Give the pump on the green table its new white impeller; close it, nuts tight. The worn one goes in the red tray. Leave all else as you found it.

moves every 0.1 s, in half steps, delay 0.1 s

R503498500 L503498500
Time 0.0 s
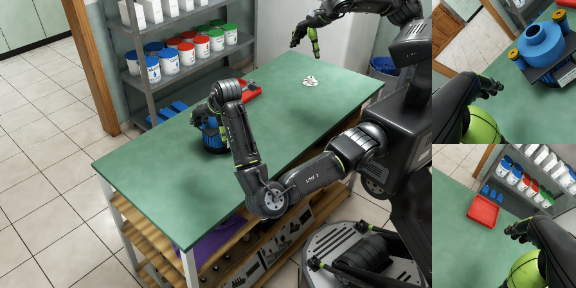C540 R572643545500600500443500582096t515488623i521606624m504606625r487607622l472604602e654616554 L489673470501600500557500418096t515512623i521394624m504394625r487393622l472396602e524675400

R503494500 L503492500
R503482500e496482498 L503480500e500484500
R503464500e497464500 L503464500e500468500
R503450500e498452497 L503450500e500456500
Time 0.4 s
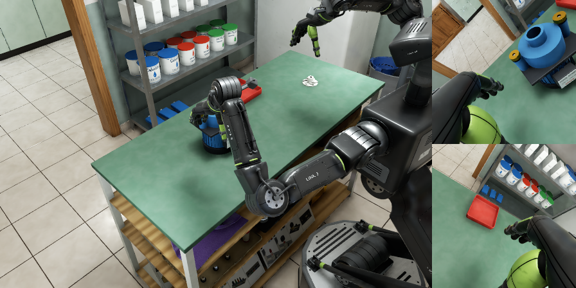C540 R572641545500600500443500582096t515488623i521606624m504606625r487607622l472604602e654615554 L489670470501600500557500418096t515512623i521394624m504394625r487393622l472396602e524673400

R503446500e496454495 L503444500e500448500
R503448500e496456495 L503446500e500450500
R503456500e498458497 L503456500e500460500
R503458500e499458498 L501458502e500462500
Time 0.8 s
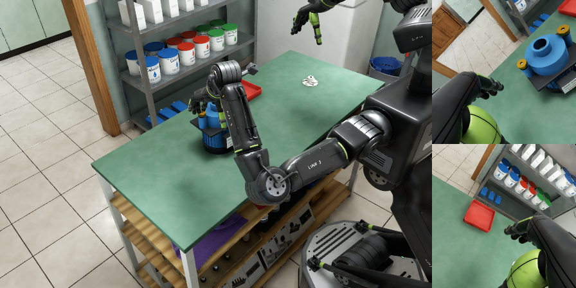C540 R572630545500600500443500582096t515488623i521606624m504606625r487607622l472604602e654605554 L489659470501600500557499418096t515512623i521394624m504394625r487393622l472396602e524662399

R503460500e497460500 L501458502e500464500
R503466500e497462502 L503464500e500472503
R503482500e498474504 L503480500e500488503
hold
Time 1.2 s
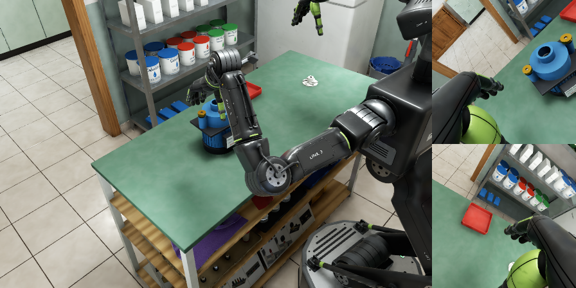C540 R572622545500600500443500582096t515488623i521606624m504606625r487607622l472604602e654596554 L489652470501600500557500418096t515512623i521394624m504394625r487393622l472396602e524654400

hold
L503496498
hold
hold
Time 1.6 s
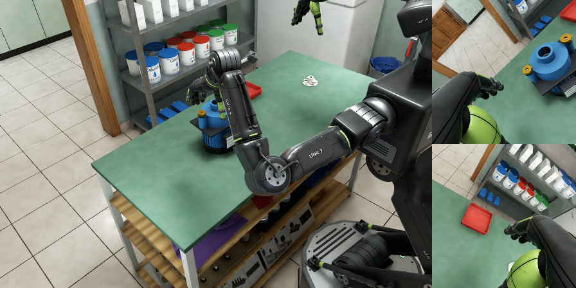C540 R572622546500600500443500582096t515488623i521606624m504606625r487607622l472604602e654595554 L489652470501600500557499418096t515512623i521394624m504394625r487393622l472396602e524653400

hold
Ri501500500r500487501l500497502
Ri502500500m501500500r500460494l502476507
Ri502500500m502500500r502440468l506444494
Rm502500500r503451451l507440465
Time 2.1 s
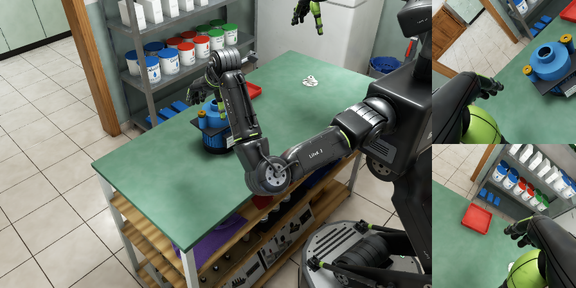C540 R572622545500600500443500582096t515488623i523605624m505606625r487576619l473587609e654595554 L489652470501600500557499418096t515512623i521394624m504394625r487393622l472396602e524653400

Rr503478455l504464454
Rl501493468
R504498499r500500492l500501487
Rt500502501i500497501m500498500r500500497l501501495
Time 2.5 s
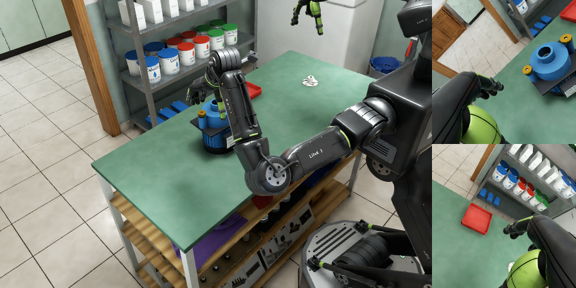C540 R572622545500600500443500582096t515488623i523606624m506606625r490540569l478538565e654595554 L489652470501600500557499418096t515512623i521394624m504394625r487393622l472396602e524653400

Rt500512501i500485501m500488500
Rt500511501
Rt500513501i501489500m500488500
Rt500512500i501490500m500488500
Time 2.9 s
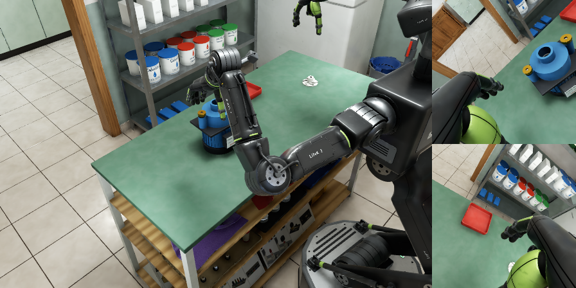C540 R572622545500600500443500582079t515499624i523591626m506595625r490540566l479539560e654595554 L489652470501600500557499418096t515512623i521394624m504394625r487393622l472396602e524653400

Rt500512500i500489500m500488500
Rt500511500i500489500m500488500
Rt500511500i500489500m500488500
Rt500510500i500495500m500495500
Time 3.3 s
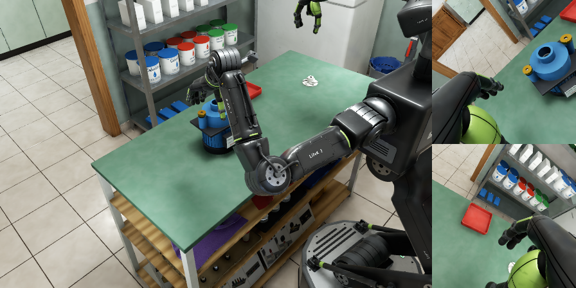C540 R572622545500600500443500582054t515511625i524580626m506582625r490540566l479539560e654595554 L489652470501600500557499418096t515512623i521394624m504394625r487393622l472396602e524653400

Rt500502500i500496500m500495500
Rt500503500m500497500
Rt500507499i499494499m500495499r500500499l500500499
Rt500501500i500499500m500499500r499500500
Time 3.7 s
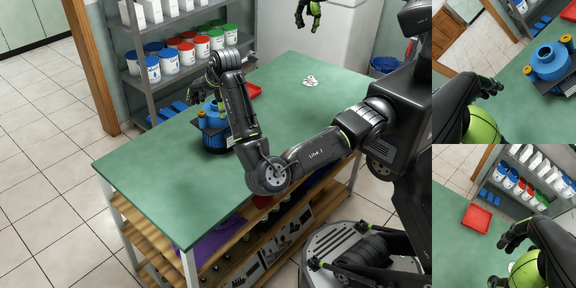C540 R572622545500600500443500582039t515519625i524573626m506574625r490540566l479539560e654595554 L489652470501600500557499418096t515512623i521394624m504394625r487393622l472396602e524653400

Rt499500500i500501500
Rt500498500r500500501
hold
hold
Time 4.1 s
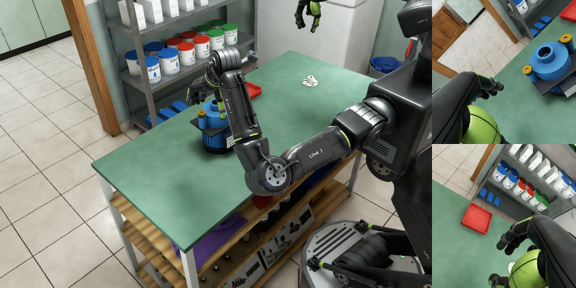C540 R572622545500600500443500582036t515521624i524572626m506573625r490540566l479539559e654595554 L489652470501600500557499418096t515512623i521394624m504394625r487393622l472396602e524653400

hold
hold
R504496499
R507496500
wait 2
L503498500
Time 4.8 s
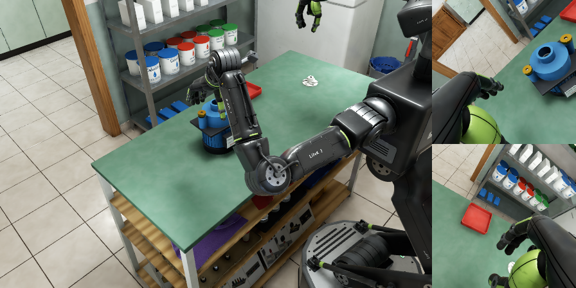C540 R573622545500600500443500582036t515521624i524572626m506573625r490540566l479539559e655595554 L489652470501600500557499418096t515512623i521394624m504394625r487393622l472396602e524653400

hold
B500503502
B500510508
B501519515
R495498494 B501527521
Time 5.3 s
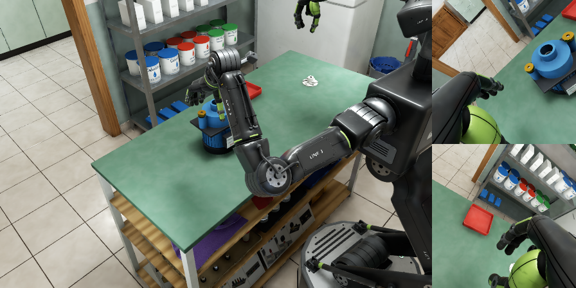C540 R570622544500600500442500581036t515521624i524572626m506573625r490540566l479539559e653595553 L487651467501600500558499419096t515512623i521394624m504394625r487393622l472396602e523653398

B500535527
B500543533
B500548538
B500552541
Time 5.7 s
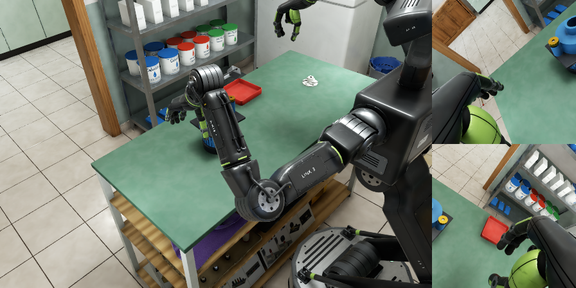C540 R549622527500600500435500576036t515521624i524572626m506573625r490540566l479539559e633595545 L474652444501600500565499424096t515512623i521394624m504394625r487393622l472396602e517654380

B500555543
B500557545
B500556544
B500556543
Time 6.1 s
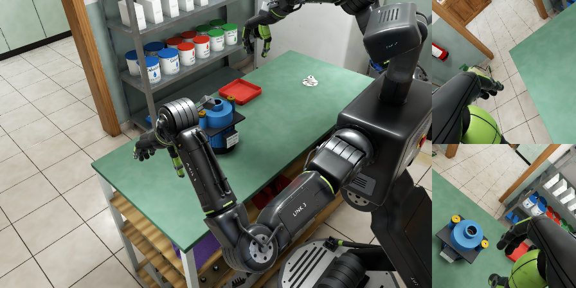C540 R522622500500600500426500567036t515521624i524572626m506573625r490540566l479539559e604595530 L459652408501600500575499433096t515512623i521394624m504394625r487393622l472396602e510654351

B500553541
B500548538
B500542534
B500536528
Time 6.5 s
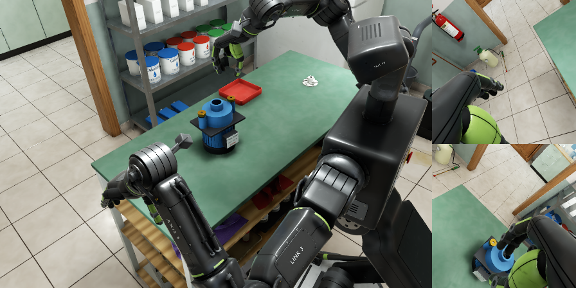C540 R501622472500600500418500557036t515521624i524572626m506573625r490540566l479539559e578595512 L449652373501600501582500443096t515512623i521394624m504394625r487393622l472396602e506653322

B500529522
B500520515
B501511509
hold
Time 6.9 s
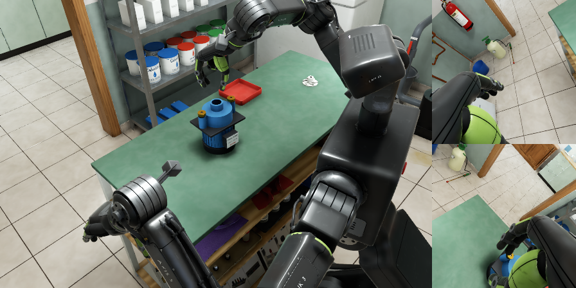C540 R492622457500600500415500552036t515521624i524572626m506573625r490540566l479539559e565595500 L446652355501600501585500448096t515512623i521394624m504394625r487393622l472396602e506653305

hold
hold
hold
hold
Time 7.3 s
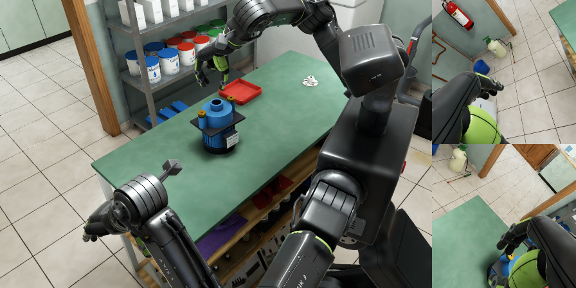C540 R492622458500600500415500552036t515521624i524572626m506573625r490540566l479539559e564595499 L446651356501600500585499448096t515512623i521394624m504394625r487393622l472396602e506653304

hold
hold
hold
R504498502
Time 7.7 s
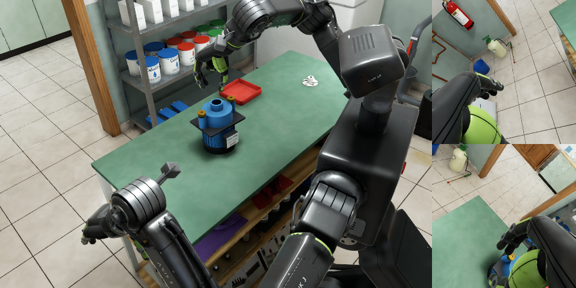C540 R492622457500600500415500552036t515521624i524572626m506573625r490540566l479539559e564595499 L446652355501600500585499448096t515512623i521394624m504394625r487393622l472396602e506653304

hold
R503502493496502501500 L502498499
R501504487490502500500e498500497
R500508480483504500500e500498497
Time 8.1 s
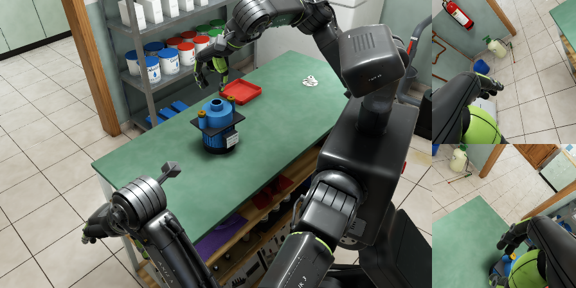C540 R492622456500600498415501553036t515521624i524572626m506573625r490540566l479539559e563595498 L446652355501600500585499448096t515512623i521394624m504394625r487393622l472396602e506653304

R500508473477506502500e500498497
R501510467471508501500e500498497
R501512460464512499500e499498498
R499512454459516498500e499498498
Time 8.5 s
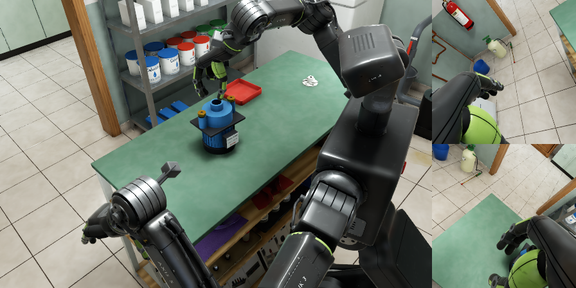C540 R491625449499598479418511556036t515521624i524572626m506573625r490540566l479539559e564595498 L446652355501600500585499448096t515512623i521394624m504394625r487393622l472396602e506653304

R500510448455518496500e499500498
R501506443448522493500e500500497
R500502438441528491500e502498499
R500494436436534487500e502498499
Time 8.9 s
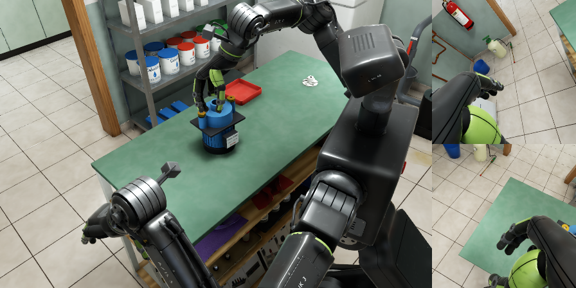C540 R490627433496581442430540559036t515521624i524572626m506573625r490540566l479539559e564594498 L446652355501600500585499448096t515512623i521394624m504394625r487393622l472396602e506653304

R499488437433538482500e502500499
R495482439426542477500e503500500
R490474445423548472500e501498502
R484466455420554464500e501498502
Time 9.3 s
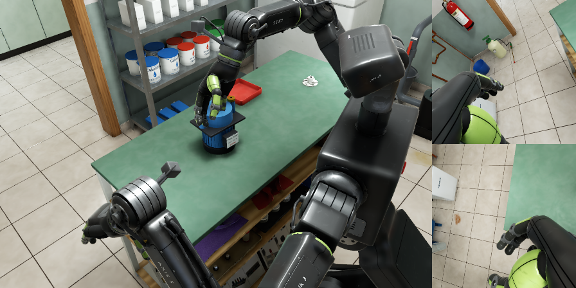C540 R488623420485548413453574549036t515521624i524572626m506573625r490540566l479539559e565594498 L446652355501600500585499448096t515512623i521394624m504394625r487393622l472396602e506653304

R479460464416558459500e503498500
R470454475412562453500e503500500
R461454491410562447500e503500500
R453456507406566442500e501500502
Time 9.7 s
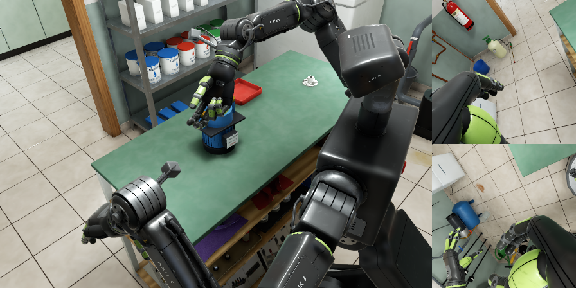C540 R479611413447495415500600494036t515521624i524572626m506573625r490540566l479539559e566594499 L446652355501600500585499448096t515512623i521394624m504394625r487393622l472396602e506653304

R446458524404568439500e501500502
R440462543398570438500e502500503
R432466566392572435500e502500503
R430472588387574439500
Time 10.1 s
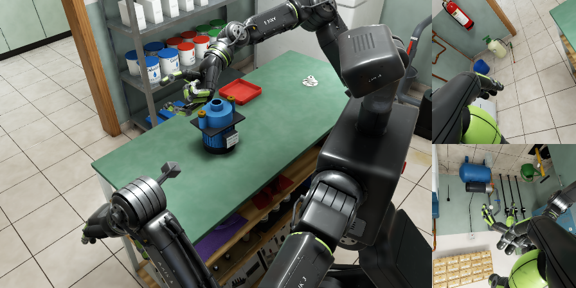C540 R466603421411482458519568430036t515521624i524572626m506573625r490540566l479539559e566593499 L446652355501600500585499448096t515512623i521394624m504394625r487393622l472396602e506653304

R432482608385576443500
R440498622384576448500
R450514632384578453500
R464532637388580458500e499504506
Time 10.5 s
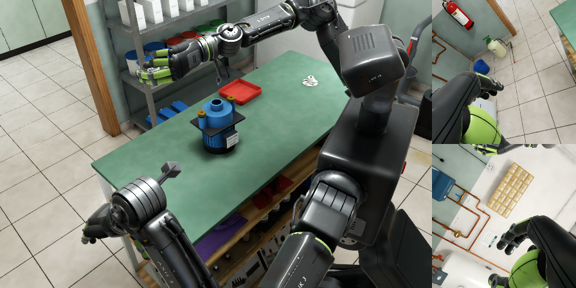C540 R451602447403514518480487403036t515521624i524572626m506573625r490540566l479539559e567594501 L446652355501600500585500448096t515512623i521394624m504394625r487393622l472396602e506653304

R482548639391580462500e501502504
R500560636396582469500e502504506
R517568636402586474500e500506507
R530574631410588478500e500506507
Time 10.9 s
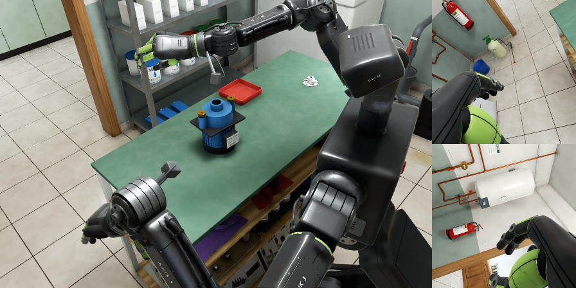C540 R449618481436568537423440477036t515521624i524572626m506573625r490540566l479539559e567595504 L446652355501600500585499448096t515512623i521394624m504394625r487393622l472396602e506654304

R543576624419588484500e499506508
R557578619429588487500e500508510
R567576610439588487500e498510511
R575572597447586489500e498512511
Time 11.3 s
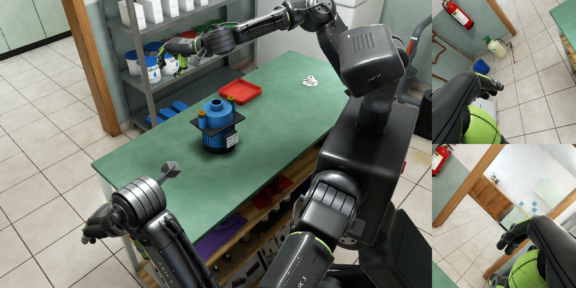C540 R459634504462589526426454549036t515521624i524572626m506573625r490540566l479539559e568597506 L446652355501600500585499448096t515512623i521394624m504394625r487393622l472396602e506654304

R579566581456582490500e498510511
R582558569465578489500e497510510
R581550555472572488500e497510510
R580544543476568488500e497512510
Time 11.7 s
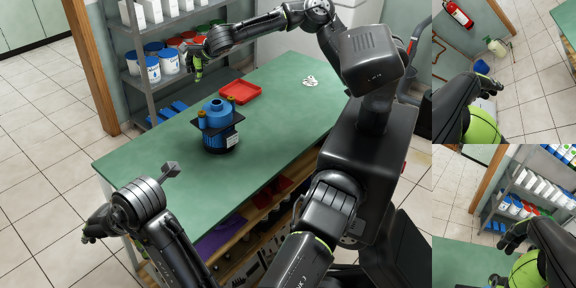C540 R477649520481597512468482593036t515521624i524572626m506573625r490540566l479539559e568599509 L446652355501600500585499448096t515512623i521394624m504394625r487393622l472396602e506654304

R573536533480560490500e497510507
R569530527485554489500
R560522518489546488500
R554516513492538489500
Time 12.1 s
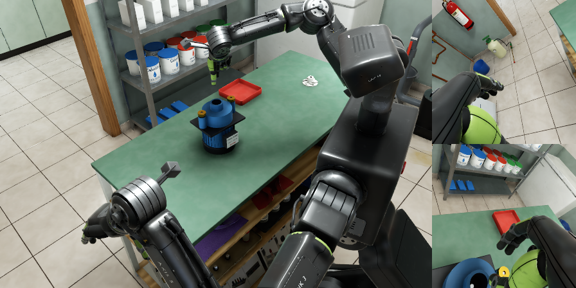C540 R492657526492600504510497599036t515521624i524572626m506573625r490540566l479539559e569601512 L446652355501600500585499448096t515512623i521394624m504394625r487393622l472396602e506654304

R544512510494532492500
R536508509495526494500
R526506506498518494500
R517502503499510496500
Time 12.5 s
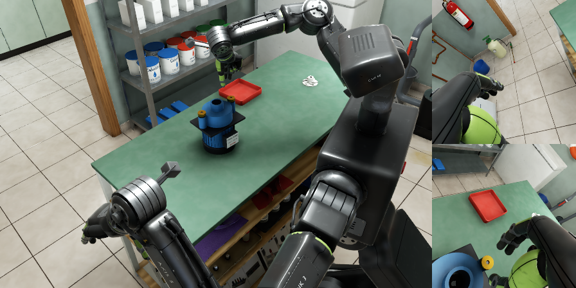C540 R502660528499600501533500594036t515521624i524572626m506573625r490540566l479539559e569602513 L446652355501600500585499448096t515512623i521394624m504394625r487393622l472396602e506654304

R510500500499504498500
hold
hold
R503502500
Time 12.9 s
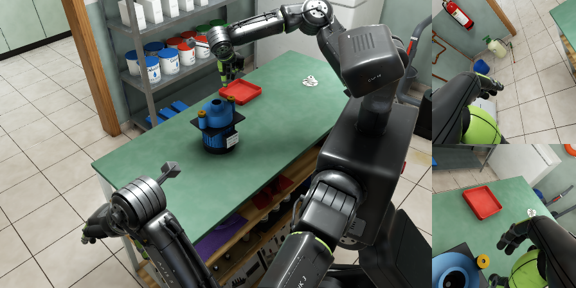C540 R503660528500600500535500594036t515521624i524572626m506573625r490540566l479539559e569602513 L446652355501600500585499448096t515512623i521394624m504394625r487393622l472396602e506654304

R503516500
R503532500
R501536502
R501532502
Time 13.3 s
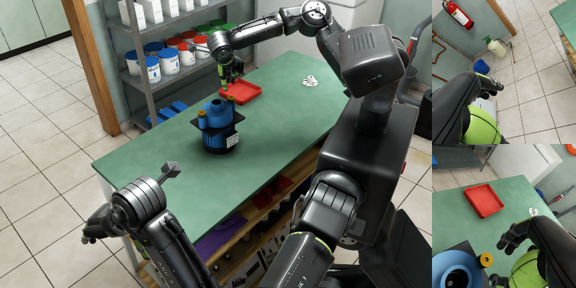C540 R503665528500600500535500594036t515521624i524572626m506573625r490540566l479539559e569604514 L446652355501600500585499448096t515512623i521394624m504394625r487393622l472396602e506654304

R503528500
R504520499500500500500
R504510499
R503502500
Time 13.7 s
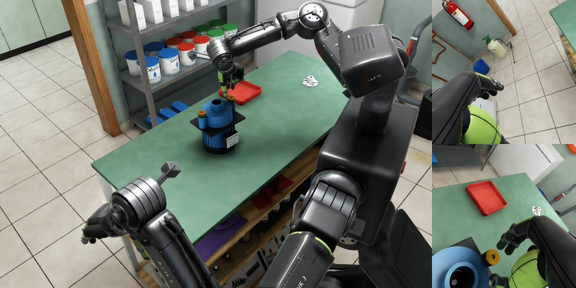C540 R503670527500600500535500594036t515521624i524572626m506573625r490540566l479539559e567606515 L446652355501600500585499448096t515512623i521394624m504394625r487393622l472396602e506654304

hold
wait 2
R505500504
R506502508
R508504511e503498500
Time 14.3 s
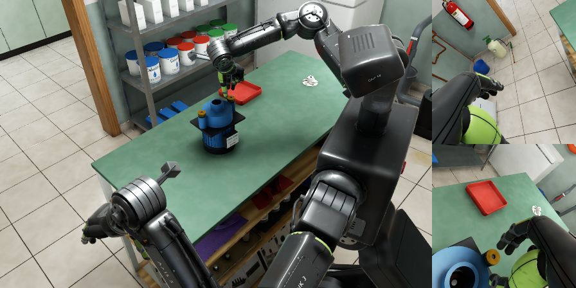C540 R503671528500600500535500594036t515521624i524572626m506573625r490540566l479539559e567607516 L446652355501600500585499448096t515512623i521394624m504394625r487393622l472396602e506654304

R508504511
R507504510
R507504510
R507504510
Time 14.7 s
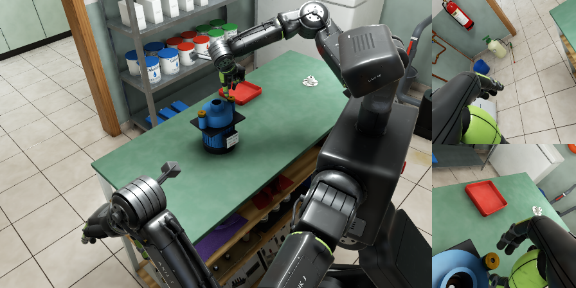C540 R504672530500600500535500594036t515521624i524572626m506573625r490540566l479539559e568607516 L446652355501600500585499448096t515512623i521394624m504394625r487393622l472396602e506654304

R507504510
R507504510
R507504507498500501500
R505508504497500502500
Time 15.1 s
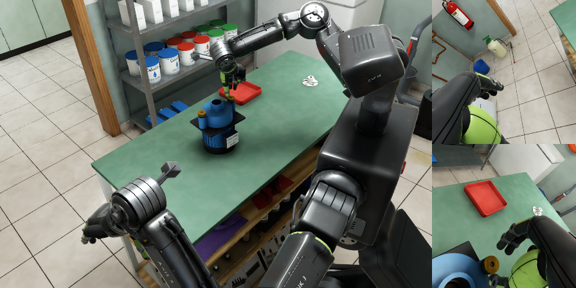C540 R505673532500600500535500594036t515521624i524572626m506573625r490540566l479539559e570607518 L446652355501600500585499448096t515512623i521394624m504394625r487393622l472396602e506654304

R504510502496500505500
R504510502495500506500
R504508502496500505500e508512514
R503508500e502514513
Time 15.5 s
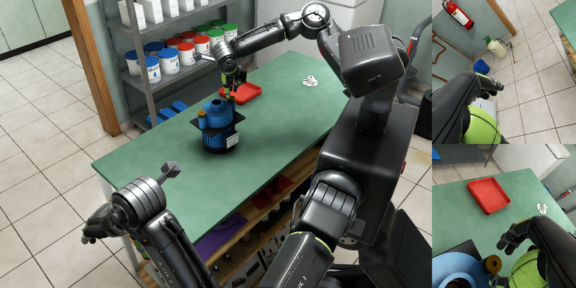C540 R505676532497600497535504594036t515521624i524572626m506573625r490540566l479539559e571608519 L446652355501600500585499448096t515512623i521394624m504394625r487393622l472396602e506654304

R503510500
R503510500
R503510500
R503510500
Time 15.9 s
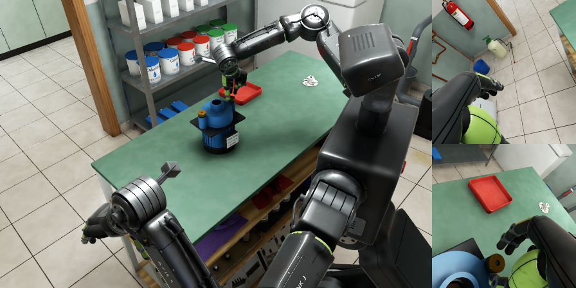C540 R505678532496600497535504594036t515521624i524572626m506573625r490540566l479539559e571611521 L446652355501600500585499448096t515512623i521394624m504394625r487393622l472396602e506654304

R503510500
R503510500
R503510500
R503508500
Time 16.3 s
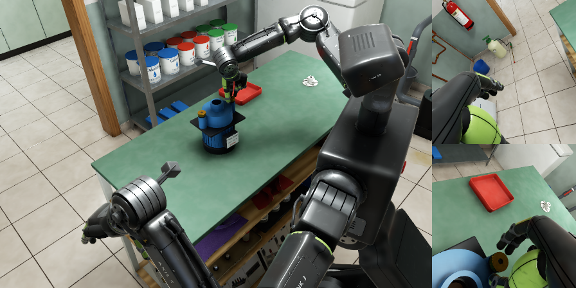C540 R505681532496600497535504594036t515521624i524572626m506573625r490540566l479539559e571612522 L446652355501600500585499448096t515512623i521394624m504394625r487393622l472396602e506654304

R503506500
R503506500
R503506500
R504506502
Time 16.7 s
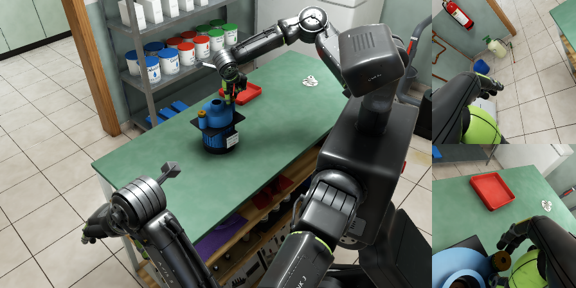C540 R505682532496600497535504594036t515521624i524572626m506573625r490540566l479539559e570613522 L446652355501600500585499448096t515512623i521394624m504394625r487393622l472396602e506654304

R503498500
hold
hold
hold
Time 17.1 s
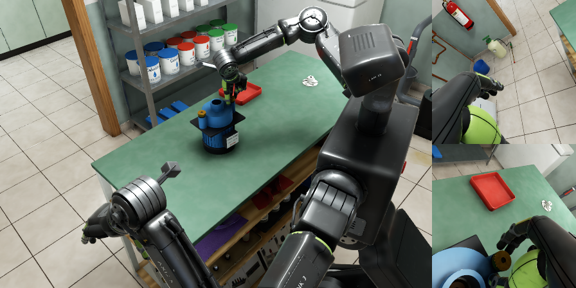C540 R505682532496600496535505594036t515521624i524572626m506573625r490540566l479539559e570613522 L446652355501600500585499448096t515512623i521394624m504394625r487393622l472396602e506654304

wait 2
R503494500t500505500i500495500m500495500
R503492500
Rt500505500i500494500m500495500
R501496502t500504500i500494500m500495500
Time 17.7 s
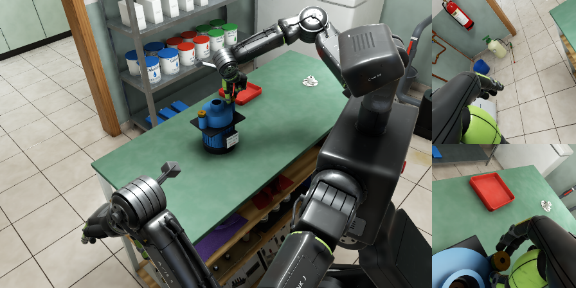C540 R505682532496600497535504594028t515525624i524568626m506569626r490540566l479539559e570613522 L446652355501600500585499448096t515512623i521394624m504394625r487393622l472396602e506654304

Rt500503500i500499500m500499500
R502498499t500504500
Rt500504499i499496499m500496499r500500499
Rt501509497i499491498m500492497r500500497l500500498
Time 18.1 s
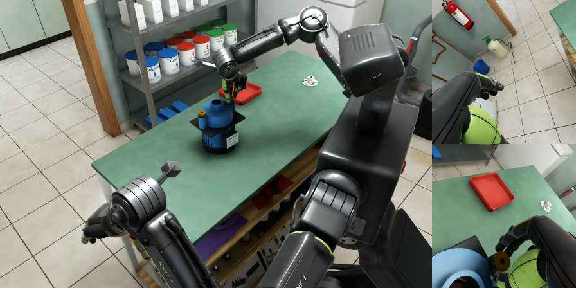C540 R505681532496600497535504594024t515528624i524567626m506568626r490540566l479539559e570612522 L446652355501600500585499448096t515512623i521394624m504394625r487393622l472396602e506654304

R503498500498492501500t501514496i499488497m500489496l501500497
R502498499500456503500t501517495i499488497m500489496r500500497e535506524
R502496499502416503500t501518495m500489496r500500497l501501497
R503496498504398505500r500500497
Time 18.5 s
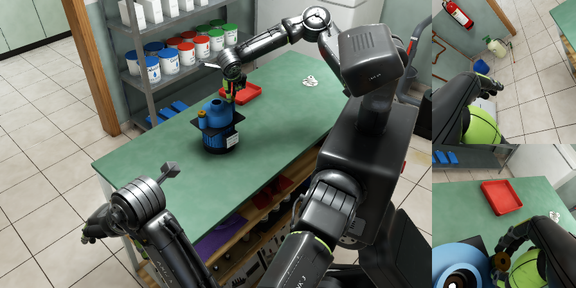C540 R505682532497600496514504599021t516529624i525564626m506566625r490540563l479539556e573613524 L446652355501600500585499448096t515512623i521394624m504394625r487393622l472396602e506654304

R503498498504392505500r500500497l500500498
R500498497504392505500r500500497l500500498
R500496497504394505500
R502496499504402505500i498491497r500501497l500501498e573536526
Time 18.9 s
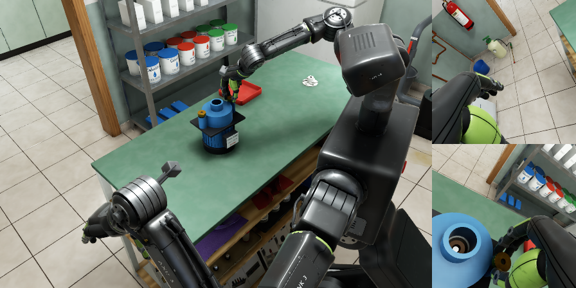C540 R505682532497600496439501579020t515529624i524563625m506566625r490540559l479540553e592618534 L446652355501600500585500448096t515512623i521394624m504394625r487393622l472396602e506654304

R500498500502410503500
R499498498502416503500
R499496498502420503500t502519494r499501499l500501499
R499496498504420505500e511550515
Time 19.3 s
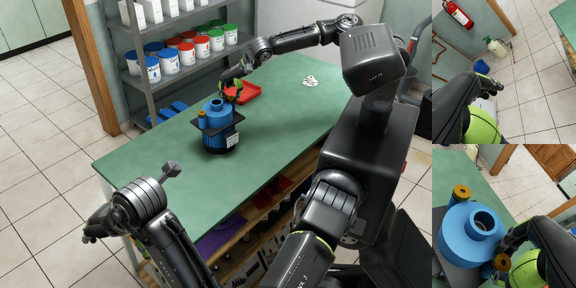C540 R505681532497600497403498525020t515529624i524562625m506565625r490541557l479541552e604626539 L446652355501600500585500448096t515512623i521394624m504394625r487393622l472396602e506654304

R499496498502420506500e496564515
R499496498501420504500i499494498r500502499e482572513
R497498500502416503500t500514496i499496499m500494498r500501500e456564507
R497498500502406503500t499504499i500499500m500498500
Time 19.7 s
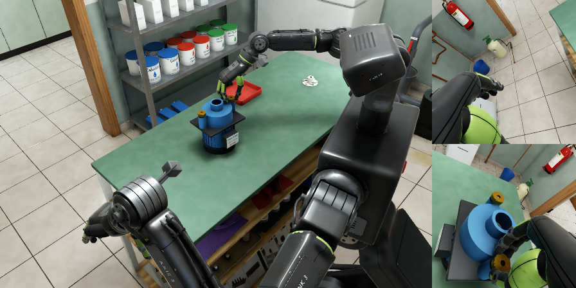C540 R505681532497600498409496459020t518528624i524561625m506564625r490543556l478542551e601641542 L446651355501600500585500448096t515512623i521394624m504394625r487393622l472396602e506654304

R498498497502406503500t498499500i500501500m500502500r500499500
R498498497500440503500t498497500i500503500m500504500r500499500
R498500497498476501500t498497500i500507500m500506500r500499501l500500501
Rt497498499i500507500m500507500r500498503l500499501
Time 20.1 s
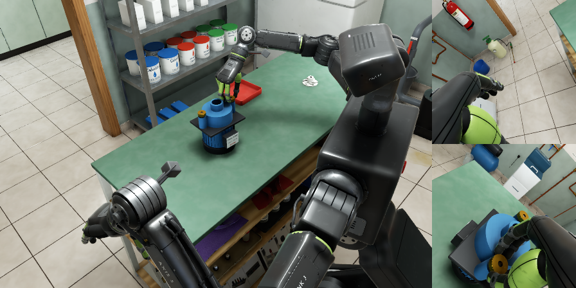C540 R504681532495600497435494424026t518523625i524564625m506565625r490541556l478542551e592645541 L446652355501600500585499448096t515512623i521394624m504394625r487393622l472396602e506654304

R504500495500498497500t497499499m500508501r500499506l501498505
R503500493t498500499m500509501r500500504l500499503
Rt499501500i500501500m500509502r500500503l500499502
R500500493500506497500m501510502r500500502l500500502
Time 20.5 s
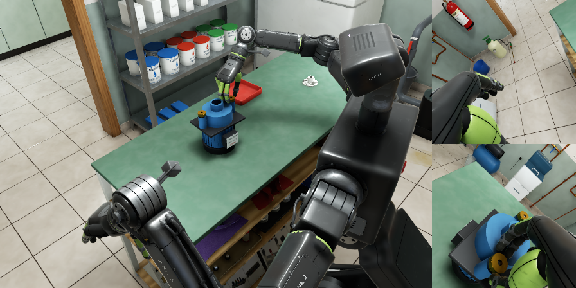C540 R505681533495600497435494424031t515522624i524570625m506566624r490540562l478540555e592645541 L446652355501600500585499448096t515512623i521394624m504394625r487393622l472396602e506654304

R501500494499540496500m501511502r500500502
R503502493498576494500m500511502r500500502
R504502495496590495500m500510502r500500502l500500502e564482506
R504500495495590496500r500500502
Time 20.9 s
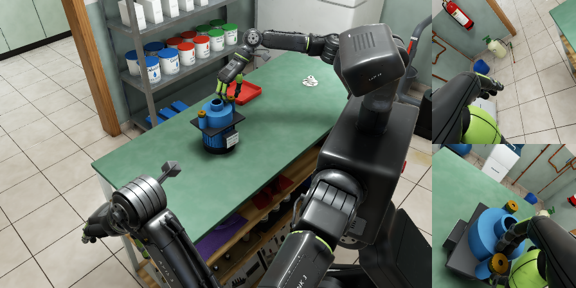C540 R505681532496600497408495460035t515523624i524570625m506576626r490540564l478540557e601643542 L446652355501600500585499448096t515512623i521394624m504394625r487393622l472396602e506654304

R505498496498586497500m500498500
R503500498498586497500m500494499r500500501l501500501
R503498498496586498500m500494499e499472496
R503498500496586498500
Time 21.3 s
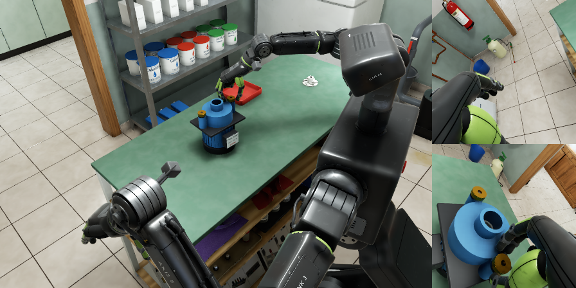C540 R505681532497600497401497515034t515523624i524570625m507573626r490540566l479540559e605639542 L446652355501600500585499448096t515512623i521394624m504394625r487393622l472396602e506654304

R503496500498590497500l500499501
R503496500498594497500m500499500
R500496500498598497500e428466483
R500498500496602495500
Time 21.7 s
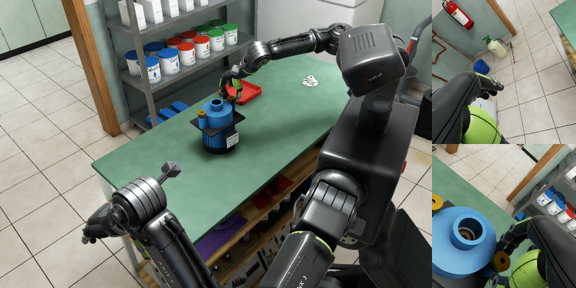C540 R505681532496600496432500573033t515523624i524570625m507571625r490540566l479539560e599634541 L446652355501600500585499448096t515512623i521394624m504394625r487393622l472396602e506654304

R500500500496602495500
R500502500496600495500
R501502502496598495500e416482462
R503502500495598496500e422460450
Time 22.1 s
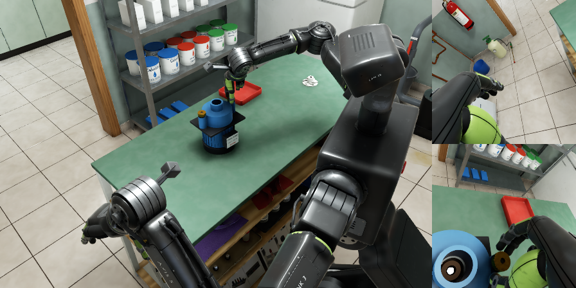C540 R505681532496600496509504600033t515523624i524570625m507571625r490540566l479539560e577628533 L446652355501600500585499448096t515512623i521394624m504394625r487393622l472396602e506654304

R503500500496600495500t500504500i500496500m500495500e425450441
R504498502496600495500e429462440
R501498502498590497500t500504500i500496500m500494500
R501498502499554498500t500504500i499501500m500501499
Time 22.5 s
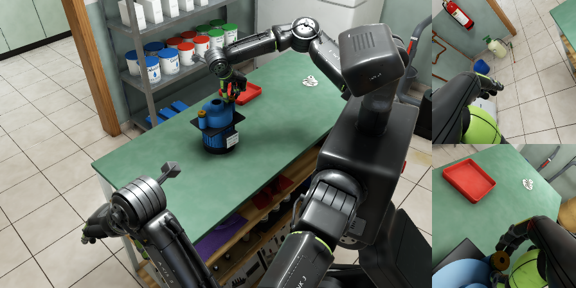C540 R505681532496600497573505569026t515526624i524567625m507568626r490540566l479539560e563621522 L446652355501600500585499448096t515512623i521394624m504394625r487393622l472396602e506654304

R503500500497518500500t500504500
Rt501500500i499499500m500497499
R504498499500500500500t501505498i500495499m499493498r500500499l500501499
Rt501511497i500492499m499491498r500500497l501500497
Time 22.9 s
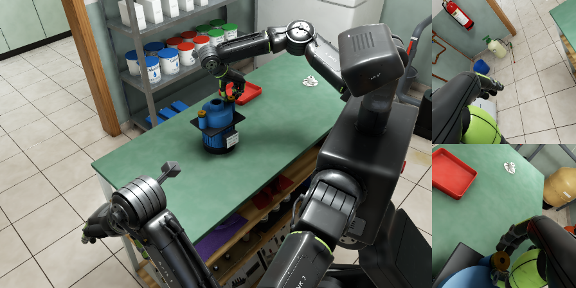C540 R505681532496600496578506562025t515528624i523568625m507568625r490540566l478539560e561622521 L446652355501600500585499448096t515512623i521394624m504394625r487393622l472396602e506654304

Rt500514496i499492498m499491497l501501497
Rr500500497
R502498499t500514496i499493498r500500497l501500497
R502498499501474502500r500500497l500500498e512486503
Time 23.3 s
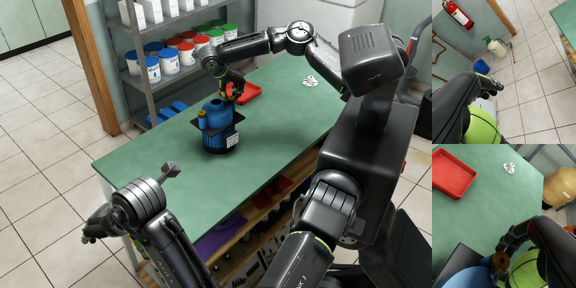C540 R505681532496600497578505562022t516530624i524566625m506566625r490540562l479540556e561622521 L446652355501600500585499448096t515512623i521394624m504394625r487393622l472396602e506654304

R500498500502434503500r500500497l500500498
R502498499502408503500r500500497l500500498
R502498499502400503500e568482532
R502498499502400503500m501491497r500501498l500501498
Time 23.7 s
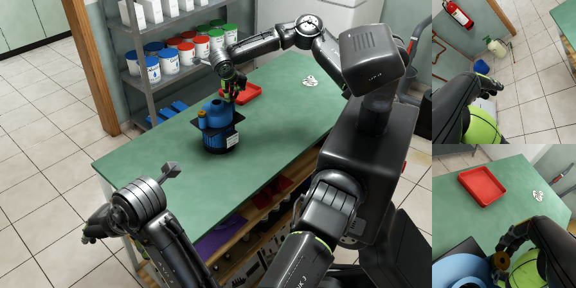C540 R505681532496600497539505592021t515530624i524566625m505567625r490540559l479540553e568619525 L446652355501600500585500448096t515512623i521394624m504394625r487393622l472396602e506654304

R503498498504400505500
R503498498504400505500e587508538
R503498498502400503500r499501499l500501499
R503498498502400503500
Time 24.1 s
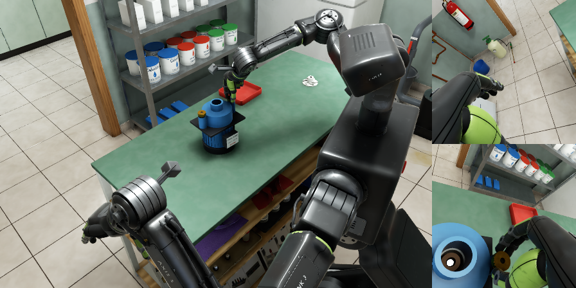C540 R505681532497600497457502590021t515530624i524566625m507567625r490541557l478541552e589620534 L446652355501600500585499448096t515512623i521394624m504394625r487393622l472396602e506654304

R502500496502400503500e583534529
R503498498502404503500r500501499
R503498498501412504500
R503498498501416504500
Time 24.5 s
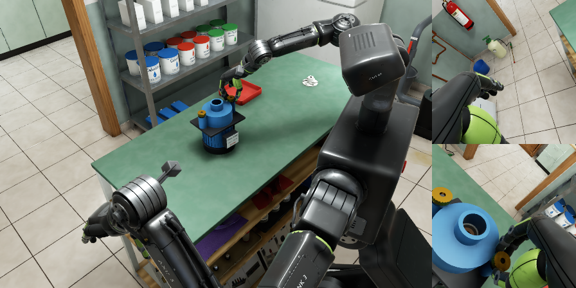C540 R505681532497600497412499548021t514530624i524566625m507567625r490542556l478541551e601625538 L446652355501600500585499448096t515512623i521394624m504394625r487393622l472396602e506654304

R503498498502420503500
R503498498502422503500
R502498496502420503500e493550510
R503498498502418503500e475566510
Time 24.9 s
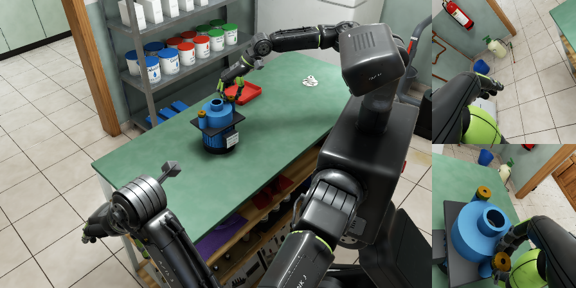C540 R506681532497600497400497491021t514530624i524565625m507567625r490542556l478541551e606633541 L446652355501600500585499448096t515512623i521394624m504394625r487393622l472396602e506654304

R503500500502412503500t502508498i499497499m500494498
R503500500502404503500t500502500i500501500m500499500
R502498499501432504500t499499500i500503500m500502500
R502500499498510501500t499497500i500505500m500504500
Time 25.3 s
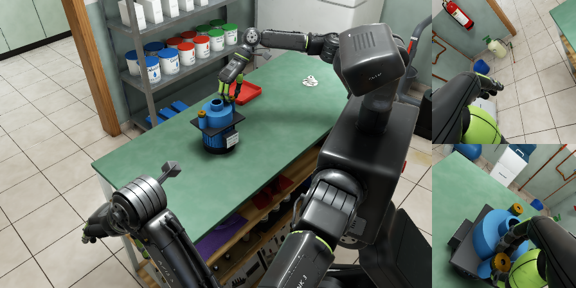C540 R506681532496600497426495433023t515528624i524565625m507567625r490542556l478541551e597643542 L446652355501600500585499448096t515512623i521394624m504394625r487393622l472396602e506654304

R503500500499574496500m500505500e554474503
R504498499498592497500m500503500
R503496498497588500500t500499500r500499502l500499501
R502498499496584498500t500498500i500501500r500497503l500499504
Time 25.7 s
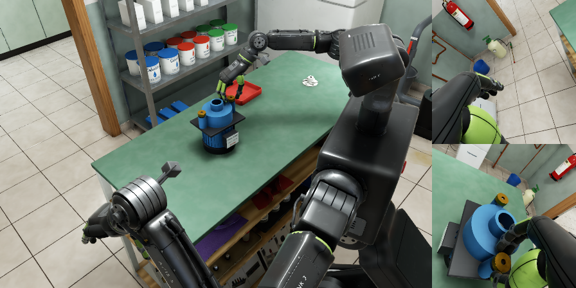C540 R506681532496600497403496475030t514526624i524569625m507571625r490542556l478541551e604640542 L446652355501600500585500448096t515512623i521394624m504394625r487393622l472396602e506654304

R500498500498582497500r500499506l500499503e506470495
R500498500498582497500m500499500r500500504l501499505
R499496498496584498500r500499503l500500503e476460490
R500496500496590498500r500500502l500500503
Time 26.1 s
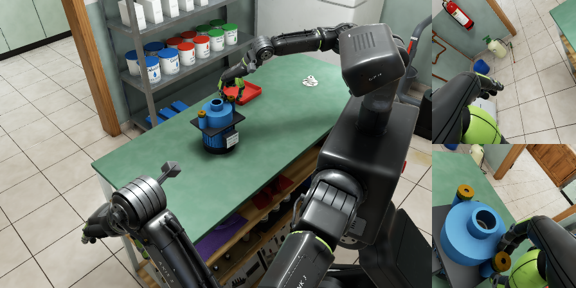C540 R505681532497600496409499542032t514524624i524570625m507571625r490540562l478540557e604632541 L446652355501600500585499448096t515512623i521394624m504394625r487393622l472396602e506654304

R500496500498596497500i500500501r500500502
R500498500498604497500r500500502e419464477
R500498500496612495500t501499500r500500502l501500501
R501498502496614495500e399472462
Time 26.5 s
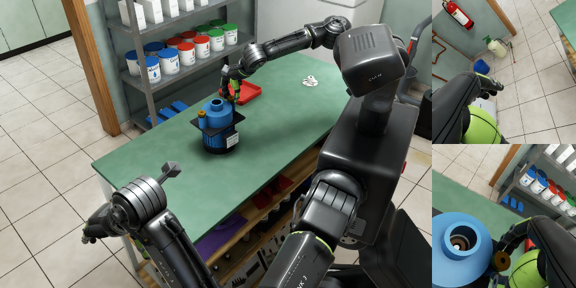C540 R505681532496600496463502593032t514524624i524570626m507571625r490540565l478540558e589625536 L446652355501600500585499448096t515512623i521394624m504394625r487393622l472396602e506654304

R500502500496612495500l501499501
R501502502496612495500e407494456
R503502500494612495500t500504501i500494500m500495500r500500501e413486447
R503500500494612495500e419484443
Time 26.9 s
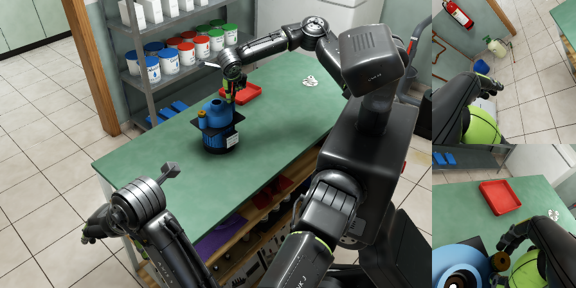C540 R505681532495600497534505594032t515523624i524570626m507570625r490540565l479539559e574623529 L446652355501600500585499448096t515512623i521394624m504394625r487393622l472396602e506654304

R502498499496596495500t500505500i500494500m500495500e435488448
R502500499498550497500t500502499i500497499m499498499
R503498498t500506498i499495498m499496498r500501499
R503498498498500501500t501510497i499493497m499494497r500500497l500500498
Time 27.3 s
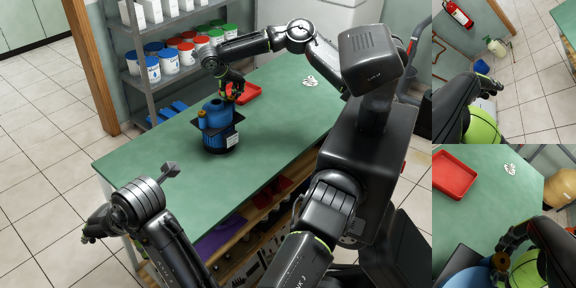C540 R505681532496600497578505562024t515528624i524566626m506568626r490540566l479539559e561620520 L446652355501600500585499448096t515512623i521394624m504394625r487393622l472396602e506654304

Rt501515496i498491497m500492497
R502498496500484500500r500500497l501500497
R502498496501446502500r500500497
R503498498502414503500r500500497l501501497e553476526
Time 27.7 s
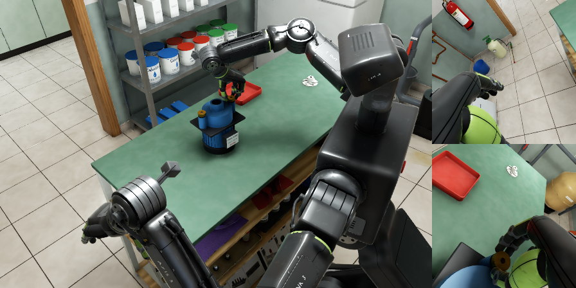C540 R504681532496600497572505569021t516530624i524565625m506567625r490540563l479539557e562620520 L446652355501600500585499448096t515512623i521394624m504394625r487393622l472396602e506654304

R503498498501400504500r500500497
R503498498502398503500i499491498r500500497l500500498
R502498496502400503500r500501497l500500498e577496535
R504498495502398503500
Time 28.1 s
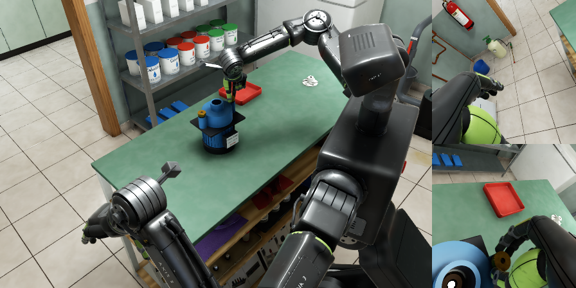C540 R505681532496600497508504600021t516530624i524565625m506567625r490540559l479540554e575617527 L446652355501600500585500448096t515512623i521394624m504394625r487393622l472396602e506654304

R505498496502400503500
R505498496504400505500t500512496r499501499l500501499e589526537
R505498496504400505500
R505498496502404503500
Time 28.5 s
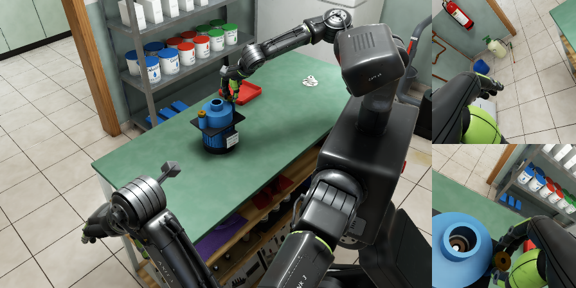C540 R505681532497600497439501579021t515530624i524565626m506567625r490541557l479541552e593620535 L446652355501600500585499448096t515512623i521394624m504394625r487393622l472396602e506654304

R505498496501408504500t500512497r500501499l500501499e560536518
R503498498501414504500
R504498499501420504500
R504498499502422503500
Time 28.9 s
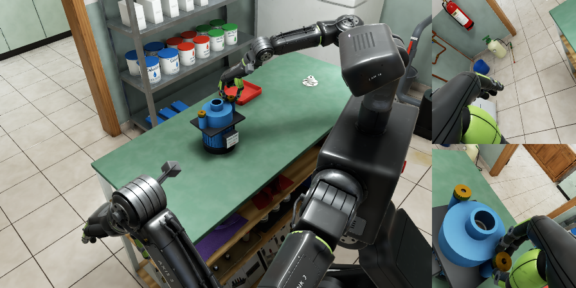C540 R505681532497600497403498524021t514530624i524564625m506567625r490542556l478542551e605627539 L446652355501600500585499448096t515512623i521394624m504394625r487393622l472396602e506654304

R504498499502422503500e495560514
R502498499502418503500e478574514
R504500502502414503500t502510498i499496499m500494498r500501500e466564507
R503498500504408505500t501504499i500499499m500498499
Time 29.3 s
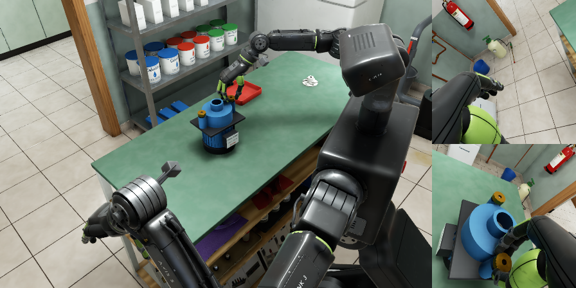C540 R506681532497600497406496466020t514529624i524562625m506567625r490542556l478542551e604639542 L446652355501600500585500448096t515512623i521394624m504394625r487393622l472396602e506654304

R503498500502414503500t500499500i500502500m500501500r500499500
R502498499501484502500t499497500i500504500m500504500r500499500
R502498499499560498500t499497499i500505500m500505500e542484504
R504496499498592497500t499498499
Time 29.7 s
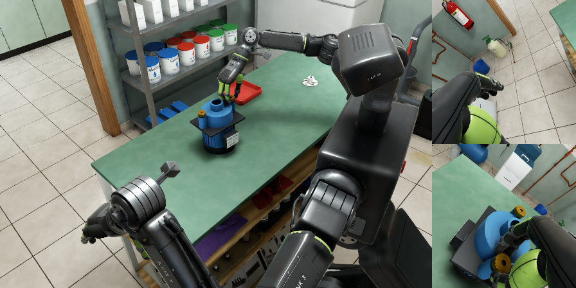C540 R506681532497600497420496440027t514526624i524566625m506569625r490542556l478542551e596644542 L445652355501600500585499448096t515512623i521394624m504394625r487393622l472396602e506654304

R503496498496590498500i500504500m500501500r500500501l500500501e549470499
R502498499497584500500t501499501m500499500r500500503l501498503
R500498500497582500500t501499501r500499504l501497503
R500498500496584498500r500499507l500499504
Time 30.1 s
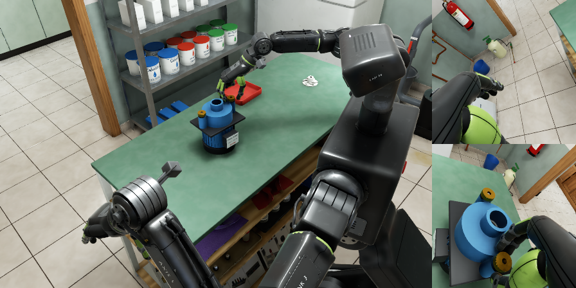C540 R506681532496600497400497508032t514524624i524570625m506571625r490541559l479540554e607637542 L446652355501600500585500448096t515512623i521394624m504394625r487393622l472396602e506654304

R500498500498586497500l500500503e478468494
R500496500498590497500r500500504l500500502
R500496500498594497500l500500502e442460485
R500498500498604497500
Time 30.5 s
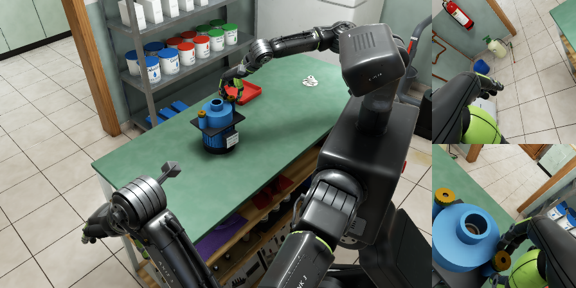C540 R506681532496600496420499560033t514523624i524570625m506571625r490540565l478539557e602633541 L446652355501600500585499448096t515512623i521394624m504394625r487393622l472396602e506654304

R498498501498610497500
R498500501495612496500l501500501e401472465
R500500500495614496500
R500498500496614495500r500500501e403484454
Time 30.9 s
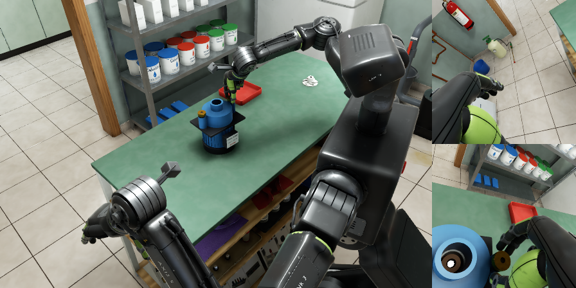C540 R505681532495600496488503599032t514523624i524570625m506571625r490540565l479540558e585626535 L446652355501600500585499448096t515512623i521394624m504394625r487393622l472396602e506654304

R502502499495614494500t501505500i500496500m500495500l500499501e407476444
R503502500495612494500e418474438
R503498500496602495500t500505500i500496500m500495500l500500501e431486446
R502496499496560498500t500504500i500502500m500501500
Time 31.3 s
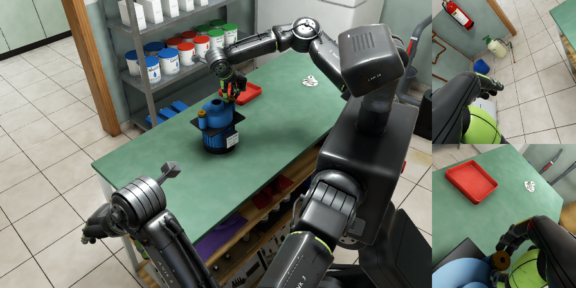C540 R505681532496600497566505575025t515528624i524568625m506568626r490540566l479539559e566621524 L446652355501600500585499448096t515512623i521394624m504394625r487393622l472396602e506654304

R502498499497520500500t500503499i499499500m500498499
Rt501508498i499495499m500494498r500500497l500500498
Rt501513496i499491498m500491497l501500497
R503498500500490500500t501507498i499494499m500494498r500500497
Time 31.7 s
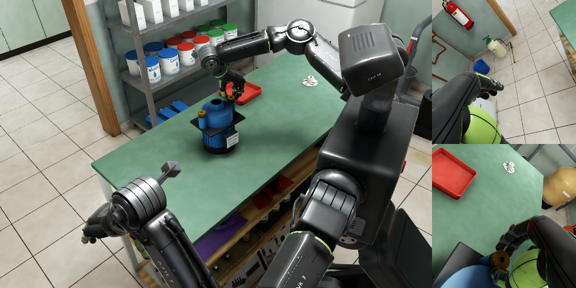C540 R505681532496600496578506562023t515530624i524568625m506568625r490540564l479539559e561621521 L446652355501600500585499448096t515512623i521394624m504394625r487393622l472396602e506654304

R503500500501454502500t501507498r500500497l501501497e524484510
R503500500502418503500
R503498500504402505500t500508498r500500497l500500498
R503498500504400505500t500509497i499494498r500500497l500500498e569486534
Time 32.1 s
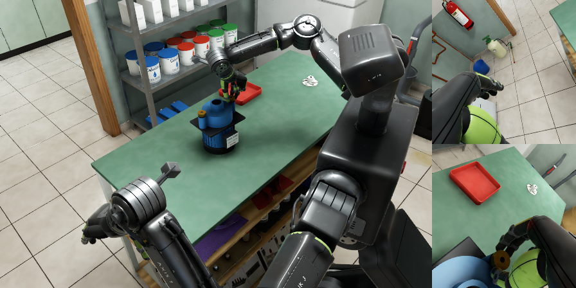C540 R505681532496600496546505588022t516530624i524568625m506567625r490540561l479540555e566619523 L446652354501600501585500448096t515512623i521394624m504394625r487393622l472396602e506654304

R502498499504402505500t500511497i499493498m500494498l500500498
R502498499502402503500t500512497r500501497l500501498
R503498498502402503500t500509497i499495498l500501498e586514537
R503498498504402505500t500507498i500496499m500496499r499501498
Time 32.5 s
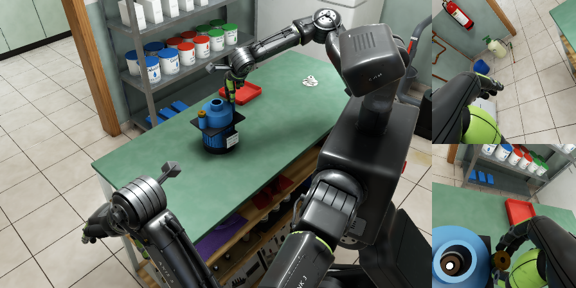C540 R505681532497600496475503597021t515531624i524567625m506567625r491541558l479540552e583618531 L446652355501600500585499448096t515512623i521394624m504394625r487393622l472396602e506654304

R503498498504400505500r499501499l500501499
R503498498502402503500m500495498e575534525
R503500498502408503500r500502499
R503498498502414503500t501508498m501494498
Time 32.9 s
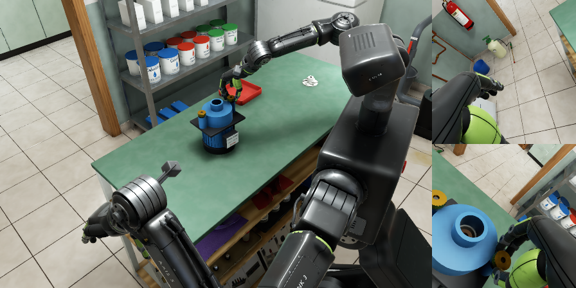C540 R506681532497600497413499548022t514531623i524567625m505568625r490542556l478542551e603626539 L446652355501600500585499448096t515512623i521394624m504394625r487393622l472396602e506654304

R503498498502418503500t501509498i499495499m501493498
R502498496502422503500t502511497i499494499
R502498496501422504500m500492497e500542510
R502498496502418503500e484562512
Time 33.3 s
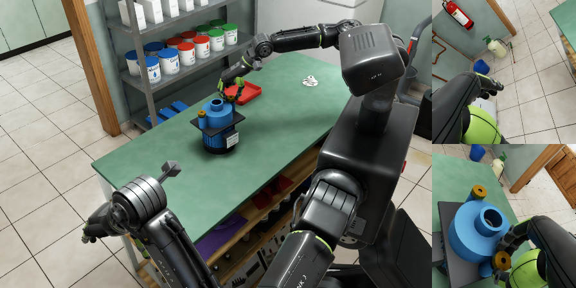C540 R506681532497600497400497499021t514530623i524566625m506567625r490543556l478542551e606631540 L446652355501600500585499448096t515512623i521394624m504394625r487393622l472396602e506654304

R503498498502414503500t502510497i499496499m500494498
R503500498501408502500t500504499i500499499m500498499
R502498496501408502500t499499500i500501500m500501500
R502498496501468502500t499497500i500503500m500503500
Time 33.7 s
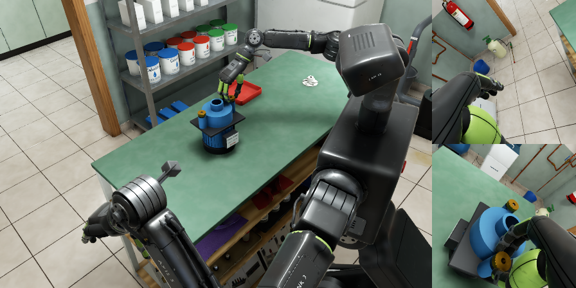C540 R506681533496600497421496439022t514529624i524566625m506567625r490543556l478542551e600641542 L446652355501600500585499448096t515512623i521394624m504394625r487393622l472396602e506654304

R503498498499548498500t500497500i500504500m500504500
R504498499498586497500m500503500e560464501
R503498498496588498500i500501500e550440494
R502498499496582498500t500499500r500498504l500498502
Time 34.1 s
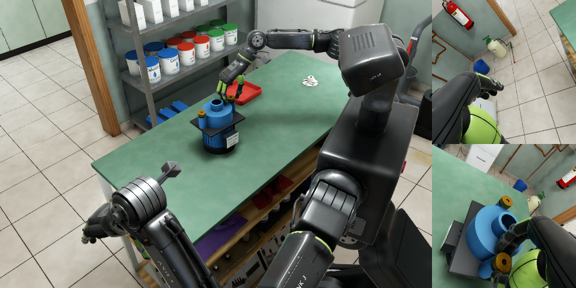C540 R506681532497600497406496466029t514526624i524569625m506571625r490543556l478542551e603639542 L446652355501600500585500448096t515512623i521394624m504394625r487393622l472396602e506654304

R502498499496580498500t501498500i500501500r500499504l501497503e516458491
R500498500499578498500t501498501i500501501r500498507l500498505
R500496500499580498500t501498501m501500500
R500498500496586498500r500500503l501500503
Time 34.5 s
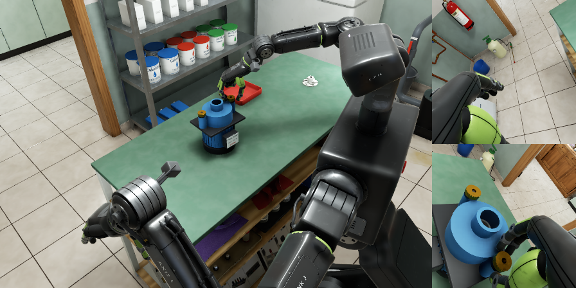C540 R506681532497600497403497524032t515524624i524570625m506571625r490541562l478539555e607629540 L446652355501600500585499448096t515512623i521394624m504394625r487393622l472396602e506654304

R500498500496592498500r500500502l501500502
R500498500498598497500r500500502
R500498500496606495500l500500502
R498498501495612496500e403464461
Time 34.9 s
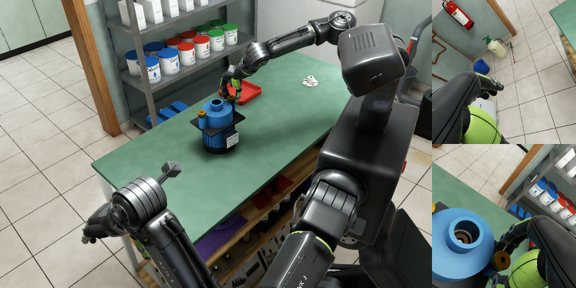C540 R505681532496600497441500580033t515523625i524570626m507571625r490541565l479539558e597623537 L446652355501600500585499448096t515512623i521394624m504394625r487393622l472396602e506654304

R498500501496614495500
R501500502496612495500r500500501
R502500499496612495500t500502500i500498500m500499500e407500456
R503500500494614495500t500506500i500494500m500495500
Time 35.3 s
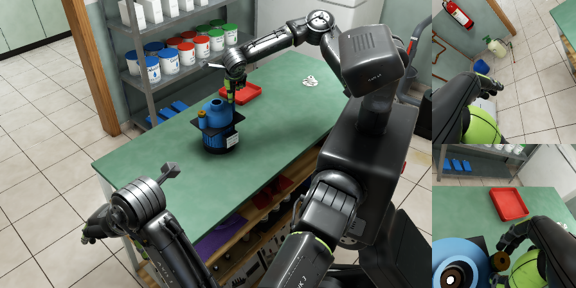C540 R505681532495600497519504598033t515523625i524570626m507571625r490541566l479539559e577618529 L446652355501600500585499448096t515512623i521394624m504394625r487393622l472396602e506654304

R503500500494614495500i500494500
R502502499496582495500t500506500i500498500m500495500
R502500496499536498500t500502499i499497499m500499499e473508483
R503498498t501507498i499494498m499496498r500500498l500500499
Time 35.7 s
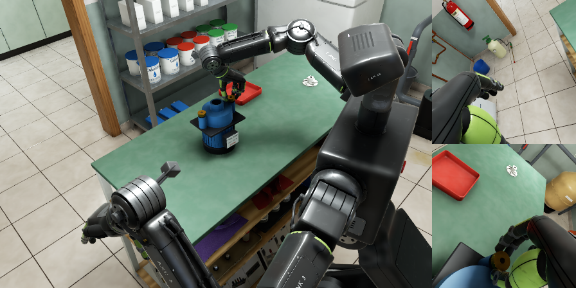C540 R505681532496600497578505563024t515529625i524567626m507568626r490541566l479539559e562622521 L446652355501600500585499448096t515512623i521394624m504394625r487393622l472396602e506654304

Rt501512496i499491497m499493497r500500497l501500497
Rt501514496i498490498m500493498
R502498499500474500500t501514496i498490498r500500497l501501497
R502498499501434502500m500494498r500500497
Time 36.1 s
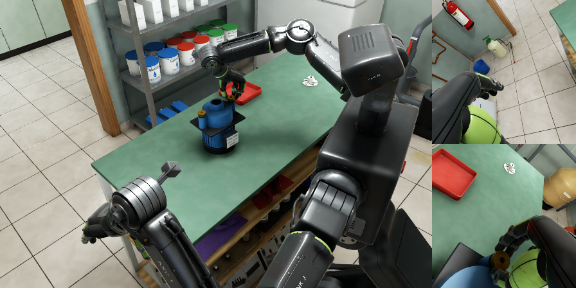C540 R505681532496600497573505568021t515530624i524566626m506567625r490541563l479539556e562621521 L446652355501600500585499448096t515512623i521394624m504394625r487393622l472396602e506654304

R502498499502408503500i498490497r500500497l500500498e557478528
R502500499504400505500r500500497l500500498
R502500499504398505500
R503498498502400503500i499490497r500501497l500501498e580500539
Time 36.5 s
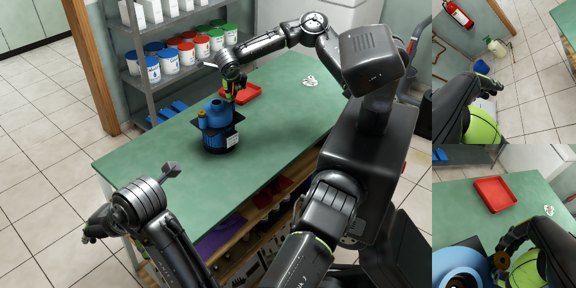C540 R505681532496600497521504598021t515530624i524566626m506566625r490541560l479540554e572618526 L446652355501600501585500448096t515512623i521394624m504394625r487393622l472396602e506654304

R503498498502400503500
R503498498502400503500e587518536
R505498496502402503500r499501498l500501499
R505498496502402503500
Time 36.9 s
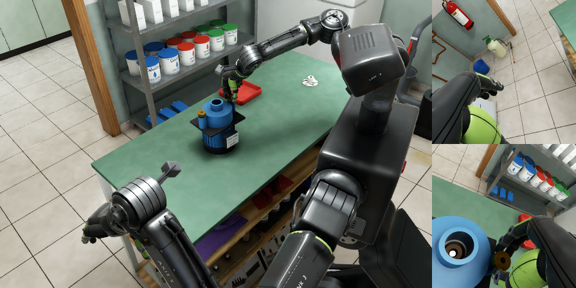C540 R505681532497600497449501586021t514530624i524565626m506567625r490541557l479541552e590620534 L446652355501600500585499448096t515512623i521394624m504394625r487393622l472396602e506654304

R505498496501406504500e570534521
R505498496501412504500
R503498498502416503500
R502498496502420503500
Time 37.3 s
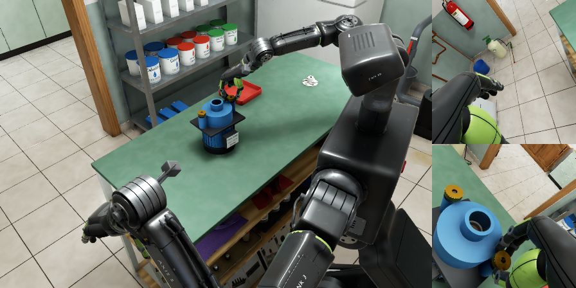C540 R506681532497600497404498527021t513531624i524565626m506567625r490542556l478541551e605629540 L446652355501600500585499448096t515512623i521394624m504394625r487393622l472396602e506654304

R502498496501422504500
R502498496501420504500t504513496m500492497r500501500e491554511
R503498498501416502500e475564510
R503498498501412502500t503508498i499495499m500496499
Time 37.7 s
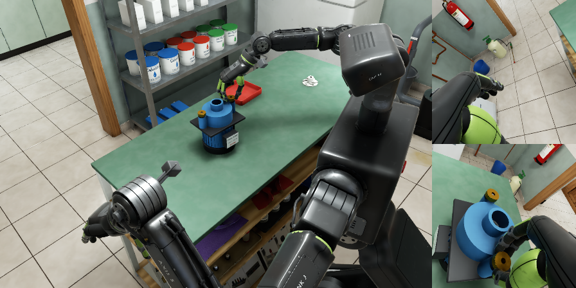C540 R506681533496600498405496468020t514530624i524565625m506567625r490543556l478541551e604639542 L446652355501600500585500448096t515512623i521394624m504394625r487393622l472396602e506654304

R503498498501406502500t500502500i500499500m500499500r500499500
R504498495500432503500t499499500i500502500m500502500
R504498495497510500500t499497500i500504500m500504500
R503498498498574497500t499498500i500505500m500505500e550480504
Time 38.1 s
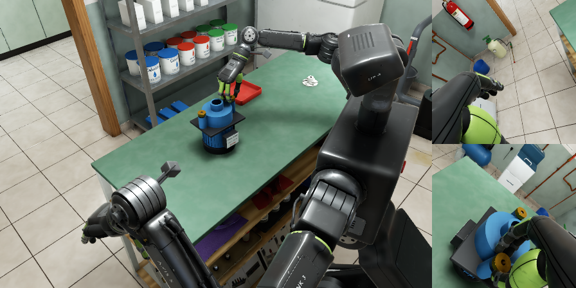C540 R506681532496600497427495432025t513527624i524566626m506568625r490542556l478541551e596643541 L446652355501600500585499448096t515512623i521394624m504394625r487393622l472396602e506654304

R504498499496590498500m500502500
R503498498497588500500t500499500
R502498499496584498500t501498500i500502500r500499504l500499503e522472496
R500496500496584498500i500501500l500499504
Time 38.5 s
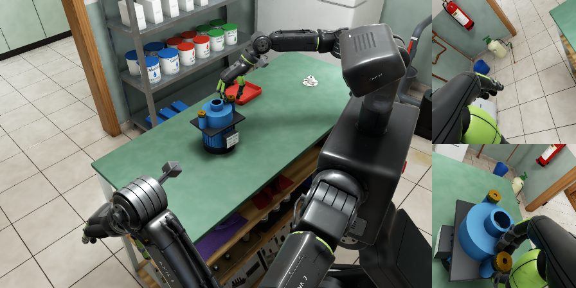C540 R506681532496600497401496490030t513525624i524570626m506571625r490542557l478541551e606639542 L446652355501600500585500448096t515512623i521394624m504394625r487393622l472396602e506654304

R500498500496584498500r500499504
R500498500498586497500e473460490
R500496500498592497500
R500496500498598497500r500500501l501499501
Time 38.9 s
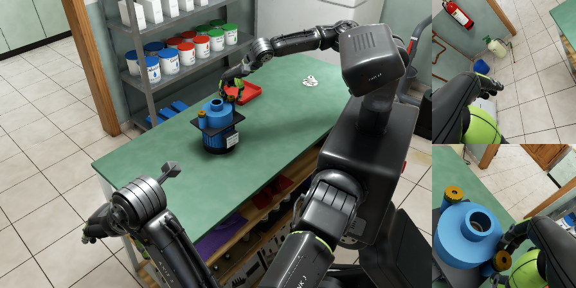C540 R506681532497600496413499550032t514524624i524571626m506571625r490540561l478540555e604632540 L446652355501600500585499448096t515512623i521394624m504394625r487393622l472396602e506654304

R500498500496606498500e416464476
R498500501496610495500
R498500501496612495500
R500500500496614495500t501499500r500500502l500500501e401486458
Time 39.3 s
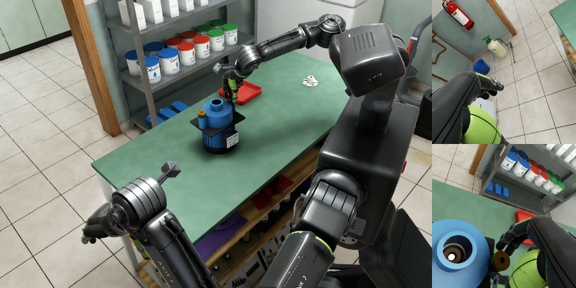C540 R505681532496600496474502597032t514524624i524571626m506571625r490540562l479539556e589624536 L446652355501600500585499448096t515512623i521394624m504394625r487393622l472396602e506654304

R503500500495614496500l500500502
R503502500494614495500t501505500i499494500m501496500r500500504l500500503e411484446
R503502500493612493500t501505500e418482441
R502496499496590495500i500494500m500495500e436488450
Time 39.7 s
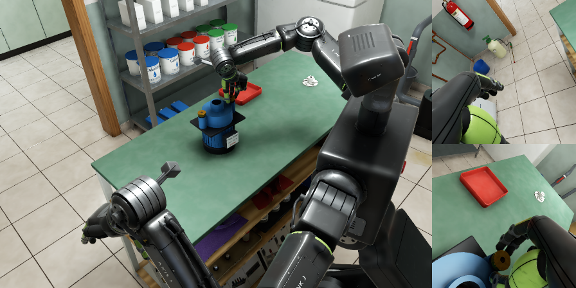C540 R505681532495600496555506584028t515526624i524568626m506569625r490540565l478539559e569622526 L446652355501600500585499448096t515512623i521394624m504394625r487393622l472396602e506654304

R503498498499548498500t500504500i500499499m499500500
Rt500504499i499495499m500498499r500500499
Rt501509497i499493498m500495498r500500497l501500498
Ri499492498
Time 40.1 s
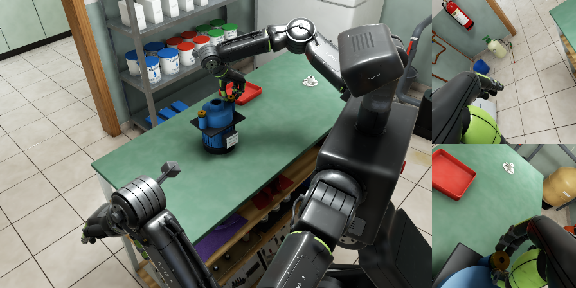C540 R505681532495600497578505562022t515529624i524567626m506567625r490540565l479539559e561620520 L446652355501600500585499448096t515512623i521394624m504394625r487393622l472396602e506654304

R502500499500480500500t501511497i499492498m500495498r500500497l501500497
R500500500501442502500t501512497i498491498m500495498r500500497e529482513
R502498499502412503500m500494498r500500497l500500498
R502498499502400503500r500500497l500500498
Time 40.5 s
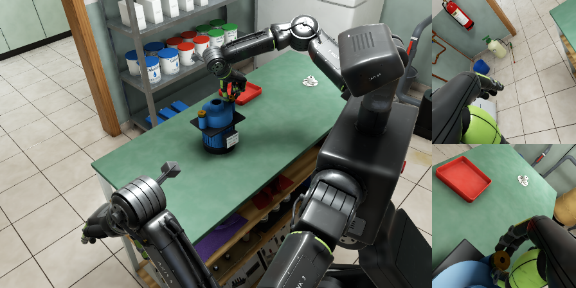C540 R505681532496600497559505581021t515530624i524566626m506567625r490540562l479539556e564619522 L446652355501600500585500448096t515512623i521394624m504394625r487393622l472396602e506654304

R502500499502398503500r500500497l500500498e572488534
R502500499504400505500l500501498
R503498498504400505500i499491497r500501498l500501498
R503498498502400503500e587518538
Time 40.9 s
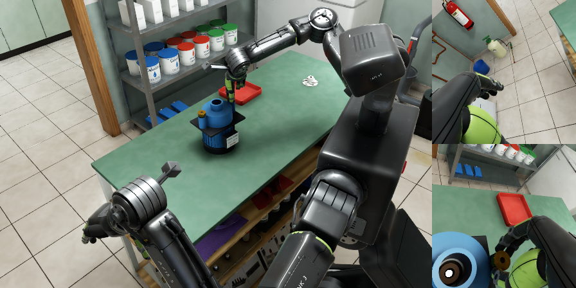C540 R505681532497600497479502598021t515530624i524566626m506567625r490540558l479540553e584617531 L446652355501600500585500448096t515512623i521394624m504394625r487393622l472396602e506654304

R503500498502400503500
R504498495501400504500r500501498l500501499
R504498495501404504500e572538524
R504498495502410503500
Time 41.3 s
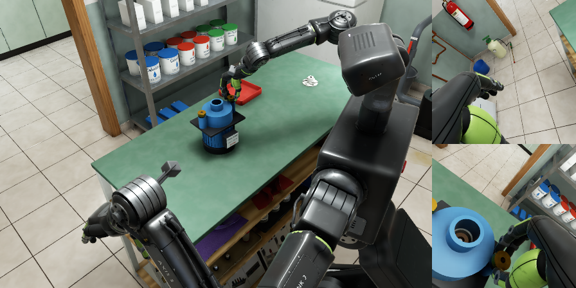C540 R505681532497600497419500559021t514531624i524566625m506567625r490541557l478541552e601624538 L446652355501600500585499448096t515512623i521394624m504394625r487393622l472396602e506654304

R504498495502414503500r499502499l500501499
R504498495501418504500
R502498496501422504500
R502498496501422504500e492560513
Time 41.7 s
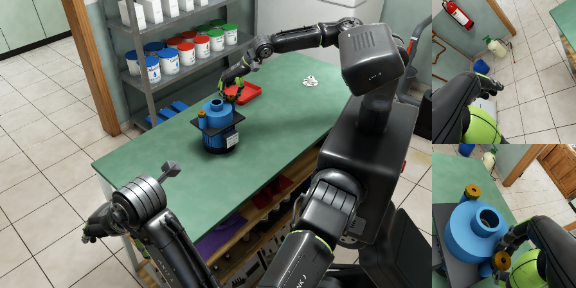C540 R506681532497600497400497508021t513531623i524565625m506567625r490543556l478542551e606629540 L446652355501600500585499448096t515512623i521394624m504394625r487393622l472396602e506654304

R502498496501418502500t504512497e479574512
R503500498501412502500t503509498i499495499m500495499
R503500498501406502500t501503500i500499500m500499500
R505498496500422503500t499499500i500502500m500502500
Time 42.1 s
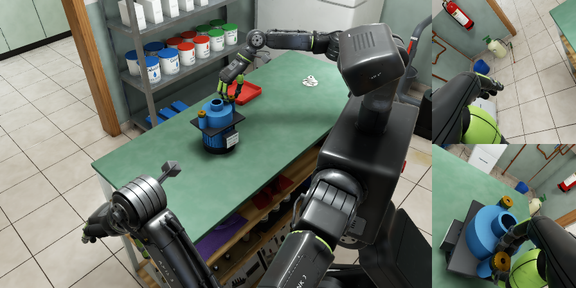C540 R506681533496600498414496449021t514529624i524565625m506567625r490543556l478542551e602641542 L446652355501600500585499448096t515512623i521394624m504394625r487393622l472396602e506654304

R504498495497492500500t499497500i500503500m500504500
R503498498498566497500t499497500i500504500m500504500
R504498499496590498500t500499499m500501500e561478503
R503496498496586498500t500499500i500502500r500499501l500499501
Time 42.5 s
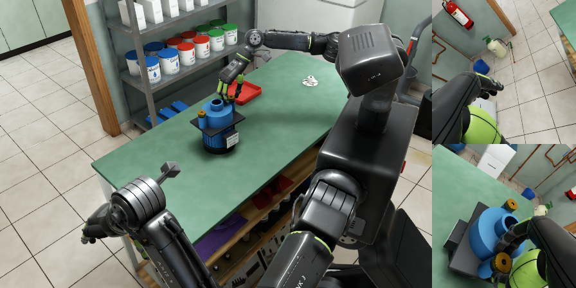C540 R506681532497600498410496457029t513526624i524568625m506571625r490543556l478542551e600643542 L446652355501600500585499448096t515512623i521394624m504394625r487393622l472396602e506654304

R502498499496584498500t501498500m500499500r500499502l501498505
R499498498496584498500i500501500r500498506
R500498500496584498500
R500498500498586497500r500499503e477462492
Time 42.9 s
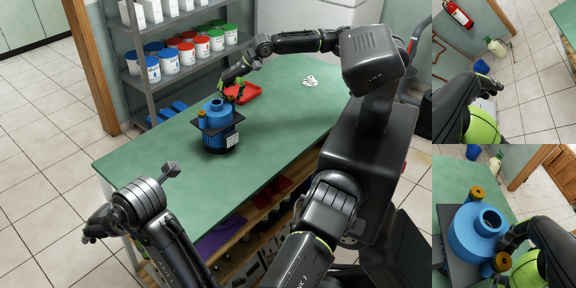C540 R506681532497600497401497517031t514524624i524570625m506571625r490541560l478540555e606637542 L446652355501600500585499448096t515512623i521394624m504394625r487393622l472396602e506654304

R500496500498592497500m500500499r500500501
R500496500498596497500
R500498500496602498500e423464479
R500498500496610498500
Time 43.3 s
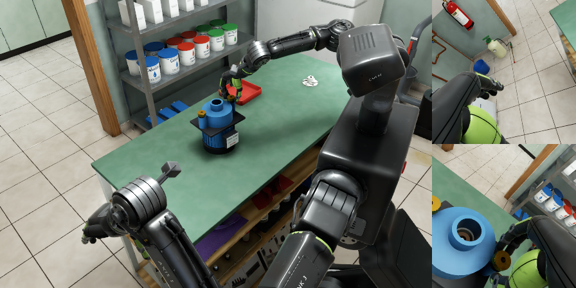C540 R505681532496600496434500576032t514524624i524570625m506571625r490541562l479540556e599630540 L446652355501600500585499448096t515512623i521394624m504394625r487393622l472396602e506654304

R501498502496614495500
R500500500495614494500r500500502l500499501e396484459
R500502500495612494500t501499500m500500501l500500502e404482453
R503502500495612494500t501504501i499495500m500496501r500499504l500499504e413474444
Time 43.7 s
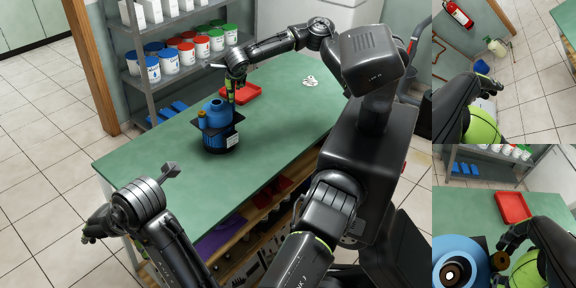C540 R505681532495600496512504599032t514524624i524570625m506571625r490541563l478540556e579625533 L446652355501600500585499448096t515512623i521394624m504394625r487393622l472396602e506654304

R503500500496612495500t501504500e419476440
R503496500498598497500t500504500i500495500m500495500r500500502e434484446
R502498499496556498500t500501500i500499500m500499500
R502498499497516500500t500505499i499497499m500497499r500500499l501500499
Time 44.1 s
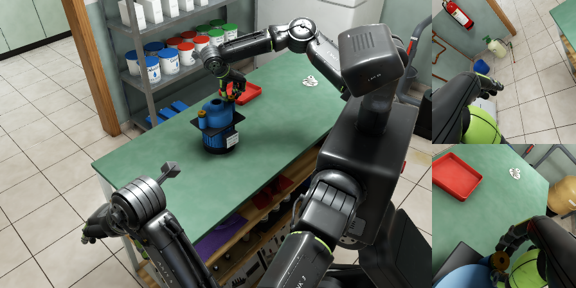C540 R505681532496600497576505564025t515527624i524567626m506567626r490540566l478539560e563620521 L446652355501600500585499448096t515512623i521394624m504394625r487393622l472396602e506654304

Rt501511497i499494498m500495497r500500497l501500497
Rt501515496i499492498m500492497
R502498499500488500500t501513496r500500497l501500497
R502498499501452502500t501513496i498491498r500500497l501500497
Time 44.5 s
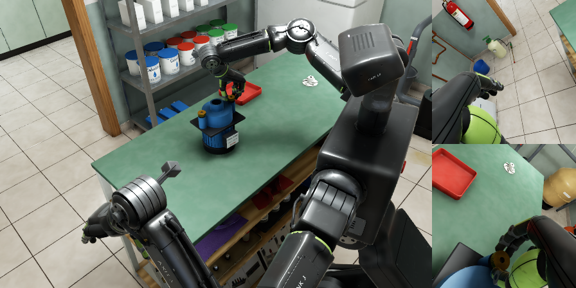C540 R505681532496600496577506563021t515530624i524567625m506566625r490540563l479539557e561621520 L446652355501600500585499448096t515512623i521394624m504394625r487393622l472396602e506654304

R503500500504416505500
R503498500504402505500r500500497l500500498e564478530
R502498499502402503500l500500498
R502500499502402503500r500501497l500500498
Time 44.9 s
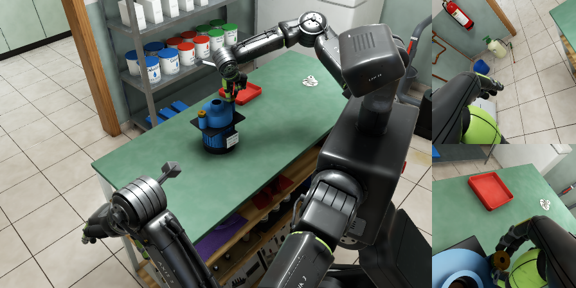C540 R505681532496600496528504596021t515530624i524567626m506566625r490540560l479539554e571617525 L446652355501600500585500448096t515512623i521394624m504394625r487393622l472396602e506654304

R503498498504400505500e583506539
R503498498504400505500r500501498l500501499
R503500498502402503500e586524534
R503498498502402503500
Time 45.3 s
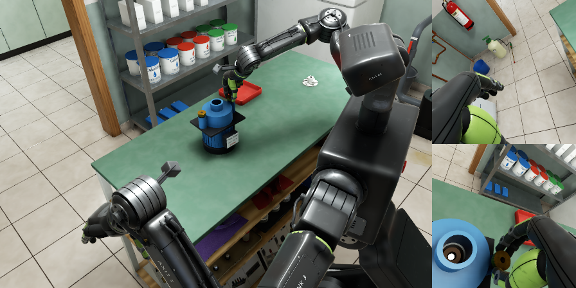C540 R505681532497600497447501585021t515531623i523566626m506567625r490541557l479540552e592620535 L446652355501600500585499448096t515512623i521394624m504394625r487393622l472396602e506654304

R504498495502404503500r499501499l500501499
R502498496501408504500e560534518
R502498496501414504500
R504498495502418503500t503512497m500492497r500502499l500501499
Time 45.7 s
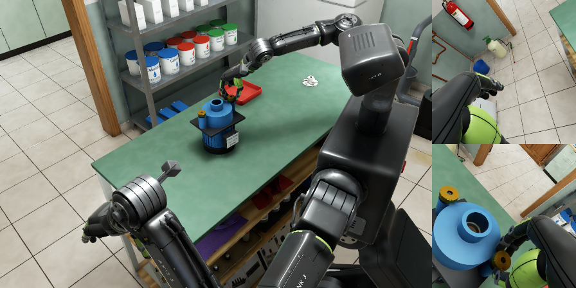C540 R506681532497600497408498540021t514531623i523566626m506567625r490542556l478541551e603626539 L446652355501600500585499448096t515512623i521394624m504394625r487393622l472396602e506654304

R504498495502422503500
R502498496500422503500e497552512
R502498496500418503500e479566512
R503498498500414503500t503510497i500494498m500494498
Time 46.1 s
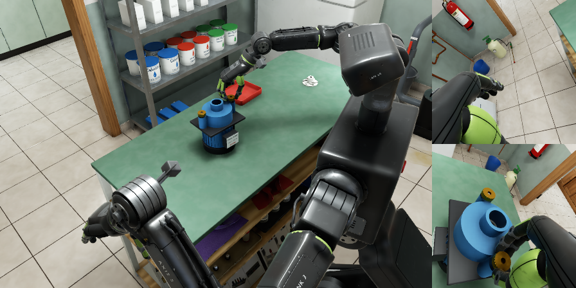C540 R506681533496600498402496482021t513530624i523566626m505566625r490543556l478542551e606634541 L446652355501600500585499448096t515512623i521394624m504394625r487393622l472396602e506654304

R505498496501408502500t501504499i500498499m500498499
R504498495501412502500t499499500i500501500m500501500
R504498495498478501500t499497500i499503500m500503500
R502498496496556498500t500497500i500505500m500504500
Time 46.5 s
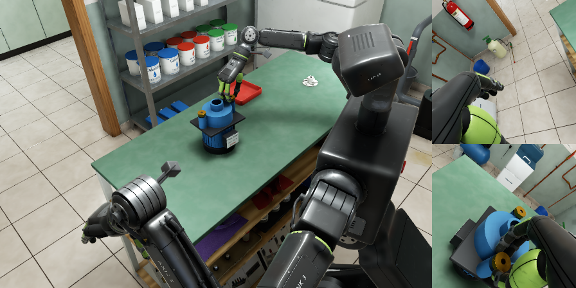C540 R506681532496600498428495430024t513527624i524566625m505567625r490543556l478542551e596642541 L446652355501600500585499448096t515512623i521394624m504394625r487393622l472396602e506654304

R504498499495590496500i500504500m500503500e558474502
R503498498496588498500
R502498499496584498500t501498500i500501500r500499502l500499501
R499498498496584498500m501500500r500497503l501497503
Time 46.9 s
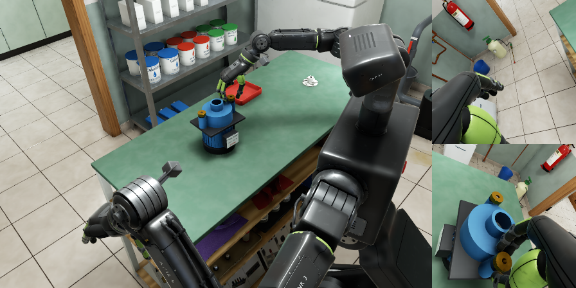C540 R506681532496600497401496484030t513526624i523571625m505571625r490543556l478542551e605638542 L446651355501600500585500448096t515512623i521394624m504394625r487393622l472396602e506654304

R500498500498582497500r500497503
R500498500498584497500r500498503l501498503e479462491
R500496500498590497500l500501503
R500496500498594497500r500500502l500501503e448460486
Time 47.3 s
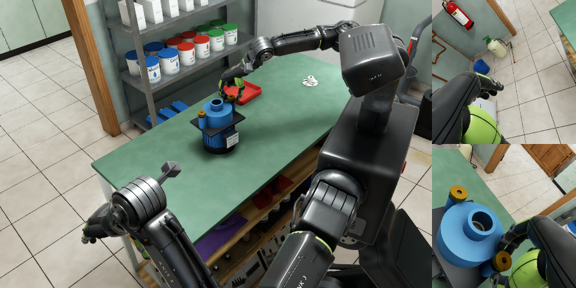C540 R506681532497600497410499544032t514524624i523571625m506571625r490540560l479539554e605632541 L446652355501600500585499448096t515512623i521394624m504394625r487393622l472396602e506654304

R500498500496602498500r500500502
R500500500496608498500e410464471
R500500500496614495500r500501501
R501498502496612495500r500501501
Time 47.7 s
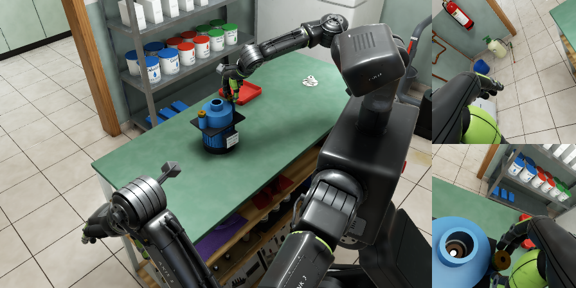C540 R505680532495600496466502594032t514524624i523571625m506571625r490540562l478540557e591624536 L446652355501600500585499448096t515512623i521394624m504394625r487393622l472396602e506654304

R501500502495614494500t501499501r500500502l501500501e404490456
R501502502495614494500r500500502l500500502e408488448
R502500499495612494500r500500502l500500502e416490445
R502500499496604495500t500505500i500495500m500495500r500500502l500499502e427494447
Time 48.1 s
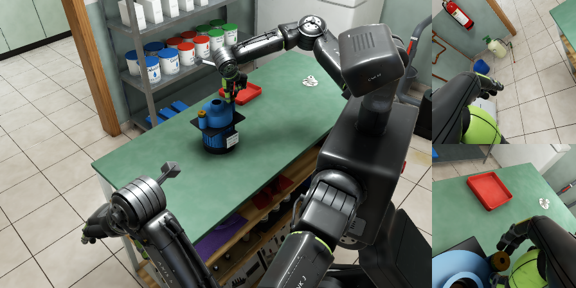C540 R505681532496600497548505588033t515523625i523571625m506571625r490540564l478540558e571621527 L446652355501600500585499448096t515512623i521394624m504394625r487393622l472396602e506654304

R500498500501566494500t500506500
R500498500504524492500t500506500i500495500m500495500r500500501
R502500499504502495500t500501499i500499499m500498499
Rt501505498i500497499m500496498r500500499l501501499
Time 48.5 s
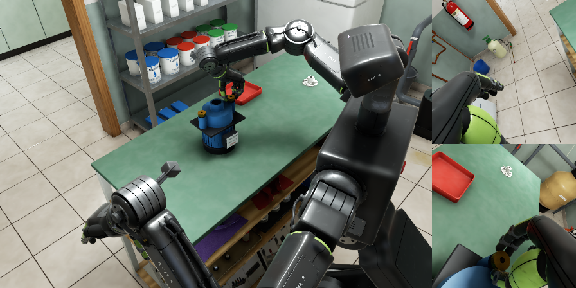C540 R505681532499600499578501562024t515528625i524567626m506567626r490540566l478539560e560621519 L446652355501600500585499448096t515512623i521394624m504394625r487393622l472396602e506654304

R503498500502500499500t501511496i499494498m500494497r500500497l501500497
R501498502t501514496i499492498m500493497l501500497
Rr500500497l501500497
R503498500498492501500t501512497m500493498r500500497l501501497
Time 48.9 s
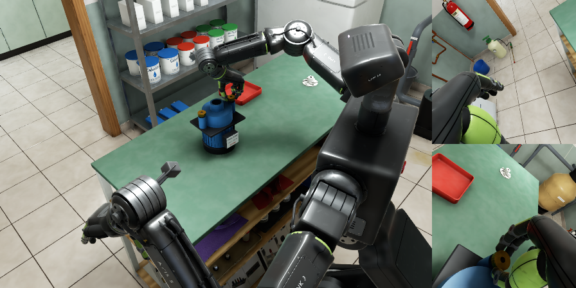C540 R505681532500600500578500562021t515530623i524567625m506567625r490540563l479539557e559621518 L446652355501600500585500448096t515512623i521394624m504394625r487393622l472396602e506654304

R503498500498454501500
R501498502498412501500r500500497l500500498e552470524
R503498500500392500500l500500498
R502498499500388500500r500501497l500500498
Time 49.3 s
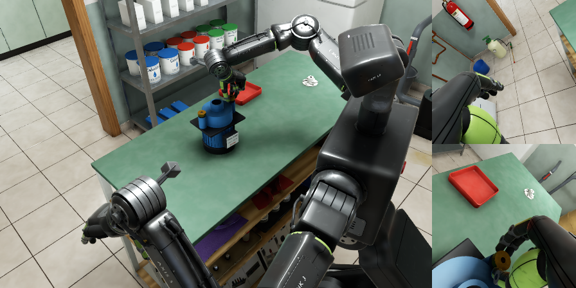C540 R505681532500600500535500594021t515530624i524566625m506567625r490540559l479540554e569617523 L446652355501600500585500448096t515512623i521394624m504394625r487393622l472396602e506654304

R502498499498388501500e589494544
R502498499498388501500
R503498498498388501500r499501499l500501499
R503498498498390501500e595530540
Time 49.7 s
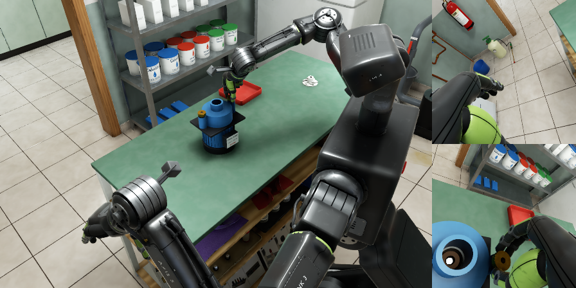C540 R505681532501600500463501593021t514530624i524566625m506567625r490541557l479540552e583617531 L446652355501600500585499448096t515512623i521394624m504394625r487393622l472396602e506654304

R503498498498396501500
R502498496500402500500r500501499l500501499
R502498496498410501500e546534516
R502498496498414501500
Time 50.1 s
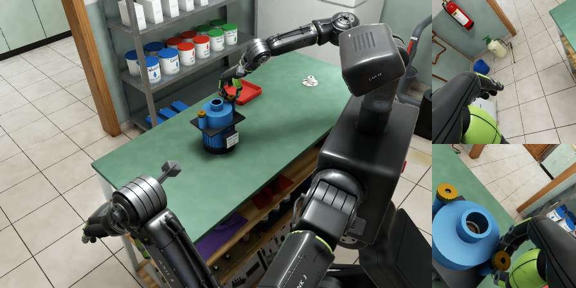C540 R505681532501600500410501543021t514530624i524566625m506567625r490542556l478541551e600624538 L446652355501600500585499448096t515512623i521394624m504394625r487393622l472396602e506654304

R502498496498418501500
R502498496498418501500t504513497i499495499r500501500e497546512
R502498496497418500500e479558512
R502498496499414498500t502509497i499497499m500495498e460566509
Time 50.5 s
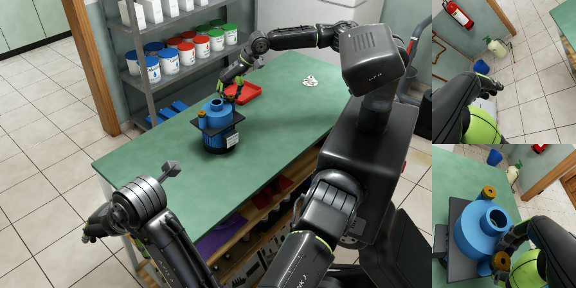C540 R505681533500600501401500483021t515529624i524565625m506566625r490543556l478542551e604632541 L446652355501600500585499448096t515512623i521394624m504394625r487393622l472396602e506654304

R502498496499402498500t500503499i500499499m500499499r500499500
R504498495497410500500t498499500i500501500m500502500
R504498495497482500500t499497500i500503500m500504500
R505498496500560500500i500504500m500504500
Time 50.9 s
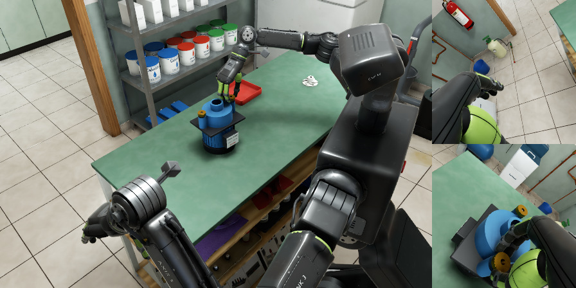C540 R505681532500600500428500431025t515526624i523566625m506567625r490542556l478542551e594642541 L446652355501600500585499448096t515512623i521394624m504394625r487393622l472396602e506654304

R506496498500590500500t499499499i500501500
R504498499500590500500
R500500500500586500500t500498500i500500501r500498502l500499501
R499498498500586500500i500501500r500497503l501498505
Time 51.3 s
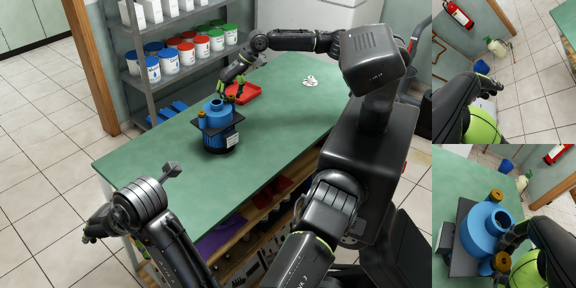C540 R506680532501600500400501494030t514525623i523569625m506571625r490541557l478541551e604639542 L446652355501600500585500448096t515512623i521394624m504394625r487393622l472396602e506654304

R500498500500588500500r500499506
R500498500500592500500i500501500l500499503e474466492
R500496500501594502500t501499500r500500503l500500502
R500496500501600502500r500500502l500500502
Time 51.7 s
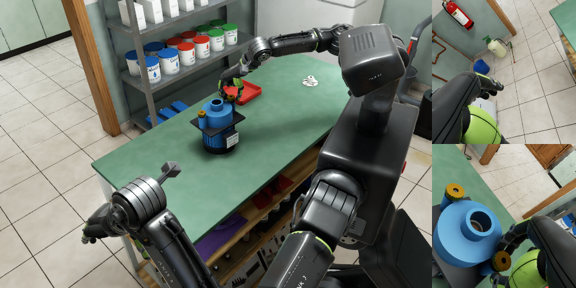C540 R505680532500600500418500557032t514524624i523570625m506571625r490540562l478539556e599633540 L446652355501600500585499448096t515512623i521394624m504394625r487393622l472396602e506654304

R500498500500608500500i500501500r500500502e416466476
R498500501500612497500r500500502l500500502
R500498500500612497500r500500502
R502500499500612497500l500500502e402476453
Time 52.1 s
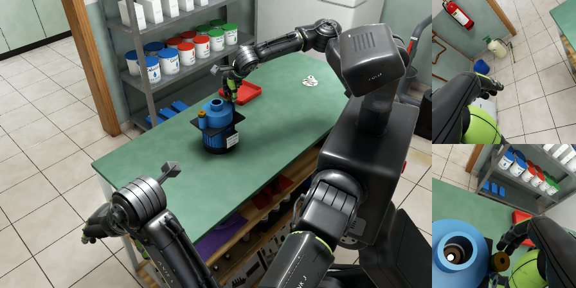C540 R505680532500600499475501597033t515523624i523571625m506571625r490540565l478539558e586628536 L446652355501600500585499448096t515512623i521394624m504394625r487393622l472396602e506654304

R503502500500612497500e407452436
R503500500502614499500t500503500i500496500m500496500l501500501e414452429
R503498500502614499500e420476434
R501498502500590500500i500496500m500496500
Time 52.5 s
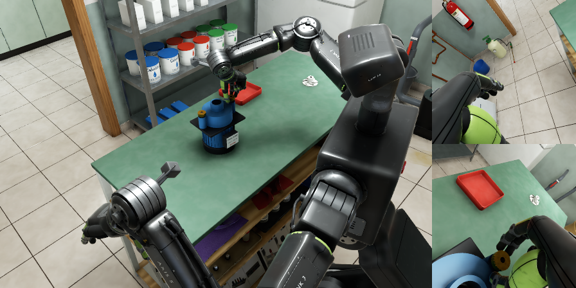C540 R505681532500600500555500584029t515525624i524569625m506569625r490540566l479539560e567621524 L446652355501600500585499448096t515512623i521394624m504394625r487393622l472396602e506654304

R501498502500546500500t500503501i500501500m500501500
hold
R503498498500500500500t500503500
Ri500498500m500498500
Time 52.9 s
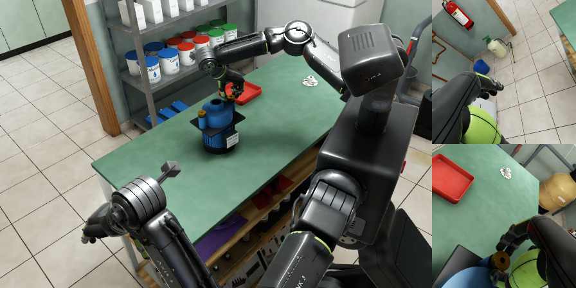C540 R505680532500600500578500563026t515528625i524569625m506569625r490540566l479539560e559621519 L446652355501600500585499448096t515512623i521394624m504394625r487393622l472396602e506654304

Rt501507498i500495499m500495499r500501499l500500499
Rt501512496i499492498m500493498r500500497l500500497
R501498502500494500500t501514496i499491498m500493498
R502498503498458501500r500500497l501500497
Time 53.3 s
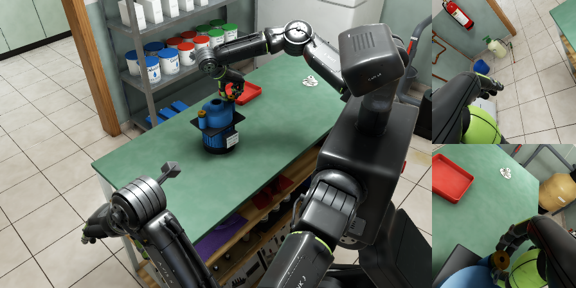C540 R505681532500600500578500563022t515531624i524568625m506567625r490540564l479539558e559621519 L446652355501600500585500448096t515512623i521394624m504394625r487393622l472396602e506654304

R502498503498416501500m500493498r500500497e550472525
R501500502498394501500r500500497l501500498
R503500500500388500500r500500497l500500498e580480539
R503498500500388500500
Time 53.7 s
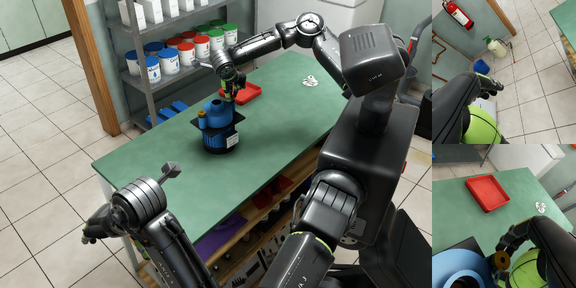C540 R505681532500600499527500596021t514531624i524567625m506567625r491540560l479540555e568617524 L446652354501600501585500448096t515512623i521394624m504394625r487393622l472396602e506654304

R503500500498388501500r500501497l500500498
R502500499498388501500e598518543
R503498498498390501500
R503498498498394501500t504513496i499494499r499501499l500501499
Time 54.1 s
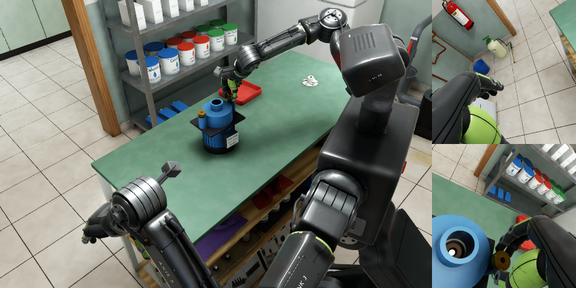C540 R505681532501600500447500585021t514530624i524566625m506567625r491541557l479540553e588618533 L446652355501600500585499448096t515512623i521394624m504394625r487393622l472396602e506654304

R502500499498402501500e566536524
R502500499500410500500
R503500498500414500500i499494498r500502499l500501499
R502500496498418501500
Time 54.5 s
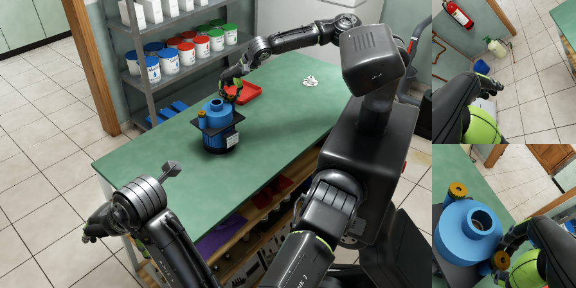C540 R506681532501600500404501530021t515530624i524566625m506567625r490541557l479541552e602626539 L446652355501600500585500448096t515512623i521394624m504394625r487393622l472396602e506654304

R500500497498416501500
R502498496500414500500e479558512
R502498496499410498500e458570510
R503500498499402498500e442560502
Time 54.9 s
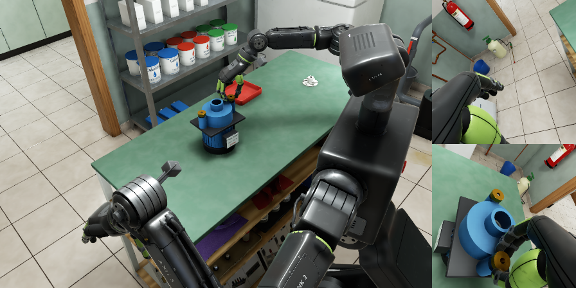C540 R505680533500600501408501461021t515530624i524566625m506566625r490543556l478541551e600639542 L446652355501600500585499448096t515512623i521394624m504394625r487393622l472396602e506654304

R503498498497402500500
R504494495497438500500
R504492495
hold
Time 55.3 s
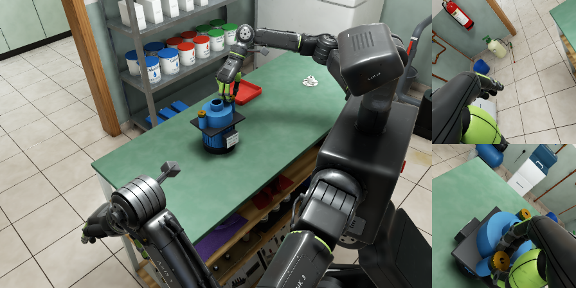C540 R505680533499600500435500424021t515529624i524566625m506566625r490543556l478541551e591644541 L446652355501600500585499448096t515512623i521394624m504394625r487393622l472396602e506654304

hold
hold
R505492496
R505474496500504497500
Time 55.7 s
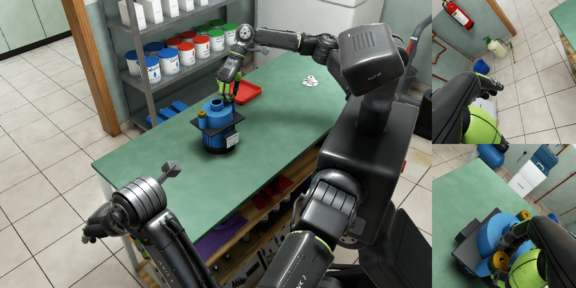C540 R505680533499600500435500424021t515530624i524566625m506566625r490543556l478541551e591643541 L446652355501600500585500448096t515512623i521394624m504394625r487393622l472396602e506654304

R505456504500512497500
R508454531500526500500
R514464564500540500500
R518494583500550500500
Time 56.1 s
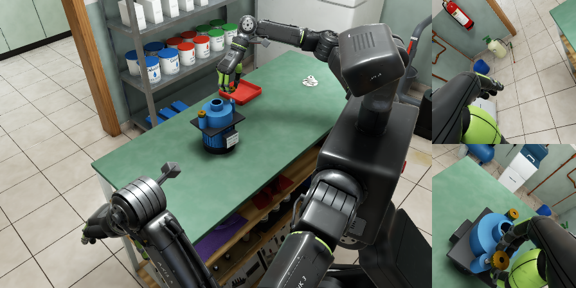C540 R506672537500600500425500433021t517530624i524567625m506566625r490543556l478541551e592641541 L446652354501600501585500448096t515512623i521394624m504394625r487393622l472396602e506654304

R519524588500554500500
R516560570500554500500t500514496m500495498e546514506
R510582545500554500500
R509596526500554500500
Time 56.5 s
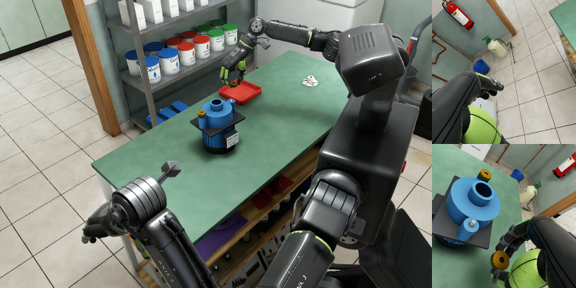C540 R510680553500600500405500468021t516530624i524567625m506566625r490543556l478541551e600642542 L446652355501600500585499448096t515512623i521394624m504394625r487393622l472396602e506654304

R506600515500552500500
R505600514501552502500
R504592512503548500500
R504582509500540500500e504510499
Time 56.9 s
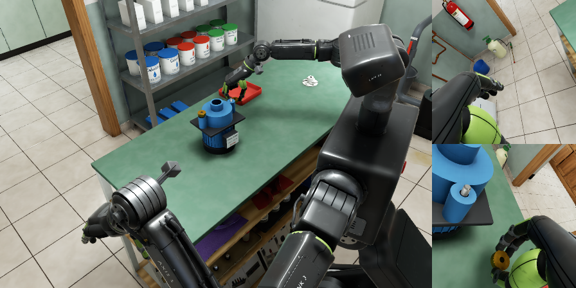C540 R510702558500600500400500507021t516530624i524567625m506566625r490543556l478541551e607648543 L446652355501600500585499448096t515512623i521394624m504394625r487393622l472396602e506654304

R505574506500530500500
R504562505501516502500
R502552503
R502540503500502500500
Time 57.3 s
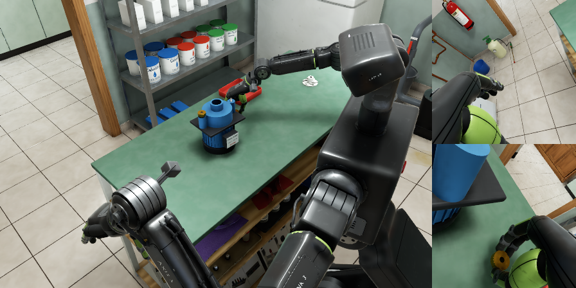C540 R511717559500600500403500524021t516530624i524567625m506566625r490543556l478541551e607651543 L446652355501600500585499448096t515512623i521394624m504394625r487393622l472396602e506654304

R503530500t500513497
R502516499
hold
hold
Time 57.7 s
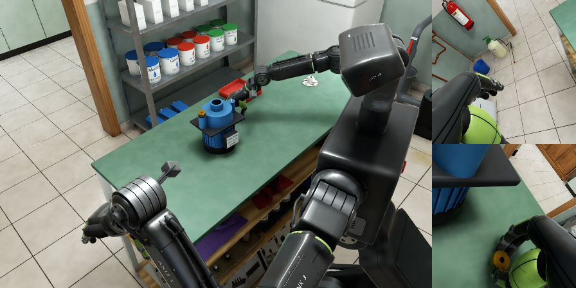C540 R511723559501600500403501525021t515530624i524567625m506566625r490543556l478541551e606654543 L446652355501600500585499448096t515512623i521394624m504394625r487393622l472396602e506654304

hold
hold
hold
R502496499
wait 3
R502500499
R502506499
R502508499
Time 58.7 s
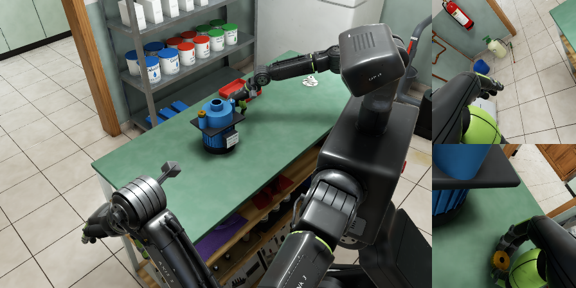C540 R511723559501600500403501525021t515530624i524567625m506566625r490543556l478541551e605654543 L446652355501600500585499448096t515512623i521394624m504394625r487393622l472396602e506654304

R503508500
R503506500
R503506500
R502504499
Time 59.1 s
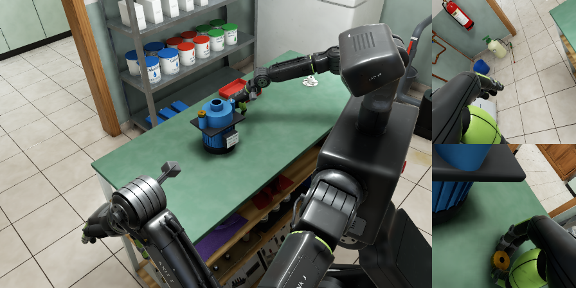C540 R511725559501600500403501525021t515530624i524567625m506566625r490543556l478541551e605655543 L446652355501600500585499448096t515512623i521394624m504394625r487393622l472396602e506654304

R502498499
hold
hold
hold
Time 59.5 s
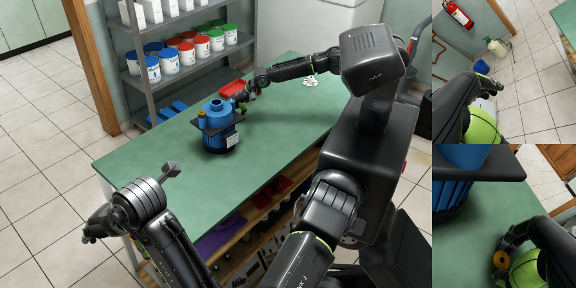C540 R511725559501600500403501525021t515530624i524567625m506566625r490543556l478541551e605655543 L446652355501600500585499448096t515512623i521394624m504394625r487393622l472396602e506654304

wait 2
R503498500t500511496i499495499m500495498
R503496500t500505499i500498500m500498500
Rt500499500i500501500m500501500
R500492500m500501500
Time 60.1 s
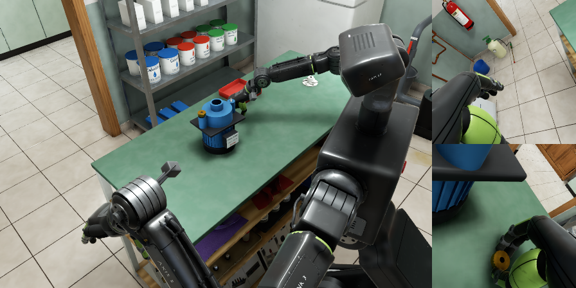C540 R511725559501600500403501525022t515530624i524567625m506567625r490543556l478541551e605655543 L446652355501600500585499448096t515512623i521394624m504394625r487393622l472396602e506654304

R500474500500504500500t500497500i500503500m500503500
R502454499501510502500t500493500i500505500m500505500r500500501l500500501
R500430497501522502500t500493500i500505500m500505500r500498504l500500503
R497414492500536500500i500501500m500502500r500499503l500499503
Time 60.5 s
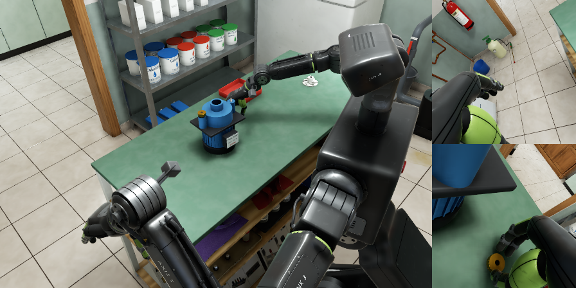C540 R511718559500600500405500530032t515524624i524572625m506571625r490543556l478541552e607652543 L446652355501600500585499448096t515512623i521394624m504394625r487393622l472396602e506654304

R492400486500546500500r500498506l501498505
R488396479502550499500i500499500l500499503e476456498
R485394476500550497500r500500504l500500503e462452495
R484392475499550498500r500500502l500500502e455454493
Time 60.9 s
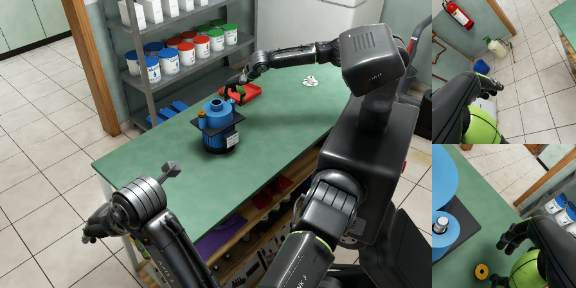C540 R509700556500600500418500557036t515521624i524572625m506572625r490540562l478540556e605646543 L446652355501600500585499448096t515512623i521394624m504394625r487393622l472396602e506654304

R481394470500550500500r500500502e445450488
R476400463502552499500r500500502e433448482
R467416447500552497500l501500501e416446472
R456438428499550498500r500500501e400450461
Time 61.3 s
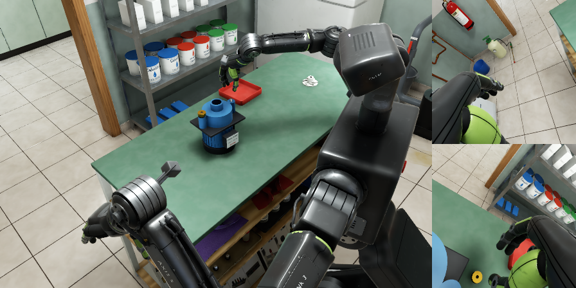C540 R504678550500600500445500583036t515521624i524572625m506572625r490540565l478540558e594635540 L446652355501600500585499448096t515512623i521394624m504394625r487393622l472396602e506654304

R445464417500550500500
R443486411500552500500l500499501
R445498414499548498500
R449500419499544498500e398482423
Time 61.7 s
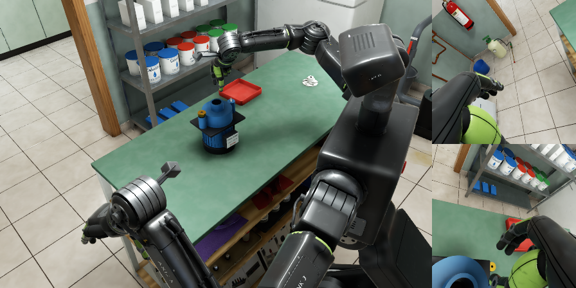C540 R493669533500600500480500598036t515521624i524572625m506572625r490540566l479539559e572627530 L446652355501600500585499448096t515512623i521394624m504394625r487393622l472396602e506654304

R455500427500542500500e413470417
R460498435503536500500e427472417
R469502446500530500500e438490428
R474510457500526500500e449508440
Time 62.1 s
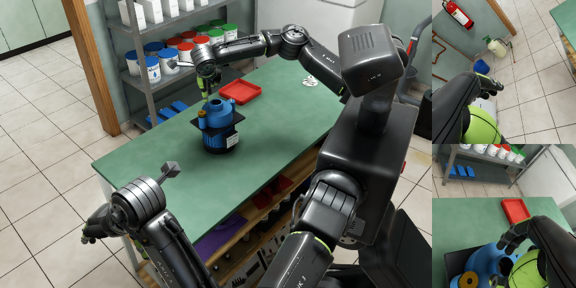C540 R481669515500600500514500599036t515521624i524572625m506572625r490540566l479539560e550622510 L446652355501600500585499448096t515512623i521394624m504394625r487393622l472396602e506654304

R485518476500522500500
R495524489500516500500
R500516497
hold
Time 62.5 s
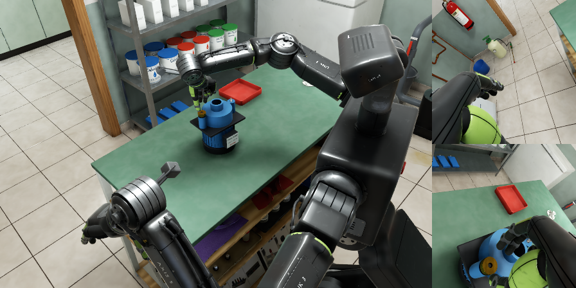C540 R478673510501600500528500596036t515521624i524572625m506572625r490540566l479539560e545625504 L446652355501600500585499448096t515512623i521394624m504394625r487393622l472396602e506654304

hold
hold
R503508500
R503520500
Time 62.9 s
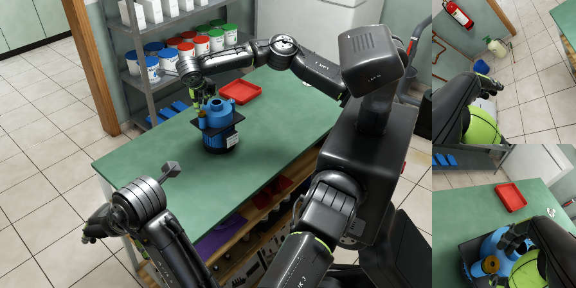C540 R478674510500600500528500596036t515521624i524572625m506572625r490540566l479539560e545625504 L446652355501600500585499448096t515512623i521394624m504394625r487393622l472396602e506654304

R500524500503500498500
R500520500505500494500
R502518499505500494500
R503514500t500505500i500496500m500495500
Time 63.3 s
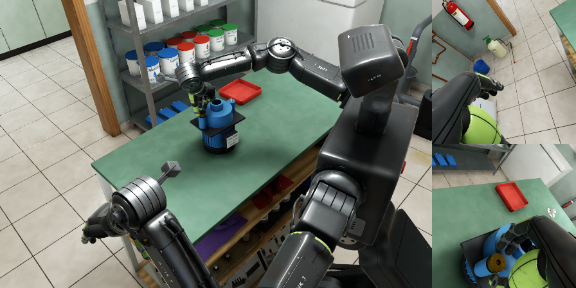C540 R477678510503600502528497596036t515521624i524572625m506572625r490540566l479539560e543628503 L446652355501600500585499448096t515512623i521394624m504394625r487393622l472396602e506654304

R504510502
R504506502t500505500i500495500m500495500
Rt500504500i500495500m500501500
Rt500504500i500495500
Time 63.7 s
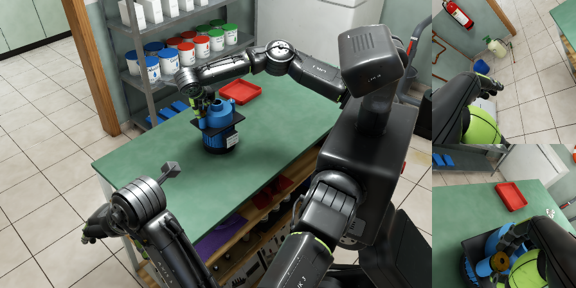C540 R478681510504600503528496596027t515526624i524568625m506568625r490540566l479539560e543630503 L446652355501600500585499448096t515512623i521394624m504394625r487393622l472396602e506654304

Rt500501500i499500500m500499500
Rt500503499i499498499m500496499r500500499l500500499
Rt501507498i499496499m500494499r500500497l501500497
Rt501505499i499496499m500496499
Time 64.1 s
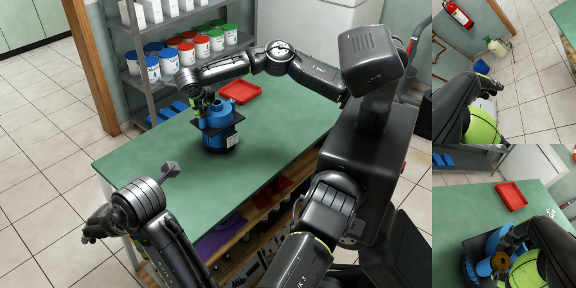C540 R478681510504600503528496596023t515529624i524566625m506568625r490540565l479539559e543630503 L446652355501600500585499448096t515512623i521394624m504394625r487393622l472396602e506654304

R504498499t501506499i499496499m500495499r500500497l501501497
Rt500507498i499495499m500495498r500500497l501500497
Rt500509498m500494498l500500498
Rt500510497i499494498m500493498r500500497l500500498
Rt501512497i499493498l500500498
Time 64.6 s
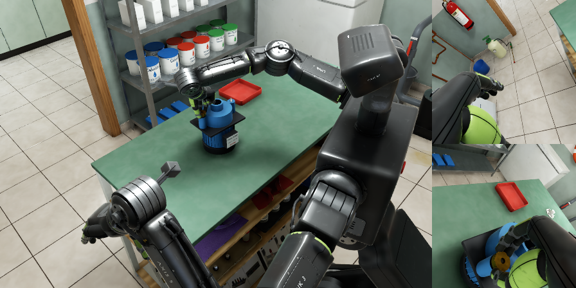C540 R478681510504600503528496596022t515530624i524566625m506568625r491540560l479539555e543630503 L446652355501600500585499448096t515512623i521394624m504394625r487393622l472396602e506654304

R504498499498494501500t501515496i499492498m500491497r499500497l500501498
R504498499497456500500t501516495i499491498l500501498
R504498499496416498500i499491497m500490496r500501498e553474560
R506498501495396496500t500513496i499492498m500491497l500501499
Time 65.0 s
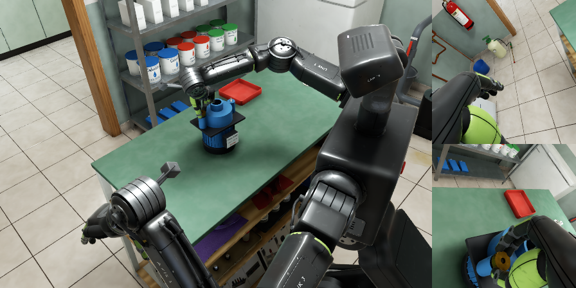C540 R478681510504600503506497600021t516531624i524565625m506568625r490540558l479540552e545629507 L446652355501600500585499448096t515512623i521394624m504394625r487393622l472396602e506654304

R506498501495394496500t500510497i499494498m500493497r500501499l500501499
R504498499493394497500t500512496m500493497r499501499e574500568
R504498499493394497500t500515495i498493498m500492497r499501499l500501499
R506498498495394496500t500517494i498492498m500491497r500502499
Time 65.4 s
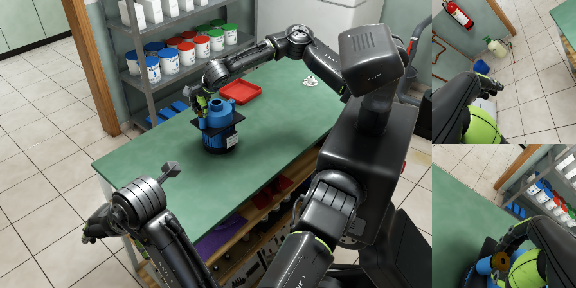C540 R478681510505600503426502567021t516530624i524565625m506567625r490542556l478541551e564627525 L446652355501600500585499448096t515512623i521394624m504394625r487393622l472396602e506654304

R507498500495398496500e553530543
R506498501493404497500t500516495
R504498502493408497500
R504498502493410497500
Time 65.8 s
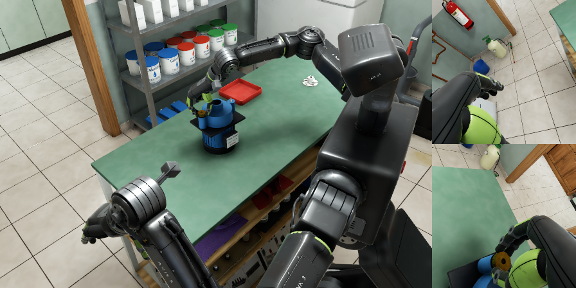C540 R479681510505600504401505510020t515531624i523565625m506567625r490543556l478542551e572632532 L446652355501600500585499448096t515512623i521394624m504394625r487393622l472396602e506654304

R504498502493410497500
R502498503496408498500t500512497i500495499m500493498e466560490
R502498503496402498500t500503499i500499499m500498499e441566473
R502498503495406496500t500499500i500502500m500502500
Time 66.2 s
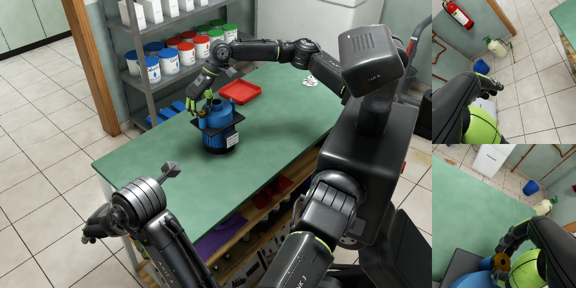C540 R479681511505600504417506445021t515529624i524564625m506567625r490543556l478542551e570642532 L446652355501600500585499448096t515512623i521394624m504394625r487393622l472396602e506654304

R503498500496440498500t500498499i499504500m500504500
Rt499498499i500504500m500504500
Ri500503500m500501500
Rt499500500
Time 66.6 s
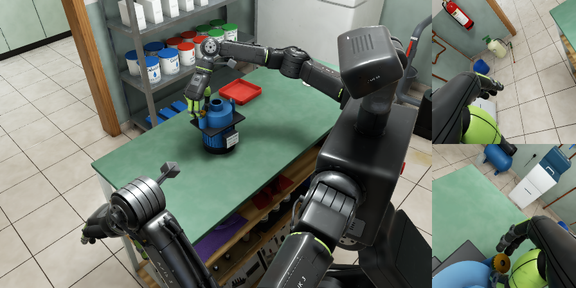C540 R479681511504600503441505419029t515526623i523569625m506571625r490543556l478542551e561648527 L446652355501600500585499448096t515512623i521394624m504394625r487393622l472396602e506654304

hold
Rt500499500r500499501l500500501
R501500502t500498500i500501500m500501500r500498504l500498504
R502500503
Rt500498501l501498505
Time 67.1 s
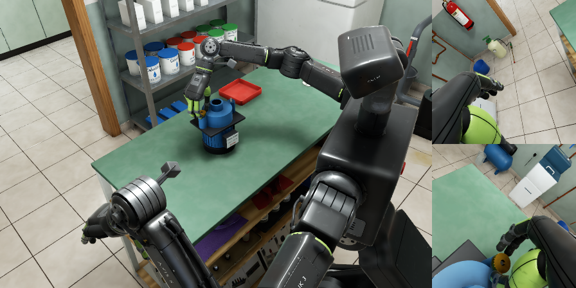C540 R479681511505600503441505419030t515525624i523569625m506570625r490542557l478541552e560647527 L446652355501600500585499448096t515512623i521394624m504394625r487393622l472396602e506654304

Rm500500501r500500502l501499504
Ri500501501l501499504
Rr500500502l500500502
R503498500501526502500r500500502l500500502
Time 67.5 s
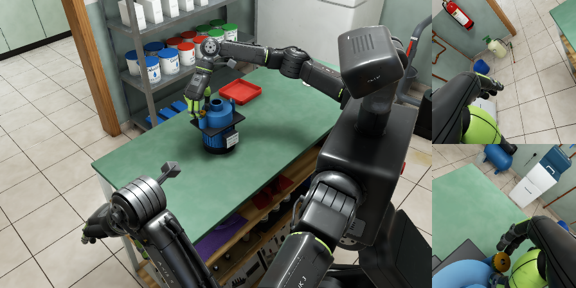C540 R479681511505600503441505419033t515523624i523570625m506571625r490541561l479539558e560648527 L446652355501600500585499448096t515512623i521394624m504394625r487393622l472396602e506654304

R504498502504564502500r500500502
R505496504504588502500r500500502
R506494501504594505500r500500502e546472526
R503496498504594505500r500500502
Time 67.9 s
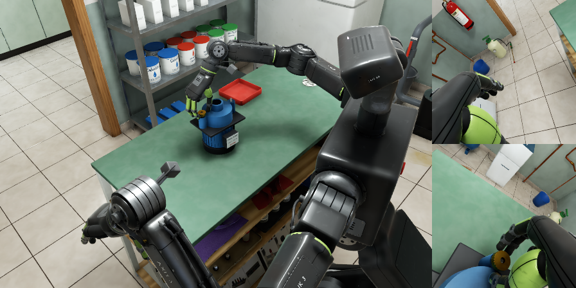C540 R479681512506600504415507448033t515523625i523571626m506571626r490541563l478539559e568647532 L446652355501600500585499448096t515512623i521394624m504394625r487393622l472396602e506654304

R500498497504594505500
R500498497502594503500r500499501
R502496499502598503500
R502496499505598504500e460470472
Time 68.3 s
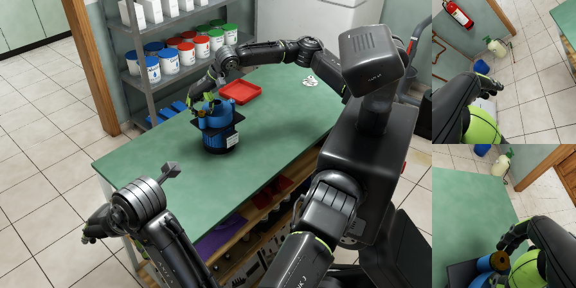C540 R479681511505600503401504515033t515523625i523571626m506571626r490541565l478539560e572640533 L446652355501600500585499448096t515512623i521394624m504394625r487393622l472396602e506654304

R502498499505598504500
R500498500504598502500
R500498500504600502500e428484441
R500498500504600502500
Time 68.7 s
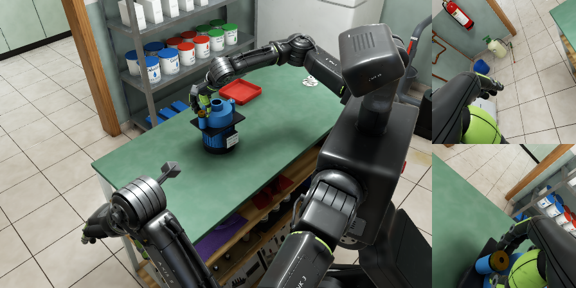C540 R479681511504600502436501577033t515523625i523571626m506571626r490540566l478539560e561635526 L446652355501600500585499448096t515512623i521394624m504394625r487393622l472396602e506654304

R502498499504598502500e428494428
R504504499504598499500t500506500i500493500m500494500e432480416
R503500500506598501500e438474407
R502496499504580502500t500505500i500493500m500494500e450488420
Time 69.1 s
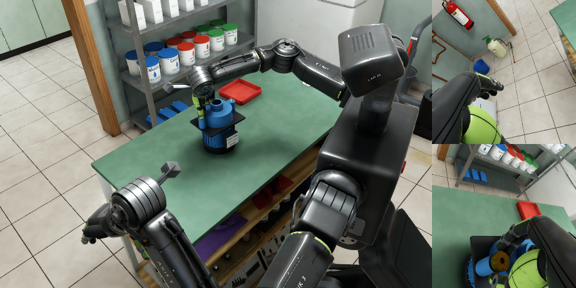C540 R478682511504600502504497600030t515524625i524569626m506569626r490540566l478539560e547632511 L446652355501600500585499448096t515512623i521394624m504394625r487393622l472396602e506654304

R503496498501542502500t500502499i500497499m500498499
R504498499500512500500t501507498i499494498m500495497r500500499l501500499
R504498499500500500500t502513496i499492497m499491496r500500497l501500497
Rt502515496i499492498
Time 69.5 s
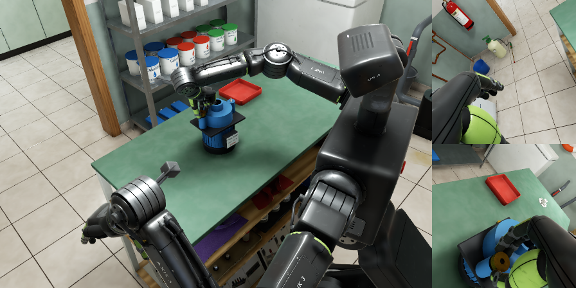C540 R478681511504600503540496591023t515527624i524565626m507566626r490540566l479539559e541631501 L446652355501600500585499448096t515512623i521394624m504394625r487393622l472396602e506654304

R503496498500478500500t501515496r500500497l501500497
R503498498496436498500m500492497r500500497l501500497
R504498499493402497500i498491497r500500497
R504498499493388497500r500500497l500500498e573476578
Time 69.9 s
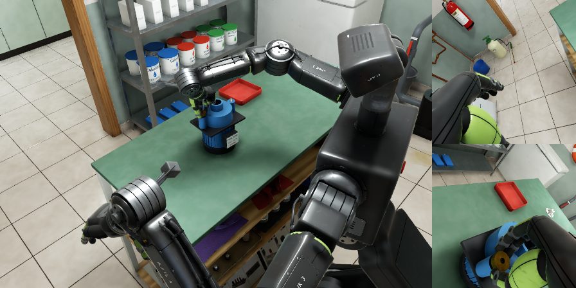C540 R478681511504600503520496598021t516529624i524565626m506566625r490540562l479539555e545629506 L446652355501600500585499448096t515512623i521394624m504394625r487393622l472396602e506654304

R506498498495388496500
R506498498495388496500r500501497l500501498
R506498498495388496500e574514565
R506498498493390497500
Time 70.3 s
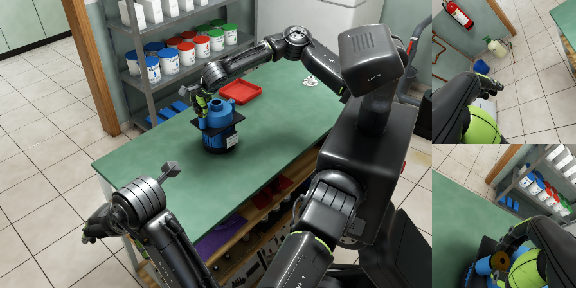C540 R478681511504600503441500581021t516529624i524565625m506566625r491540558l479539553e560627522 L446652355501600500585499448096t515512623i521394624m504394625r487393622l472396602e506654304

R506498498493396497500r499501499l500501499
R507498500493402497500
R506498501495408496500e520530518
R506498501495412496500r500502499l500501499
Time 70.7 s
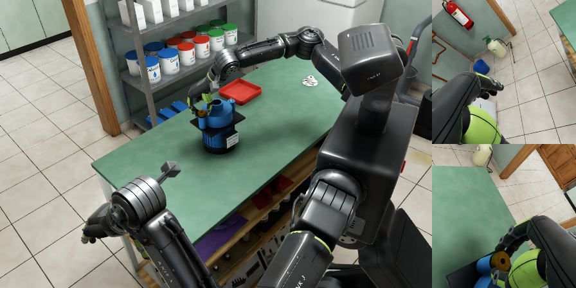C540 R478681511504600504401504516021t516530624i524565625m506566625r490541557l479541552e572633532 L446652355501600500585499448096t515512623i521394624m504394625r487393622l472396602e506654304

R506498501495414496500
R504498502494412495500t500509498i499494499m500494498r500501500e463562490
R502496503494404495500t500502500i500499500m500499500r500499501l500499501e440576472
R504498502493416497500t500499500i500502500m500502500
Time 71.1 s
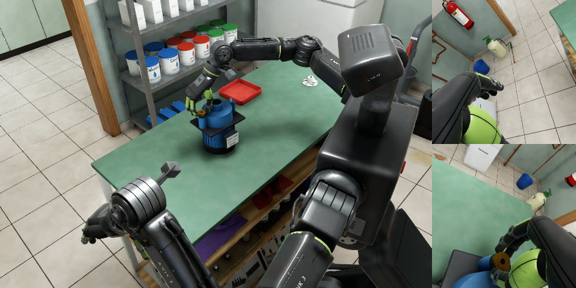C540 R479681511505600505412506453022t516529624i524565625m506566625r490543556l478542551e570642532 L446652355501600500585500448096t515512623i521394624m504394625r487393622l472396602e506654304

R506500501497488500500t500497500i500504500m500504500
R504498502503562500500t499496500i500505500m500504500
R505498504504592502500
R504496499504596505500m500501500r500499501l501500501
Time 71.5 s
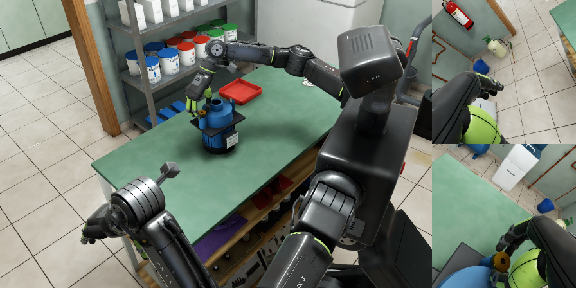C540 R479681511505600504419507442029t516526625i524569626m506570625r490542557l478541552e567648531 L446652355501600500585499448096t515512623i521394624m504394625r487393622l472396602e506654304

R502498499504594505500r500499502
R500498497504594505500l500500502e500462497
R502498499504596502500r500500502
R502496499504602502500t500499500r500500503l501498503
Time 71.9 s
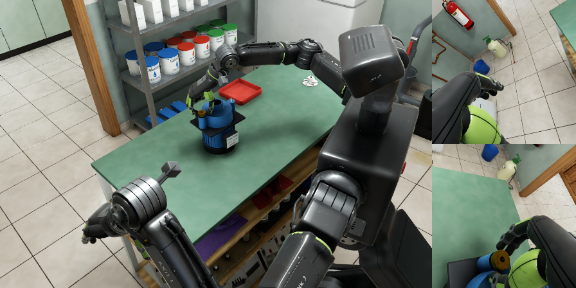C540 R479681511505600503400505508032t516524625i524571626m506571625r490541559l478541553e572642534 L446652355501600500585499448096t515512623i521394624m504394625r487393622l472396602e506654304

R502500499505608504500r500500504l501498503e445472461
R500498500506612505500l501499503
R500496500505614504500r500500503
R500500497504614502500l500500502e418486424
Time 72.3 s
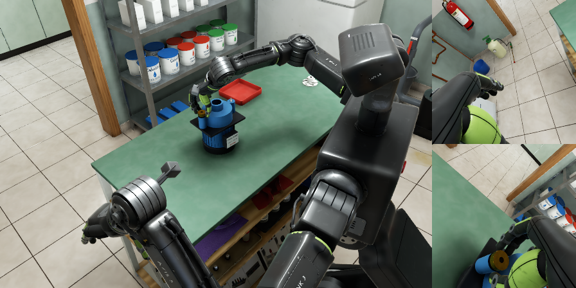C540 R479681511503600503443500582033t515523625i524571626m506571625r490541563l479539557e557635523 L446652355501600500585499448096t515512623i521394624m504394625r487393622l472396602e506654304

R502502499506614501500t500506500i500494500m501495500r500500503l500500503e421474411
R503500500506612501500l500500502e426468401
R503498498504602502500i500494500m500495500e437478402
R503496498504560502500t500501499i500498499m500499499
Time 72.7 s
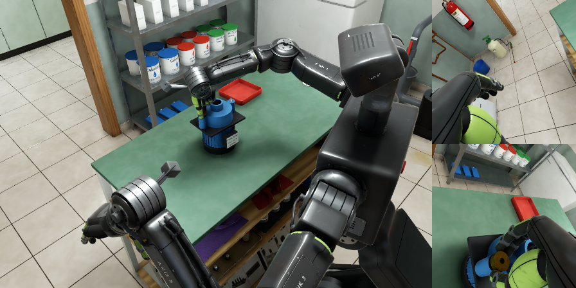C540 R478682511504600503514497599025t515527625i524567626m507567625r490541566l479539560e546631509 L446652355501600500585499448096t515512623i521394624m504394625r487393622l472396602e506654304

R503496498501522502500t501507498i499495498m500497498r500500499l500500499
Rt501513496i498493497m500493497r500500497l501500497
Rt501515496i498492498m499493498
R504496499499488498500r500500497l501501497
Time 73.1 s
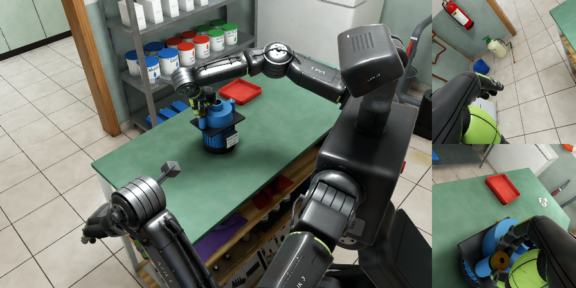C540 R478681511503600503540496591022t515529624i524566625m507567625r490541565l479539558e541630501 L446652355501600500585499448096t515512623i521394624m504394625r487393622l472396602e506654304

R503498500498448497500r500500497l501500497
R503498500496408498500i499491498e554470565
R506498501493390497500r500500497l500500498
R506498501495388496500
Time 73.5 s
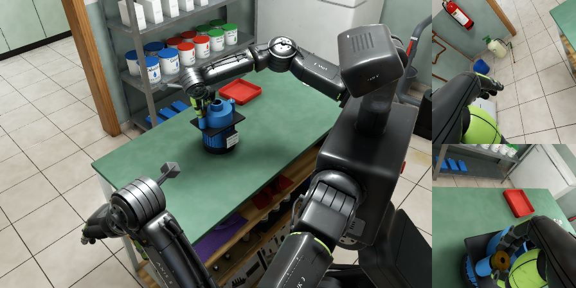C540 R478681510504600503506497600021t515530624i524566625m505566625r491540561l480539555e547627509 L446652354501600501585499448096t515512623i521394624m504394625r487393622l472396602e506654304

R504498499495390496500t500513496r499500497l500501498e576498571
R504498499493388497500
R504498499493390497500
R506498498495394496500r500501498l500501499e558528547
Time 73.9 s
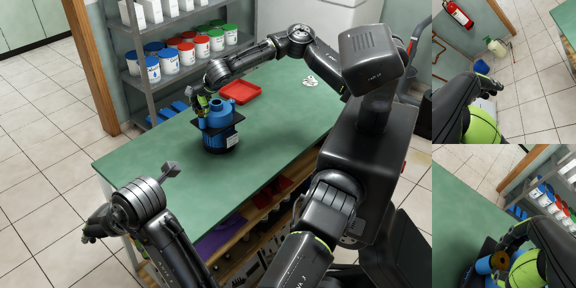C540 R478681511505600503430501572021t515530624i524566625m505566625r490540558l479540552e563626525 L446652355501600500585499448096t515512623i521394624m504394625r487393622l472396602e506654304

R504498499495400496500
R504498499493406497500
R506498501493410497500m501493497r500502499l500501499
R506500501495414496500
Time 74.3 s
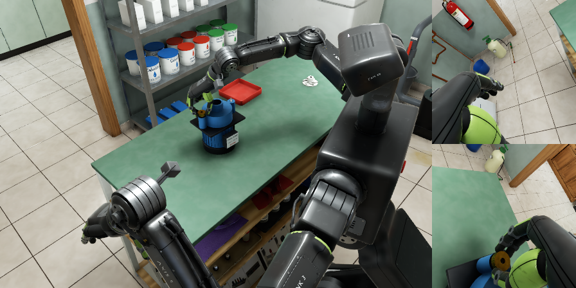C540 R479681511504600504400504504021t514530624i524566626m505567625r490541557l479541551e573633533 L446652355501600500585499448096t515512623i521394624m504394625r487393622l472396602e506654304

R503498500495414496500t501510497i499493498m500494498e471552494
R503496500494406495500t500504499i500498499m500498499r500499500e446570477
R504498502494404495500t500499500i500501500m499501500l500499501
R506500501496462498500t500498500i500503500m500503500e470528482
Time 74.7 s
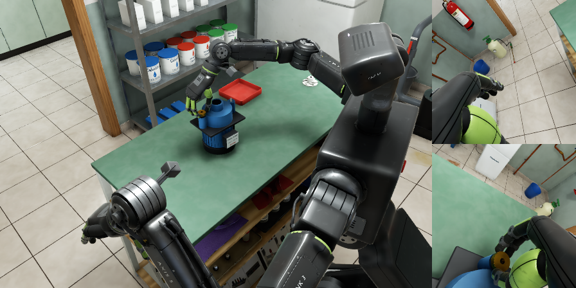C540 R479681511505600504419506442022t514529624i524566625m506567625r490542556l478542551e567645531 L446652355501600500585500448096t515512623i521394624m504394625r487393622l472396602e506654304

R506498501501544502500t500496500i500505500m500504500
R505498504505588504500i500504500
R506496501505594504500m500501500r500499502l501500502
R502496499505594504500t501498500r500500503l501499504
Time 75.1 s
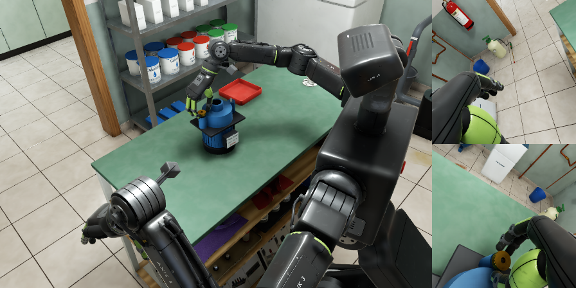C540 R479681511505600503412506453030t514525624i524570625m506571625r490542556l478541551e569647533 L446652355501600500585499448096t515512623i521394624m504394625r487393622l472396602e506654304

R499498498504596505500r500500503e507458500
R500498497502594503500r500500502
R503498498502598503500r500500503l500500502e469462478
R502498499505608504500m501500500r500500503l500499502
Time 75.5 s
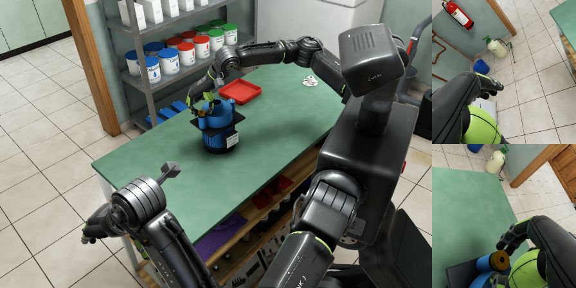C540 R479681511505600503404504529032t515524624i524571625m506571625r490541560l479540555e569638532 L446652355501600500585499448096t515512623i521394624m504394625r487393622l472396602e506654304

R500498500505612504500r500500503l501499503
R500498500505612504500l500500502e424482439
R502498499505612504500r500500502l500500502
R502500499506612501500t500502500i500496500m500497500r500499503e420484417
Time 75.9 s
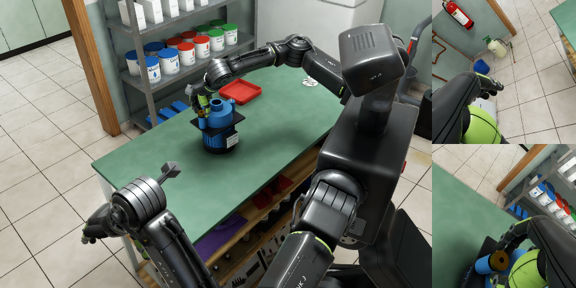C540 R479681511504600502447500585032t515524624i524571625m506571625r490541563l479539558e559635524 L446652355501600500585499448096t515512623i521394624m504394625r487393622l472396602e506654304

R503502498504614499500t500504500i500495500m500496500e424468402
R502498499506610501500i500495500m500496500e429474396
R502496499505576504500t500503500i500495500m500496500
Rt500503501i499499500m500496501e479500468
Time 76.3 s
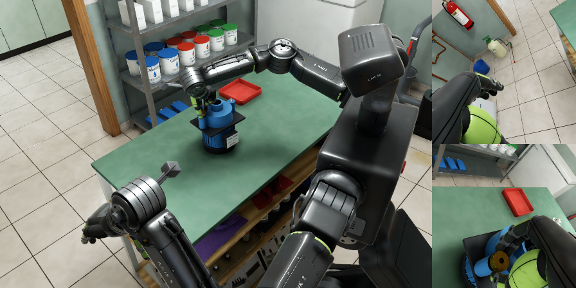C540 R478681511504600503527496596025t515527624i524567626m507567625r490540566l478539559e543630505 L446652355501600500585499448096t515512623i521394624m504394625r487393622l472396602e506654304

Rt500503500m499500500
R504498499500500500500t500501499i499497499m500499499
Rt501507498i499493499m500497498r500501498l500500499
R503498498499498498500t501510497i499492498m500495498r500500497l501500497
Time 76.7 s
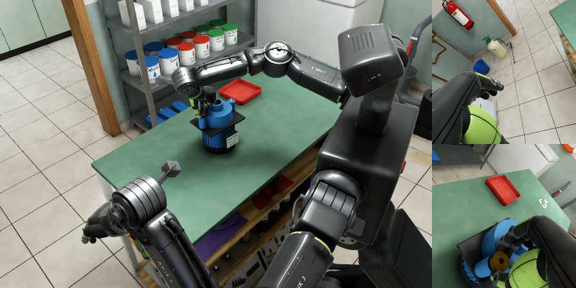C540 R478681511503600503540496592024t515527624i524566626m506566625r490540566l478539559e541630501 L446652355501600500585499448096t515512623i521394624m504394625r487393622l472396602e506654304

R503498498497462500500
R503500498496418498500t501511497i499492497m500495498r500500497l501501497
R504498499493394497500i499491497m500494498r500500497e565472574
R504498499492388496500t500512497l500500498
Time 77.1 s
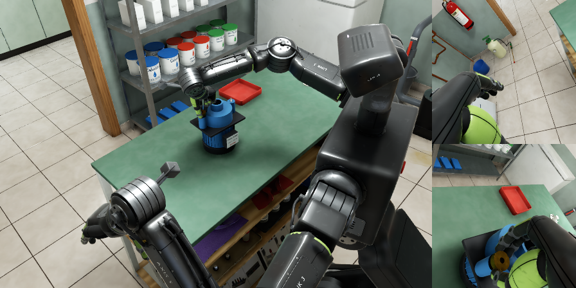C540 R478681511504600503512496599021t515529624i524566626m506565625r491540563l479539556e546627508 L446652355501600500585499448096t515512623i521394624m504394625r487393622l472396602e506654304

R503498498495388496500t500513497i498490498m500493498r500500497l500500498e577492573
R505498496493388497500m500494498l500500498
R505498496493390497500r499500497l500501498
R506500498493392497500r499501498l500501498e565526552
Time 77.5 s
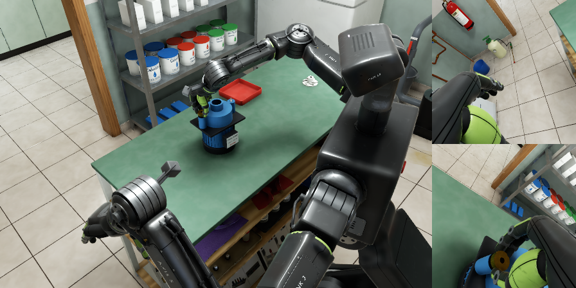C540 R479681511505600503435501576021t515530624i524566626m506566625r491540559l479540554e562625523 L446652355501600500585499448096t515512623i521394624m504394625r487393622l472396602e506654304

R506500498495398496500
R506500498495408496500
R506500498493412497500r500501499l500501499
R506498498493412497500
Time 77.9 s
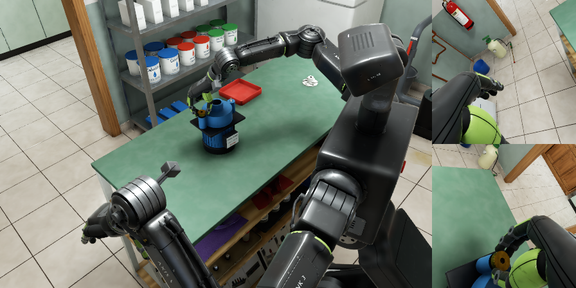C540 R479681511505600504401504511021t514530624i524566626m506566625r490541557l478541552e573632532 L446652355501600500585499448096t515512623i521394624m504394625r487393622l472396602e506654304

R504498499495414496500e477556499
R504498499494408495500t501506498i500495499m500496499e454572484
R506498501494400495500t500501500i500501500m500501500l500499500e431570466
R506498501495434496500t500498500i500503500m500503500
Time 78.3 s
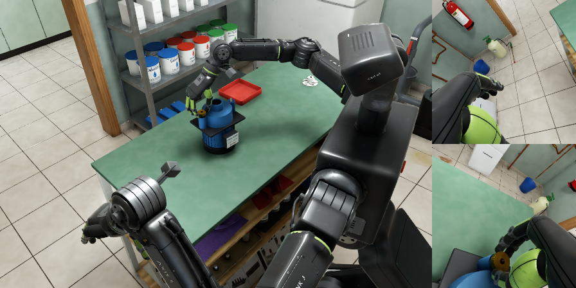C540 R478681511504600504415506448021t514529624i524565626m506566625r490542557l478542551e569644532 L446652355501600500585500448096t515512623i521394624m504394625r487393622l472396602e506654304

R506498501499514498500t500496500i499505500m500504500
R507498503504576502500t500495500i500506500m500505500r500499502l501500501
R507498503505596504500t501496500i500504500m500502501r500497503l501499503
R503498500504596505500t501498500i500501499r500499506
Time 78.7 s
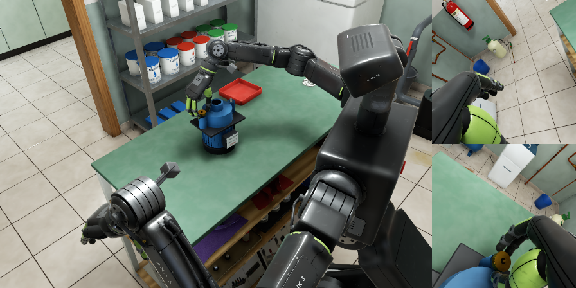C540 R479681511505600504411506454032t514524624i524571626m506572625r490541558l478541552e570647533 L446652355501600500585499448096t515512623i521394624m504394625r487393622l472396602e506654304

R500498497504594505500m500499500r500500504l500499506
R500498497502594503500t501500500r500500503e495460494
R502498499502598503500r500500502
R502496499505604504500r500500502l501500502
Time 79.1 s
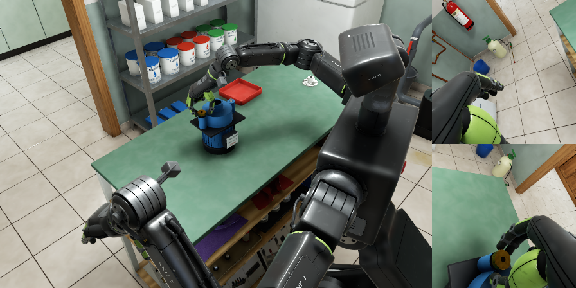C540 R479681511505600503403504522033t515523624i524571625m506571625r490540563l478539558e570640532 L446652355501600500585499448096t515512623i521394624m504394625r487393622l472396602e506654304

R500496497505610504500r500500502e436474455
R500498500505614504500r500500502
R500498500505612504500e420488434
R502502499504612502500e422480423
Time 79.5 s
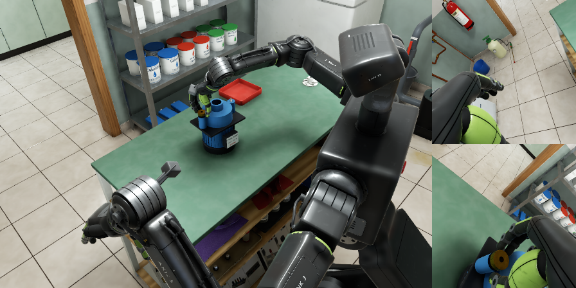C540 R479681511504600502441500581033t515523624i524571625m506571625r490540565l479539559e560636525 L446652355501600500585499448096t515512623i521394624m504394625r487393622l472396602e506654304

R503502498504612502500t500505500i500496500m500495500e424464409
R502500499506612501500e427466395
R502496499506592501500t500505500m500495500e443480408
R503496498503548500500t500504500i500496500m500495500
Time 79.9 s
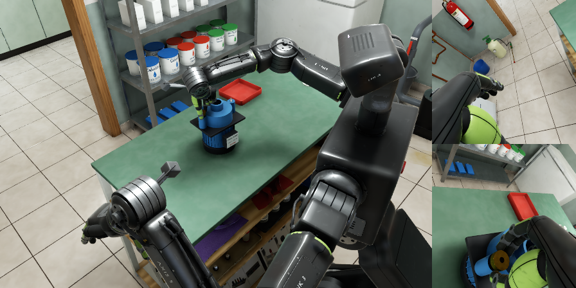C540 R478681511504600503520497598026t515526624i524568625m506567625r490540566l479539559e545630507 L446652355501600500585499448096t515512623i521394624m504394625r487393622l472396602e506654304

Rt500501499i500499500m500498499
Rt501507498i499497499m500496498r500501499l500500499
Rt501513496i499495498m500494497r500500497l500500497
Rt500510498i499496499m500496499
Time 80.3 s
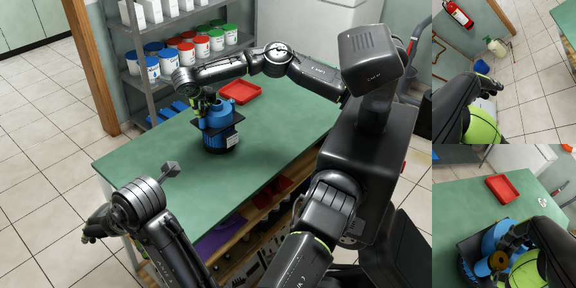C540 R479681510504600503540496592023t516529624i524567625m506566625r490540565l479539559e541630501 L446652355501600500585499448096t515512623i521394624m504394625r487393622l472396602e506654304

Ri500495499m500496499r500500497l501500497
Rr500500497
R503496500m500495498r500500497l501501498
Rr500500497l500500498
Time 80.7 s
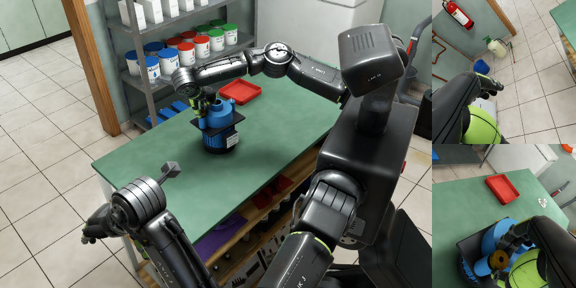C540 R478681510504600503540496592022t515530624i524568625m506566625r490540561l479539556e541630501 L446652355501600500585499448096t515512623i521394624m504394625r487393622l472396602e506654304

hold
Ri499495499r500501498l500500498
R502498499501494502500
R502498499498458501500
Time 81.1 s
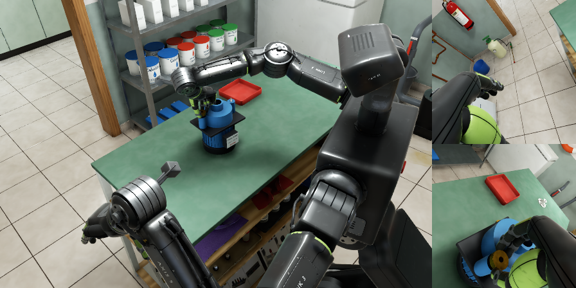C540 R478681510504600503538495592022t515530624i524568625m506566625r490540558l479540553e541630501 L446652355501600500585499448096t515512623i521394624m504394625r487393622l472396602e506654304

R501498502494416499500r499501498l500501499
R503498500493392497500t501510497i499493498m500493498e568470574
R503498500495388496500t501508498i499494499m500495499r500501499l500501499
R503498498495388496500i499495499r500502499l500501499
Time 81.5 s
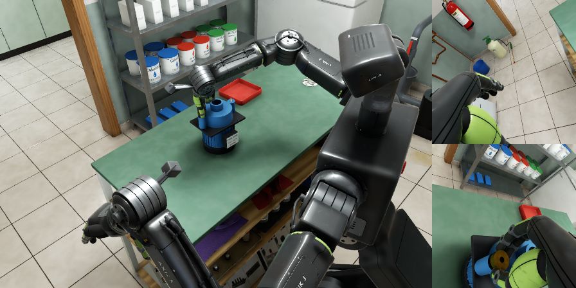C540 R479681510504600503479498598022t515530624i524568625m506566625r490541557l478541552e551625512 L446652355501600500585500448096t515512623i521394624m504394625r487393622l472396602e506654304

R503498498495388496500e578508570
R503500498493390497500i499494499m500494498
R503498498493394497500t500510497i499493498
R505498496493400497500t500512496m500493497e547532538
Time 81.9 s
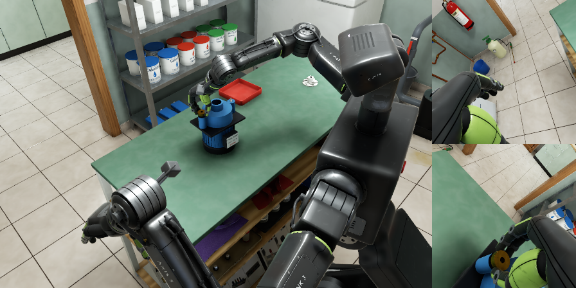C540 R479681511505600503409503542022t515530624i523567625m506566626r490543556l478542551e569629529 L446652355501600500585499448096t515512623i521394624m504394625r487393622l472396602e506654304

R505498496495406496500i499493498m500492497
R503498498495410496500t501512496
R503498498493412497500
R503496498493412497500t502511497i500494499m501493498e476558498
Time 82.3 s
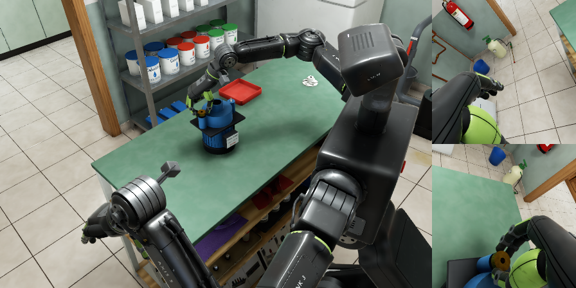C540 R479681511505600504401505484021t514530624i523566625m505566625r490543556l478542551e573634533 L446652355501600500585499448096t515512623i521394624m504394625r487393622l472396602e506654304

R504496499495406496500t501505499i500498500m500497500e451574484
R504496499494400495500t499500500i500501500m500501500e427568461
R506498498495448496500t499498500i499503500m500503500
R506500498499528498500t499497500i500504500m500504500
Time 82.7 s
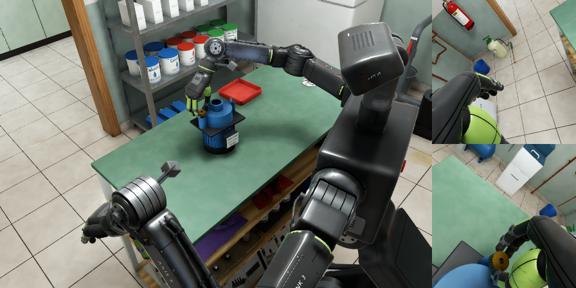C540 R478681511504600504432505426024t515528624i524567625m505566625r490543556l478542551e564647530 L446652355501600500585499448096t515512623i521394624m504394625r487393622l472396602e506654305

R506496501504582502500i500501500m500503500
R506500501504596502500
R504498499502596503500t501498500i500499500m500501500r500499504l500499503
R502498499502594503500e512462503
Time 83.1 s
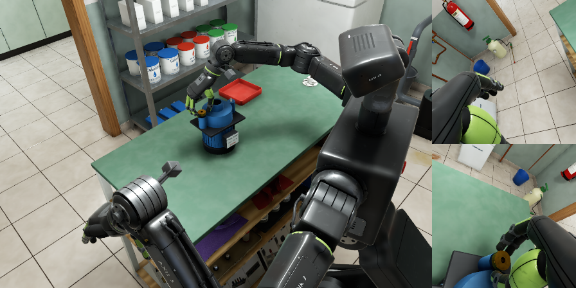C540 R479681511505600503402506483029t514526624i524569625m505571626r490543557l478541551e572646534 L446651355501600500585500448096t515512623i521394624m504394625r487393622l472396602e506654304

R500498497505592504500r500499502
R502498499505600504500t500499500r500500501e473460480
R502498499504608505500
R500496500505612504500
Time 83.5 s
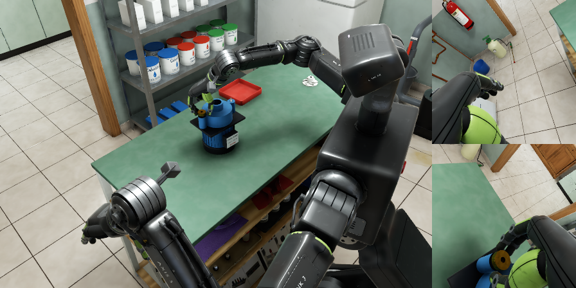C540 R479681511504600503410503544031t515524624i524570625m505571626r490542559l478541554e570639532 L446652355501600500585499448096t515512623i521394624m504394625r487393622l472396602e506654304

R500498500504612502500e422480440
R502500499505614504500
R502500499506612501500m501498499r500499502l501499502e423480420
R503502498506612501500t500504500i500496500m501494499r500498506l501498506e426462405
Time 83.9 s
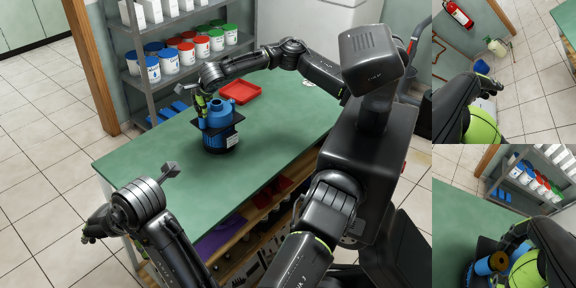C540 R478681510504600502482498598031t515524624i524569625m506570625r490542560l478540554e551634516 L446652355501600500585499448096t515512623i521394624m504394625r487393622l472396602e506654304

R502498499504612502500m501495500e429466396
R502496499504584502500i500495500m500496500e449486416
R503496498503538500500t500503500i500501500m500502500
Rt500501500i500499499m500499499
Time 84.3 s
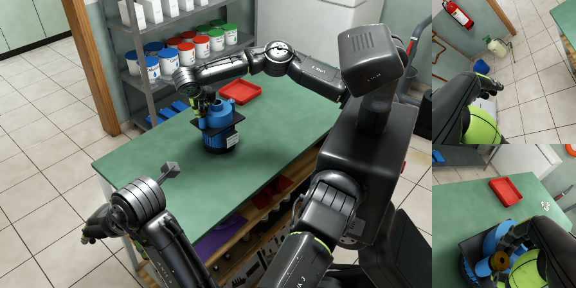C540 R478681510504600503539496592024t515528624i524567626m507567626r490540566l479539560e542629502 L445652355501600500585499448096t515512623i521394624m504394625r487393622l472396602e506654304

Rt501504499i499496499m500495499l500501499
Rt501510497i499492498m499492498r500500497l501500498
Rt501514496i499490498m499492497l501500497
R502500499498488501500r500500497l501500497
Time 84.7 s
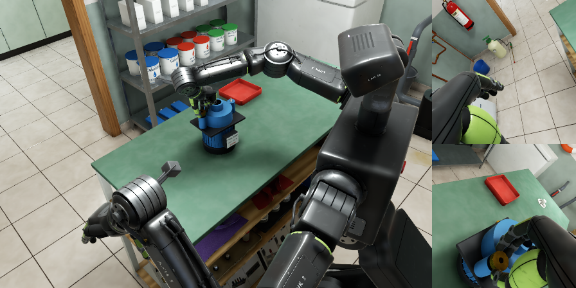C540 R478681510504600503540495592022t515529624i524567625m506565625r490540564l479539558e541630501 L446652355501600500585499448096t515512623i521394624m504394625r487393622l472396602e506654304

R502500499497448500500r500500497
R502500499495410496500m500493498r500500497l501500498e553474563
R503498500493390497500r500500497l500500498
R504500499493390497500r500500497l500500498e574484575
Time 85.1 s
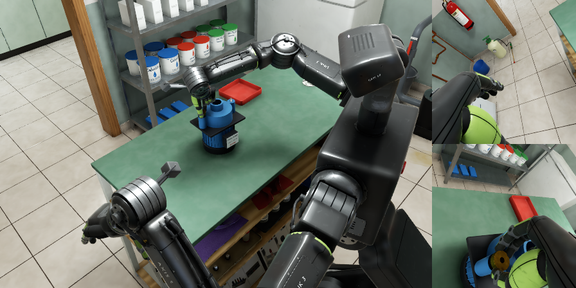C540 R478681510504600503495497600021t515530624i525566625m506565625r490540561l479539555e547626509 L446652355501600501585500448096t515512623i521394624m504394625r487393622l472396602e506654304

R504500499495388496500
R503500498495390496500t500508498i498494498m501495498r500501498l500501498
R505500496492390496500t500509497i498493498e571524560
R505500496492394496500t500512497i498492498m500493498
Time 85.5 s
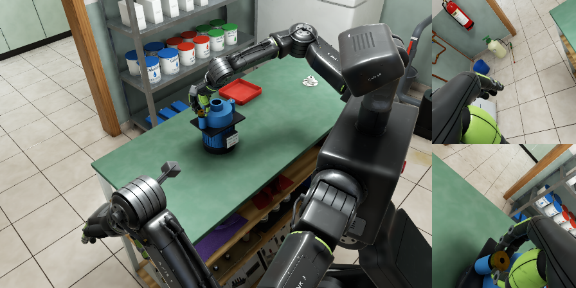C540 R479681511505600503423501564021t515530624i524566625m506565625r490540558l479540553e563626524 L446652355501600500585499448096t515512623i521394624m504394625r487393622l472396602e506654304

R506500498493400497500t501513497i499491498r499501499l500501499
R506498498493408497500e528536524
R506500498495410496500r500501499l500501499
R504500499495412496500
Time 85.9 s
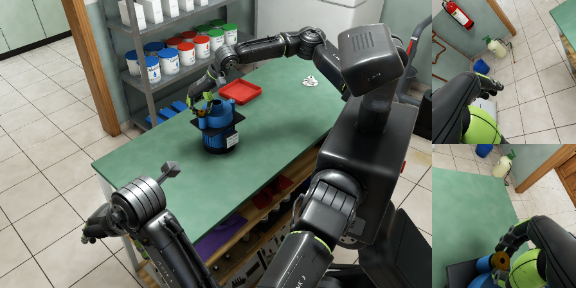C540 R479681511505600504400505496021t514530624i524566625m505566625r490541557l478541552e573633532 L446652355501600500585499448096t515512623i521394624m504394625r487393622l472396602e506654304

R504498499495414496500t501510497i499493498m501494498r500501500e469562495
R504498499494406495500t501504499i499498499m500498499e445580478
R504498499494404495500t500499500i500501500m500501500r500499500
R506500501495462496500t500498500i500504500m500504500r500499500e467526482
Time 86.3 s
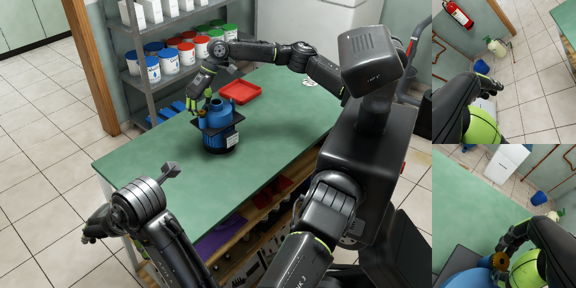C540 R479681511504600504425506435022t514528624i524565625m506566625r490542556l478541551e567645531 L446652355501600500585499448096t515512623i521394624m504394625r487393622l472396602e506654304

R506498501500544500500t500496500i500505500m500505500
R507498503504588502500i500504500
R506500501505596504500t500497500m500501500r500500502l500499501
R502496499504594505500r500500503l500499504
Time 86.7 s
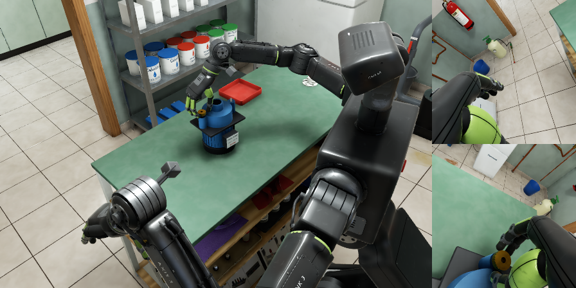C540 R479681511506600504408507461031t514525624i524570625m505571625r490541557l478541551e569648532 L446652355501600500585500448096t515512623i521394624m504394625r487393622l472396602e506655305

R500496497504594505500e507460500
R502498499502594503500r500500502l500500502
R502498499502600503500
R502496499505606504500e446466463
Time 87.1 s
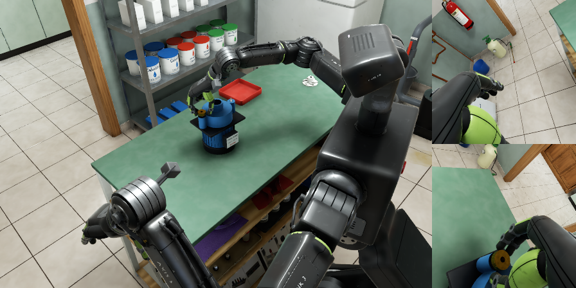C540 R479681511505600502404504529032t514523624i524571625m506570625r490541560l478540555e571641533 L446652355501600500585499448096t515512623i521394624m504394625r487393622l472396602e506654304

R500498500505612504500r500499501l501499501
R500498500505612504500
R502500499504614502500r500500502l501499502e418488428
R502500499506612501500t501504500i500497500m501497500r500500505l500500504e419478415
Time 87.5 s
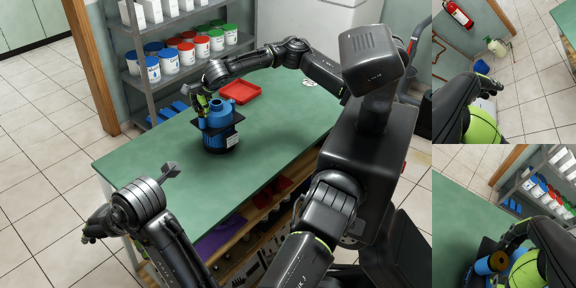C540 R479680511503600502456499590032t514523624i524571625m506570625r490540561l479539555e559636524 L446652355501600500585499448096t515512623i521394624m504394625r487393622l472396602e506654304

R503500498506612501500t501505500i500496500m501496500l500500504e426468405
R503500498506610501500t501505500i500495500m500496500e431470394
R502496499504574502500t500504500i500495500m500495500e454482422
R502496499501530502500t500502500i499499500m500499500
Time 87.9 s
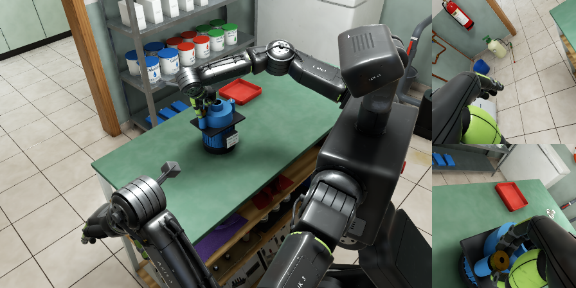C540 R478681510504600503534496594024t515528624i524567626m506567625r490540566l479539560e543630505 L446652355501600500585499448096t515512623i521394624m504394625r487393622l472396602e506654304

Rt501507498i499497499m500496498r500500499l500500499
Rt502513496i498494498m500494497r500500497l501500497
hold
Rt501509498i499495499m500496499r500500497l501501497
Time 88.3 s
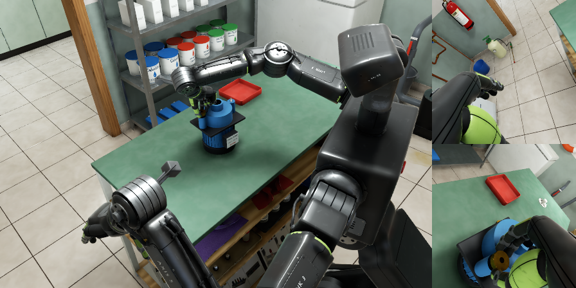C540 R478681510504600503540496592022t515530624i524567625m506566625r490540563l479539557e541630501 L446652355501600500585499448096t515512623i521394624m504394625r487393622l472396602e506654304

R504498499500482500500r500500497
R503498500497440500500r500500497l500500498
R503498500495406496500t500508498r500500497l500500498e558472567
R503498500495390496500
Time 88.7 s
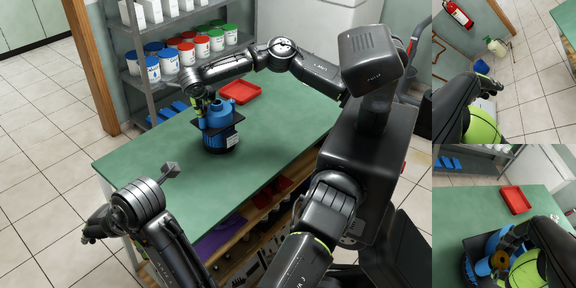C540 R478681510504600503512497599022t516530624i524567626m506567625r490540560l479540555e545628505 L446652355501600501585499448096t515512623i521394624m504394625r487393622l472396602e506654304

R504498499493388497500r500501497l500501498e577486575
R504498499493388497500
R504498499495390496500
R504498499495390496500t499509497i499494498m500495498r499501499l500501498e568522557
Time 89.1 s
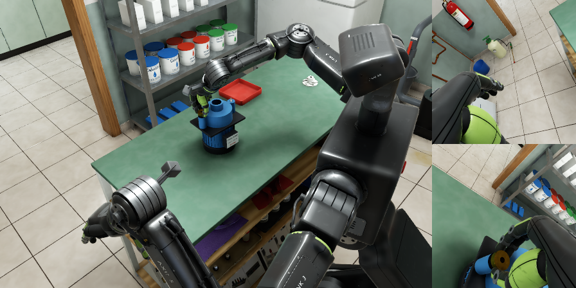C540 R479681511505600503427501569022t516530624i524567626m506566625r491541557l479541553e564626525 L446652355501600500585499448096t515512623i521394624m504394625r487393622l472396602e506654304

R503498498493394497500t499511497i499493498m500494498
R503498498493402497500t500512496i499492498m500493497r499501499
R504498499493408497500r500502499
R504498499495412496500i499493498
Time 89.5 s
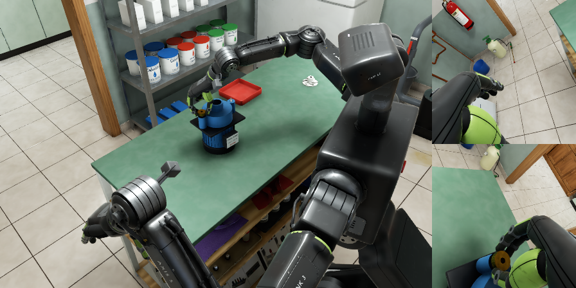C540 R479681511505600503401504509021t515530624i524566625m506566625r490542556l478542551e572631532 L446652355501600500585499448096t515512623i521394624m504394625r487393622l472396602e506654305

R504498499495414496500
R504496499495412496500t501509498i500496499m500496499e467562492
R504496499495406496500t500503499i500499500m500499500
R504498499495410496500t500499500i500502500m500501500r500499500
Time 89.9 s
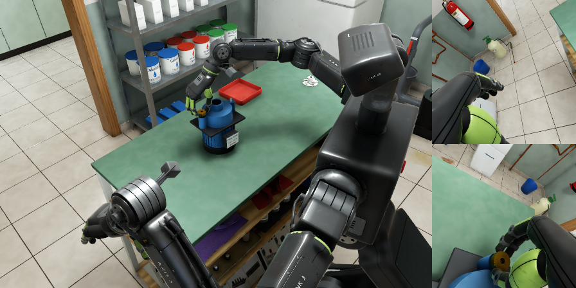C540 R479681511504600504415506447022t514529624i524566625m506566625r490543556l478542551e570642533 L446652355501600500585499448096t515512623i521394624m504394625r487393622l472396602e506654305

R504498499497474500500t500497500i500504500m500503500
R506498501501552502500t500497500i500504500m500503500
R507496503504588502500i500502500
R506496501504592502500t500498500r500500502l500499501
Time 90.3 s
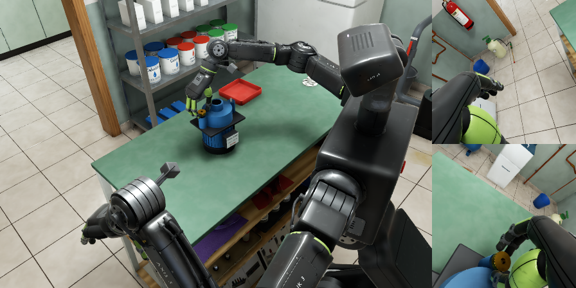C540 R479681511505600503416506447029t514526624i524570625m506570625r490542556l478542551e567645531 L446652355501600500585499448096t515512623i521394624m504394625r487393622l472396602e506654305

R502498499504592502500
R500498497504590505500l500500501e505460496
R502498499504594505500m500498499l500500501
R502498499504600505500m500499500
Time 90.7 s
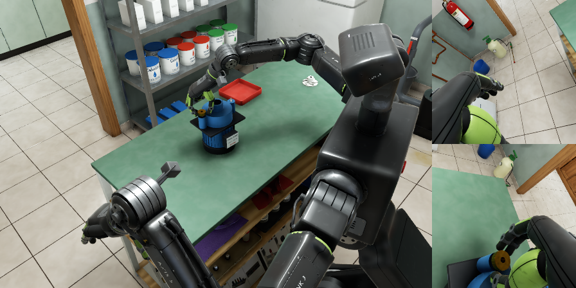C540 R479681511505600503402504521031t514524624i524570625m506570625r490542558l478541552e572636533 L446652355501600500585499448096t515512623i521394624m504394625r487393622l472396602e506654304

R502498499505606504500
R502498499505612504500e430470447
R500498500505614504500t501503500i500497500m500497500r500498508l501498507
R500498500505614504500t501504500i500496500m500496500
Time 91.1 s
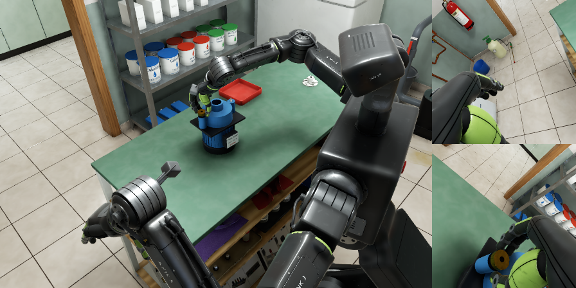C540 R479680511504600502438500579030t514524624i524570625m506570625r490542558l478541553e563632526 L446652355501600500585499448096t515512623i521394624m504394625r487393622l472396602e506654304

R502500499504610502500i500496500m500496500e419502423
R503500498503576500500t500503500i500496500m500495500
R503498498502532499500t500501500i499500500m500499500
R506500498t501506498i499497499m500496498r500500499l500500499
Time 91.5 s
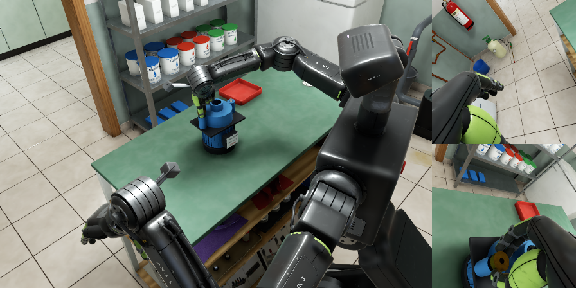C540 R478680511503600503498497600024t515528624i524567625m506567626r490540566l479539559e549631513 L445652355501600500585499448096t515512623i521394624m504394625r487393622l472396602e506654304

Rt502512497i499494498m500493497r500500497l501500497
R504500499499496498500
R502498499499462498500t500510498m500495498r500500497l501501497
R502500499496418498500t500508498i499495499r500500497l501501497
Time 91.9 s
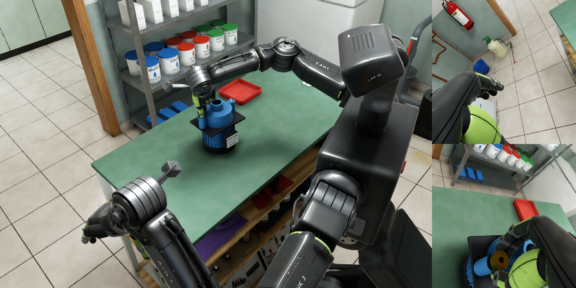C540 R478681510504600503489497599022t516529624i524567625m506566625r490540563l479539556e550631514 L446652355501600500585499448096t515512623i521394624m504394625r487393622l472396602e506654304

R504500499493394497500r500500497e572498569
R506500498493390497500r500500497l500500498
R506500498495386496500t501510497i499493498m500494498r500501497l500500498
R505500496494388495500t500511497i499492498m500493498e563524546
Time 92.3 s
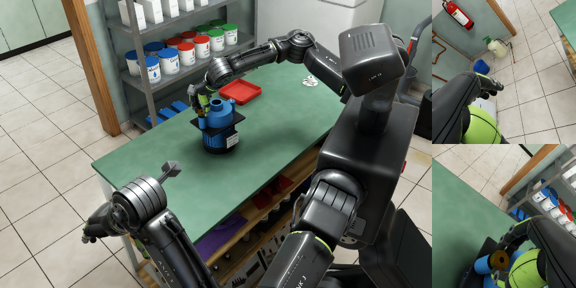C540 R479681511504600503427501568022t515530624i524568625m506567625r490540559l479540553e562632525 L446652355501600500585500448096t515512623i521394624m504394625r487393622l472396602e506654304

R505500496495394496500t500512497r500501498l500501498
R506500498493402497500
R506498498493406497500t501511497m500492497r499501499
R504500499494408495500r499501499l500501499
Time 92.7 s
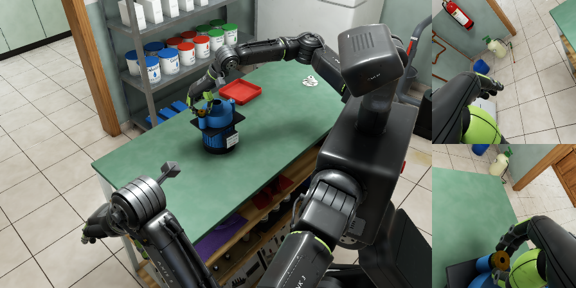C540 R479681511505600504400505499022t515530624i524567625m506567625r491541557l479541551e572637533 L446652355501600500585499448096t515512623i521394624m504394625r487393622l472396602e506654304

R504500499494410495500t501509498i499494499m500494498
R504498499495404496500t500504499i500498500m500498500e451548476
R504498499493402497500t500499500i500501500m500501501r501499501l500499501
R506500498496462498500t500498500i500503500m500504500
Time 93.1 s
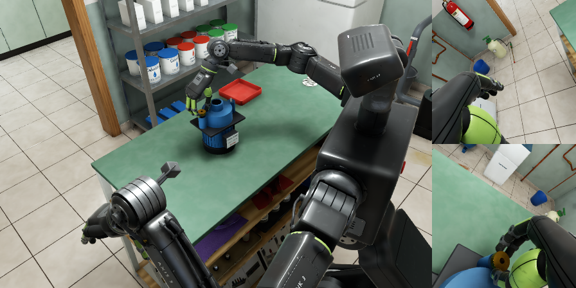C540 R479681511504600504424506435023t515529624i524567625m506567625r490542556l478542551e567646531 L446652355501600500585499448096t515512623i521394624m504394625r487393622l472396602e506654304

R506498501500544500500t500497500i500505500m500504500
R507496503504588502500i500502500
R506496501505596504500t500497500m500501500r500500502l501500501
R502498499504594505500
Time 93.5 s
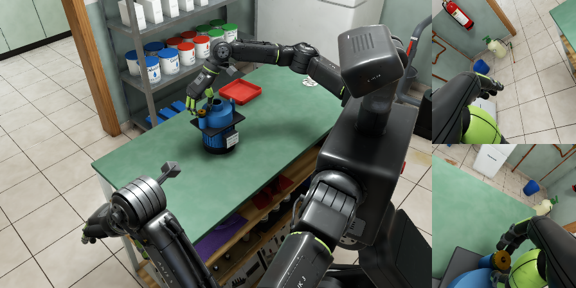C540 R479680511505600504408506460030t515526624i524571625m506572626r491541557l478540552e569647533 L446652355501600500585500448096t515512623i521394624m504394625r487393622l472396602e506654304

R500498497502594503500m500498500l500500502
R502498499502594503500m500499500e485466489
R502498499505600504500
R502496499505608504500
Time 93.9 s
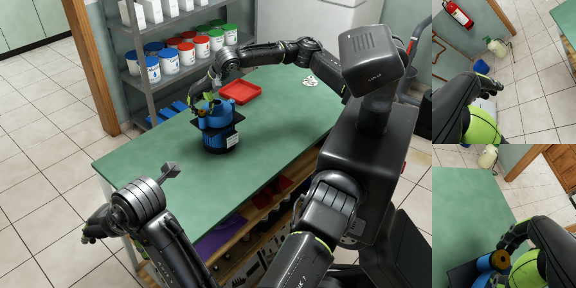C540 R479680511505600503404504529031t515524624i524570625m506571625r491541559l478540554e571641533 L446652355501600500585499448096t515512623i521394624m504394625r487393622l472396602e506654304

R502498499505612504500e433476452
R500498500505612504500
R500498500505612504500e420488430
R500502497504610502500t500503500i500497500m501496500r499499507l501499506e424476419
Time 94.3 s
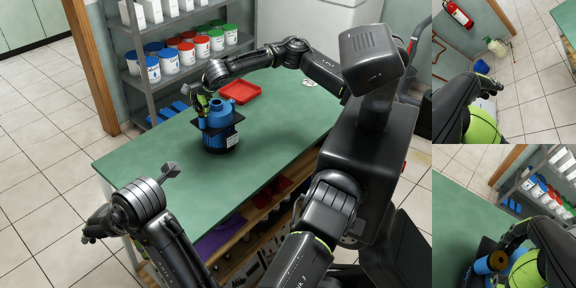C540 R479680511504600502456499590031t515524624i524570625m506571625r491541559l478540554e559636524 L446652355501600500585499448096t515512623i521394624m504394625r487393622l472396602e506654305

R503500498501576504500t500504500i500495500m501495500e453472442
R502496499496532508500t500504500m500495500e488480479
R503498500495506506500t500504500i500501500m500499499
R504498499497500502500t501500500i500499500m500498499
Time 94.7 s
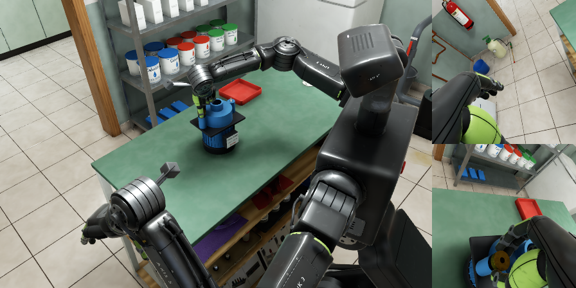C540 R478680510500600500500500600025t515528624i524567626m506568626r490540566l479539560e550631514 L446652355501600500585499448096t515512623i521394624m504394625r487393622l472396602e506654304

Rt501505499i499496499m500496498r500500499l500500499
Rt501510497i499492498m500492498r500500497l500500497
R502500499500496500500t501514496i499491498m499491497
R504500499500462500500r500500497l501500497
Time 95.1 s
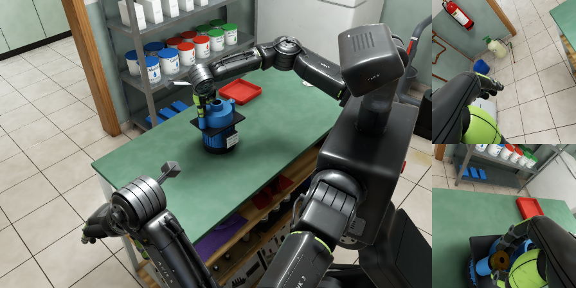C540 R478681510500600500499500600022t516530624i524567625m506567625r490540564l479540557e550631514 L446652355501600500585499448096t515512623i521394624m504394625r487393622l472396602e506654305

R504498499497418500500m500491497r500500497e556494553
R504498499497392500500l501501498
R504498499498388501500r500500497l500500498
R506498498498390501500l500500498e574516555
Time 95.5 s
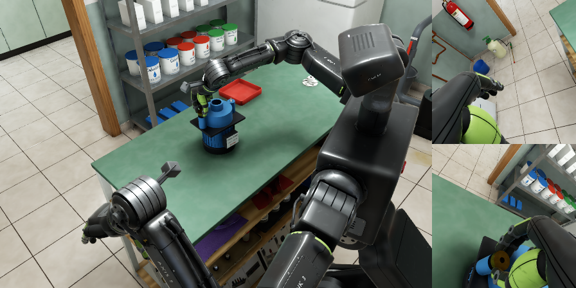C540 R479681511501600499435501576021t515530624i524566625m506567625r490540561l479540555e564632527 L446652355501600500585499448096t515512623i521394624m504394625r487393622l472396602e506654304

R506500498498392501500r500501497l500500498
R505498496498396501500
R505498496498404501500r500501498l500501498
R506500498498408501500
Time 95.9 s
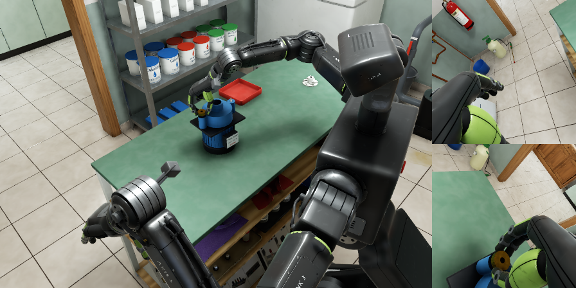C540 R479680511501600500401501510021t515530624i524566625m506567625r490541558l479540552e574638534 L446652355501600500585499448096t515512623i521394624m504394625r487393622l472396602e506654304

R504498499497410500500
R504498499497414500500r500501499l500501499
R504498499498410501500t501506499i499496499m500496499r500501500
R504498499499402498500t500500499i500501500m500501500r500500501l500500501
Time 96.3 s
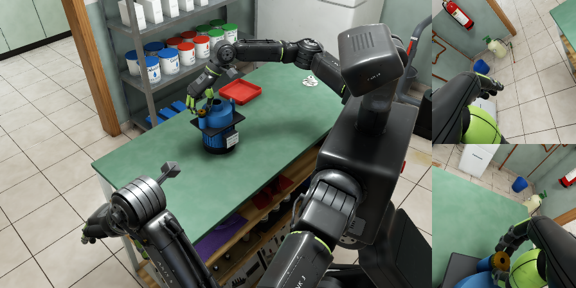C540 R479680511501600500411501455021t514530624i524566625m506567625r490541557l478541551e573643534 L446652355501600500585499448096t515512623i521394624m504394625r487393622l472396602e506654304

R504498499499436498500t500498500i500503500m500503500r500499501l500499501
R504498499498514501500t500496500i500504500m500504500
R504498502500576500500t500498500
R507496503500592500500m500501500
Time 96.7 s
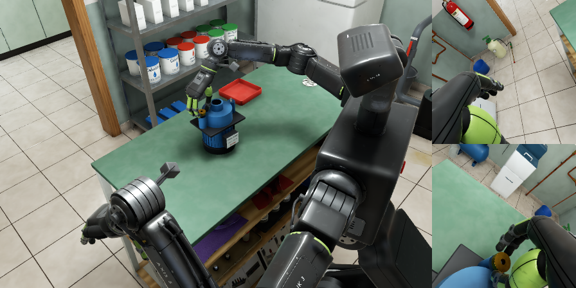C540 R479681511501600500420501439029t514526624i524570625m506571626r490541558l478541552e567647532 L445652355501600500585499448096t515512623i521394624m504394625r487393622l472396602e506654304

R504496499501590502500t501498500i500501500r500500502l500500502
R500498497501590502500r500501504l500500503
R500498497498590501500r500501504
R502498499498592501500r500500503
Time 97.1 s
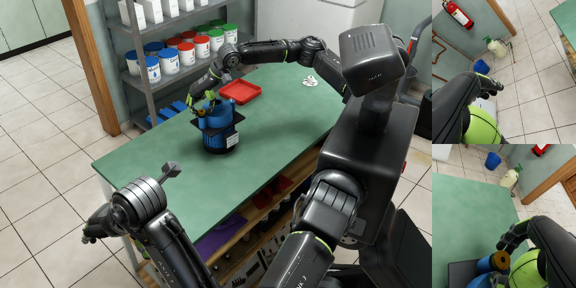C540 R479680511501600500400501502032t515524624i524571626m506571626r490541560l478541554e575641535 L446652355501600500585499448096t515512623i521394624m504394625r487393622l472396602e506654304

R503498500500598500500l500500502
R502498499500606500500r500500502e442466461
R500498500500612500500r500500502
R500496500502612499500t500503501i500494500m500494500r500499503l501498503
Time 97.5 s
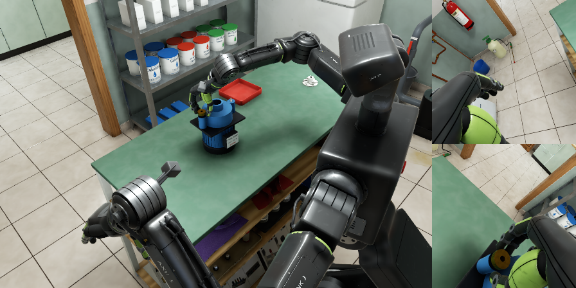C540 R479680511500600499428501569032t515524624i524571626m506571626r490541563l478541556e568635530 L446652355501600500585499448096t515512623i521394624m504394625r487393622l472396602e506654304

R500498500502612499500
R502500499502602499500t500504501i500494500m500494500l501499502e426490428
R503500498499562498500t500503500i499498500m500498500
R505498496499522498500t500505498i499497499m500497498
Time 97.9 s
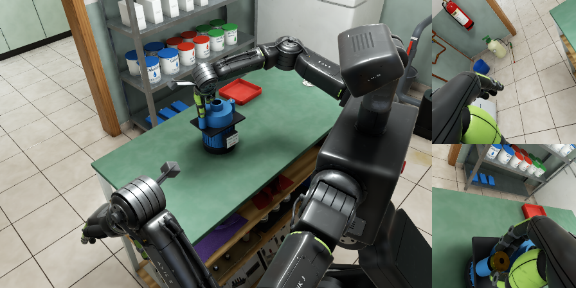C540 R478680511499600500495500600024t515527625i524566626m506567626r491540566l479539559e552633517 L445652355501600500585499448096t515512623i521394624m504394625r487393622l472396602e506654304

Rt501510497i499494498m500494497r500501498l500501498
Rt501514495i499491497m500491496r500500497l501500497
R504498499499490498500t501513496l501500497
R503498498499450498500t501513496m499491497r500500497l501500498
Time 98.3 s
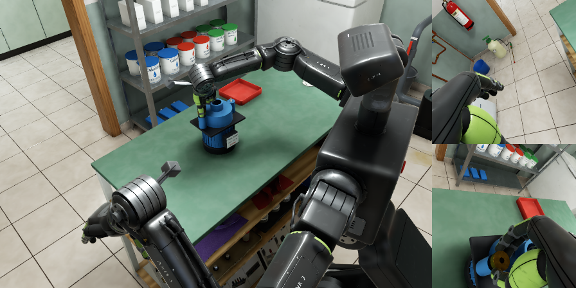C540 R478681511500600500496500600021t515530624i524566625m507566625r491540563l479539557e550632515 L446652355501600500585499448096t515512623i521394624m504394625r487393622l472396602e506654305

R505498496500410500500i498491498r499500497l500500498e560494555
R506498498498390501500l500500498
R506498498497386500500r500500497l500500498
R506498498497388500500e573522553
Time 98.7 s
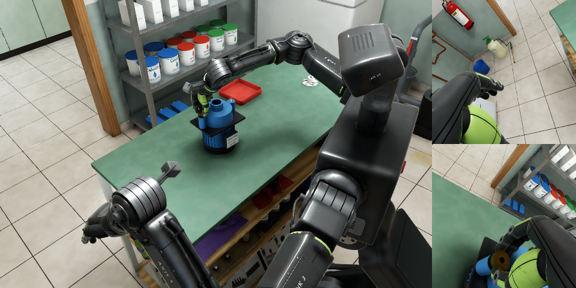C540 R479680511500600500438500579021t516530624i524566626m506566625r490540560l479539554e561632525 L446652355501600500585499448096t515512623i521394624m504394625r487393622l472396602e506654305

R505498496497390500500t499512497r500501497l500501498
R505498496498398501500
R506498498498404501500
R506498498498408501500r500501499l500501499
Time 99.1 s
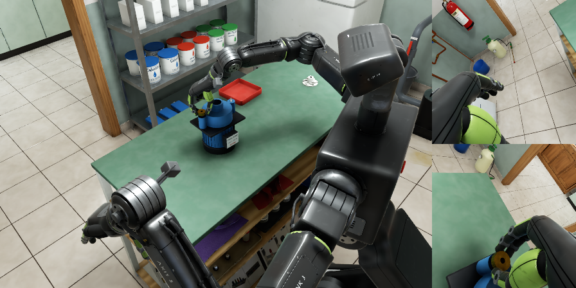C540 R479680511501600500401501514021t515530624i524566626m505566625r490540557l479540552e573638534 L446652355501600500585499448096t515512623i521394624m504394625r487393622l472396602e506654304

R506498498497410500500e496528501
R506498501497408500500t501509498i499493498m500493498e473536490
R506498501497402500500t501503499i500498499m500498499
R506498501498404501500t501499500i500502500m500501500r500499500l500499501
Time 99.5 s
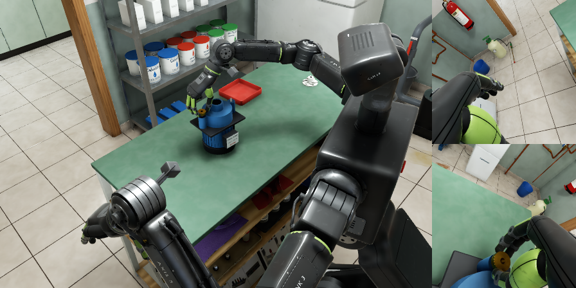C540 R479680511501600501414501449021t514529624i524565626m505566626r490541557l478541551e572644534 L446652355501600500585500448096t515512623i521394624m504394625r487393622l472396602e506654305

R504498499498466501500t501497500i500504500m500503500
R503498500500546500500t501496500i500505500m500504500
R505496504500588500500
R506496501498594501500t500498500r500500502l501500501
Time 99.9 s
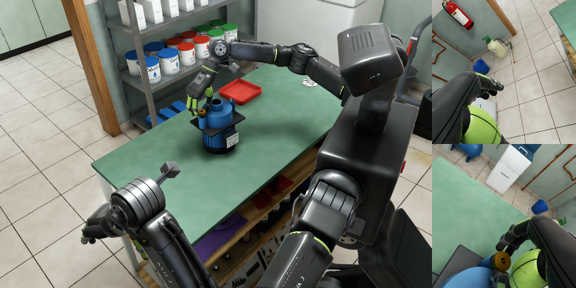C540 R479680511501600501417502445029t514526624i524570625m505570626r490540557l478540552e569647532 L446652355501600500585499448096t515512623i521394624m504394625r487393622l472396602e506654305

R503498498500590500500t500498500r500500503
R500498497500590500500r500500503l500500502
R499496498500590500500
R502496499500596500500e474464482
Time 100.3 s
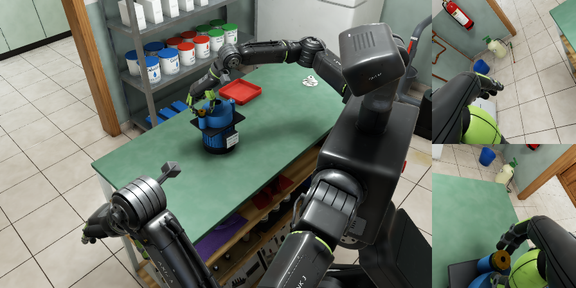C540 R479680511501600500400501509033t514524624i524571625m505572626r490540560l478540554e575642535 L446652355501600500585499448096t515512623i521394624m504394625r487393622l472396602e506654305

R502498499501602502500r500500502l501499502
R502498499501608502500m501499500l501499504
R500498500500610500500r500500502e427478447
R500498500500612500500t501504501i500495500m501494500r500500504l500500503
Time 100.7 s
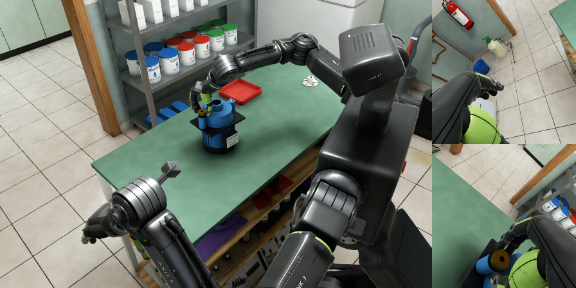C540 R479680511500600499434501575032t514524624i524571625m506571626r491540562l479539557e566636529 L446652355501600500585499448096t515512623i521394624m504394625r487393622l472396602e506654304

R500500497502614499500l500500502e418484424
R503502498500588497500t501504500i500495500m500494499e436480432
R503498498500542497500t500501499i500499499m500498499
R504498499499512498500t501505498i499497499m500496498l500500499
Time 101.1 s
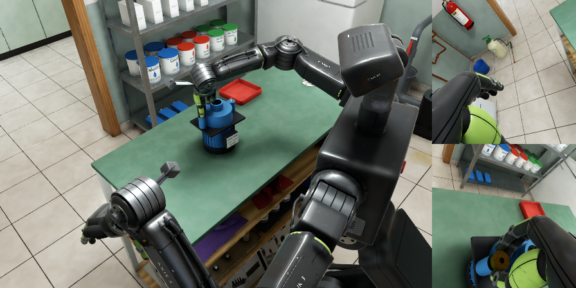C540 R478680511499600500497500600024t515527625i524567626m506566626r491540566l479539560e551632516 L445652355501600500585499448096t515512623i521394624m504394625r487393622l472396602e506654304

R504498499t501511497i499494498m500494497r500500497l500500497
Rt501515496i499492498m499492497l501500497
R503498498500474500500r500500497
R503500498500430500500r500500497l501501498
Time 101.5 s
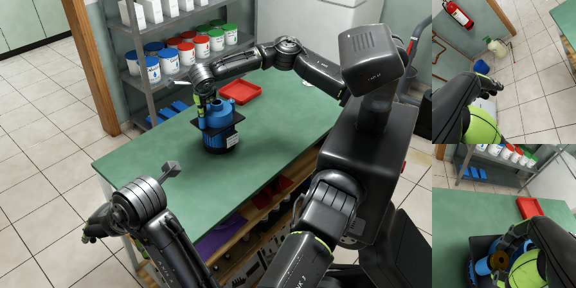C540 R479680510500600500492500600021t515530623i524567625m506566625r491540563l479539557e551631516 L446652355501600500585499448096t515512623i521394624m504394625r487393622l472396602e506654304

R504498499498400501500t501512497l500500498e567500562
R504498499498390501500i499492498r499500497l500500498
R504498499498388501500t498511497r499500497l500500498
R502498496500392500500e566522546
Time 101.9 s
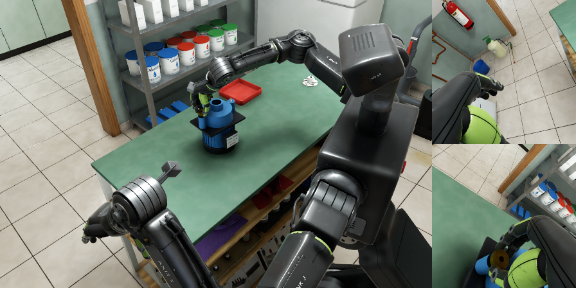C540 R479680511500600500432501573020t520531624i524568625m505564625r490540560l479539554e563632526 L446651355501600500585500448096t515512623i521394624m504394625r487393622l472396602e506654305

R501498494498406501500t495511497i498489498m501495499r500501498l500501498
R502496496498438501500
R504498495498460501500t493511497m501494498l500501498
R503498493498468501500t496511496i499490497m501494497r500501499
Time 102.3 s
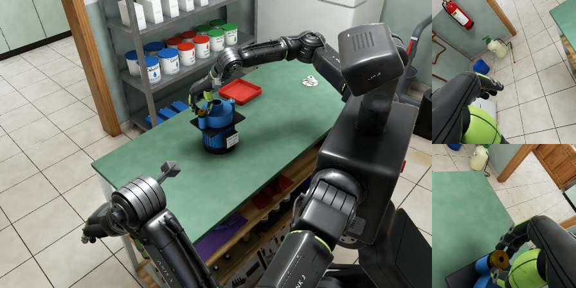C540 R479680511500600500403500523021t516530624i524567626m505565626r490541558l478541552e573637534 L446652355501600500585499448096t515512623i521394624m504394625r487393622l472396602e506654305

R505498496497470500500
R506498498499470498500t498512496i499493498m501492497r500501499l500501500
R506498498499470498500
R505498496499470498500e497506500
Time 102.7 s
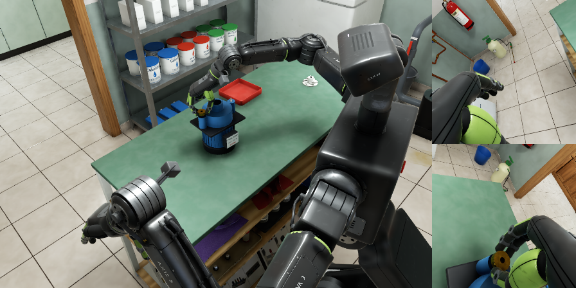C540 R479680511500600500400500501021t516530624i524567625m505566625r490542557l478542551e575639535 L446652355501600500585499448096t515512623i521394624m504394625r487393622l472396602e506654305

R505498496497470500500t496511497r500501499
R505498496499470498500
R506498501499470498500
R506500501499470498500
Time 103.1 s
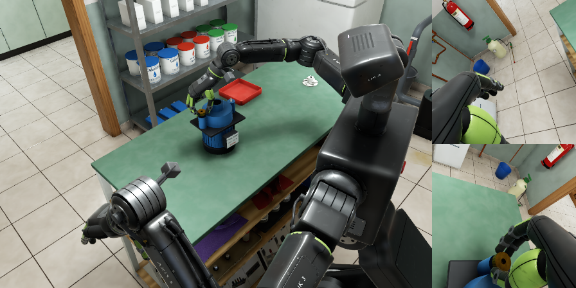C540 R479680510500600500402500480021t516530624i524564625m506567626r490543556l478542551e575641535 L446652354501600501585500448096t515512623i521394624m504394625r487393622l472396602e506654304

R504500502499470498500t495512496i499496498m501490496
R506498501499470498500
R504498499499470498500
R504498499500460500500i499494499m500492497
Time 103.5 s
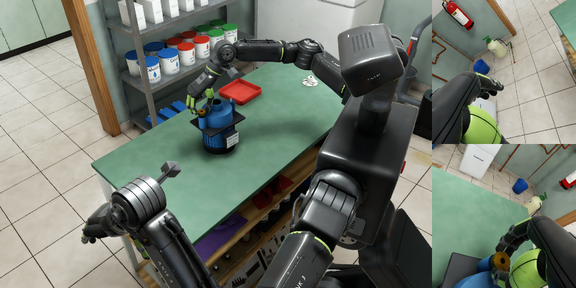C540 R479680511500600500409500459021t515530624i523566625m506567626r490543556l478542551e573644534 L446652355501600500585499448096t515512623i521394624m504394625r487393622l472396602e506654304

R504498499500434500500e454540477
R505498504499418498500
R502496503499440498500i500496499m500490496
R501492502
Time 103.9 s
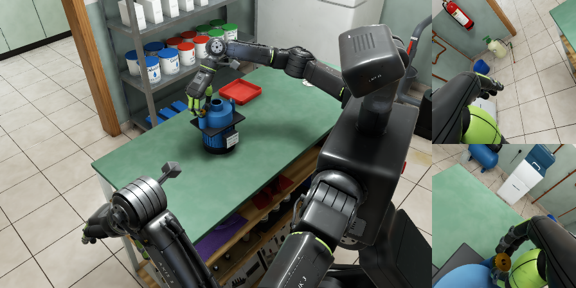C540 R479680511501600500437500422021t516530624i523564625m506567626r490543556l478542551e565650530 L446652355501600500585500448096t515512623i521394624m504394625r487393622l472396602e506654304

hold
hold
hold
hold
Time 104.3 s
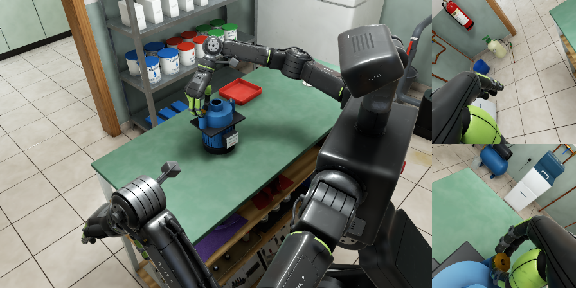C540 R479680511501600500441501419021t513530624i524564625m507567625r490543556l478542551e562649528 L446652355501600500585499448096t515512623i521394624m504394625r487393622l472396602e506654304

R506474501500508500500
R509456499500518500500
R522450489500534500500
R539458479500548500500
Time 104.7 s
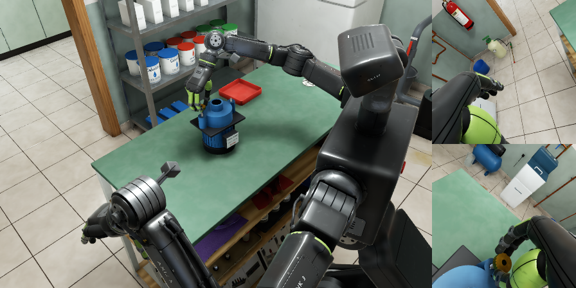C540 R480674510501600500433501425021t512529623i524563624m507567625r490543556l478542551e563647529 L446652355501600500585499448096t515512623i521394624m504394625r487393622l472396602e506654304

R553476471500554500500t501513497i500498500
R561490465500554500500
R563500464498554501500
R560504464498556501500t502513496i499498499e561480520
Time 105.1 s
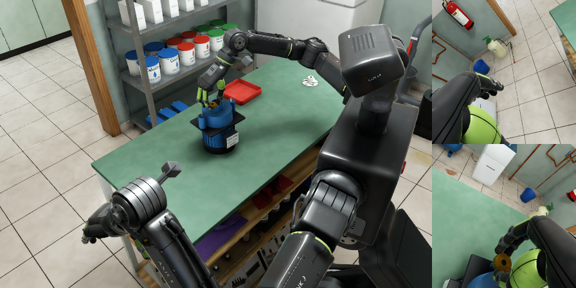C540 R493670503500600500408500461021t512529624i524563625m507567625r490543556l478542551e581644538 L446652355501600500585500448096t515512623i521394624m504394625r487393622l472396602e506654304

R559512465500556500500
R555522467499554498500
R549536472499554498500
R542546477499556498500
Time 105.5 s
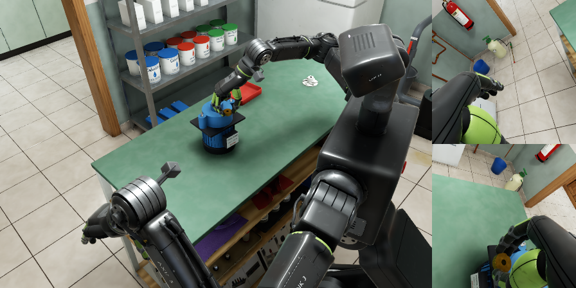C540 R503674497500600500400500496021t513529624i523564625m507567625r490543556l478542551e588641540 L446652355501600500585499448096t515512623i521394624m504394625r487393622l472396602e506654304

R533554481499556498500
R527560486500554500500
R523562488500554500500t502513496
R521562488498554501500
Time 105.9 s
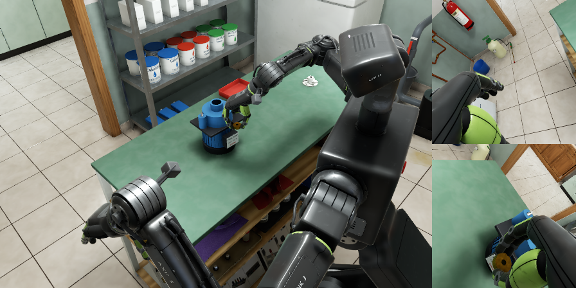C540 R509686493501600500407501537021t513530624i523564625m507567625r490543556l478542551e586643539 L446652355501600500585499448096t515512623i521394624m504394625r487393622l472396602e506654304

R519562489498554501500
R522562489500556500500e447522481
R522562489500556500500
R521562488500554500500e443522472
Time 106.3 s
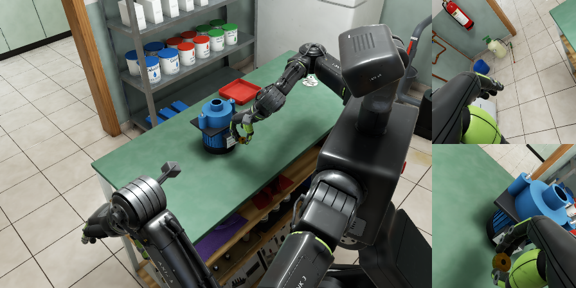C540 R513700490500600499429500571021t515530623i523564625m507567625r490543556l478542551e577648536 L446652355501600500585499448096t515512623i521394624m504394625r487393622l472396602e506654304

R521564488499548498500e447510471
R520562490502538499500e454500474
R515556494500524500500e472512481
R512548496e487524489
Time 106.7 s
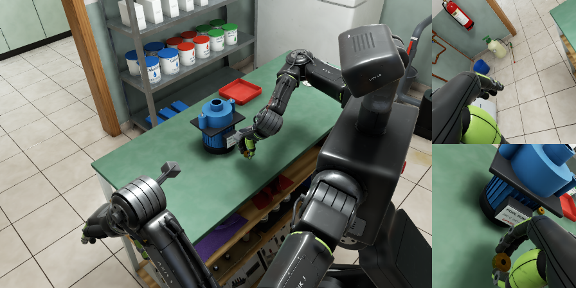C540 R517715487500600499456500590021t515530623i523564625m507567625r490543556l478542551e565653530 L446652355501600500585499448096t515512623i521394624m504394625r487393622l472396602e506654305

R507540500e495524494
R504532499e495516496
R502514499e495506496
Re498506497
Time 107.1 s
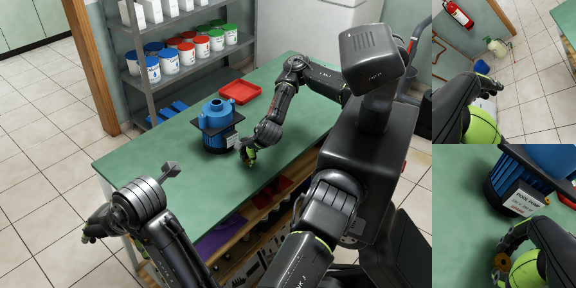C540 R518723487500600499457501590021t515530623i523564625m507567625r490543556l478542551e564656530 L446652355501600500585499448096t515512623i521394624m504394625r487393622l472396602e506654305

hold
hold
hold
hold
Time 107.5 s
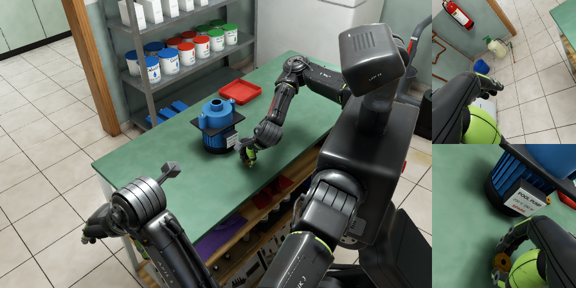C540 R518723487500600499457501590021t515530623i523564625m507567625r490543556l478542551e564656529 L446652355501600500585499448096t515512623i521394624m504394625r487393622l472396602e506654305

hold
R502498503
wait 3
R503500500
R503504500
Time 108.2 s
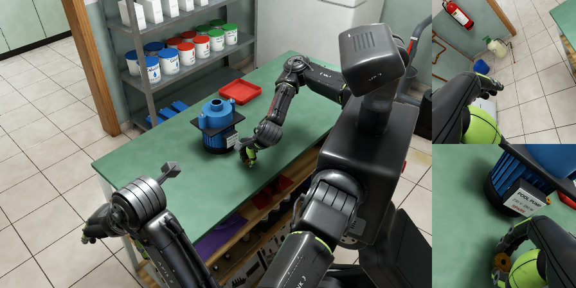C540 R518723488500600499457501590021t515530623i523564625m507567625r490543556l478542551e565656530 L446652355501600500585499448096t515512623i521394624m504394625r487393622l472396602e506654305

R503508500
R502508499t501512497m499489496
R502506499
R503506500
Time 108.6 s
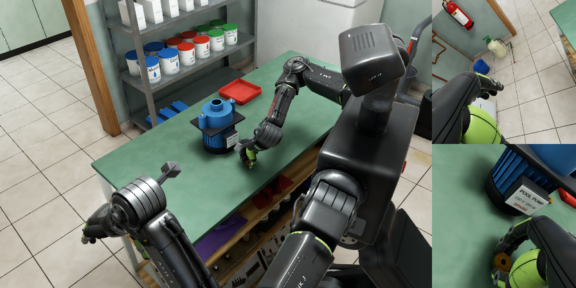C540 R518724487500600499457501590021t515530624i523564625m507567625r490543556l478542551e565657529 L446652355501600500585499448096t515512623i521394624m504394625r487393622l472396602e506654305

R503506500
R503498500
hold
hold
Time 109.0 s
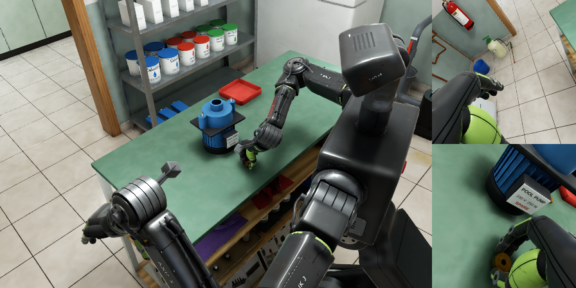C540 R518725487500600499457501590021t516529624i523564625m506566625r490543556l478542551e565658529 L446652355501600500585500448096t515512623i521394624m504394625r487393622l472396602e506654305

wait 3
R501498502t499511497i500498500m500491497
R501496502t500505499i500499500m500496499
Rt500499500i500501500m500501500
R503492500
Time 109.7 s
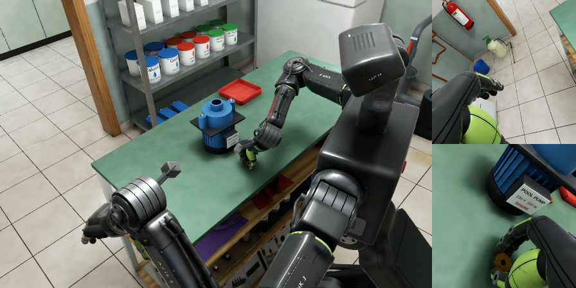C540 R518725487500600499457501590022t516529624i524564625m506567625r490543556l478542551e565658529 L446652355501600500585499448096t515512623i521394624m504394625r487393622l472396602e506654305

R503478500t500498500i500503500m500502500
R503460500t500496500i500505500m500504500
R501440502t500486500i500514500m500513499r500498503l500500502e496446501
R501424504502500499500i500513500m500512499r500498506l501498505e496422498
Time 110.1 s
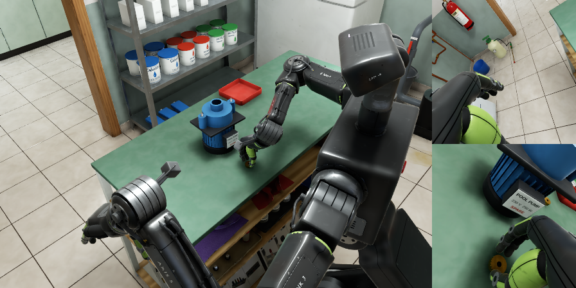C540 R518720487500600499457501590027t515526624i524568625m506570626r490543556l478542551e565656530 L446652355501600500585499448096t515512623i521394624m504394625r487393622l472396602e506654305

R499410506t500490500m500508500r500499505l500499503e502406496
R499402506r500500503l501498505e513396493
R499398508r500500502e520400490
R499398508500502500500r500500502e524420492
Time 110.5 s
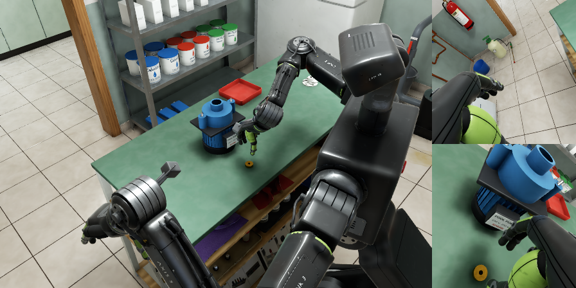C540 R517702488500600500457500590053t515513624i524580625m506581625r490541561l478540556e566636529 L446652355501600500585499448096t515512623i521394624m504394625r487393622l472396602e506654305

R497398510r500500502l500500502e528420487
R492402513r500500502e529430486
R480410527r500500502e531454495
R467424543
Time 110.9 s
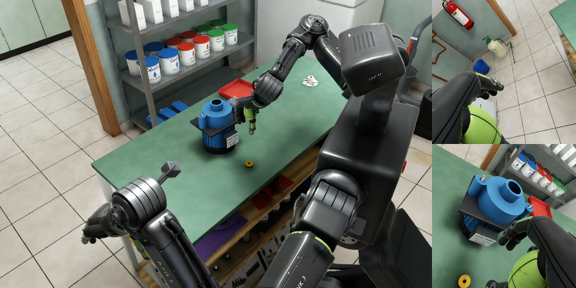C540 R516680490499600499458500591054t515512624i524580625m506581625r490541564l479539559e572619527 L446652355501600500585499448096t515512623i521394624m504394625r487393622l472396602e506654305

R454452563500502500500r500500501
R445478574
R443494575
R448498567e491510501
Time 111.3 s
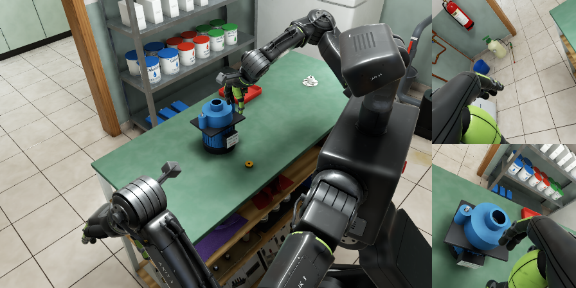C540 R504669504500600499458501591054t515512624i524580625m506581625r490541566l479539559e576619529 L446652355501600500585500448096t515512623i521394624m504394625r487393622l472396602e506654305

R455500560e489506498
R461500553
R468502545
R473504537501502502500
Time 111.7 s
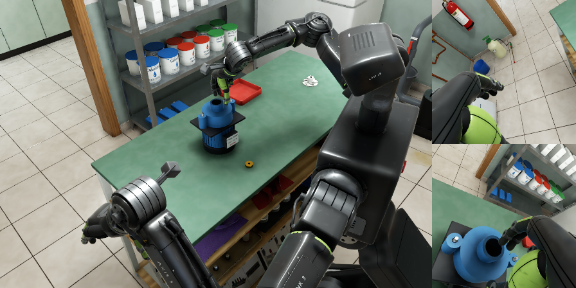C540 R496669516500600499459501591054t515512624i524580625m506581625r490541566l479539560e574620529 L446652355501600500585499448096t515512623i521394624m504394625r487393622l472396602e506654305

R483512525
R492520513
hold
R503504500500500500500
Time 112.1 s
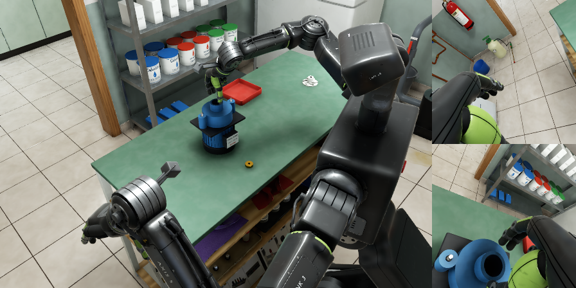C540 R491672521500600499459501591054t515512624i524580625m506581625r490541566l479539560e572622529 L446652355501600500585499448096t515512623i521394624m504394625r487393622l472396602e506654305

hold
R503498500
R503500500
R504510499
R506522498
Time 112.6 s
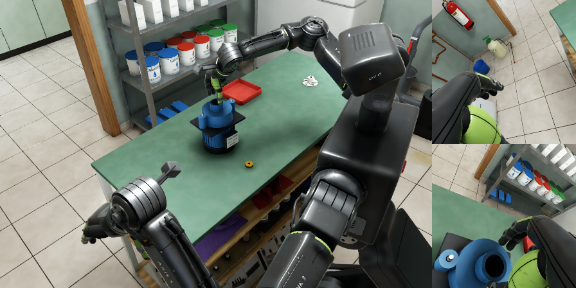C540 R491672521500600499459501591054t515512624i524580625m506581625r490541566l479539560e572623529 L446652355501600500585499448096t515512623i521394624m504394625r487393622l472396602e506654305

R507526500
R506526501t500506500i500495500m500494500
R503522500t500511500m500489500
R503518500t500505500m500495500
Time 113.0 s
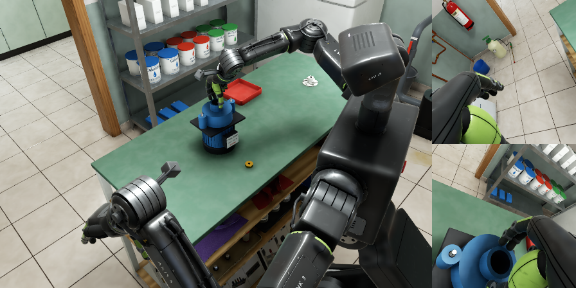C540 R492678521500600499459501591051t515513624i524579625m506580625r490541566l479539560e572625530 L446652355501600500585499448096t515512623i521394624m504394625r487393622l472396602e506654305

R504512499t500499500i500496501m500502500
R504508499e499498498
Rt500507499i500498500m500495499
R502498499t501516498i499494499m500490498r500500497l500500497
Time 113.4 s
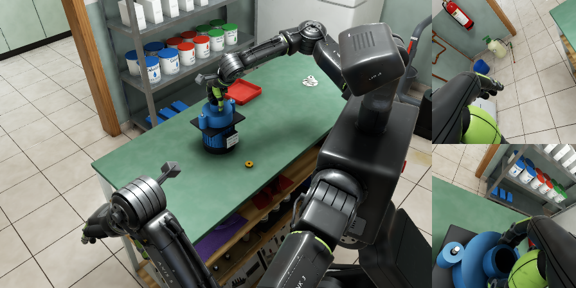C540 R492681521500600500459500591045t515517624i524576626m506578626r490541566l479539560e572626530 L446652355501600500585499448096t515512623i521394624m504394625r487393622l472396602e506654305

Rt501522496i499490498m500487497l501500497
R503498500t501520496r500500497
R503494500t502521495i499488497m500486496r500500497l501501498
R503476500l501500498
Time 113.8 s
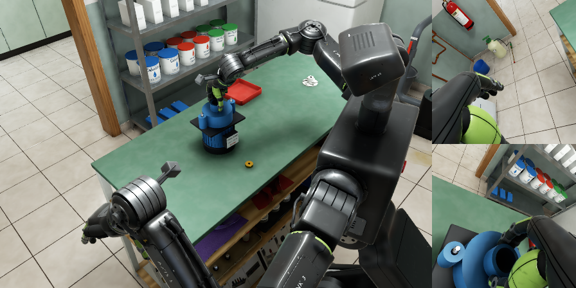C540 R492681521500600499459501591040t515520624i524575626m506576625r490541563l479539557e572626530 L446652355501600500585499448096t515512623i521394624m504394625r487393622l472396602e506654305

R503452500i498489498r500500497l500500498
R503426500501500502500r500500497l500500498
R507414503
R526414508m499487497r499501498l500501498e526462496
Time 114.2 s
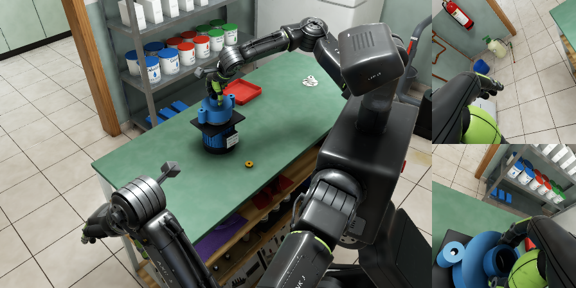C540 R492673521500600500459500591040t515520624i524574625m506575625r491541559l479540554e573623529 L446652355501600500585499448096t515512623i521394624m504394625r487393622l472396602e506654305

R553430519
R582458527
R599484535t500522495i499490498r500501499l500501499
R606496537500502500500
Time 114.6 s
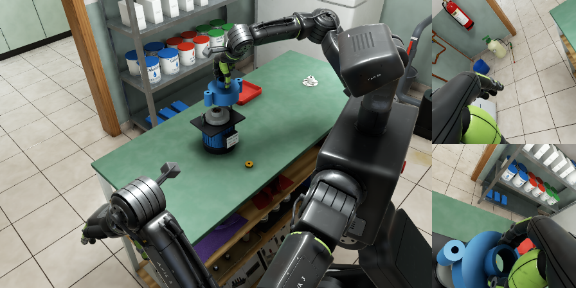C540 R501659524500600500459500591040t516520624i524574625m505575626r490541557l479541552e583618531 L446652354501600501585499448096t515512623i521394624m504394625r487393622l472396602e506654305

R603500537e598518526
R601510533r500501499e596524520
R595526530e593536516
R583552526
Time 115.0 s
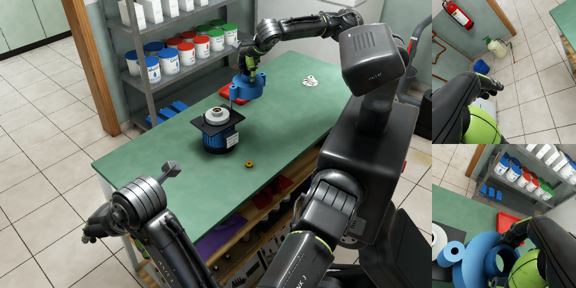C540 R523660532499600500460500592040t515520624i524574625m505575626r490542557l478542552e604622538 L446652355501600500585500448096t515512623i521394624m504394625r487393622l472396602e506654305

R564576523499502498500
R543592516
R530598511
R519596506
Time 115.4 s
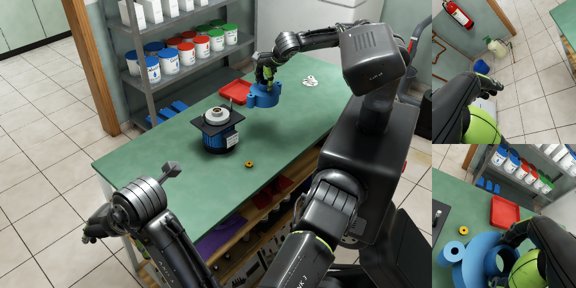C540 R538678537500600499461500592040t515520624i524574625m505575626r490543556l478542551e621636540 L446652355501600500585500448096t515512623i521394624m504394625r487393622l472396602e506654305

R512592503e512530503
R507582500e505520504
R504570499e497516502
R502560499e492514503
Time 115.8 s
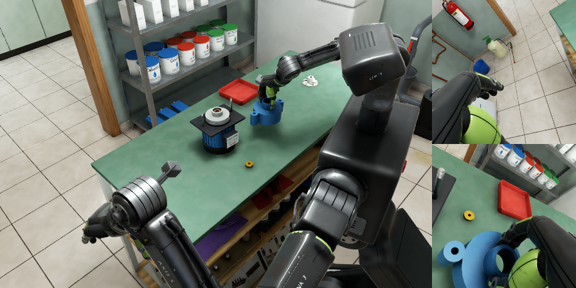C540 R540696538500600500461500592040t515520624i524574625m505575626r490543556l478542551e622640541 L446652355501600500585500448096t515512623i521394624m504394625r487393622l472396602e506654305

R502552499
R500540500
R500528500
R503514500
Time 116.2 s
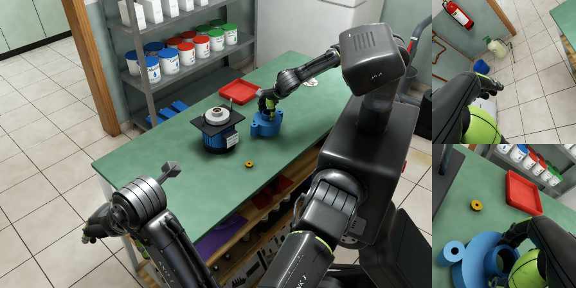C540 R540709538500600500461500592040t515520624i524574625m505575626r490543556l478542551e620644542 L446652355501600500585499448096t515512623i521394624m504394625r487393622l472396602e506654305

hold
hold
R500496500
hold
R500502500
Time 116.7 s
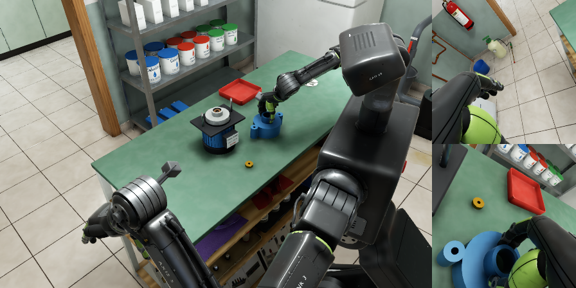C540 R540710538500600500461500592040t515520624i524574625m505575626r490543556l478542551e620644542 L446652355501600500585500448096t515512623i521394624m504394625r487393622l472396602e506654305

R502506499
R503508500
R503506500t499522494m501487496l500500499
R501504502
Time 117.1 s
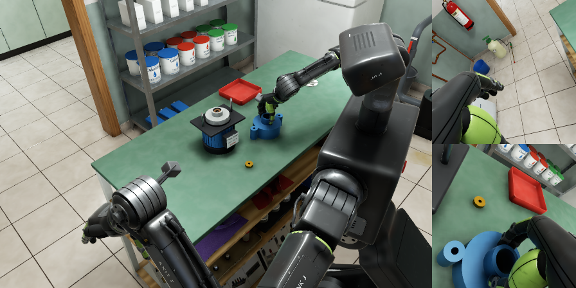C540 R540712538500600500461500592040t515520624i524574625m505575626r490543556l478542551e620644542 L446652355501600500585499448096t515512623i521394624m504394625r487393622l472396602e506654305

R500504500
R502506499
R502504499
R502496499t502522495i499491499
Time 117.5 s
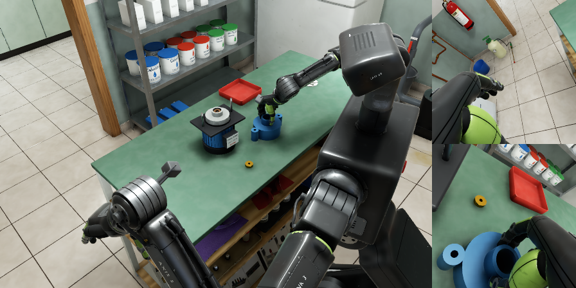C540 R540713538500600500461500592040t513520624i524574625m506575626r490543556l478542551e619645542 L446652355501600500585500448096t515512623i521394624m504394625r487393622l472396602e506654305

hold
R501498502
hold
hold
Rt503522495
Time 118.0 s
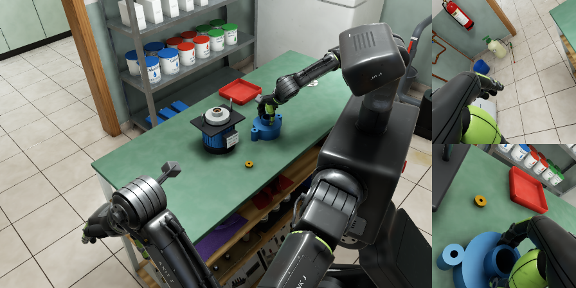C540 R540713538500600500461500592040t514519624i524574626m507575626r490543556l478542551e619645542 L446652355501600500585500448096t515512623i521394624m504394625r487393622l472396602e506654305

Rt502515498i499494499m500491498
Rt500503500i500499500m500498500
R502496499t500499500i500502500m500502500
Rt500497500i500504500m500504500
R503490500t500494500i500507500m500506500r500500501l500500501
R503474500t500494500m500506500r500500503l500499503
R499454498t501496500i499503500m500502500r500499503l501497504
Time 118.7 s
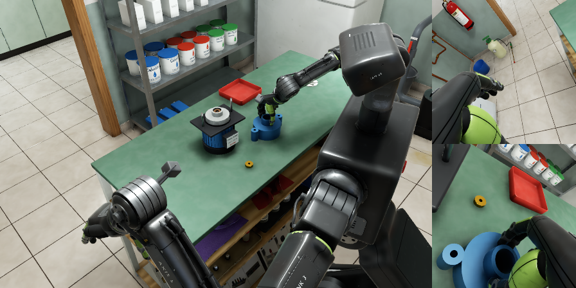C540 R540712537500600500461500592048t514515624i524578626m507580626r490543556l478542551e620645542 L446652355501600500585499448096t515512623i521394624m504394625r487393622l472396602e506654305

R490434497500506500500t501499500r500498506l501499504
R475422493500510500500r500499504
R452422485500512500500r500500504l500500502
R438424478500514500500m500499499r500500502l500500502e416448496
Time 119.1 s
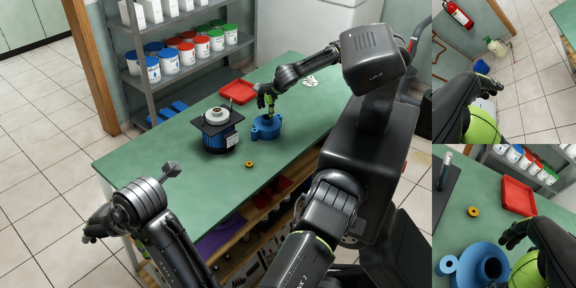C540 R538699537500600500464500593055t515512624i523581626m507582626r490541562l478540555e617641542 L446652355501600500585500448096t515512623i521394624m504394625r487393622l472396602e506654305

R429424477500516500500r500500502
R426424477500516500500t500501500m500499500r500499503l501499503
R427432474500514500500t501508499i500496499m500496499r500499501l501499501
R423440472500514500500t500502500i500499500m500499500r500499501l500500502
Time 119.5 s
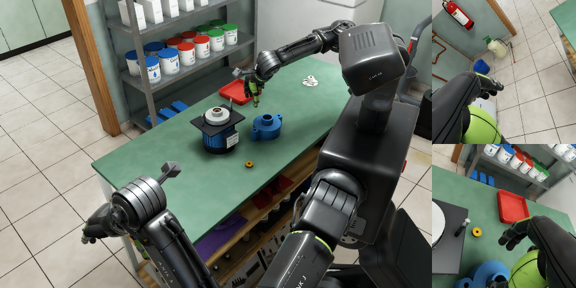C540 R523683532500600500475500597054t515512624i523581626m507581625r490541565l478539558e599630540 L446652355501600500585499448096t515512623i521394624m504394625r487393622l472396602e506654305

R421458473500514500500t500509499i500495499m500495499r500500499l500501500e407466464
R421476473500512500500t500499500i500499500m500500501r500500501l500500501
R429494477501510502500
R439508480501508502500
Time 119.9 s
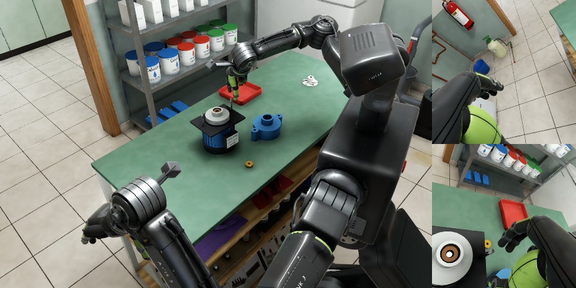C540 R506673526500600499485501599043t515519624i523577625m507577625r490540565l479539559e579623532 L446652355501600500585499448096t515512623i521394624m504394625r487393622l472396602e506654305

R451520484501508502500
R463526487500508503500
R477526492
R486520495500504500500
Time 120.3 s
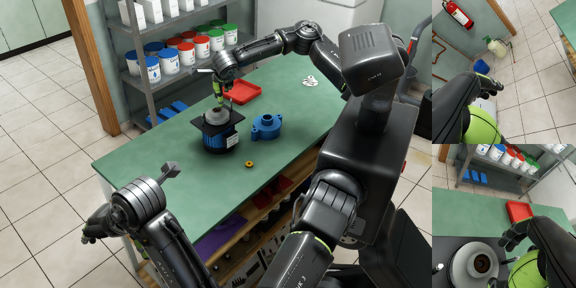C540 R494677522500600500491500600047t515516624i523578625m507578626r490540566l479539560e567625527 L446652355501600500585499448096t515512623i521394624m504394625r487393622l472396602e506654305

R496512498500502500500
hold
hold
R501506502
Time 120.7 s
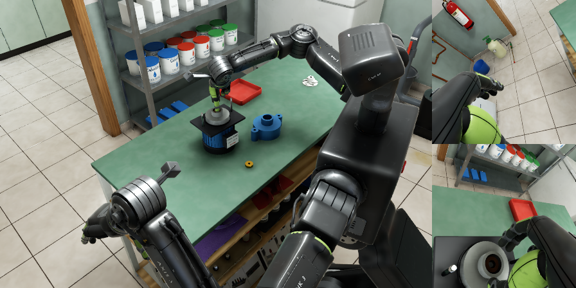C540 R492680521500600500493500600047t515516624i523578625m507578626r490540566l479539560e564627525 L446652355501600500585499448096t515512623i521394624m504394625r487393622l472396602e506654305

R501516502
R501522502
R501520502t500505500i500494500m500494499e496504498
R501516502t500510500i500490500
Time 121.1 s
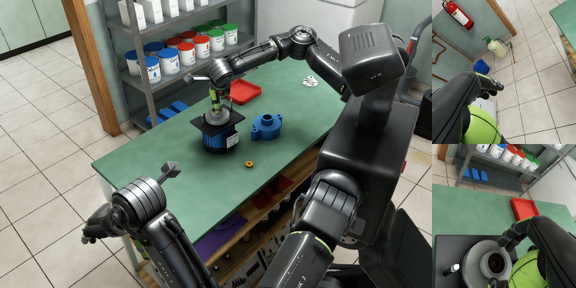C540 R491683521500600500493500600047t515516624i523578625m507578626r490540566l479539560e564629526 L446652355501600500585499448096t515512623i521394624m504394625r487393622l472396602e506654305

R503512500t500506500i500495500m500495500
R504510499t500503500i500495500m500500501
R504508502i500498500m500498500r500500499
R504504502t500509498i499495499m500494498r500500497l500501498
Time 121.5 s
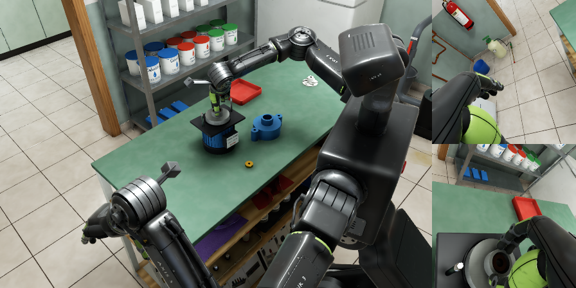C540 R491686521500600500493500600036t515521624i524572626m507574626r490540566l479539560e563629526 L446652355501600500585499448096t515512623i521394624m504394625r487393622l472396602e506654305

Rt501516496i499492498m499492497l501500497
R503500500t501517496r500500497l501501497
Rt501517496i499491498m500492498r500500497l501501497
R503496500r500500497
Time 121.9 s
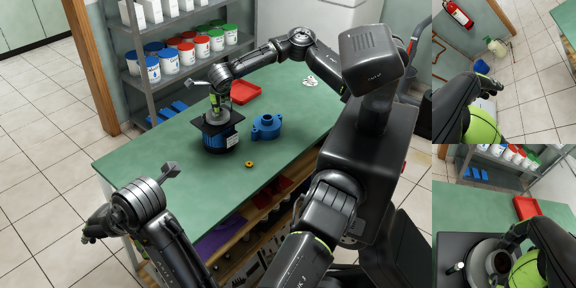C540 R491687521500600500493500600034t515522624i524570625m506572625r490540563l479540557e563630526 L446652355501600500585499448096t515512623i521394624m504394625r487393622l472396602e506654305

R503478500r500500497l500500498
R503454500r500500497l500500498
R503430500
R504418492r500501498l500501498
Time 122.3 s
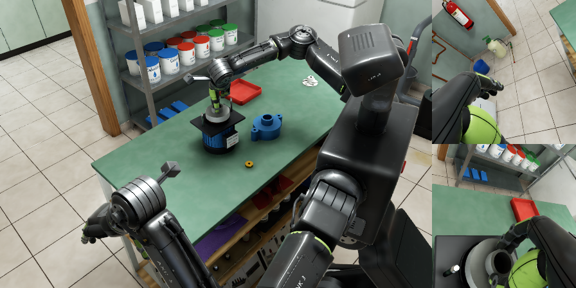C540 R491681521500600500493500600034t515522624i524570625m507572625r491540559l479540554e564628525 L446652355501600500585499448096t515512623i521394624m504394625r487393622l472396602e506654305

R508426467500498500500e498456480
R511442440e493440466
R515470415502498499500r499501498l500501498e487436455
R517492401e483442448
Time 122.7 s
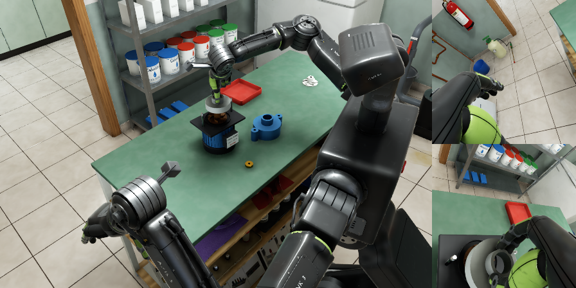C540 R493667509500600500492500600034t515522624i524570625m507572625r490541557l478541552e563615519 L446652355501600500585499448096t515512623i521394624m504394625r487393622l472396602e506654305

R519518400500498500500e476460450
R519538410m499491497r500502499e469486461
R516560427e463512473
R513578439e459528478
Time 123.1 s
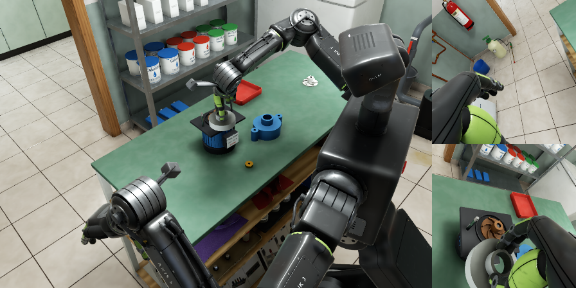C540 R496673491499600501491499600034t515522624i524570625m506572625r490543556l478542551e559610512 L446652354501600500585500448096t515512623i521394624m504394625r487393622l472396602e506654305

R510588446499498498500e456536477
R511588450
R510582453498498501500
R510578459e462554485
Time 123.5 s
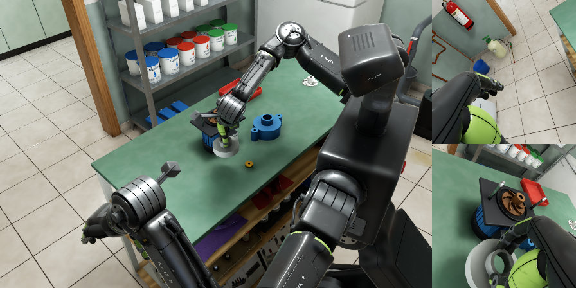C540 R498692480500600500490500600034t515522624i524570625m506572625r490543555l478542550e550617507 L446652355501600500585499448096t515512623i521394624m504394625r487393622l472396602e506654304

R509570464
R508562470500498500500
R506554478
R505546486
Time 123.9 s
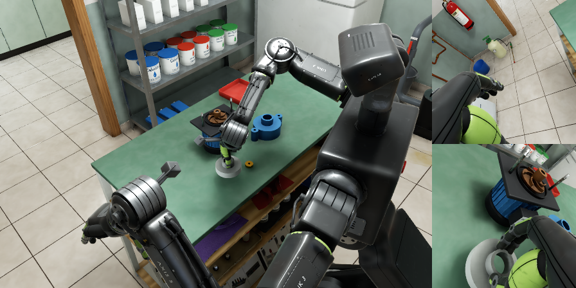C540 R499707472500600500489500599034t515522624i524570625m506572625r490543555l478542550e543628503 L446652355501600500585499448096t515512623i521394624m504394625r487393622l472396602e506654305

R504538495
R502530499
R503514500
R503502500
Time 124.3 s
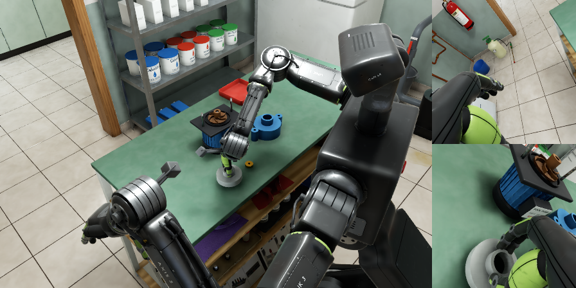C540 R499716471500600500489500599034t515522624i524570625m506572625r490543555l478542550e540633501 L446652355501600500585499448096t515512623i521394624m504394625r487393622l472396602e506654305

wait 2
R503500500
R503504500
R503508500
R503508500
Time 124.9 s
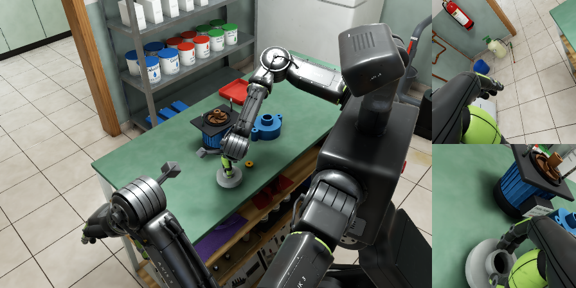C540 R499716471500600500489500599034t515522624i524570625m506572625r490543555l478542550e540634501 L446652355501600500585499448096t515512623i521394624m504394625r487393622l472396602e506654305

R503506500
R503504500
R501504502
R501506502
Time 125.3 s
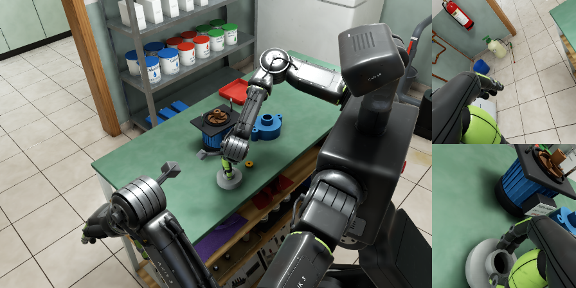C540 R499718471500600500489500599034t515522624i524570625m506572625r490543555l478542550e540636501 L446652355501600500585499448096t515512623i521394624m504394625r487393622l472396602e506654305

R503504500
R503496500
hold
hold
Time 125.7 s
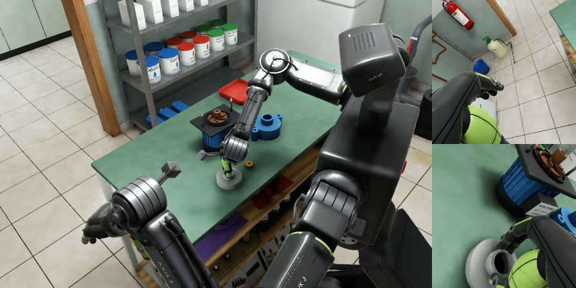C540 R499718471500600500489500599034t515522624i523570625m506572625r490543555l478542550e540636501 L446652355501600500585500448096t515512623i521394624m504394625r487393622l472396602e506654305

hold
R503498500
hold
Rt500509498i499495499m500495499
Rt500501500i500499500m500499500
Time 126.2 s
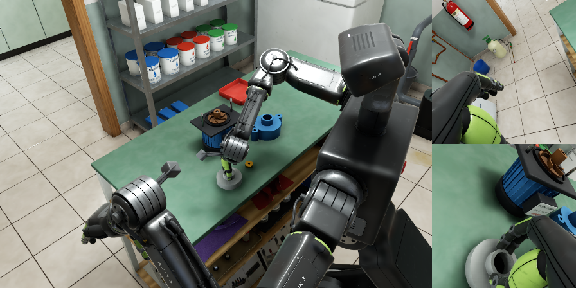C540 R499718471500600500489500599034t515522624i523570625m506572625r490543555l478542550e540636501 L446652355501600500585499448096t515512623i521394624m504394625r487393622l472396602e506654305

R503496500t500498500i500502500m500502500
R503494500t500497500i500504500m500504500
R503486500t500495500i500507500m500506500r500499502l500499501
R503470500t500495500i500506500m500504500r500498504l500499503
R502452506500502500500t500497500r500498507l501498506
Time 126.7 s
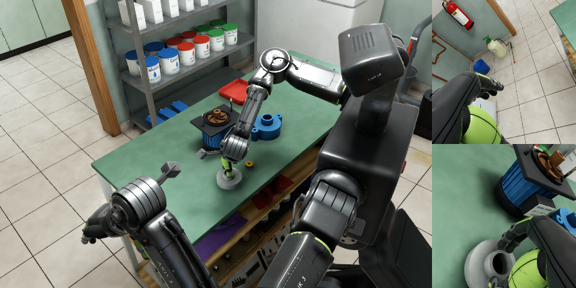C540 R499716471500600500489500599044t515517624i523576625m506578625r490542557l478541551e540635501 L446652355501600500585499448096t515512623i521394624m504394625r487393622l472396602e506654305

R500434520500506500500r500500505l500499504
R496422535500508500500r500500503
R496418552500508500500r500500502l500500502e533452525
R493418562500510500500r500500502e539450526
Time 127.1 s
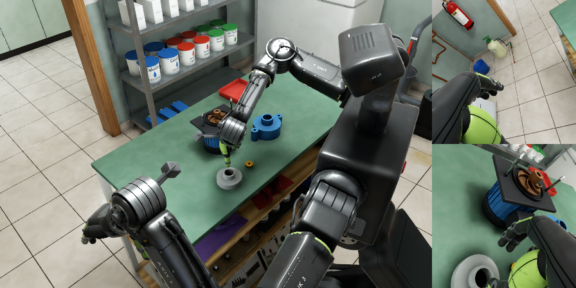C540 R498702476500600500493500600048t515515624i523578625m506578625r490541562l478540556e544628504 L446652355501600500585499448096t515512623i521394624m504394625r487393622l472396602e506654305

R492418567500510500500r500500502
R492422570500510500500t500505500i500495500m500495500r500499502l501499502
R491432576500508500500r500499502
R489448584500508500500i500495500m500495500
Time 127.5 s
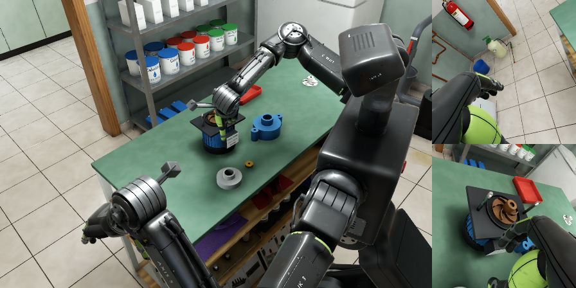C540 R496685491500600500500500600043t515518624i523576625m506576625r490541565l479539559e552619511 L446652355501600500585499448096t515512623i521394624m504394625r487393622l472396602e506654305

R490468586501508502500t500500501i501500500m501500500l500500501
R491482583501508502500t500504500i500498500m500498500r500500499l500501500
R491490576500508500500t500502500m500498500r499500500l500500501
R492496567500506500500t501505499i499497500r500500499l501500500
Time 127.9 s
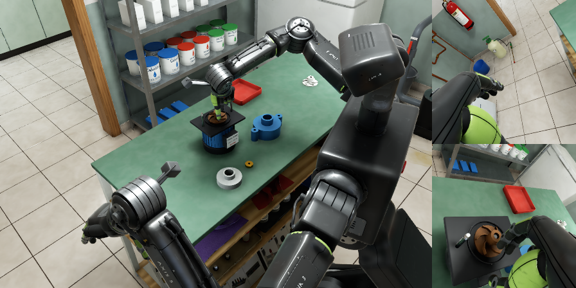C540 R493679511500600499507501600035t515522624i524572625m506572625r490540566l479539559e560619518 L446652355501600500585499448096t515512623i521394624m504394625r487393622l472396602e506654305

R494500556501504502500t500501500i500499500m501500500r500500501l500499500e507500507
R497504544503504500500e502502503
R498508528501504502500
R500512517
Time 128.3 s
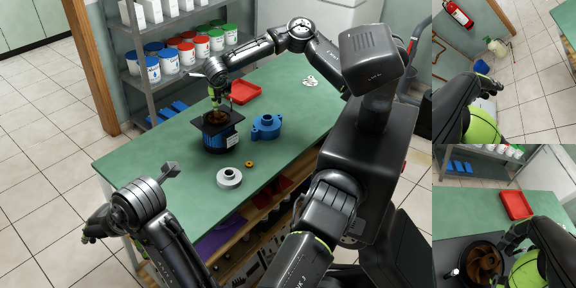C540 R492680520500600500509500600033t515523624i524571625m507572625r490540566l479538560e561619519 L446652355501600500585499448096t515512623i521394624m504394625r487393622l472396602e506654305

R501508509m499499500l500501500
hold
hold
hold
R502508499
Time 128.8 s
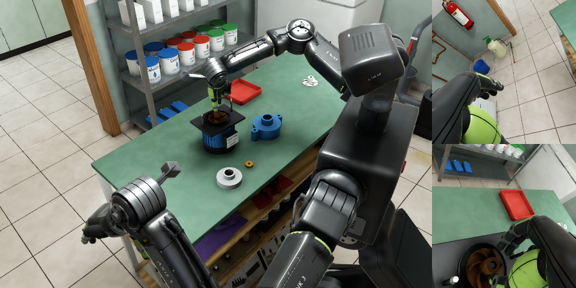C540 R491681521500600500510500599033t515523624i524571625m506571625r490540566l478539560e561621520 L446652355501600500585499448096t515512623i521394624m504394625r487393622l472396602e506654305

R502520499
R503524500499500498500
R503520500t500505500i500495500m500496500
R503518500
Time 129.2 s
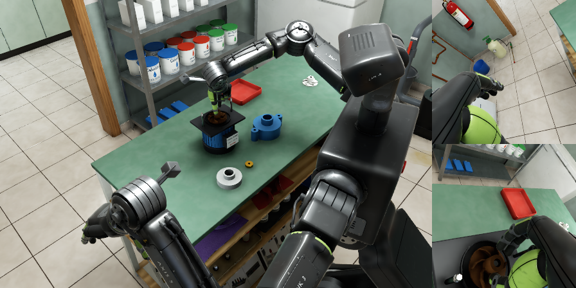C540 R491686521500600499510501599033t515523624i524571625m506571625r490540567l478539560e560623520 L446652355501600500585499448096t515512623i521394624m504394625r487393622l472396602e506654305

R504514499t500505500i500495500m500495500
R503510500t500504500i500495500m500495500
R503506500t500504500m500495500
Rt500502500i500499500m500500499r500500499
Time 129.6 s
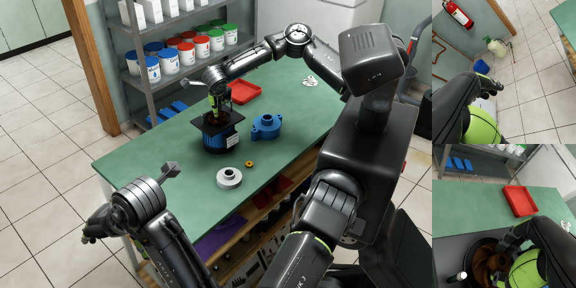C540 R491689521500600500510500599021t515529624i524564626m506565625r490540567l478539560e559624521 L446652355501600500585499448096t515512623i521394624m504394625r487393622l472396602e506654305

Rt501508498i499497499m500498499r500500498l501500498
Rt501514495i499494497m500495497r500500497
R503500500t501515495i499492497m500493497r500500497l501500497
Rt500510497i499493498m500493498r500500497
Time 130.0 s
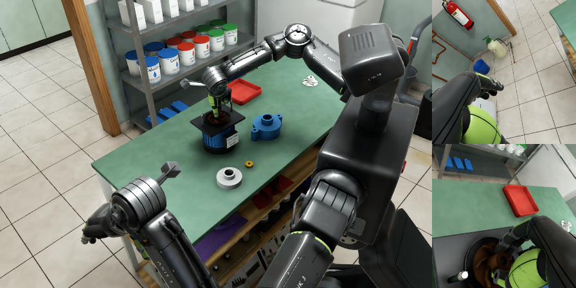C540 R491689521500600500510500599017t515532624i524563625m506565624r490540564l479539557e559624521 L446652355501600500585499448096t515512623i521394624m504394625r487393622l472396602e506654305

Rt500509498i499494499r500500497l501500498
R503486500r500500497l501500498
R503466500m500494498r500500497l500500498
R504442502
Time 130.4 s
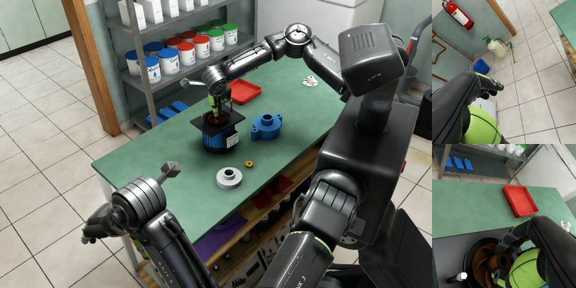C540 R491687521500600499510500599018t515531624i524563625m506564625r490540561l479539555e559624521 L446652355501600500585499448096t515512623i521394624m504394625r487393622l472396602e506654305

R505426504r500501497l500500498e509462489
R509422523t501512497l500501498
R517434552502502499500t501511497
R527458579r499501499l500501499
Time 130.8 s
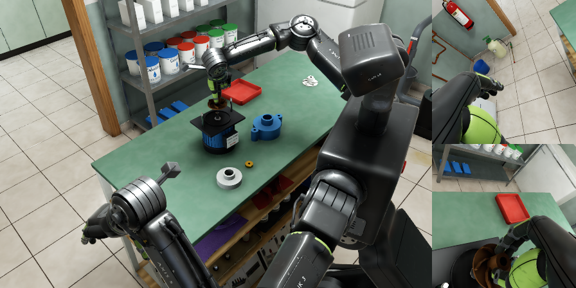C540 R492673524500600500510500599018t515531624i524563625m506564625r490541558l479540552e562617520 L446652354501600501585500448096t515512623i521394624m504394625r487393622l472396602e506654305

R532486595l500501499
R533508600e541512532
R531526594t502511497r500501499l500501499e535516529
R530534592501502502500
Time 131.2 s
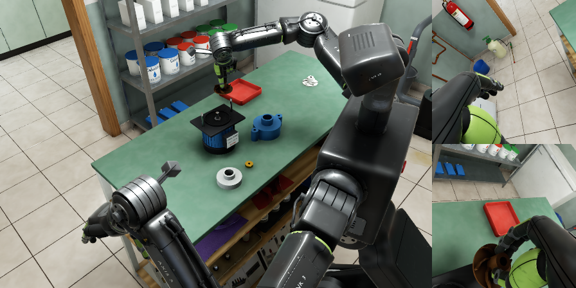C540 R499672547501600500511500599018t515531624i524563625m506564625r490542557l478541551e573619527 L446652355501600500585499448096t515512623i521394624m504394625r487393622l472396602e506654305

R530542589t502513496i499494498m500493498r500502499
R532546588t501512497i499495499m500494498
R532546588t501511497
R530548589t501512496i499494498e517528517
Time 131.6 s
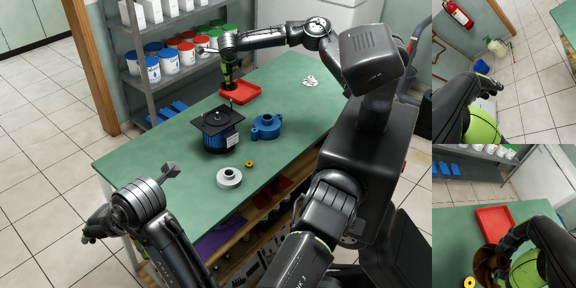C540 R505681564501600500512500599018t515531624i524563625m507564625r490543556l478542551e577624532 L446652355501600500585499448096t515512623i521394624m504394625r487393622l472396602e506654305

R529546588t501514496i499493498m499493497e512526513
R529546588501502502500t502516495m499492497
R529546585i499493498
R528546583t502515495
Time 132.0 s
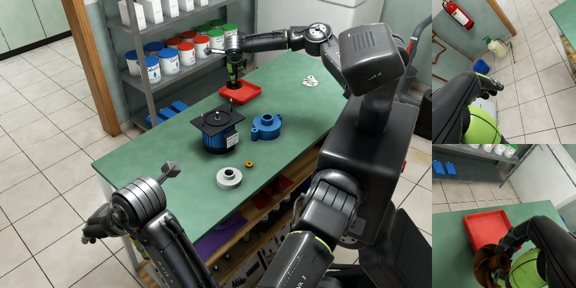C540 R511691583501600500513500599017t515531624i524563625m506564625r490543556l478542551e580631535 L446652355501600500585500448096t515512623i521394624m504394625r487393622l472396602e506654305

R526542580
R524538571
R520534562
R515534548501502502500
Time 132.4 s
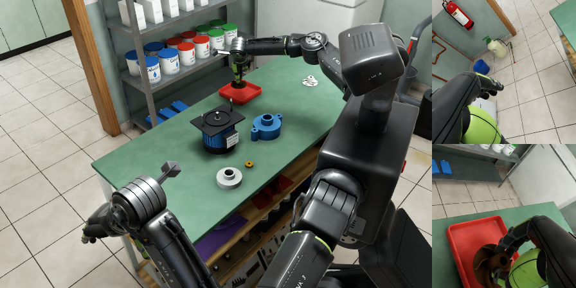C540 R516701600501600500513500599017t515531624i524563625m506564625r490543556l478542551e579639537 L446652355501600500585499448096t515512623i521394624m504394625r487393622l472396602e506654305

R512538533
R507536520500500500500
R504532509t501510497i499495498m500494498
R501522502
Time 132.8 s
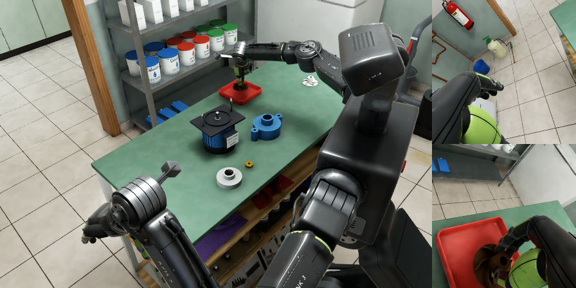C540 R518709606501600500513500599017t515531624i524563625m506564625r490543556l478542551e575646536 L446652355501600500585499448096t515512623i521394624m504394625r487393622l472396602e506654305

R502508499501500502500
Re497494500
hold
hold
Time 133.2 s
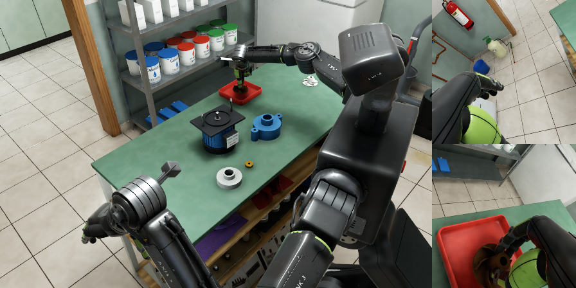C540 R518711606500600500513500599018t515531624i524563625m506564625r490543556l478542551e575647535 L446652355501600500585499448096t515512623i521394624m504394625r487393622l472396602e506654305

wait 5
R502500499
R502504499
R502510499498500501500
R503510500
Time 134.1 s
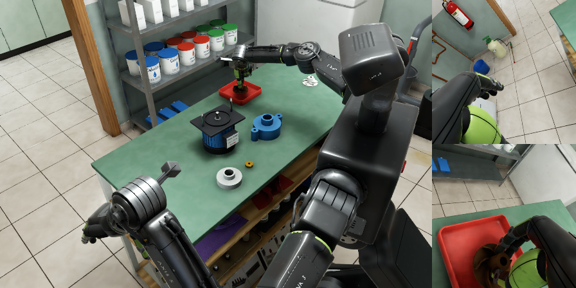C540 R518711606500600500513500599018t515531624i524563625m506564625r490543556l478542551e575648535 L446652355501600500585499448096t515512623i521394624m504394625r487393622l472396602e506654305

R503510500
R502510499
R503510498
R504508499
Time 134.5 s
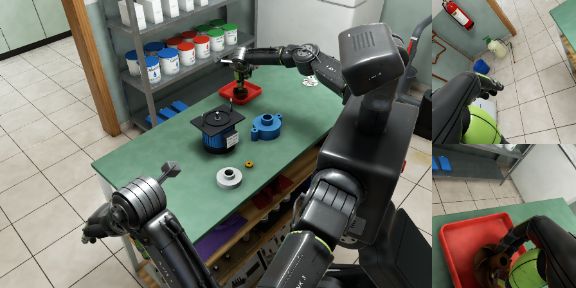C540 R518714606500600499513501599018t515531624i524563625m506564625r490543556l478542551e574649535 L446652355501600500585499448096t515512623i521394624m504394625r487393622l472396602e506654305

R503508500
R503510500t500510497
R502510499
R502510499
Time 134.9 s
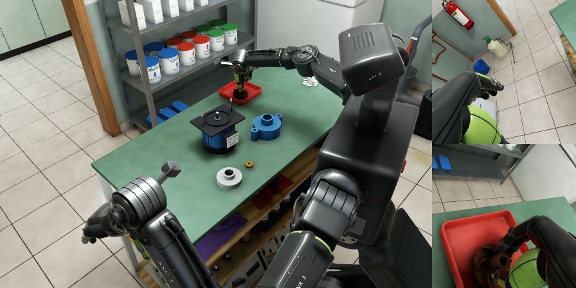C540 R518716606500600499513501599018t515531624i524563625m506564625r490543556l478542551e574651535 L446652355501600500585499448096t515512623i521394624m504394625r487393622l472396602e506654305

R502510499
R503508500
R502506499
R502506499
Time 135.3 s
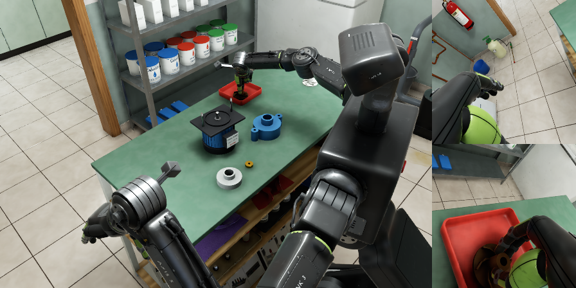C540 R518719606500600500513500599018t515531624i524562625m506564625r490543556l478542551e573652535 L446652355501600500585499448096t515512623i521394624m504394625r487393622l472396602e506654305

R502506499
R503506500
R503498500t501513497m500494498
hold
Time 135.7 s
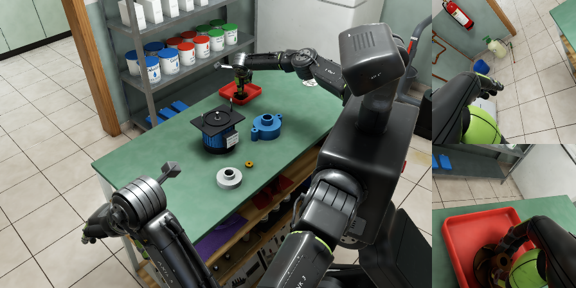C540 R518720606500600500513500599018t515530624i524562625m506564625r490543556l478542551e573653535 L446652355501600500585500448096t515512623i521394624m504394625r487393622l472396602e506654305

hold
Rt501513496i499495499m500493497
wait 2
Rt501508498i500496499m500495499
R502496499t500502500i500499500m500499500
Rt500499500i500502500m500502500
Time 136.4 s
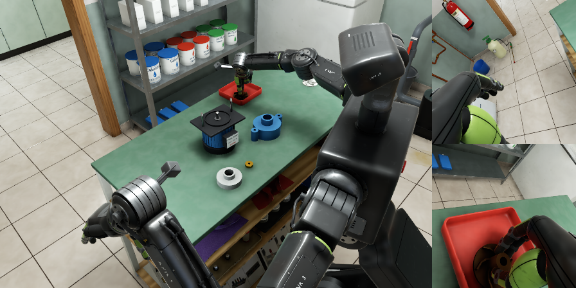C540 R518720606500600500513500599018t515531624i524562625m506564625r490543556l478542551e573653535 L446652355501600500585499448096t515512623i521394624m504394625r487393622l472396602e506654305

R503492500t500497500i500504500m500504500
R503478500t500493500i500507500m500506500r500499501l500500501
R506460501t500493500i500506500m500506500r500498503l500498504
R525452504t500496500i500504500m500503500r500496505l500499503
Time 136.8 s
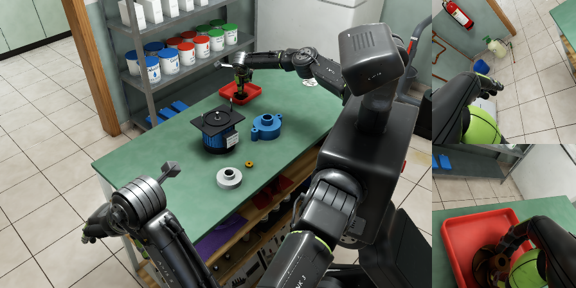C540 R518718606500600500513500599026t515527624i524567625m506568625r490543556l478542551e574652535 L446652355501600500585499448096t515512623i521394624m504394625r487393622l472396602e506654305

R551454513r500498506l501498505
R577472521i500501500l501500503
R594490524r500500502l500500503
R600498526r500500502l500500502e591486516
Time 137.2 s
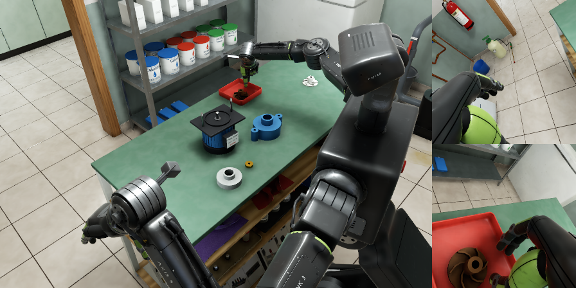C540 R527709609500600500513500599034t515523624i524571625m506571625r490540563l478540556e585645539 L446652355501600500585499448096t515512623i521394624m504394625r487393622l472396602e506654305

R599498525r500500502e583488512
R602498525r500500502
R601498523r500500502l501500501
R599498525
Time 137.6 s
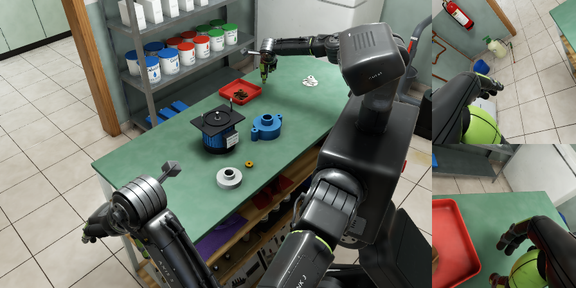C540 R549710614500600499513501599034t515523624i524571625m506571625r490540565l478540558e604643542 L446652355501600500585499448096t515512623i521394624m504394625r487393622l472396602e506654305

R599496525
R599496525500498500500l500499501
R596496524
R591498523
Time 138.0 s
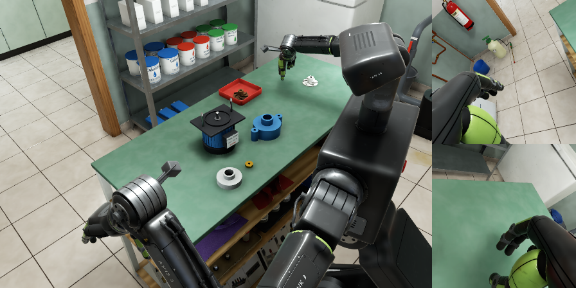C540 R570710620500600499513501599034t515523624i524571625m506571625r490540566l479539559e620645542 L446652355501600500585499448096t515512623i521394624m504394625r487393622l472396602e506654305

R587500521
R576500519
R566504516
R557508513
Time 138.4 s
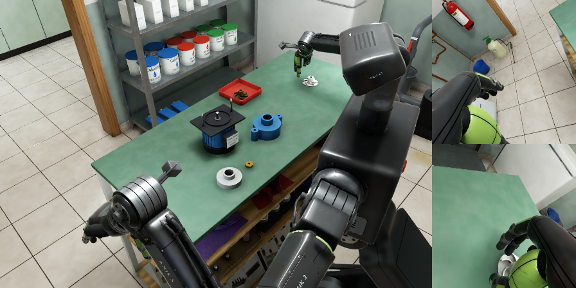C540 R589710624500600499512501599034t515523624i524571625m506571625r490540566l478539560e631647539 L446651355501600500585500448096t515512623i521394624m504394625r487393622l472396602e506654305

R547510510
R536512509
R524512505
R512508503
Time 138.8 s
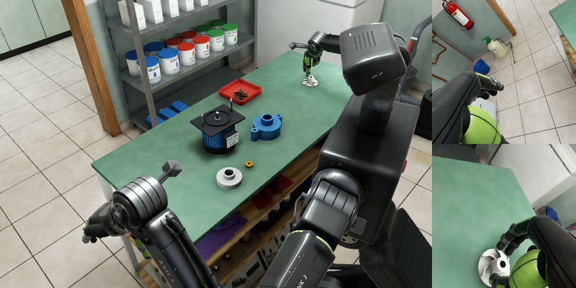C540 R599712627500600499512501599034t515523624i524571625m506571625r490540566l478539560e635649538 L446651355501600500585500448096t515512623i521394624m504394625r487393622l472396602e506654305

R504502499
hold
hold
hold
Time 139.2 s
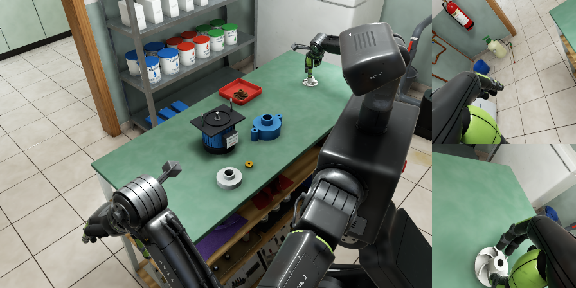C540 R601714627500600499512501599034t515523624i524571625m506571625r490540566l478539560e635649538 L446651355501600500585500448096t515512623i521394624m504394625r487393622l472396602e506654305

hold
R497498500
hold
hold
R499498498
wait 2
R511492505
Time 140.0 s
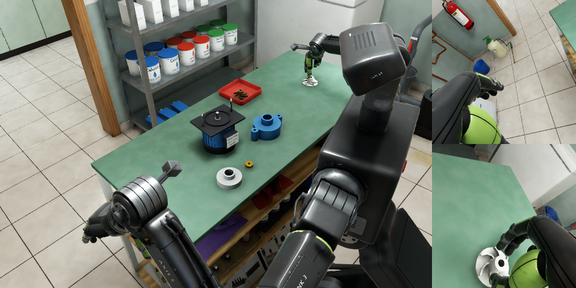C540 R600714627500600499512501599034t515523624i524571625m506571625r490540566l478539560e635649538 L446651355501600500585500448096t515512623i521394624m504394625r487393622l472396602e506654305

R521488509503500500500
R521496509
R514508505
R505510504
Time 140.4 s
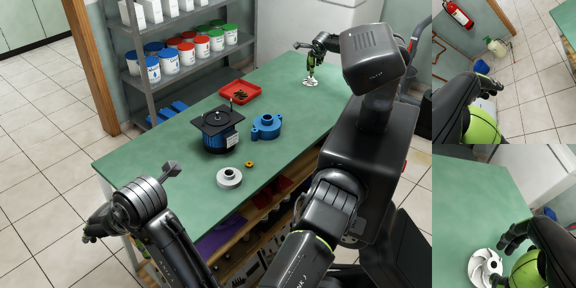C540 R604713629500600500513500599034t515523624i524571625m506571625r490540566l478539560e636649538 L446651355501600500585500448096t515512623i521394624m504394625r487393622l472396602e506654305

hold
hold
hold
R502508499
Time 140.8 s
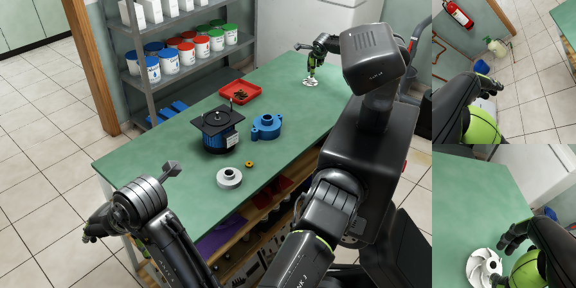C540 R604714629500600500512500599034t515523624i524571625m506571625r490540566l478539560e635649538 L446651355501600500585500448096t515512623i521394624m504394625r487393622l472396602e506654305

R502520499497500500500
R500526500
R500524500t500505500i500495500m500495500
R499520498
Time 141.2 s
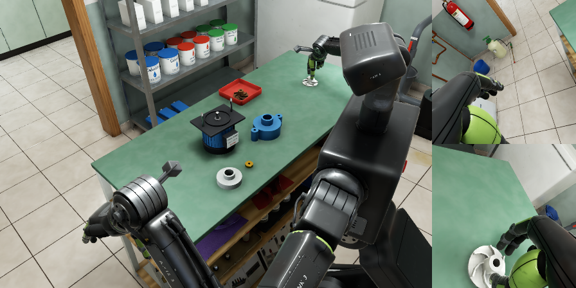C540 R605718630500600499512501599034t515523624i524571625m506571625r490540566l478539560e633650539 L446651355501600500585500448096t515512623i521394624m504394625r487393622l472396602e506654305

R500516497t500505500i500495500m500495500
R502510499t500504500i500495500m500495500
R500506500t500504500i500495500m500495500
Rt500503499i500499499m500499499
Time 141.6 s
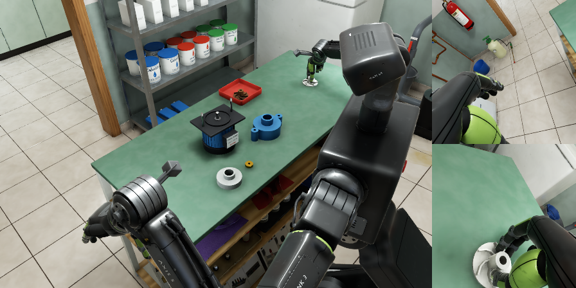C540 R605722630500600499512501599021t515528625i524564625m506564625r490540566l478539560e632651539 L446651355501600500585500448096t515512623i521394624m504394625r487393622l472396602e506654305

Rt501509497i499497498m500498498r500501498l500501498
Rt502516495i499494498m500495497r500500497l501500497
Ri499493498m500493497r500500497l501501497
R500494497i499492498m500493498r500500497l501501497
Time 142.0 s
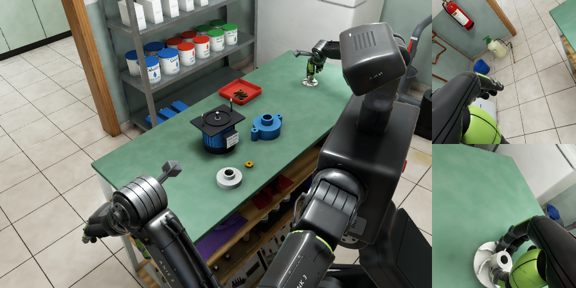C540 R605722630500600499512501599019t515531624i524564625m506564624r490540564l479539558e632651539 L446651355501600500585500448096t515512623i521394624m504394625r487393622l472396602e506654305

R498474497t501514496r500500497
R493452493r500500497l500500498
R475444476r500500497l500500498
R456448456
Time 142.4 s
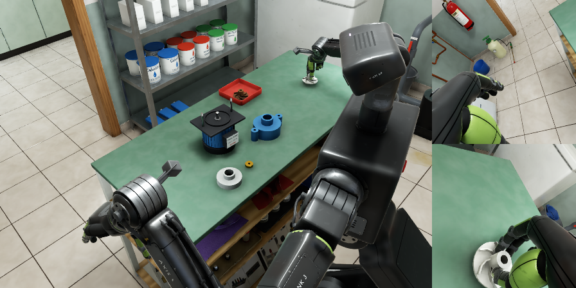C540 R604718629500600499512501599018t515531624i524564625m506564625r490540561l479540555e634650538 L446651355501600500585499448096t515512623i521394624m504394625r487393622l472396602e506654305

R439452440r500501497l500501498
R430458430
R425460426
R423462425500500500500r500501499l500501498
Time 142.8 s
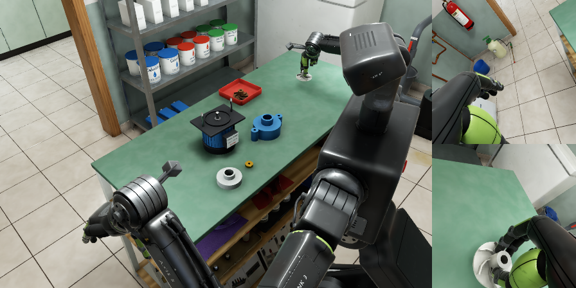C540 R590707615500600500512500599018t515531624i524564625m506564625r490541557l478541552e640649536 L446651355501600500585500448096t515512623i521394624m504394625r487393622l472396602e506654305

R425462426
R423464427
R423464427r499501499e473482510
R423464425e465478510
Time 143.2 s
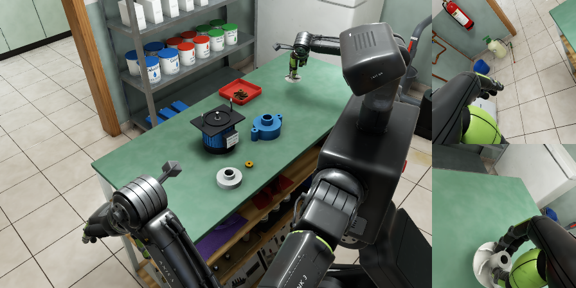C540 R576700602500600500512500599018t515531624i524564625m506564625r490542557l478542551e638648537 L446651355501600500585499448096t515512623i521394624m504394625r487393622l472396602e506654305

R425462426499498498500e459474512
R426462428
R426460428
R427464427
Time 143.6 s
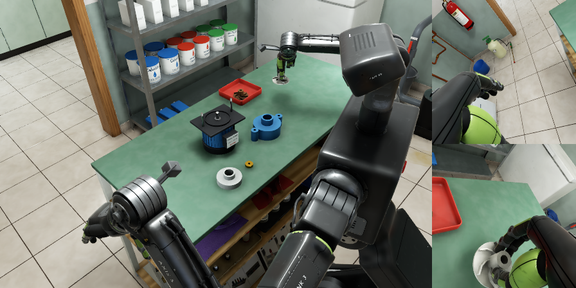C540 R559692586500600500512500599018t515531624i524564625m506564625r490542556l478542551e630643539 L446652355501600500585499448096t515512623i521394624m504394625r487393622l472396602e506654305

R425464426
R426464428
R426464428e430466502
R426462428e426462497
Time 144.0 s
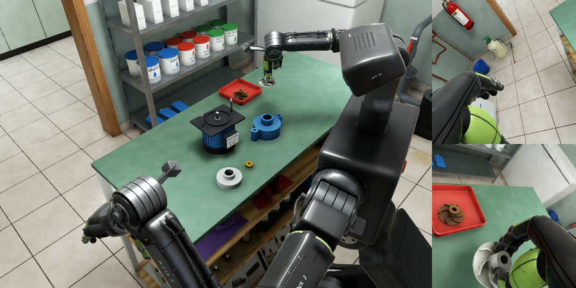C540 R541683568500600500512500599018t515531624i524564625m506564625r490542556l478542551e612636541 L446652355501600500585499448096t515512623i521394624m504394625r487393622l472396602e506654305

R426460428e423464492
R426462428498498501500e419468487
R426462428e417468481
R428464428
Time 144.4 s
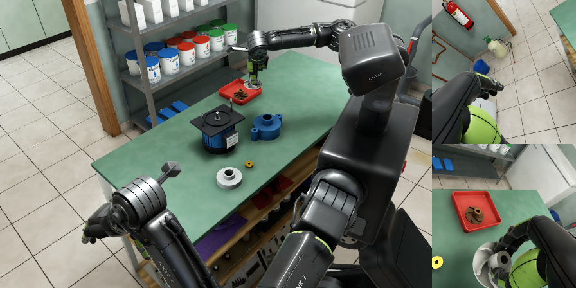C540 R526676554500600500511500599018t515531624i524564625m506564625r490542556l478542551e599630540 L446652355501600500585499448096t515512623i521394624m504394625r487393622l472396602e506654305

R427470427e414464466
R427478427e417456456
R430484430e421452449
R432490433e424468449
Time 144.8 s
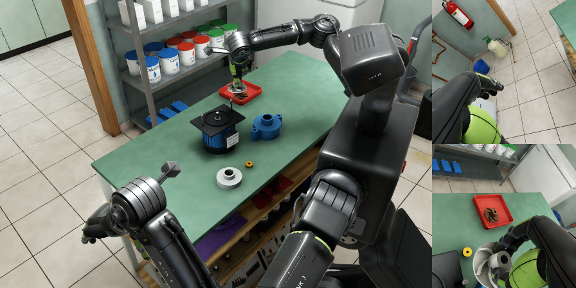C540 R507670537500600499511501599018t515531624i524564625m506564625r490542556l478542551e576619529 L446652355501600500585499448096t515512623i521394624m504394625r487393622l472396602e506654305

R439494440e431488456
R448502449e440500462
R462514461
R472524471
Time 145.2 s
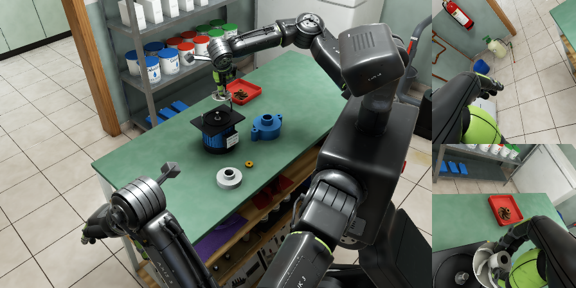C540 R494670524500600499511501599018t515531624i524564625m506564625r490542556l478542551e564618521 L446652355501600500585499448096t515512623i521394624m504394625r487393622l472396602e506654305

R485528483
R495528494
R502516499
R503504500
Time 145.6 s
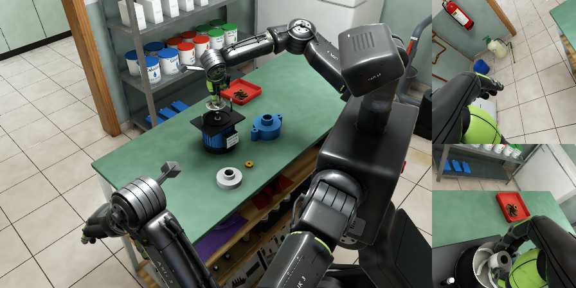C540 R491675521500600499511501599018t515531624i524564625m506564625r490542556l478542551e561621520 L446652355501600500585499448096t515512623i521394624m504394625r487393622l472396602e506654305

hold
hold
hold
R504498502
R507498503
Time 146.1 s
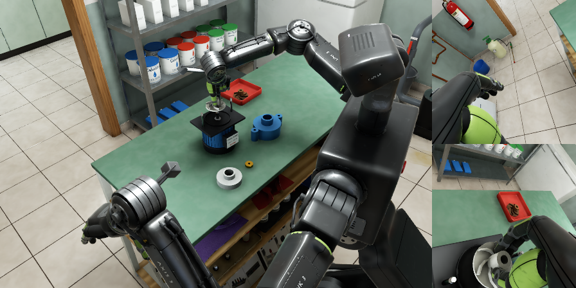C540 R491676521500600499511501599018t515531624i524564625m506564625r490542556l478542551e560621520 L446652355501600500585499448096t515512623i521394624m504394625r487393622l472396602e506654305

R507498503
hold
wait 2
R503500500
R503506500
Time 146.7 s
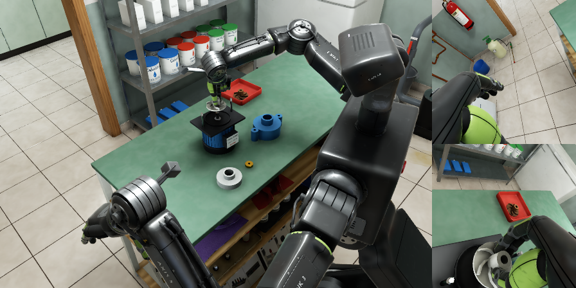C540 R491676521500600499511501599018t515531624i524564625m506564625r490542556l478542551e561621521 L446652355501600500585499448096t515512623i521394624m504394625r487393622l472396602e506654305

R503510500502500499500
R503510500
R503510500
R504510502
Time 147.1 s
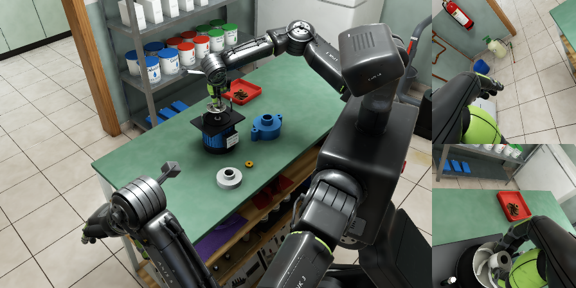C540 R491678521501600500511500599018t515531624i524564625m506564625r490542556l478542551e560622520 L446652355501600500585499448096t515512623i521394624m504394625r487393622l472396602e506654305

R504508502
R503508500
R503510500
R503510500
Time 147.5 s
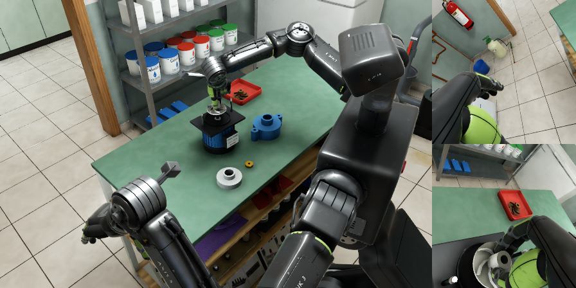C540 R491681521501600500511500599018t515531624i524564625m506564625r490542556l478542551e560624521 L446652355501600500585499448096t515512623i521394624m504394625r487393622l472396602e506654305

R503510500t503514496m499492497r500501500
R503510500
R503510500
R503508500
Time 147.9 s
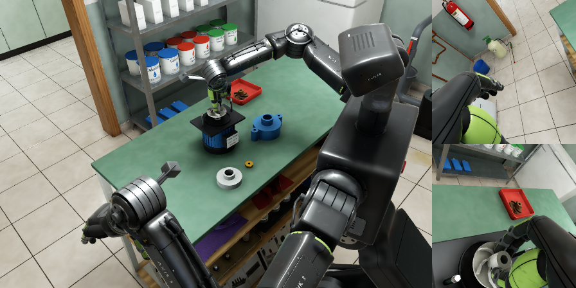C540 R491683521501600500511500599018t516531624i524564625m506563625r490543556l478542551e560625521 L446652355501600500585499448096t515512623i521394624m504394625r487393622l472396602e506654305

R503510500
R503510500t500515496m500494498
R503510500e499498498
R503510500
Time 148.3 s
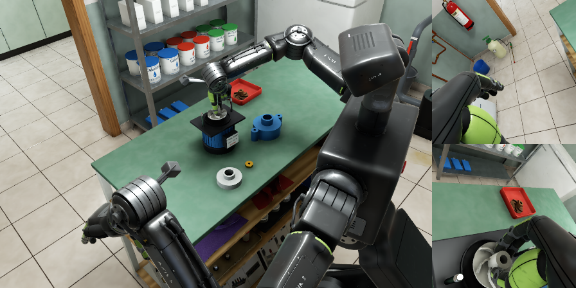C540 R491686521501600500511500599018t516530624i524564625m505563624r490543556l478542551e560626521 L446652355501600500585499448096t515512623i521394624m504394625r487393622l472396602e506654305

R502508499
R503510500
R503510500
R503510500
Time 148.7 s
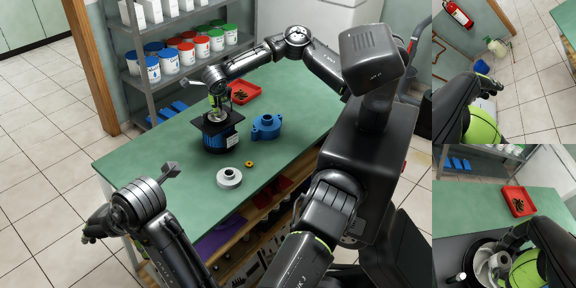C540 R492688521501600500511500599018t515531624i524564625m506563625r490543556l478542551e559626521 L446652355501600500585499448096t515512623i521394624m504394625r487393622l472396602e506654305

hold
hold
hold
Rt500509497i499495499m500495498
R501496502t500502500i500499500m500499500
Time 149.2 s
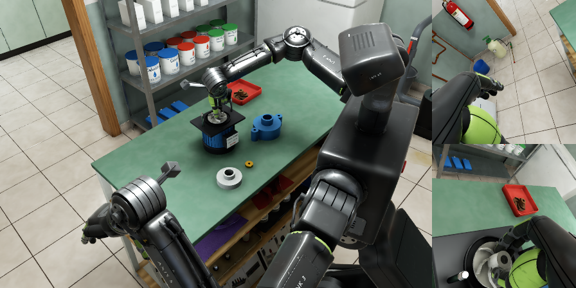C540 R492690521501600500511500599018t515531624i524564625m506563625r490543556l478542551e559627522 L446652355501600500585499448096t515512623i521394624m504394625r487393622l472396602e506654305

R501494502t500498500i500501500m500501500
R503490500t500499500
R503476500501498502500t500498500i500503500m500503500
R504460495500496500500t500496500i500505500m500505500
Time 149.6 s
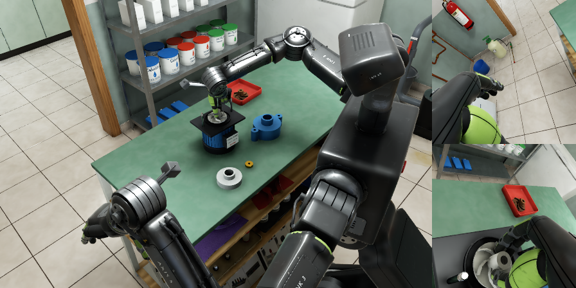C540 R491689521501600500511500599021t515528624i524565625m506565625r490543556l478542551e559627522 L446652355501600500585499448096t515512623i521394624m504394625r487393622l472396602e506654305

R507452475500492500500t500487500i500513500m500513500r500500503l500499501
R513454449500490500500i500510500r500497506l501498505
R515472422500486500500i500507500m501507500r500499504l500498504e494474482
R517490404498484501500r500498506l501499506e486468471
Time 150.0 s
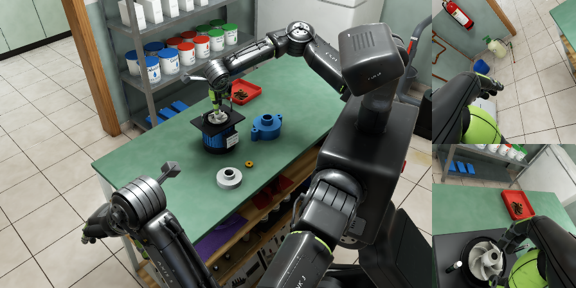C540 R492680516500600500506500600043t515518624i524576625m506576625r490542559l478541552e560622521 L446652355501600500585499448096t515512623i521394624m504394625r487393622l472396602e506654305

R519506400500484500500r500499505e481468464
R521518399500482500500r500499503l501499504e474482464
R519540410499482498500r500500502l500500502e469504471
R517560421497484500500l500500501e464520474
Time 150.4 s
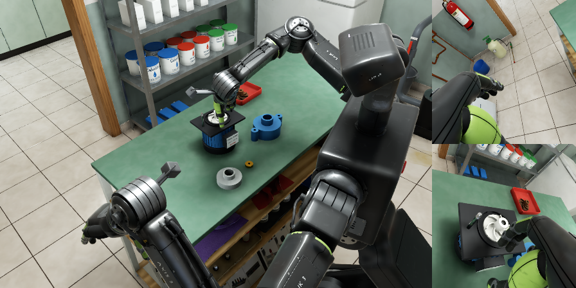C540 R496681494500600501493499600048t515515624i524578625m507578625r490540565l479539558e557616514 L446652354501600500585499448096t515512623i521394624m504394625r487393622l472396602e506654305

R513570439497486500500e464530477
R511574450500486500500
R510570459500486500500
R509560464498488501500e473546490
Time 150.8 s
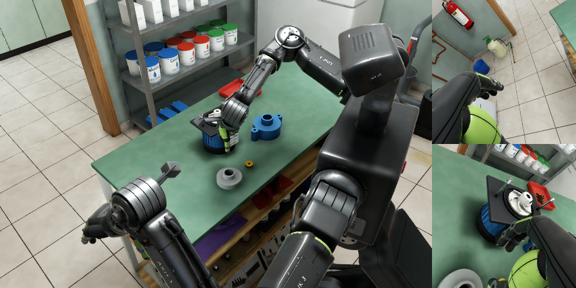C540 R498696480500600501482499598048t515515624i524578625m507578625r490540566l479539559e549622509 L446652355501600500585499448096t515512623i521394624m504394625r487393622l472396602e506654305

R508552470498490501500e477538489
R507544475498492501500e482530488
R506534481500492500500
R507526485500494500500
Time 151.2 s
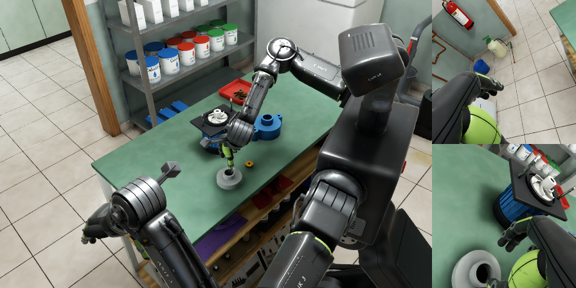C540 R499708473500600500474500597048t515515624i524578625m507578625r490540566l479539559e544630506 L446652355501600500585499448096t515512623i521394624m504394625r487393622l472396602e506654305

R504512492
hold
hold
R503508500
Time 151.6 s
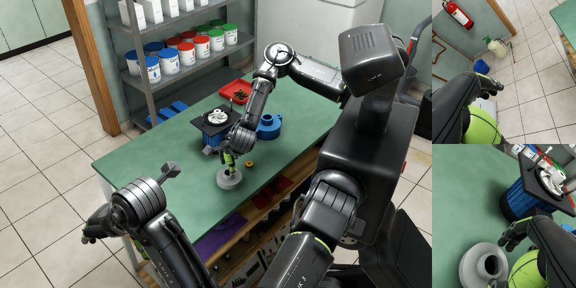C540 R500711471500600500471500596048t515515624i524578625m507578625r490540566l479539559e543633505 L446652355501600500585499448096t515512623i521394624m504394625r487393622l472396602e506654305

R502518499
R502522499
R503522500t500506500i499494500m500494500
R503518500t500502500i499499500m500499500
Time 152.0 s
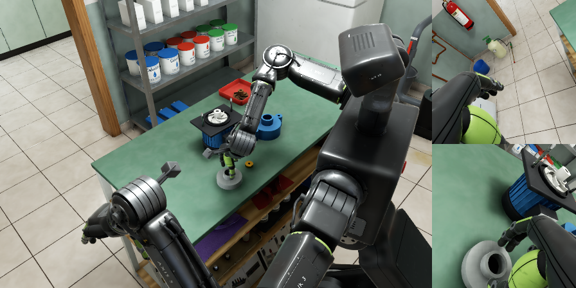C540 R499715471500600500472500596047t515515624i524578625m507578625r490540566l479539559e542636505 L446652355501600500585499448096t515512623i521394624m504394625r487393622l472396602e506654305

R503514500498500501500t501508499i499497500m500496499r500500498l500500499
R503510500t500504500i500495500m500495500r501500500l501500500
R503506500i500496500m500495500r500500501
Rt500499500i501500500m499500500r500500501l500500501
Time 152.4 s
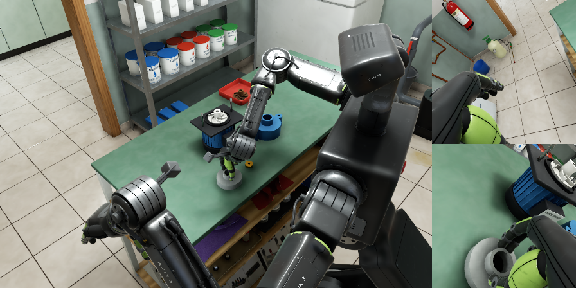C540 R499718471500600500472500596038t515521624i523574625m507574625r490540565l479539559e542637505 L446652355501600500585499448096t515512623i521394624m504394625r487393622l472396602e506654305

Rt501508499i500499500m500499499r500500499l500500499
R503500500t501515497i499495499m500495498r500500497l500500497
Rt501517496i499492498m500493498
R503496500r500500497l501500497
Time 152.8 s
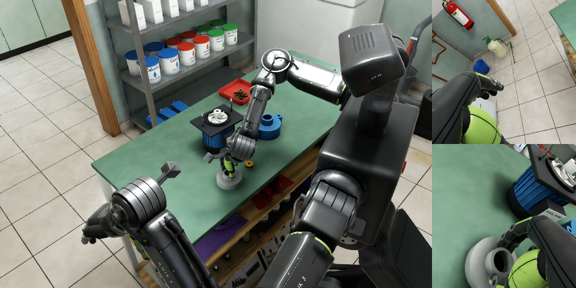C540 R499719470500600500472500596036t515522624i524573625m506573625r490540564l479539557e541638505 L446652355501600500585499448096t515512623i521394624m504394625r487393622l472396602e506654305

R502476503t501516497i499491499m500491498r500500497
R502452506500502500500r500500497l501501498
R501432514500504500500r500500497l500500498e516456508
R497420527500506500500i499491498r500500497l500500498e524448512
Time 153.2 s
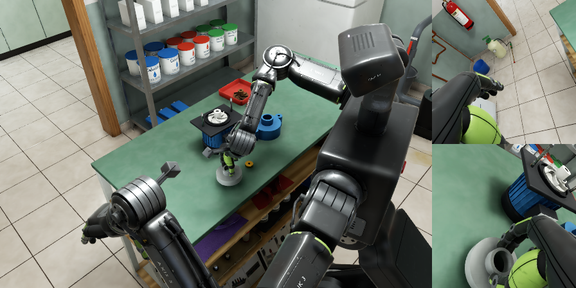C540 R499710472500600500473500596035t515522624i524572626m506573625r490540560l479540554e544632506 L446652355501600500585499448096t515512623i521394624m504394625r487393622l472396602e506654305

R496410540500508500500e531448519
R495406548500508500500r500501498l500501498e536452523
R493404552500508500500e540452521
R493404552500508500500
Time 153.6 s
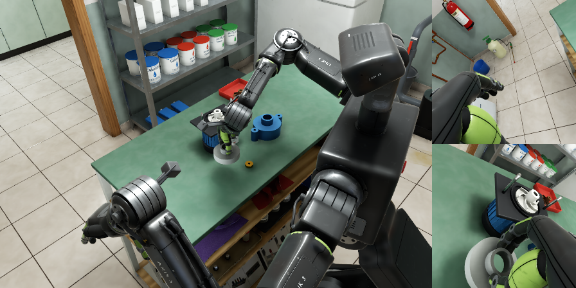C540 R498693480500600499478500598035t515522624i524572625m506572625r491540558l479540552e549624510 L446652355501600500585499448096t515512623i521394624m504394625r487393622l472396602e506654305

R493404552500508500500t502517496i499492498r499501499l500501499
R494410556502508499500
R492424570502508499500
R488436583501508502500r500501499
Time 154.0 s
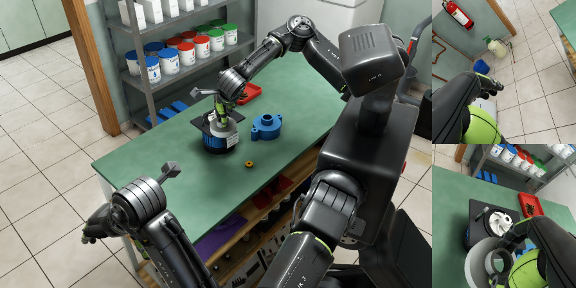C540 R496674492500600500484501599035t515522624i524572625m506572625r490541557l478541551e558616514 L446652355501600500585499448096t515512623i521394624m504394625r487393622l472396602e506654304

R488462590501508502500e528492519
R488482590500508500500e521500519
R491496583500506500500e516508518
R490506571501504502500
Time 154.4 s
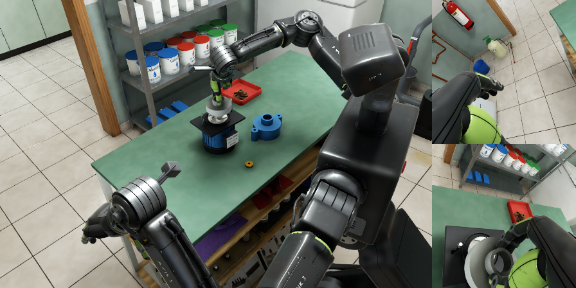C540 R493667511500600499490501599035t515522624i524572625m506572625r490542556l478541551e564614519 L446652355501600500585500448096t515512623i521394624m504394625r487393622l472396602e506654305

R494516556501504502500
R497524537501504502500
R500530520501504502500
R503528508
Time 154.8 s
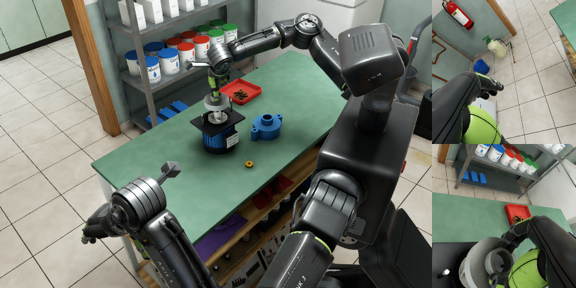C540 R491671522500600500492500600035t515522624i524572625m506572625r490542556l478541551e566617522 L446652355501600500585499448096t515512623i521394624m504394625r487393622l472396602e506654305

R504516502500502500500
hold
hold
hold
R504500499
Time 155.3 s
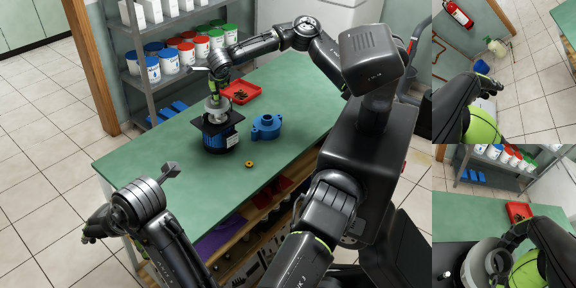C540 R491675522500600500494500600035t515522624i524572625m506572625r490542556l478541551e565619523 L446652355501600500585499448096t515512623i521394624m504394625r487393622l472396602e506654305

R504504499
R506508501
R504508502
R503508500
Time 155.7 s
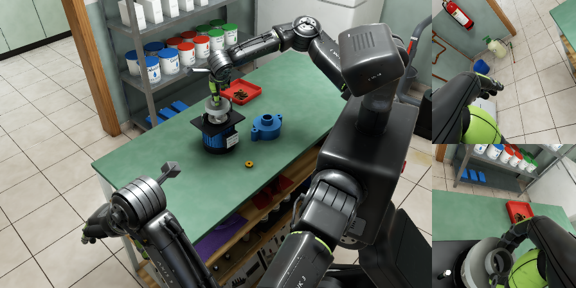C540 R492676522500600500494500600035t515522624i524572625m506572625r490542556l478541551e565620523 L446652355501600500585499448096t515512623i521394624m504394625r487393622l472396602e506654305

R503510500
R503510500
R503508500
R503508500
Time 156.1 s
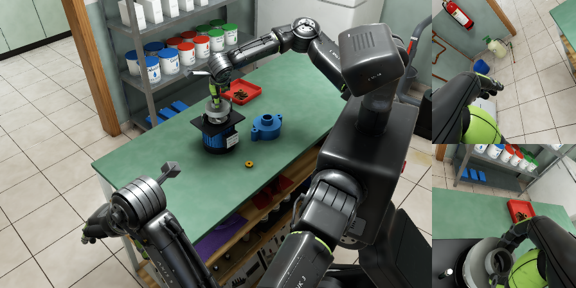C540 R492679522500600500494500600035t515522624i524572625m506572625r490542556l478541551e565621523 L446652355501600500585499448096t515512623i521394624m504394625r487393622l472396602e506654305

R503508500
R503510500
R503510500
R503510500
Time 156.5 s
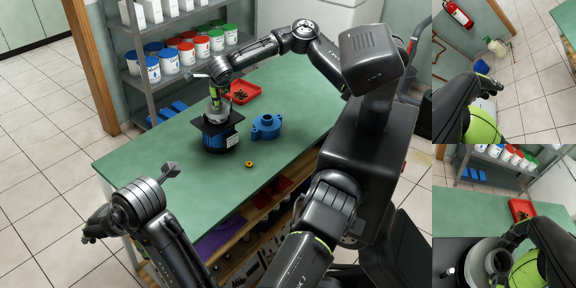C540 R492681522500600500494500600035t515522624i524572625m506572625r490542556l478541551e564623524 L446652355501600500585499448096t515512623i521394624m504394625r487393622l472396602e506654305

R503508500
R503508500
R503508500
R503510500
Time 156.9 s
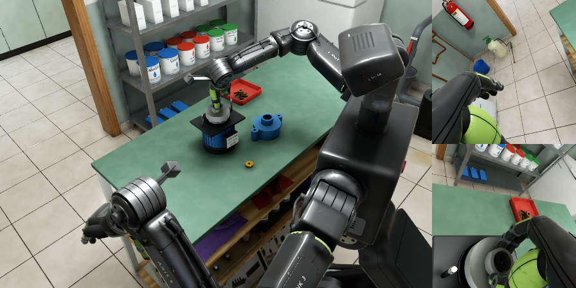C540 R492684522500600500494500600035t515522624i524572625m506572625r490542556l478541551e564624524 L446652355501600500585499448096t515512623i521394624m504394625r487393622l472396602e506654305

R503510500t500517496r500501499e498498497
R503508500
R503508500
R503508500
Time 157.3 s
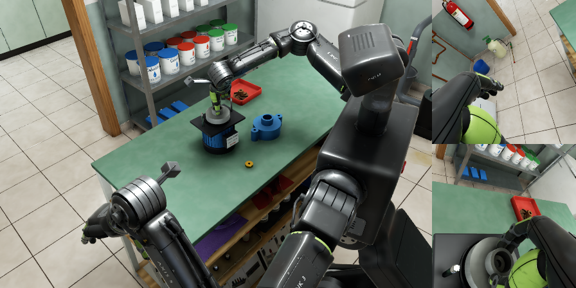C540 R492686522500600500494500600035t514522624i524572625m506573625r490543556l478541551e564624524 L446652355501600500585499448096t515512623i521394624m504394625r487393622l472396602e506654305

R504510502
hold
R504498502
Rt502518496i499494499m499493499
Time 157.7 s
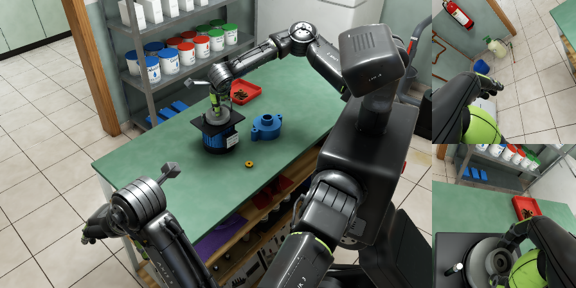C540 R491687522500600500493500600035t514522624i524571625m506572625r490543556l478541551e564624524 L446652354501600500585500448096t515512623i521394624m504394625r487393622l472396602e506654304

R504498502
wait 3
Rt502514497i500494499m500494498
R505498504t500505499i500498500m500498499
R504496502t500499500i500501500m500501500
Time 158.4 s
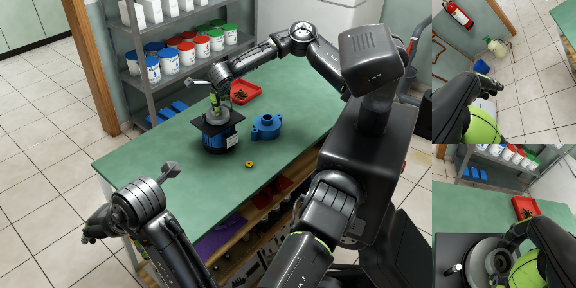C540 R491687522500600500494500600035t515522624i524572625m506572625r490543556l478541551e564624524 L446652355501600500585499448096t515512623i521394624m504394625r487393622l472396602e506654305

R504492502
R504476502500498500500t500498500i499503500m500503500
R507458503t500496500i500505500m500505500r500500501
R524444505501494502500t500491500i500508500m500508500r500499502l501498503
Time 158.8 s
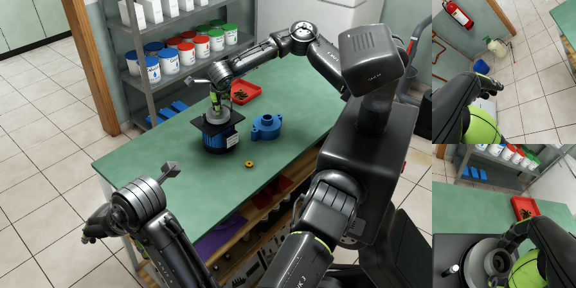C540 R492683522500600500493500600040t515519624i523574625m506575625r490543556l478541551e565622524 L446652355501600500585499448096t515512623i521394624m504394625r487393622l472396602e506654305

R547442513500490500500t500493500i500506500r500498506l500498505
R575456525500488500500t500496500r500499504
R597476531500486500500e599488542
R603494534500486500500r500498503l501500502e609500542
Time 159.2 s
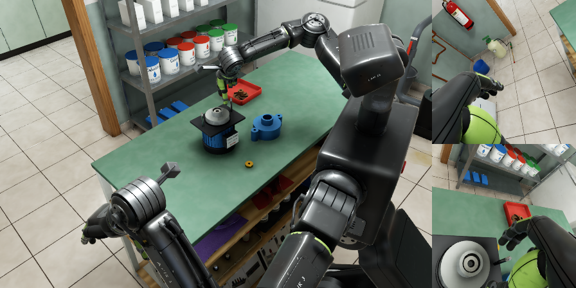C540 R501674525500600500487500599054t515512624i524581625m506581625r490541561l478539555e575619529 L446652355501600501585499448096t515512623i521394624m504394625r487393622l472396602e506654305

R602506532500486500500t500501500r500498504e609516538
R595528530499486498500e602532532
R586550527499486498500r500500502l500500502e596544527
R570566521500486500500e578550520
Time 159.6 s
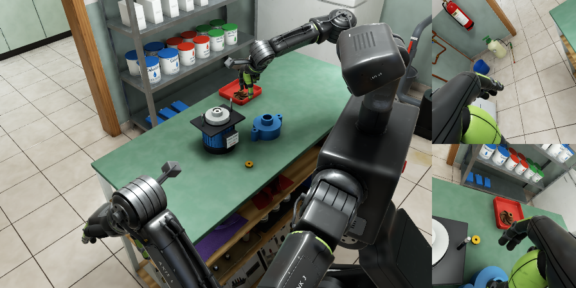C540 R522676532500600500476500597054t515512624i524581625m506582625r490539564l479539557e599622537 L446652355501600500585500448096t515512623i521394624m504394625r487393622l472396602e506654305

R553574516500488500500r500501501l500500502e562548514
R542574514499490498500e546542509
R533564511499490498500
R529556509500492500500
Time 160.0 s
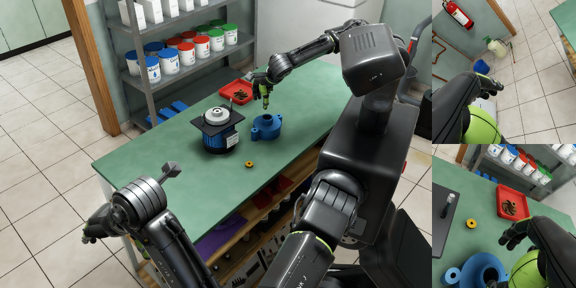C540 R535691535500600500467500594054t515512625i524581625m506582625r490540566l479539559e613632541 L446652355501600500585500448096t515512623i521394624m504394625r487393622l472396602e506654305

R525546507500492500500
R519538506500494500500
R514528505
R510514503500498500500
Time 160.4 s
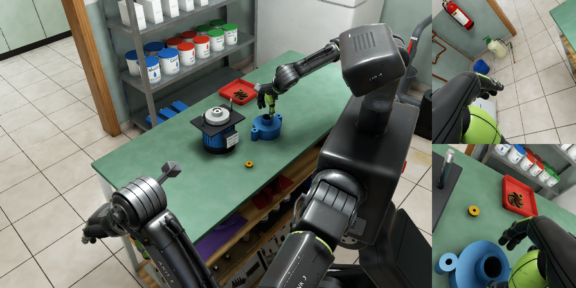C540 R540702537500600500462500592054t515512625i524581625m506582625r490540566l479539560e619638541 L446652355501600500585500448096t515512623i521394624m504394625r487393622l472396602e506654305

R506504501
hold
hold
hold
hold
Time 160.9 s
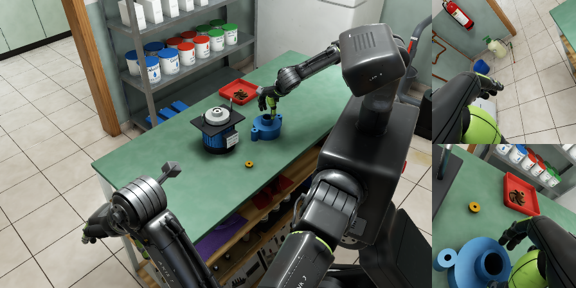C540 R541704537501600500461500592054t515512625i524581625m506582625r490540566l479539560e621640541 L446652355501600500585500448096t515512623i521394624m504394625r487393622l472396602e506654305

R498498501
hold
R500500500
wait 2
R502510499500500503500
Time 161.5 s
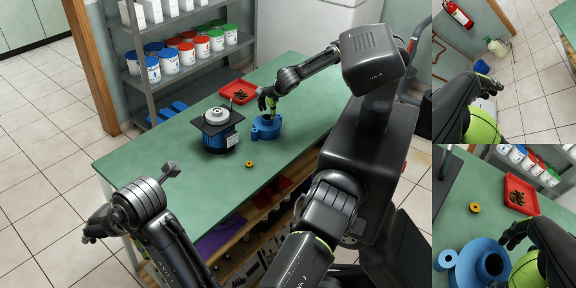C540 R540704537501600500461500592054t515512625i524581625m506582625r490540566l479539560e620639541 L446652355501600500585500448096t515512623i521394624m504394625r487393622l472396602e506654305

R502524499
R503528500
R503526500t500506500i500494500m501494500
R502522499t500502500i500499500m501499500
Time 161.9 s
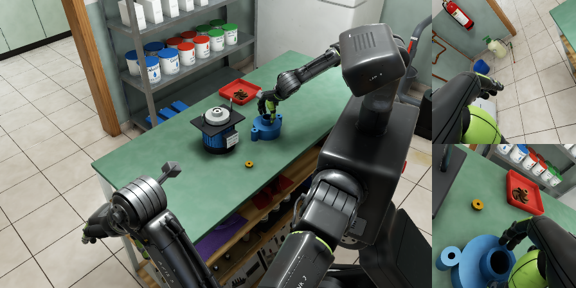C540 R540709537500600500461500592053t515513625i524581625m506581625r490540566l479539560e620641541 L446652355501600500585500448096t515512623i521394624m504394625r487393622l472396602e506654305

R500518500t501509499i500496500m500496499r500500499l500500499
R501512502t501515497i499493499m500494498r500500497l500500497
R501506502t502522496i499489499m499489498l501500497
Rr500500497
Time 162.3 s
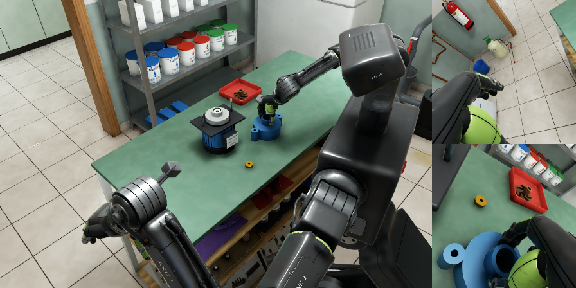C540 R540712537500600500461500592041t515520624i523576625m506577624r490540564l478539558e619642542 L446652355501600500585500448096t515512623i521394624m504394625r487393622l472396602e506654305

Rt501519496i499489498m500489498r500500497l501501498
Rt501519496l500500498
Rr500500497l500500498
R503498500t502520495r500500497l500500498
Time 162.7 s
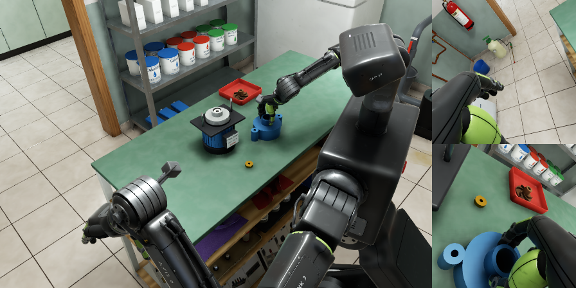C540 R540712537499600500461500592040t515520624i523575625m506577625r491540561l479540555e619642542 L446652355501600500585500448096t515512623i521394624m504394625r487393622l472396602e506654305

R503482500
R501458502r499501498l500501498
R501432502
R502416499
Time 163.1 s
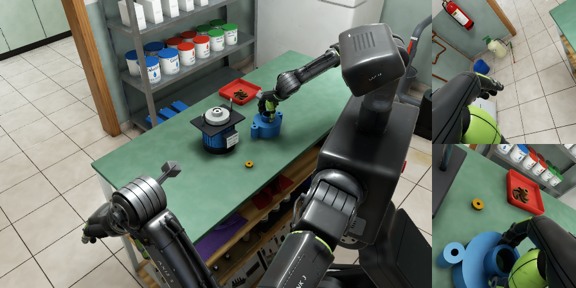C540 R540707537499600500461500592040t516520624i523575625m506577625r490541558l479540552e620642541 L446652355501600500585499448096t515512623i521394624m504394625r487393622l472396602e506654305

R499404498t501520495r500501499l500501499
R497398500e503468493
R494398499e494460492
R486396495r500501499
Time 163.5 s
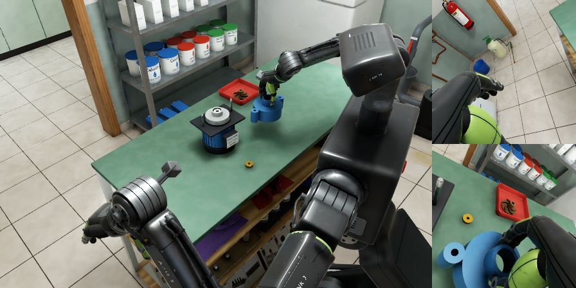C540 R540684537499600500461500592040t516520624i523575625m506577625r490541557l478542551e622634540 L446652355501600500585499448096t515512623i521394624m504394625r487393622l472396602e506654305

R474400492
R460408489502502499500
R441424483
R424442476e419444484
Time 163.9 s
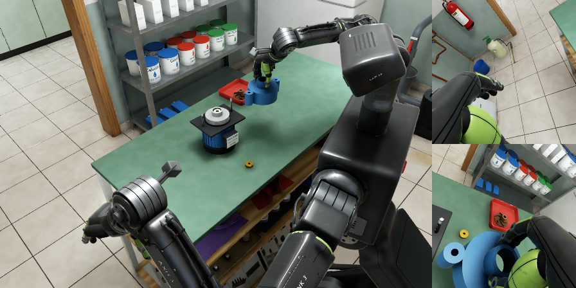C540 R533666535500600500461500592040t516520624i523575625m506577625r490542556l478542551e616627539 L446652355501600500585500448096t515512623i521394624m504394625r487393622l472396602e506654305

R413466472e412452480
R407484471e408464478
R410494471e408476475
R420498474e420484474
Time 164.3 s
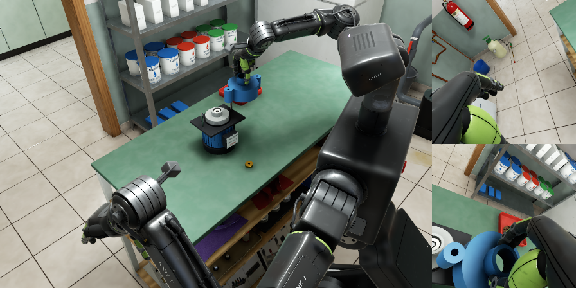C540 R514660529500600500462500592040t516520624i523575625m506577625r490542556l478542551e597617535 L446652355501600500585499448096t515512623i521394624m504394625r487393622l472396602e506654305

R429498477e430490474
R437496481500500503500e438494476
R448498483e446498477
R457500484e458498479
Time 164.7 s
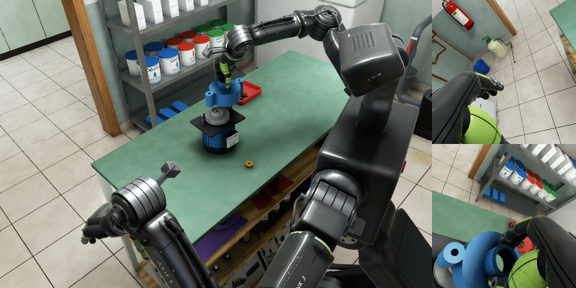C540 R498660524500600500462500592040t516520624i523575625m506577625r490542556l478542551e581614529 L446652355501600500585499448096t515512623i521394624m504394625r487393622l472396602e506654305

R470506489
R484512495
R494508499
hold
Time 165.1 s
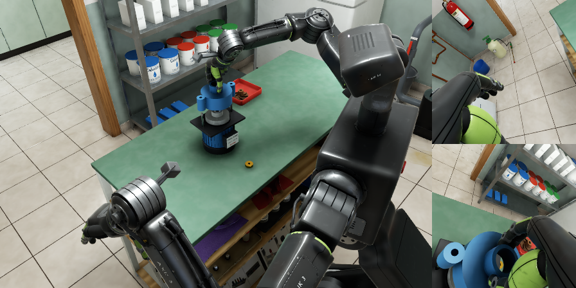C540 R492663522500600500462500592040t516520624i523575625m506577625r490542556l478542551e574615526 L446652355501600500585499448096t515512623i521394624m504394625r487393622l472396602e506654305

hold
hold
hold
Rt500520495r500501500
R506496501
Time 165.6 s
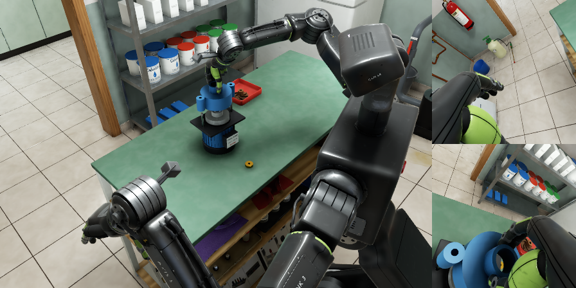C540 R492663522499600500462500592040t516520624i523575625m506577625r490542556l478542551e574615526 L446652355501600500585499448096t515512623i521394624m504394625r487393622l472396602e506654305

hold
hold
hold
R502498499
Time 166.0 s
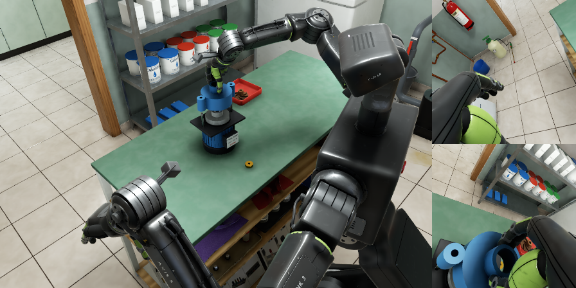C540 R492662522499600500462500592040t515520624i523575625m506577625r490543556l478542551e574615526 L446652355501600500585499448096t515512623i521394624m504394625r487393622l472396602e506654305

R502502496499498498500
R503504493
R504506495
R503506498
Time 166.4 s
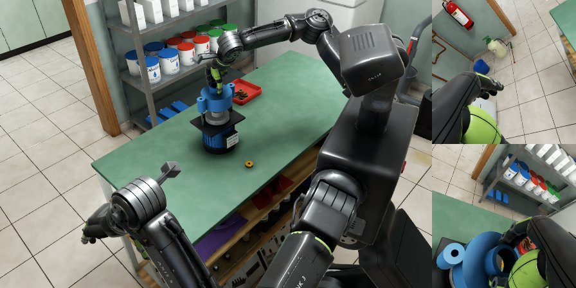C540 R492663521500600499461501592040t515520624i523575625m506577625r490543556l478542551e574615526 L446652355501600500585499448096t515512623i521394624m504394625r487393622l472396602e506654305

R503504500
R503502500
R503502500
hold
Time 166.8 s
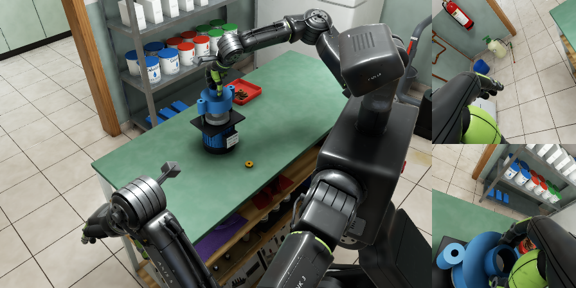C540 R492665521500600499461501592040t515520624i523575625m506577625r490543556l478542551e573616526 L446652355501600500585499448096t515512623i521394624m504394625r487393622l472396602e506654305

R504500502
R504500502
R503502500
R503502500
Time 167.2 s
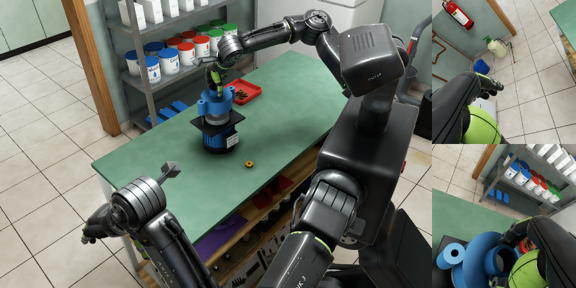C540 R492666521500600499461501592040t515520624i523575625m506577625r490543556l478542551e573617526 L446652355501600500585499448096t515512623i521394624m504394625r487393622l472396602e506654305

R503504500
R503506500
R503508500
R502510499
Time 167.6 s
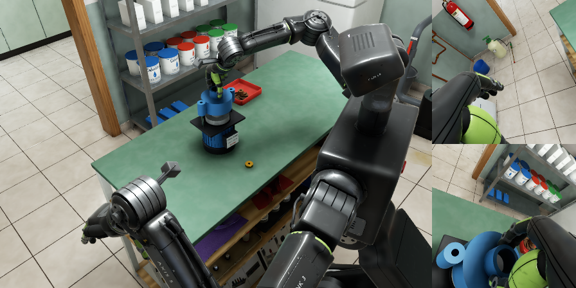C540 R492667521500600500461500592040t514521624i523575625m506577625r490543556l478542551e573617527 L446652355501600500585499448096t515512623i521394624m504394625r487393622l472396602e506654305

R502512499
R503492500
hold
hold
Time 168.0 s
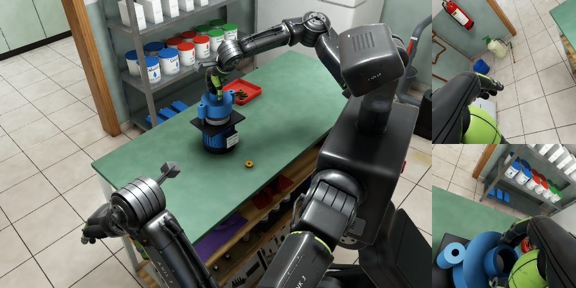C540 R492669521500600500461501592040t514521624i523575625m506577625r490543556l478542551e573618527 L445652355501600500585499448096t515512623i521394624m504394625r487393622l472396602e506654305

Rt502520496i499491499m500488497
hold
hold
R502498499
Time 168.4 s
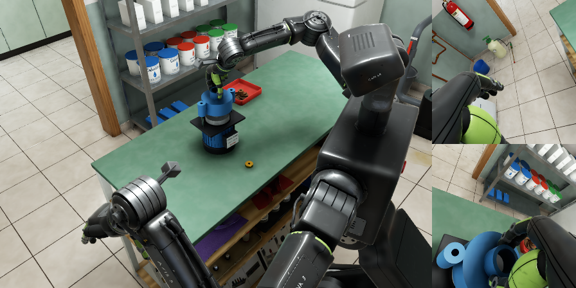C540 R492668521500600500461501592040t515520624i524575625m506577625r490543556l478542551e573618527 L446652355501600500585499448096t515512623i521394624m504394625r487393622l472396602e506654305

hold
R503500500
R503502500
R503502500
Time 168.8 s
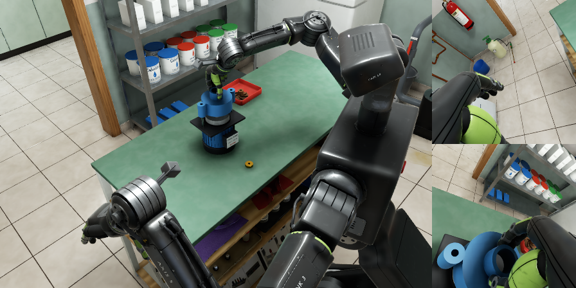C540 R492668521500600500461500592040t515520624i524575626m506577625r490543556l478542551e573618527 L446652355501600500585499448096t515512623i521394624m504394625r487393622l472396602e506654305

R503500500
R503502500
R504506499
R504508499
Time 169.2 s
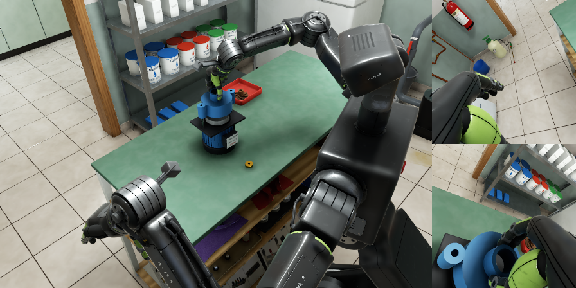C540 R492669521500600500461501592040t515520624i524575626m506577625r490543556l478542551e573618527 L446652355501600500585499448096t515512623i521394624m504394625r487393622l472396602e506654305

R503508500
R503508500
R503508500
R503508500
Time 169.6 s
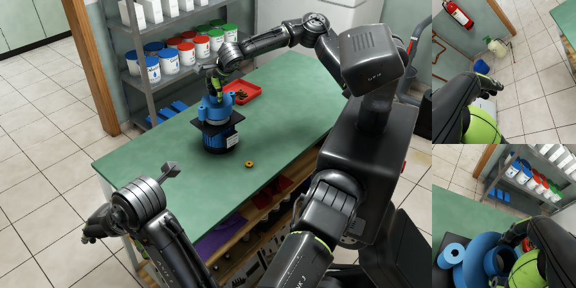C540 R492672521500600500461500592040t515520624i524575626m506577625r490543556l478542551e573619527 L446652355501600500585499448096t515512623i521394624m504394625r487393622l472396602e506654305

R504510499
R504510499
R503508500
R503508500
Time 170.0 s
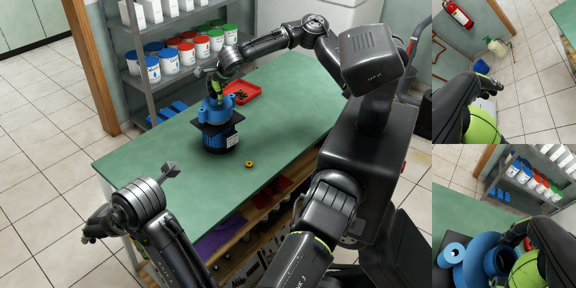C540 R492674521500600500461500592040t515521624i524575626m506577625r490543556l478542551e572621528 L446652355501600500585499448096t515512623i521394624m504394625r487393622l472396602e506654305

R504508499
R504508499
R503508500
R503510500
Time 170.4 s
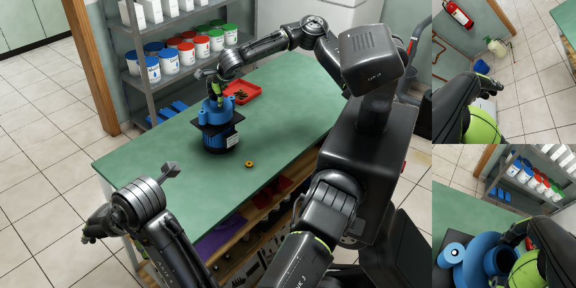C540 R492677521500600500461500592040t515521624i524575626m506577625r490543556l478542551e572622528 L446652355501600500585499448096t515512623i521394624m504394625r487393622l472396602e506654305

R504508499
R504508499
R503508500
R503508500
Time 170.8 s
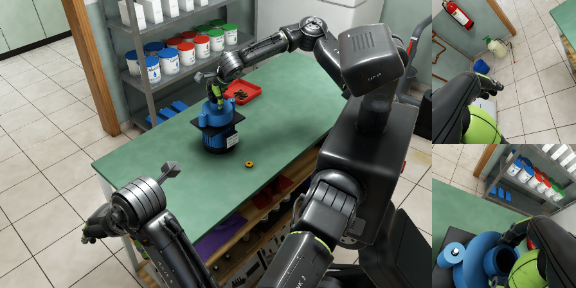C540 R492679521500600500461500592040t515521624i524575626m506577625r490543556l478542551e572623528 L446652355501600500585499448096t515512623i521394624m504394625r487393622l472396602e506654305

R504506499t503520495
hold
hold
Rt501511498i499494499m500493498
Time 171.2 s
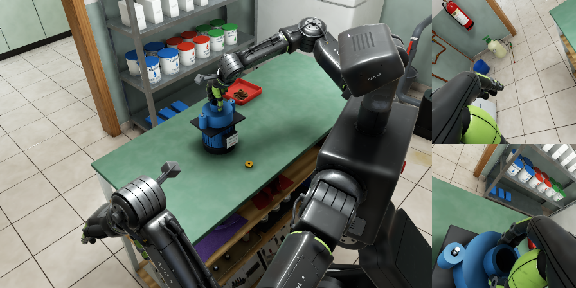C540 R492681521500600500461500592041t516520624i524576626m506578625r490543556l478542551e572624529 L446652355501600500585499448096t515512623i521394624m504394625r487393622l472396602e506654305

R503500500t500501500i500499500m500499500
R503498500t500498500i500502500m500502500
R503494500t500496500i500504500m500504500
R503480500t500492500i500506500m500506500r500499502l500499501e501486494
R504462499m500505500
R513446488t500496500i500502500m500500501r500498506l501498505
R524442475m500498500r500499504l501499504
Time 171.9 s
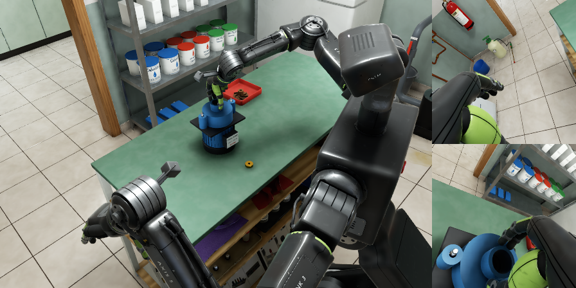C540 R492677521500600500461501592054t515513624i524582626m506584625r490542558l478541552e572621528 L446652355501600500585499448096t515512623i521394624m504394625r487393622l472396602e506654305

R542460452500498500500
R558484433r500500502l500500502e516476495
R565496423e513476493
R567500422500498500500t500506500i499494500m500494500r500499504l500499503e507480493
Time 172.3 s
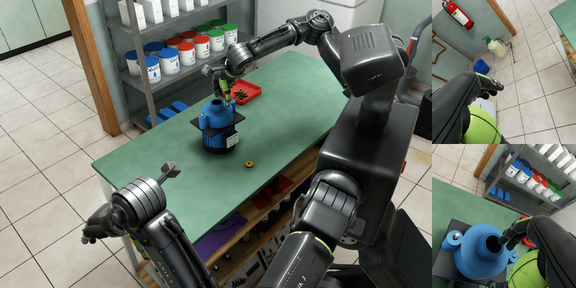C540 R501669509500600500460500592055t515512624i524582626m506582625r490541563l479539557e576615527 L446652355501600500585499448096t515512623i521394624m504394625r487393622l472396602e506654305

R564510424t500503500i499499500m500499500e499486491
R562526428t500510499i499496499m500496499r500500501l501500500e490492490
R549554442t500504500i500494500m500495500r500500501l500500501e477506492
R534578461499498498500t500504500i500495500m500495500e468522496
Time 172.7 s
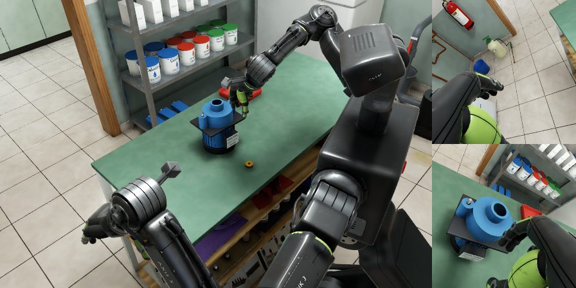C540 R513672494499600500459500591047t515517624i523579626m506579625r490540566l479539559e576613526 L446652355501600500585499448096t515512623i521394624m504394625r487393622l472396602e506654305

R519594479t500502500i501495500m500496500l500500501
R510596490t500505499i500497499r500500499
R506592495t500513498i500494499m500494499r500500497l501501498
R506584495498498501500t500502500i500498500m500499500r499500500l501500500
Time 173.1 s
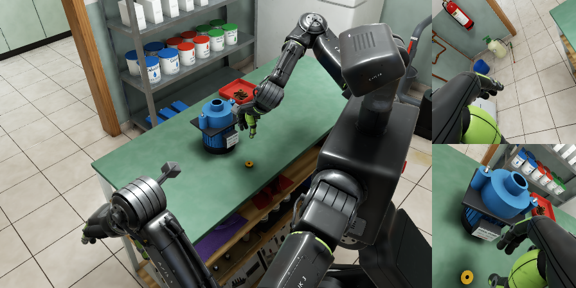C540 R517690488500600500459500591035t516522624i524572625m506573625r490540566l479539560e569620526 L446652355501600500585499448096t515512623i521394624m504394625r487393622l472396602e506654305

R508574497t500507499i500495500m500495499r500500499l500500499e476538498
R506564498500498500500t499493501i500502501m500502501r500500502l500500501
R505554496
R503546498r500500501
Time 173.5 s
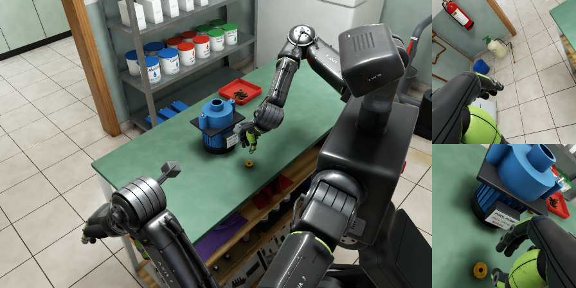C540 R518707488500600500457500590025t515529623i524568625m506569624r490540565l479539559e563629525 L446652355501600500585499448096t515512623i521394624m504394625r487393622l472396602e506654305

R503538498
R504528499
R504514499
hold
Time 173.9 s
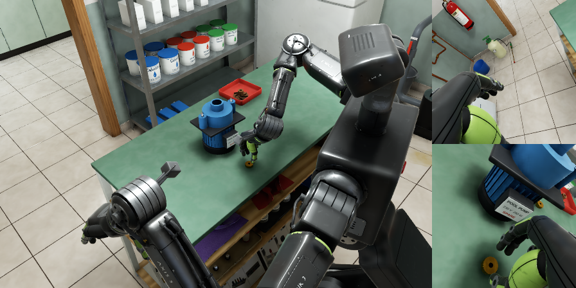C540 R518716487501600500457500590034t514522624i524571626m506572625r490540566l479539560e560635525 L446652355501600500585499448096t515512623i521394624m504394625r487393622l472396602e506654304

hold
hold
R501510502
R501522504
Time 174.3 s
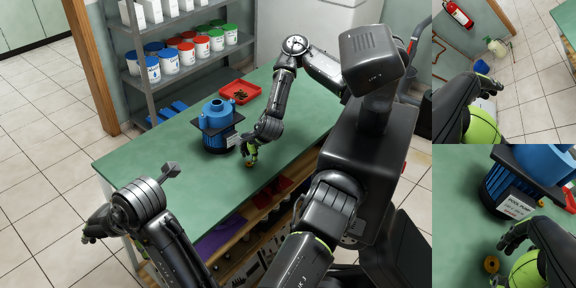C540 R519717487500600500457500590034t514522624i524571626m506572625r490540566l479539560e560635525 L446652355501600500585499448096t515512623i521394624m504394625r487393622l472396602e506654304

R502526503
R503522500500500503500
R502518499e492508496
R503516500t501505500i500494500m500495500
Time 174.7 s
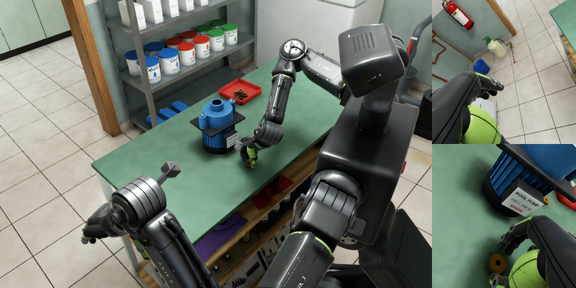C540 R518722487500600500457500590034t514522624i524571626m506572625r490540566l479539560e559639525 L446652355501600500585499448096t515512623i521394624m504394625r487393622l472396602e506654304

R501510502
R503506500i500493500m500495500
R503502500t500504501m500495500
Rt500499500i500498499m500499499
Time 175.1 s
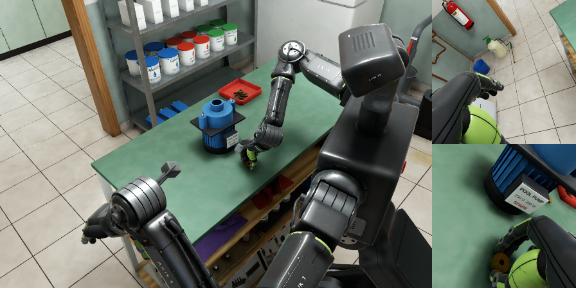C540 R518725487499600500457500590024t515526624i524565626m506567626r490540566l479539560e558640525 L446652355501600500585499448096t515512623i521394624m504394625r487393622l472396602e506654305

Rt500506499i499496499m500497499r500500499l500500499
Rt501512496i499494498m500495498r500500497l500500497
R503496500500498500500t501516496i499493498m500494498l501500497
R501476502500490500500t501515496i499493498r500500497
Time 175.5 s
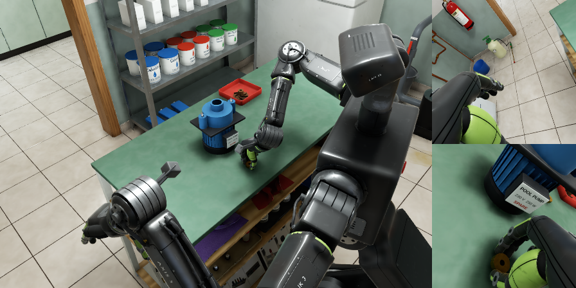C540 R518725487500600500457500590022t515527624i524563626m506565625r490540564l479539558e558641525 L446652355501600500585499448096t515512623i521394624m504394625r487393622l472396602e506654305

R500452503500478500500t501515496i499491498m499492498r500500497l501501498
R496432505500464500500r500500497l500500498
R490424507500452500500m500492497r500500497l500500498e559438524
R485420511500446500500r500500497l500500498e571438523
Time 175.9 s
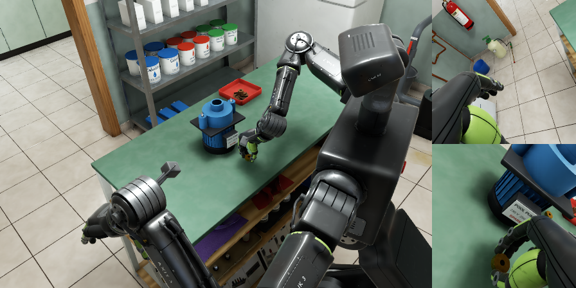C540 R517714488500600500440500580021t515528624i524562626m506565626r490540561l479540555e564634527 L446652355501600500585499448096t515512623i521394624m504394625r487393622l472396602e506654305

R484420512500446500500e576452524
R484420512500446500500r500501498l500501498e580460521
R482420513500446500500e576466517
R482422513499446498500e572474514
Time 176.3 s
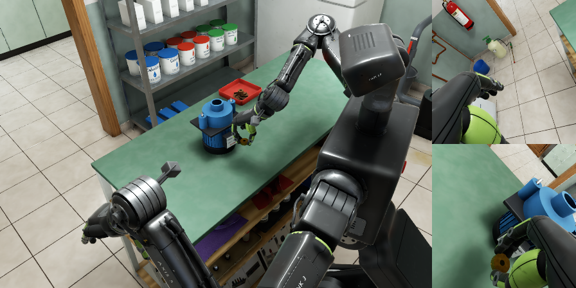C540 R513695491500600500411500545021t515527624i524562626m507565625r491540558l479541552e584621533 L446652355501600500585499448096t515512623i521394624m504394625r487393622l472396602e506654305

R481420514499444498500t502516495r499501499l500501499e561482510
R478422514500444500500e549488506
R473426517498446501500e532496504
R462436523498446501500t502516496r500502499e508506504
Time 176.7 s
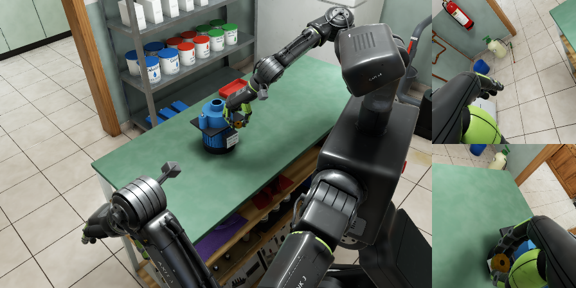C540 R508680493501600500401501511021t515528624i524562626m507565625r490541557l478541551e593618535 L446652355501600500585499448096t515512623i521394624m504394625r487393622l472396602e506654305

R449446532500444500500e485514503
R438466537500442500500e462526503
R434482538500444500500e446534500
R435492537501446502500
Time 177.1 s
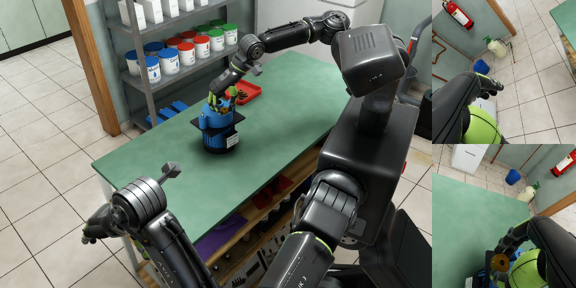C540 R496671500501600500405501470021t515528624i524562626m507565625r490543556l478542551e590621535 L446652355501600500585500448096t515512623i521394624m504394625r487393622l472396602e506654305

R438498537500450503500
R447500533498456501500
R457498529500462500500
R466496522501470502500
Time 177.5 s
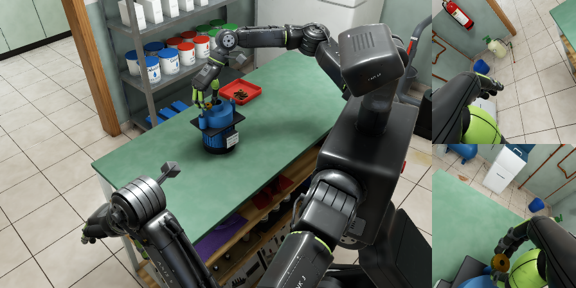C540 R483670507501600499421501439021t516528624i524562626m507565625r490543556l478542551e576630533 L446652355501600500585499448096t515512623i521394624m504394625r487393622l472396602e506654305

R473498517501478502500
R487498509501488502500
R498498504
hold
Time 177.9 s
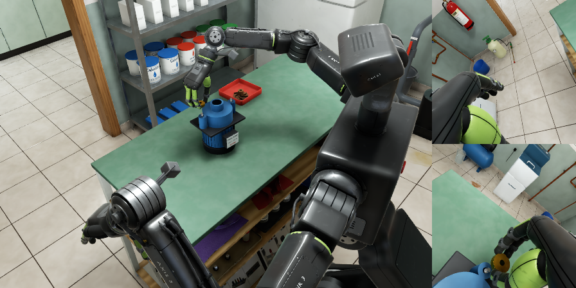C540 R478670510501600500430501429021t516528624i524562626m507565625r490543556l478542551e566633529 L446652355501600500585499448096t515512623i521394624m504394625r487393622l472396602e506654305

hold
hold
R504500505
R505504506500500503500
R506506505
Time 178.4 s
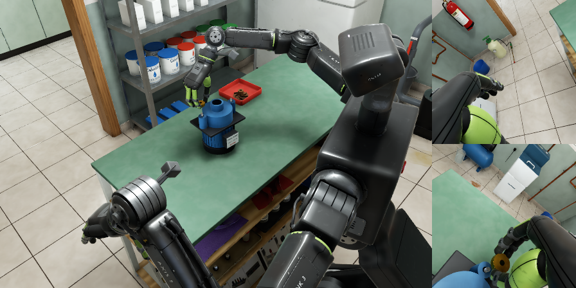C540 R478671511501600500430501429021t516528624i524562626m507565625r490543556l478542551e567633529 L446652355501600500585499448096t515512623i521394624m504394625r487393622l472396602e506654305

R504508502
R503508500e497500500
R503510500e497498500
R503508500
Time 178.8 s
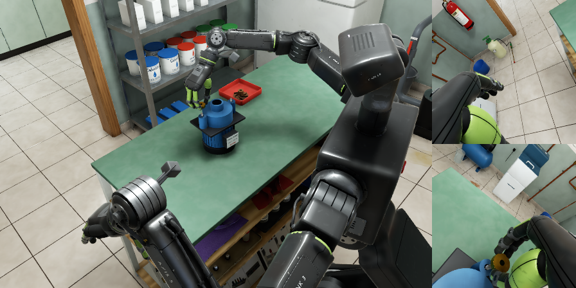C540 R479673511500600500430500429021t516528624i524562626m507565625r490543556l478542551e567634529 L446652355501600500585499448096t515512623i521394624m504394625r487393622l472396602e506654305

R503510500
R503510500
R504508502
R503508500
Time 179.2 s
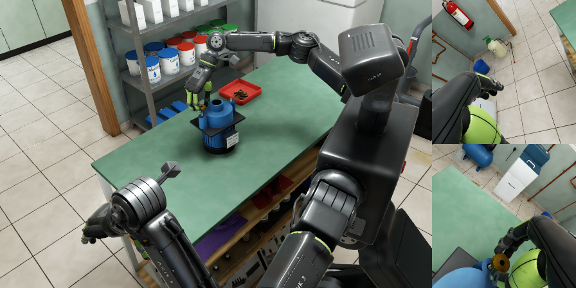C540 R478675511500600500430500429021t516528624i524562626m507565625r490543556l478542551e567635530 L446652355501600500585499448096t515512623i521394624m504394625r487393622l472396602e506654305

R503508500
hold
R503502500
R503502500
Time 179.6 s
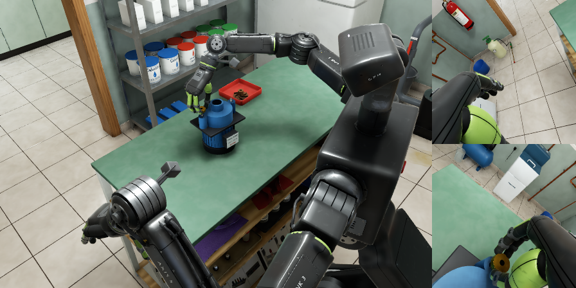C540 R478677511500600500430500429021t516528624i524562626m507565625r490543556l478542551e567636530 L446652355501600500585499448096t515512623i521394624m504394625r487393622l472396602e506654305

R504502499
R504502499
R503502500
hold
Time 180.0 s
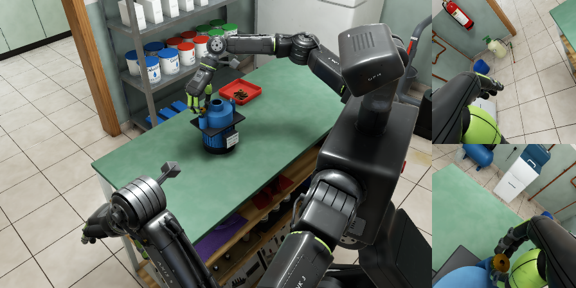C540 R479678511500600500430500429021t516528624i524562626m507565625r490543556l478542551e568636530 L446652355501600500585499448096t515512623i521394624m504394625r487393622l472396602e506654305

R503502500
R503504500
R504504502
R504502502
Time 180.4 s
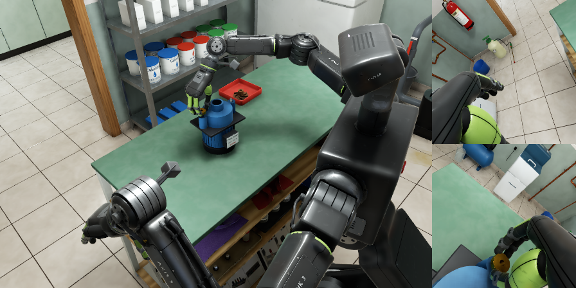C540 R478679511500600500430500429021t516528624i524562626m507565625r490543556l478542551e568637530 L446652355501600500585499448096t515512623i521394624m504394625r487393622l472396602e506654305

R503502500
hold
hold
R505500504500514500500
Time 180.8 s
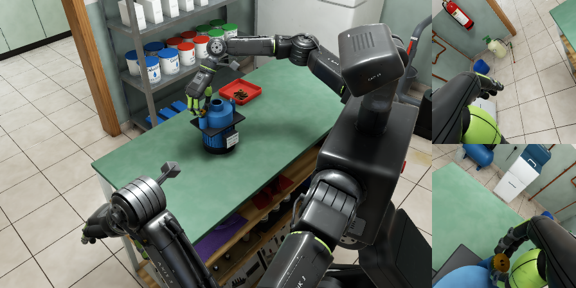C540 R478680511500600500430500429021t516528624i524563626m507565625r490543556l478542551e568637530 L446652355501600500585499448096t515512623i521394624m504394625r487393622l472396602e506654305

R505502504500532500500
R505500504500554500500e534462510
R505502504502572499500
R507502503502580499500e528436495
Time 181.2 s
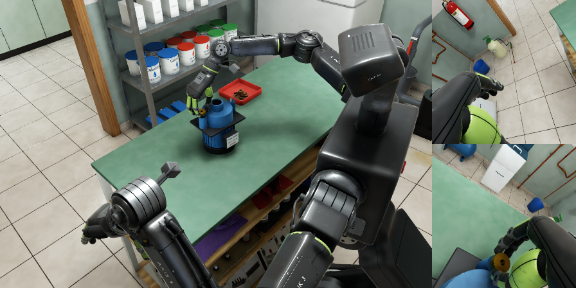C540 R478680511500600500416500446021t515528624i524563626m507566625r490543556l478542551e572633532 L446652355501600500585499448096t515512623i521394624m504394625r487393622l472396602e506654305

R507502503500580500500
R506502501500578500500e501424467
R506502501502578499500
R506502501502580499500e474458464
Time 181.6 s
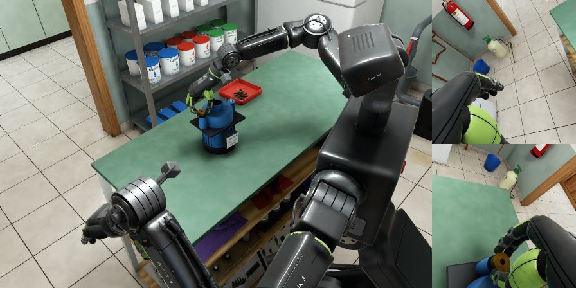C540 R478680511499600500400499501021t515529624i524563626m507566625r490543556l478542551e576619529 L446652355501600500585499448096t515512623i521394624m504394625r487393622l472396602e506654304

R506502501502582499500e466496480
R504504502502592499500
R504504502502604499500
R504502502502610499500
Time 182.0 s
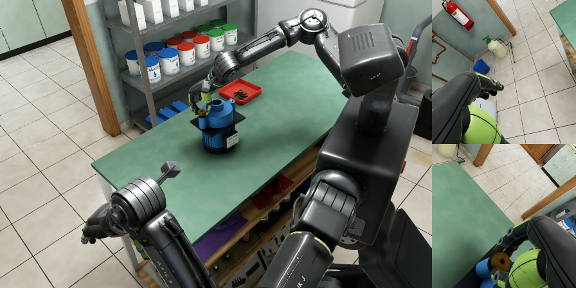C540 R478680511500600500425500566021t515529624i525563626m507566625r490543556l478542551e565612519 L446652355501600500585499448096t515512623i521394624m504394625r487393622l472396602e506654305

R503502500502612499500t503514496i498490497e418514434
R501502502502612499500e415546443
R501502502502612499500t502513496i498491497m499493498
R503502500500606497500t501506498i499497499m500497499
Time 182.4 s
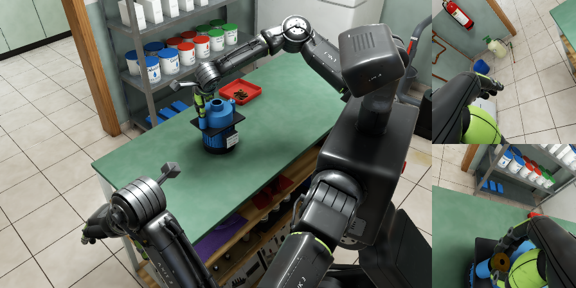C540 R478680511499600500498500600021t516528624i524562626m507565625r490543556l478542551e549619506 L446652355501600500585499448096t515512623i521394624m504394625r487393622l472396602e506654305

R502502499502594499500t500501500i500502500m500501500
R503500498500568500500t501499500i500504500m500504500e454552454
R503500498500502500500t501496500i500505500m500505500
R504500499499440498500t500494500i500509500m500505500r500498502l500499502
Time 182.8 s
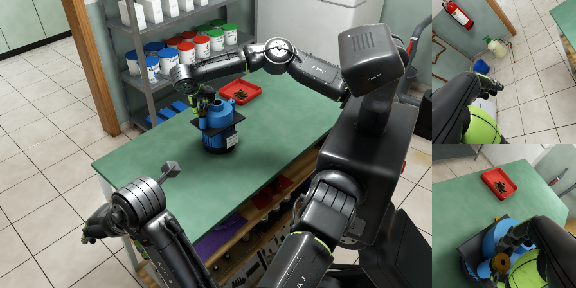C540 R477680511500600500552500585025t515527624i524566626m506569625r490543556l478542551e541627499 L445652355501600500585499448096t515512623i521394624m504394625r487393622l472396602e506654305

R507496500500408500500t500497500i500506500m500504500r500499504l500499503
R507496500498396501500i500503500m500501500r500497505l501497504e568464570
R506496498498388501500i500499500m500498500r500499506l501499505
R506496498498388501500m500498500
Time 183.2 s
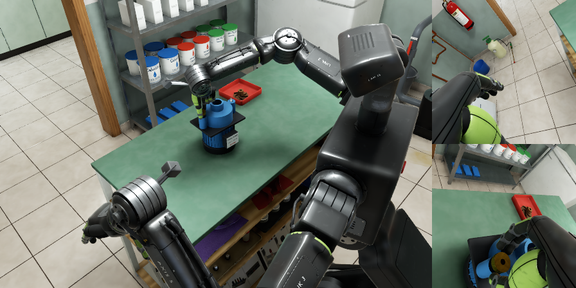C540 R478680511500600500495500600035t515523624i524572626m506573625r490541560l478540554e551621510 L446652355501600500585500448096t515512623i521394624m504394625r487393622l472396602e506654305

R504498499497390500500r500501503l500500503e578506570
R504498502499388498500r500500502
R506498501498396501500r500500502
R506498501498404501500l500500501e552536544
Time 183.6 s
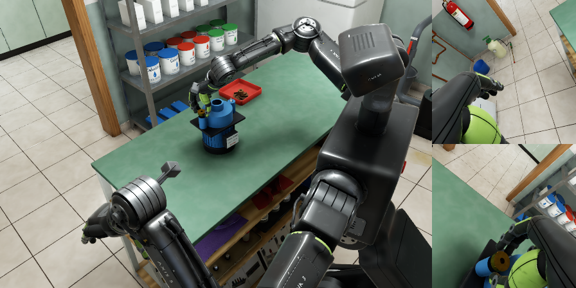C540 R479680511501600501417500556033t515523624i524571626m506571625r490540565l479539559e571624528 L446652355501600500585499448096t515512623i521394624m504394625r487393622l472396602e506654305

R504498502498410501500
R501498502498416501500
R501500502497416500500
R500500503497414500500t500504500i500494500m500495500e486566508
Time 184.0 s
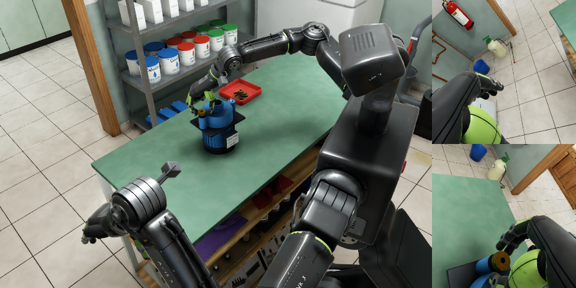C540 R479680511500600501400500501033t515523624i524571626m506571625r490540566l478539560e576630533 L446652355501600500585500448096t515512623i521394624m504394625r487393622l472396602e506654305

R501498504498414501500e467584499
R502500503498418501500t499504500i499493500m500495500e458578486
R504500502498446501500t499504500m500495500
Ri500498499m500500499
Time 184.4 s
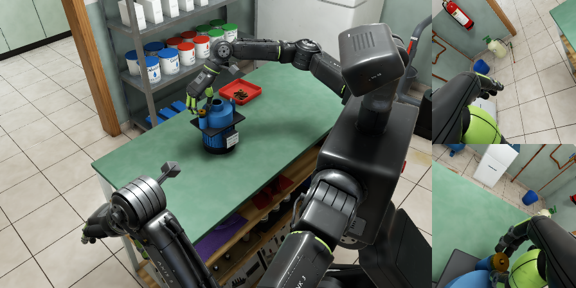C540 R478680511500600500418500442025t515526624i524566626m506567626r490540566l478539560e570645533 L446652355501600500585499448096t515512623i521394624m504394625r487393622l472396602e506654304

R506496501t500503499i500496499m500498499
Rt501509498i499493498m500495498r500500498l501500498
Rt502514496i498491498m499491497r500500497
Ri498490497r500500497l501501497
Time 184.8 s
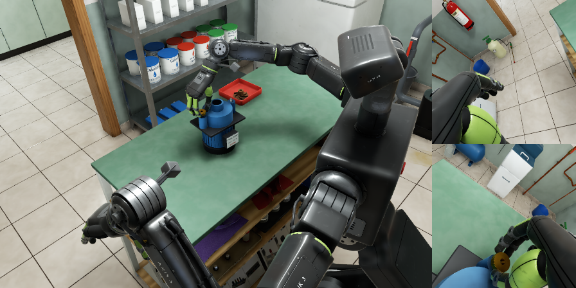C540 R479680511500600500424499435023t515528624i524565626m506567626r490540566l479539559e568647532 L446652355501600500585500448096t515512623i521394624m504394625r487393622l472396602e506654304

R504498502500520500500m500491497r500500497
R504498502502556499500i499491497r500500497l501500498
R506500501502582499500r500500497l500500498
R506500501501590502500r500500497l500500498
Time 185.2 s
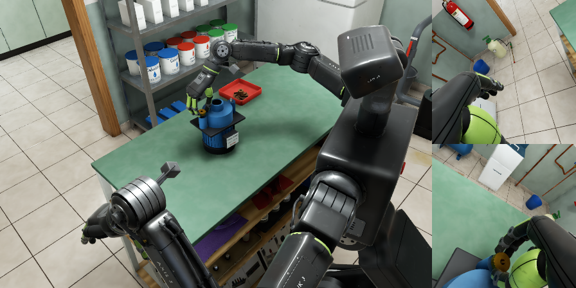C540 R479680511500600500413500450021t515529624i524564626m506566625r490540562l479540556e571645533 L446652355501600500585499448096t515512623i521394624m504394625r487393622l472396602e506654304

R506500501501590502500
R506500501500592500500r500501497l500501498e494478495
R503500500500596500500
R503500500500600500500
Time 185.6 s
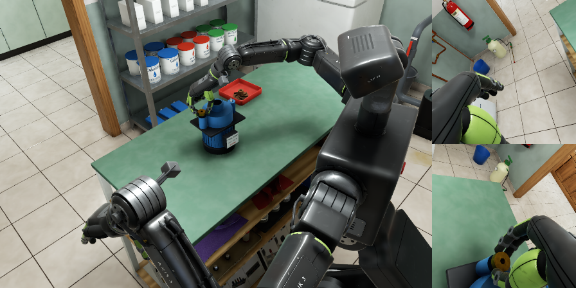C540 R479680511500600500401500514021t514529624i524564626m507567626r490541559l479540553e574640534 L446652355501600500585499448096t515512623i521394624m504394625r487393622l472396602e506654304

R503500500502606499500r499501498l500501498
R503500500502612499500e423476445
R502500499502614499500
R502500499502612499500e417490427
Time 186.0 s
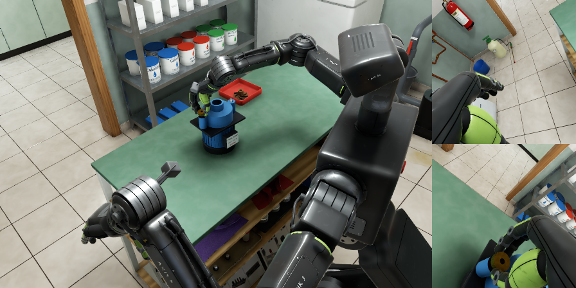C540 R478681511500600499439500579021t515529624i524564625m507566625r490542556l478541551e562635527 L446652355501600500585499448096t515512623i521394624m504394625r487393622l472396602e506654305

R503500500502614499500e419484415
R503500500502610499500t501509498i499494499m499494498r500501500e426470405
R503500500502602499500t500502500i500499500m500499500r500501500e434482405
R503500500502592499500t500499500i500502500m500502500r500499500e439504408
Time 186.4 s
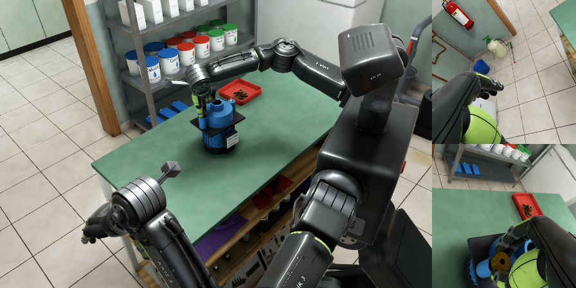C540 R478681511500600500517500599021t515528624i524563625m506565625r490542556l478542551e547631510 L446652355501600500585499448096t515512623i521394624m504394625r487393622l472396602e506654305

R502500499502536499500t500497500i500504500m501504500r500499500e477496455
R503498500500466500500t501496500i500505500m500505500
R506496501498420501500t500497500
R507494503498400501500t500499500i500503500l500500501e563464570
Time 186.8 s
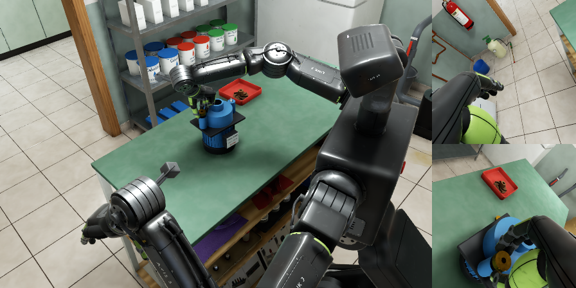C540 R478681511501600500541499591028t515525624i525568626m507570626r490541556l478542551e542629502 L445652355501600500585499448096t515512623i521394624m504394625r487393622l472396602e506654305

R506494501500392500500t500499500i499502500r500499504l500499501
R504496499500388500500r500499503l501498505
R503496498498386501500r500499507l500499503
R504496499498388501500l501499505
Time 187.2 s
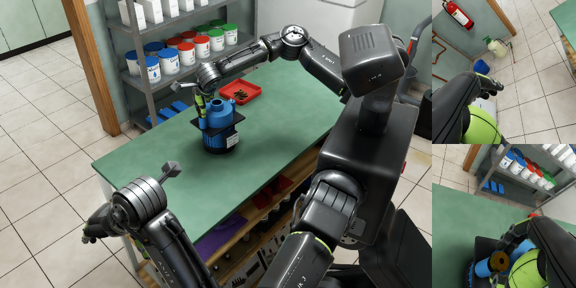C540 R478680511501600501455500589033t515524624i524571626m506571626r490540559l478540554e561624522 L446652355501600500585500448096t515512623i521394624m504394625r487393622l472396602e506654305

R506498501498392501500m500499500r500500503
R504498502498400501500r500500502l501499504
R502498503498404501500r500500502l500500502e543530533
R502498503498410501500r500500502
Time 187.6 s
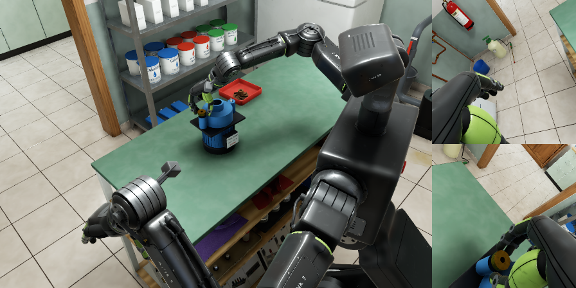C540 R479680510501600501408500539032t515523624i524571626m506571626r490540564l479539558e572629531 L446652355501600500585500448096t515512623i521394624m504394625r487393622l472396602e506654305

R502498503497416500500l500500501
R502500503497416500500
R501498504498414501500e477566499
R502498503498412501500i500498500m500498500e456576487
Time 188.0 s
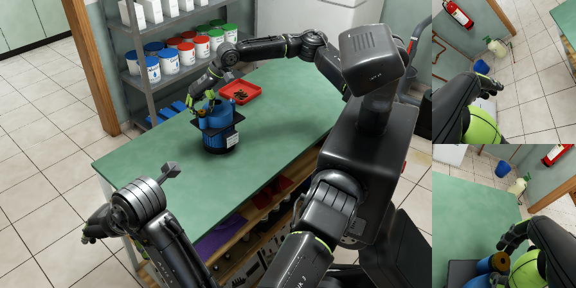C540 R479680511501600500403501475032t515523624i524571626m506571626r490540566l479539560e575637534 L446652355501600500585499448096t515512623i521394624m504394625r487393622l472396602e506654305

R504502502500432497500t500504501i500494500m500494500e453554480
R501502502505470494500i500494500
R503500500505492494500t500505500i500494500m500499500
R504496502503500498500t500502499i500498499m500498499
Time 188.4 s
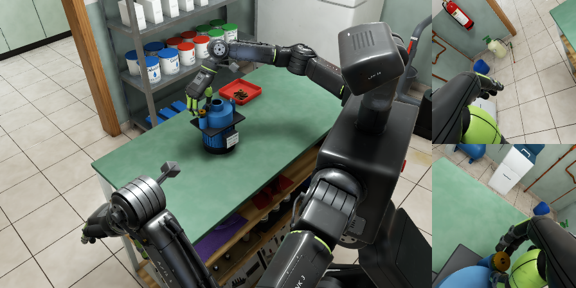C540 R478681511503600502424504435025t515527625i524566626m506567626r490540566l479539560e566647531 L445652355501600500585499448096t515512623i521394624m504394625r487393622l472396602e506655305

Rt501507498i499496499m500495498r500500499l500500499
Rt501512497i499493498m500492497r500500497l501500497
Rt501514496i499491497m500490496
R506498501503524500500r500500497l501501497
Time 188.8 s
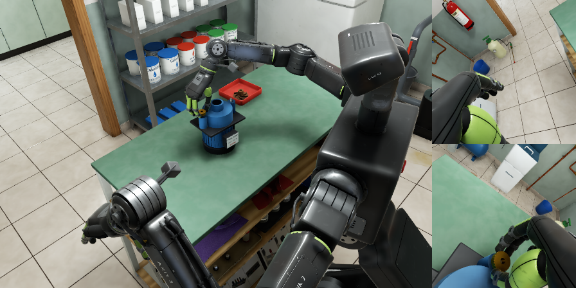C540 R479681511503600503424505435022t515529624i524566626m506567626r490540565l479539558e566647531 L446652355501600500585500448096t515512623i521394624m504394625r487393622l472396602e506654305

R506498501503562500500r500500497l501500497
R506498501504586502500m499491497l500500498
R504498499505592504500r500500497l500500498
R504498499505596504500t503512497i498492498l500500498
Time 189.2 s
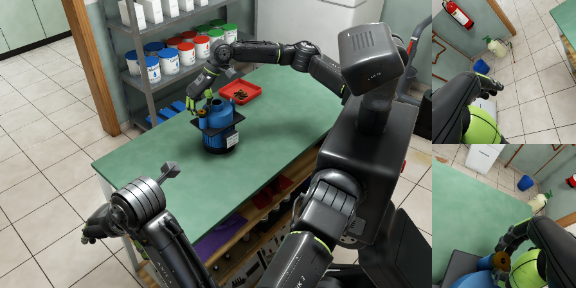C540 R479681511505600503406505467021t514530624i525565625m507567625r490540561l479539555e571645534 L446652355501600500585499448096t515512623i521394624m504394625r487393622l472396602e506654305

R503498500504598505500r500501497l500501498
R503498500505600504500e468462476
R503498500505600504500
R503498500505598504500r500501499l500501499
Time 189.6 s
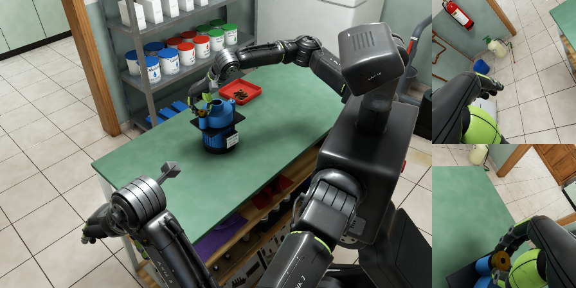C540 R479681511504600503407503537021t515530624i524565625m506566625r490540558l479540553e569638532 L446652355501600500585499448096t515512623i521394624m504394625r487393622l472396602e506654305

R501498502505600504500
R501498502507600503500e426488438
R501498502507598503500t500508498i499494498m500494498r499501499l500501499
R501498502507598503500e431488424
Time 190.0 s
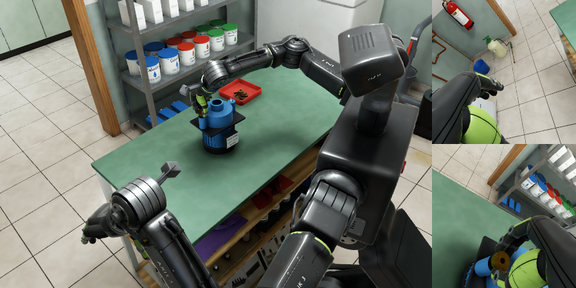C540 R478681511504600503456499590021t516529624i524565625m506566625r490541557l478541552e556635522 L446652355501600500585499448096t515512623i521394624m504394625r487393622l472396602e506654305

R501500502506598501500r500501499e436470411
R501498502507594503500t501505499i499497500m500497499e440474407
R501498502505586504500t501501500i500500501m500499500r500500501e447498413
R504498502504572502500t501498500i500502500m500502500r500499501e455510421
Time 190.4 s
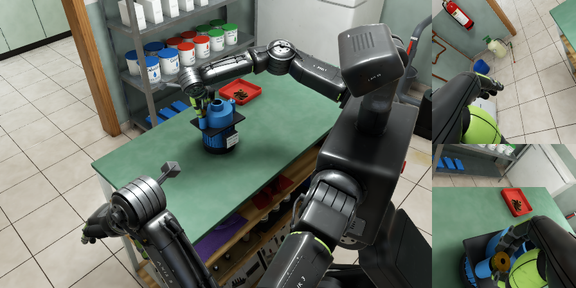C540 R478681511505600503527495596022t514528624i524565625m506566625r490542556l478542551e543631504 L446652355501600500585499448096t515512623i521394624m504394625r487393622l472396602e506654305

R504498502501514502500t501496500i500504500m500504500
R503496500497452500500i500505500m500504500
R506496501496416498500t500497500i500503500
R506496501496400498500r500499502l500498503e562462572
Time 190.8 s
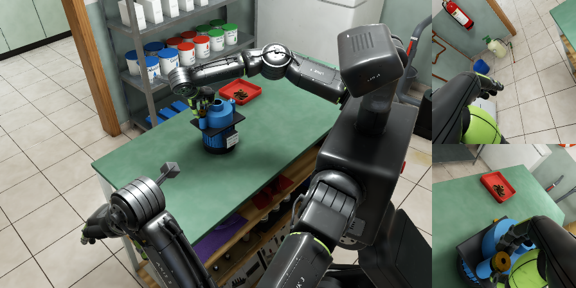C540 R478681511505600503539495592029t515525624i524569626m506570626r490541557l478542551e541629500 L445652355501600500585499448096t515512623i521394624m504394625r487393622l472396602e506654305

R504496499495392496500r500499506l500499504
R504496499495390496500l501498505
R504496499493390497500i499501500l501500503
R504496499493390497500r500500502l500500503
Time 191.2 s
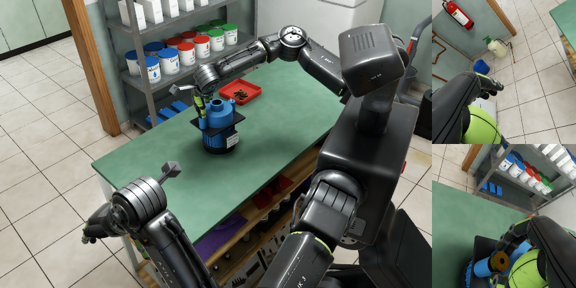C540 R478681511505600504462498593032t515523624i524570625m506571626r490540562l478540555e555623516 L446652355501600501585500448096t515512623i521394624m504394625r487393622l472396602e506654305

R506498501493390497500r500500502l500500502
R504498502493398497500r500500502e560530548
R502498503494406499500r500500502l500500501
R501498502494410499500l500500501
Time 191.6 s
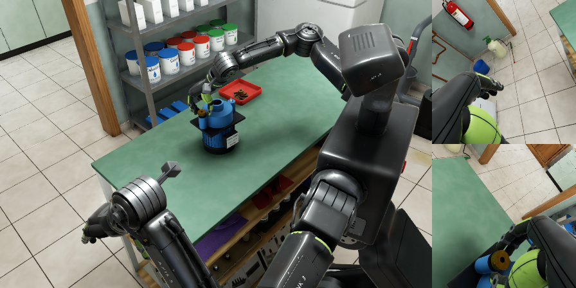C540 R479681511505600504407503538032t515523624i523571626m506571626r490540564l478540558e570628530 L446652355501600500585499448096t515512623i521394624m504394625r487393622l472396602e506654305

R502500503493412497500
R502498503495414496500t500504500i500495500m500494500l501499501
R504498505496412498500e475554496
R502498503494414499500t500504500i500495500m500497499e457564484
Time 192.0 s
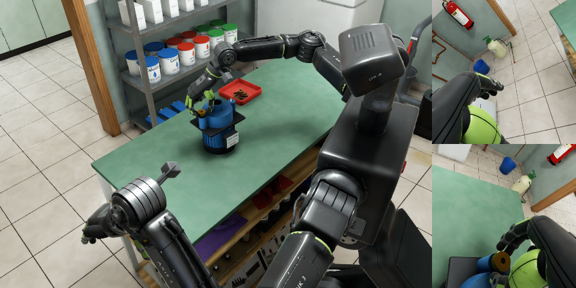C540 R479681511505600504404505473030t515524624i523570626m506570626r490540566l478540559e573637533 L446652355501600500585499448096t515512623i521394624m504394625r487393622l472396602e506654305

R504500502496440501500t500504500i500499500m500500499
R506500501498474501500e483520493
Rt500503499i500497499m500496499
Rt501508498i499493498m500491498r500500498l500500498
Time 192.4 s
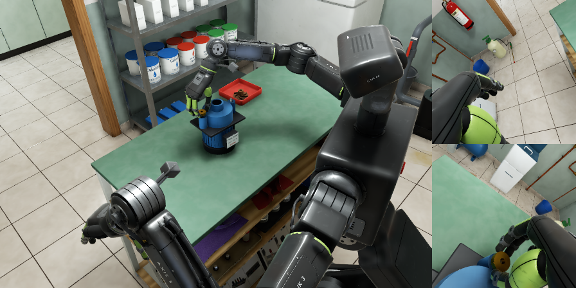C540 R479680511503600503425504434024t515529624i524567626m506569626r490540566l479539559e566646531 L446651355501600500585500448096t515512623i521394624m504394625r487393622l472396602e506654305

R503500500t501511497i499492498m500490497r500500497
Rt501512497i499492498m500490497l501500497
R504498502502516499500t501513496r500500497
R504500502503552500500r500500497l501501498
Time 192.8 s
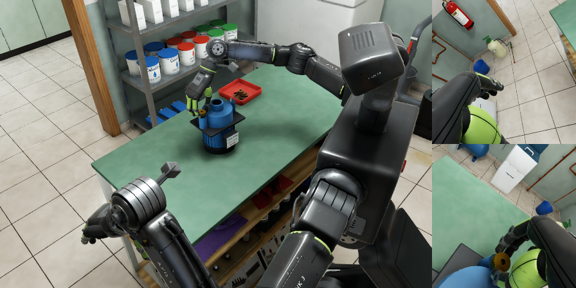C540 R479681511503600503425504435022t515529624i523565625m506566625r490540563l479539557e566646531 L446652355501600500585499448096t515512623i521394624m504394625r487393622l472396602e506655305

R504500502504580502500r500500497l500500498
R506500501505590504500r500500497l500500498
R504500499505592504500
R503500500504592502500r500501497l500501498
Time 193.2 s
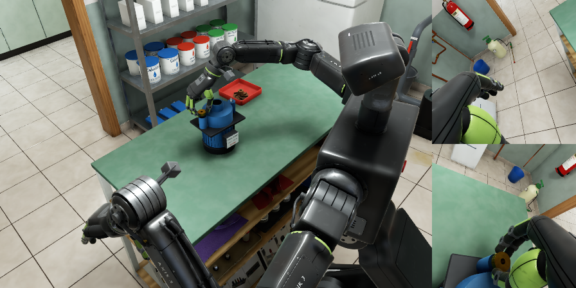C540 R479681511504600503403505478021t514530624i524565625m506567626r491540560l479539554e572643534 L446652355501600500585499448096t515512623i521394624m504394625r487393622l472396602e506654305

R503500500504594502500e476464480
R503500500505596504500
R503500500505598504500r499501499l500501499
R503500500505600504500
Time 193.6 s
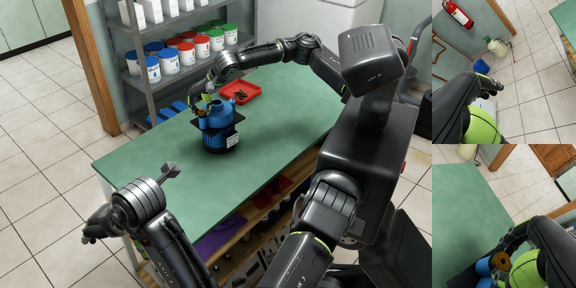C540 R478681510504600503415501553021t515530624i524565625m506567626r491541557l479540552e565635529 L446652355501600500585499448096t515512623i521394624m504394625r487393622l472396602e506654305

R501500502506600501500e428482441
R501500502506598501500t502512497r500501499l500501499
R501500502505596504500
R504500502504598502500t502511497i499494498r500502499e431492422
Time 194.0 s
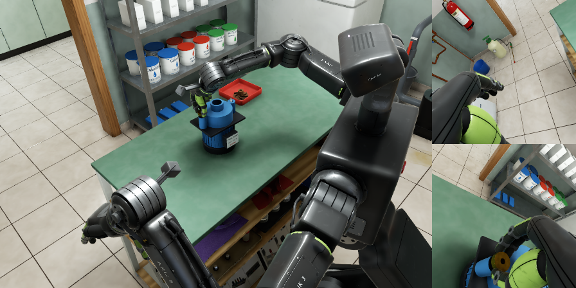C540 R478681511504600503465498593021t515529624i524565625m506566626r490542556l478542552e554633519 L446652355501600500585499448096t515512623i521394624m504394625r487393622l472396602e506654305

R504502502504598502500t501510498i499495499m500493498r500501500e436478411
R501500502506590501500t500504499i500498500m500498499e443486408
R501500502506580501500t499499500i500501500m500501500r500499500e448508411
R503500500504548502500t500497500i500503500m500503500r500499500
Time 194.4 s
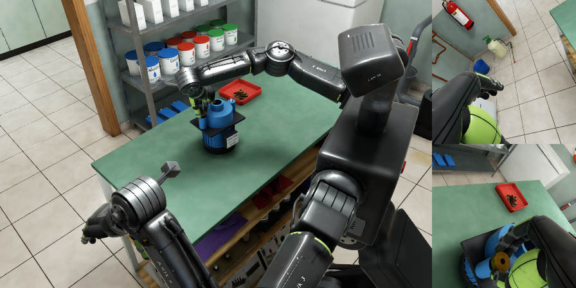C540 R478681511505600503534495594022t515529624i524564625m506566626r490543556l478542551e542631502 L446652355501600500585499448096t515512623i521394624m504394625r487393622l472396602e506654305

R503498500500488500500t500496500i500505500m500504500e508480501
R506496501496438498500
R507494503496414498500t500499500m500502500r500500501l500500501e554456565
R504498499494398499500t500499500r500498503l501498503
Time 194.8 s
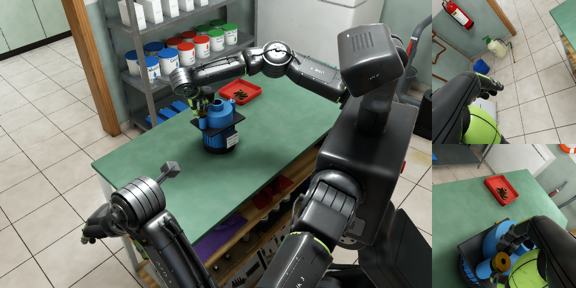C540 R478681511505600504534495594030t515525624i524569625m506570626r490542556l478542551e542627501 L446652355501600500585499448096t515512623i521394624m504394625r487393622l472396602e506654305

R504496499493392497500i499501500r500499506l501497504
R504496499495388496500r500499504l500499503
R504496499495388496500t500499500l500499502
R504498499493388497500r500500502l500500502e575514567
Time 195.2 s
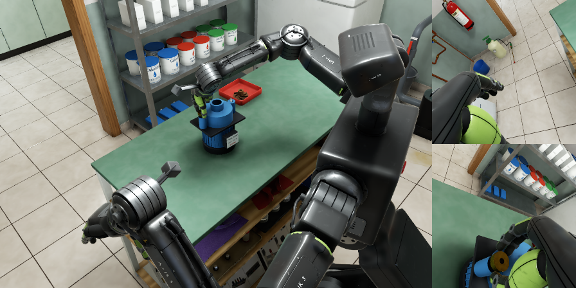C540 R478681511505600504448499585032t514524624i523570625m506571626r490540561l478540555e561624521 L446652355501600500585500448096t515512623i521394624m504394625r487393622l472396602e506654305

R503498500493394497500m500500499
R504496502493400497500r500500502l500500502
R504498502494408499500t501504501i500495500m500494500r500500504l501500503
R502498503494412499500m500495500r500500503
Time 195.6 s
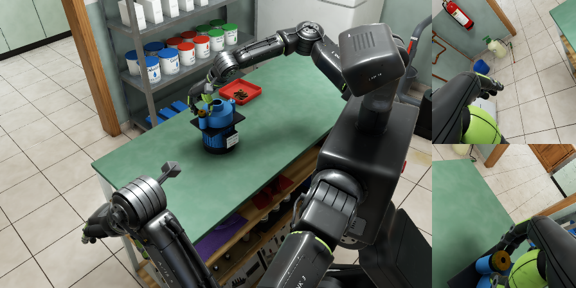C540 R479681511505600504403504524032t514523624i523570625m506571625r490540563l478539557e573630531 L446652355501600500585500448096t515512623i521394624m504394625r487393622l472396602e506654305

R502498503493414497500t500504500i500495500m500501500
R501498502494436499500t500501500i500499500m500498500e495526504
R503498500498470501500t500505499i500497499m500496499r500500499
Rt501510497i500495498m500493498r500500497l500500498
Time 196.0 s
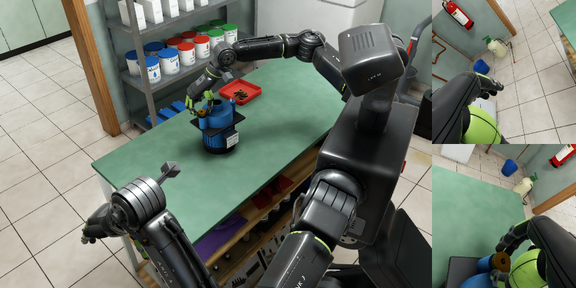C540 R479681511504600503403505474026t515527624i524567626m506569626r490540566l479539559e573635533 L446652355501600500585499448096t515512623i521394624m504394625r487393622l472396602e506654305

R504498502
Rm500494498r500500497l501500497
R504498502500522500500t500509498i499495499m500493498r500500497
R504498502501556502500l501500498
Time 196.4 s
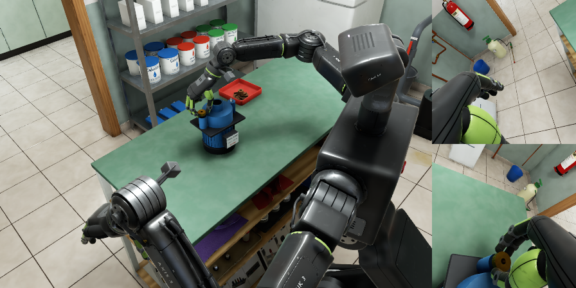C540 R479681511503600504404504471022t516529624i524565625m506567625r490540563l479540557e573635533 L446652355501600500585500448096t515512623i521394624m504394625r487393622l472396602e506654305

R504498502504580502500r500500497l500500498
R503500500504590502500t501511497i499494498m499492497l500500498
R503500500505594504500t501512497i499493498m499491497r500500497l500500498e464480474
R501500502507600503500t501513496i498492498l500501498
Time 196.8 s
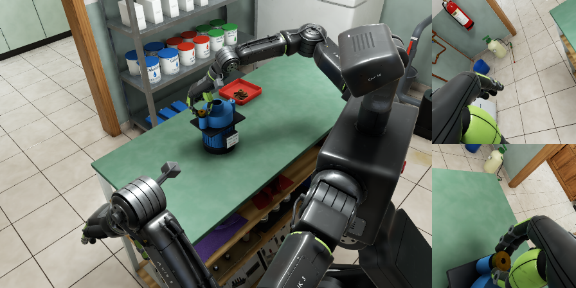C540 R479681510504600503403503522022t515530624i524566625m506568626r491540560l479540554e572629531 L446652354501600500585499448096t515512623i521394624m504394625r487393622l472396602e506654305

R501500502505606504500r499501498l500501498
R502498503505610504500e424482436
R502500503507612503500t500508498i499495499m500494498l500501499e418482421
R502498503507612503500r500501499l500501499
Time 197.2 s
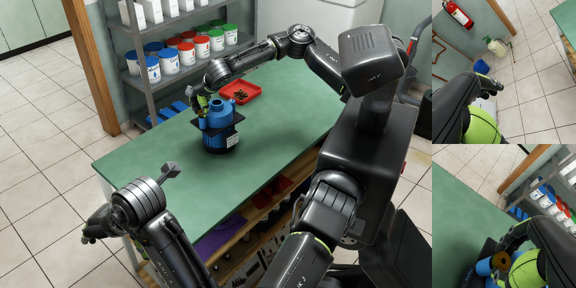C540 R478681510504600503446500584021t516530624i524565625m506567625r490541557l479541552e560626521 L446652355501600500585499448096t515512623i521394624m504394625r487393622l472396602e506654305

R502498503505612504500e421514414
R504500502505604504500t500504499i500498499m500497499
R504498502506588501500t501500500i500501500m500501500r500499501l500499501
R504500502504576502500t500498500i500503500m500503500
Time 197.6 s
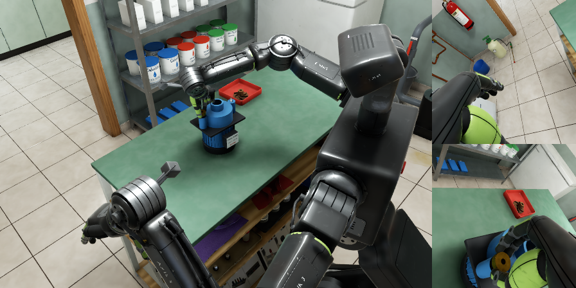C540 R478681511504600503532496595023t515528624i524565625m506567625r490542556l478542551e541629500 L446652355501600500585499448096t515512623i521394624m504394625r487393622l472396602e506654305

R503498500501528502500t500497500i500504500m500504500e479512468
R503498500499466498500
R504496502498426497500i500502500
R506496501496406498500t500498500r500500502l500500502e558460569
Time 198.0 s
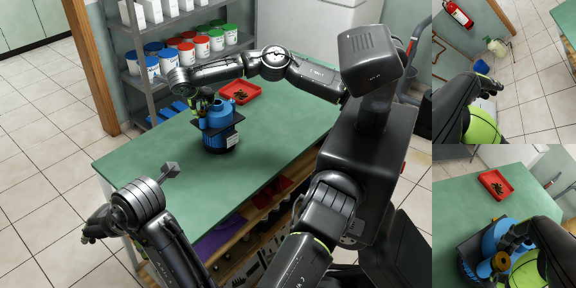C540 R478681511505600503542495590029t515525624i524569625m506570626r490540557l478541552e540630499 L446652355501600500585499448096t515512623i521394624m504394625r487393622l472396602e506654305

R506496501494394499500i500501500r500501505
R506496498493390497500t500498500r500500505l501499505
R503496498495388496500
R504496499495388496500r500500502l500500503
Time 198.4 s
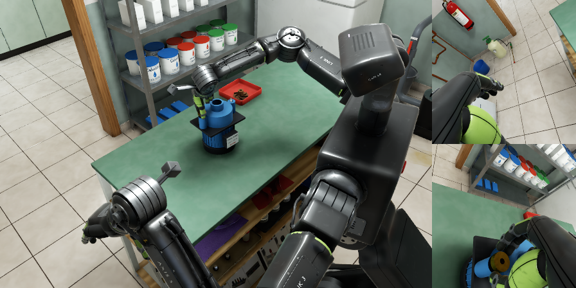C540 R478681511504600504469498595032t515524624i524570625m506571626r490541562l478540555e554623515 L446652355501600500585500448096t515512623i521394624m504394625r487393622l472396602e506654305

R506498501493390497500r500500502l500500502
R504498502493396497500r500500502
R504498502493402497500m500498499r500500502l501499502e547530538
R502498503494410499500t500504500i500496500m500495499
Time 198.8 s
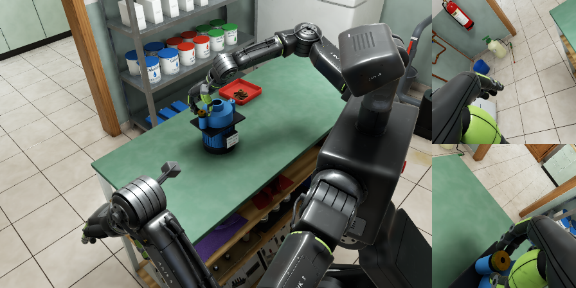C540 R479681510505600504409503542032t515523624i524570625m506571626r490541564l478540559e569628529 L446652355501600500585500448096t515512623i521394624m504394625r487393622l472396602e506654305

R502498503494414499500m500495500
R502498503494420499500t500504500i500496500m500501500
R503498500497448500500t500503500i500498500
Rt500503500i500501500
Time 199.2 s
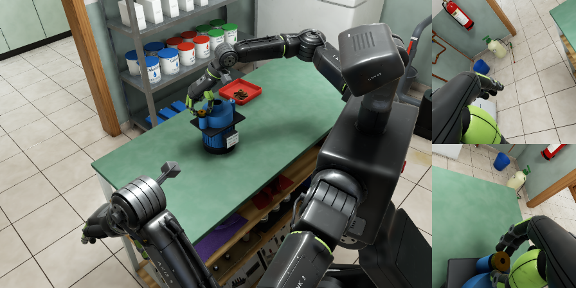C540 R479681511504600503402504480026t515527624i524567625m506568625r490541566l479539560e573636533 L446652355501600500585499448096t515512623i521394624m504394625r487393622l472396602e506654305

Rt500503500
Ri499498500m500498500l500500499
R501498502498506501500t500505498i499496499m500496499r500500497l500500497
R501500502500536500500
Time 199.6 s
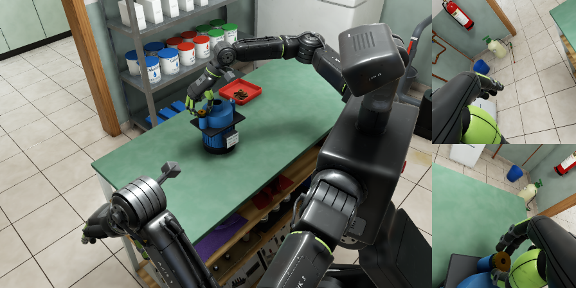C540 R479681511504600504404504471025t515529624i524568625m506570625r490541566l479539560e573637533 L446652355501600500585500448096t515512623i521394624m504394625r487393622l472396602e506654305

R502500503503568500500t501507498i500496499m500496499r500500497l501500497e501460492
R503498500505584504500t501509498i500495499m500496499r500500497l501501497
R501498502505590504500t501510498i499494499m500495499e473478480
R501500502505596504500t501510498r500500497l500500498
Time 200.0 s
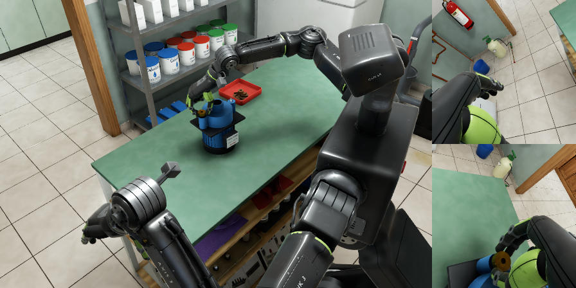C540 R479681511504600503401504512022t515530623i524566625m506568625r490540562l479539556e573631532 L446652354501600500585499448096t515512623i521394624m504394625r487393622l472396602e506654305

R501500502505602504500t501512497i499493498m500494498r500500497l500500498
R501498502505608504500t501513496i499492498m500493498l500500498
R500500503505612504500r500501498l500501498e424482432
R501500504505612504500i498493498e420484420
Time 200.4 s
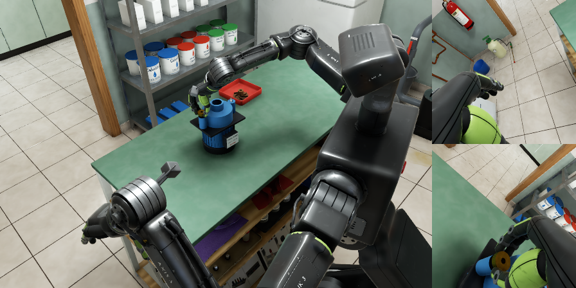C540 R478681510504600503435500576021t515530624i524565625m506568625r490540558l479540553e562628524 L446652355501600500585499448096t515512623i521394624m504394625r487393622l472396602e506654305

R502498503505612504500t501514496r499501498l500501499
R502498503507610503500t501511497i499496499m500496498r500501499
R502498503506598501500t500504499i500498499m500499499r500500501
R504498502504584502500t500499500i501501500m500501500l500499501e444528422
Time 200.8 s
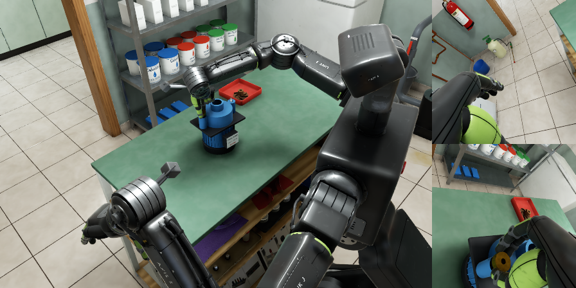C540 R478681511504600503513496599021t515530624i524565625m506567625r490542557l478541552e545628507 L446652355501600500585499448096t515512623i521394624m504394625r487393622l472396602e506654305

R504500502504564502500t501497500i500503500m500503500e462516431
R506498501501506502500t501497500i500503500m500503500
R504496499499448498500
R504496502496418498500t500498500i500502500m499500500r500499501l501500501
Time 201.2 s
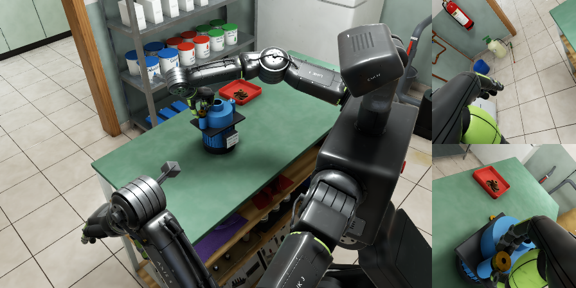C540 R478681511505600503550495586027t515527624i524567625m506570625r490541558l478540552e539631497 L446652355501600500585499448096t515512623i521394624m504394625r487393622l472396602e506654305

R506496501495402496500t500498500i500502500m500499500r500500502l501499502e560464570
R504496499495394496500m500499500r500500502l501498503
R504496499493390497500t500498500m501500500r500500502l500500505
R504496499493388497500m500501500r500500502
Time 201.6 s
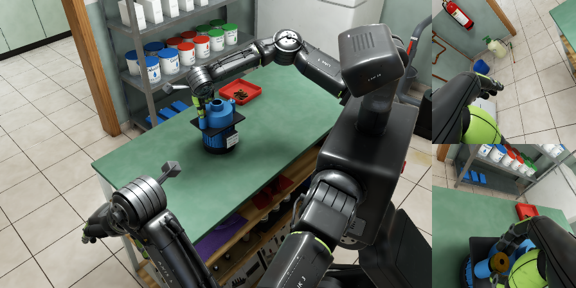C540 R478681511505600504483497599030t515525624i524570625m506570625r490541560l479539554e551624512 L446652355501600500585499448096t515512623i521394624m504394625r487393622l472396602e506654305

R504496499493388497500i499501500r500500502l500500503
R504498499493390497500r500500502l500500502
R504498502494398499500r500500502e556528546
R504500502494406499500t500503501i500497501m500496501r500499504
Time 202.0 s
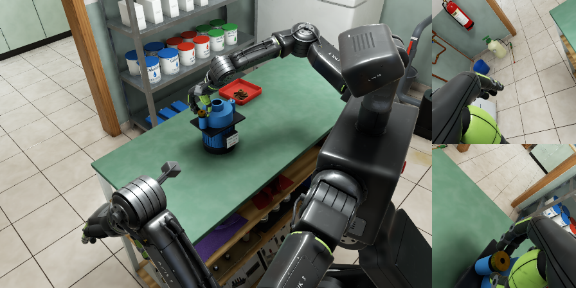C540 R479681510505600504416502554032t515523624i524571625m506571625r490541563l479539559e567627527 L446652355501600500585500448096t515512623i521394624m504394625r487393622l472396602e506654305

R502498503493410497500m500496500
R502500503493414497500t500504500i500496500m500495500
R502498503494426499500t500505500i500494500m500500499
R504498502497460500500t500502499i500498499m500498499
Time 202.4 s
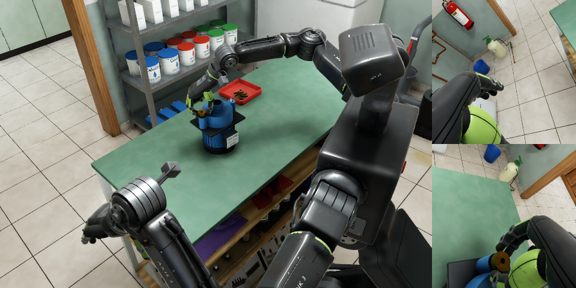C540 R479681511504600504401505489027t515526624i524568626m506568626r491540566l478539559e573635533 L446652355501600500585499448096t515512623i521394624m504394625r487393622l472396602e506654305

R503498500498488501500t500506499i500496499m500497499r499501498l500500499
Rt501511497i499494498m500494498r500500497l501500497
R504498502500500500500t501513496i499494498m500494498r500500497
Rt501513496i499493498m500493498r500500497l501501497
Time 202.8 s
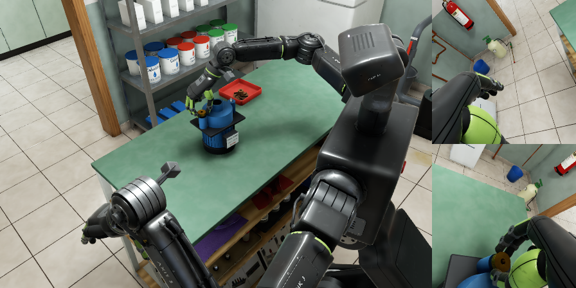C540 R479681511504600503404504471023t516528624i524565625m506567625r490540565l479539558e573638533 L446652355501600500585499448096t515512623i521394624m504394625r487393622l472396602e506654305

Rt500512497r500500497
Rr500500497l500500498
Rt500513497m500493498r500500497l500500498
Rl500500498
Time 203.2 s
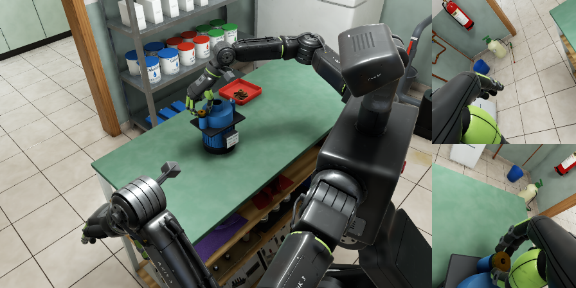C540 R479681511504600503404505471022t516529624i524565625m506567625r490540561l479540555e573638533 L446652355501600500585499448096t515512623i521394624m504394625r487393622l472396602e506654305

Rt500514496r500501497l500501498
Ri499493498m500492497l500501498
hold
Rr499501499l500501499
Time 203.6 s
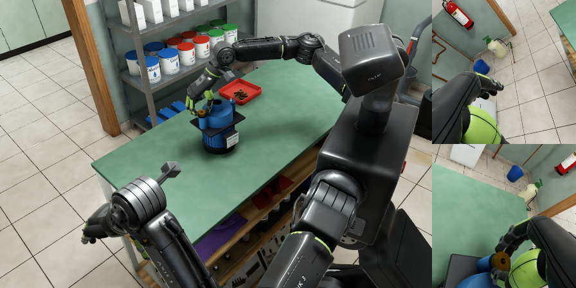C540 R479681511504600503404505471021t516529624i524565625m507567625r490541557l478541552e573638533 L446652355501600500585499448096t515512623i521394624m504394625r487393622l472396602e506654305

R504498502500502500500
R504498502501528502500e506476498
R504498502504564502500r500501499l500500499
R504498502504582502500
R501500502504588502500e478480484
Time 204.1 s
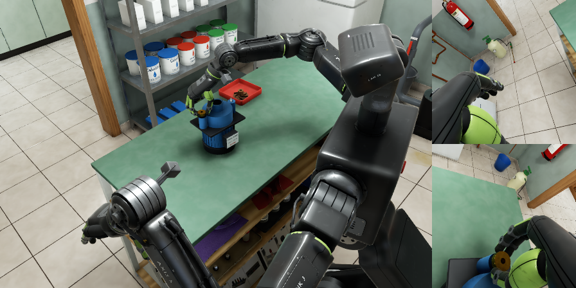C540 R479681511504600503400504501021t515530624i524565625m507567625r490542556l478542551e573631532 L446652355501600500585499448096t515512623i521394624m504394625r487393622l472396602e506654305

R501500502505594504500
R501498502505602504500
R502498503505608504500
R501500504505612504500
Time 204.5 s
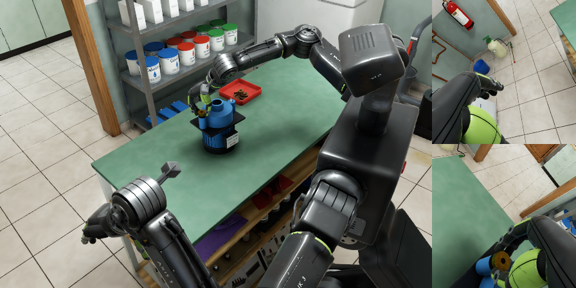C540 R478681510504600503419501559021t515530624i524565625m507567625r490542556l478542551e566628527 L446652355501600500585499448096t515512623i521394624m504394625r487393622l472396602e506654305

R501498504507612503500e418486421
R502498503507614503500
R502498503507610503500t501512497i499495499m499493498r500501500
R502498503505600504500t501505499i499498500m500497499e431526419
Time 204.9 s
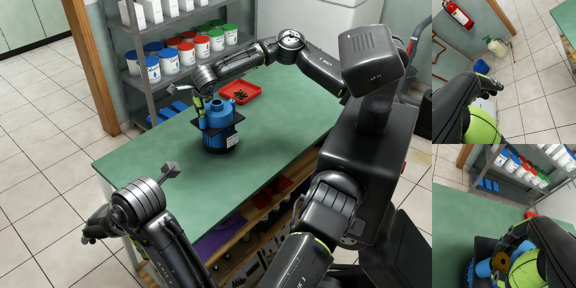C540 R478681511504600503489497599021t515529624i524564625m507566625r490542556l478542551e550627512 L446652354501600500585499448096t515512623i521394624m504394625r487393622l472396602e506654305

R504498502504588502500t500499500i500501500m500501500r500499500
R504500502504570502500t500498500i500503500m500503500r500499500e451522425
R503500500503518500500t501497500i500505500m500504500
R503496500499456498500
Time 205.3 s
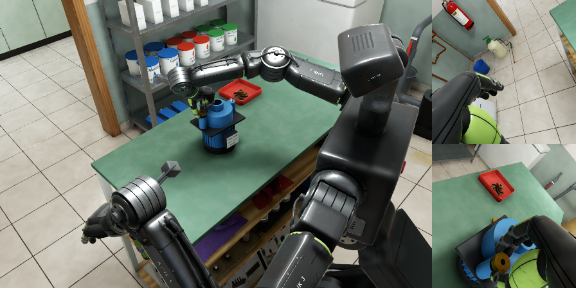C540 R478681511505600503553495585025t515527624i524565625m507568625r490542556l478542551e538632496 L446652355501600500585499448096t515512623i521394624m504394625r487393622l472396602e506654305

R506496501496424498500t500497500m500501500r500500501l500500501
R506496501494406499500i500501500r500500503l501498503e559460571
R504496499493394497500i500501500r500499503l501498505
R506496498495390496500i500501500r500499506l500499503
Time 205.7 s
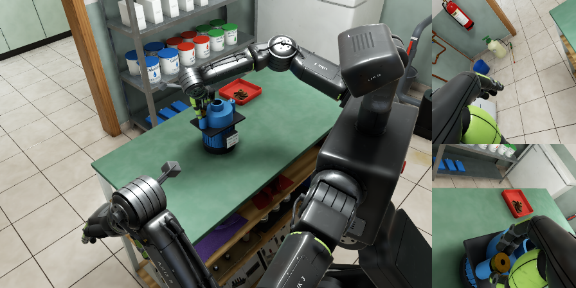C540 R478681511504600504507496600031t515524624i524569625m507571625r490542557l478541552e547626507 L446652355501600500585500448096t515512623i521394624m504394625r487393622l472396602e506654305

R503498498495388496500r500499505l500499505
R504496499493388497500r500499504
R506498501493390497500r500500502l501500504
R504498502493398497500r500500502
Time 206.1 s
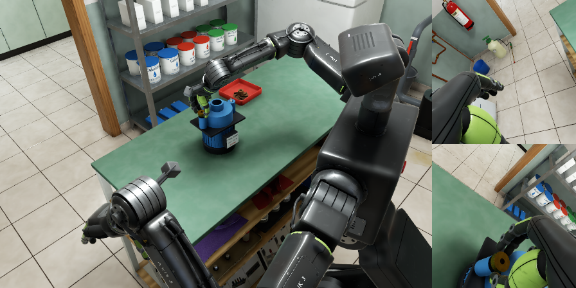C540 R478681511505600504431500573032t515523624i524570625m507570625r490540564l478539558e563625524 L446652355501600501585500448096t515512623i521394624m504394625r487393622l472396602e506654305

R504498502493404497500t500502500i500498500m500498500r500500502e545528534
R502498503494408499500t500505500i500496500m500495500
R501498502494412499500i500496500
R501500502494424499500t500504500i500495500m499500500
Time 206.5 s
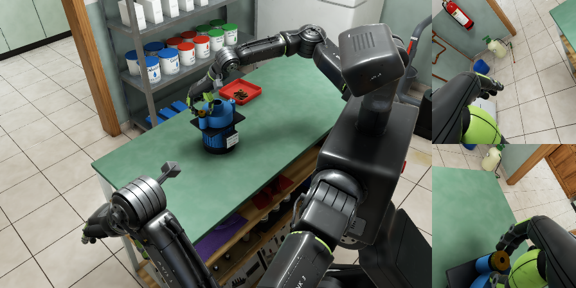C540 R479681511504600504400504507028t515525624i524568625m507569625r490540566l479539560e573632532 L446652355501600500585499448096t515512623i521394624m504394625r487393622l472396602e506654305

R504500502497454500500t500501500i499500500m500499499
R504498502498484501500t500505499i499499500m500496499r500500499l500500499
Rt501511497i499496499m500493498r500500497l500500497
R503498500500500500500t500510497m500494498
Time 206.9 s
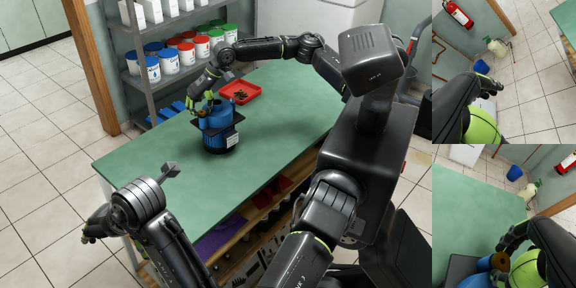C540 R479681511503600503404504471024t515528624i524567625m506567625r490540565l479539559e573637533 L446652355501600500585499448096t515512623i521394624m504394625r487393622l472396602e506654305

R503498500500508500500t500510497i499494498m500494498r500500497l501500497
R503498500503540500500r500500497l501501498
R503498500504570502500t501510498r500500497l501501498e501460492
R503498500504584502500m499494498r500500497l500500498
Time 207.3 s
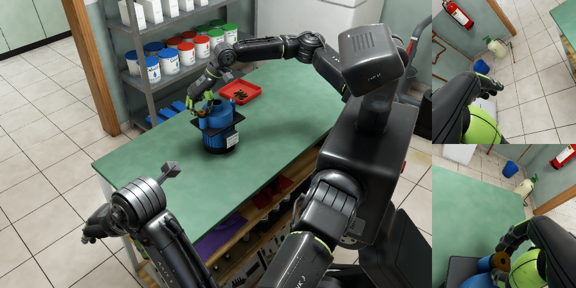C540 R479681511504600503402504483022t515529624i524565625m507567625r490540562l479540556e573636533 L446652355501600500585499448096t515512623i521394624m504394625r487393622l472396602e506654305

R503498500504590502500t502512497m499493498r500500497l500500498e470480479
R501498502505596504500t502513496i499493498m499492497l500500498
R501498502505604504500t501514496i499492498m500491497r500501498l500501498
R501498502505610504500l500501498
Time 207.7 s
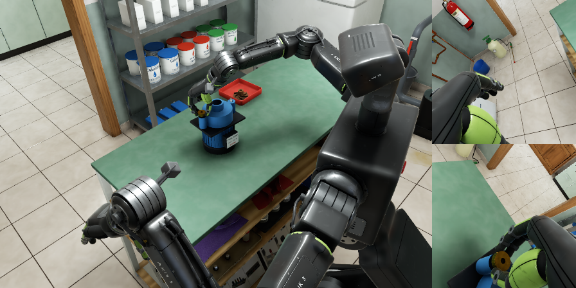C540 R478681511504600503412502547021t516530624i524566625m506567625r491540558l479540553e569630529 L446652355501600500585499448096t515512623i521394624m504394625r487393622l472396602e506654305

R498498501505612504500e421480429
R500498503506612505500r499501499l500501499e419484418
R500498503508612504500
R500498503505608504500t501510497i499496499m500495498
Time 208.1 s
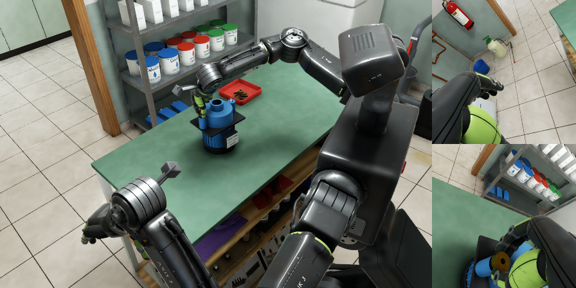C540 R478681511504600503474498597021t515529624i524565625m506566625r490541557l478541551e553626515 L446652355501600500585499448096t515512623i521394624m504394625r487393622l472396602e506654305

R502498503504596502500t501503500i500499500m500499500r501500500
R502500503504584502500t501499500i500502500m500501500r501499501l500499500e444526419
R501500502503560500500t501497500i500504500m500503500
R503498500500500500500t501497500i500505500m500504500e500490490
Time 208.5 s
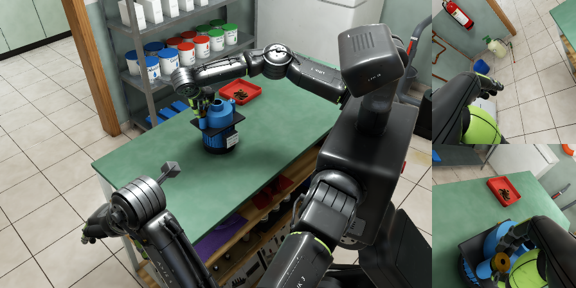C540 R477681511505600504550494586025t514527624i524566625m506568626r491541557l478541551e538633496 L446652355501600500585499448096t515512623i521394624m504394625r487393622l472396602e506654305

R506498498497446500500i500503500
R508496501496418498500i500501500
R506496501495402496500t500498500r499500503l500500501
R504498499493392497500i500501500r500499504l501499505
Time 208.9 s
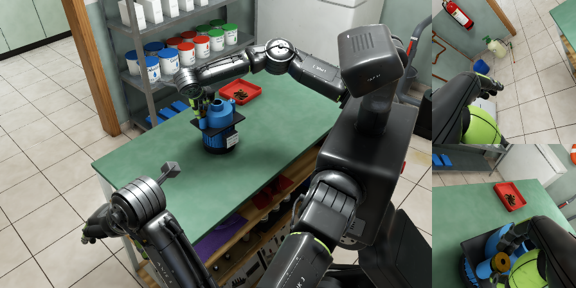C540 R478681511505600504512495599031t515524624i524569625m506571626r491540557l478541551e547626508 L446652355501600500585500448096t515512623i521394624m504394625r487393622l472396602e506654305

R503498498493388497500r500500506l501499504
R503496498493388497500r500501504
R504496499495388496500r499501503l500500502e575512567
R506498501495392496500r499500502
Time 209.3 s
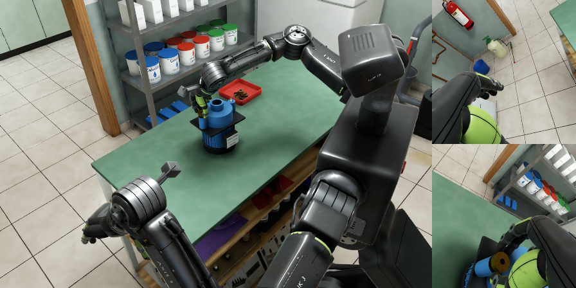C540 R478681511504600504443499582032t515523624i524570625m506571626r491540563l479540555e560625521 L446652355501600500585499448096t515512623i521394624m504394625r487393622l472396602e506654305

R504498502493398497500r500500502l500500502
R504500502493404497500t500505500i500496500m500494499l500499503e542532534
R502498503493410497500r500500501
R502498503494414499500t500505500m500494500
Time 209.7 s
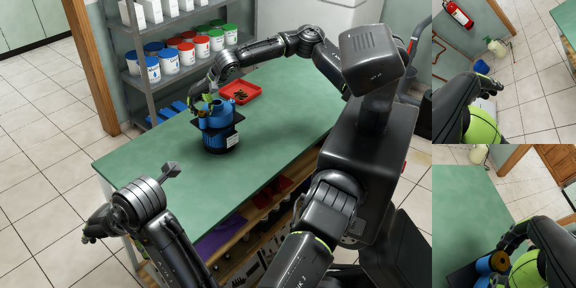C540 R479681511505600504402504519030t515524624i524569625m506570626r490541566l478539558e572631531 L446652355501600500585499448096t515512623i521394624m504394625r487393622l472396602e506654305

R501498502494430499500t500504500i500501500m500501500
R504498502497464500500t501504499i500499500m500498499
R504498499498488501500t501510497i499496499m500495498r500500497l501501498
R503498500t501514495i499493498m500492497
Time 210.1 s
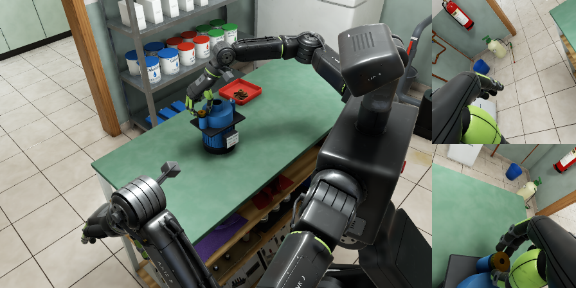C540 R479681511504600503404505472024t515528624i524568625m506567625r490540566l478539560e573637533 L446652355501600500585499448096t515512623i521394624m504394625r487393622l472396602e506654305

Rt501513496r500500497l501501497
Rt501513496i499493498m500492497r500500497
Ri499494499r500500497l500500498
Rt500511497i499495499m500493498r500500497l500500498
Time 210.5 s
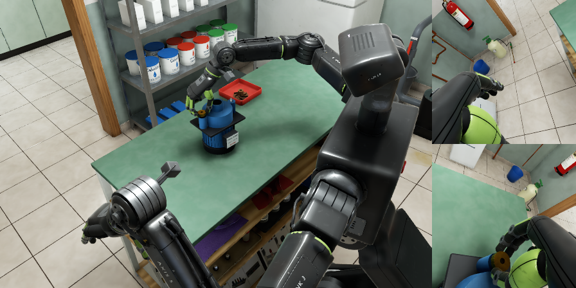C540 R479681511504600503404504471021t515530624i523566625m506566625r490540562l479540556e573638533 L446652355501600500585499448096t515512623i521394624m504394625r487393622l472396602e506654305

R502498499t500509498i500497500m500495499r500500497l500500498
Rl500501498
Rm500495498r500501497l500501498
Rt500511497i499496499m500494498l500501498
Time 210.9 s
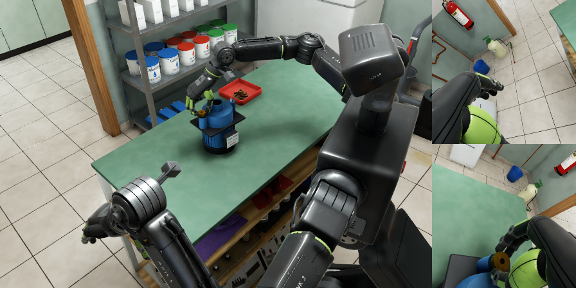C540 R478681511503600503404504471022t515529624i524566625m506566625r490541558l478541553e573638533 L446652355501600500585499448096t515512623i521394624m504394625r487393622l472396602e506654305

Rl500501498
R503498500500504500500r500501499
R503498500503532500500
R503498498504566502500e505460494
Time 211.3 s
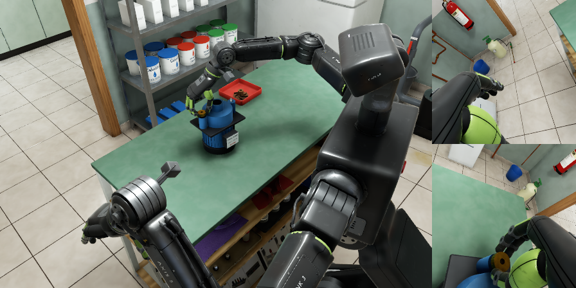C540 R478681511504600503403504475022t515529624i523565625m506566625r490542557l478542551e573637533 L446652355501600500585499448096t515512623i521394624m504394625r487393622l472396602e506654305

R503498498504584502500r499501499
R502500499504590502500t502512497e477478482
R500500500505594504500t503513497i500495499m500492497
R500500500505600504500t503514497
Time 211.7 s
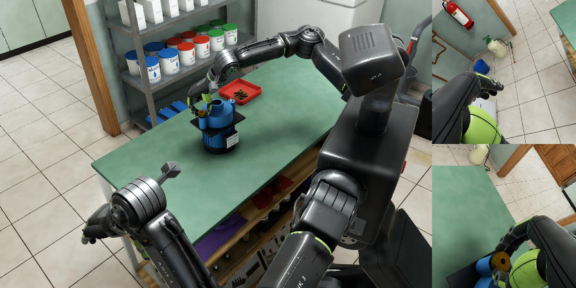C540 R478681511504600503407503536021t513529624i523565625m506567626r490543556l478542551e571631531 L446652355501600500585499448096t515512623i521394624m504394625r487393622l472396602e506654305

R500498500505608504500
R500500500505612504500t503514496e421482431
R500500500507614503500e419484418
R500498503507614503500
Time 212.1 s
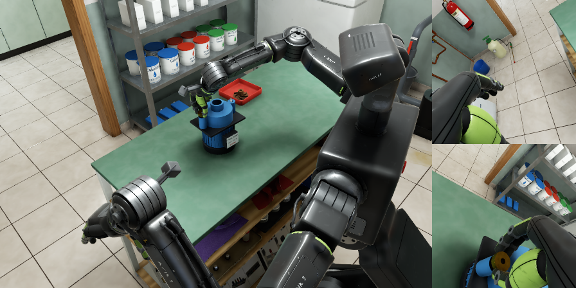C540 R478681510504600503460499592021t514530624i524565625m507567625r489543556l478542551e558627520 L446652355501600500585499448096t515512623i521394624m504394625r487393622l472396602e506654305

R500498503507610503500t503511497i499496499m499493498
R501500502504600502500t501504499i500498499m500497499e433526418
R501500502504588502500t500499500i500501500m500501500
R501500502503570500500t500497500i500503500m501503499e454522422
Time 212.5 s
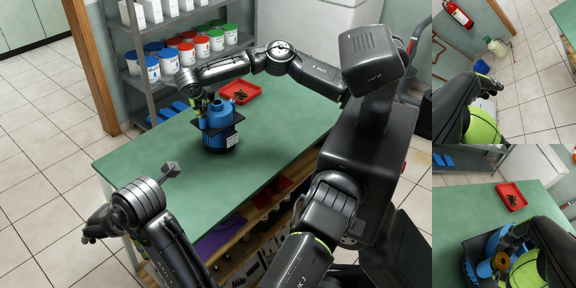C540 R477681511504600503535495593022t513529624i524565625m506567626r489543556l478542551e543630503 L446652355501600500585499448096t515512623i521394624m504394625r487393622l472396602e506654305

R503498500500512500500t501496500i500505500m500504499
R506496498499454498500
R507496500496422498500
R507496500495404496500t501498500r500499502l500499502
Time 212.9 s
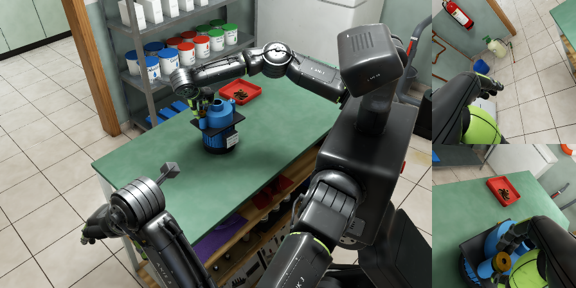C540 R477681511505600504532495595031t513525624i524570625m506572625r489543556l478542551e540629500 L446652355501600500585499448096t515512623i521394624m504394625r487393622l472396602e506654305

R504496499495394496500m500499500r500499504e569472576
R504498499493388497500r501497505l501498505
R506498498493390497500i499501500r500499506l501499504
R506496498495388496500t501499500l500500503
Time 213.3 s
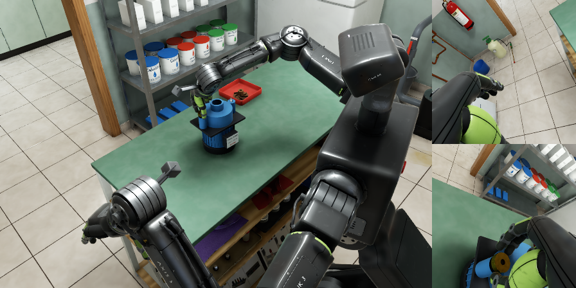C540 R478681510504600504446499584032t514524624i524570625m506571625r490540562l478540556e559624520 L446652355501600500585499448096t515512623i521394624m504394625r487393622l472396602e506654305

R504498499495390496500r500501503l500500503
R504500502493398497500r500500502l500500502e560528548
R504500502493404497500t500502500i500498500m500497500r500500502l501499502
R502498503493408497500t500504500i500496500m500495500
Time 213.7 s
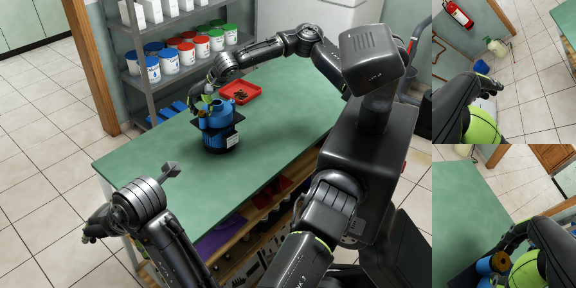C540 R479681510504600504405503531033t515523624i523571625m506571625r490540565l478540558e569628529 L446652355501600500585499448096t515512623i521394624m504394625r487393622l472396602e506654305

R502500503493414497500
R502500503494426499500t500503500i500496500m500501500
R503498500497456500500t500503500i500496500
R503498500
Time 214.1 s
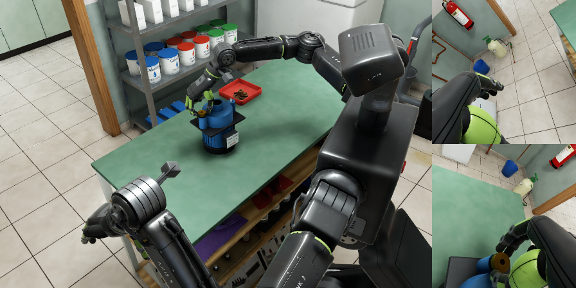C540 R478681511504600503404505472025t515527624i524566625m506569625r490540566l479539559e573637533 L446652355501600500585499448096t515512623i521394624m504394625r487393622l472396602e506654305

Rt500499500i500501500m500499500
Rt500505499i500499499m500496499r500500499l500500499
Rt501507498i500498499m500496499r500500497l501500497
Rt500506499
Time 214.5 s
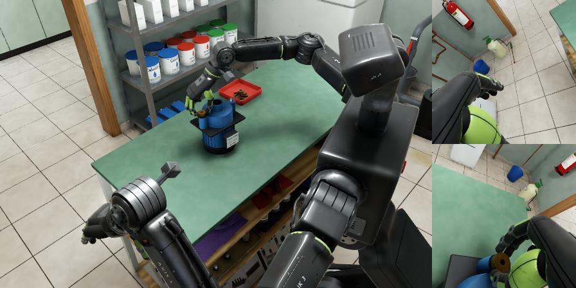C540 R478681511504600503404505471023t515528624i524565625m506567625r490540565l479539558e572638533 L446652355501600500585500448096t515512623i521394624m504394625r487393622l472396602e506654305

R504500502t500507499i499497500m500497499r500500497l501500497
Rt500508499i499496500m500496499r500500497
Rt501509498i499495499m500495499l500500498
Rr500500497l500500498
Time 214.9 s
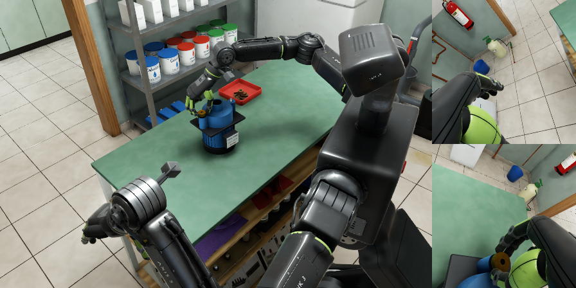C540 R479681511504600503404505471022t515529624i523565625m507567625r490540561l479539555e573638533 L446652355501600500585499448096t515512623i521394624m504394625r487393622l472396602e506654305

Rt501511497i499494498m499493498l500501498
Rt501512497r500501497l500501498
R504500502501526502500t501515496i499492498m500492497l500501498e504482499
R504500502504562502500t501517495i499491498m500491497r500501498
R503500500504582502500t502519494i499490498m500491497r500501499l500501499
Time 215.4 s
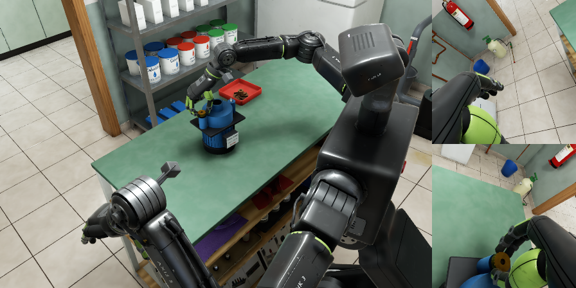C540 R479681511504600503401504484021t515529624i524565625m506566625r490541558l478541552e573636533 L446652355501600500585499448096t515512623i521394624m504394625r487393622l472396602e506654305

R501500502504590502500r500501499
R501500502505592504500i498490497m500490496r500501499e465460469
R501502502505596504500r499501499
R501502502505602504500
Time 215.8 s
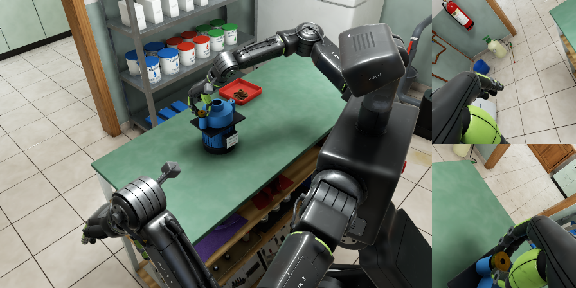C540 R478681511504600504413502548020t515530624i524564625m507566625r490542556l478541551e570628529 L446652355501600500585499448096t515512623i521394624m504394625r487393622l472396602e506654305

R501500502505606504500e426482435
R501500502504606502500
R500500503504606502500
R500500503505604504500t501514496i499493498m499493498e423516420
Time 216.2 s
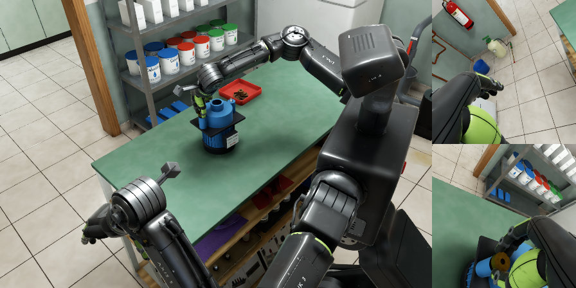C540 R478681511504600503472498596021t515529624i524564625m507566625r489542556l478541551e556624517 L446652355501600500585499448096t515512623i521394624m504394625r487393622l472396602e506654305

R501500502507602503500t501505499i500498499m500498499
R501500502504592502500t501499500i500502500m500501500
R503500500500524500500t501497500i500504500m501503500
R504498499499448498500t501496500i500505500m500504500e531476537
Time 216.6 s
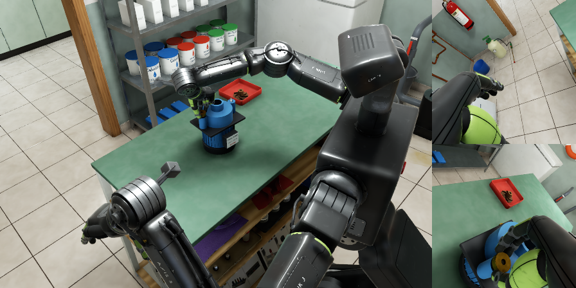C540 R477682511504600503538495592024t514527624i524565625m507568625r489542556l478541551e541630501 L446652355501600500585499448096t515512623i521394624m504394625r487393622l472396602e506654305

R506496501496404498500
R507496500495392496500i500503500m500501500r500499502l500499502
R506496498493388497500t500499500r501497503l500499504e575482574
R503496498493388497500
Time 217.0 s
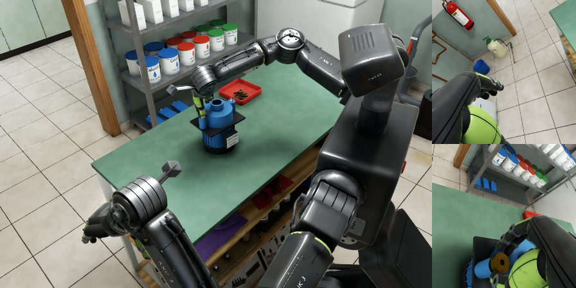C540 R478681511504600504470498595031t514524624i524570625m507571625r490542557l478541552e552625513 L446652355501600500585500448096t515512623i521394624m504394625r487393622l472396602e506654305

R503496498495388496500t501499500r500500505l501499504
R504498499495390496500l501499504
R504498502493396497500l501499503e556530546
R504498502493404497500r500500502
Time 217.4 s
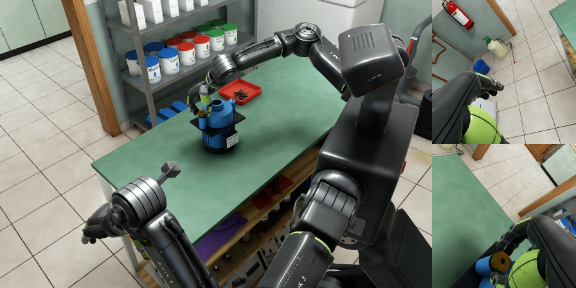C540 R478681511505600504410502543032t515523624i524570625m507571625r490541563l479539558e567627528 L446652355501600500585499448096t515512623i521394624m504394625r487393622l472396602e506654305

R502496503494408499500r500500502l500500501
R501498502494412499500r500500502l500500501
R501498502493414497500m499499500r500500502
R502498503495410496500t500504500i500496500m499495500e465572493
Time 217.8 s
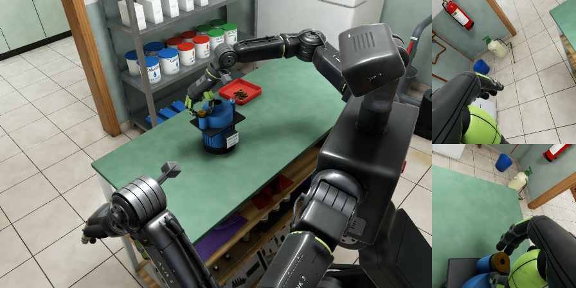C540 R479681511504600504403505477032t515523624i524570625m507571625r490540565l478539559e573635533 L446652355501600500585499448096t515512623i521394624m504394625r487393622l472396602e506654305

R501498504496404498500m500495500e444574477
R502502503494418499500t500504500i500496500m500495500
R503500500497456500500t500503500i500496500m501500500
Rt500502500i500499500m500499500
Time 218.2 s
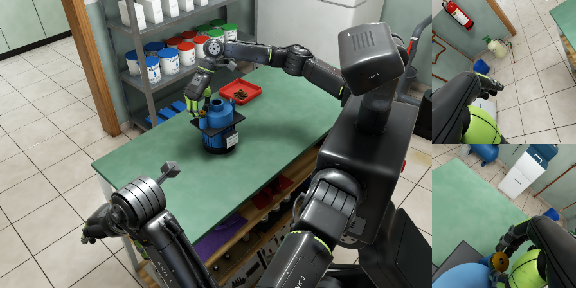C540 R478681511504600503434504425024t516527624i524566625m506566625r490540566l478539559e564647529 L445652355501600500585499448096t515512623i521394624m504394625r487393622l472396602e506655305

R506498501t500509498i499497499m500495498r500500498l501500499
Rt501513496i499495498m499492497r500500497l501500497
R504498502500514500500
R504498502501544502500i499494499r500500497l501500497
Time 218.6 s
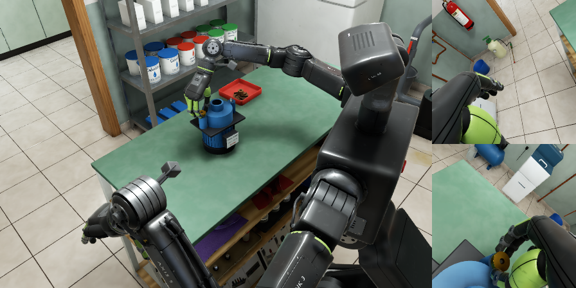C540 R478682511504600503432505427022t515529624i524565625m506566625r490540563l479539557e563647529 L446652355501600500585499448096t515512623i521394624m504394625r487393622l472396602e506655305

R506498501504566502500i499495499r500500497
R504498499504574502500l500500498
R504498499502576503500t501512497i499493498m500492497r500500497l500500498
R504498499504574505500t502514497m500491497l500500498
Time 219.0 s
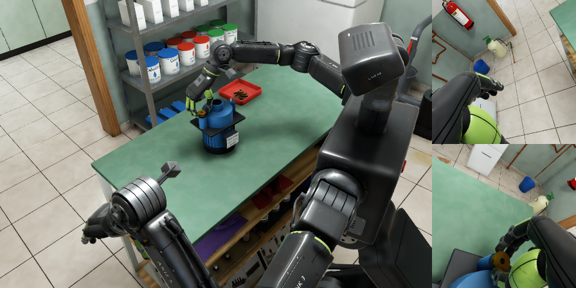C540 R479682511504600503407505464021t515529623i524565625m506566625r490540560l479539555e570646533 L446652355501600500585499448096t515512623i521394624m504394625r487393622l472396602e506655305

R504498499504574502500t502516495i499492497m500490496r500501497l500501498
R503498500504576502500l500501498e491468491
R502500499504576502500
R502498499504576502500r499501499l500501499
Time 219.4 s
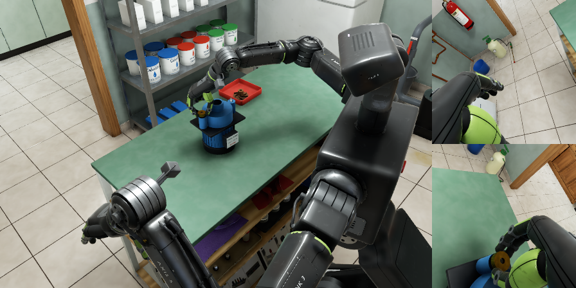C540 R479682511504600503402503518021t515530623i524565624m506566625r490541557l479540552e572640534 L446652355501600500585499448096t515512623i521394624m504394625r487393622l472396602e506654305

R502498499504574502500
R502498499504576502500
R502498499504574502500t502513496i498493498r500501499l500501499e450480462
R501498502504576502500t503515495i498492498
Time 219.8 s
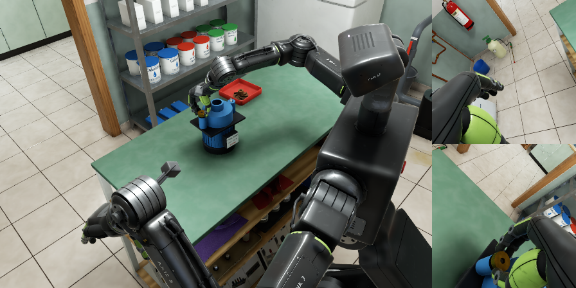C540 R478682511504600503426501568020t515530623i524565624m506566625r490542557l478541551e565637529 L446652355501600500585499448096t515512623i521394624m504394625r487393622l472396602e506654305

R501498502504576502500r500502499
R501498502504576502500t502513497i499493499m500491497
R501498502504574502500t502509498i499495499m500493497e447488444
R501498502504572502500e452480441
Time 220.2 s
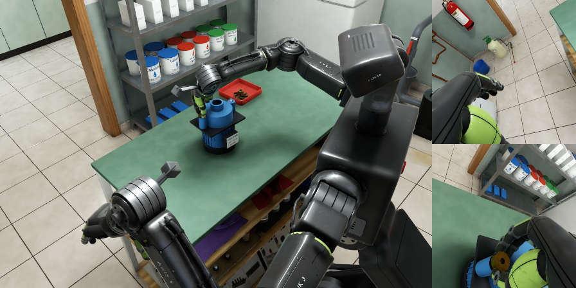C540 R478682511504600503474498596021t515529623i524565625m506566625r490543556l478542550e554635519 L446652355501600500585499448096t515512623i521394624m504394625r487393622l472396602e506654305

R503498500504574502500e449480433
R501500502504574502500e453484428
R501498502504574502500
R501498502504574502500e451516422
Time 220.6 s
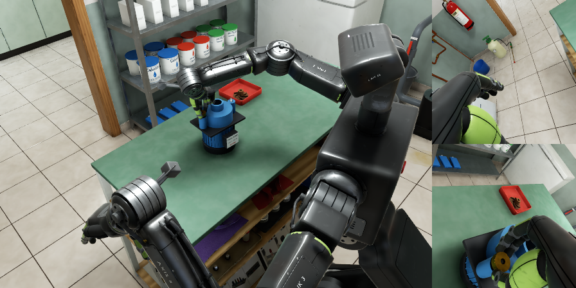C540 R478682511504600503529496596021t513529624i523565625m506566625r490543556l478542550e544631506 L446652355501600500585499448096t515512623i521394624m504394625r487393622l472396602e506654305

R503500500504560502500t505513497m500492497e460510428
R503498500503532500500t506515496i499494498m500491497
Rt507517495i499493498m500489496
Rt508516495
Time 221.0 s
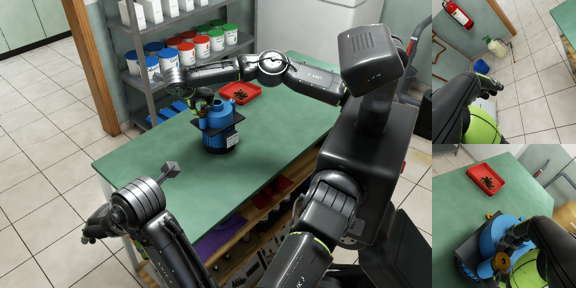C540 R478682511505600503559494580021t512529623i524564625m507566625r490543556l478542550e536633493 L446652355501600500585499448096t515512623i521394624m504394625r487393622l472396602e506654305

hold
hold
hold
Rt509516496
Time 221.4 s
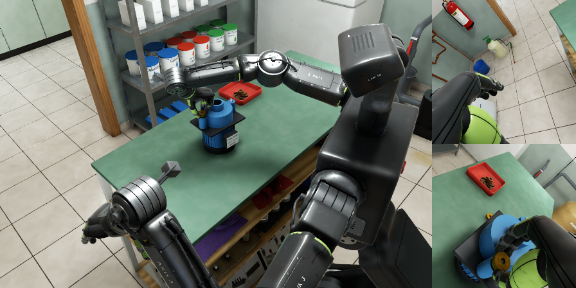C540 R478682511505600503559494580021t512529623i524564625m507566625r490543556l478542550e536633493 L446652355501600500585499448096t515512623i521394624m504394625r487393622l472396602e506654305

Rt508515496m499490496
R503496500t503507498i499497499m499495498
Rt499500500i500501500m500501500
R503494500t500498500i500503500m501503500
Rt500496500i500504500m501504500
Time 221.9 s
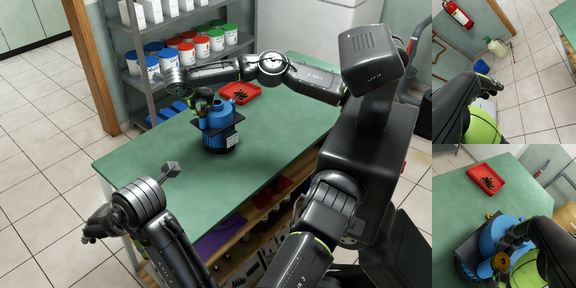C540 R478681511505600503559494580023t512529623i524565625m506567625r490543556l478542550e536633493 L446652355501600500585499448096t515512623i521394624m504394625r487393622l472396602e506654305

R506480501498496504500t501497500m500503500
R507462503493492510500i500502500r500499501l500500501
R516448518493480510500t502498500i500502500r500498504l500498504
R527442534496462505500t502498501r500499503l501497504
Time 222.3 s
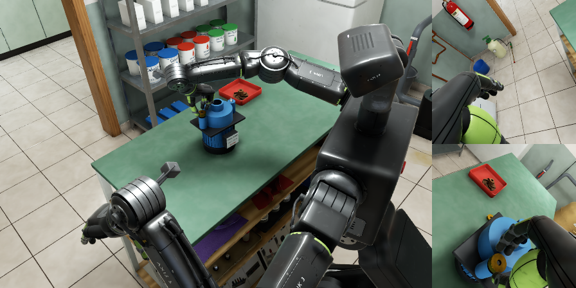C540 R478677511501600501557498582030t512525624i524569625m507571625r490543556l478542551e539630496 L446652355501600500585499448096t515512623i521394624m504394625r487393622l472396602e506654305

R539456554498452501500t502498501r500498506l501499503
R549478568500448500500r500499504l501500502
R556494578500446500500i500501501r500500504l500500502
R557496579500446500500r500500502
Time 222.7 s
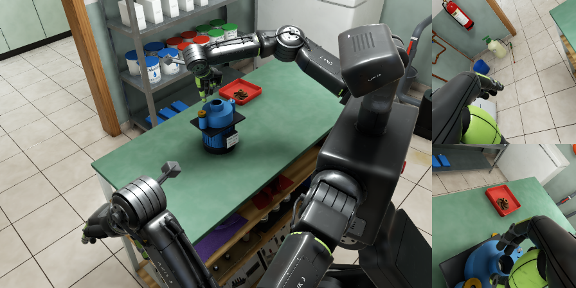C540 R486669524499600500522500597033t515523624i524570625m507571625r490541562l478540555e559620518 L446652355501600501585500448096t515512623i521394624m504394625r487393622l472396602e506654305

R556498578500448500500r500500502l500500502
R555498579500446500500r500500502
R553506577500446500500r500500502l501500502
R555516576500446500500e605526550
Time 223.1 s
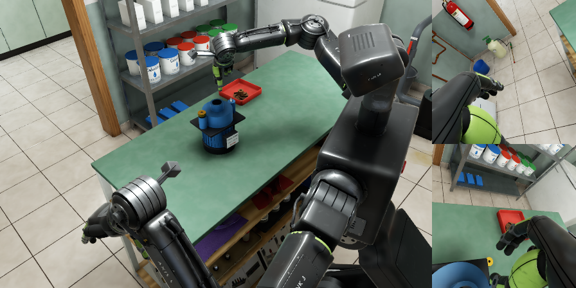C540 R496669538499600500487500599034t515523625i524571626m507571625r490541565l478540557e575621530 L446652355501600500585499448096t515512623i521394624m504394625r487393622l472396602e506654305

R547538565500446500500r500499501e595534540
R536562550500446500500l500500501e579544531
R526580536499448498500
R519590523498446501500
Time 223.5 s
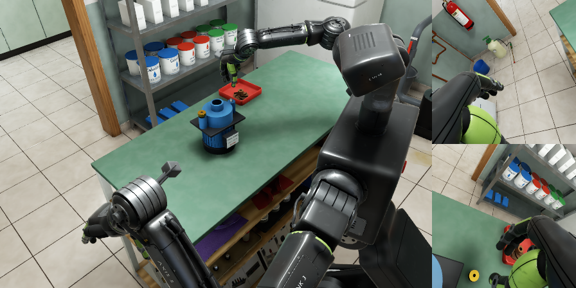C540 R506677552500600500449500586034t515523625i524571626m507571625r490540566l479539559e595629539 L446652355501600500585500448096t515512623i521394624m504394625r487393622l472396602e506654305

R513592515498446501500
R512588513498448501500
R511582512500452500500
R511576512501458502500e512528503
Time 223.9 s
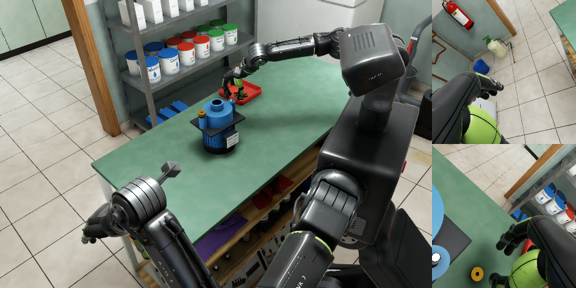C540 R509697556500600499420501559034t515523625i524571626m507571625r490540566l478539559e604640542 L446652355501600500585499448096t515512623i521394624m504394625r487393622l472396602e506654305

R509564509500464503500
R507552507498468501500
R505542504500474500500
R503534500500480500500
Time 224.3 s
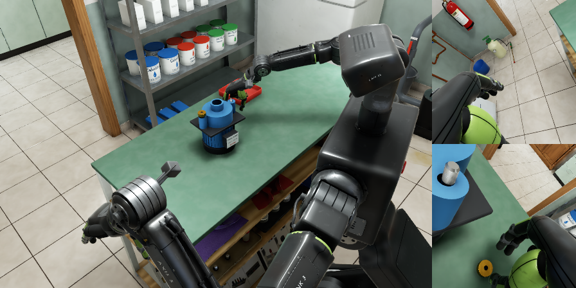C540 R510711559500600499406501534034t515523625i524571626m507571625r490540566l478539559e606646543 L446652355501600500585499448096t515512623i521394624m504394625r487393622l472396602e506654305

R503520500500488500500
R503508500
hold
hold
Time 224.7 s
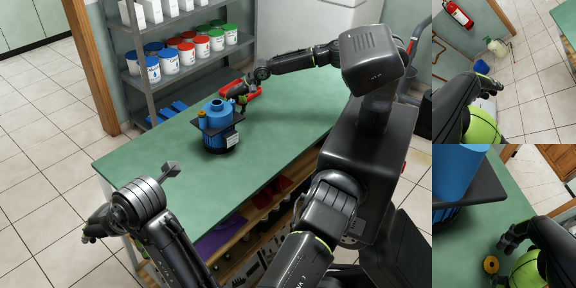C540 R510717559501600500403501525034t515523625i524571626m507571625r490540566l478539559e606648543 L446652355501600500585499448096t515512623i521394624m504394625r487393622l472396602e506654305

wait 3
R502496499
hold
R502498499
hold
hold
R502510499500498503500
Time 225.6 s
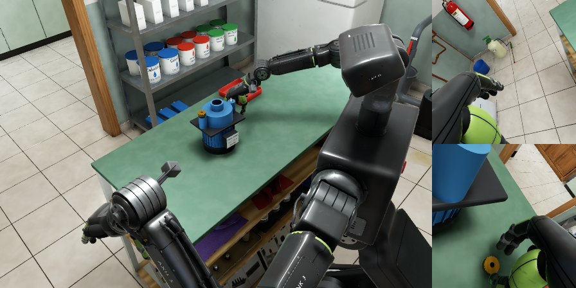C540 R510717559501600500403501525034t515523625i524571626m507571625r490540566l478539559e606648543 L446652355501600500585499448096t515512623i521394624m504394625r487393622l472396602e506654305

R502522499
R503526500
R501524502
R501522502
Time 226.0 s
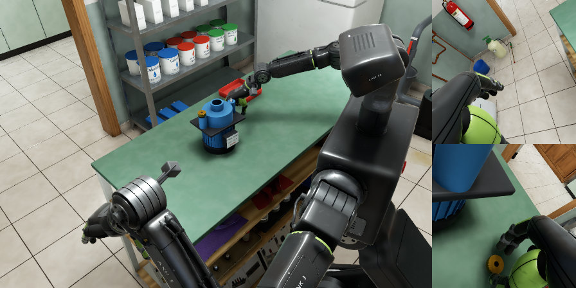C540 R510720559500600499403500524034t515523625i524571626m507571625r490540566l478539559e605650543 L446652355501600500585499448096t515512623i521394624m504394625r487393622l472396602e506654305

R502516499t500506500i500493500m499495500
R502510499
R502506499t500505500i500493500m500495500
Rt500501499i499498499m500499499
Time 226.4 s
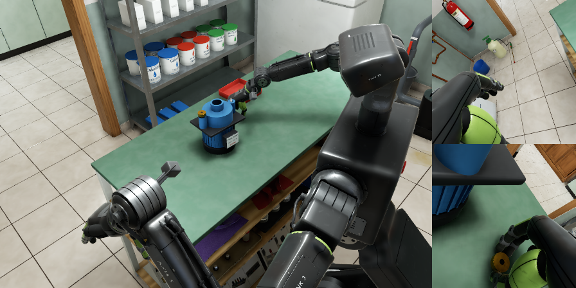C540 R510725559500600499403500524025t515527625i524566626m506568626r490540566l478539559e604651543 L446652355501600500585499448096t515512623i521394624m504394625r487393622l472396602e506654305

Rt501507498i499496498m500497498r500500499l501500499
Rt501513497i499494498m500495498r500500497l501500497
Rt502516496i499493498m500493498
R503494500i499493498r500500497l500500497
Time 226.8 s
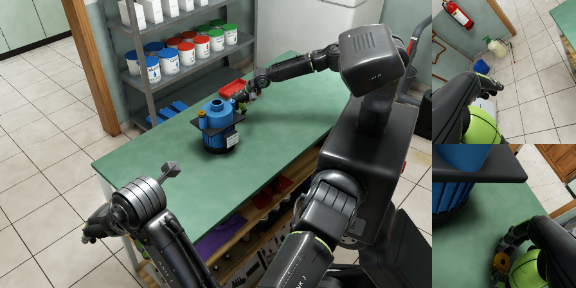C540 R510725559500600500403500524022t515528624i524564625m506566625r490540565l479540558e604651543 L446652355501600500585499448096t515512623i521394624m504394625r487393622l472396602e506654305

R503476500500494500500i499492498m500493498r500500497
R502454499500486500500t501514496r500500497l500500498e506482498
R502432499500476500500r500500497l501501498
R502416499500468500500
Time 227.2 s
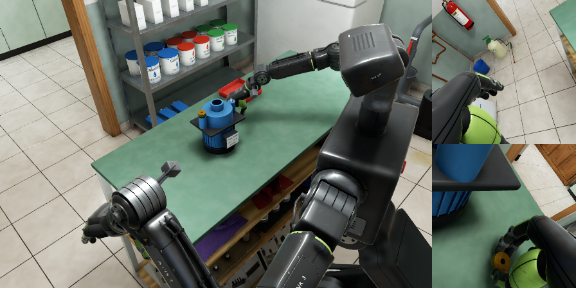C540 R510720559500600500402500519021t515529624i524564625m506566625r490540561l479540555e605650543 L446652355501600500585499448096t515512623i521394624m504394625r487393622l472396602e506654305

R502404496500460500500r500501497l500501498
R501396494500454500500
R500394493500452500500
R499392491500454500500r500501498l500501498e470468497
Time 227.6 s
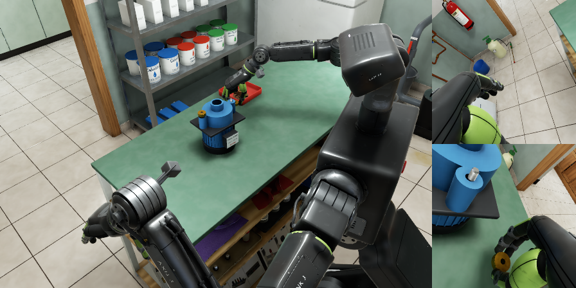C540 R510698558500600500401500487021t515529624i524564625m506566625r490540558l479541552e604645543 L446652355501600500585499448096t515512623i521394624m504394625r487393622l472396602e506654305

R499392488500454500500e464464494
R498394484500454500500e457466492
R497414465499456498500r499502499e459472490
R493434446499460498500e460478492
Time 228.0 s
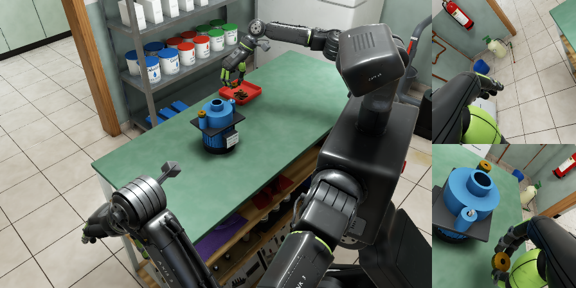C540 R510679555499600500409499458021t515529624i524564625m506566625r490541556l478542551e599640541 L446652355501600500585499448096t515512623i521394624m504394625r487393622l472396602e506654305

R489462437500464500500e468486493
R489486434500468500500e476492495
R491498440500474500500
R493500449500478500500
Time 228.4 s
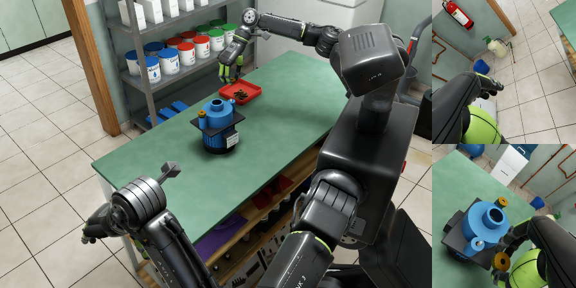C540 R507669541500600500426500433021t515529624i524564625m506566625r490543556l478542551e592636540 L446652355501600500585499448096t515512623i521394624m504394625r487393622l472396602e506654305

R496504461499482498500
R497506472497486500500
R499502486498492501500
R502498496
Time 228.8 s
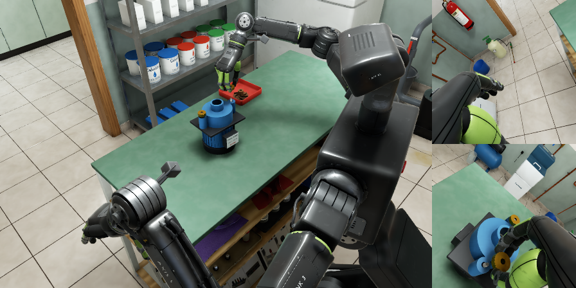C540 R505671533500600499434500425021t515529624i524564625m506566625r490543556l478542551e589637539 L446652355501600500585499448096t515512623i521394624m504394625r487393622l472396602e506654305

Rt503515496
R503498500
hold
R506502501
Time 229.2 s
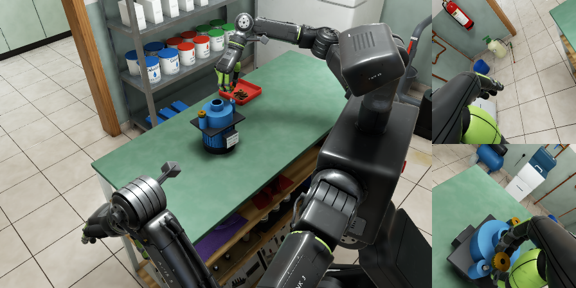C540 R505671533500600499435499424021t515529624i524564625m506566625r490543556l478542551e589637539 L446652355501600500585499448096t515512623i521394624m504394625r487393622l472396602e506654305

R506504501502500499500
R506506501
R503508500
R503510500
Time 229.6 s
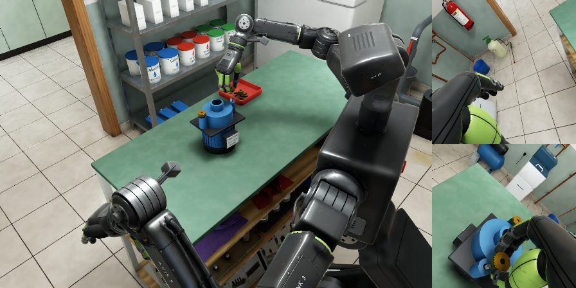C540 R506672533501600500435500424021t516529624i524564625m506566625r490543556l478542551e589638540 L446652355501600500585499448096t515512623i521394624m504394625r487393622l472396602e506654305

R503510500
R503510500
R503508500
R503508500
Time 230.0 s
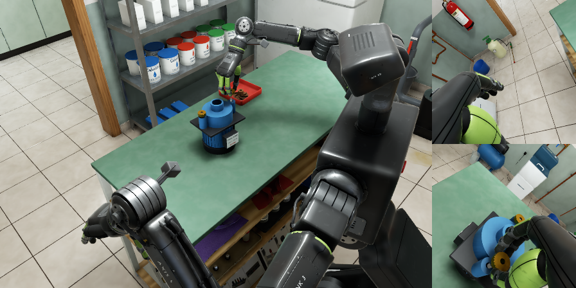C540 R506674533501600500435501424021t516529624i524564625m506566625r490543556l478542551e590639540 L446652355501600500585499448096t515512623i521394624m504394625r487393622l472396602e506654305

R503508500
R502510499
R502510499t501515496
R503506500
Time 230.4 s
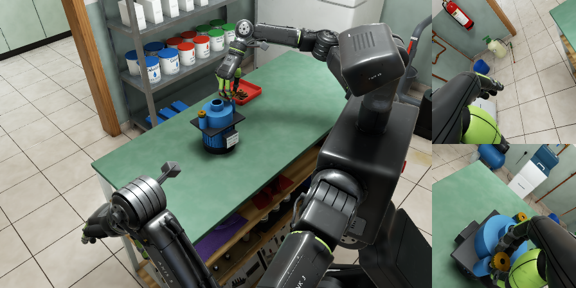C540 R506677533501600500435501424021t516529624i524564625m506566625r490543556l478542551e590640540 L446652355501600500585499448096t515512623i521394624m504394625r487393622l472396602e506654305

R503504500
R503502500
R504502499
hold
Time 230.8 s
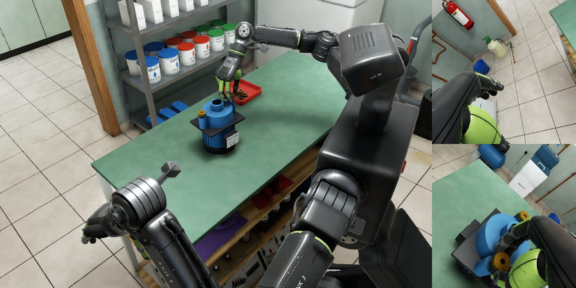C540 R505678533501600500435501424021t515529624i524564625m506566625r490543556l478542551e590640540 L446652355501600500585499448096t515512623i521394624m504394625r487393622l472396602e506654305

R503502500
hold
R503502500
R503502500
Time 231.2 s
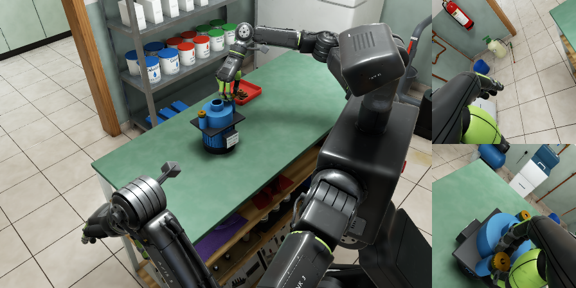C540 R506679533501600500435501424021t515529624i524564625m506566625r490543556l478542551e590641540 L446652355501600500585499448096t515512623i521394624m504394625r487393622l472396602e506654305

R503504500
R503504500
R503504500
Re502492499
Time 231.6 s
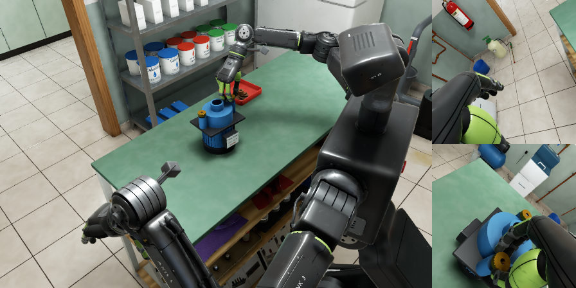C540 R506680533501600500435501424021t515529624i524564625m506566625r490543556l478542551e590641540 L446652355501600500585499448096t515512623i521394624m504394625r487393622l472396602e506654305

hold
hold
R503500500
hold
hold
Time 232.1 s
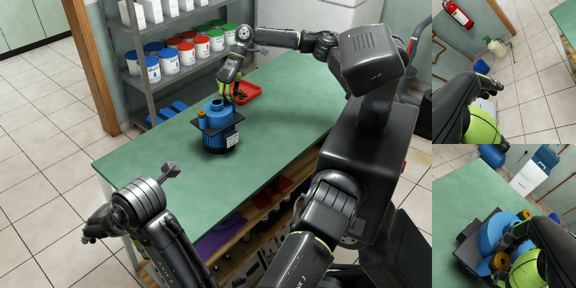C540 R506680533501600500435500424021t515529624i524564625m506566625r490543556l478542551e591640540 L446652355501600500585499448096t515512623i521394624m504394625r487393622l472396602e506654305

R503500500501542502500
R503498500501582502500
R504498499501594502500
R503498500500590500500
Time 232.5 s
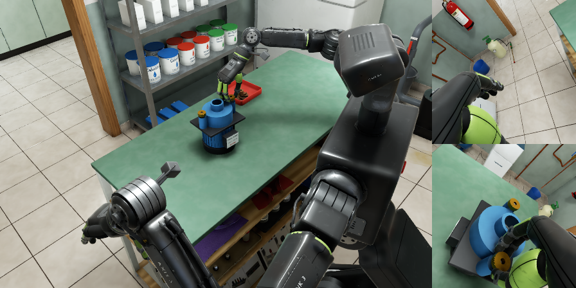C540 R506681533501600501412501453021t514530624i525564625m506567625r490543556l478542551e598639541 L446652355501600500585499448096t515512623i521394624m504394625r487393622l472396602e506654305

R501498502500586500500e528472497
R501500502501586502500
R501498502501586502500
R501498502500588500500e479468491
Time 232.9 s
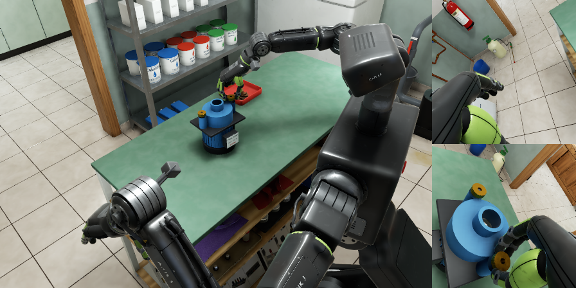C540 R505681532501600500401501515021t515530624i525564625m507567625r490543556l478542551e604634541 L446652354501600500585499448096t515512623i521394624m504394625r487393622l472396602e506654305

R501500502500592500500
R501500502501596502500
R500498503501600502500e428466478
R500498503500600500500t502513496i498493498
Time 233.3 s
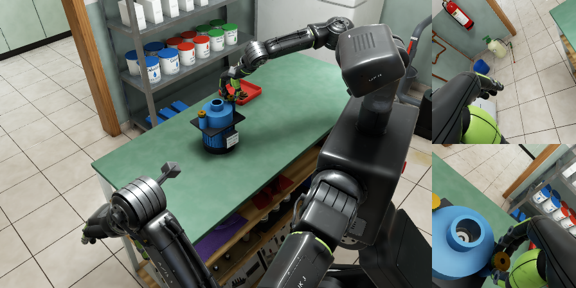C540 R505681532500600500441500580021t515529624i525564625m507566625r490543556l478542551e593626537 L446652355501600500585499448096t515512623i521394624m504394625r487393622l472396602e506654305

R501500504500600500500t502515495m499493497e411474466
R501500504500600500500
R501498504502600499500
R501500504502602499500m500494498e416490452
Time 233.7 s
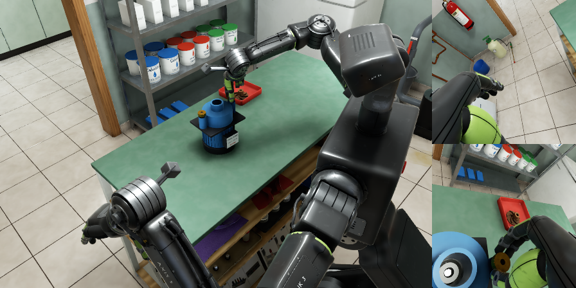C540 R505681533500600500501500600021t515528624i524563625m506565625r490543556l478542551e579623532 L446652354501600500585499448096t515512623i521394624m504394625r487393622l472396602e506654305

R502500503500602500500t502511497i499496499m500496499e424482446
R504498505498600501500t501503500i500499500m500499500e431490449
R502498503498580501500t501499500i500502500m500501500
R501498502500504500500t501497500i500504500m500503500
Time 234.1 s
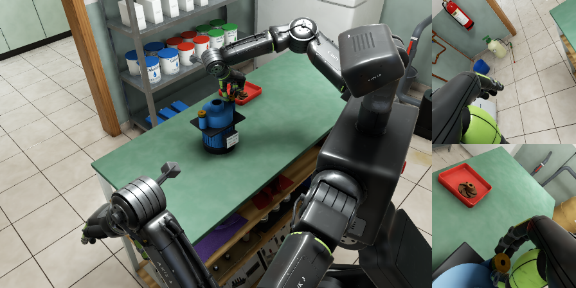C540 R505680533500600500572500570023t514526624i524563625m506566625r490543556l478542551e561621520 L446652355501600500585499448096t515512623i521394624m504394625r487393622l472396602e506654305

R503500500497428500500t501496500i500505500m500504500
R504498499497394500500
R505496496498386501500i500503500m500501500
R502496496498388501500e588494543
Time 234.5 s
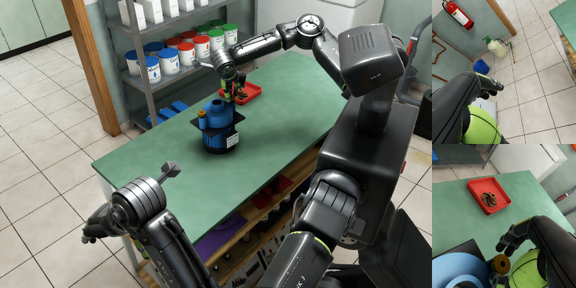C540 R505681533501600500524500597031t515523624i524568625m506570625r490543556l478542551e569619525 L446652355501600500585500448096t515512623i521394624m504394625r487393622l472396602e506654305

R503498498498390501500i500502500r500499502l500499501
R503498498498390501500m500501500r500498506l501498505
R504498499498388501500r500499505l500498504e595530535
R506498501498396501500m501501500r500499503l501499506
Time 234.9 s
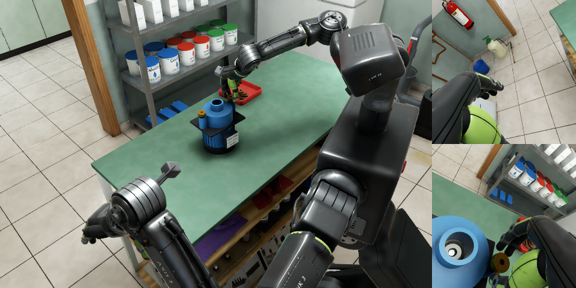C540 R505680532501600500445500583033t515522624i524570625m506570625r490541560l479540554e589621535 L446652355501600500585499448096t515512623i521394624m504394625r487393622l472396602e506654305

R504498499498400501500r500500502
R503498500498406501500r500500502l501499504
R502500503497414500500r500500502l500500502e530530511
R502500503496416501500r500500502l500500501
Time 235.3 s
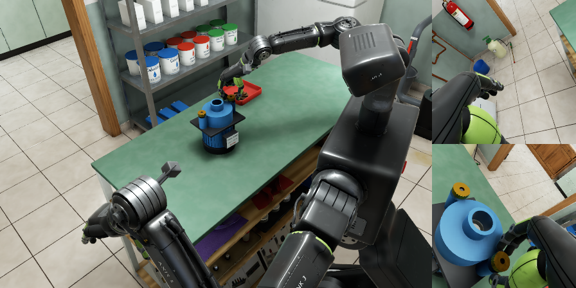C540 R505680532501600501403501525033t515522624i524571625m507571625r490541563l479539559e603628540 L446652355501600500585499448096t515512623i521394624m504394625r487393622l472396602e506654305

R501498502497418502500r500500502
R502498503498416501500r500500502e480552510
R502498503500412500500t500505500i500495500m500495500e459566508
R504502502500400500500
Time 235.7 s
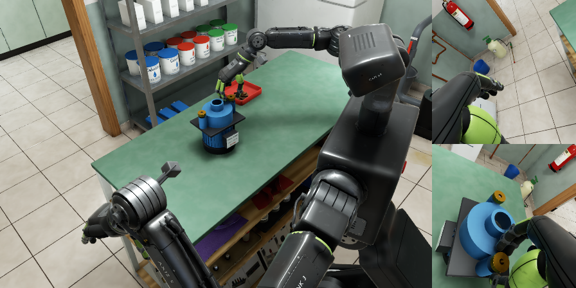C540 R506680533501600501407501464033t515523624i524570625m507571625r490541565l479539559e602636541 L446652355501600500585500448096t515512623i521394624m504394625r487393622l472396602e506654305

R503502500498412501500t500505500i500495500m500495500
R502500499498452501500t500505500i499500500m500501500
Rt501503499i499498499m500499499
Rt501509497i499496498m500496498r500500498l500500498
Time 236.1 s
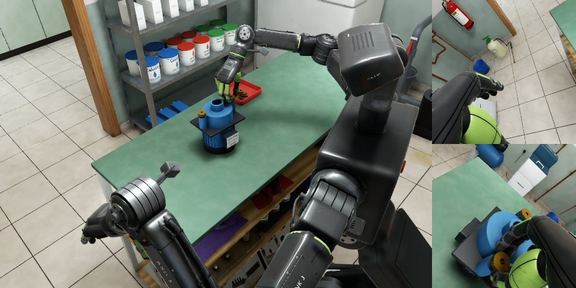C540 R505681533500600500435500424025t515527625i523567625m507568625r490541566l479539559e591644541 L445652355501600500585499448096t515512623i521394624m504394625r487393622l472396602e506654305

Rt502515495i499493498m499492497r500500497l501500497
R503498500500520500500
R503498500500562500500r500500497l501501497
R503498500502592499500i500494499r500500497e565482508
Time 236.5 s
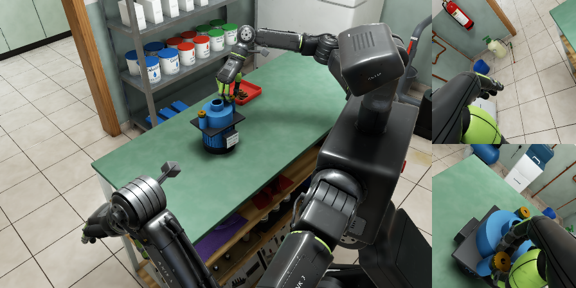C540 R506681533500600500426500433021t515529624i523565625m506566625r490541563l479539557e592644541 L446652355501600500585499448096t515512623i521394624m504394625r487393622l472396602e506655305

R503498500501594502500t501513497l500500498
R503498500501590502500t501512497i499493498r500501497l500500498
R503498500500588500500e520474498
R500498500500586500500r500501497l500501498
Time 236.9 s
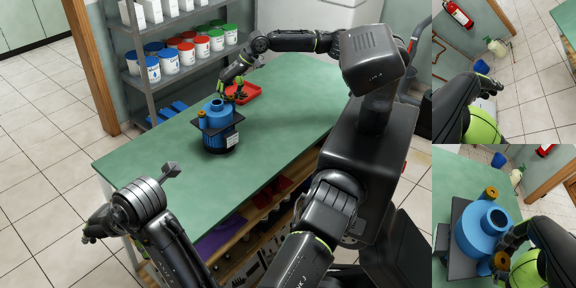C540 R506681533501600500400501494021t515530624i524565625m506567625r490541559l479540554e603640542 L446652355501600500585499448096t515512623i521394624m504394625r487393622l472396602e506654305

R500498500501588502500e485468493
R501498502501592502500
R501498502500596500500r500501499l500501499e448462486
R500498503500602500500
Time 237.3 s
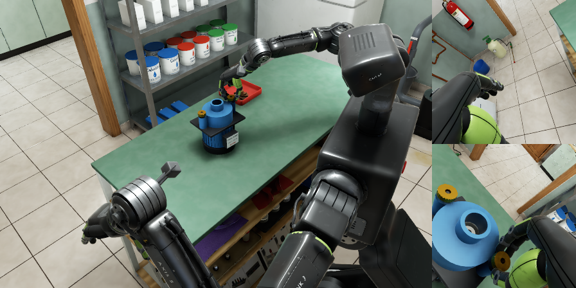C540 R505681532500600500418500557021t515530624i524565625m506566625r490542557l478541552e601634541 L446652355501600500585499448096t515512623i521394624m504394625r487393622l472396602e506654305

R500498503500610500500t501511497i499494499m500494499l500501499
R501498504500612500500t501512497r499501499
R501498504500612500500t501513496m500494498e402482460
R501500504502614499500t501514496e404474449
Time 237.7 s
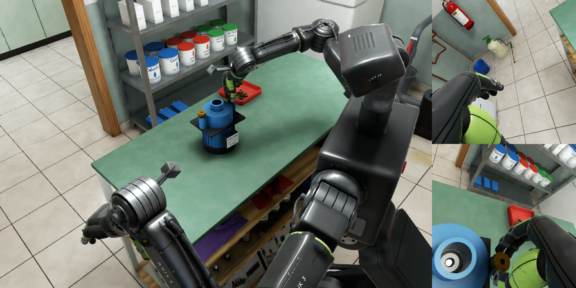C540 R505681532500600499484501599021t515528624i523564625m506565625r490543556l478542551e584628535 L446652355501600500585499448096t515512623i521394624m504394625r487393622l472396602e506654305

R502500503502612499500t501513496m500496498e410460437
R502500503500612500500t501506499i500499500m500499500e419462433
R504500505500606500500t501500500i500501500m500501500e429488443
R502498503500538500500t501497500i500503500m500503500
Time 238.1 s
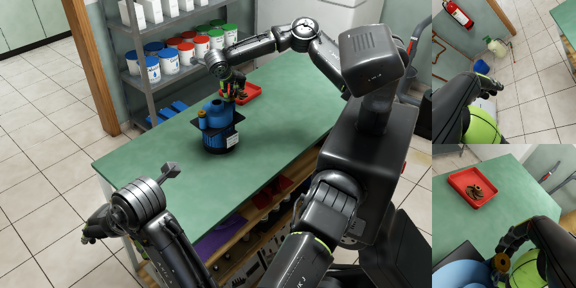C540 R505681533500600501562500578022t513527624i523564625m506566625r489543556l478542551e565621523 L446652354501600500585499448096t515512623i521394624m504394625r487393622l472396602e506654305

R501498502497450500500t501496500i500505500m500505500
R506498501496400501500t501497500e565474535
R506498498497388500500m500502500
R504496495498388501500
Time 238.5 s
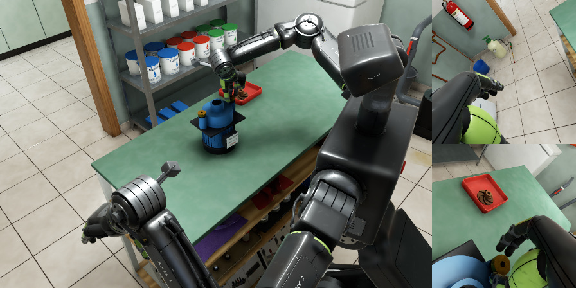C540 R505681533500600500530500595032t515523624i523569625m506570625r489543556l478542551e568618524 L446652355501600500585500448096t515512623i521394624m504394625r487393622l472396602e506654305

R502498496498388501500
R502498499498388501500i500501500r500498504l501498502
R503498500498390501500r500499503l500499502
R504498499498392501500i500501500r500498507l500499504e587536531
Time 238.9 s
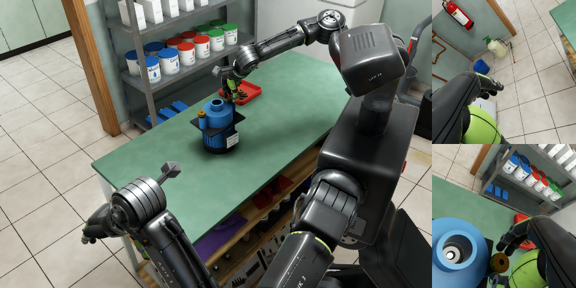C540 R505680533501600500450500587032t515523624i524570625m506570625r490542558l478541552e587620534 L446652355501600500585499448096t515512623i521394624m504394625r487393622l472396602e506654305

R504498499498398501500i500501500l500499503
R504498499498406501500r500500504l501498504
R504498502498414501500r500500502l501499503
R502500503497418500500r500500502l501500504
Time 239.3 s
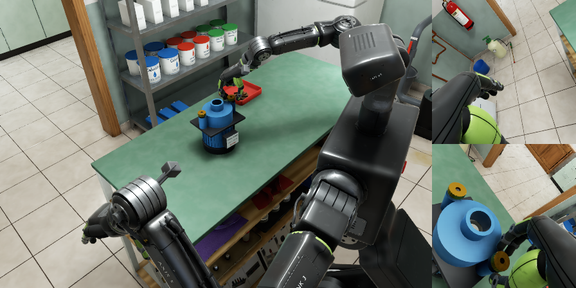C540 R506680532501600501405501530033t515523624i524571625m506570625r490541564l478539557e602627539 L446652355501600500585499448096t515512623i521394624m504394625r487393622l472396602e506654305

R501500502496418501500l500500502
R501498502497416502500m501500500r500500501e485554511
R502498503498414501500e464566509
R504502502500404500500
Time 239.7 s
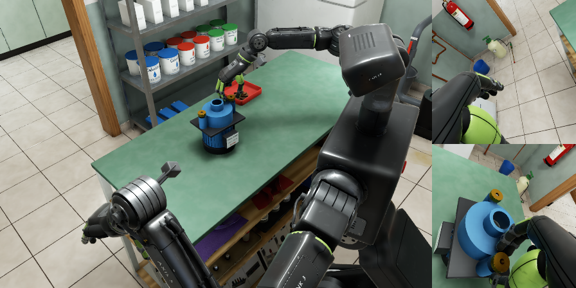C540 R506680533501600500408501462033t515523624i524571625m506570625r490541566l478539559e601640542 L446652355501600500585500448096t515512623i521394624m504394625r487393622l472396602e506654305

R504502502498404501500t500505500i500496500m500496500
R503498500495436506500
R504498502494476509500i500496500m500495500
Rt500504500i500496500m500502500
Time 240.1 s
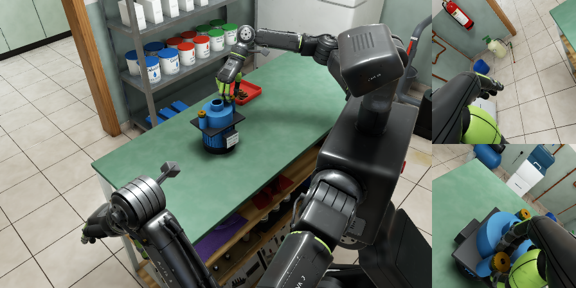C540 R506681533498600498435497424025t515527624i524567625m507567625r490541566l478539559e592644541 L445652355501600500585499448096t515512623i521394624m504394625r487393622l472396602e506654305

Rt500501500i500499500m500499500
Rt501505498i500498499m500496498r500500499l501500499
Rt501509498i499496499m499493498r500500497l501501497
R501500502498508501500t501509498
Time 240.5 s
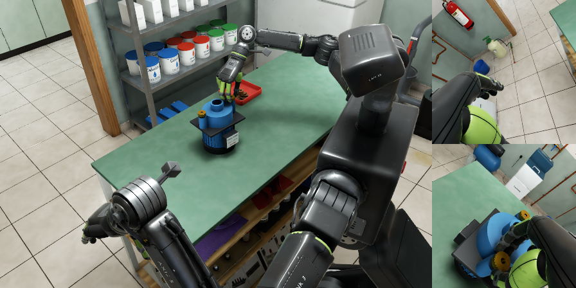C540 R506681533496600497435496424023t515529624i524566625m507568625r490541565l479539559e593645541 L446652355501600500585500448096t515512623i521394624m504394625r487393622l472396602e506654305

R503500500497542500500i499495499r500500497l501501497
R503498500498578497500t501510498m500494499r500500497
R502498499498590497500l500500498
R502500499497588500500t501511497i499494498m500493498r500501497l500500498
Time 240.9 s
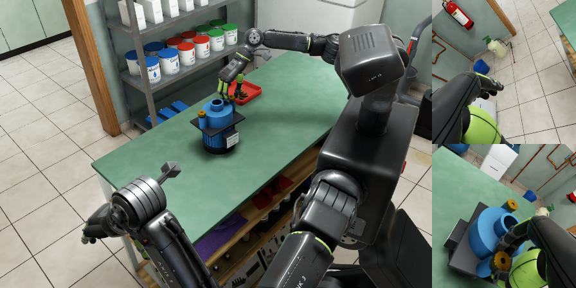C540 R506681533497600497411496454021t515530624i524566625m506567626r490541561l479540555e599644542 L446652355501600500585499448096t515512623i521394624m504394625r487393622l472396602e506654305

R500500500497586500500t501513496i499493498m500492497l500500498e529476499
R500500500496584498500t501514496r500501497l500501498
R501500502496584498500l500501498
R501500502496588498500r500501498
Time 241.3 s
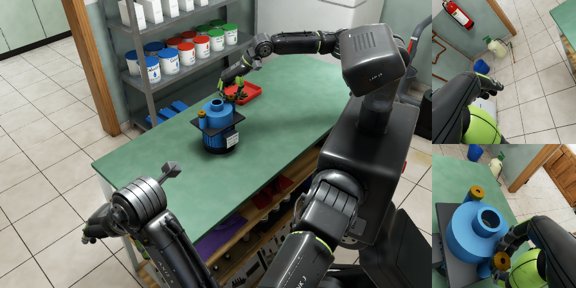C540 R506681532496600497403497523021t515530624i524565625m506566625r490542558l478541552e606639542 L446652355501600500585499448096t515512623i521394624m504394625r487393622l472396602e506654305

R501498502496592498500l500501499e460470492
R500500503496596498500
R500500503498600497500
R500498503496600495500t500513496i499494499m500494498r500501499
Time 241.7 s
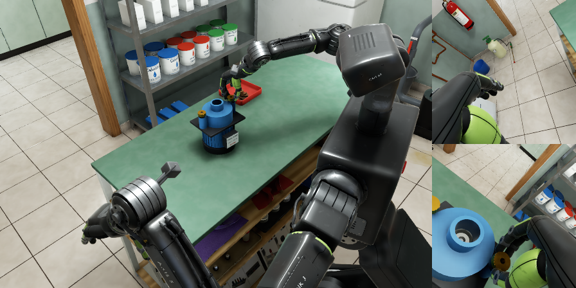C540 R505681532496600496433500574021t515529624i524565625m506566625r490542557l478542551e599634541 L446652355501600500585499448096t515512623i521394624m504394625r487393622l472396602e506654305

R498500504495600496500t500514495e411478473
R501500504496600498500t500513496i499495499
R502500503496600495500t502516495e416472459
R502500503495600494500e420452447
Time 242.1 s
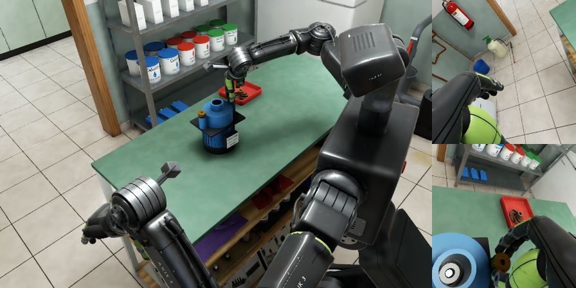C540 R505681533495600497501503600021t514528624i523564625m506565625r490543556l478542551e581630535 L446652355501600500585499448096t515512623i521394624m504394625r487393622l472396602e506654305

R502500503495600496500t502512497i500497499m500496499e427446439
R504500505496600498500t500503500i500499500m500499500e432460440
R504498505496580498500t500499500i500501500m500501500
R502498503500504500500t500497500i500504500m500504500
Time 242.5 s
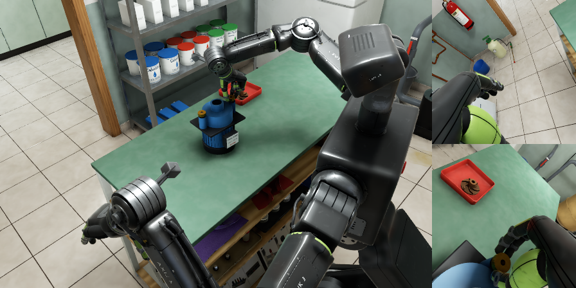C540 R505681533496600497568505573023t513527625i524564625m506566625r490543556l478542551e565621523 L446652354501600500585499448096t515512623i521394624m504394625r487393622l472396602e506654305

R503500500502428503500t501497500i500505500m500504500e544480520
R504496499502392503500
R505496496502388503500m500501500
R502496496504388505500t500500499
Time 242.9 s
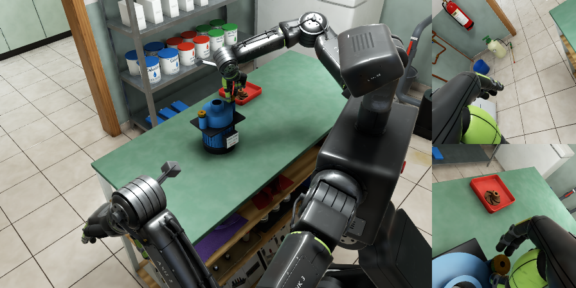C540 R505681533497600497524504597031t514523625i524568625m506570625r490543556l478542551e572618526 L446652355501600500585500448096t515512623i521394624m504394625r487393622l472396602e506654305

R502498496504388505500i500501500r500499501l500499501
R503498498504390505500t501500500i500502500r500499502l500500503
R504496499502390503500m500501500r500498506l500499504e593532534
R504498499502396503500r500499504l501498506
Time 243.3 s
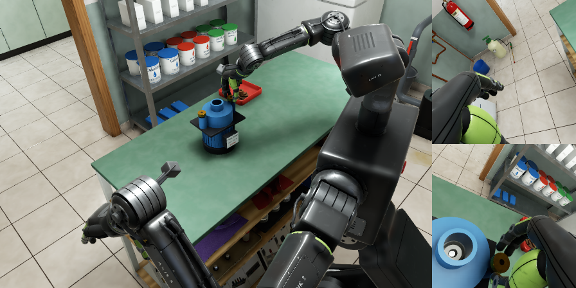C540 R505681533497600497444501583032t514523624i524570625m506570625r490542558l478542553e591622536 L446652355501600500585499448096t515512623i521394624m504394625r487393622l472396602e506654305

R504498499502404506500r500497504
R503498500501412504500r500498503l500500502
R502498503501418504500r500499503l500500502e529528509
R502500503501420504500
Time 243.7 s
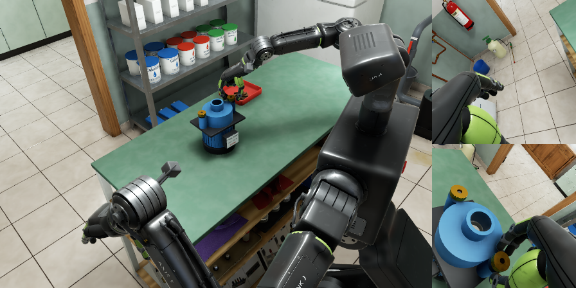C540 R505680532497600497404498527032t514523624i524571625m506571625r490539563l478540558e605630540 L446652355501600500585499448096t515512623i521394624m504394625r487393622l472396602e506654305

R501498502501418504500e497544510
R501498502502418503500r500501501l501499501e480558510
R504500502502414503500t501505500i500496500m500496500r500501502e463564507
R504500502502402503500
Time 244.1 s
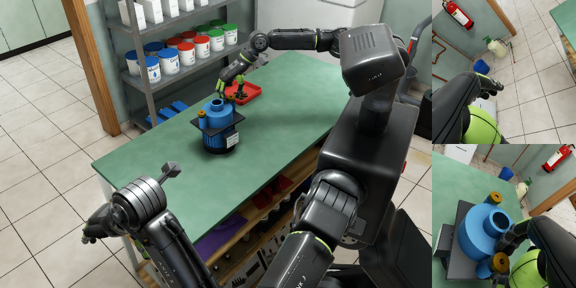C540 R505681533497600497405496468032t515523624i524570625m506571625r490540565l479539560e604638542 L446652355501600500585499448096t515512623i521394624m504394625r487393622l472396602e506654305

R504500502502404503500t500505500i500496500m500496500
R502500499502442503500t500504500i500496500m500501500
Rt500499500i500498500m501500500
R504498499500498500500t500506498m500498499r500500499l500500499
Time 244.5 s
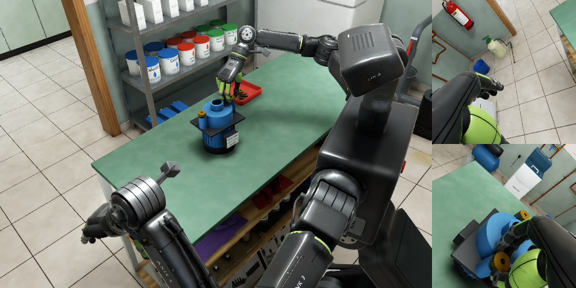C540 R506681533496600497435495425024t515527625i524566625m506568625r490540566l479539560e593645541 L445652355501600500585499448096t515512623i521394624m504394625r487393622l472396602e506654305

R504498502t501513496i499496498m500494498r500500497l500500497
Rt502516496i499494498m499492498l501500497
Rt502513496r500500497
R500498500500512500500i499493499r500500497l501501497
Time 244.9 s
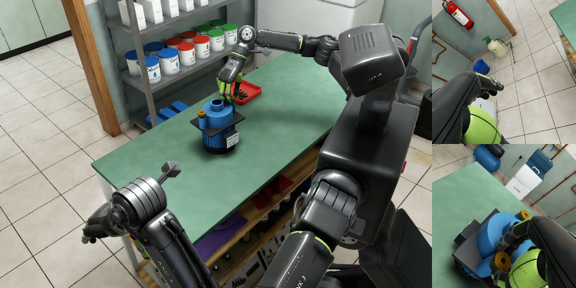C540 R506681533496600496435495424021t515530624i524565625m506567625r490540564l479539557e592645541 L446652355501600500585500448096t515512623i521394624m504394625r487393622l472396602e506654305

R500498500499550498500r500500497
R503498500499582498500t500514496i499494498r500500497l500500498
R503498500499590498500r500500497l500500498
R501498502496588498500
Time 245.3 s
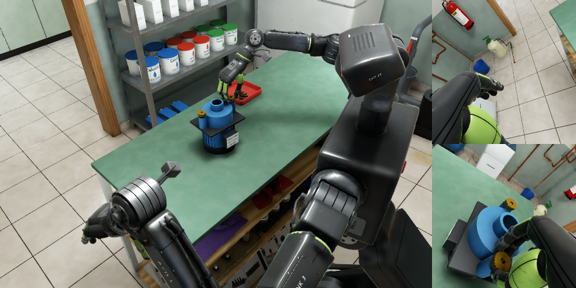C540 R506681533497600497410496457021t515530624i524565625m506567625r491540560l479539554e600644542 L446652355501600500585499448096t515512623i521394624m504394625r487393622l472396602e506654305

R500498500496588498500r500501498l500501498
R500500500496588498500
R500500503496590498500
R500498503496590498500r499501499l500501499
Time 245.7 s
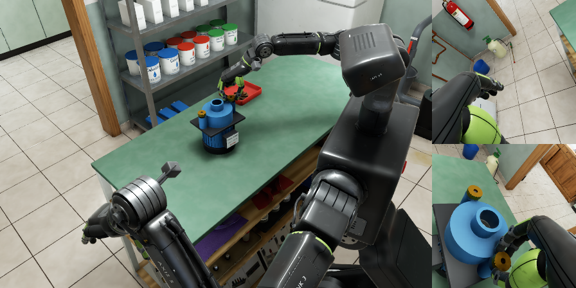C540 R506681532496600496402497520021t515530624i524565625m506567625r491541558l479540552e606641542 L446652355501600500585499448096t515512623i521394624m504394625r487393622l472396602e506654305

R500498503498594497500e455472493
R500498503498598497500
R498498504498598497500r500501499l500501499
R499498506496600498500e418476478
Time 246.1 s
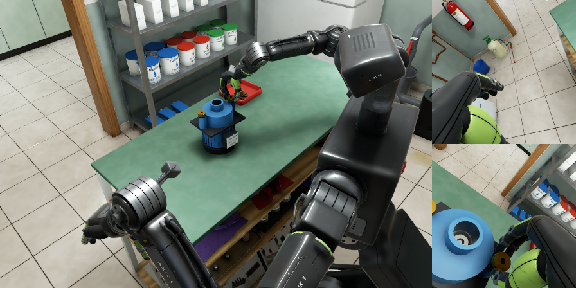C540 R505681532496600497438500578021t515529624i524564625m506566625r490542557l478541551e597636541 L446652354501600500585499448096t515512623i521394624m504394625r487393622l472396602e506654305

R501498504495602496500
R501498504495600496500e411482466
R501500504496600495500e417466456
R502500503496600495500e421446446
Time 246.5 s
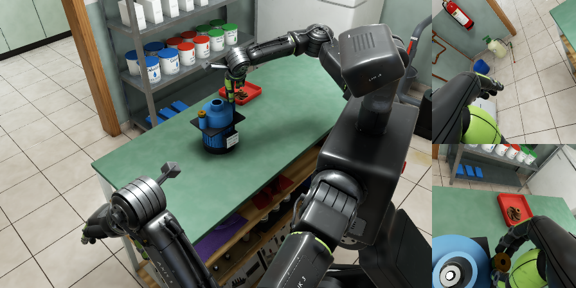C540 R505681533496600497507504600021t514528624i524563624m506566625r490542556l478542551e580632535 L446652355501600500585499448096t515512623i521394624m504394625r487393622l472396602e506654305

R504500505495600496500t501509498i500498500m500497499e428442438
R504500505495600496500t500501500i500500501m500499500e433458438
R502498503496562498500t500498500i500502500m500502500e458476459
R501498502498478501500t501497500i500505500m500504500
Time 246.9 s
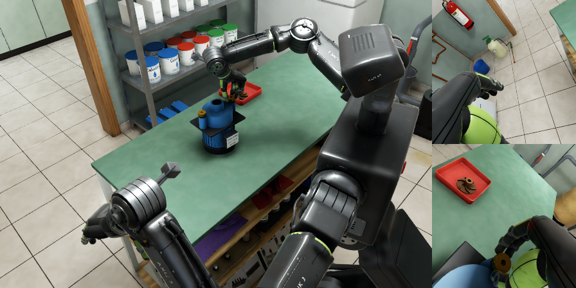C540 R504681533496600497571505570024t513526624i524564625m506567625r490542556l478542551e563620521 L446652355501600500585499448096t515512623i521394624m504394625r487393622l472396602e506654305

R503498500501414504500
R506498498502392503500i500502500m500502500
R505496496502390503500
R503496498504388505500
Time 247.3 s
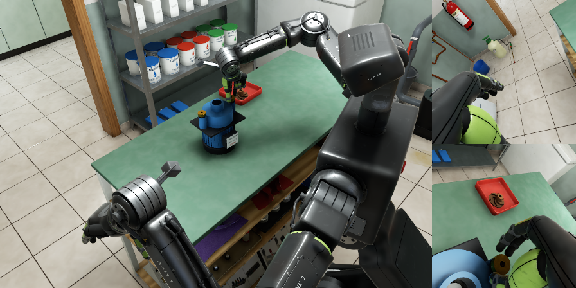C540 R505681533497600497518504598030t515523624i524568625m506570625r490542556l478542551e573618527 L446652355501600500585500448096t515512623i521394624m504394625r487393622l472396602e506654305

R503498498504388505500t500499500e596514541
R503498498504388505500i500501500r500498502l500499501
R503498498502392503500i500502501r500497503l501497503
R504498499502400503500m501501501r500499506l500499504e576536524
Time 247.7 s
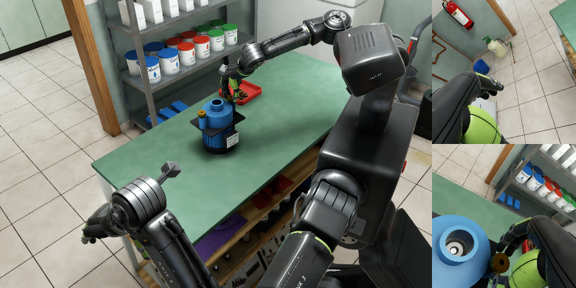C540 R505681533497600497439500579031t515523624i524568625m505570625r490541557l478541551e592621536 L446652355501600500585499448096t515512623i521394624m504394625r487393622l472396602e506654305

R504498502501408504500i500502501r500500504l500499503
R502498503501414504500i500501500r500499503l500499505
R502500503501418504500r500500502
R501500502501422504500r500500502l501500504
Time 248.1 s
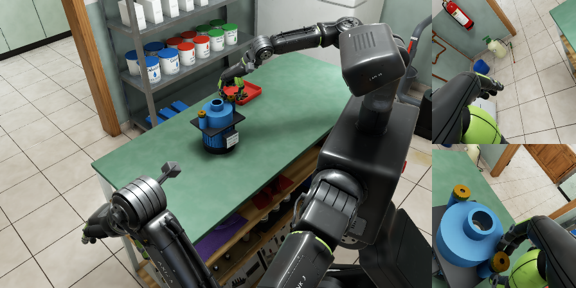C540 R505681532497600497403498523033t515523624i524570626m506571626r490539562l478539557e605629540 L446652355501600500585499448096t515512623i521394624m504394625r487393622l472396602e506654305

R503498500501422504500r500500502e494544509
R504498502502418503500r500500502e477556509
R504500502502412503500t500505500i500495500m500494500r500501502e460564506
R502500503502400503500
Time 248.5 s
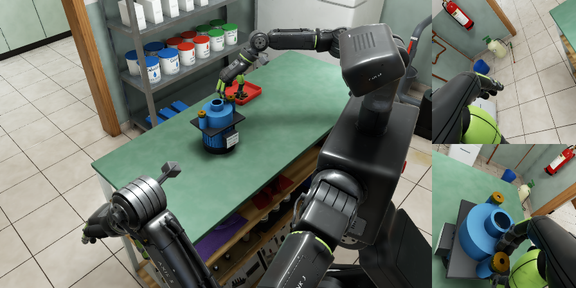C540 R506681533497600497407496465033t515523624i524570625m506571626r490540565l479539560e604638542 L446652355501600500585500448096t515512623i521394624m504394625r487393622l472396602e506654305

R502500503502410503500t500505500i500495500m500494500
R502500499502450503500t500505500i500499500m500499499
R504500499501486502500t501505499i499497499m500497498r500500499l500500499
Rt501511497i499495499m500495498r500500497l500500497
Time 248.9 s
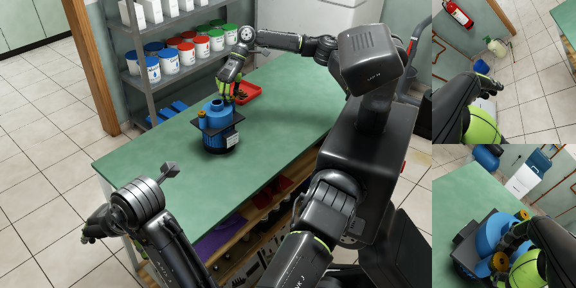C540 R505681533496600497435495424023t514528625i524566626m506566625r490540566l479540560e593645541 L445652355501600500585499448096t515512623i521394624m504394625r487393622l472396602e506655305

Rt502515495i499492498m499492497
R503498500500518500500m499491497r500500497l501500497
R504498499499558498500t502514496i499491498m500490497r500500497
R504498499498586497500r500500497l501501498
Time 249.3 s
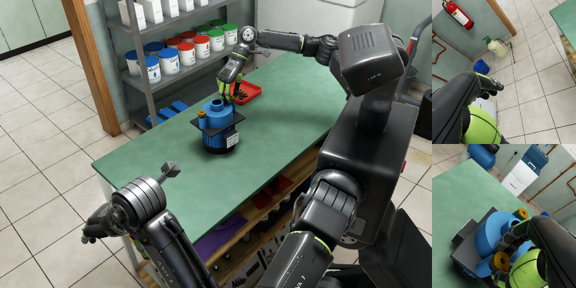C540 R506681533496600497422495438021t514529624i524565625m506566625r490540562l479540556e597645542 L446652355501600500585499448096t515512623i521394624m504394625r487393622l472396602e506655305

R504498499496590498500r500500497l500500498
R504498499496588498500t503514496r500500497l500500498
R503498500498586497500
R502500499498586497500r500501498l500501498
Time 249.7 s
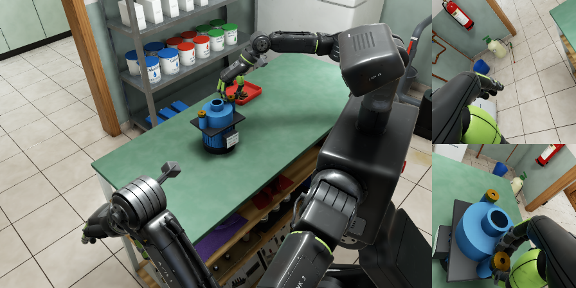C540 R506681533497600497401496490021t514529624i524565626m507566626r491540559l479540554e605643542 L446652355501600500585499448096t515512623i521394624m504394625r487393622l472396602e506655305

R502500499498588497500e490476497
R502498499498590497500
R502498499498594497500r499501499l500501499
R500500500498596497500e436468487
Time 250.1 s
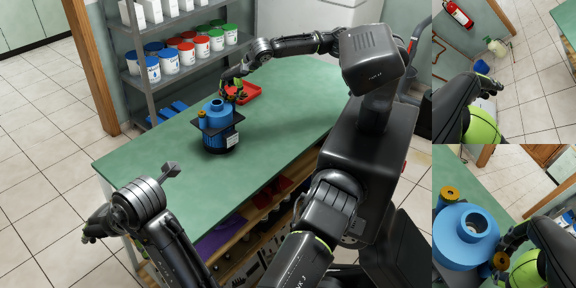C540 R505681533497600496420500560021t515529624i524565626m507565626r490541557l479541552e601637541 L446652355501600500585499448096t515512623i521394624m504394625r487393622l472396602e506654305

R501500502498600497500
R501498502498600497500r500501499
R500498503498602497500
R500498503496600495500e411482466
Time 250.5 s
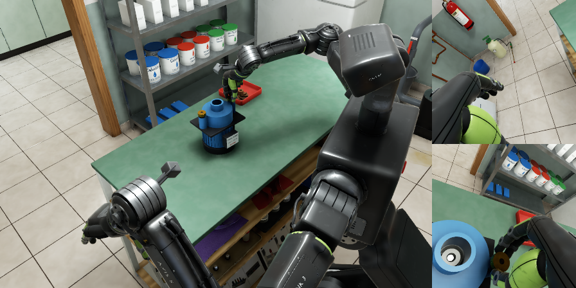C540 R505681533496600496472503596021t515528624i524564626m507564625r490542556l478542551e589633538 L446652355501600500585499448096t515512623i521394624m504394625r487393622l472396602e506654305

R501500502496600495500i499494498m499493498e416462455
R501500502496600495500e422444443
R502500503496600495500t501508498i499497499m500497499e426442435
R501498504498600497500t500499500i500500501m501500500
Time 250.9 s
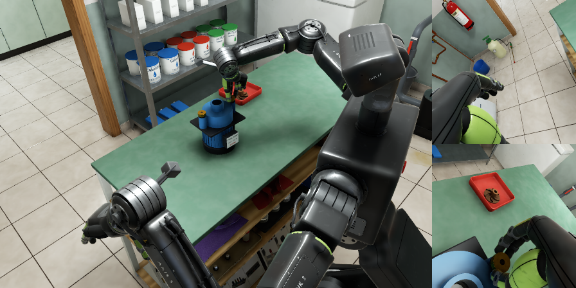C540 R505681533496600496544505589021t514528624i524563625m506564625r490542556l478542551e571625529 L446652355501600500585499448096t515512623i521394624m504394625r487393622l472396602e506654305

R501496504499554498500t500498500i500502500m501502500
R501498502501470502500t501496500i500504500m500504500
R503498500502410503500t501495500i500507500m500505500r500499502l500499501
R506496498504390505500t501497500m500505500r500497503l500498504e576482537
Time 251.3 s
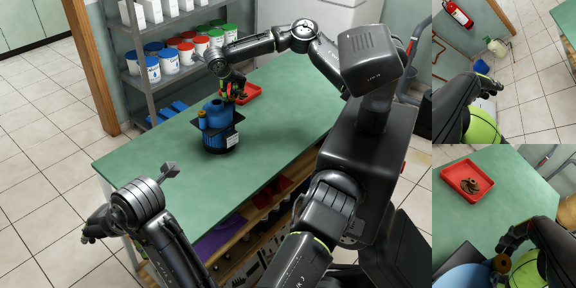C540 R505681533496600496554505584028t514524624i524566625m506568625r490542556l478542551e565622524 L445652355501600500585499448096t515512623i521394624m504394625r487393622l472396602e506654305

R506494498504388505500t501499500i500503500m500502500r500499506l500499503
R503496498504388505500t500501500r500499504l501499506
R502498499504388505500t500501500r500500503e593518539
R503498500504390505500r500500502
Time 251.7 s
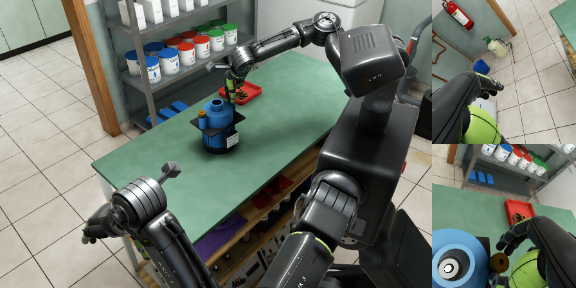C540 R505681533496600496474503596034t515522624i524571626m506571625r490540562l479540557e583621533 L446652355501600501585500448096t515512623i521394624m504394625r487393622l472396602e506654305

R504496499504394505500r500500502e587532528
R506498501504400505500r500500502l500500501
R506498501502406503500r500500502
R504500502502414503500r500500502
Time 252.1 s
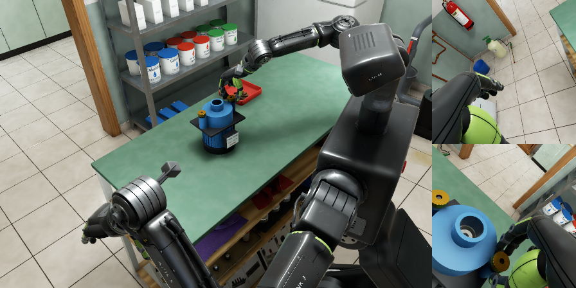C540 R506681532497600497414499551033t515523624i524571626m506571625r490540564l479539559e601627539 L446652355501600500585499448096t515512623i521394624m504394625r487393622l472396602e506654305

R502500503501418504500e522524506
R502498503501418504500
R502498503502420503500e490548510
R501500502502418503500t500501500i500498500m500499500e473564510
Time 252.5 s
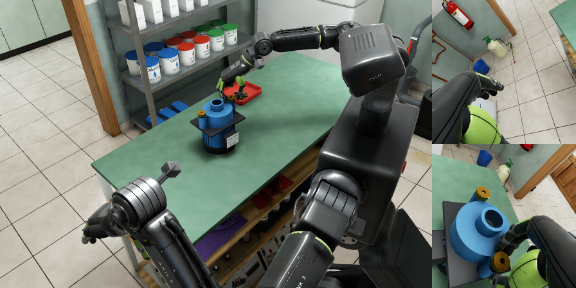C540 R506681532496600497400496491033t515523624i524571626m506571625r490540566l479539559e607633541 L446652355501600500585499448096t515512623i521394624m504394625r487393622l472396602e506654305

R502502503502410503500t500505500i500494500m500495500e452566505
R504500502502398503500m500495500
R503500500502418503500t500504500i500494500m500495500
R503498500501460502500t500504500i499499499m500500499
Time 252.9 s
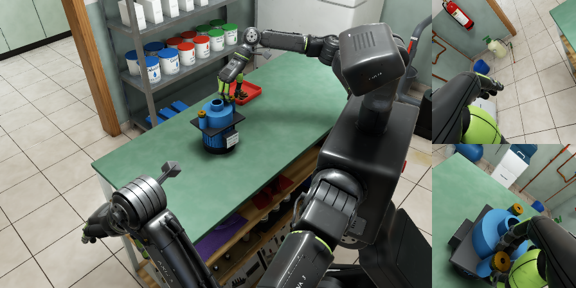C540 R506681533496600496428495431025t515527624i524566626m506568626r490540566l479539559e597645542 L446652355501600500585499448096t515512623i521394624m504394625r487393622l472396602e506654305

Rt500503499i499498499m500498499
R506498501t501509497i499495498m500496498r500500498l500500498
Rt501514496i499491498m500491497r500500497
Rr500500497l501500497
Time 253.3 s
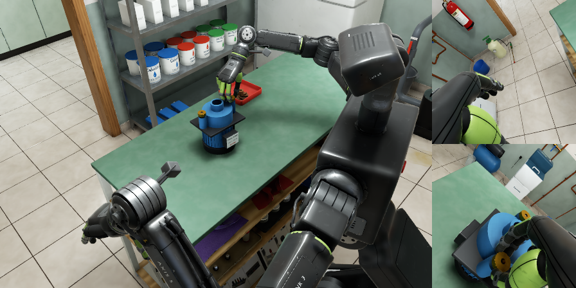C540 R506681533496600497435495424022t515529624i524565625m506567625r490540565l479539558e592646541 L446652355501600500585500448096t515512623i521394624m504394625r487393622l472396602e506655305

R503498500500510500500r500500497
R503498500499546498500r500500497l501501498
R503500500499580498500r500500497l500500498
R503500500497592500500r500500497l500500498
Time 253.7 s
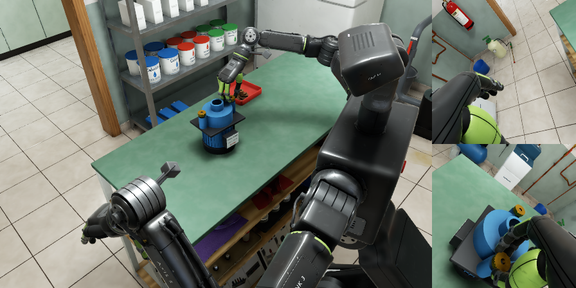C540 R506681533497600497420496441021t515529624i524564625m507567625r490540561l479540555e596646542 L446652355501600500585499448096t515512623i521394624m504394625r487393622l472396602e506655305

R503500500496590498500
R501500502496586498500t502513496r500501497l500501498e529474499
R501500502498588497500
R501498502498588497500
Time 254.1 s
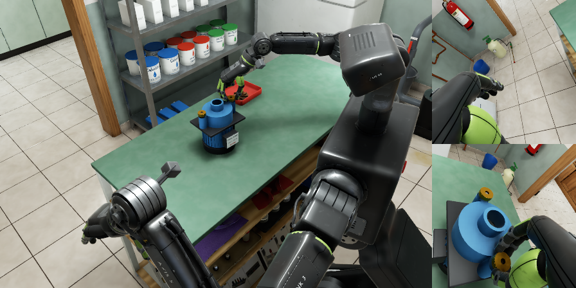C540 R506681532496600497400496502021t515529624i524564625m507567625r490540558l479540553e606642542 L446652355501600500585499448096t515512623i521394624m504394625r487393622l472396602e506654305

R501500502496590498500r499501499l500501498
R501500502496594498500
R501498502498596497500e439476490
R500498503498598497500r500502499
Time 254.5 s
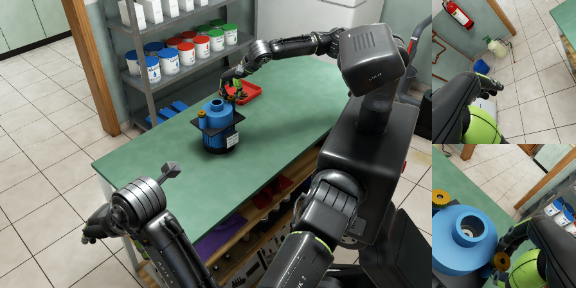C540 R505681532496600496423499564021t515529624i524564625m507566625r490541557l478542551e601638542 L446652355501600500585499448096t515512623i521394624m504394625r487393622l472396602e506654305

R501498504496600498500e418474478
R501500504495600496500
R502500503496600495500e415480468
R502500503496600495500t502516496i499495499m499495499e417462456
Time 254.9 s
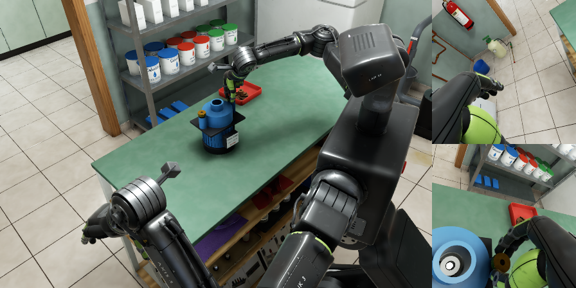C540 R505681533496600496487503599021t515528624i524563625m507565624r490543556l478542551e584633537 L446652355501600500585499448096t515512623i521394624m504394625r487393622l472396602e506654305

R502500503496600495500e423440445
R504500502496600495500t501510498i499497499m500497499e427438437
R504498505496600498500t500502500i500499500m501499500e435466444
R502498503497566500500t500498500i500502500m501502500
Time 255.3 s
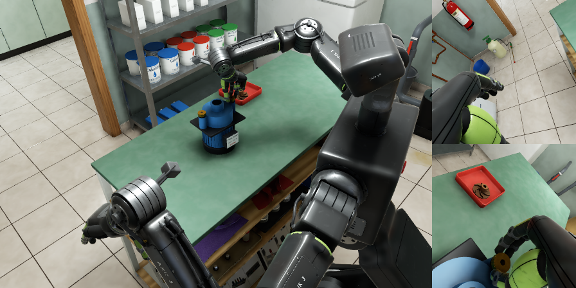C540 R505681533496600497558505582022t515527624i524563625m506565625r490543556l478542551e568623526 L446652355501600500585499448096t515512623i521394624m504394625r487393622l472396602e506654305

R503498500500486500500t500497500i500504500m500504500
R504498499502418503500t501497500i500504500
R504496499504390505500
R503496498504386505500i500502500
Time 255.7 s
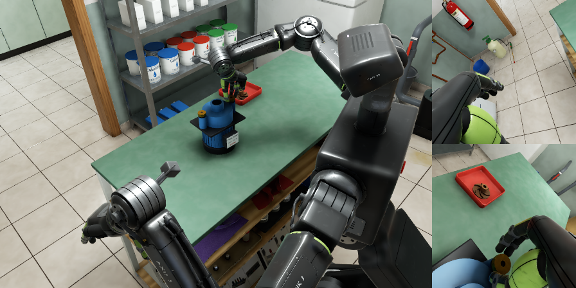C540 R505681533496600497540505591029t515524624i524567625m506569625r490543556l478542551e568621525 L446652355501600500585499448096t515512623i521394624m504394625r487393622l472396602e506654305

R503496498504388505500i500502500e588502540
R503496498504390505500i500502500r500499502l500499501
R503498498504388505500i500502500m500501500r500498506l500498505
R504498499504390505500r500499504l500499504e591534530
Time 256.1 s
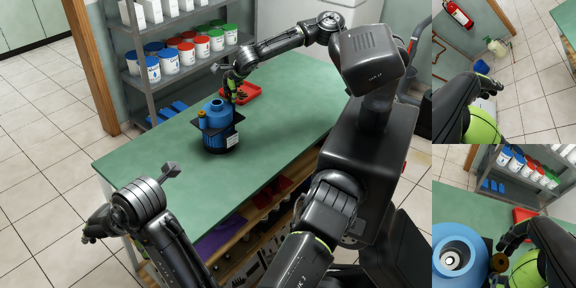C540 R505681533497600497459502591031t515523624i524569625m506569625r490542557l478541551e587621534 L446652355501600500585499448096t515512623i521394624m504394625r487393622l472396602e506654305

R504498499502398503500i500501500l501498504
R503496500502404503500i500501500r500498504l501499504
R504498502501412504500l501499504
R502498503501416504500
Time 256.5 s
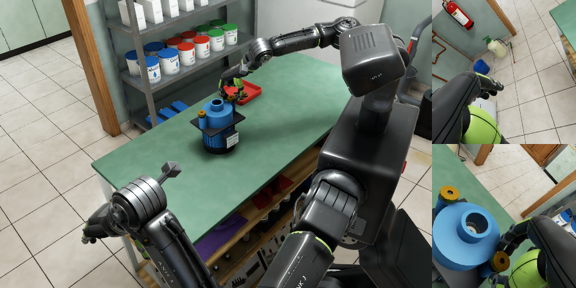C540 R505681532497600497408499539032t515523624i524570625m506570625r490540563l479539557e603629540 L446652355501600500585499448096t515512623i521394624m504394625r487393622l472396602e506654305

R502498503501420504500r500500502
R501498502501420504500e496540508
R501500502501418504500r500501501e479554508
R502500503502412503500t500505500i500496500m500496500r500501501e459560505
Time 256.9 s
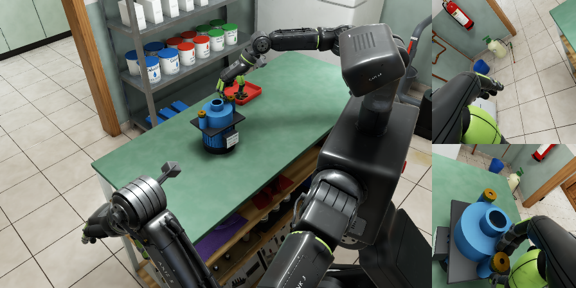C540 R506681533497600497402496480032t515523624i524571625m506570625r490540565l479539559e606636541 L446652355501600500585500448096t515512623i521394624m504394625r487393622l472396602e506654305

R504500502504400505500
R503500500504412505500t500505500i500496500m500496500
R502500499502450503500t500504500i500495500m500501500
Rt500502499i500499500m500499500
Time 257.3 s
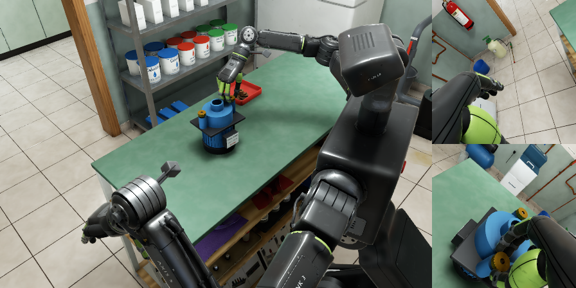C540 R506681533496600497433495426025t516527625i524567625m506567625r490540566l479539559e594645541 L446652355501600500585499448096t515512623i521394624m504394625r487393622l472396602e506654305

Rt500508498i499498499m500497499r500500499l500501499
Rt501514496i499496498m500493498r500500497l501500497
Ri499495499l501500497
R503498500500506500500i499495499m500493498r500500497l501500497
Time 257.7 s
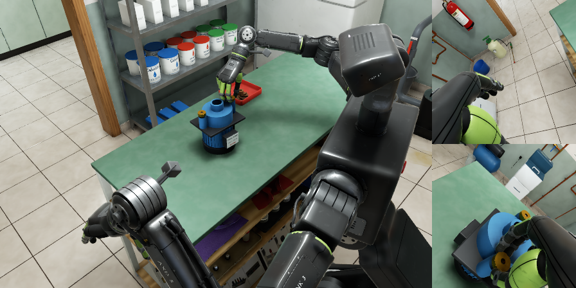C540 R506681533496600497435495424022t515529624i524565625m507567625r490540564l479539557e593646541 L446652355501600500585500448096t515512623i521394624m504394625r487393622l472396602e506655305

R503498500499538498500t501513497i499494499r500500497l500500497
R503498500498574497500r500500497
R503498500498590497500t501513496r500500497l500501498
R501500502496590498500
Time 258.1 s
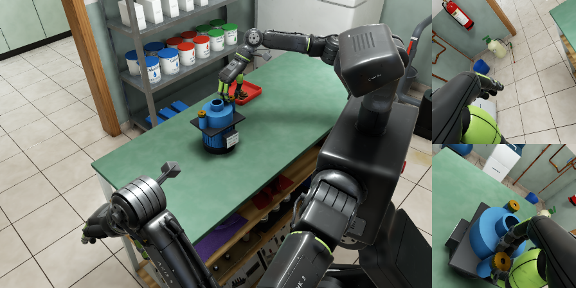C540 R506681533497600497409496460021t515530624i524565625m507567625r490540560l479539554e602644542 L446652355501600500585499448096t515512623i521394624m504394625r487393622l472396602e506654305

R501500502496588498500t501511497i499495499r500501497l500501498
R501498502496588498500t501513496i499494498
R501498502496590498500t501514496m499492497l500501499
R501500502498590497500r499501499l500501499
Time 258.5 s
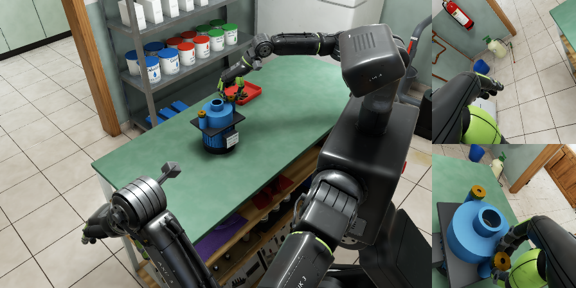C540 R506681532497600496401497515021t516530624i524565625m507567625r491541557l479540552e606642542 L446652355501600500585499448096t515512623i521394624m504394625r487393622l472396602e506654305

R500500503498592497500e459476495
R500498503496594498500r499501499l500501499
R500498503496598498500e427468484
R501498504498600497500
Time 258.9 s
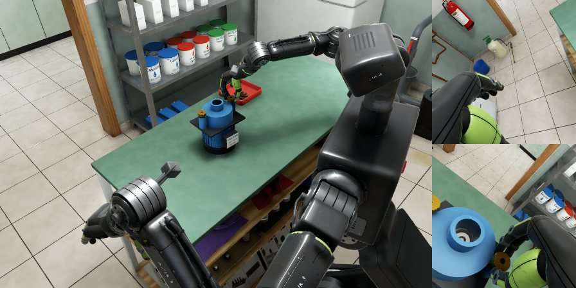C540 R505681532496600496433500574021t516529624i524565625m506566625r490542556l478542551e598637541 L446652354501600500585500448096t515512623i521394624m504394625r487393622l472396602e506654305

R501498504496602495500
R501498504495602496500
R501500504495600496500e416466459
R502500503496600495500t500516495m500495498r500501499e421440446
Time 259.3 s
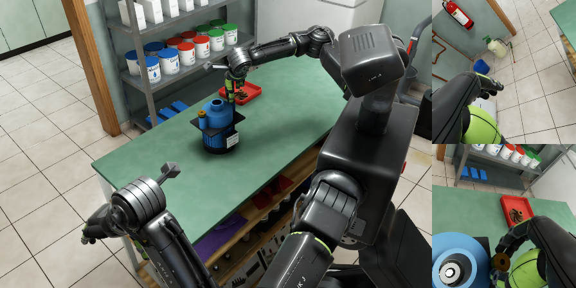C540 R505682532496600496501504600021t516528624i523564625m506565624r490542556l478542551e581633536 L446652355501600500585499448096t515512623i521394624m504394625r487393622l472396602e506654305

R504500505496600495500t500511497i500497499m500497499r500501500e424434436
R504500505495600496500t500504499i500499500m500499500r500500501e432458440
R504498505496580498500t501499500i500502500m500501500r500499500
R504498502498504501500t501497500i500504500m500504500
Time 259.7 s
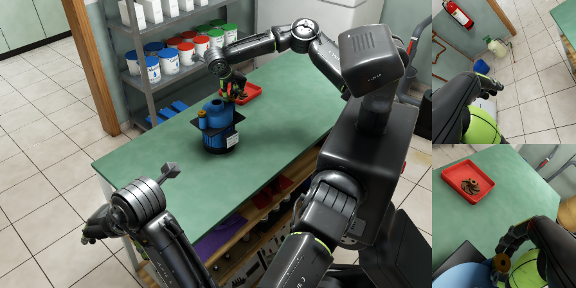C540 R505681533496600497567505574023t515527624i524563624m506566624r490542556l478542551e565622524 L446652354501600500585499448096t515512623i521394624m504394625r487393622l472396602e506654305

R504498499500428503500t501497500i500505500m500504500
R506496498502394503500i500503500m500502500
R505496496504388505500t500499500
R502498496504388505500e588500540
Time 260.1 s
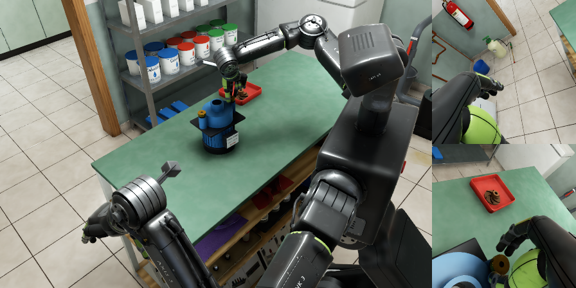C540 R505681533496600497514504599031t516523625i524568624m506570624r490542556l478542551e576620530 L446652355501600500585500448096t515512623i521394624m504394625r487393622l472396602e506654305

R500498497502388503500
R502498499502386503500t499499500i500501501r500499502l501498502
R503498498504390505500i500502501m500501501r500499506l501498505e592532532
R504498499504396505500t499500500r500499505l500499504
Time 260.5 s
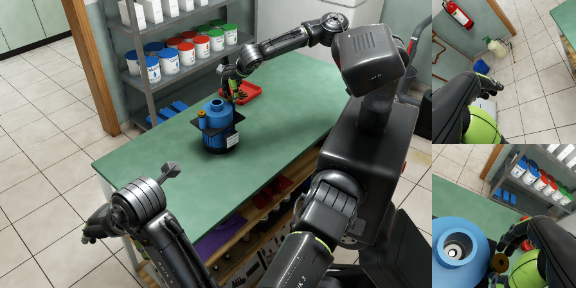C540 R505681533497600497444501583031t516523625i524569625m506569624r490541557l478541552e591623536 L446652355501600500585499448096t515512623i521394624m504394625r487393622l472396602e506654305

R504498499501404504500i500501500l500499502
R504498502501410504500i500501500r500501504l500499504e548530512
R503498500501416504500l501499504
R501498502501418504500t500506500i500496500m500495500r500500504l501500504
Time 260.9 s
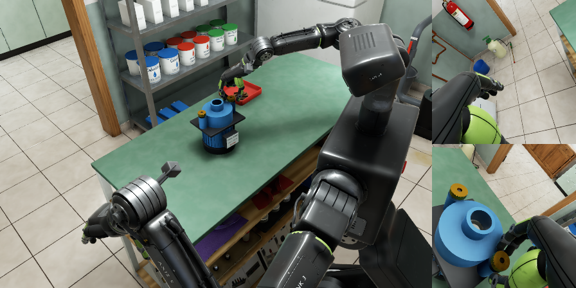C540 R506681532497600497404498527033t515523625i524570625m506571625r490541563l478539557e605630540 L446652355501600500585499448096t515512623i521394624m504394625r487393622l472396602e506654305

R501500502501420504500r500499502e497546510
R502498503501420504500t500505500i500495500m500495500e480558510
R504500502501426504500t500504500i500495500m500500499e473558507
R503500500501456504500t500504499i500498500m500497499
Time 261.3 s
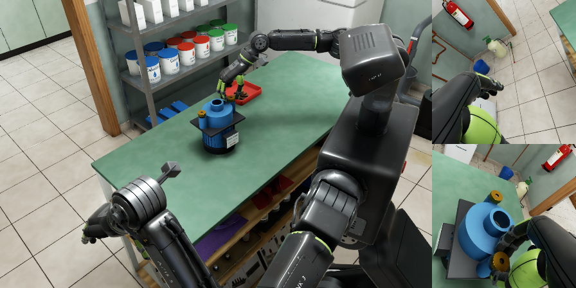C540 R506681533497600497405496469024t516528625i524567626m506567626r490540566l479539560e604639542 L446652355501600500585499448096t515512623i521394624m504394625r487393622l472396602e506654305

Rt500511497i499496499m500495498r500500497l500500498
R503498498500498500500t500513496i499496498m500493498
Rt500510497m500495498r500500497l501500497
Rt501511497i499494498m500493498r500500497l501501497
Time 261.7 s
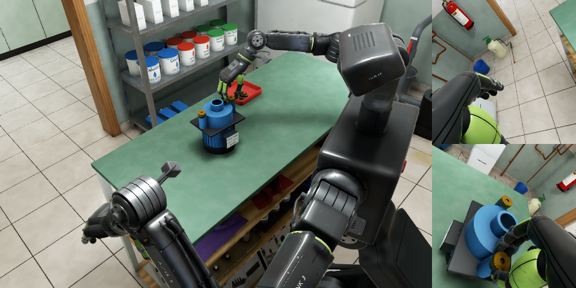C540 R506681533496600497410495457022t515529624i524566625m506567625r490540564l479539558e602643542 L446652355501600500585499448096t515512623i521394624m504394625r487393622l472396602e505655305

R502498499500510500500t501515495i499492498m500491497r500500497
R503498500499542498500t501517495i499492498m500490497r500500497l500500498e522482499
R503498500498572497500t502518495r500500497l500500498
R503498500498584497500i499492498l500500498
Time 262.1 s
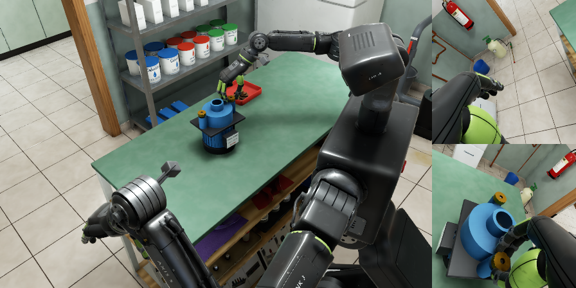C540 R506681533496600497403496477021t515530624i524565625m506566625r490540560l479540555e604642542 L446652355501600500585499448096t515512623i521394624m504394625r487393622l472396602e506655305

R502498499499582498500t502519494i499491498m500489497r500501497l500501498
R502498499499582498500m500489496l500501498
R500498500496588498500e471462491
R500500500496592498500i498491497r500501499l500501499
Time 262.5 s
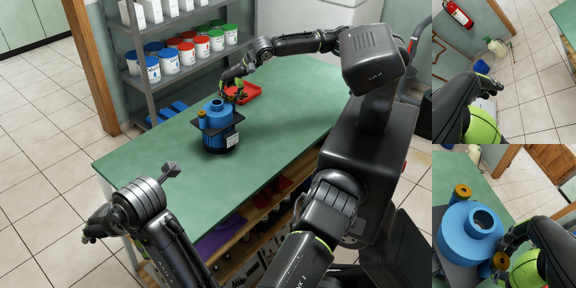C540 R506681532496600497407498537021t515530624i524565625m507566625r490541557l478541552e606637542 L446652355501600500585499448096t515512623i521394624m504394625r487393622l472396602e506655305

R500498500496596495500t503520493l500501499
R500498503496604495500e418464478
R500498503496608495500r499502499
R500498503496606495500
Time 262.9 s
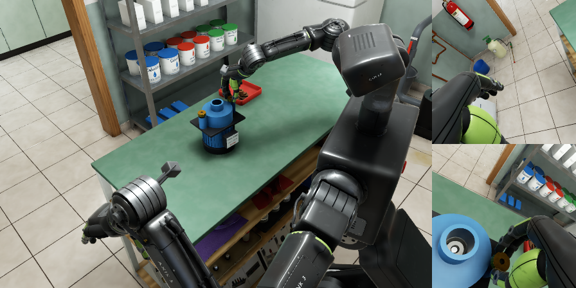C540 R505681532496600496456501590021t516529624i524564625m506565625r490542556l478542551e593629538 L446652355501600500585499448096t515512623i521394624m504394625r487393622l472396602e506654305

R500498503496606495500m499492497e407488464
R501500504496606495500t502518495i499494499m499493498e412486457
R502500503496608495500t501508498i500498499m500497499e416470445
R502498503495602496500t501500500i500501500m501501500e426466442
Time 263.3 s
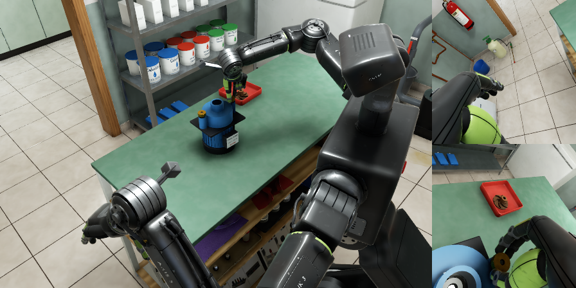C540 R505682533496600497532504595021t515528625i524563625m506564625r490543556l478542551e574625531 L446652355501600500585500448096t515512623i521394624m504394625r487393622l472396602e506654305

R502498503497534500500t500498500i500503500m501503500
R501498502501450502500t501496500i500505500m500505500
R504498499501402502500m500503500
R506496498502390503500i500502500
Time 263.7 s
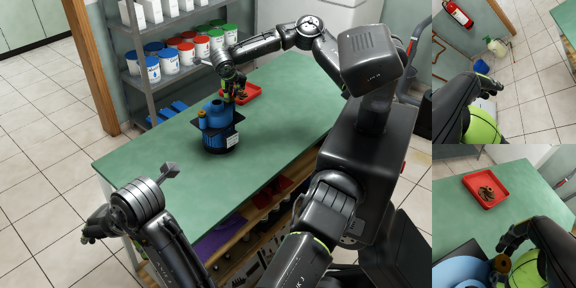C540 R505682533496600497525504597030t516524625i524568625m506569625r490543556l478542551e573620528 L446652355501600500585499448096t515512623i521394624m504394625r487393622l472396602e506654305

R505496496504388505500i500501500r500498503l500499501
R503496498504388505500i500501501r500499503l501497503
R503498498502388503500t499500500i500502501r500498506l500499504e596526534
R504498499502390503500m500501501l501499503
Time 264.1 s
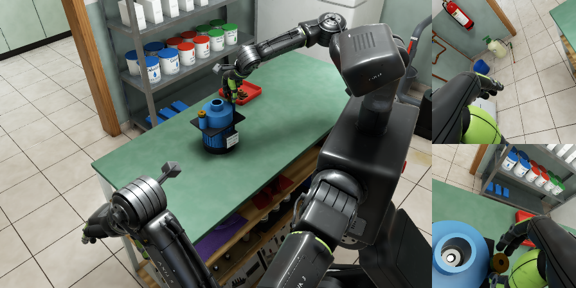C540 R505681533496600496454501589032t516523625i524569625m506570625r490542558l478540553e588623535 L446652355501600500585500448096t515512623i521394624m504394625r487393622l472396602e506654305

R504498499504398505500m500501500r500500502
R506498501504408505500r500500502l500500503
R504500502501414504500r500500502e539526509
R502500503500416503500l500500503
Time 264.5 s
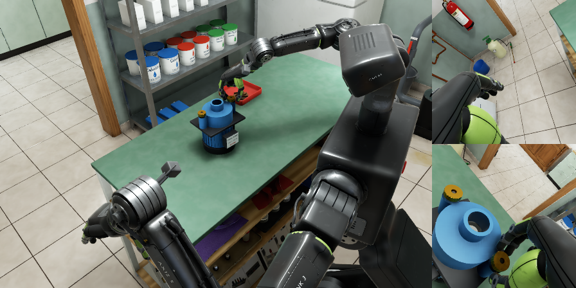C540 R506681532497600498406498535032t515523625i524570626m506571625r490541563l478540557e604630540 L446652355501600500585499448096t515512623i521394624m504394625r487393622l472396602e506654305

R501500502501418504500r500500502
R501498502501418504500t500506500i500494500m500496501r500499502l501499502e487550509
R502498503502416503500e467564509
R504500502502416503500t500506500i500494500m500495500r500500501e452566505
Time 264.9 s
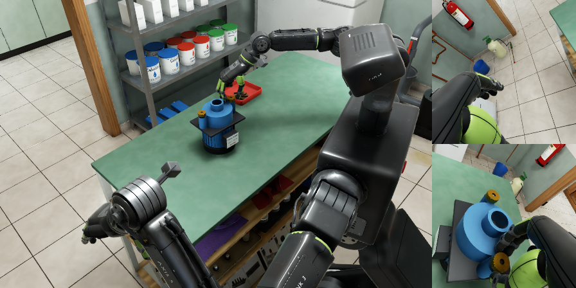C540 R506681533496600497403496474027t515526625i524567626m506569626r490540565l478539559e605637542 L446652355501600500585500448096t515512623i521394624m504394625r487393622l472396602e506654305

R503500500500444503500t500502499i499498499m500498499
Rt501509497i499495498m500495497r500500499l500501499
R503498500501496502500t501517495i499492498m500492497r500500497l501500497
Rt501514496i499494498m500494498l501500497
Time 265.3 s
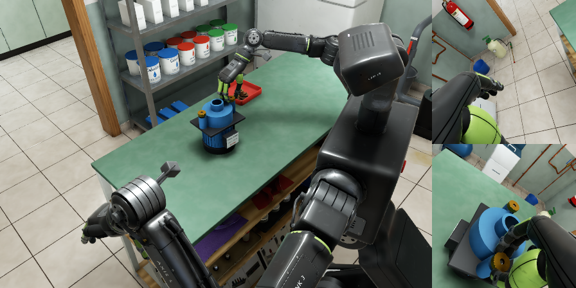C540 R506681533496600497417495444021t515529624i524565625m506566625r490540564l479539558e599646542 L446652355501600500585499448096t515512623i521394624m504394625r487393622l472396602e505655305

R503498500500500500500i499494498r500500497l501501497
R503498500500504500500t500512497r500500497l501501497
R502498499499528498500
R504498499498556497500r500500497l500500498
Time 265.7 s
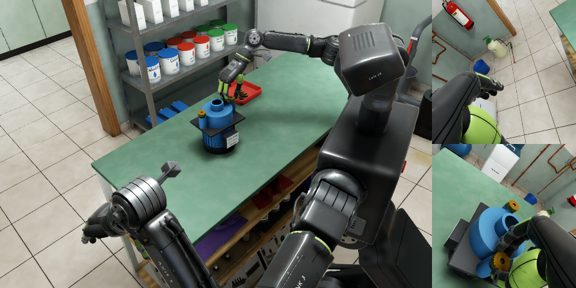C540 R506682533496600497415495447021t515529624i524565625m506567625r490540561l479540555e599646542 L446652355501600500585499448096t515512623i521394624m504394625r487393622l472396602e505655305

R504498499498572497500
R503498500499576498500t502513496m499493497r500501497l500500498
R501498502499576498500t503515495i499492498m499491497l500501498
R501498502497576500500t503517495i499491498r500501498
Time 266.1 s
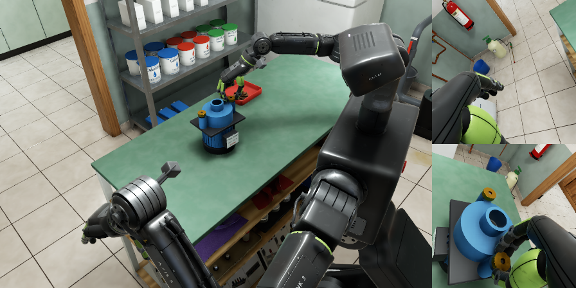C540 R506681532497600497400496497021t514530624i524565625m506567625r490541558l479540553e605644542 L446652355501600500585499448096t515512623i521394624m504394625r487393622l472396602e506655305

R501498502496574498500i498491498m500491497r500501499l500501499e488476497
R500498500496574498500l500501499
R501498502498576497500t502512496i498494498m500494498r500501499
R501498502498576497500r499501499
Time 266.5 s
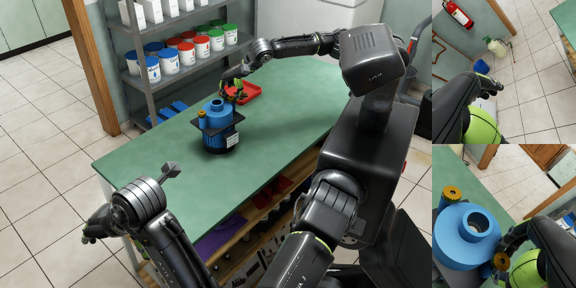C540 R505681532496600496413498550021t514530624i524564625m506566625r490542557l478542551e604639542 L446652355501600500585499448096t515512623i521394624m504394625r487393622l472396602e506654305

R501498502498576497500r499501499
R501498502498576497500t502513497e438478486
R502498503496576498500
R502498503496574498500t504515496i499494499r500501500
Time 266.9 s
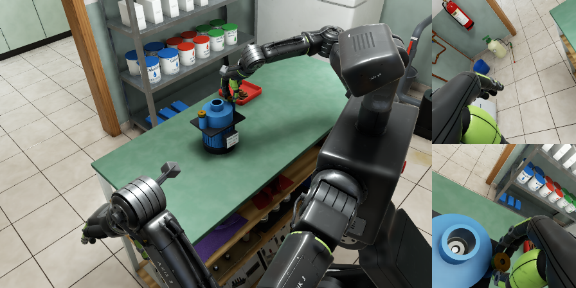C540 R505682532496600497453501588021t513529624i524564625m506566625r490542556l478542551e592636540 L446652355501600500585499448096t515512623i521394624m504394625r487393622l472396602e506654305

R502498503498576497500t505518495i499493498m500493498
R502498503498574497500t506520494i499492498m500492498e434488474
R503498500500494500500t507520494m500492497
Rm499491497
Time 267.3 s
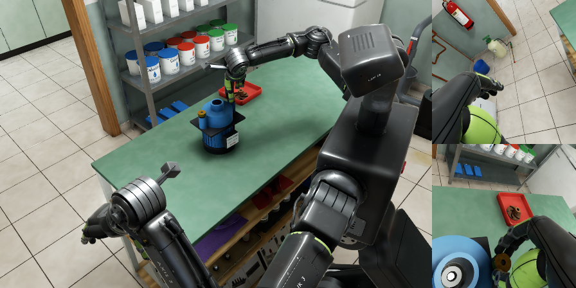C540 R504681532496600496499504600020t513530624i524562625m506567625r490543556l478542551e579633535 L445652355501600500585499448096t515512623i521394624m504394625r487393622l472396602e506654305

Ri498495498m500490496
hold
Rt500518494i498493498m500491497
Rt500516495i499494498m500493497
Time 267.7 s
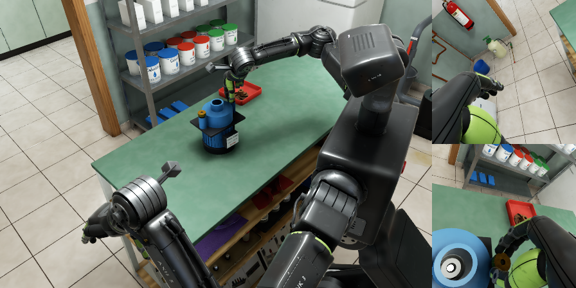C540 R505681532496600496483503599020t517530624i524563625m506566625r490543556l478542551e583634537 L446652355501600500585500448096t515512623i521394624m504394625r487393622l472396602e506654305

Rt500507498i500497499m500497499
R504496502t500499500i500501500m500501500
Rt500497500i500503500m500502500
R504494502t501500500i500501500m500501500
R504480499503498498500t500499500i500502500m500502500
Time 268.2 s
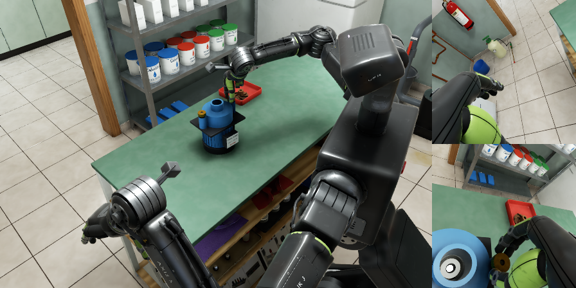C540 R505681532496600496483503599024t517527624i524565625m506568625r490543556l478542551e583634537 L446652355501600500585499448096t515512623i521394624m504394625r487393622l472396602e506654305

R503460498507494493500t500493500i500507500m500507500r500499501l500499501
R511444485505488494500t498480499i500519500m500519500r500500503l500500503
R523434471503482498500t498470500i500530501m500529500r500499504l500499503
R540432456502478499500t498475500i500525500r500499503l501498506
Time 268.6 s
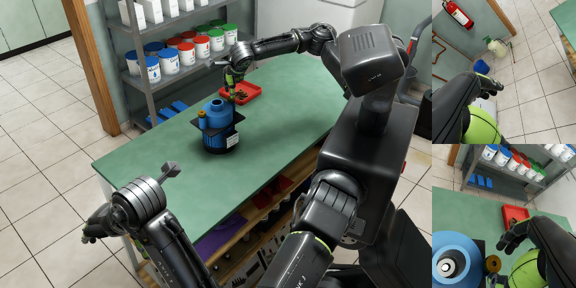C540 R506674531500600499479501598041t517519624i524574625m506577625r490542557l478541552e582630536 L446652355501600500585499448096t515512623i521394624m504394625r487393622l472396602e506654305

R552432443500476500500r500497504l501499503e536462499
R555438440500478500500r500498504l500500503e541452495
R554442441499478498500i499501500r500498503l500500502e540450491
R547450446499480498500r500500502e538454487
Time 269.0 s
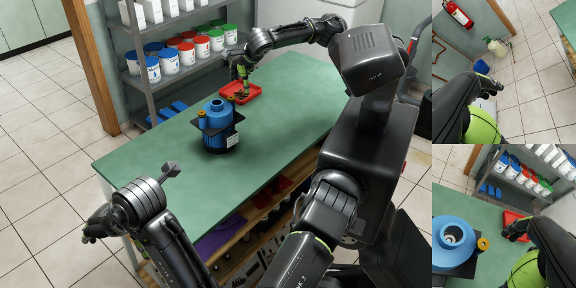C540 R515660520499600501463499593090t515494624i524599625m506599625r490540563l478540557e590622535 L446652355501600500585500448096t515512623i521394624m504394625r487393622l472396602e506654305

R542454452499482498500r500500502e532464489
R536460461499484498500l501500501e524476492
R531466468499486498500r500501501e521476492
R526474474500490500500r500501501e522474489
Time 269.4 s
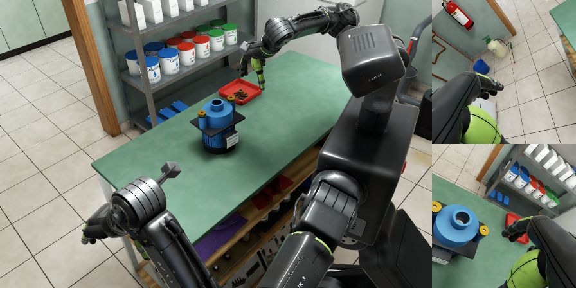C540 R524650509500600500450500587090t515494624i523599625m506599625r490540565l478540559e597614533 L446652354501600500585499448096t515512623i521394624m504394625r487393622l472396602e506654305

R519480479500492500500e517478490
R512486486497494500500l500499500
hold
hold
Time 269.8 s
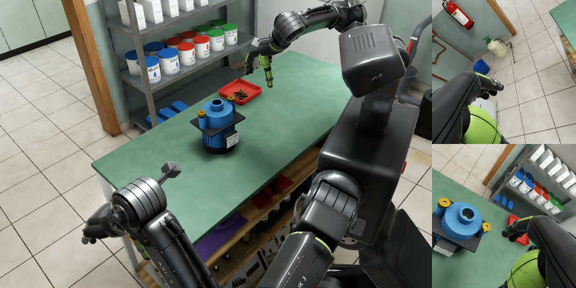C540 R528646504500600500445500583090t515494624i523599625m506599625r490540566l479539559e600610531 L446652354501600500585500448096t515512623i521394624m504394625r487393622l472396602e506654305

hold
hold
hold
hold
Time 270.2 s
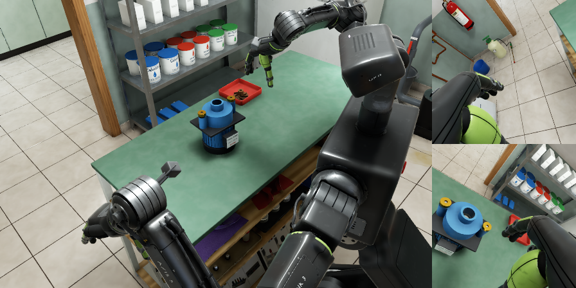C540 R528645504500600499445501583090t515494624i523599625m506599625r490540566l479539559e600610531 L446652355501600500585499448096t515512623i521394624m504394625r487393622l472396602e506654305

hold
hold
hold
hold
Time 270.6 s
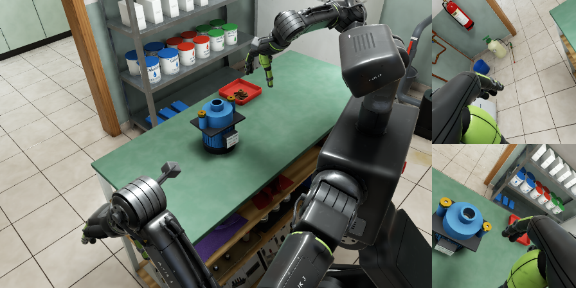C540 R528645504500600499445501583090t515494624i523599625m506599625r490540566l479539559e600610531 L446652355501600500585500448096t515512623i521394624m504394625r487393622l472396602e506654305

hold
hold
hold
hold
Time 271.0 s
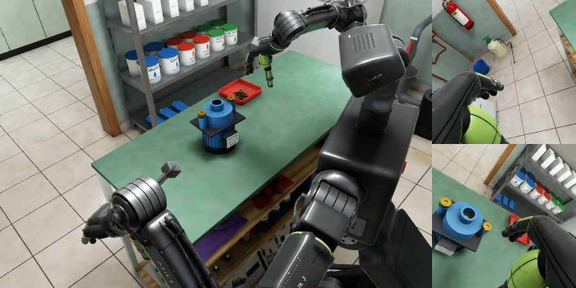C540 R528645504500600499445501583090t515494624i523599625m506599625r490540566l479539559e600610531 L446652355501600500585500448096t515512623i521394624m504394625r487393622l472396602e506654305

done
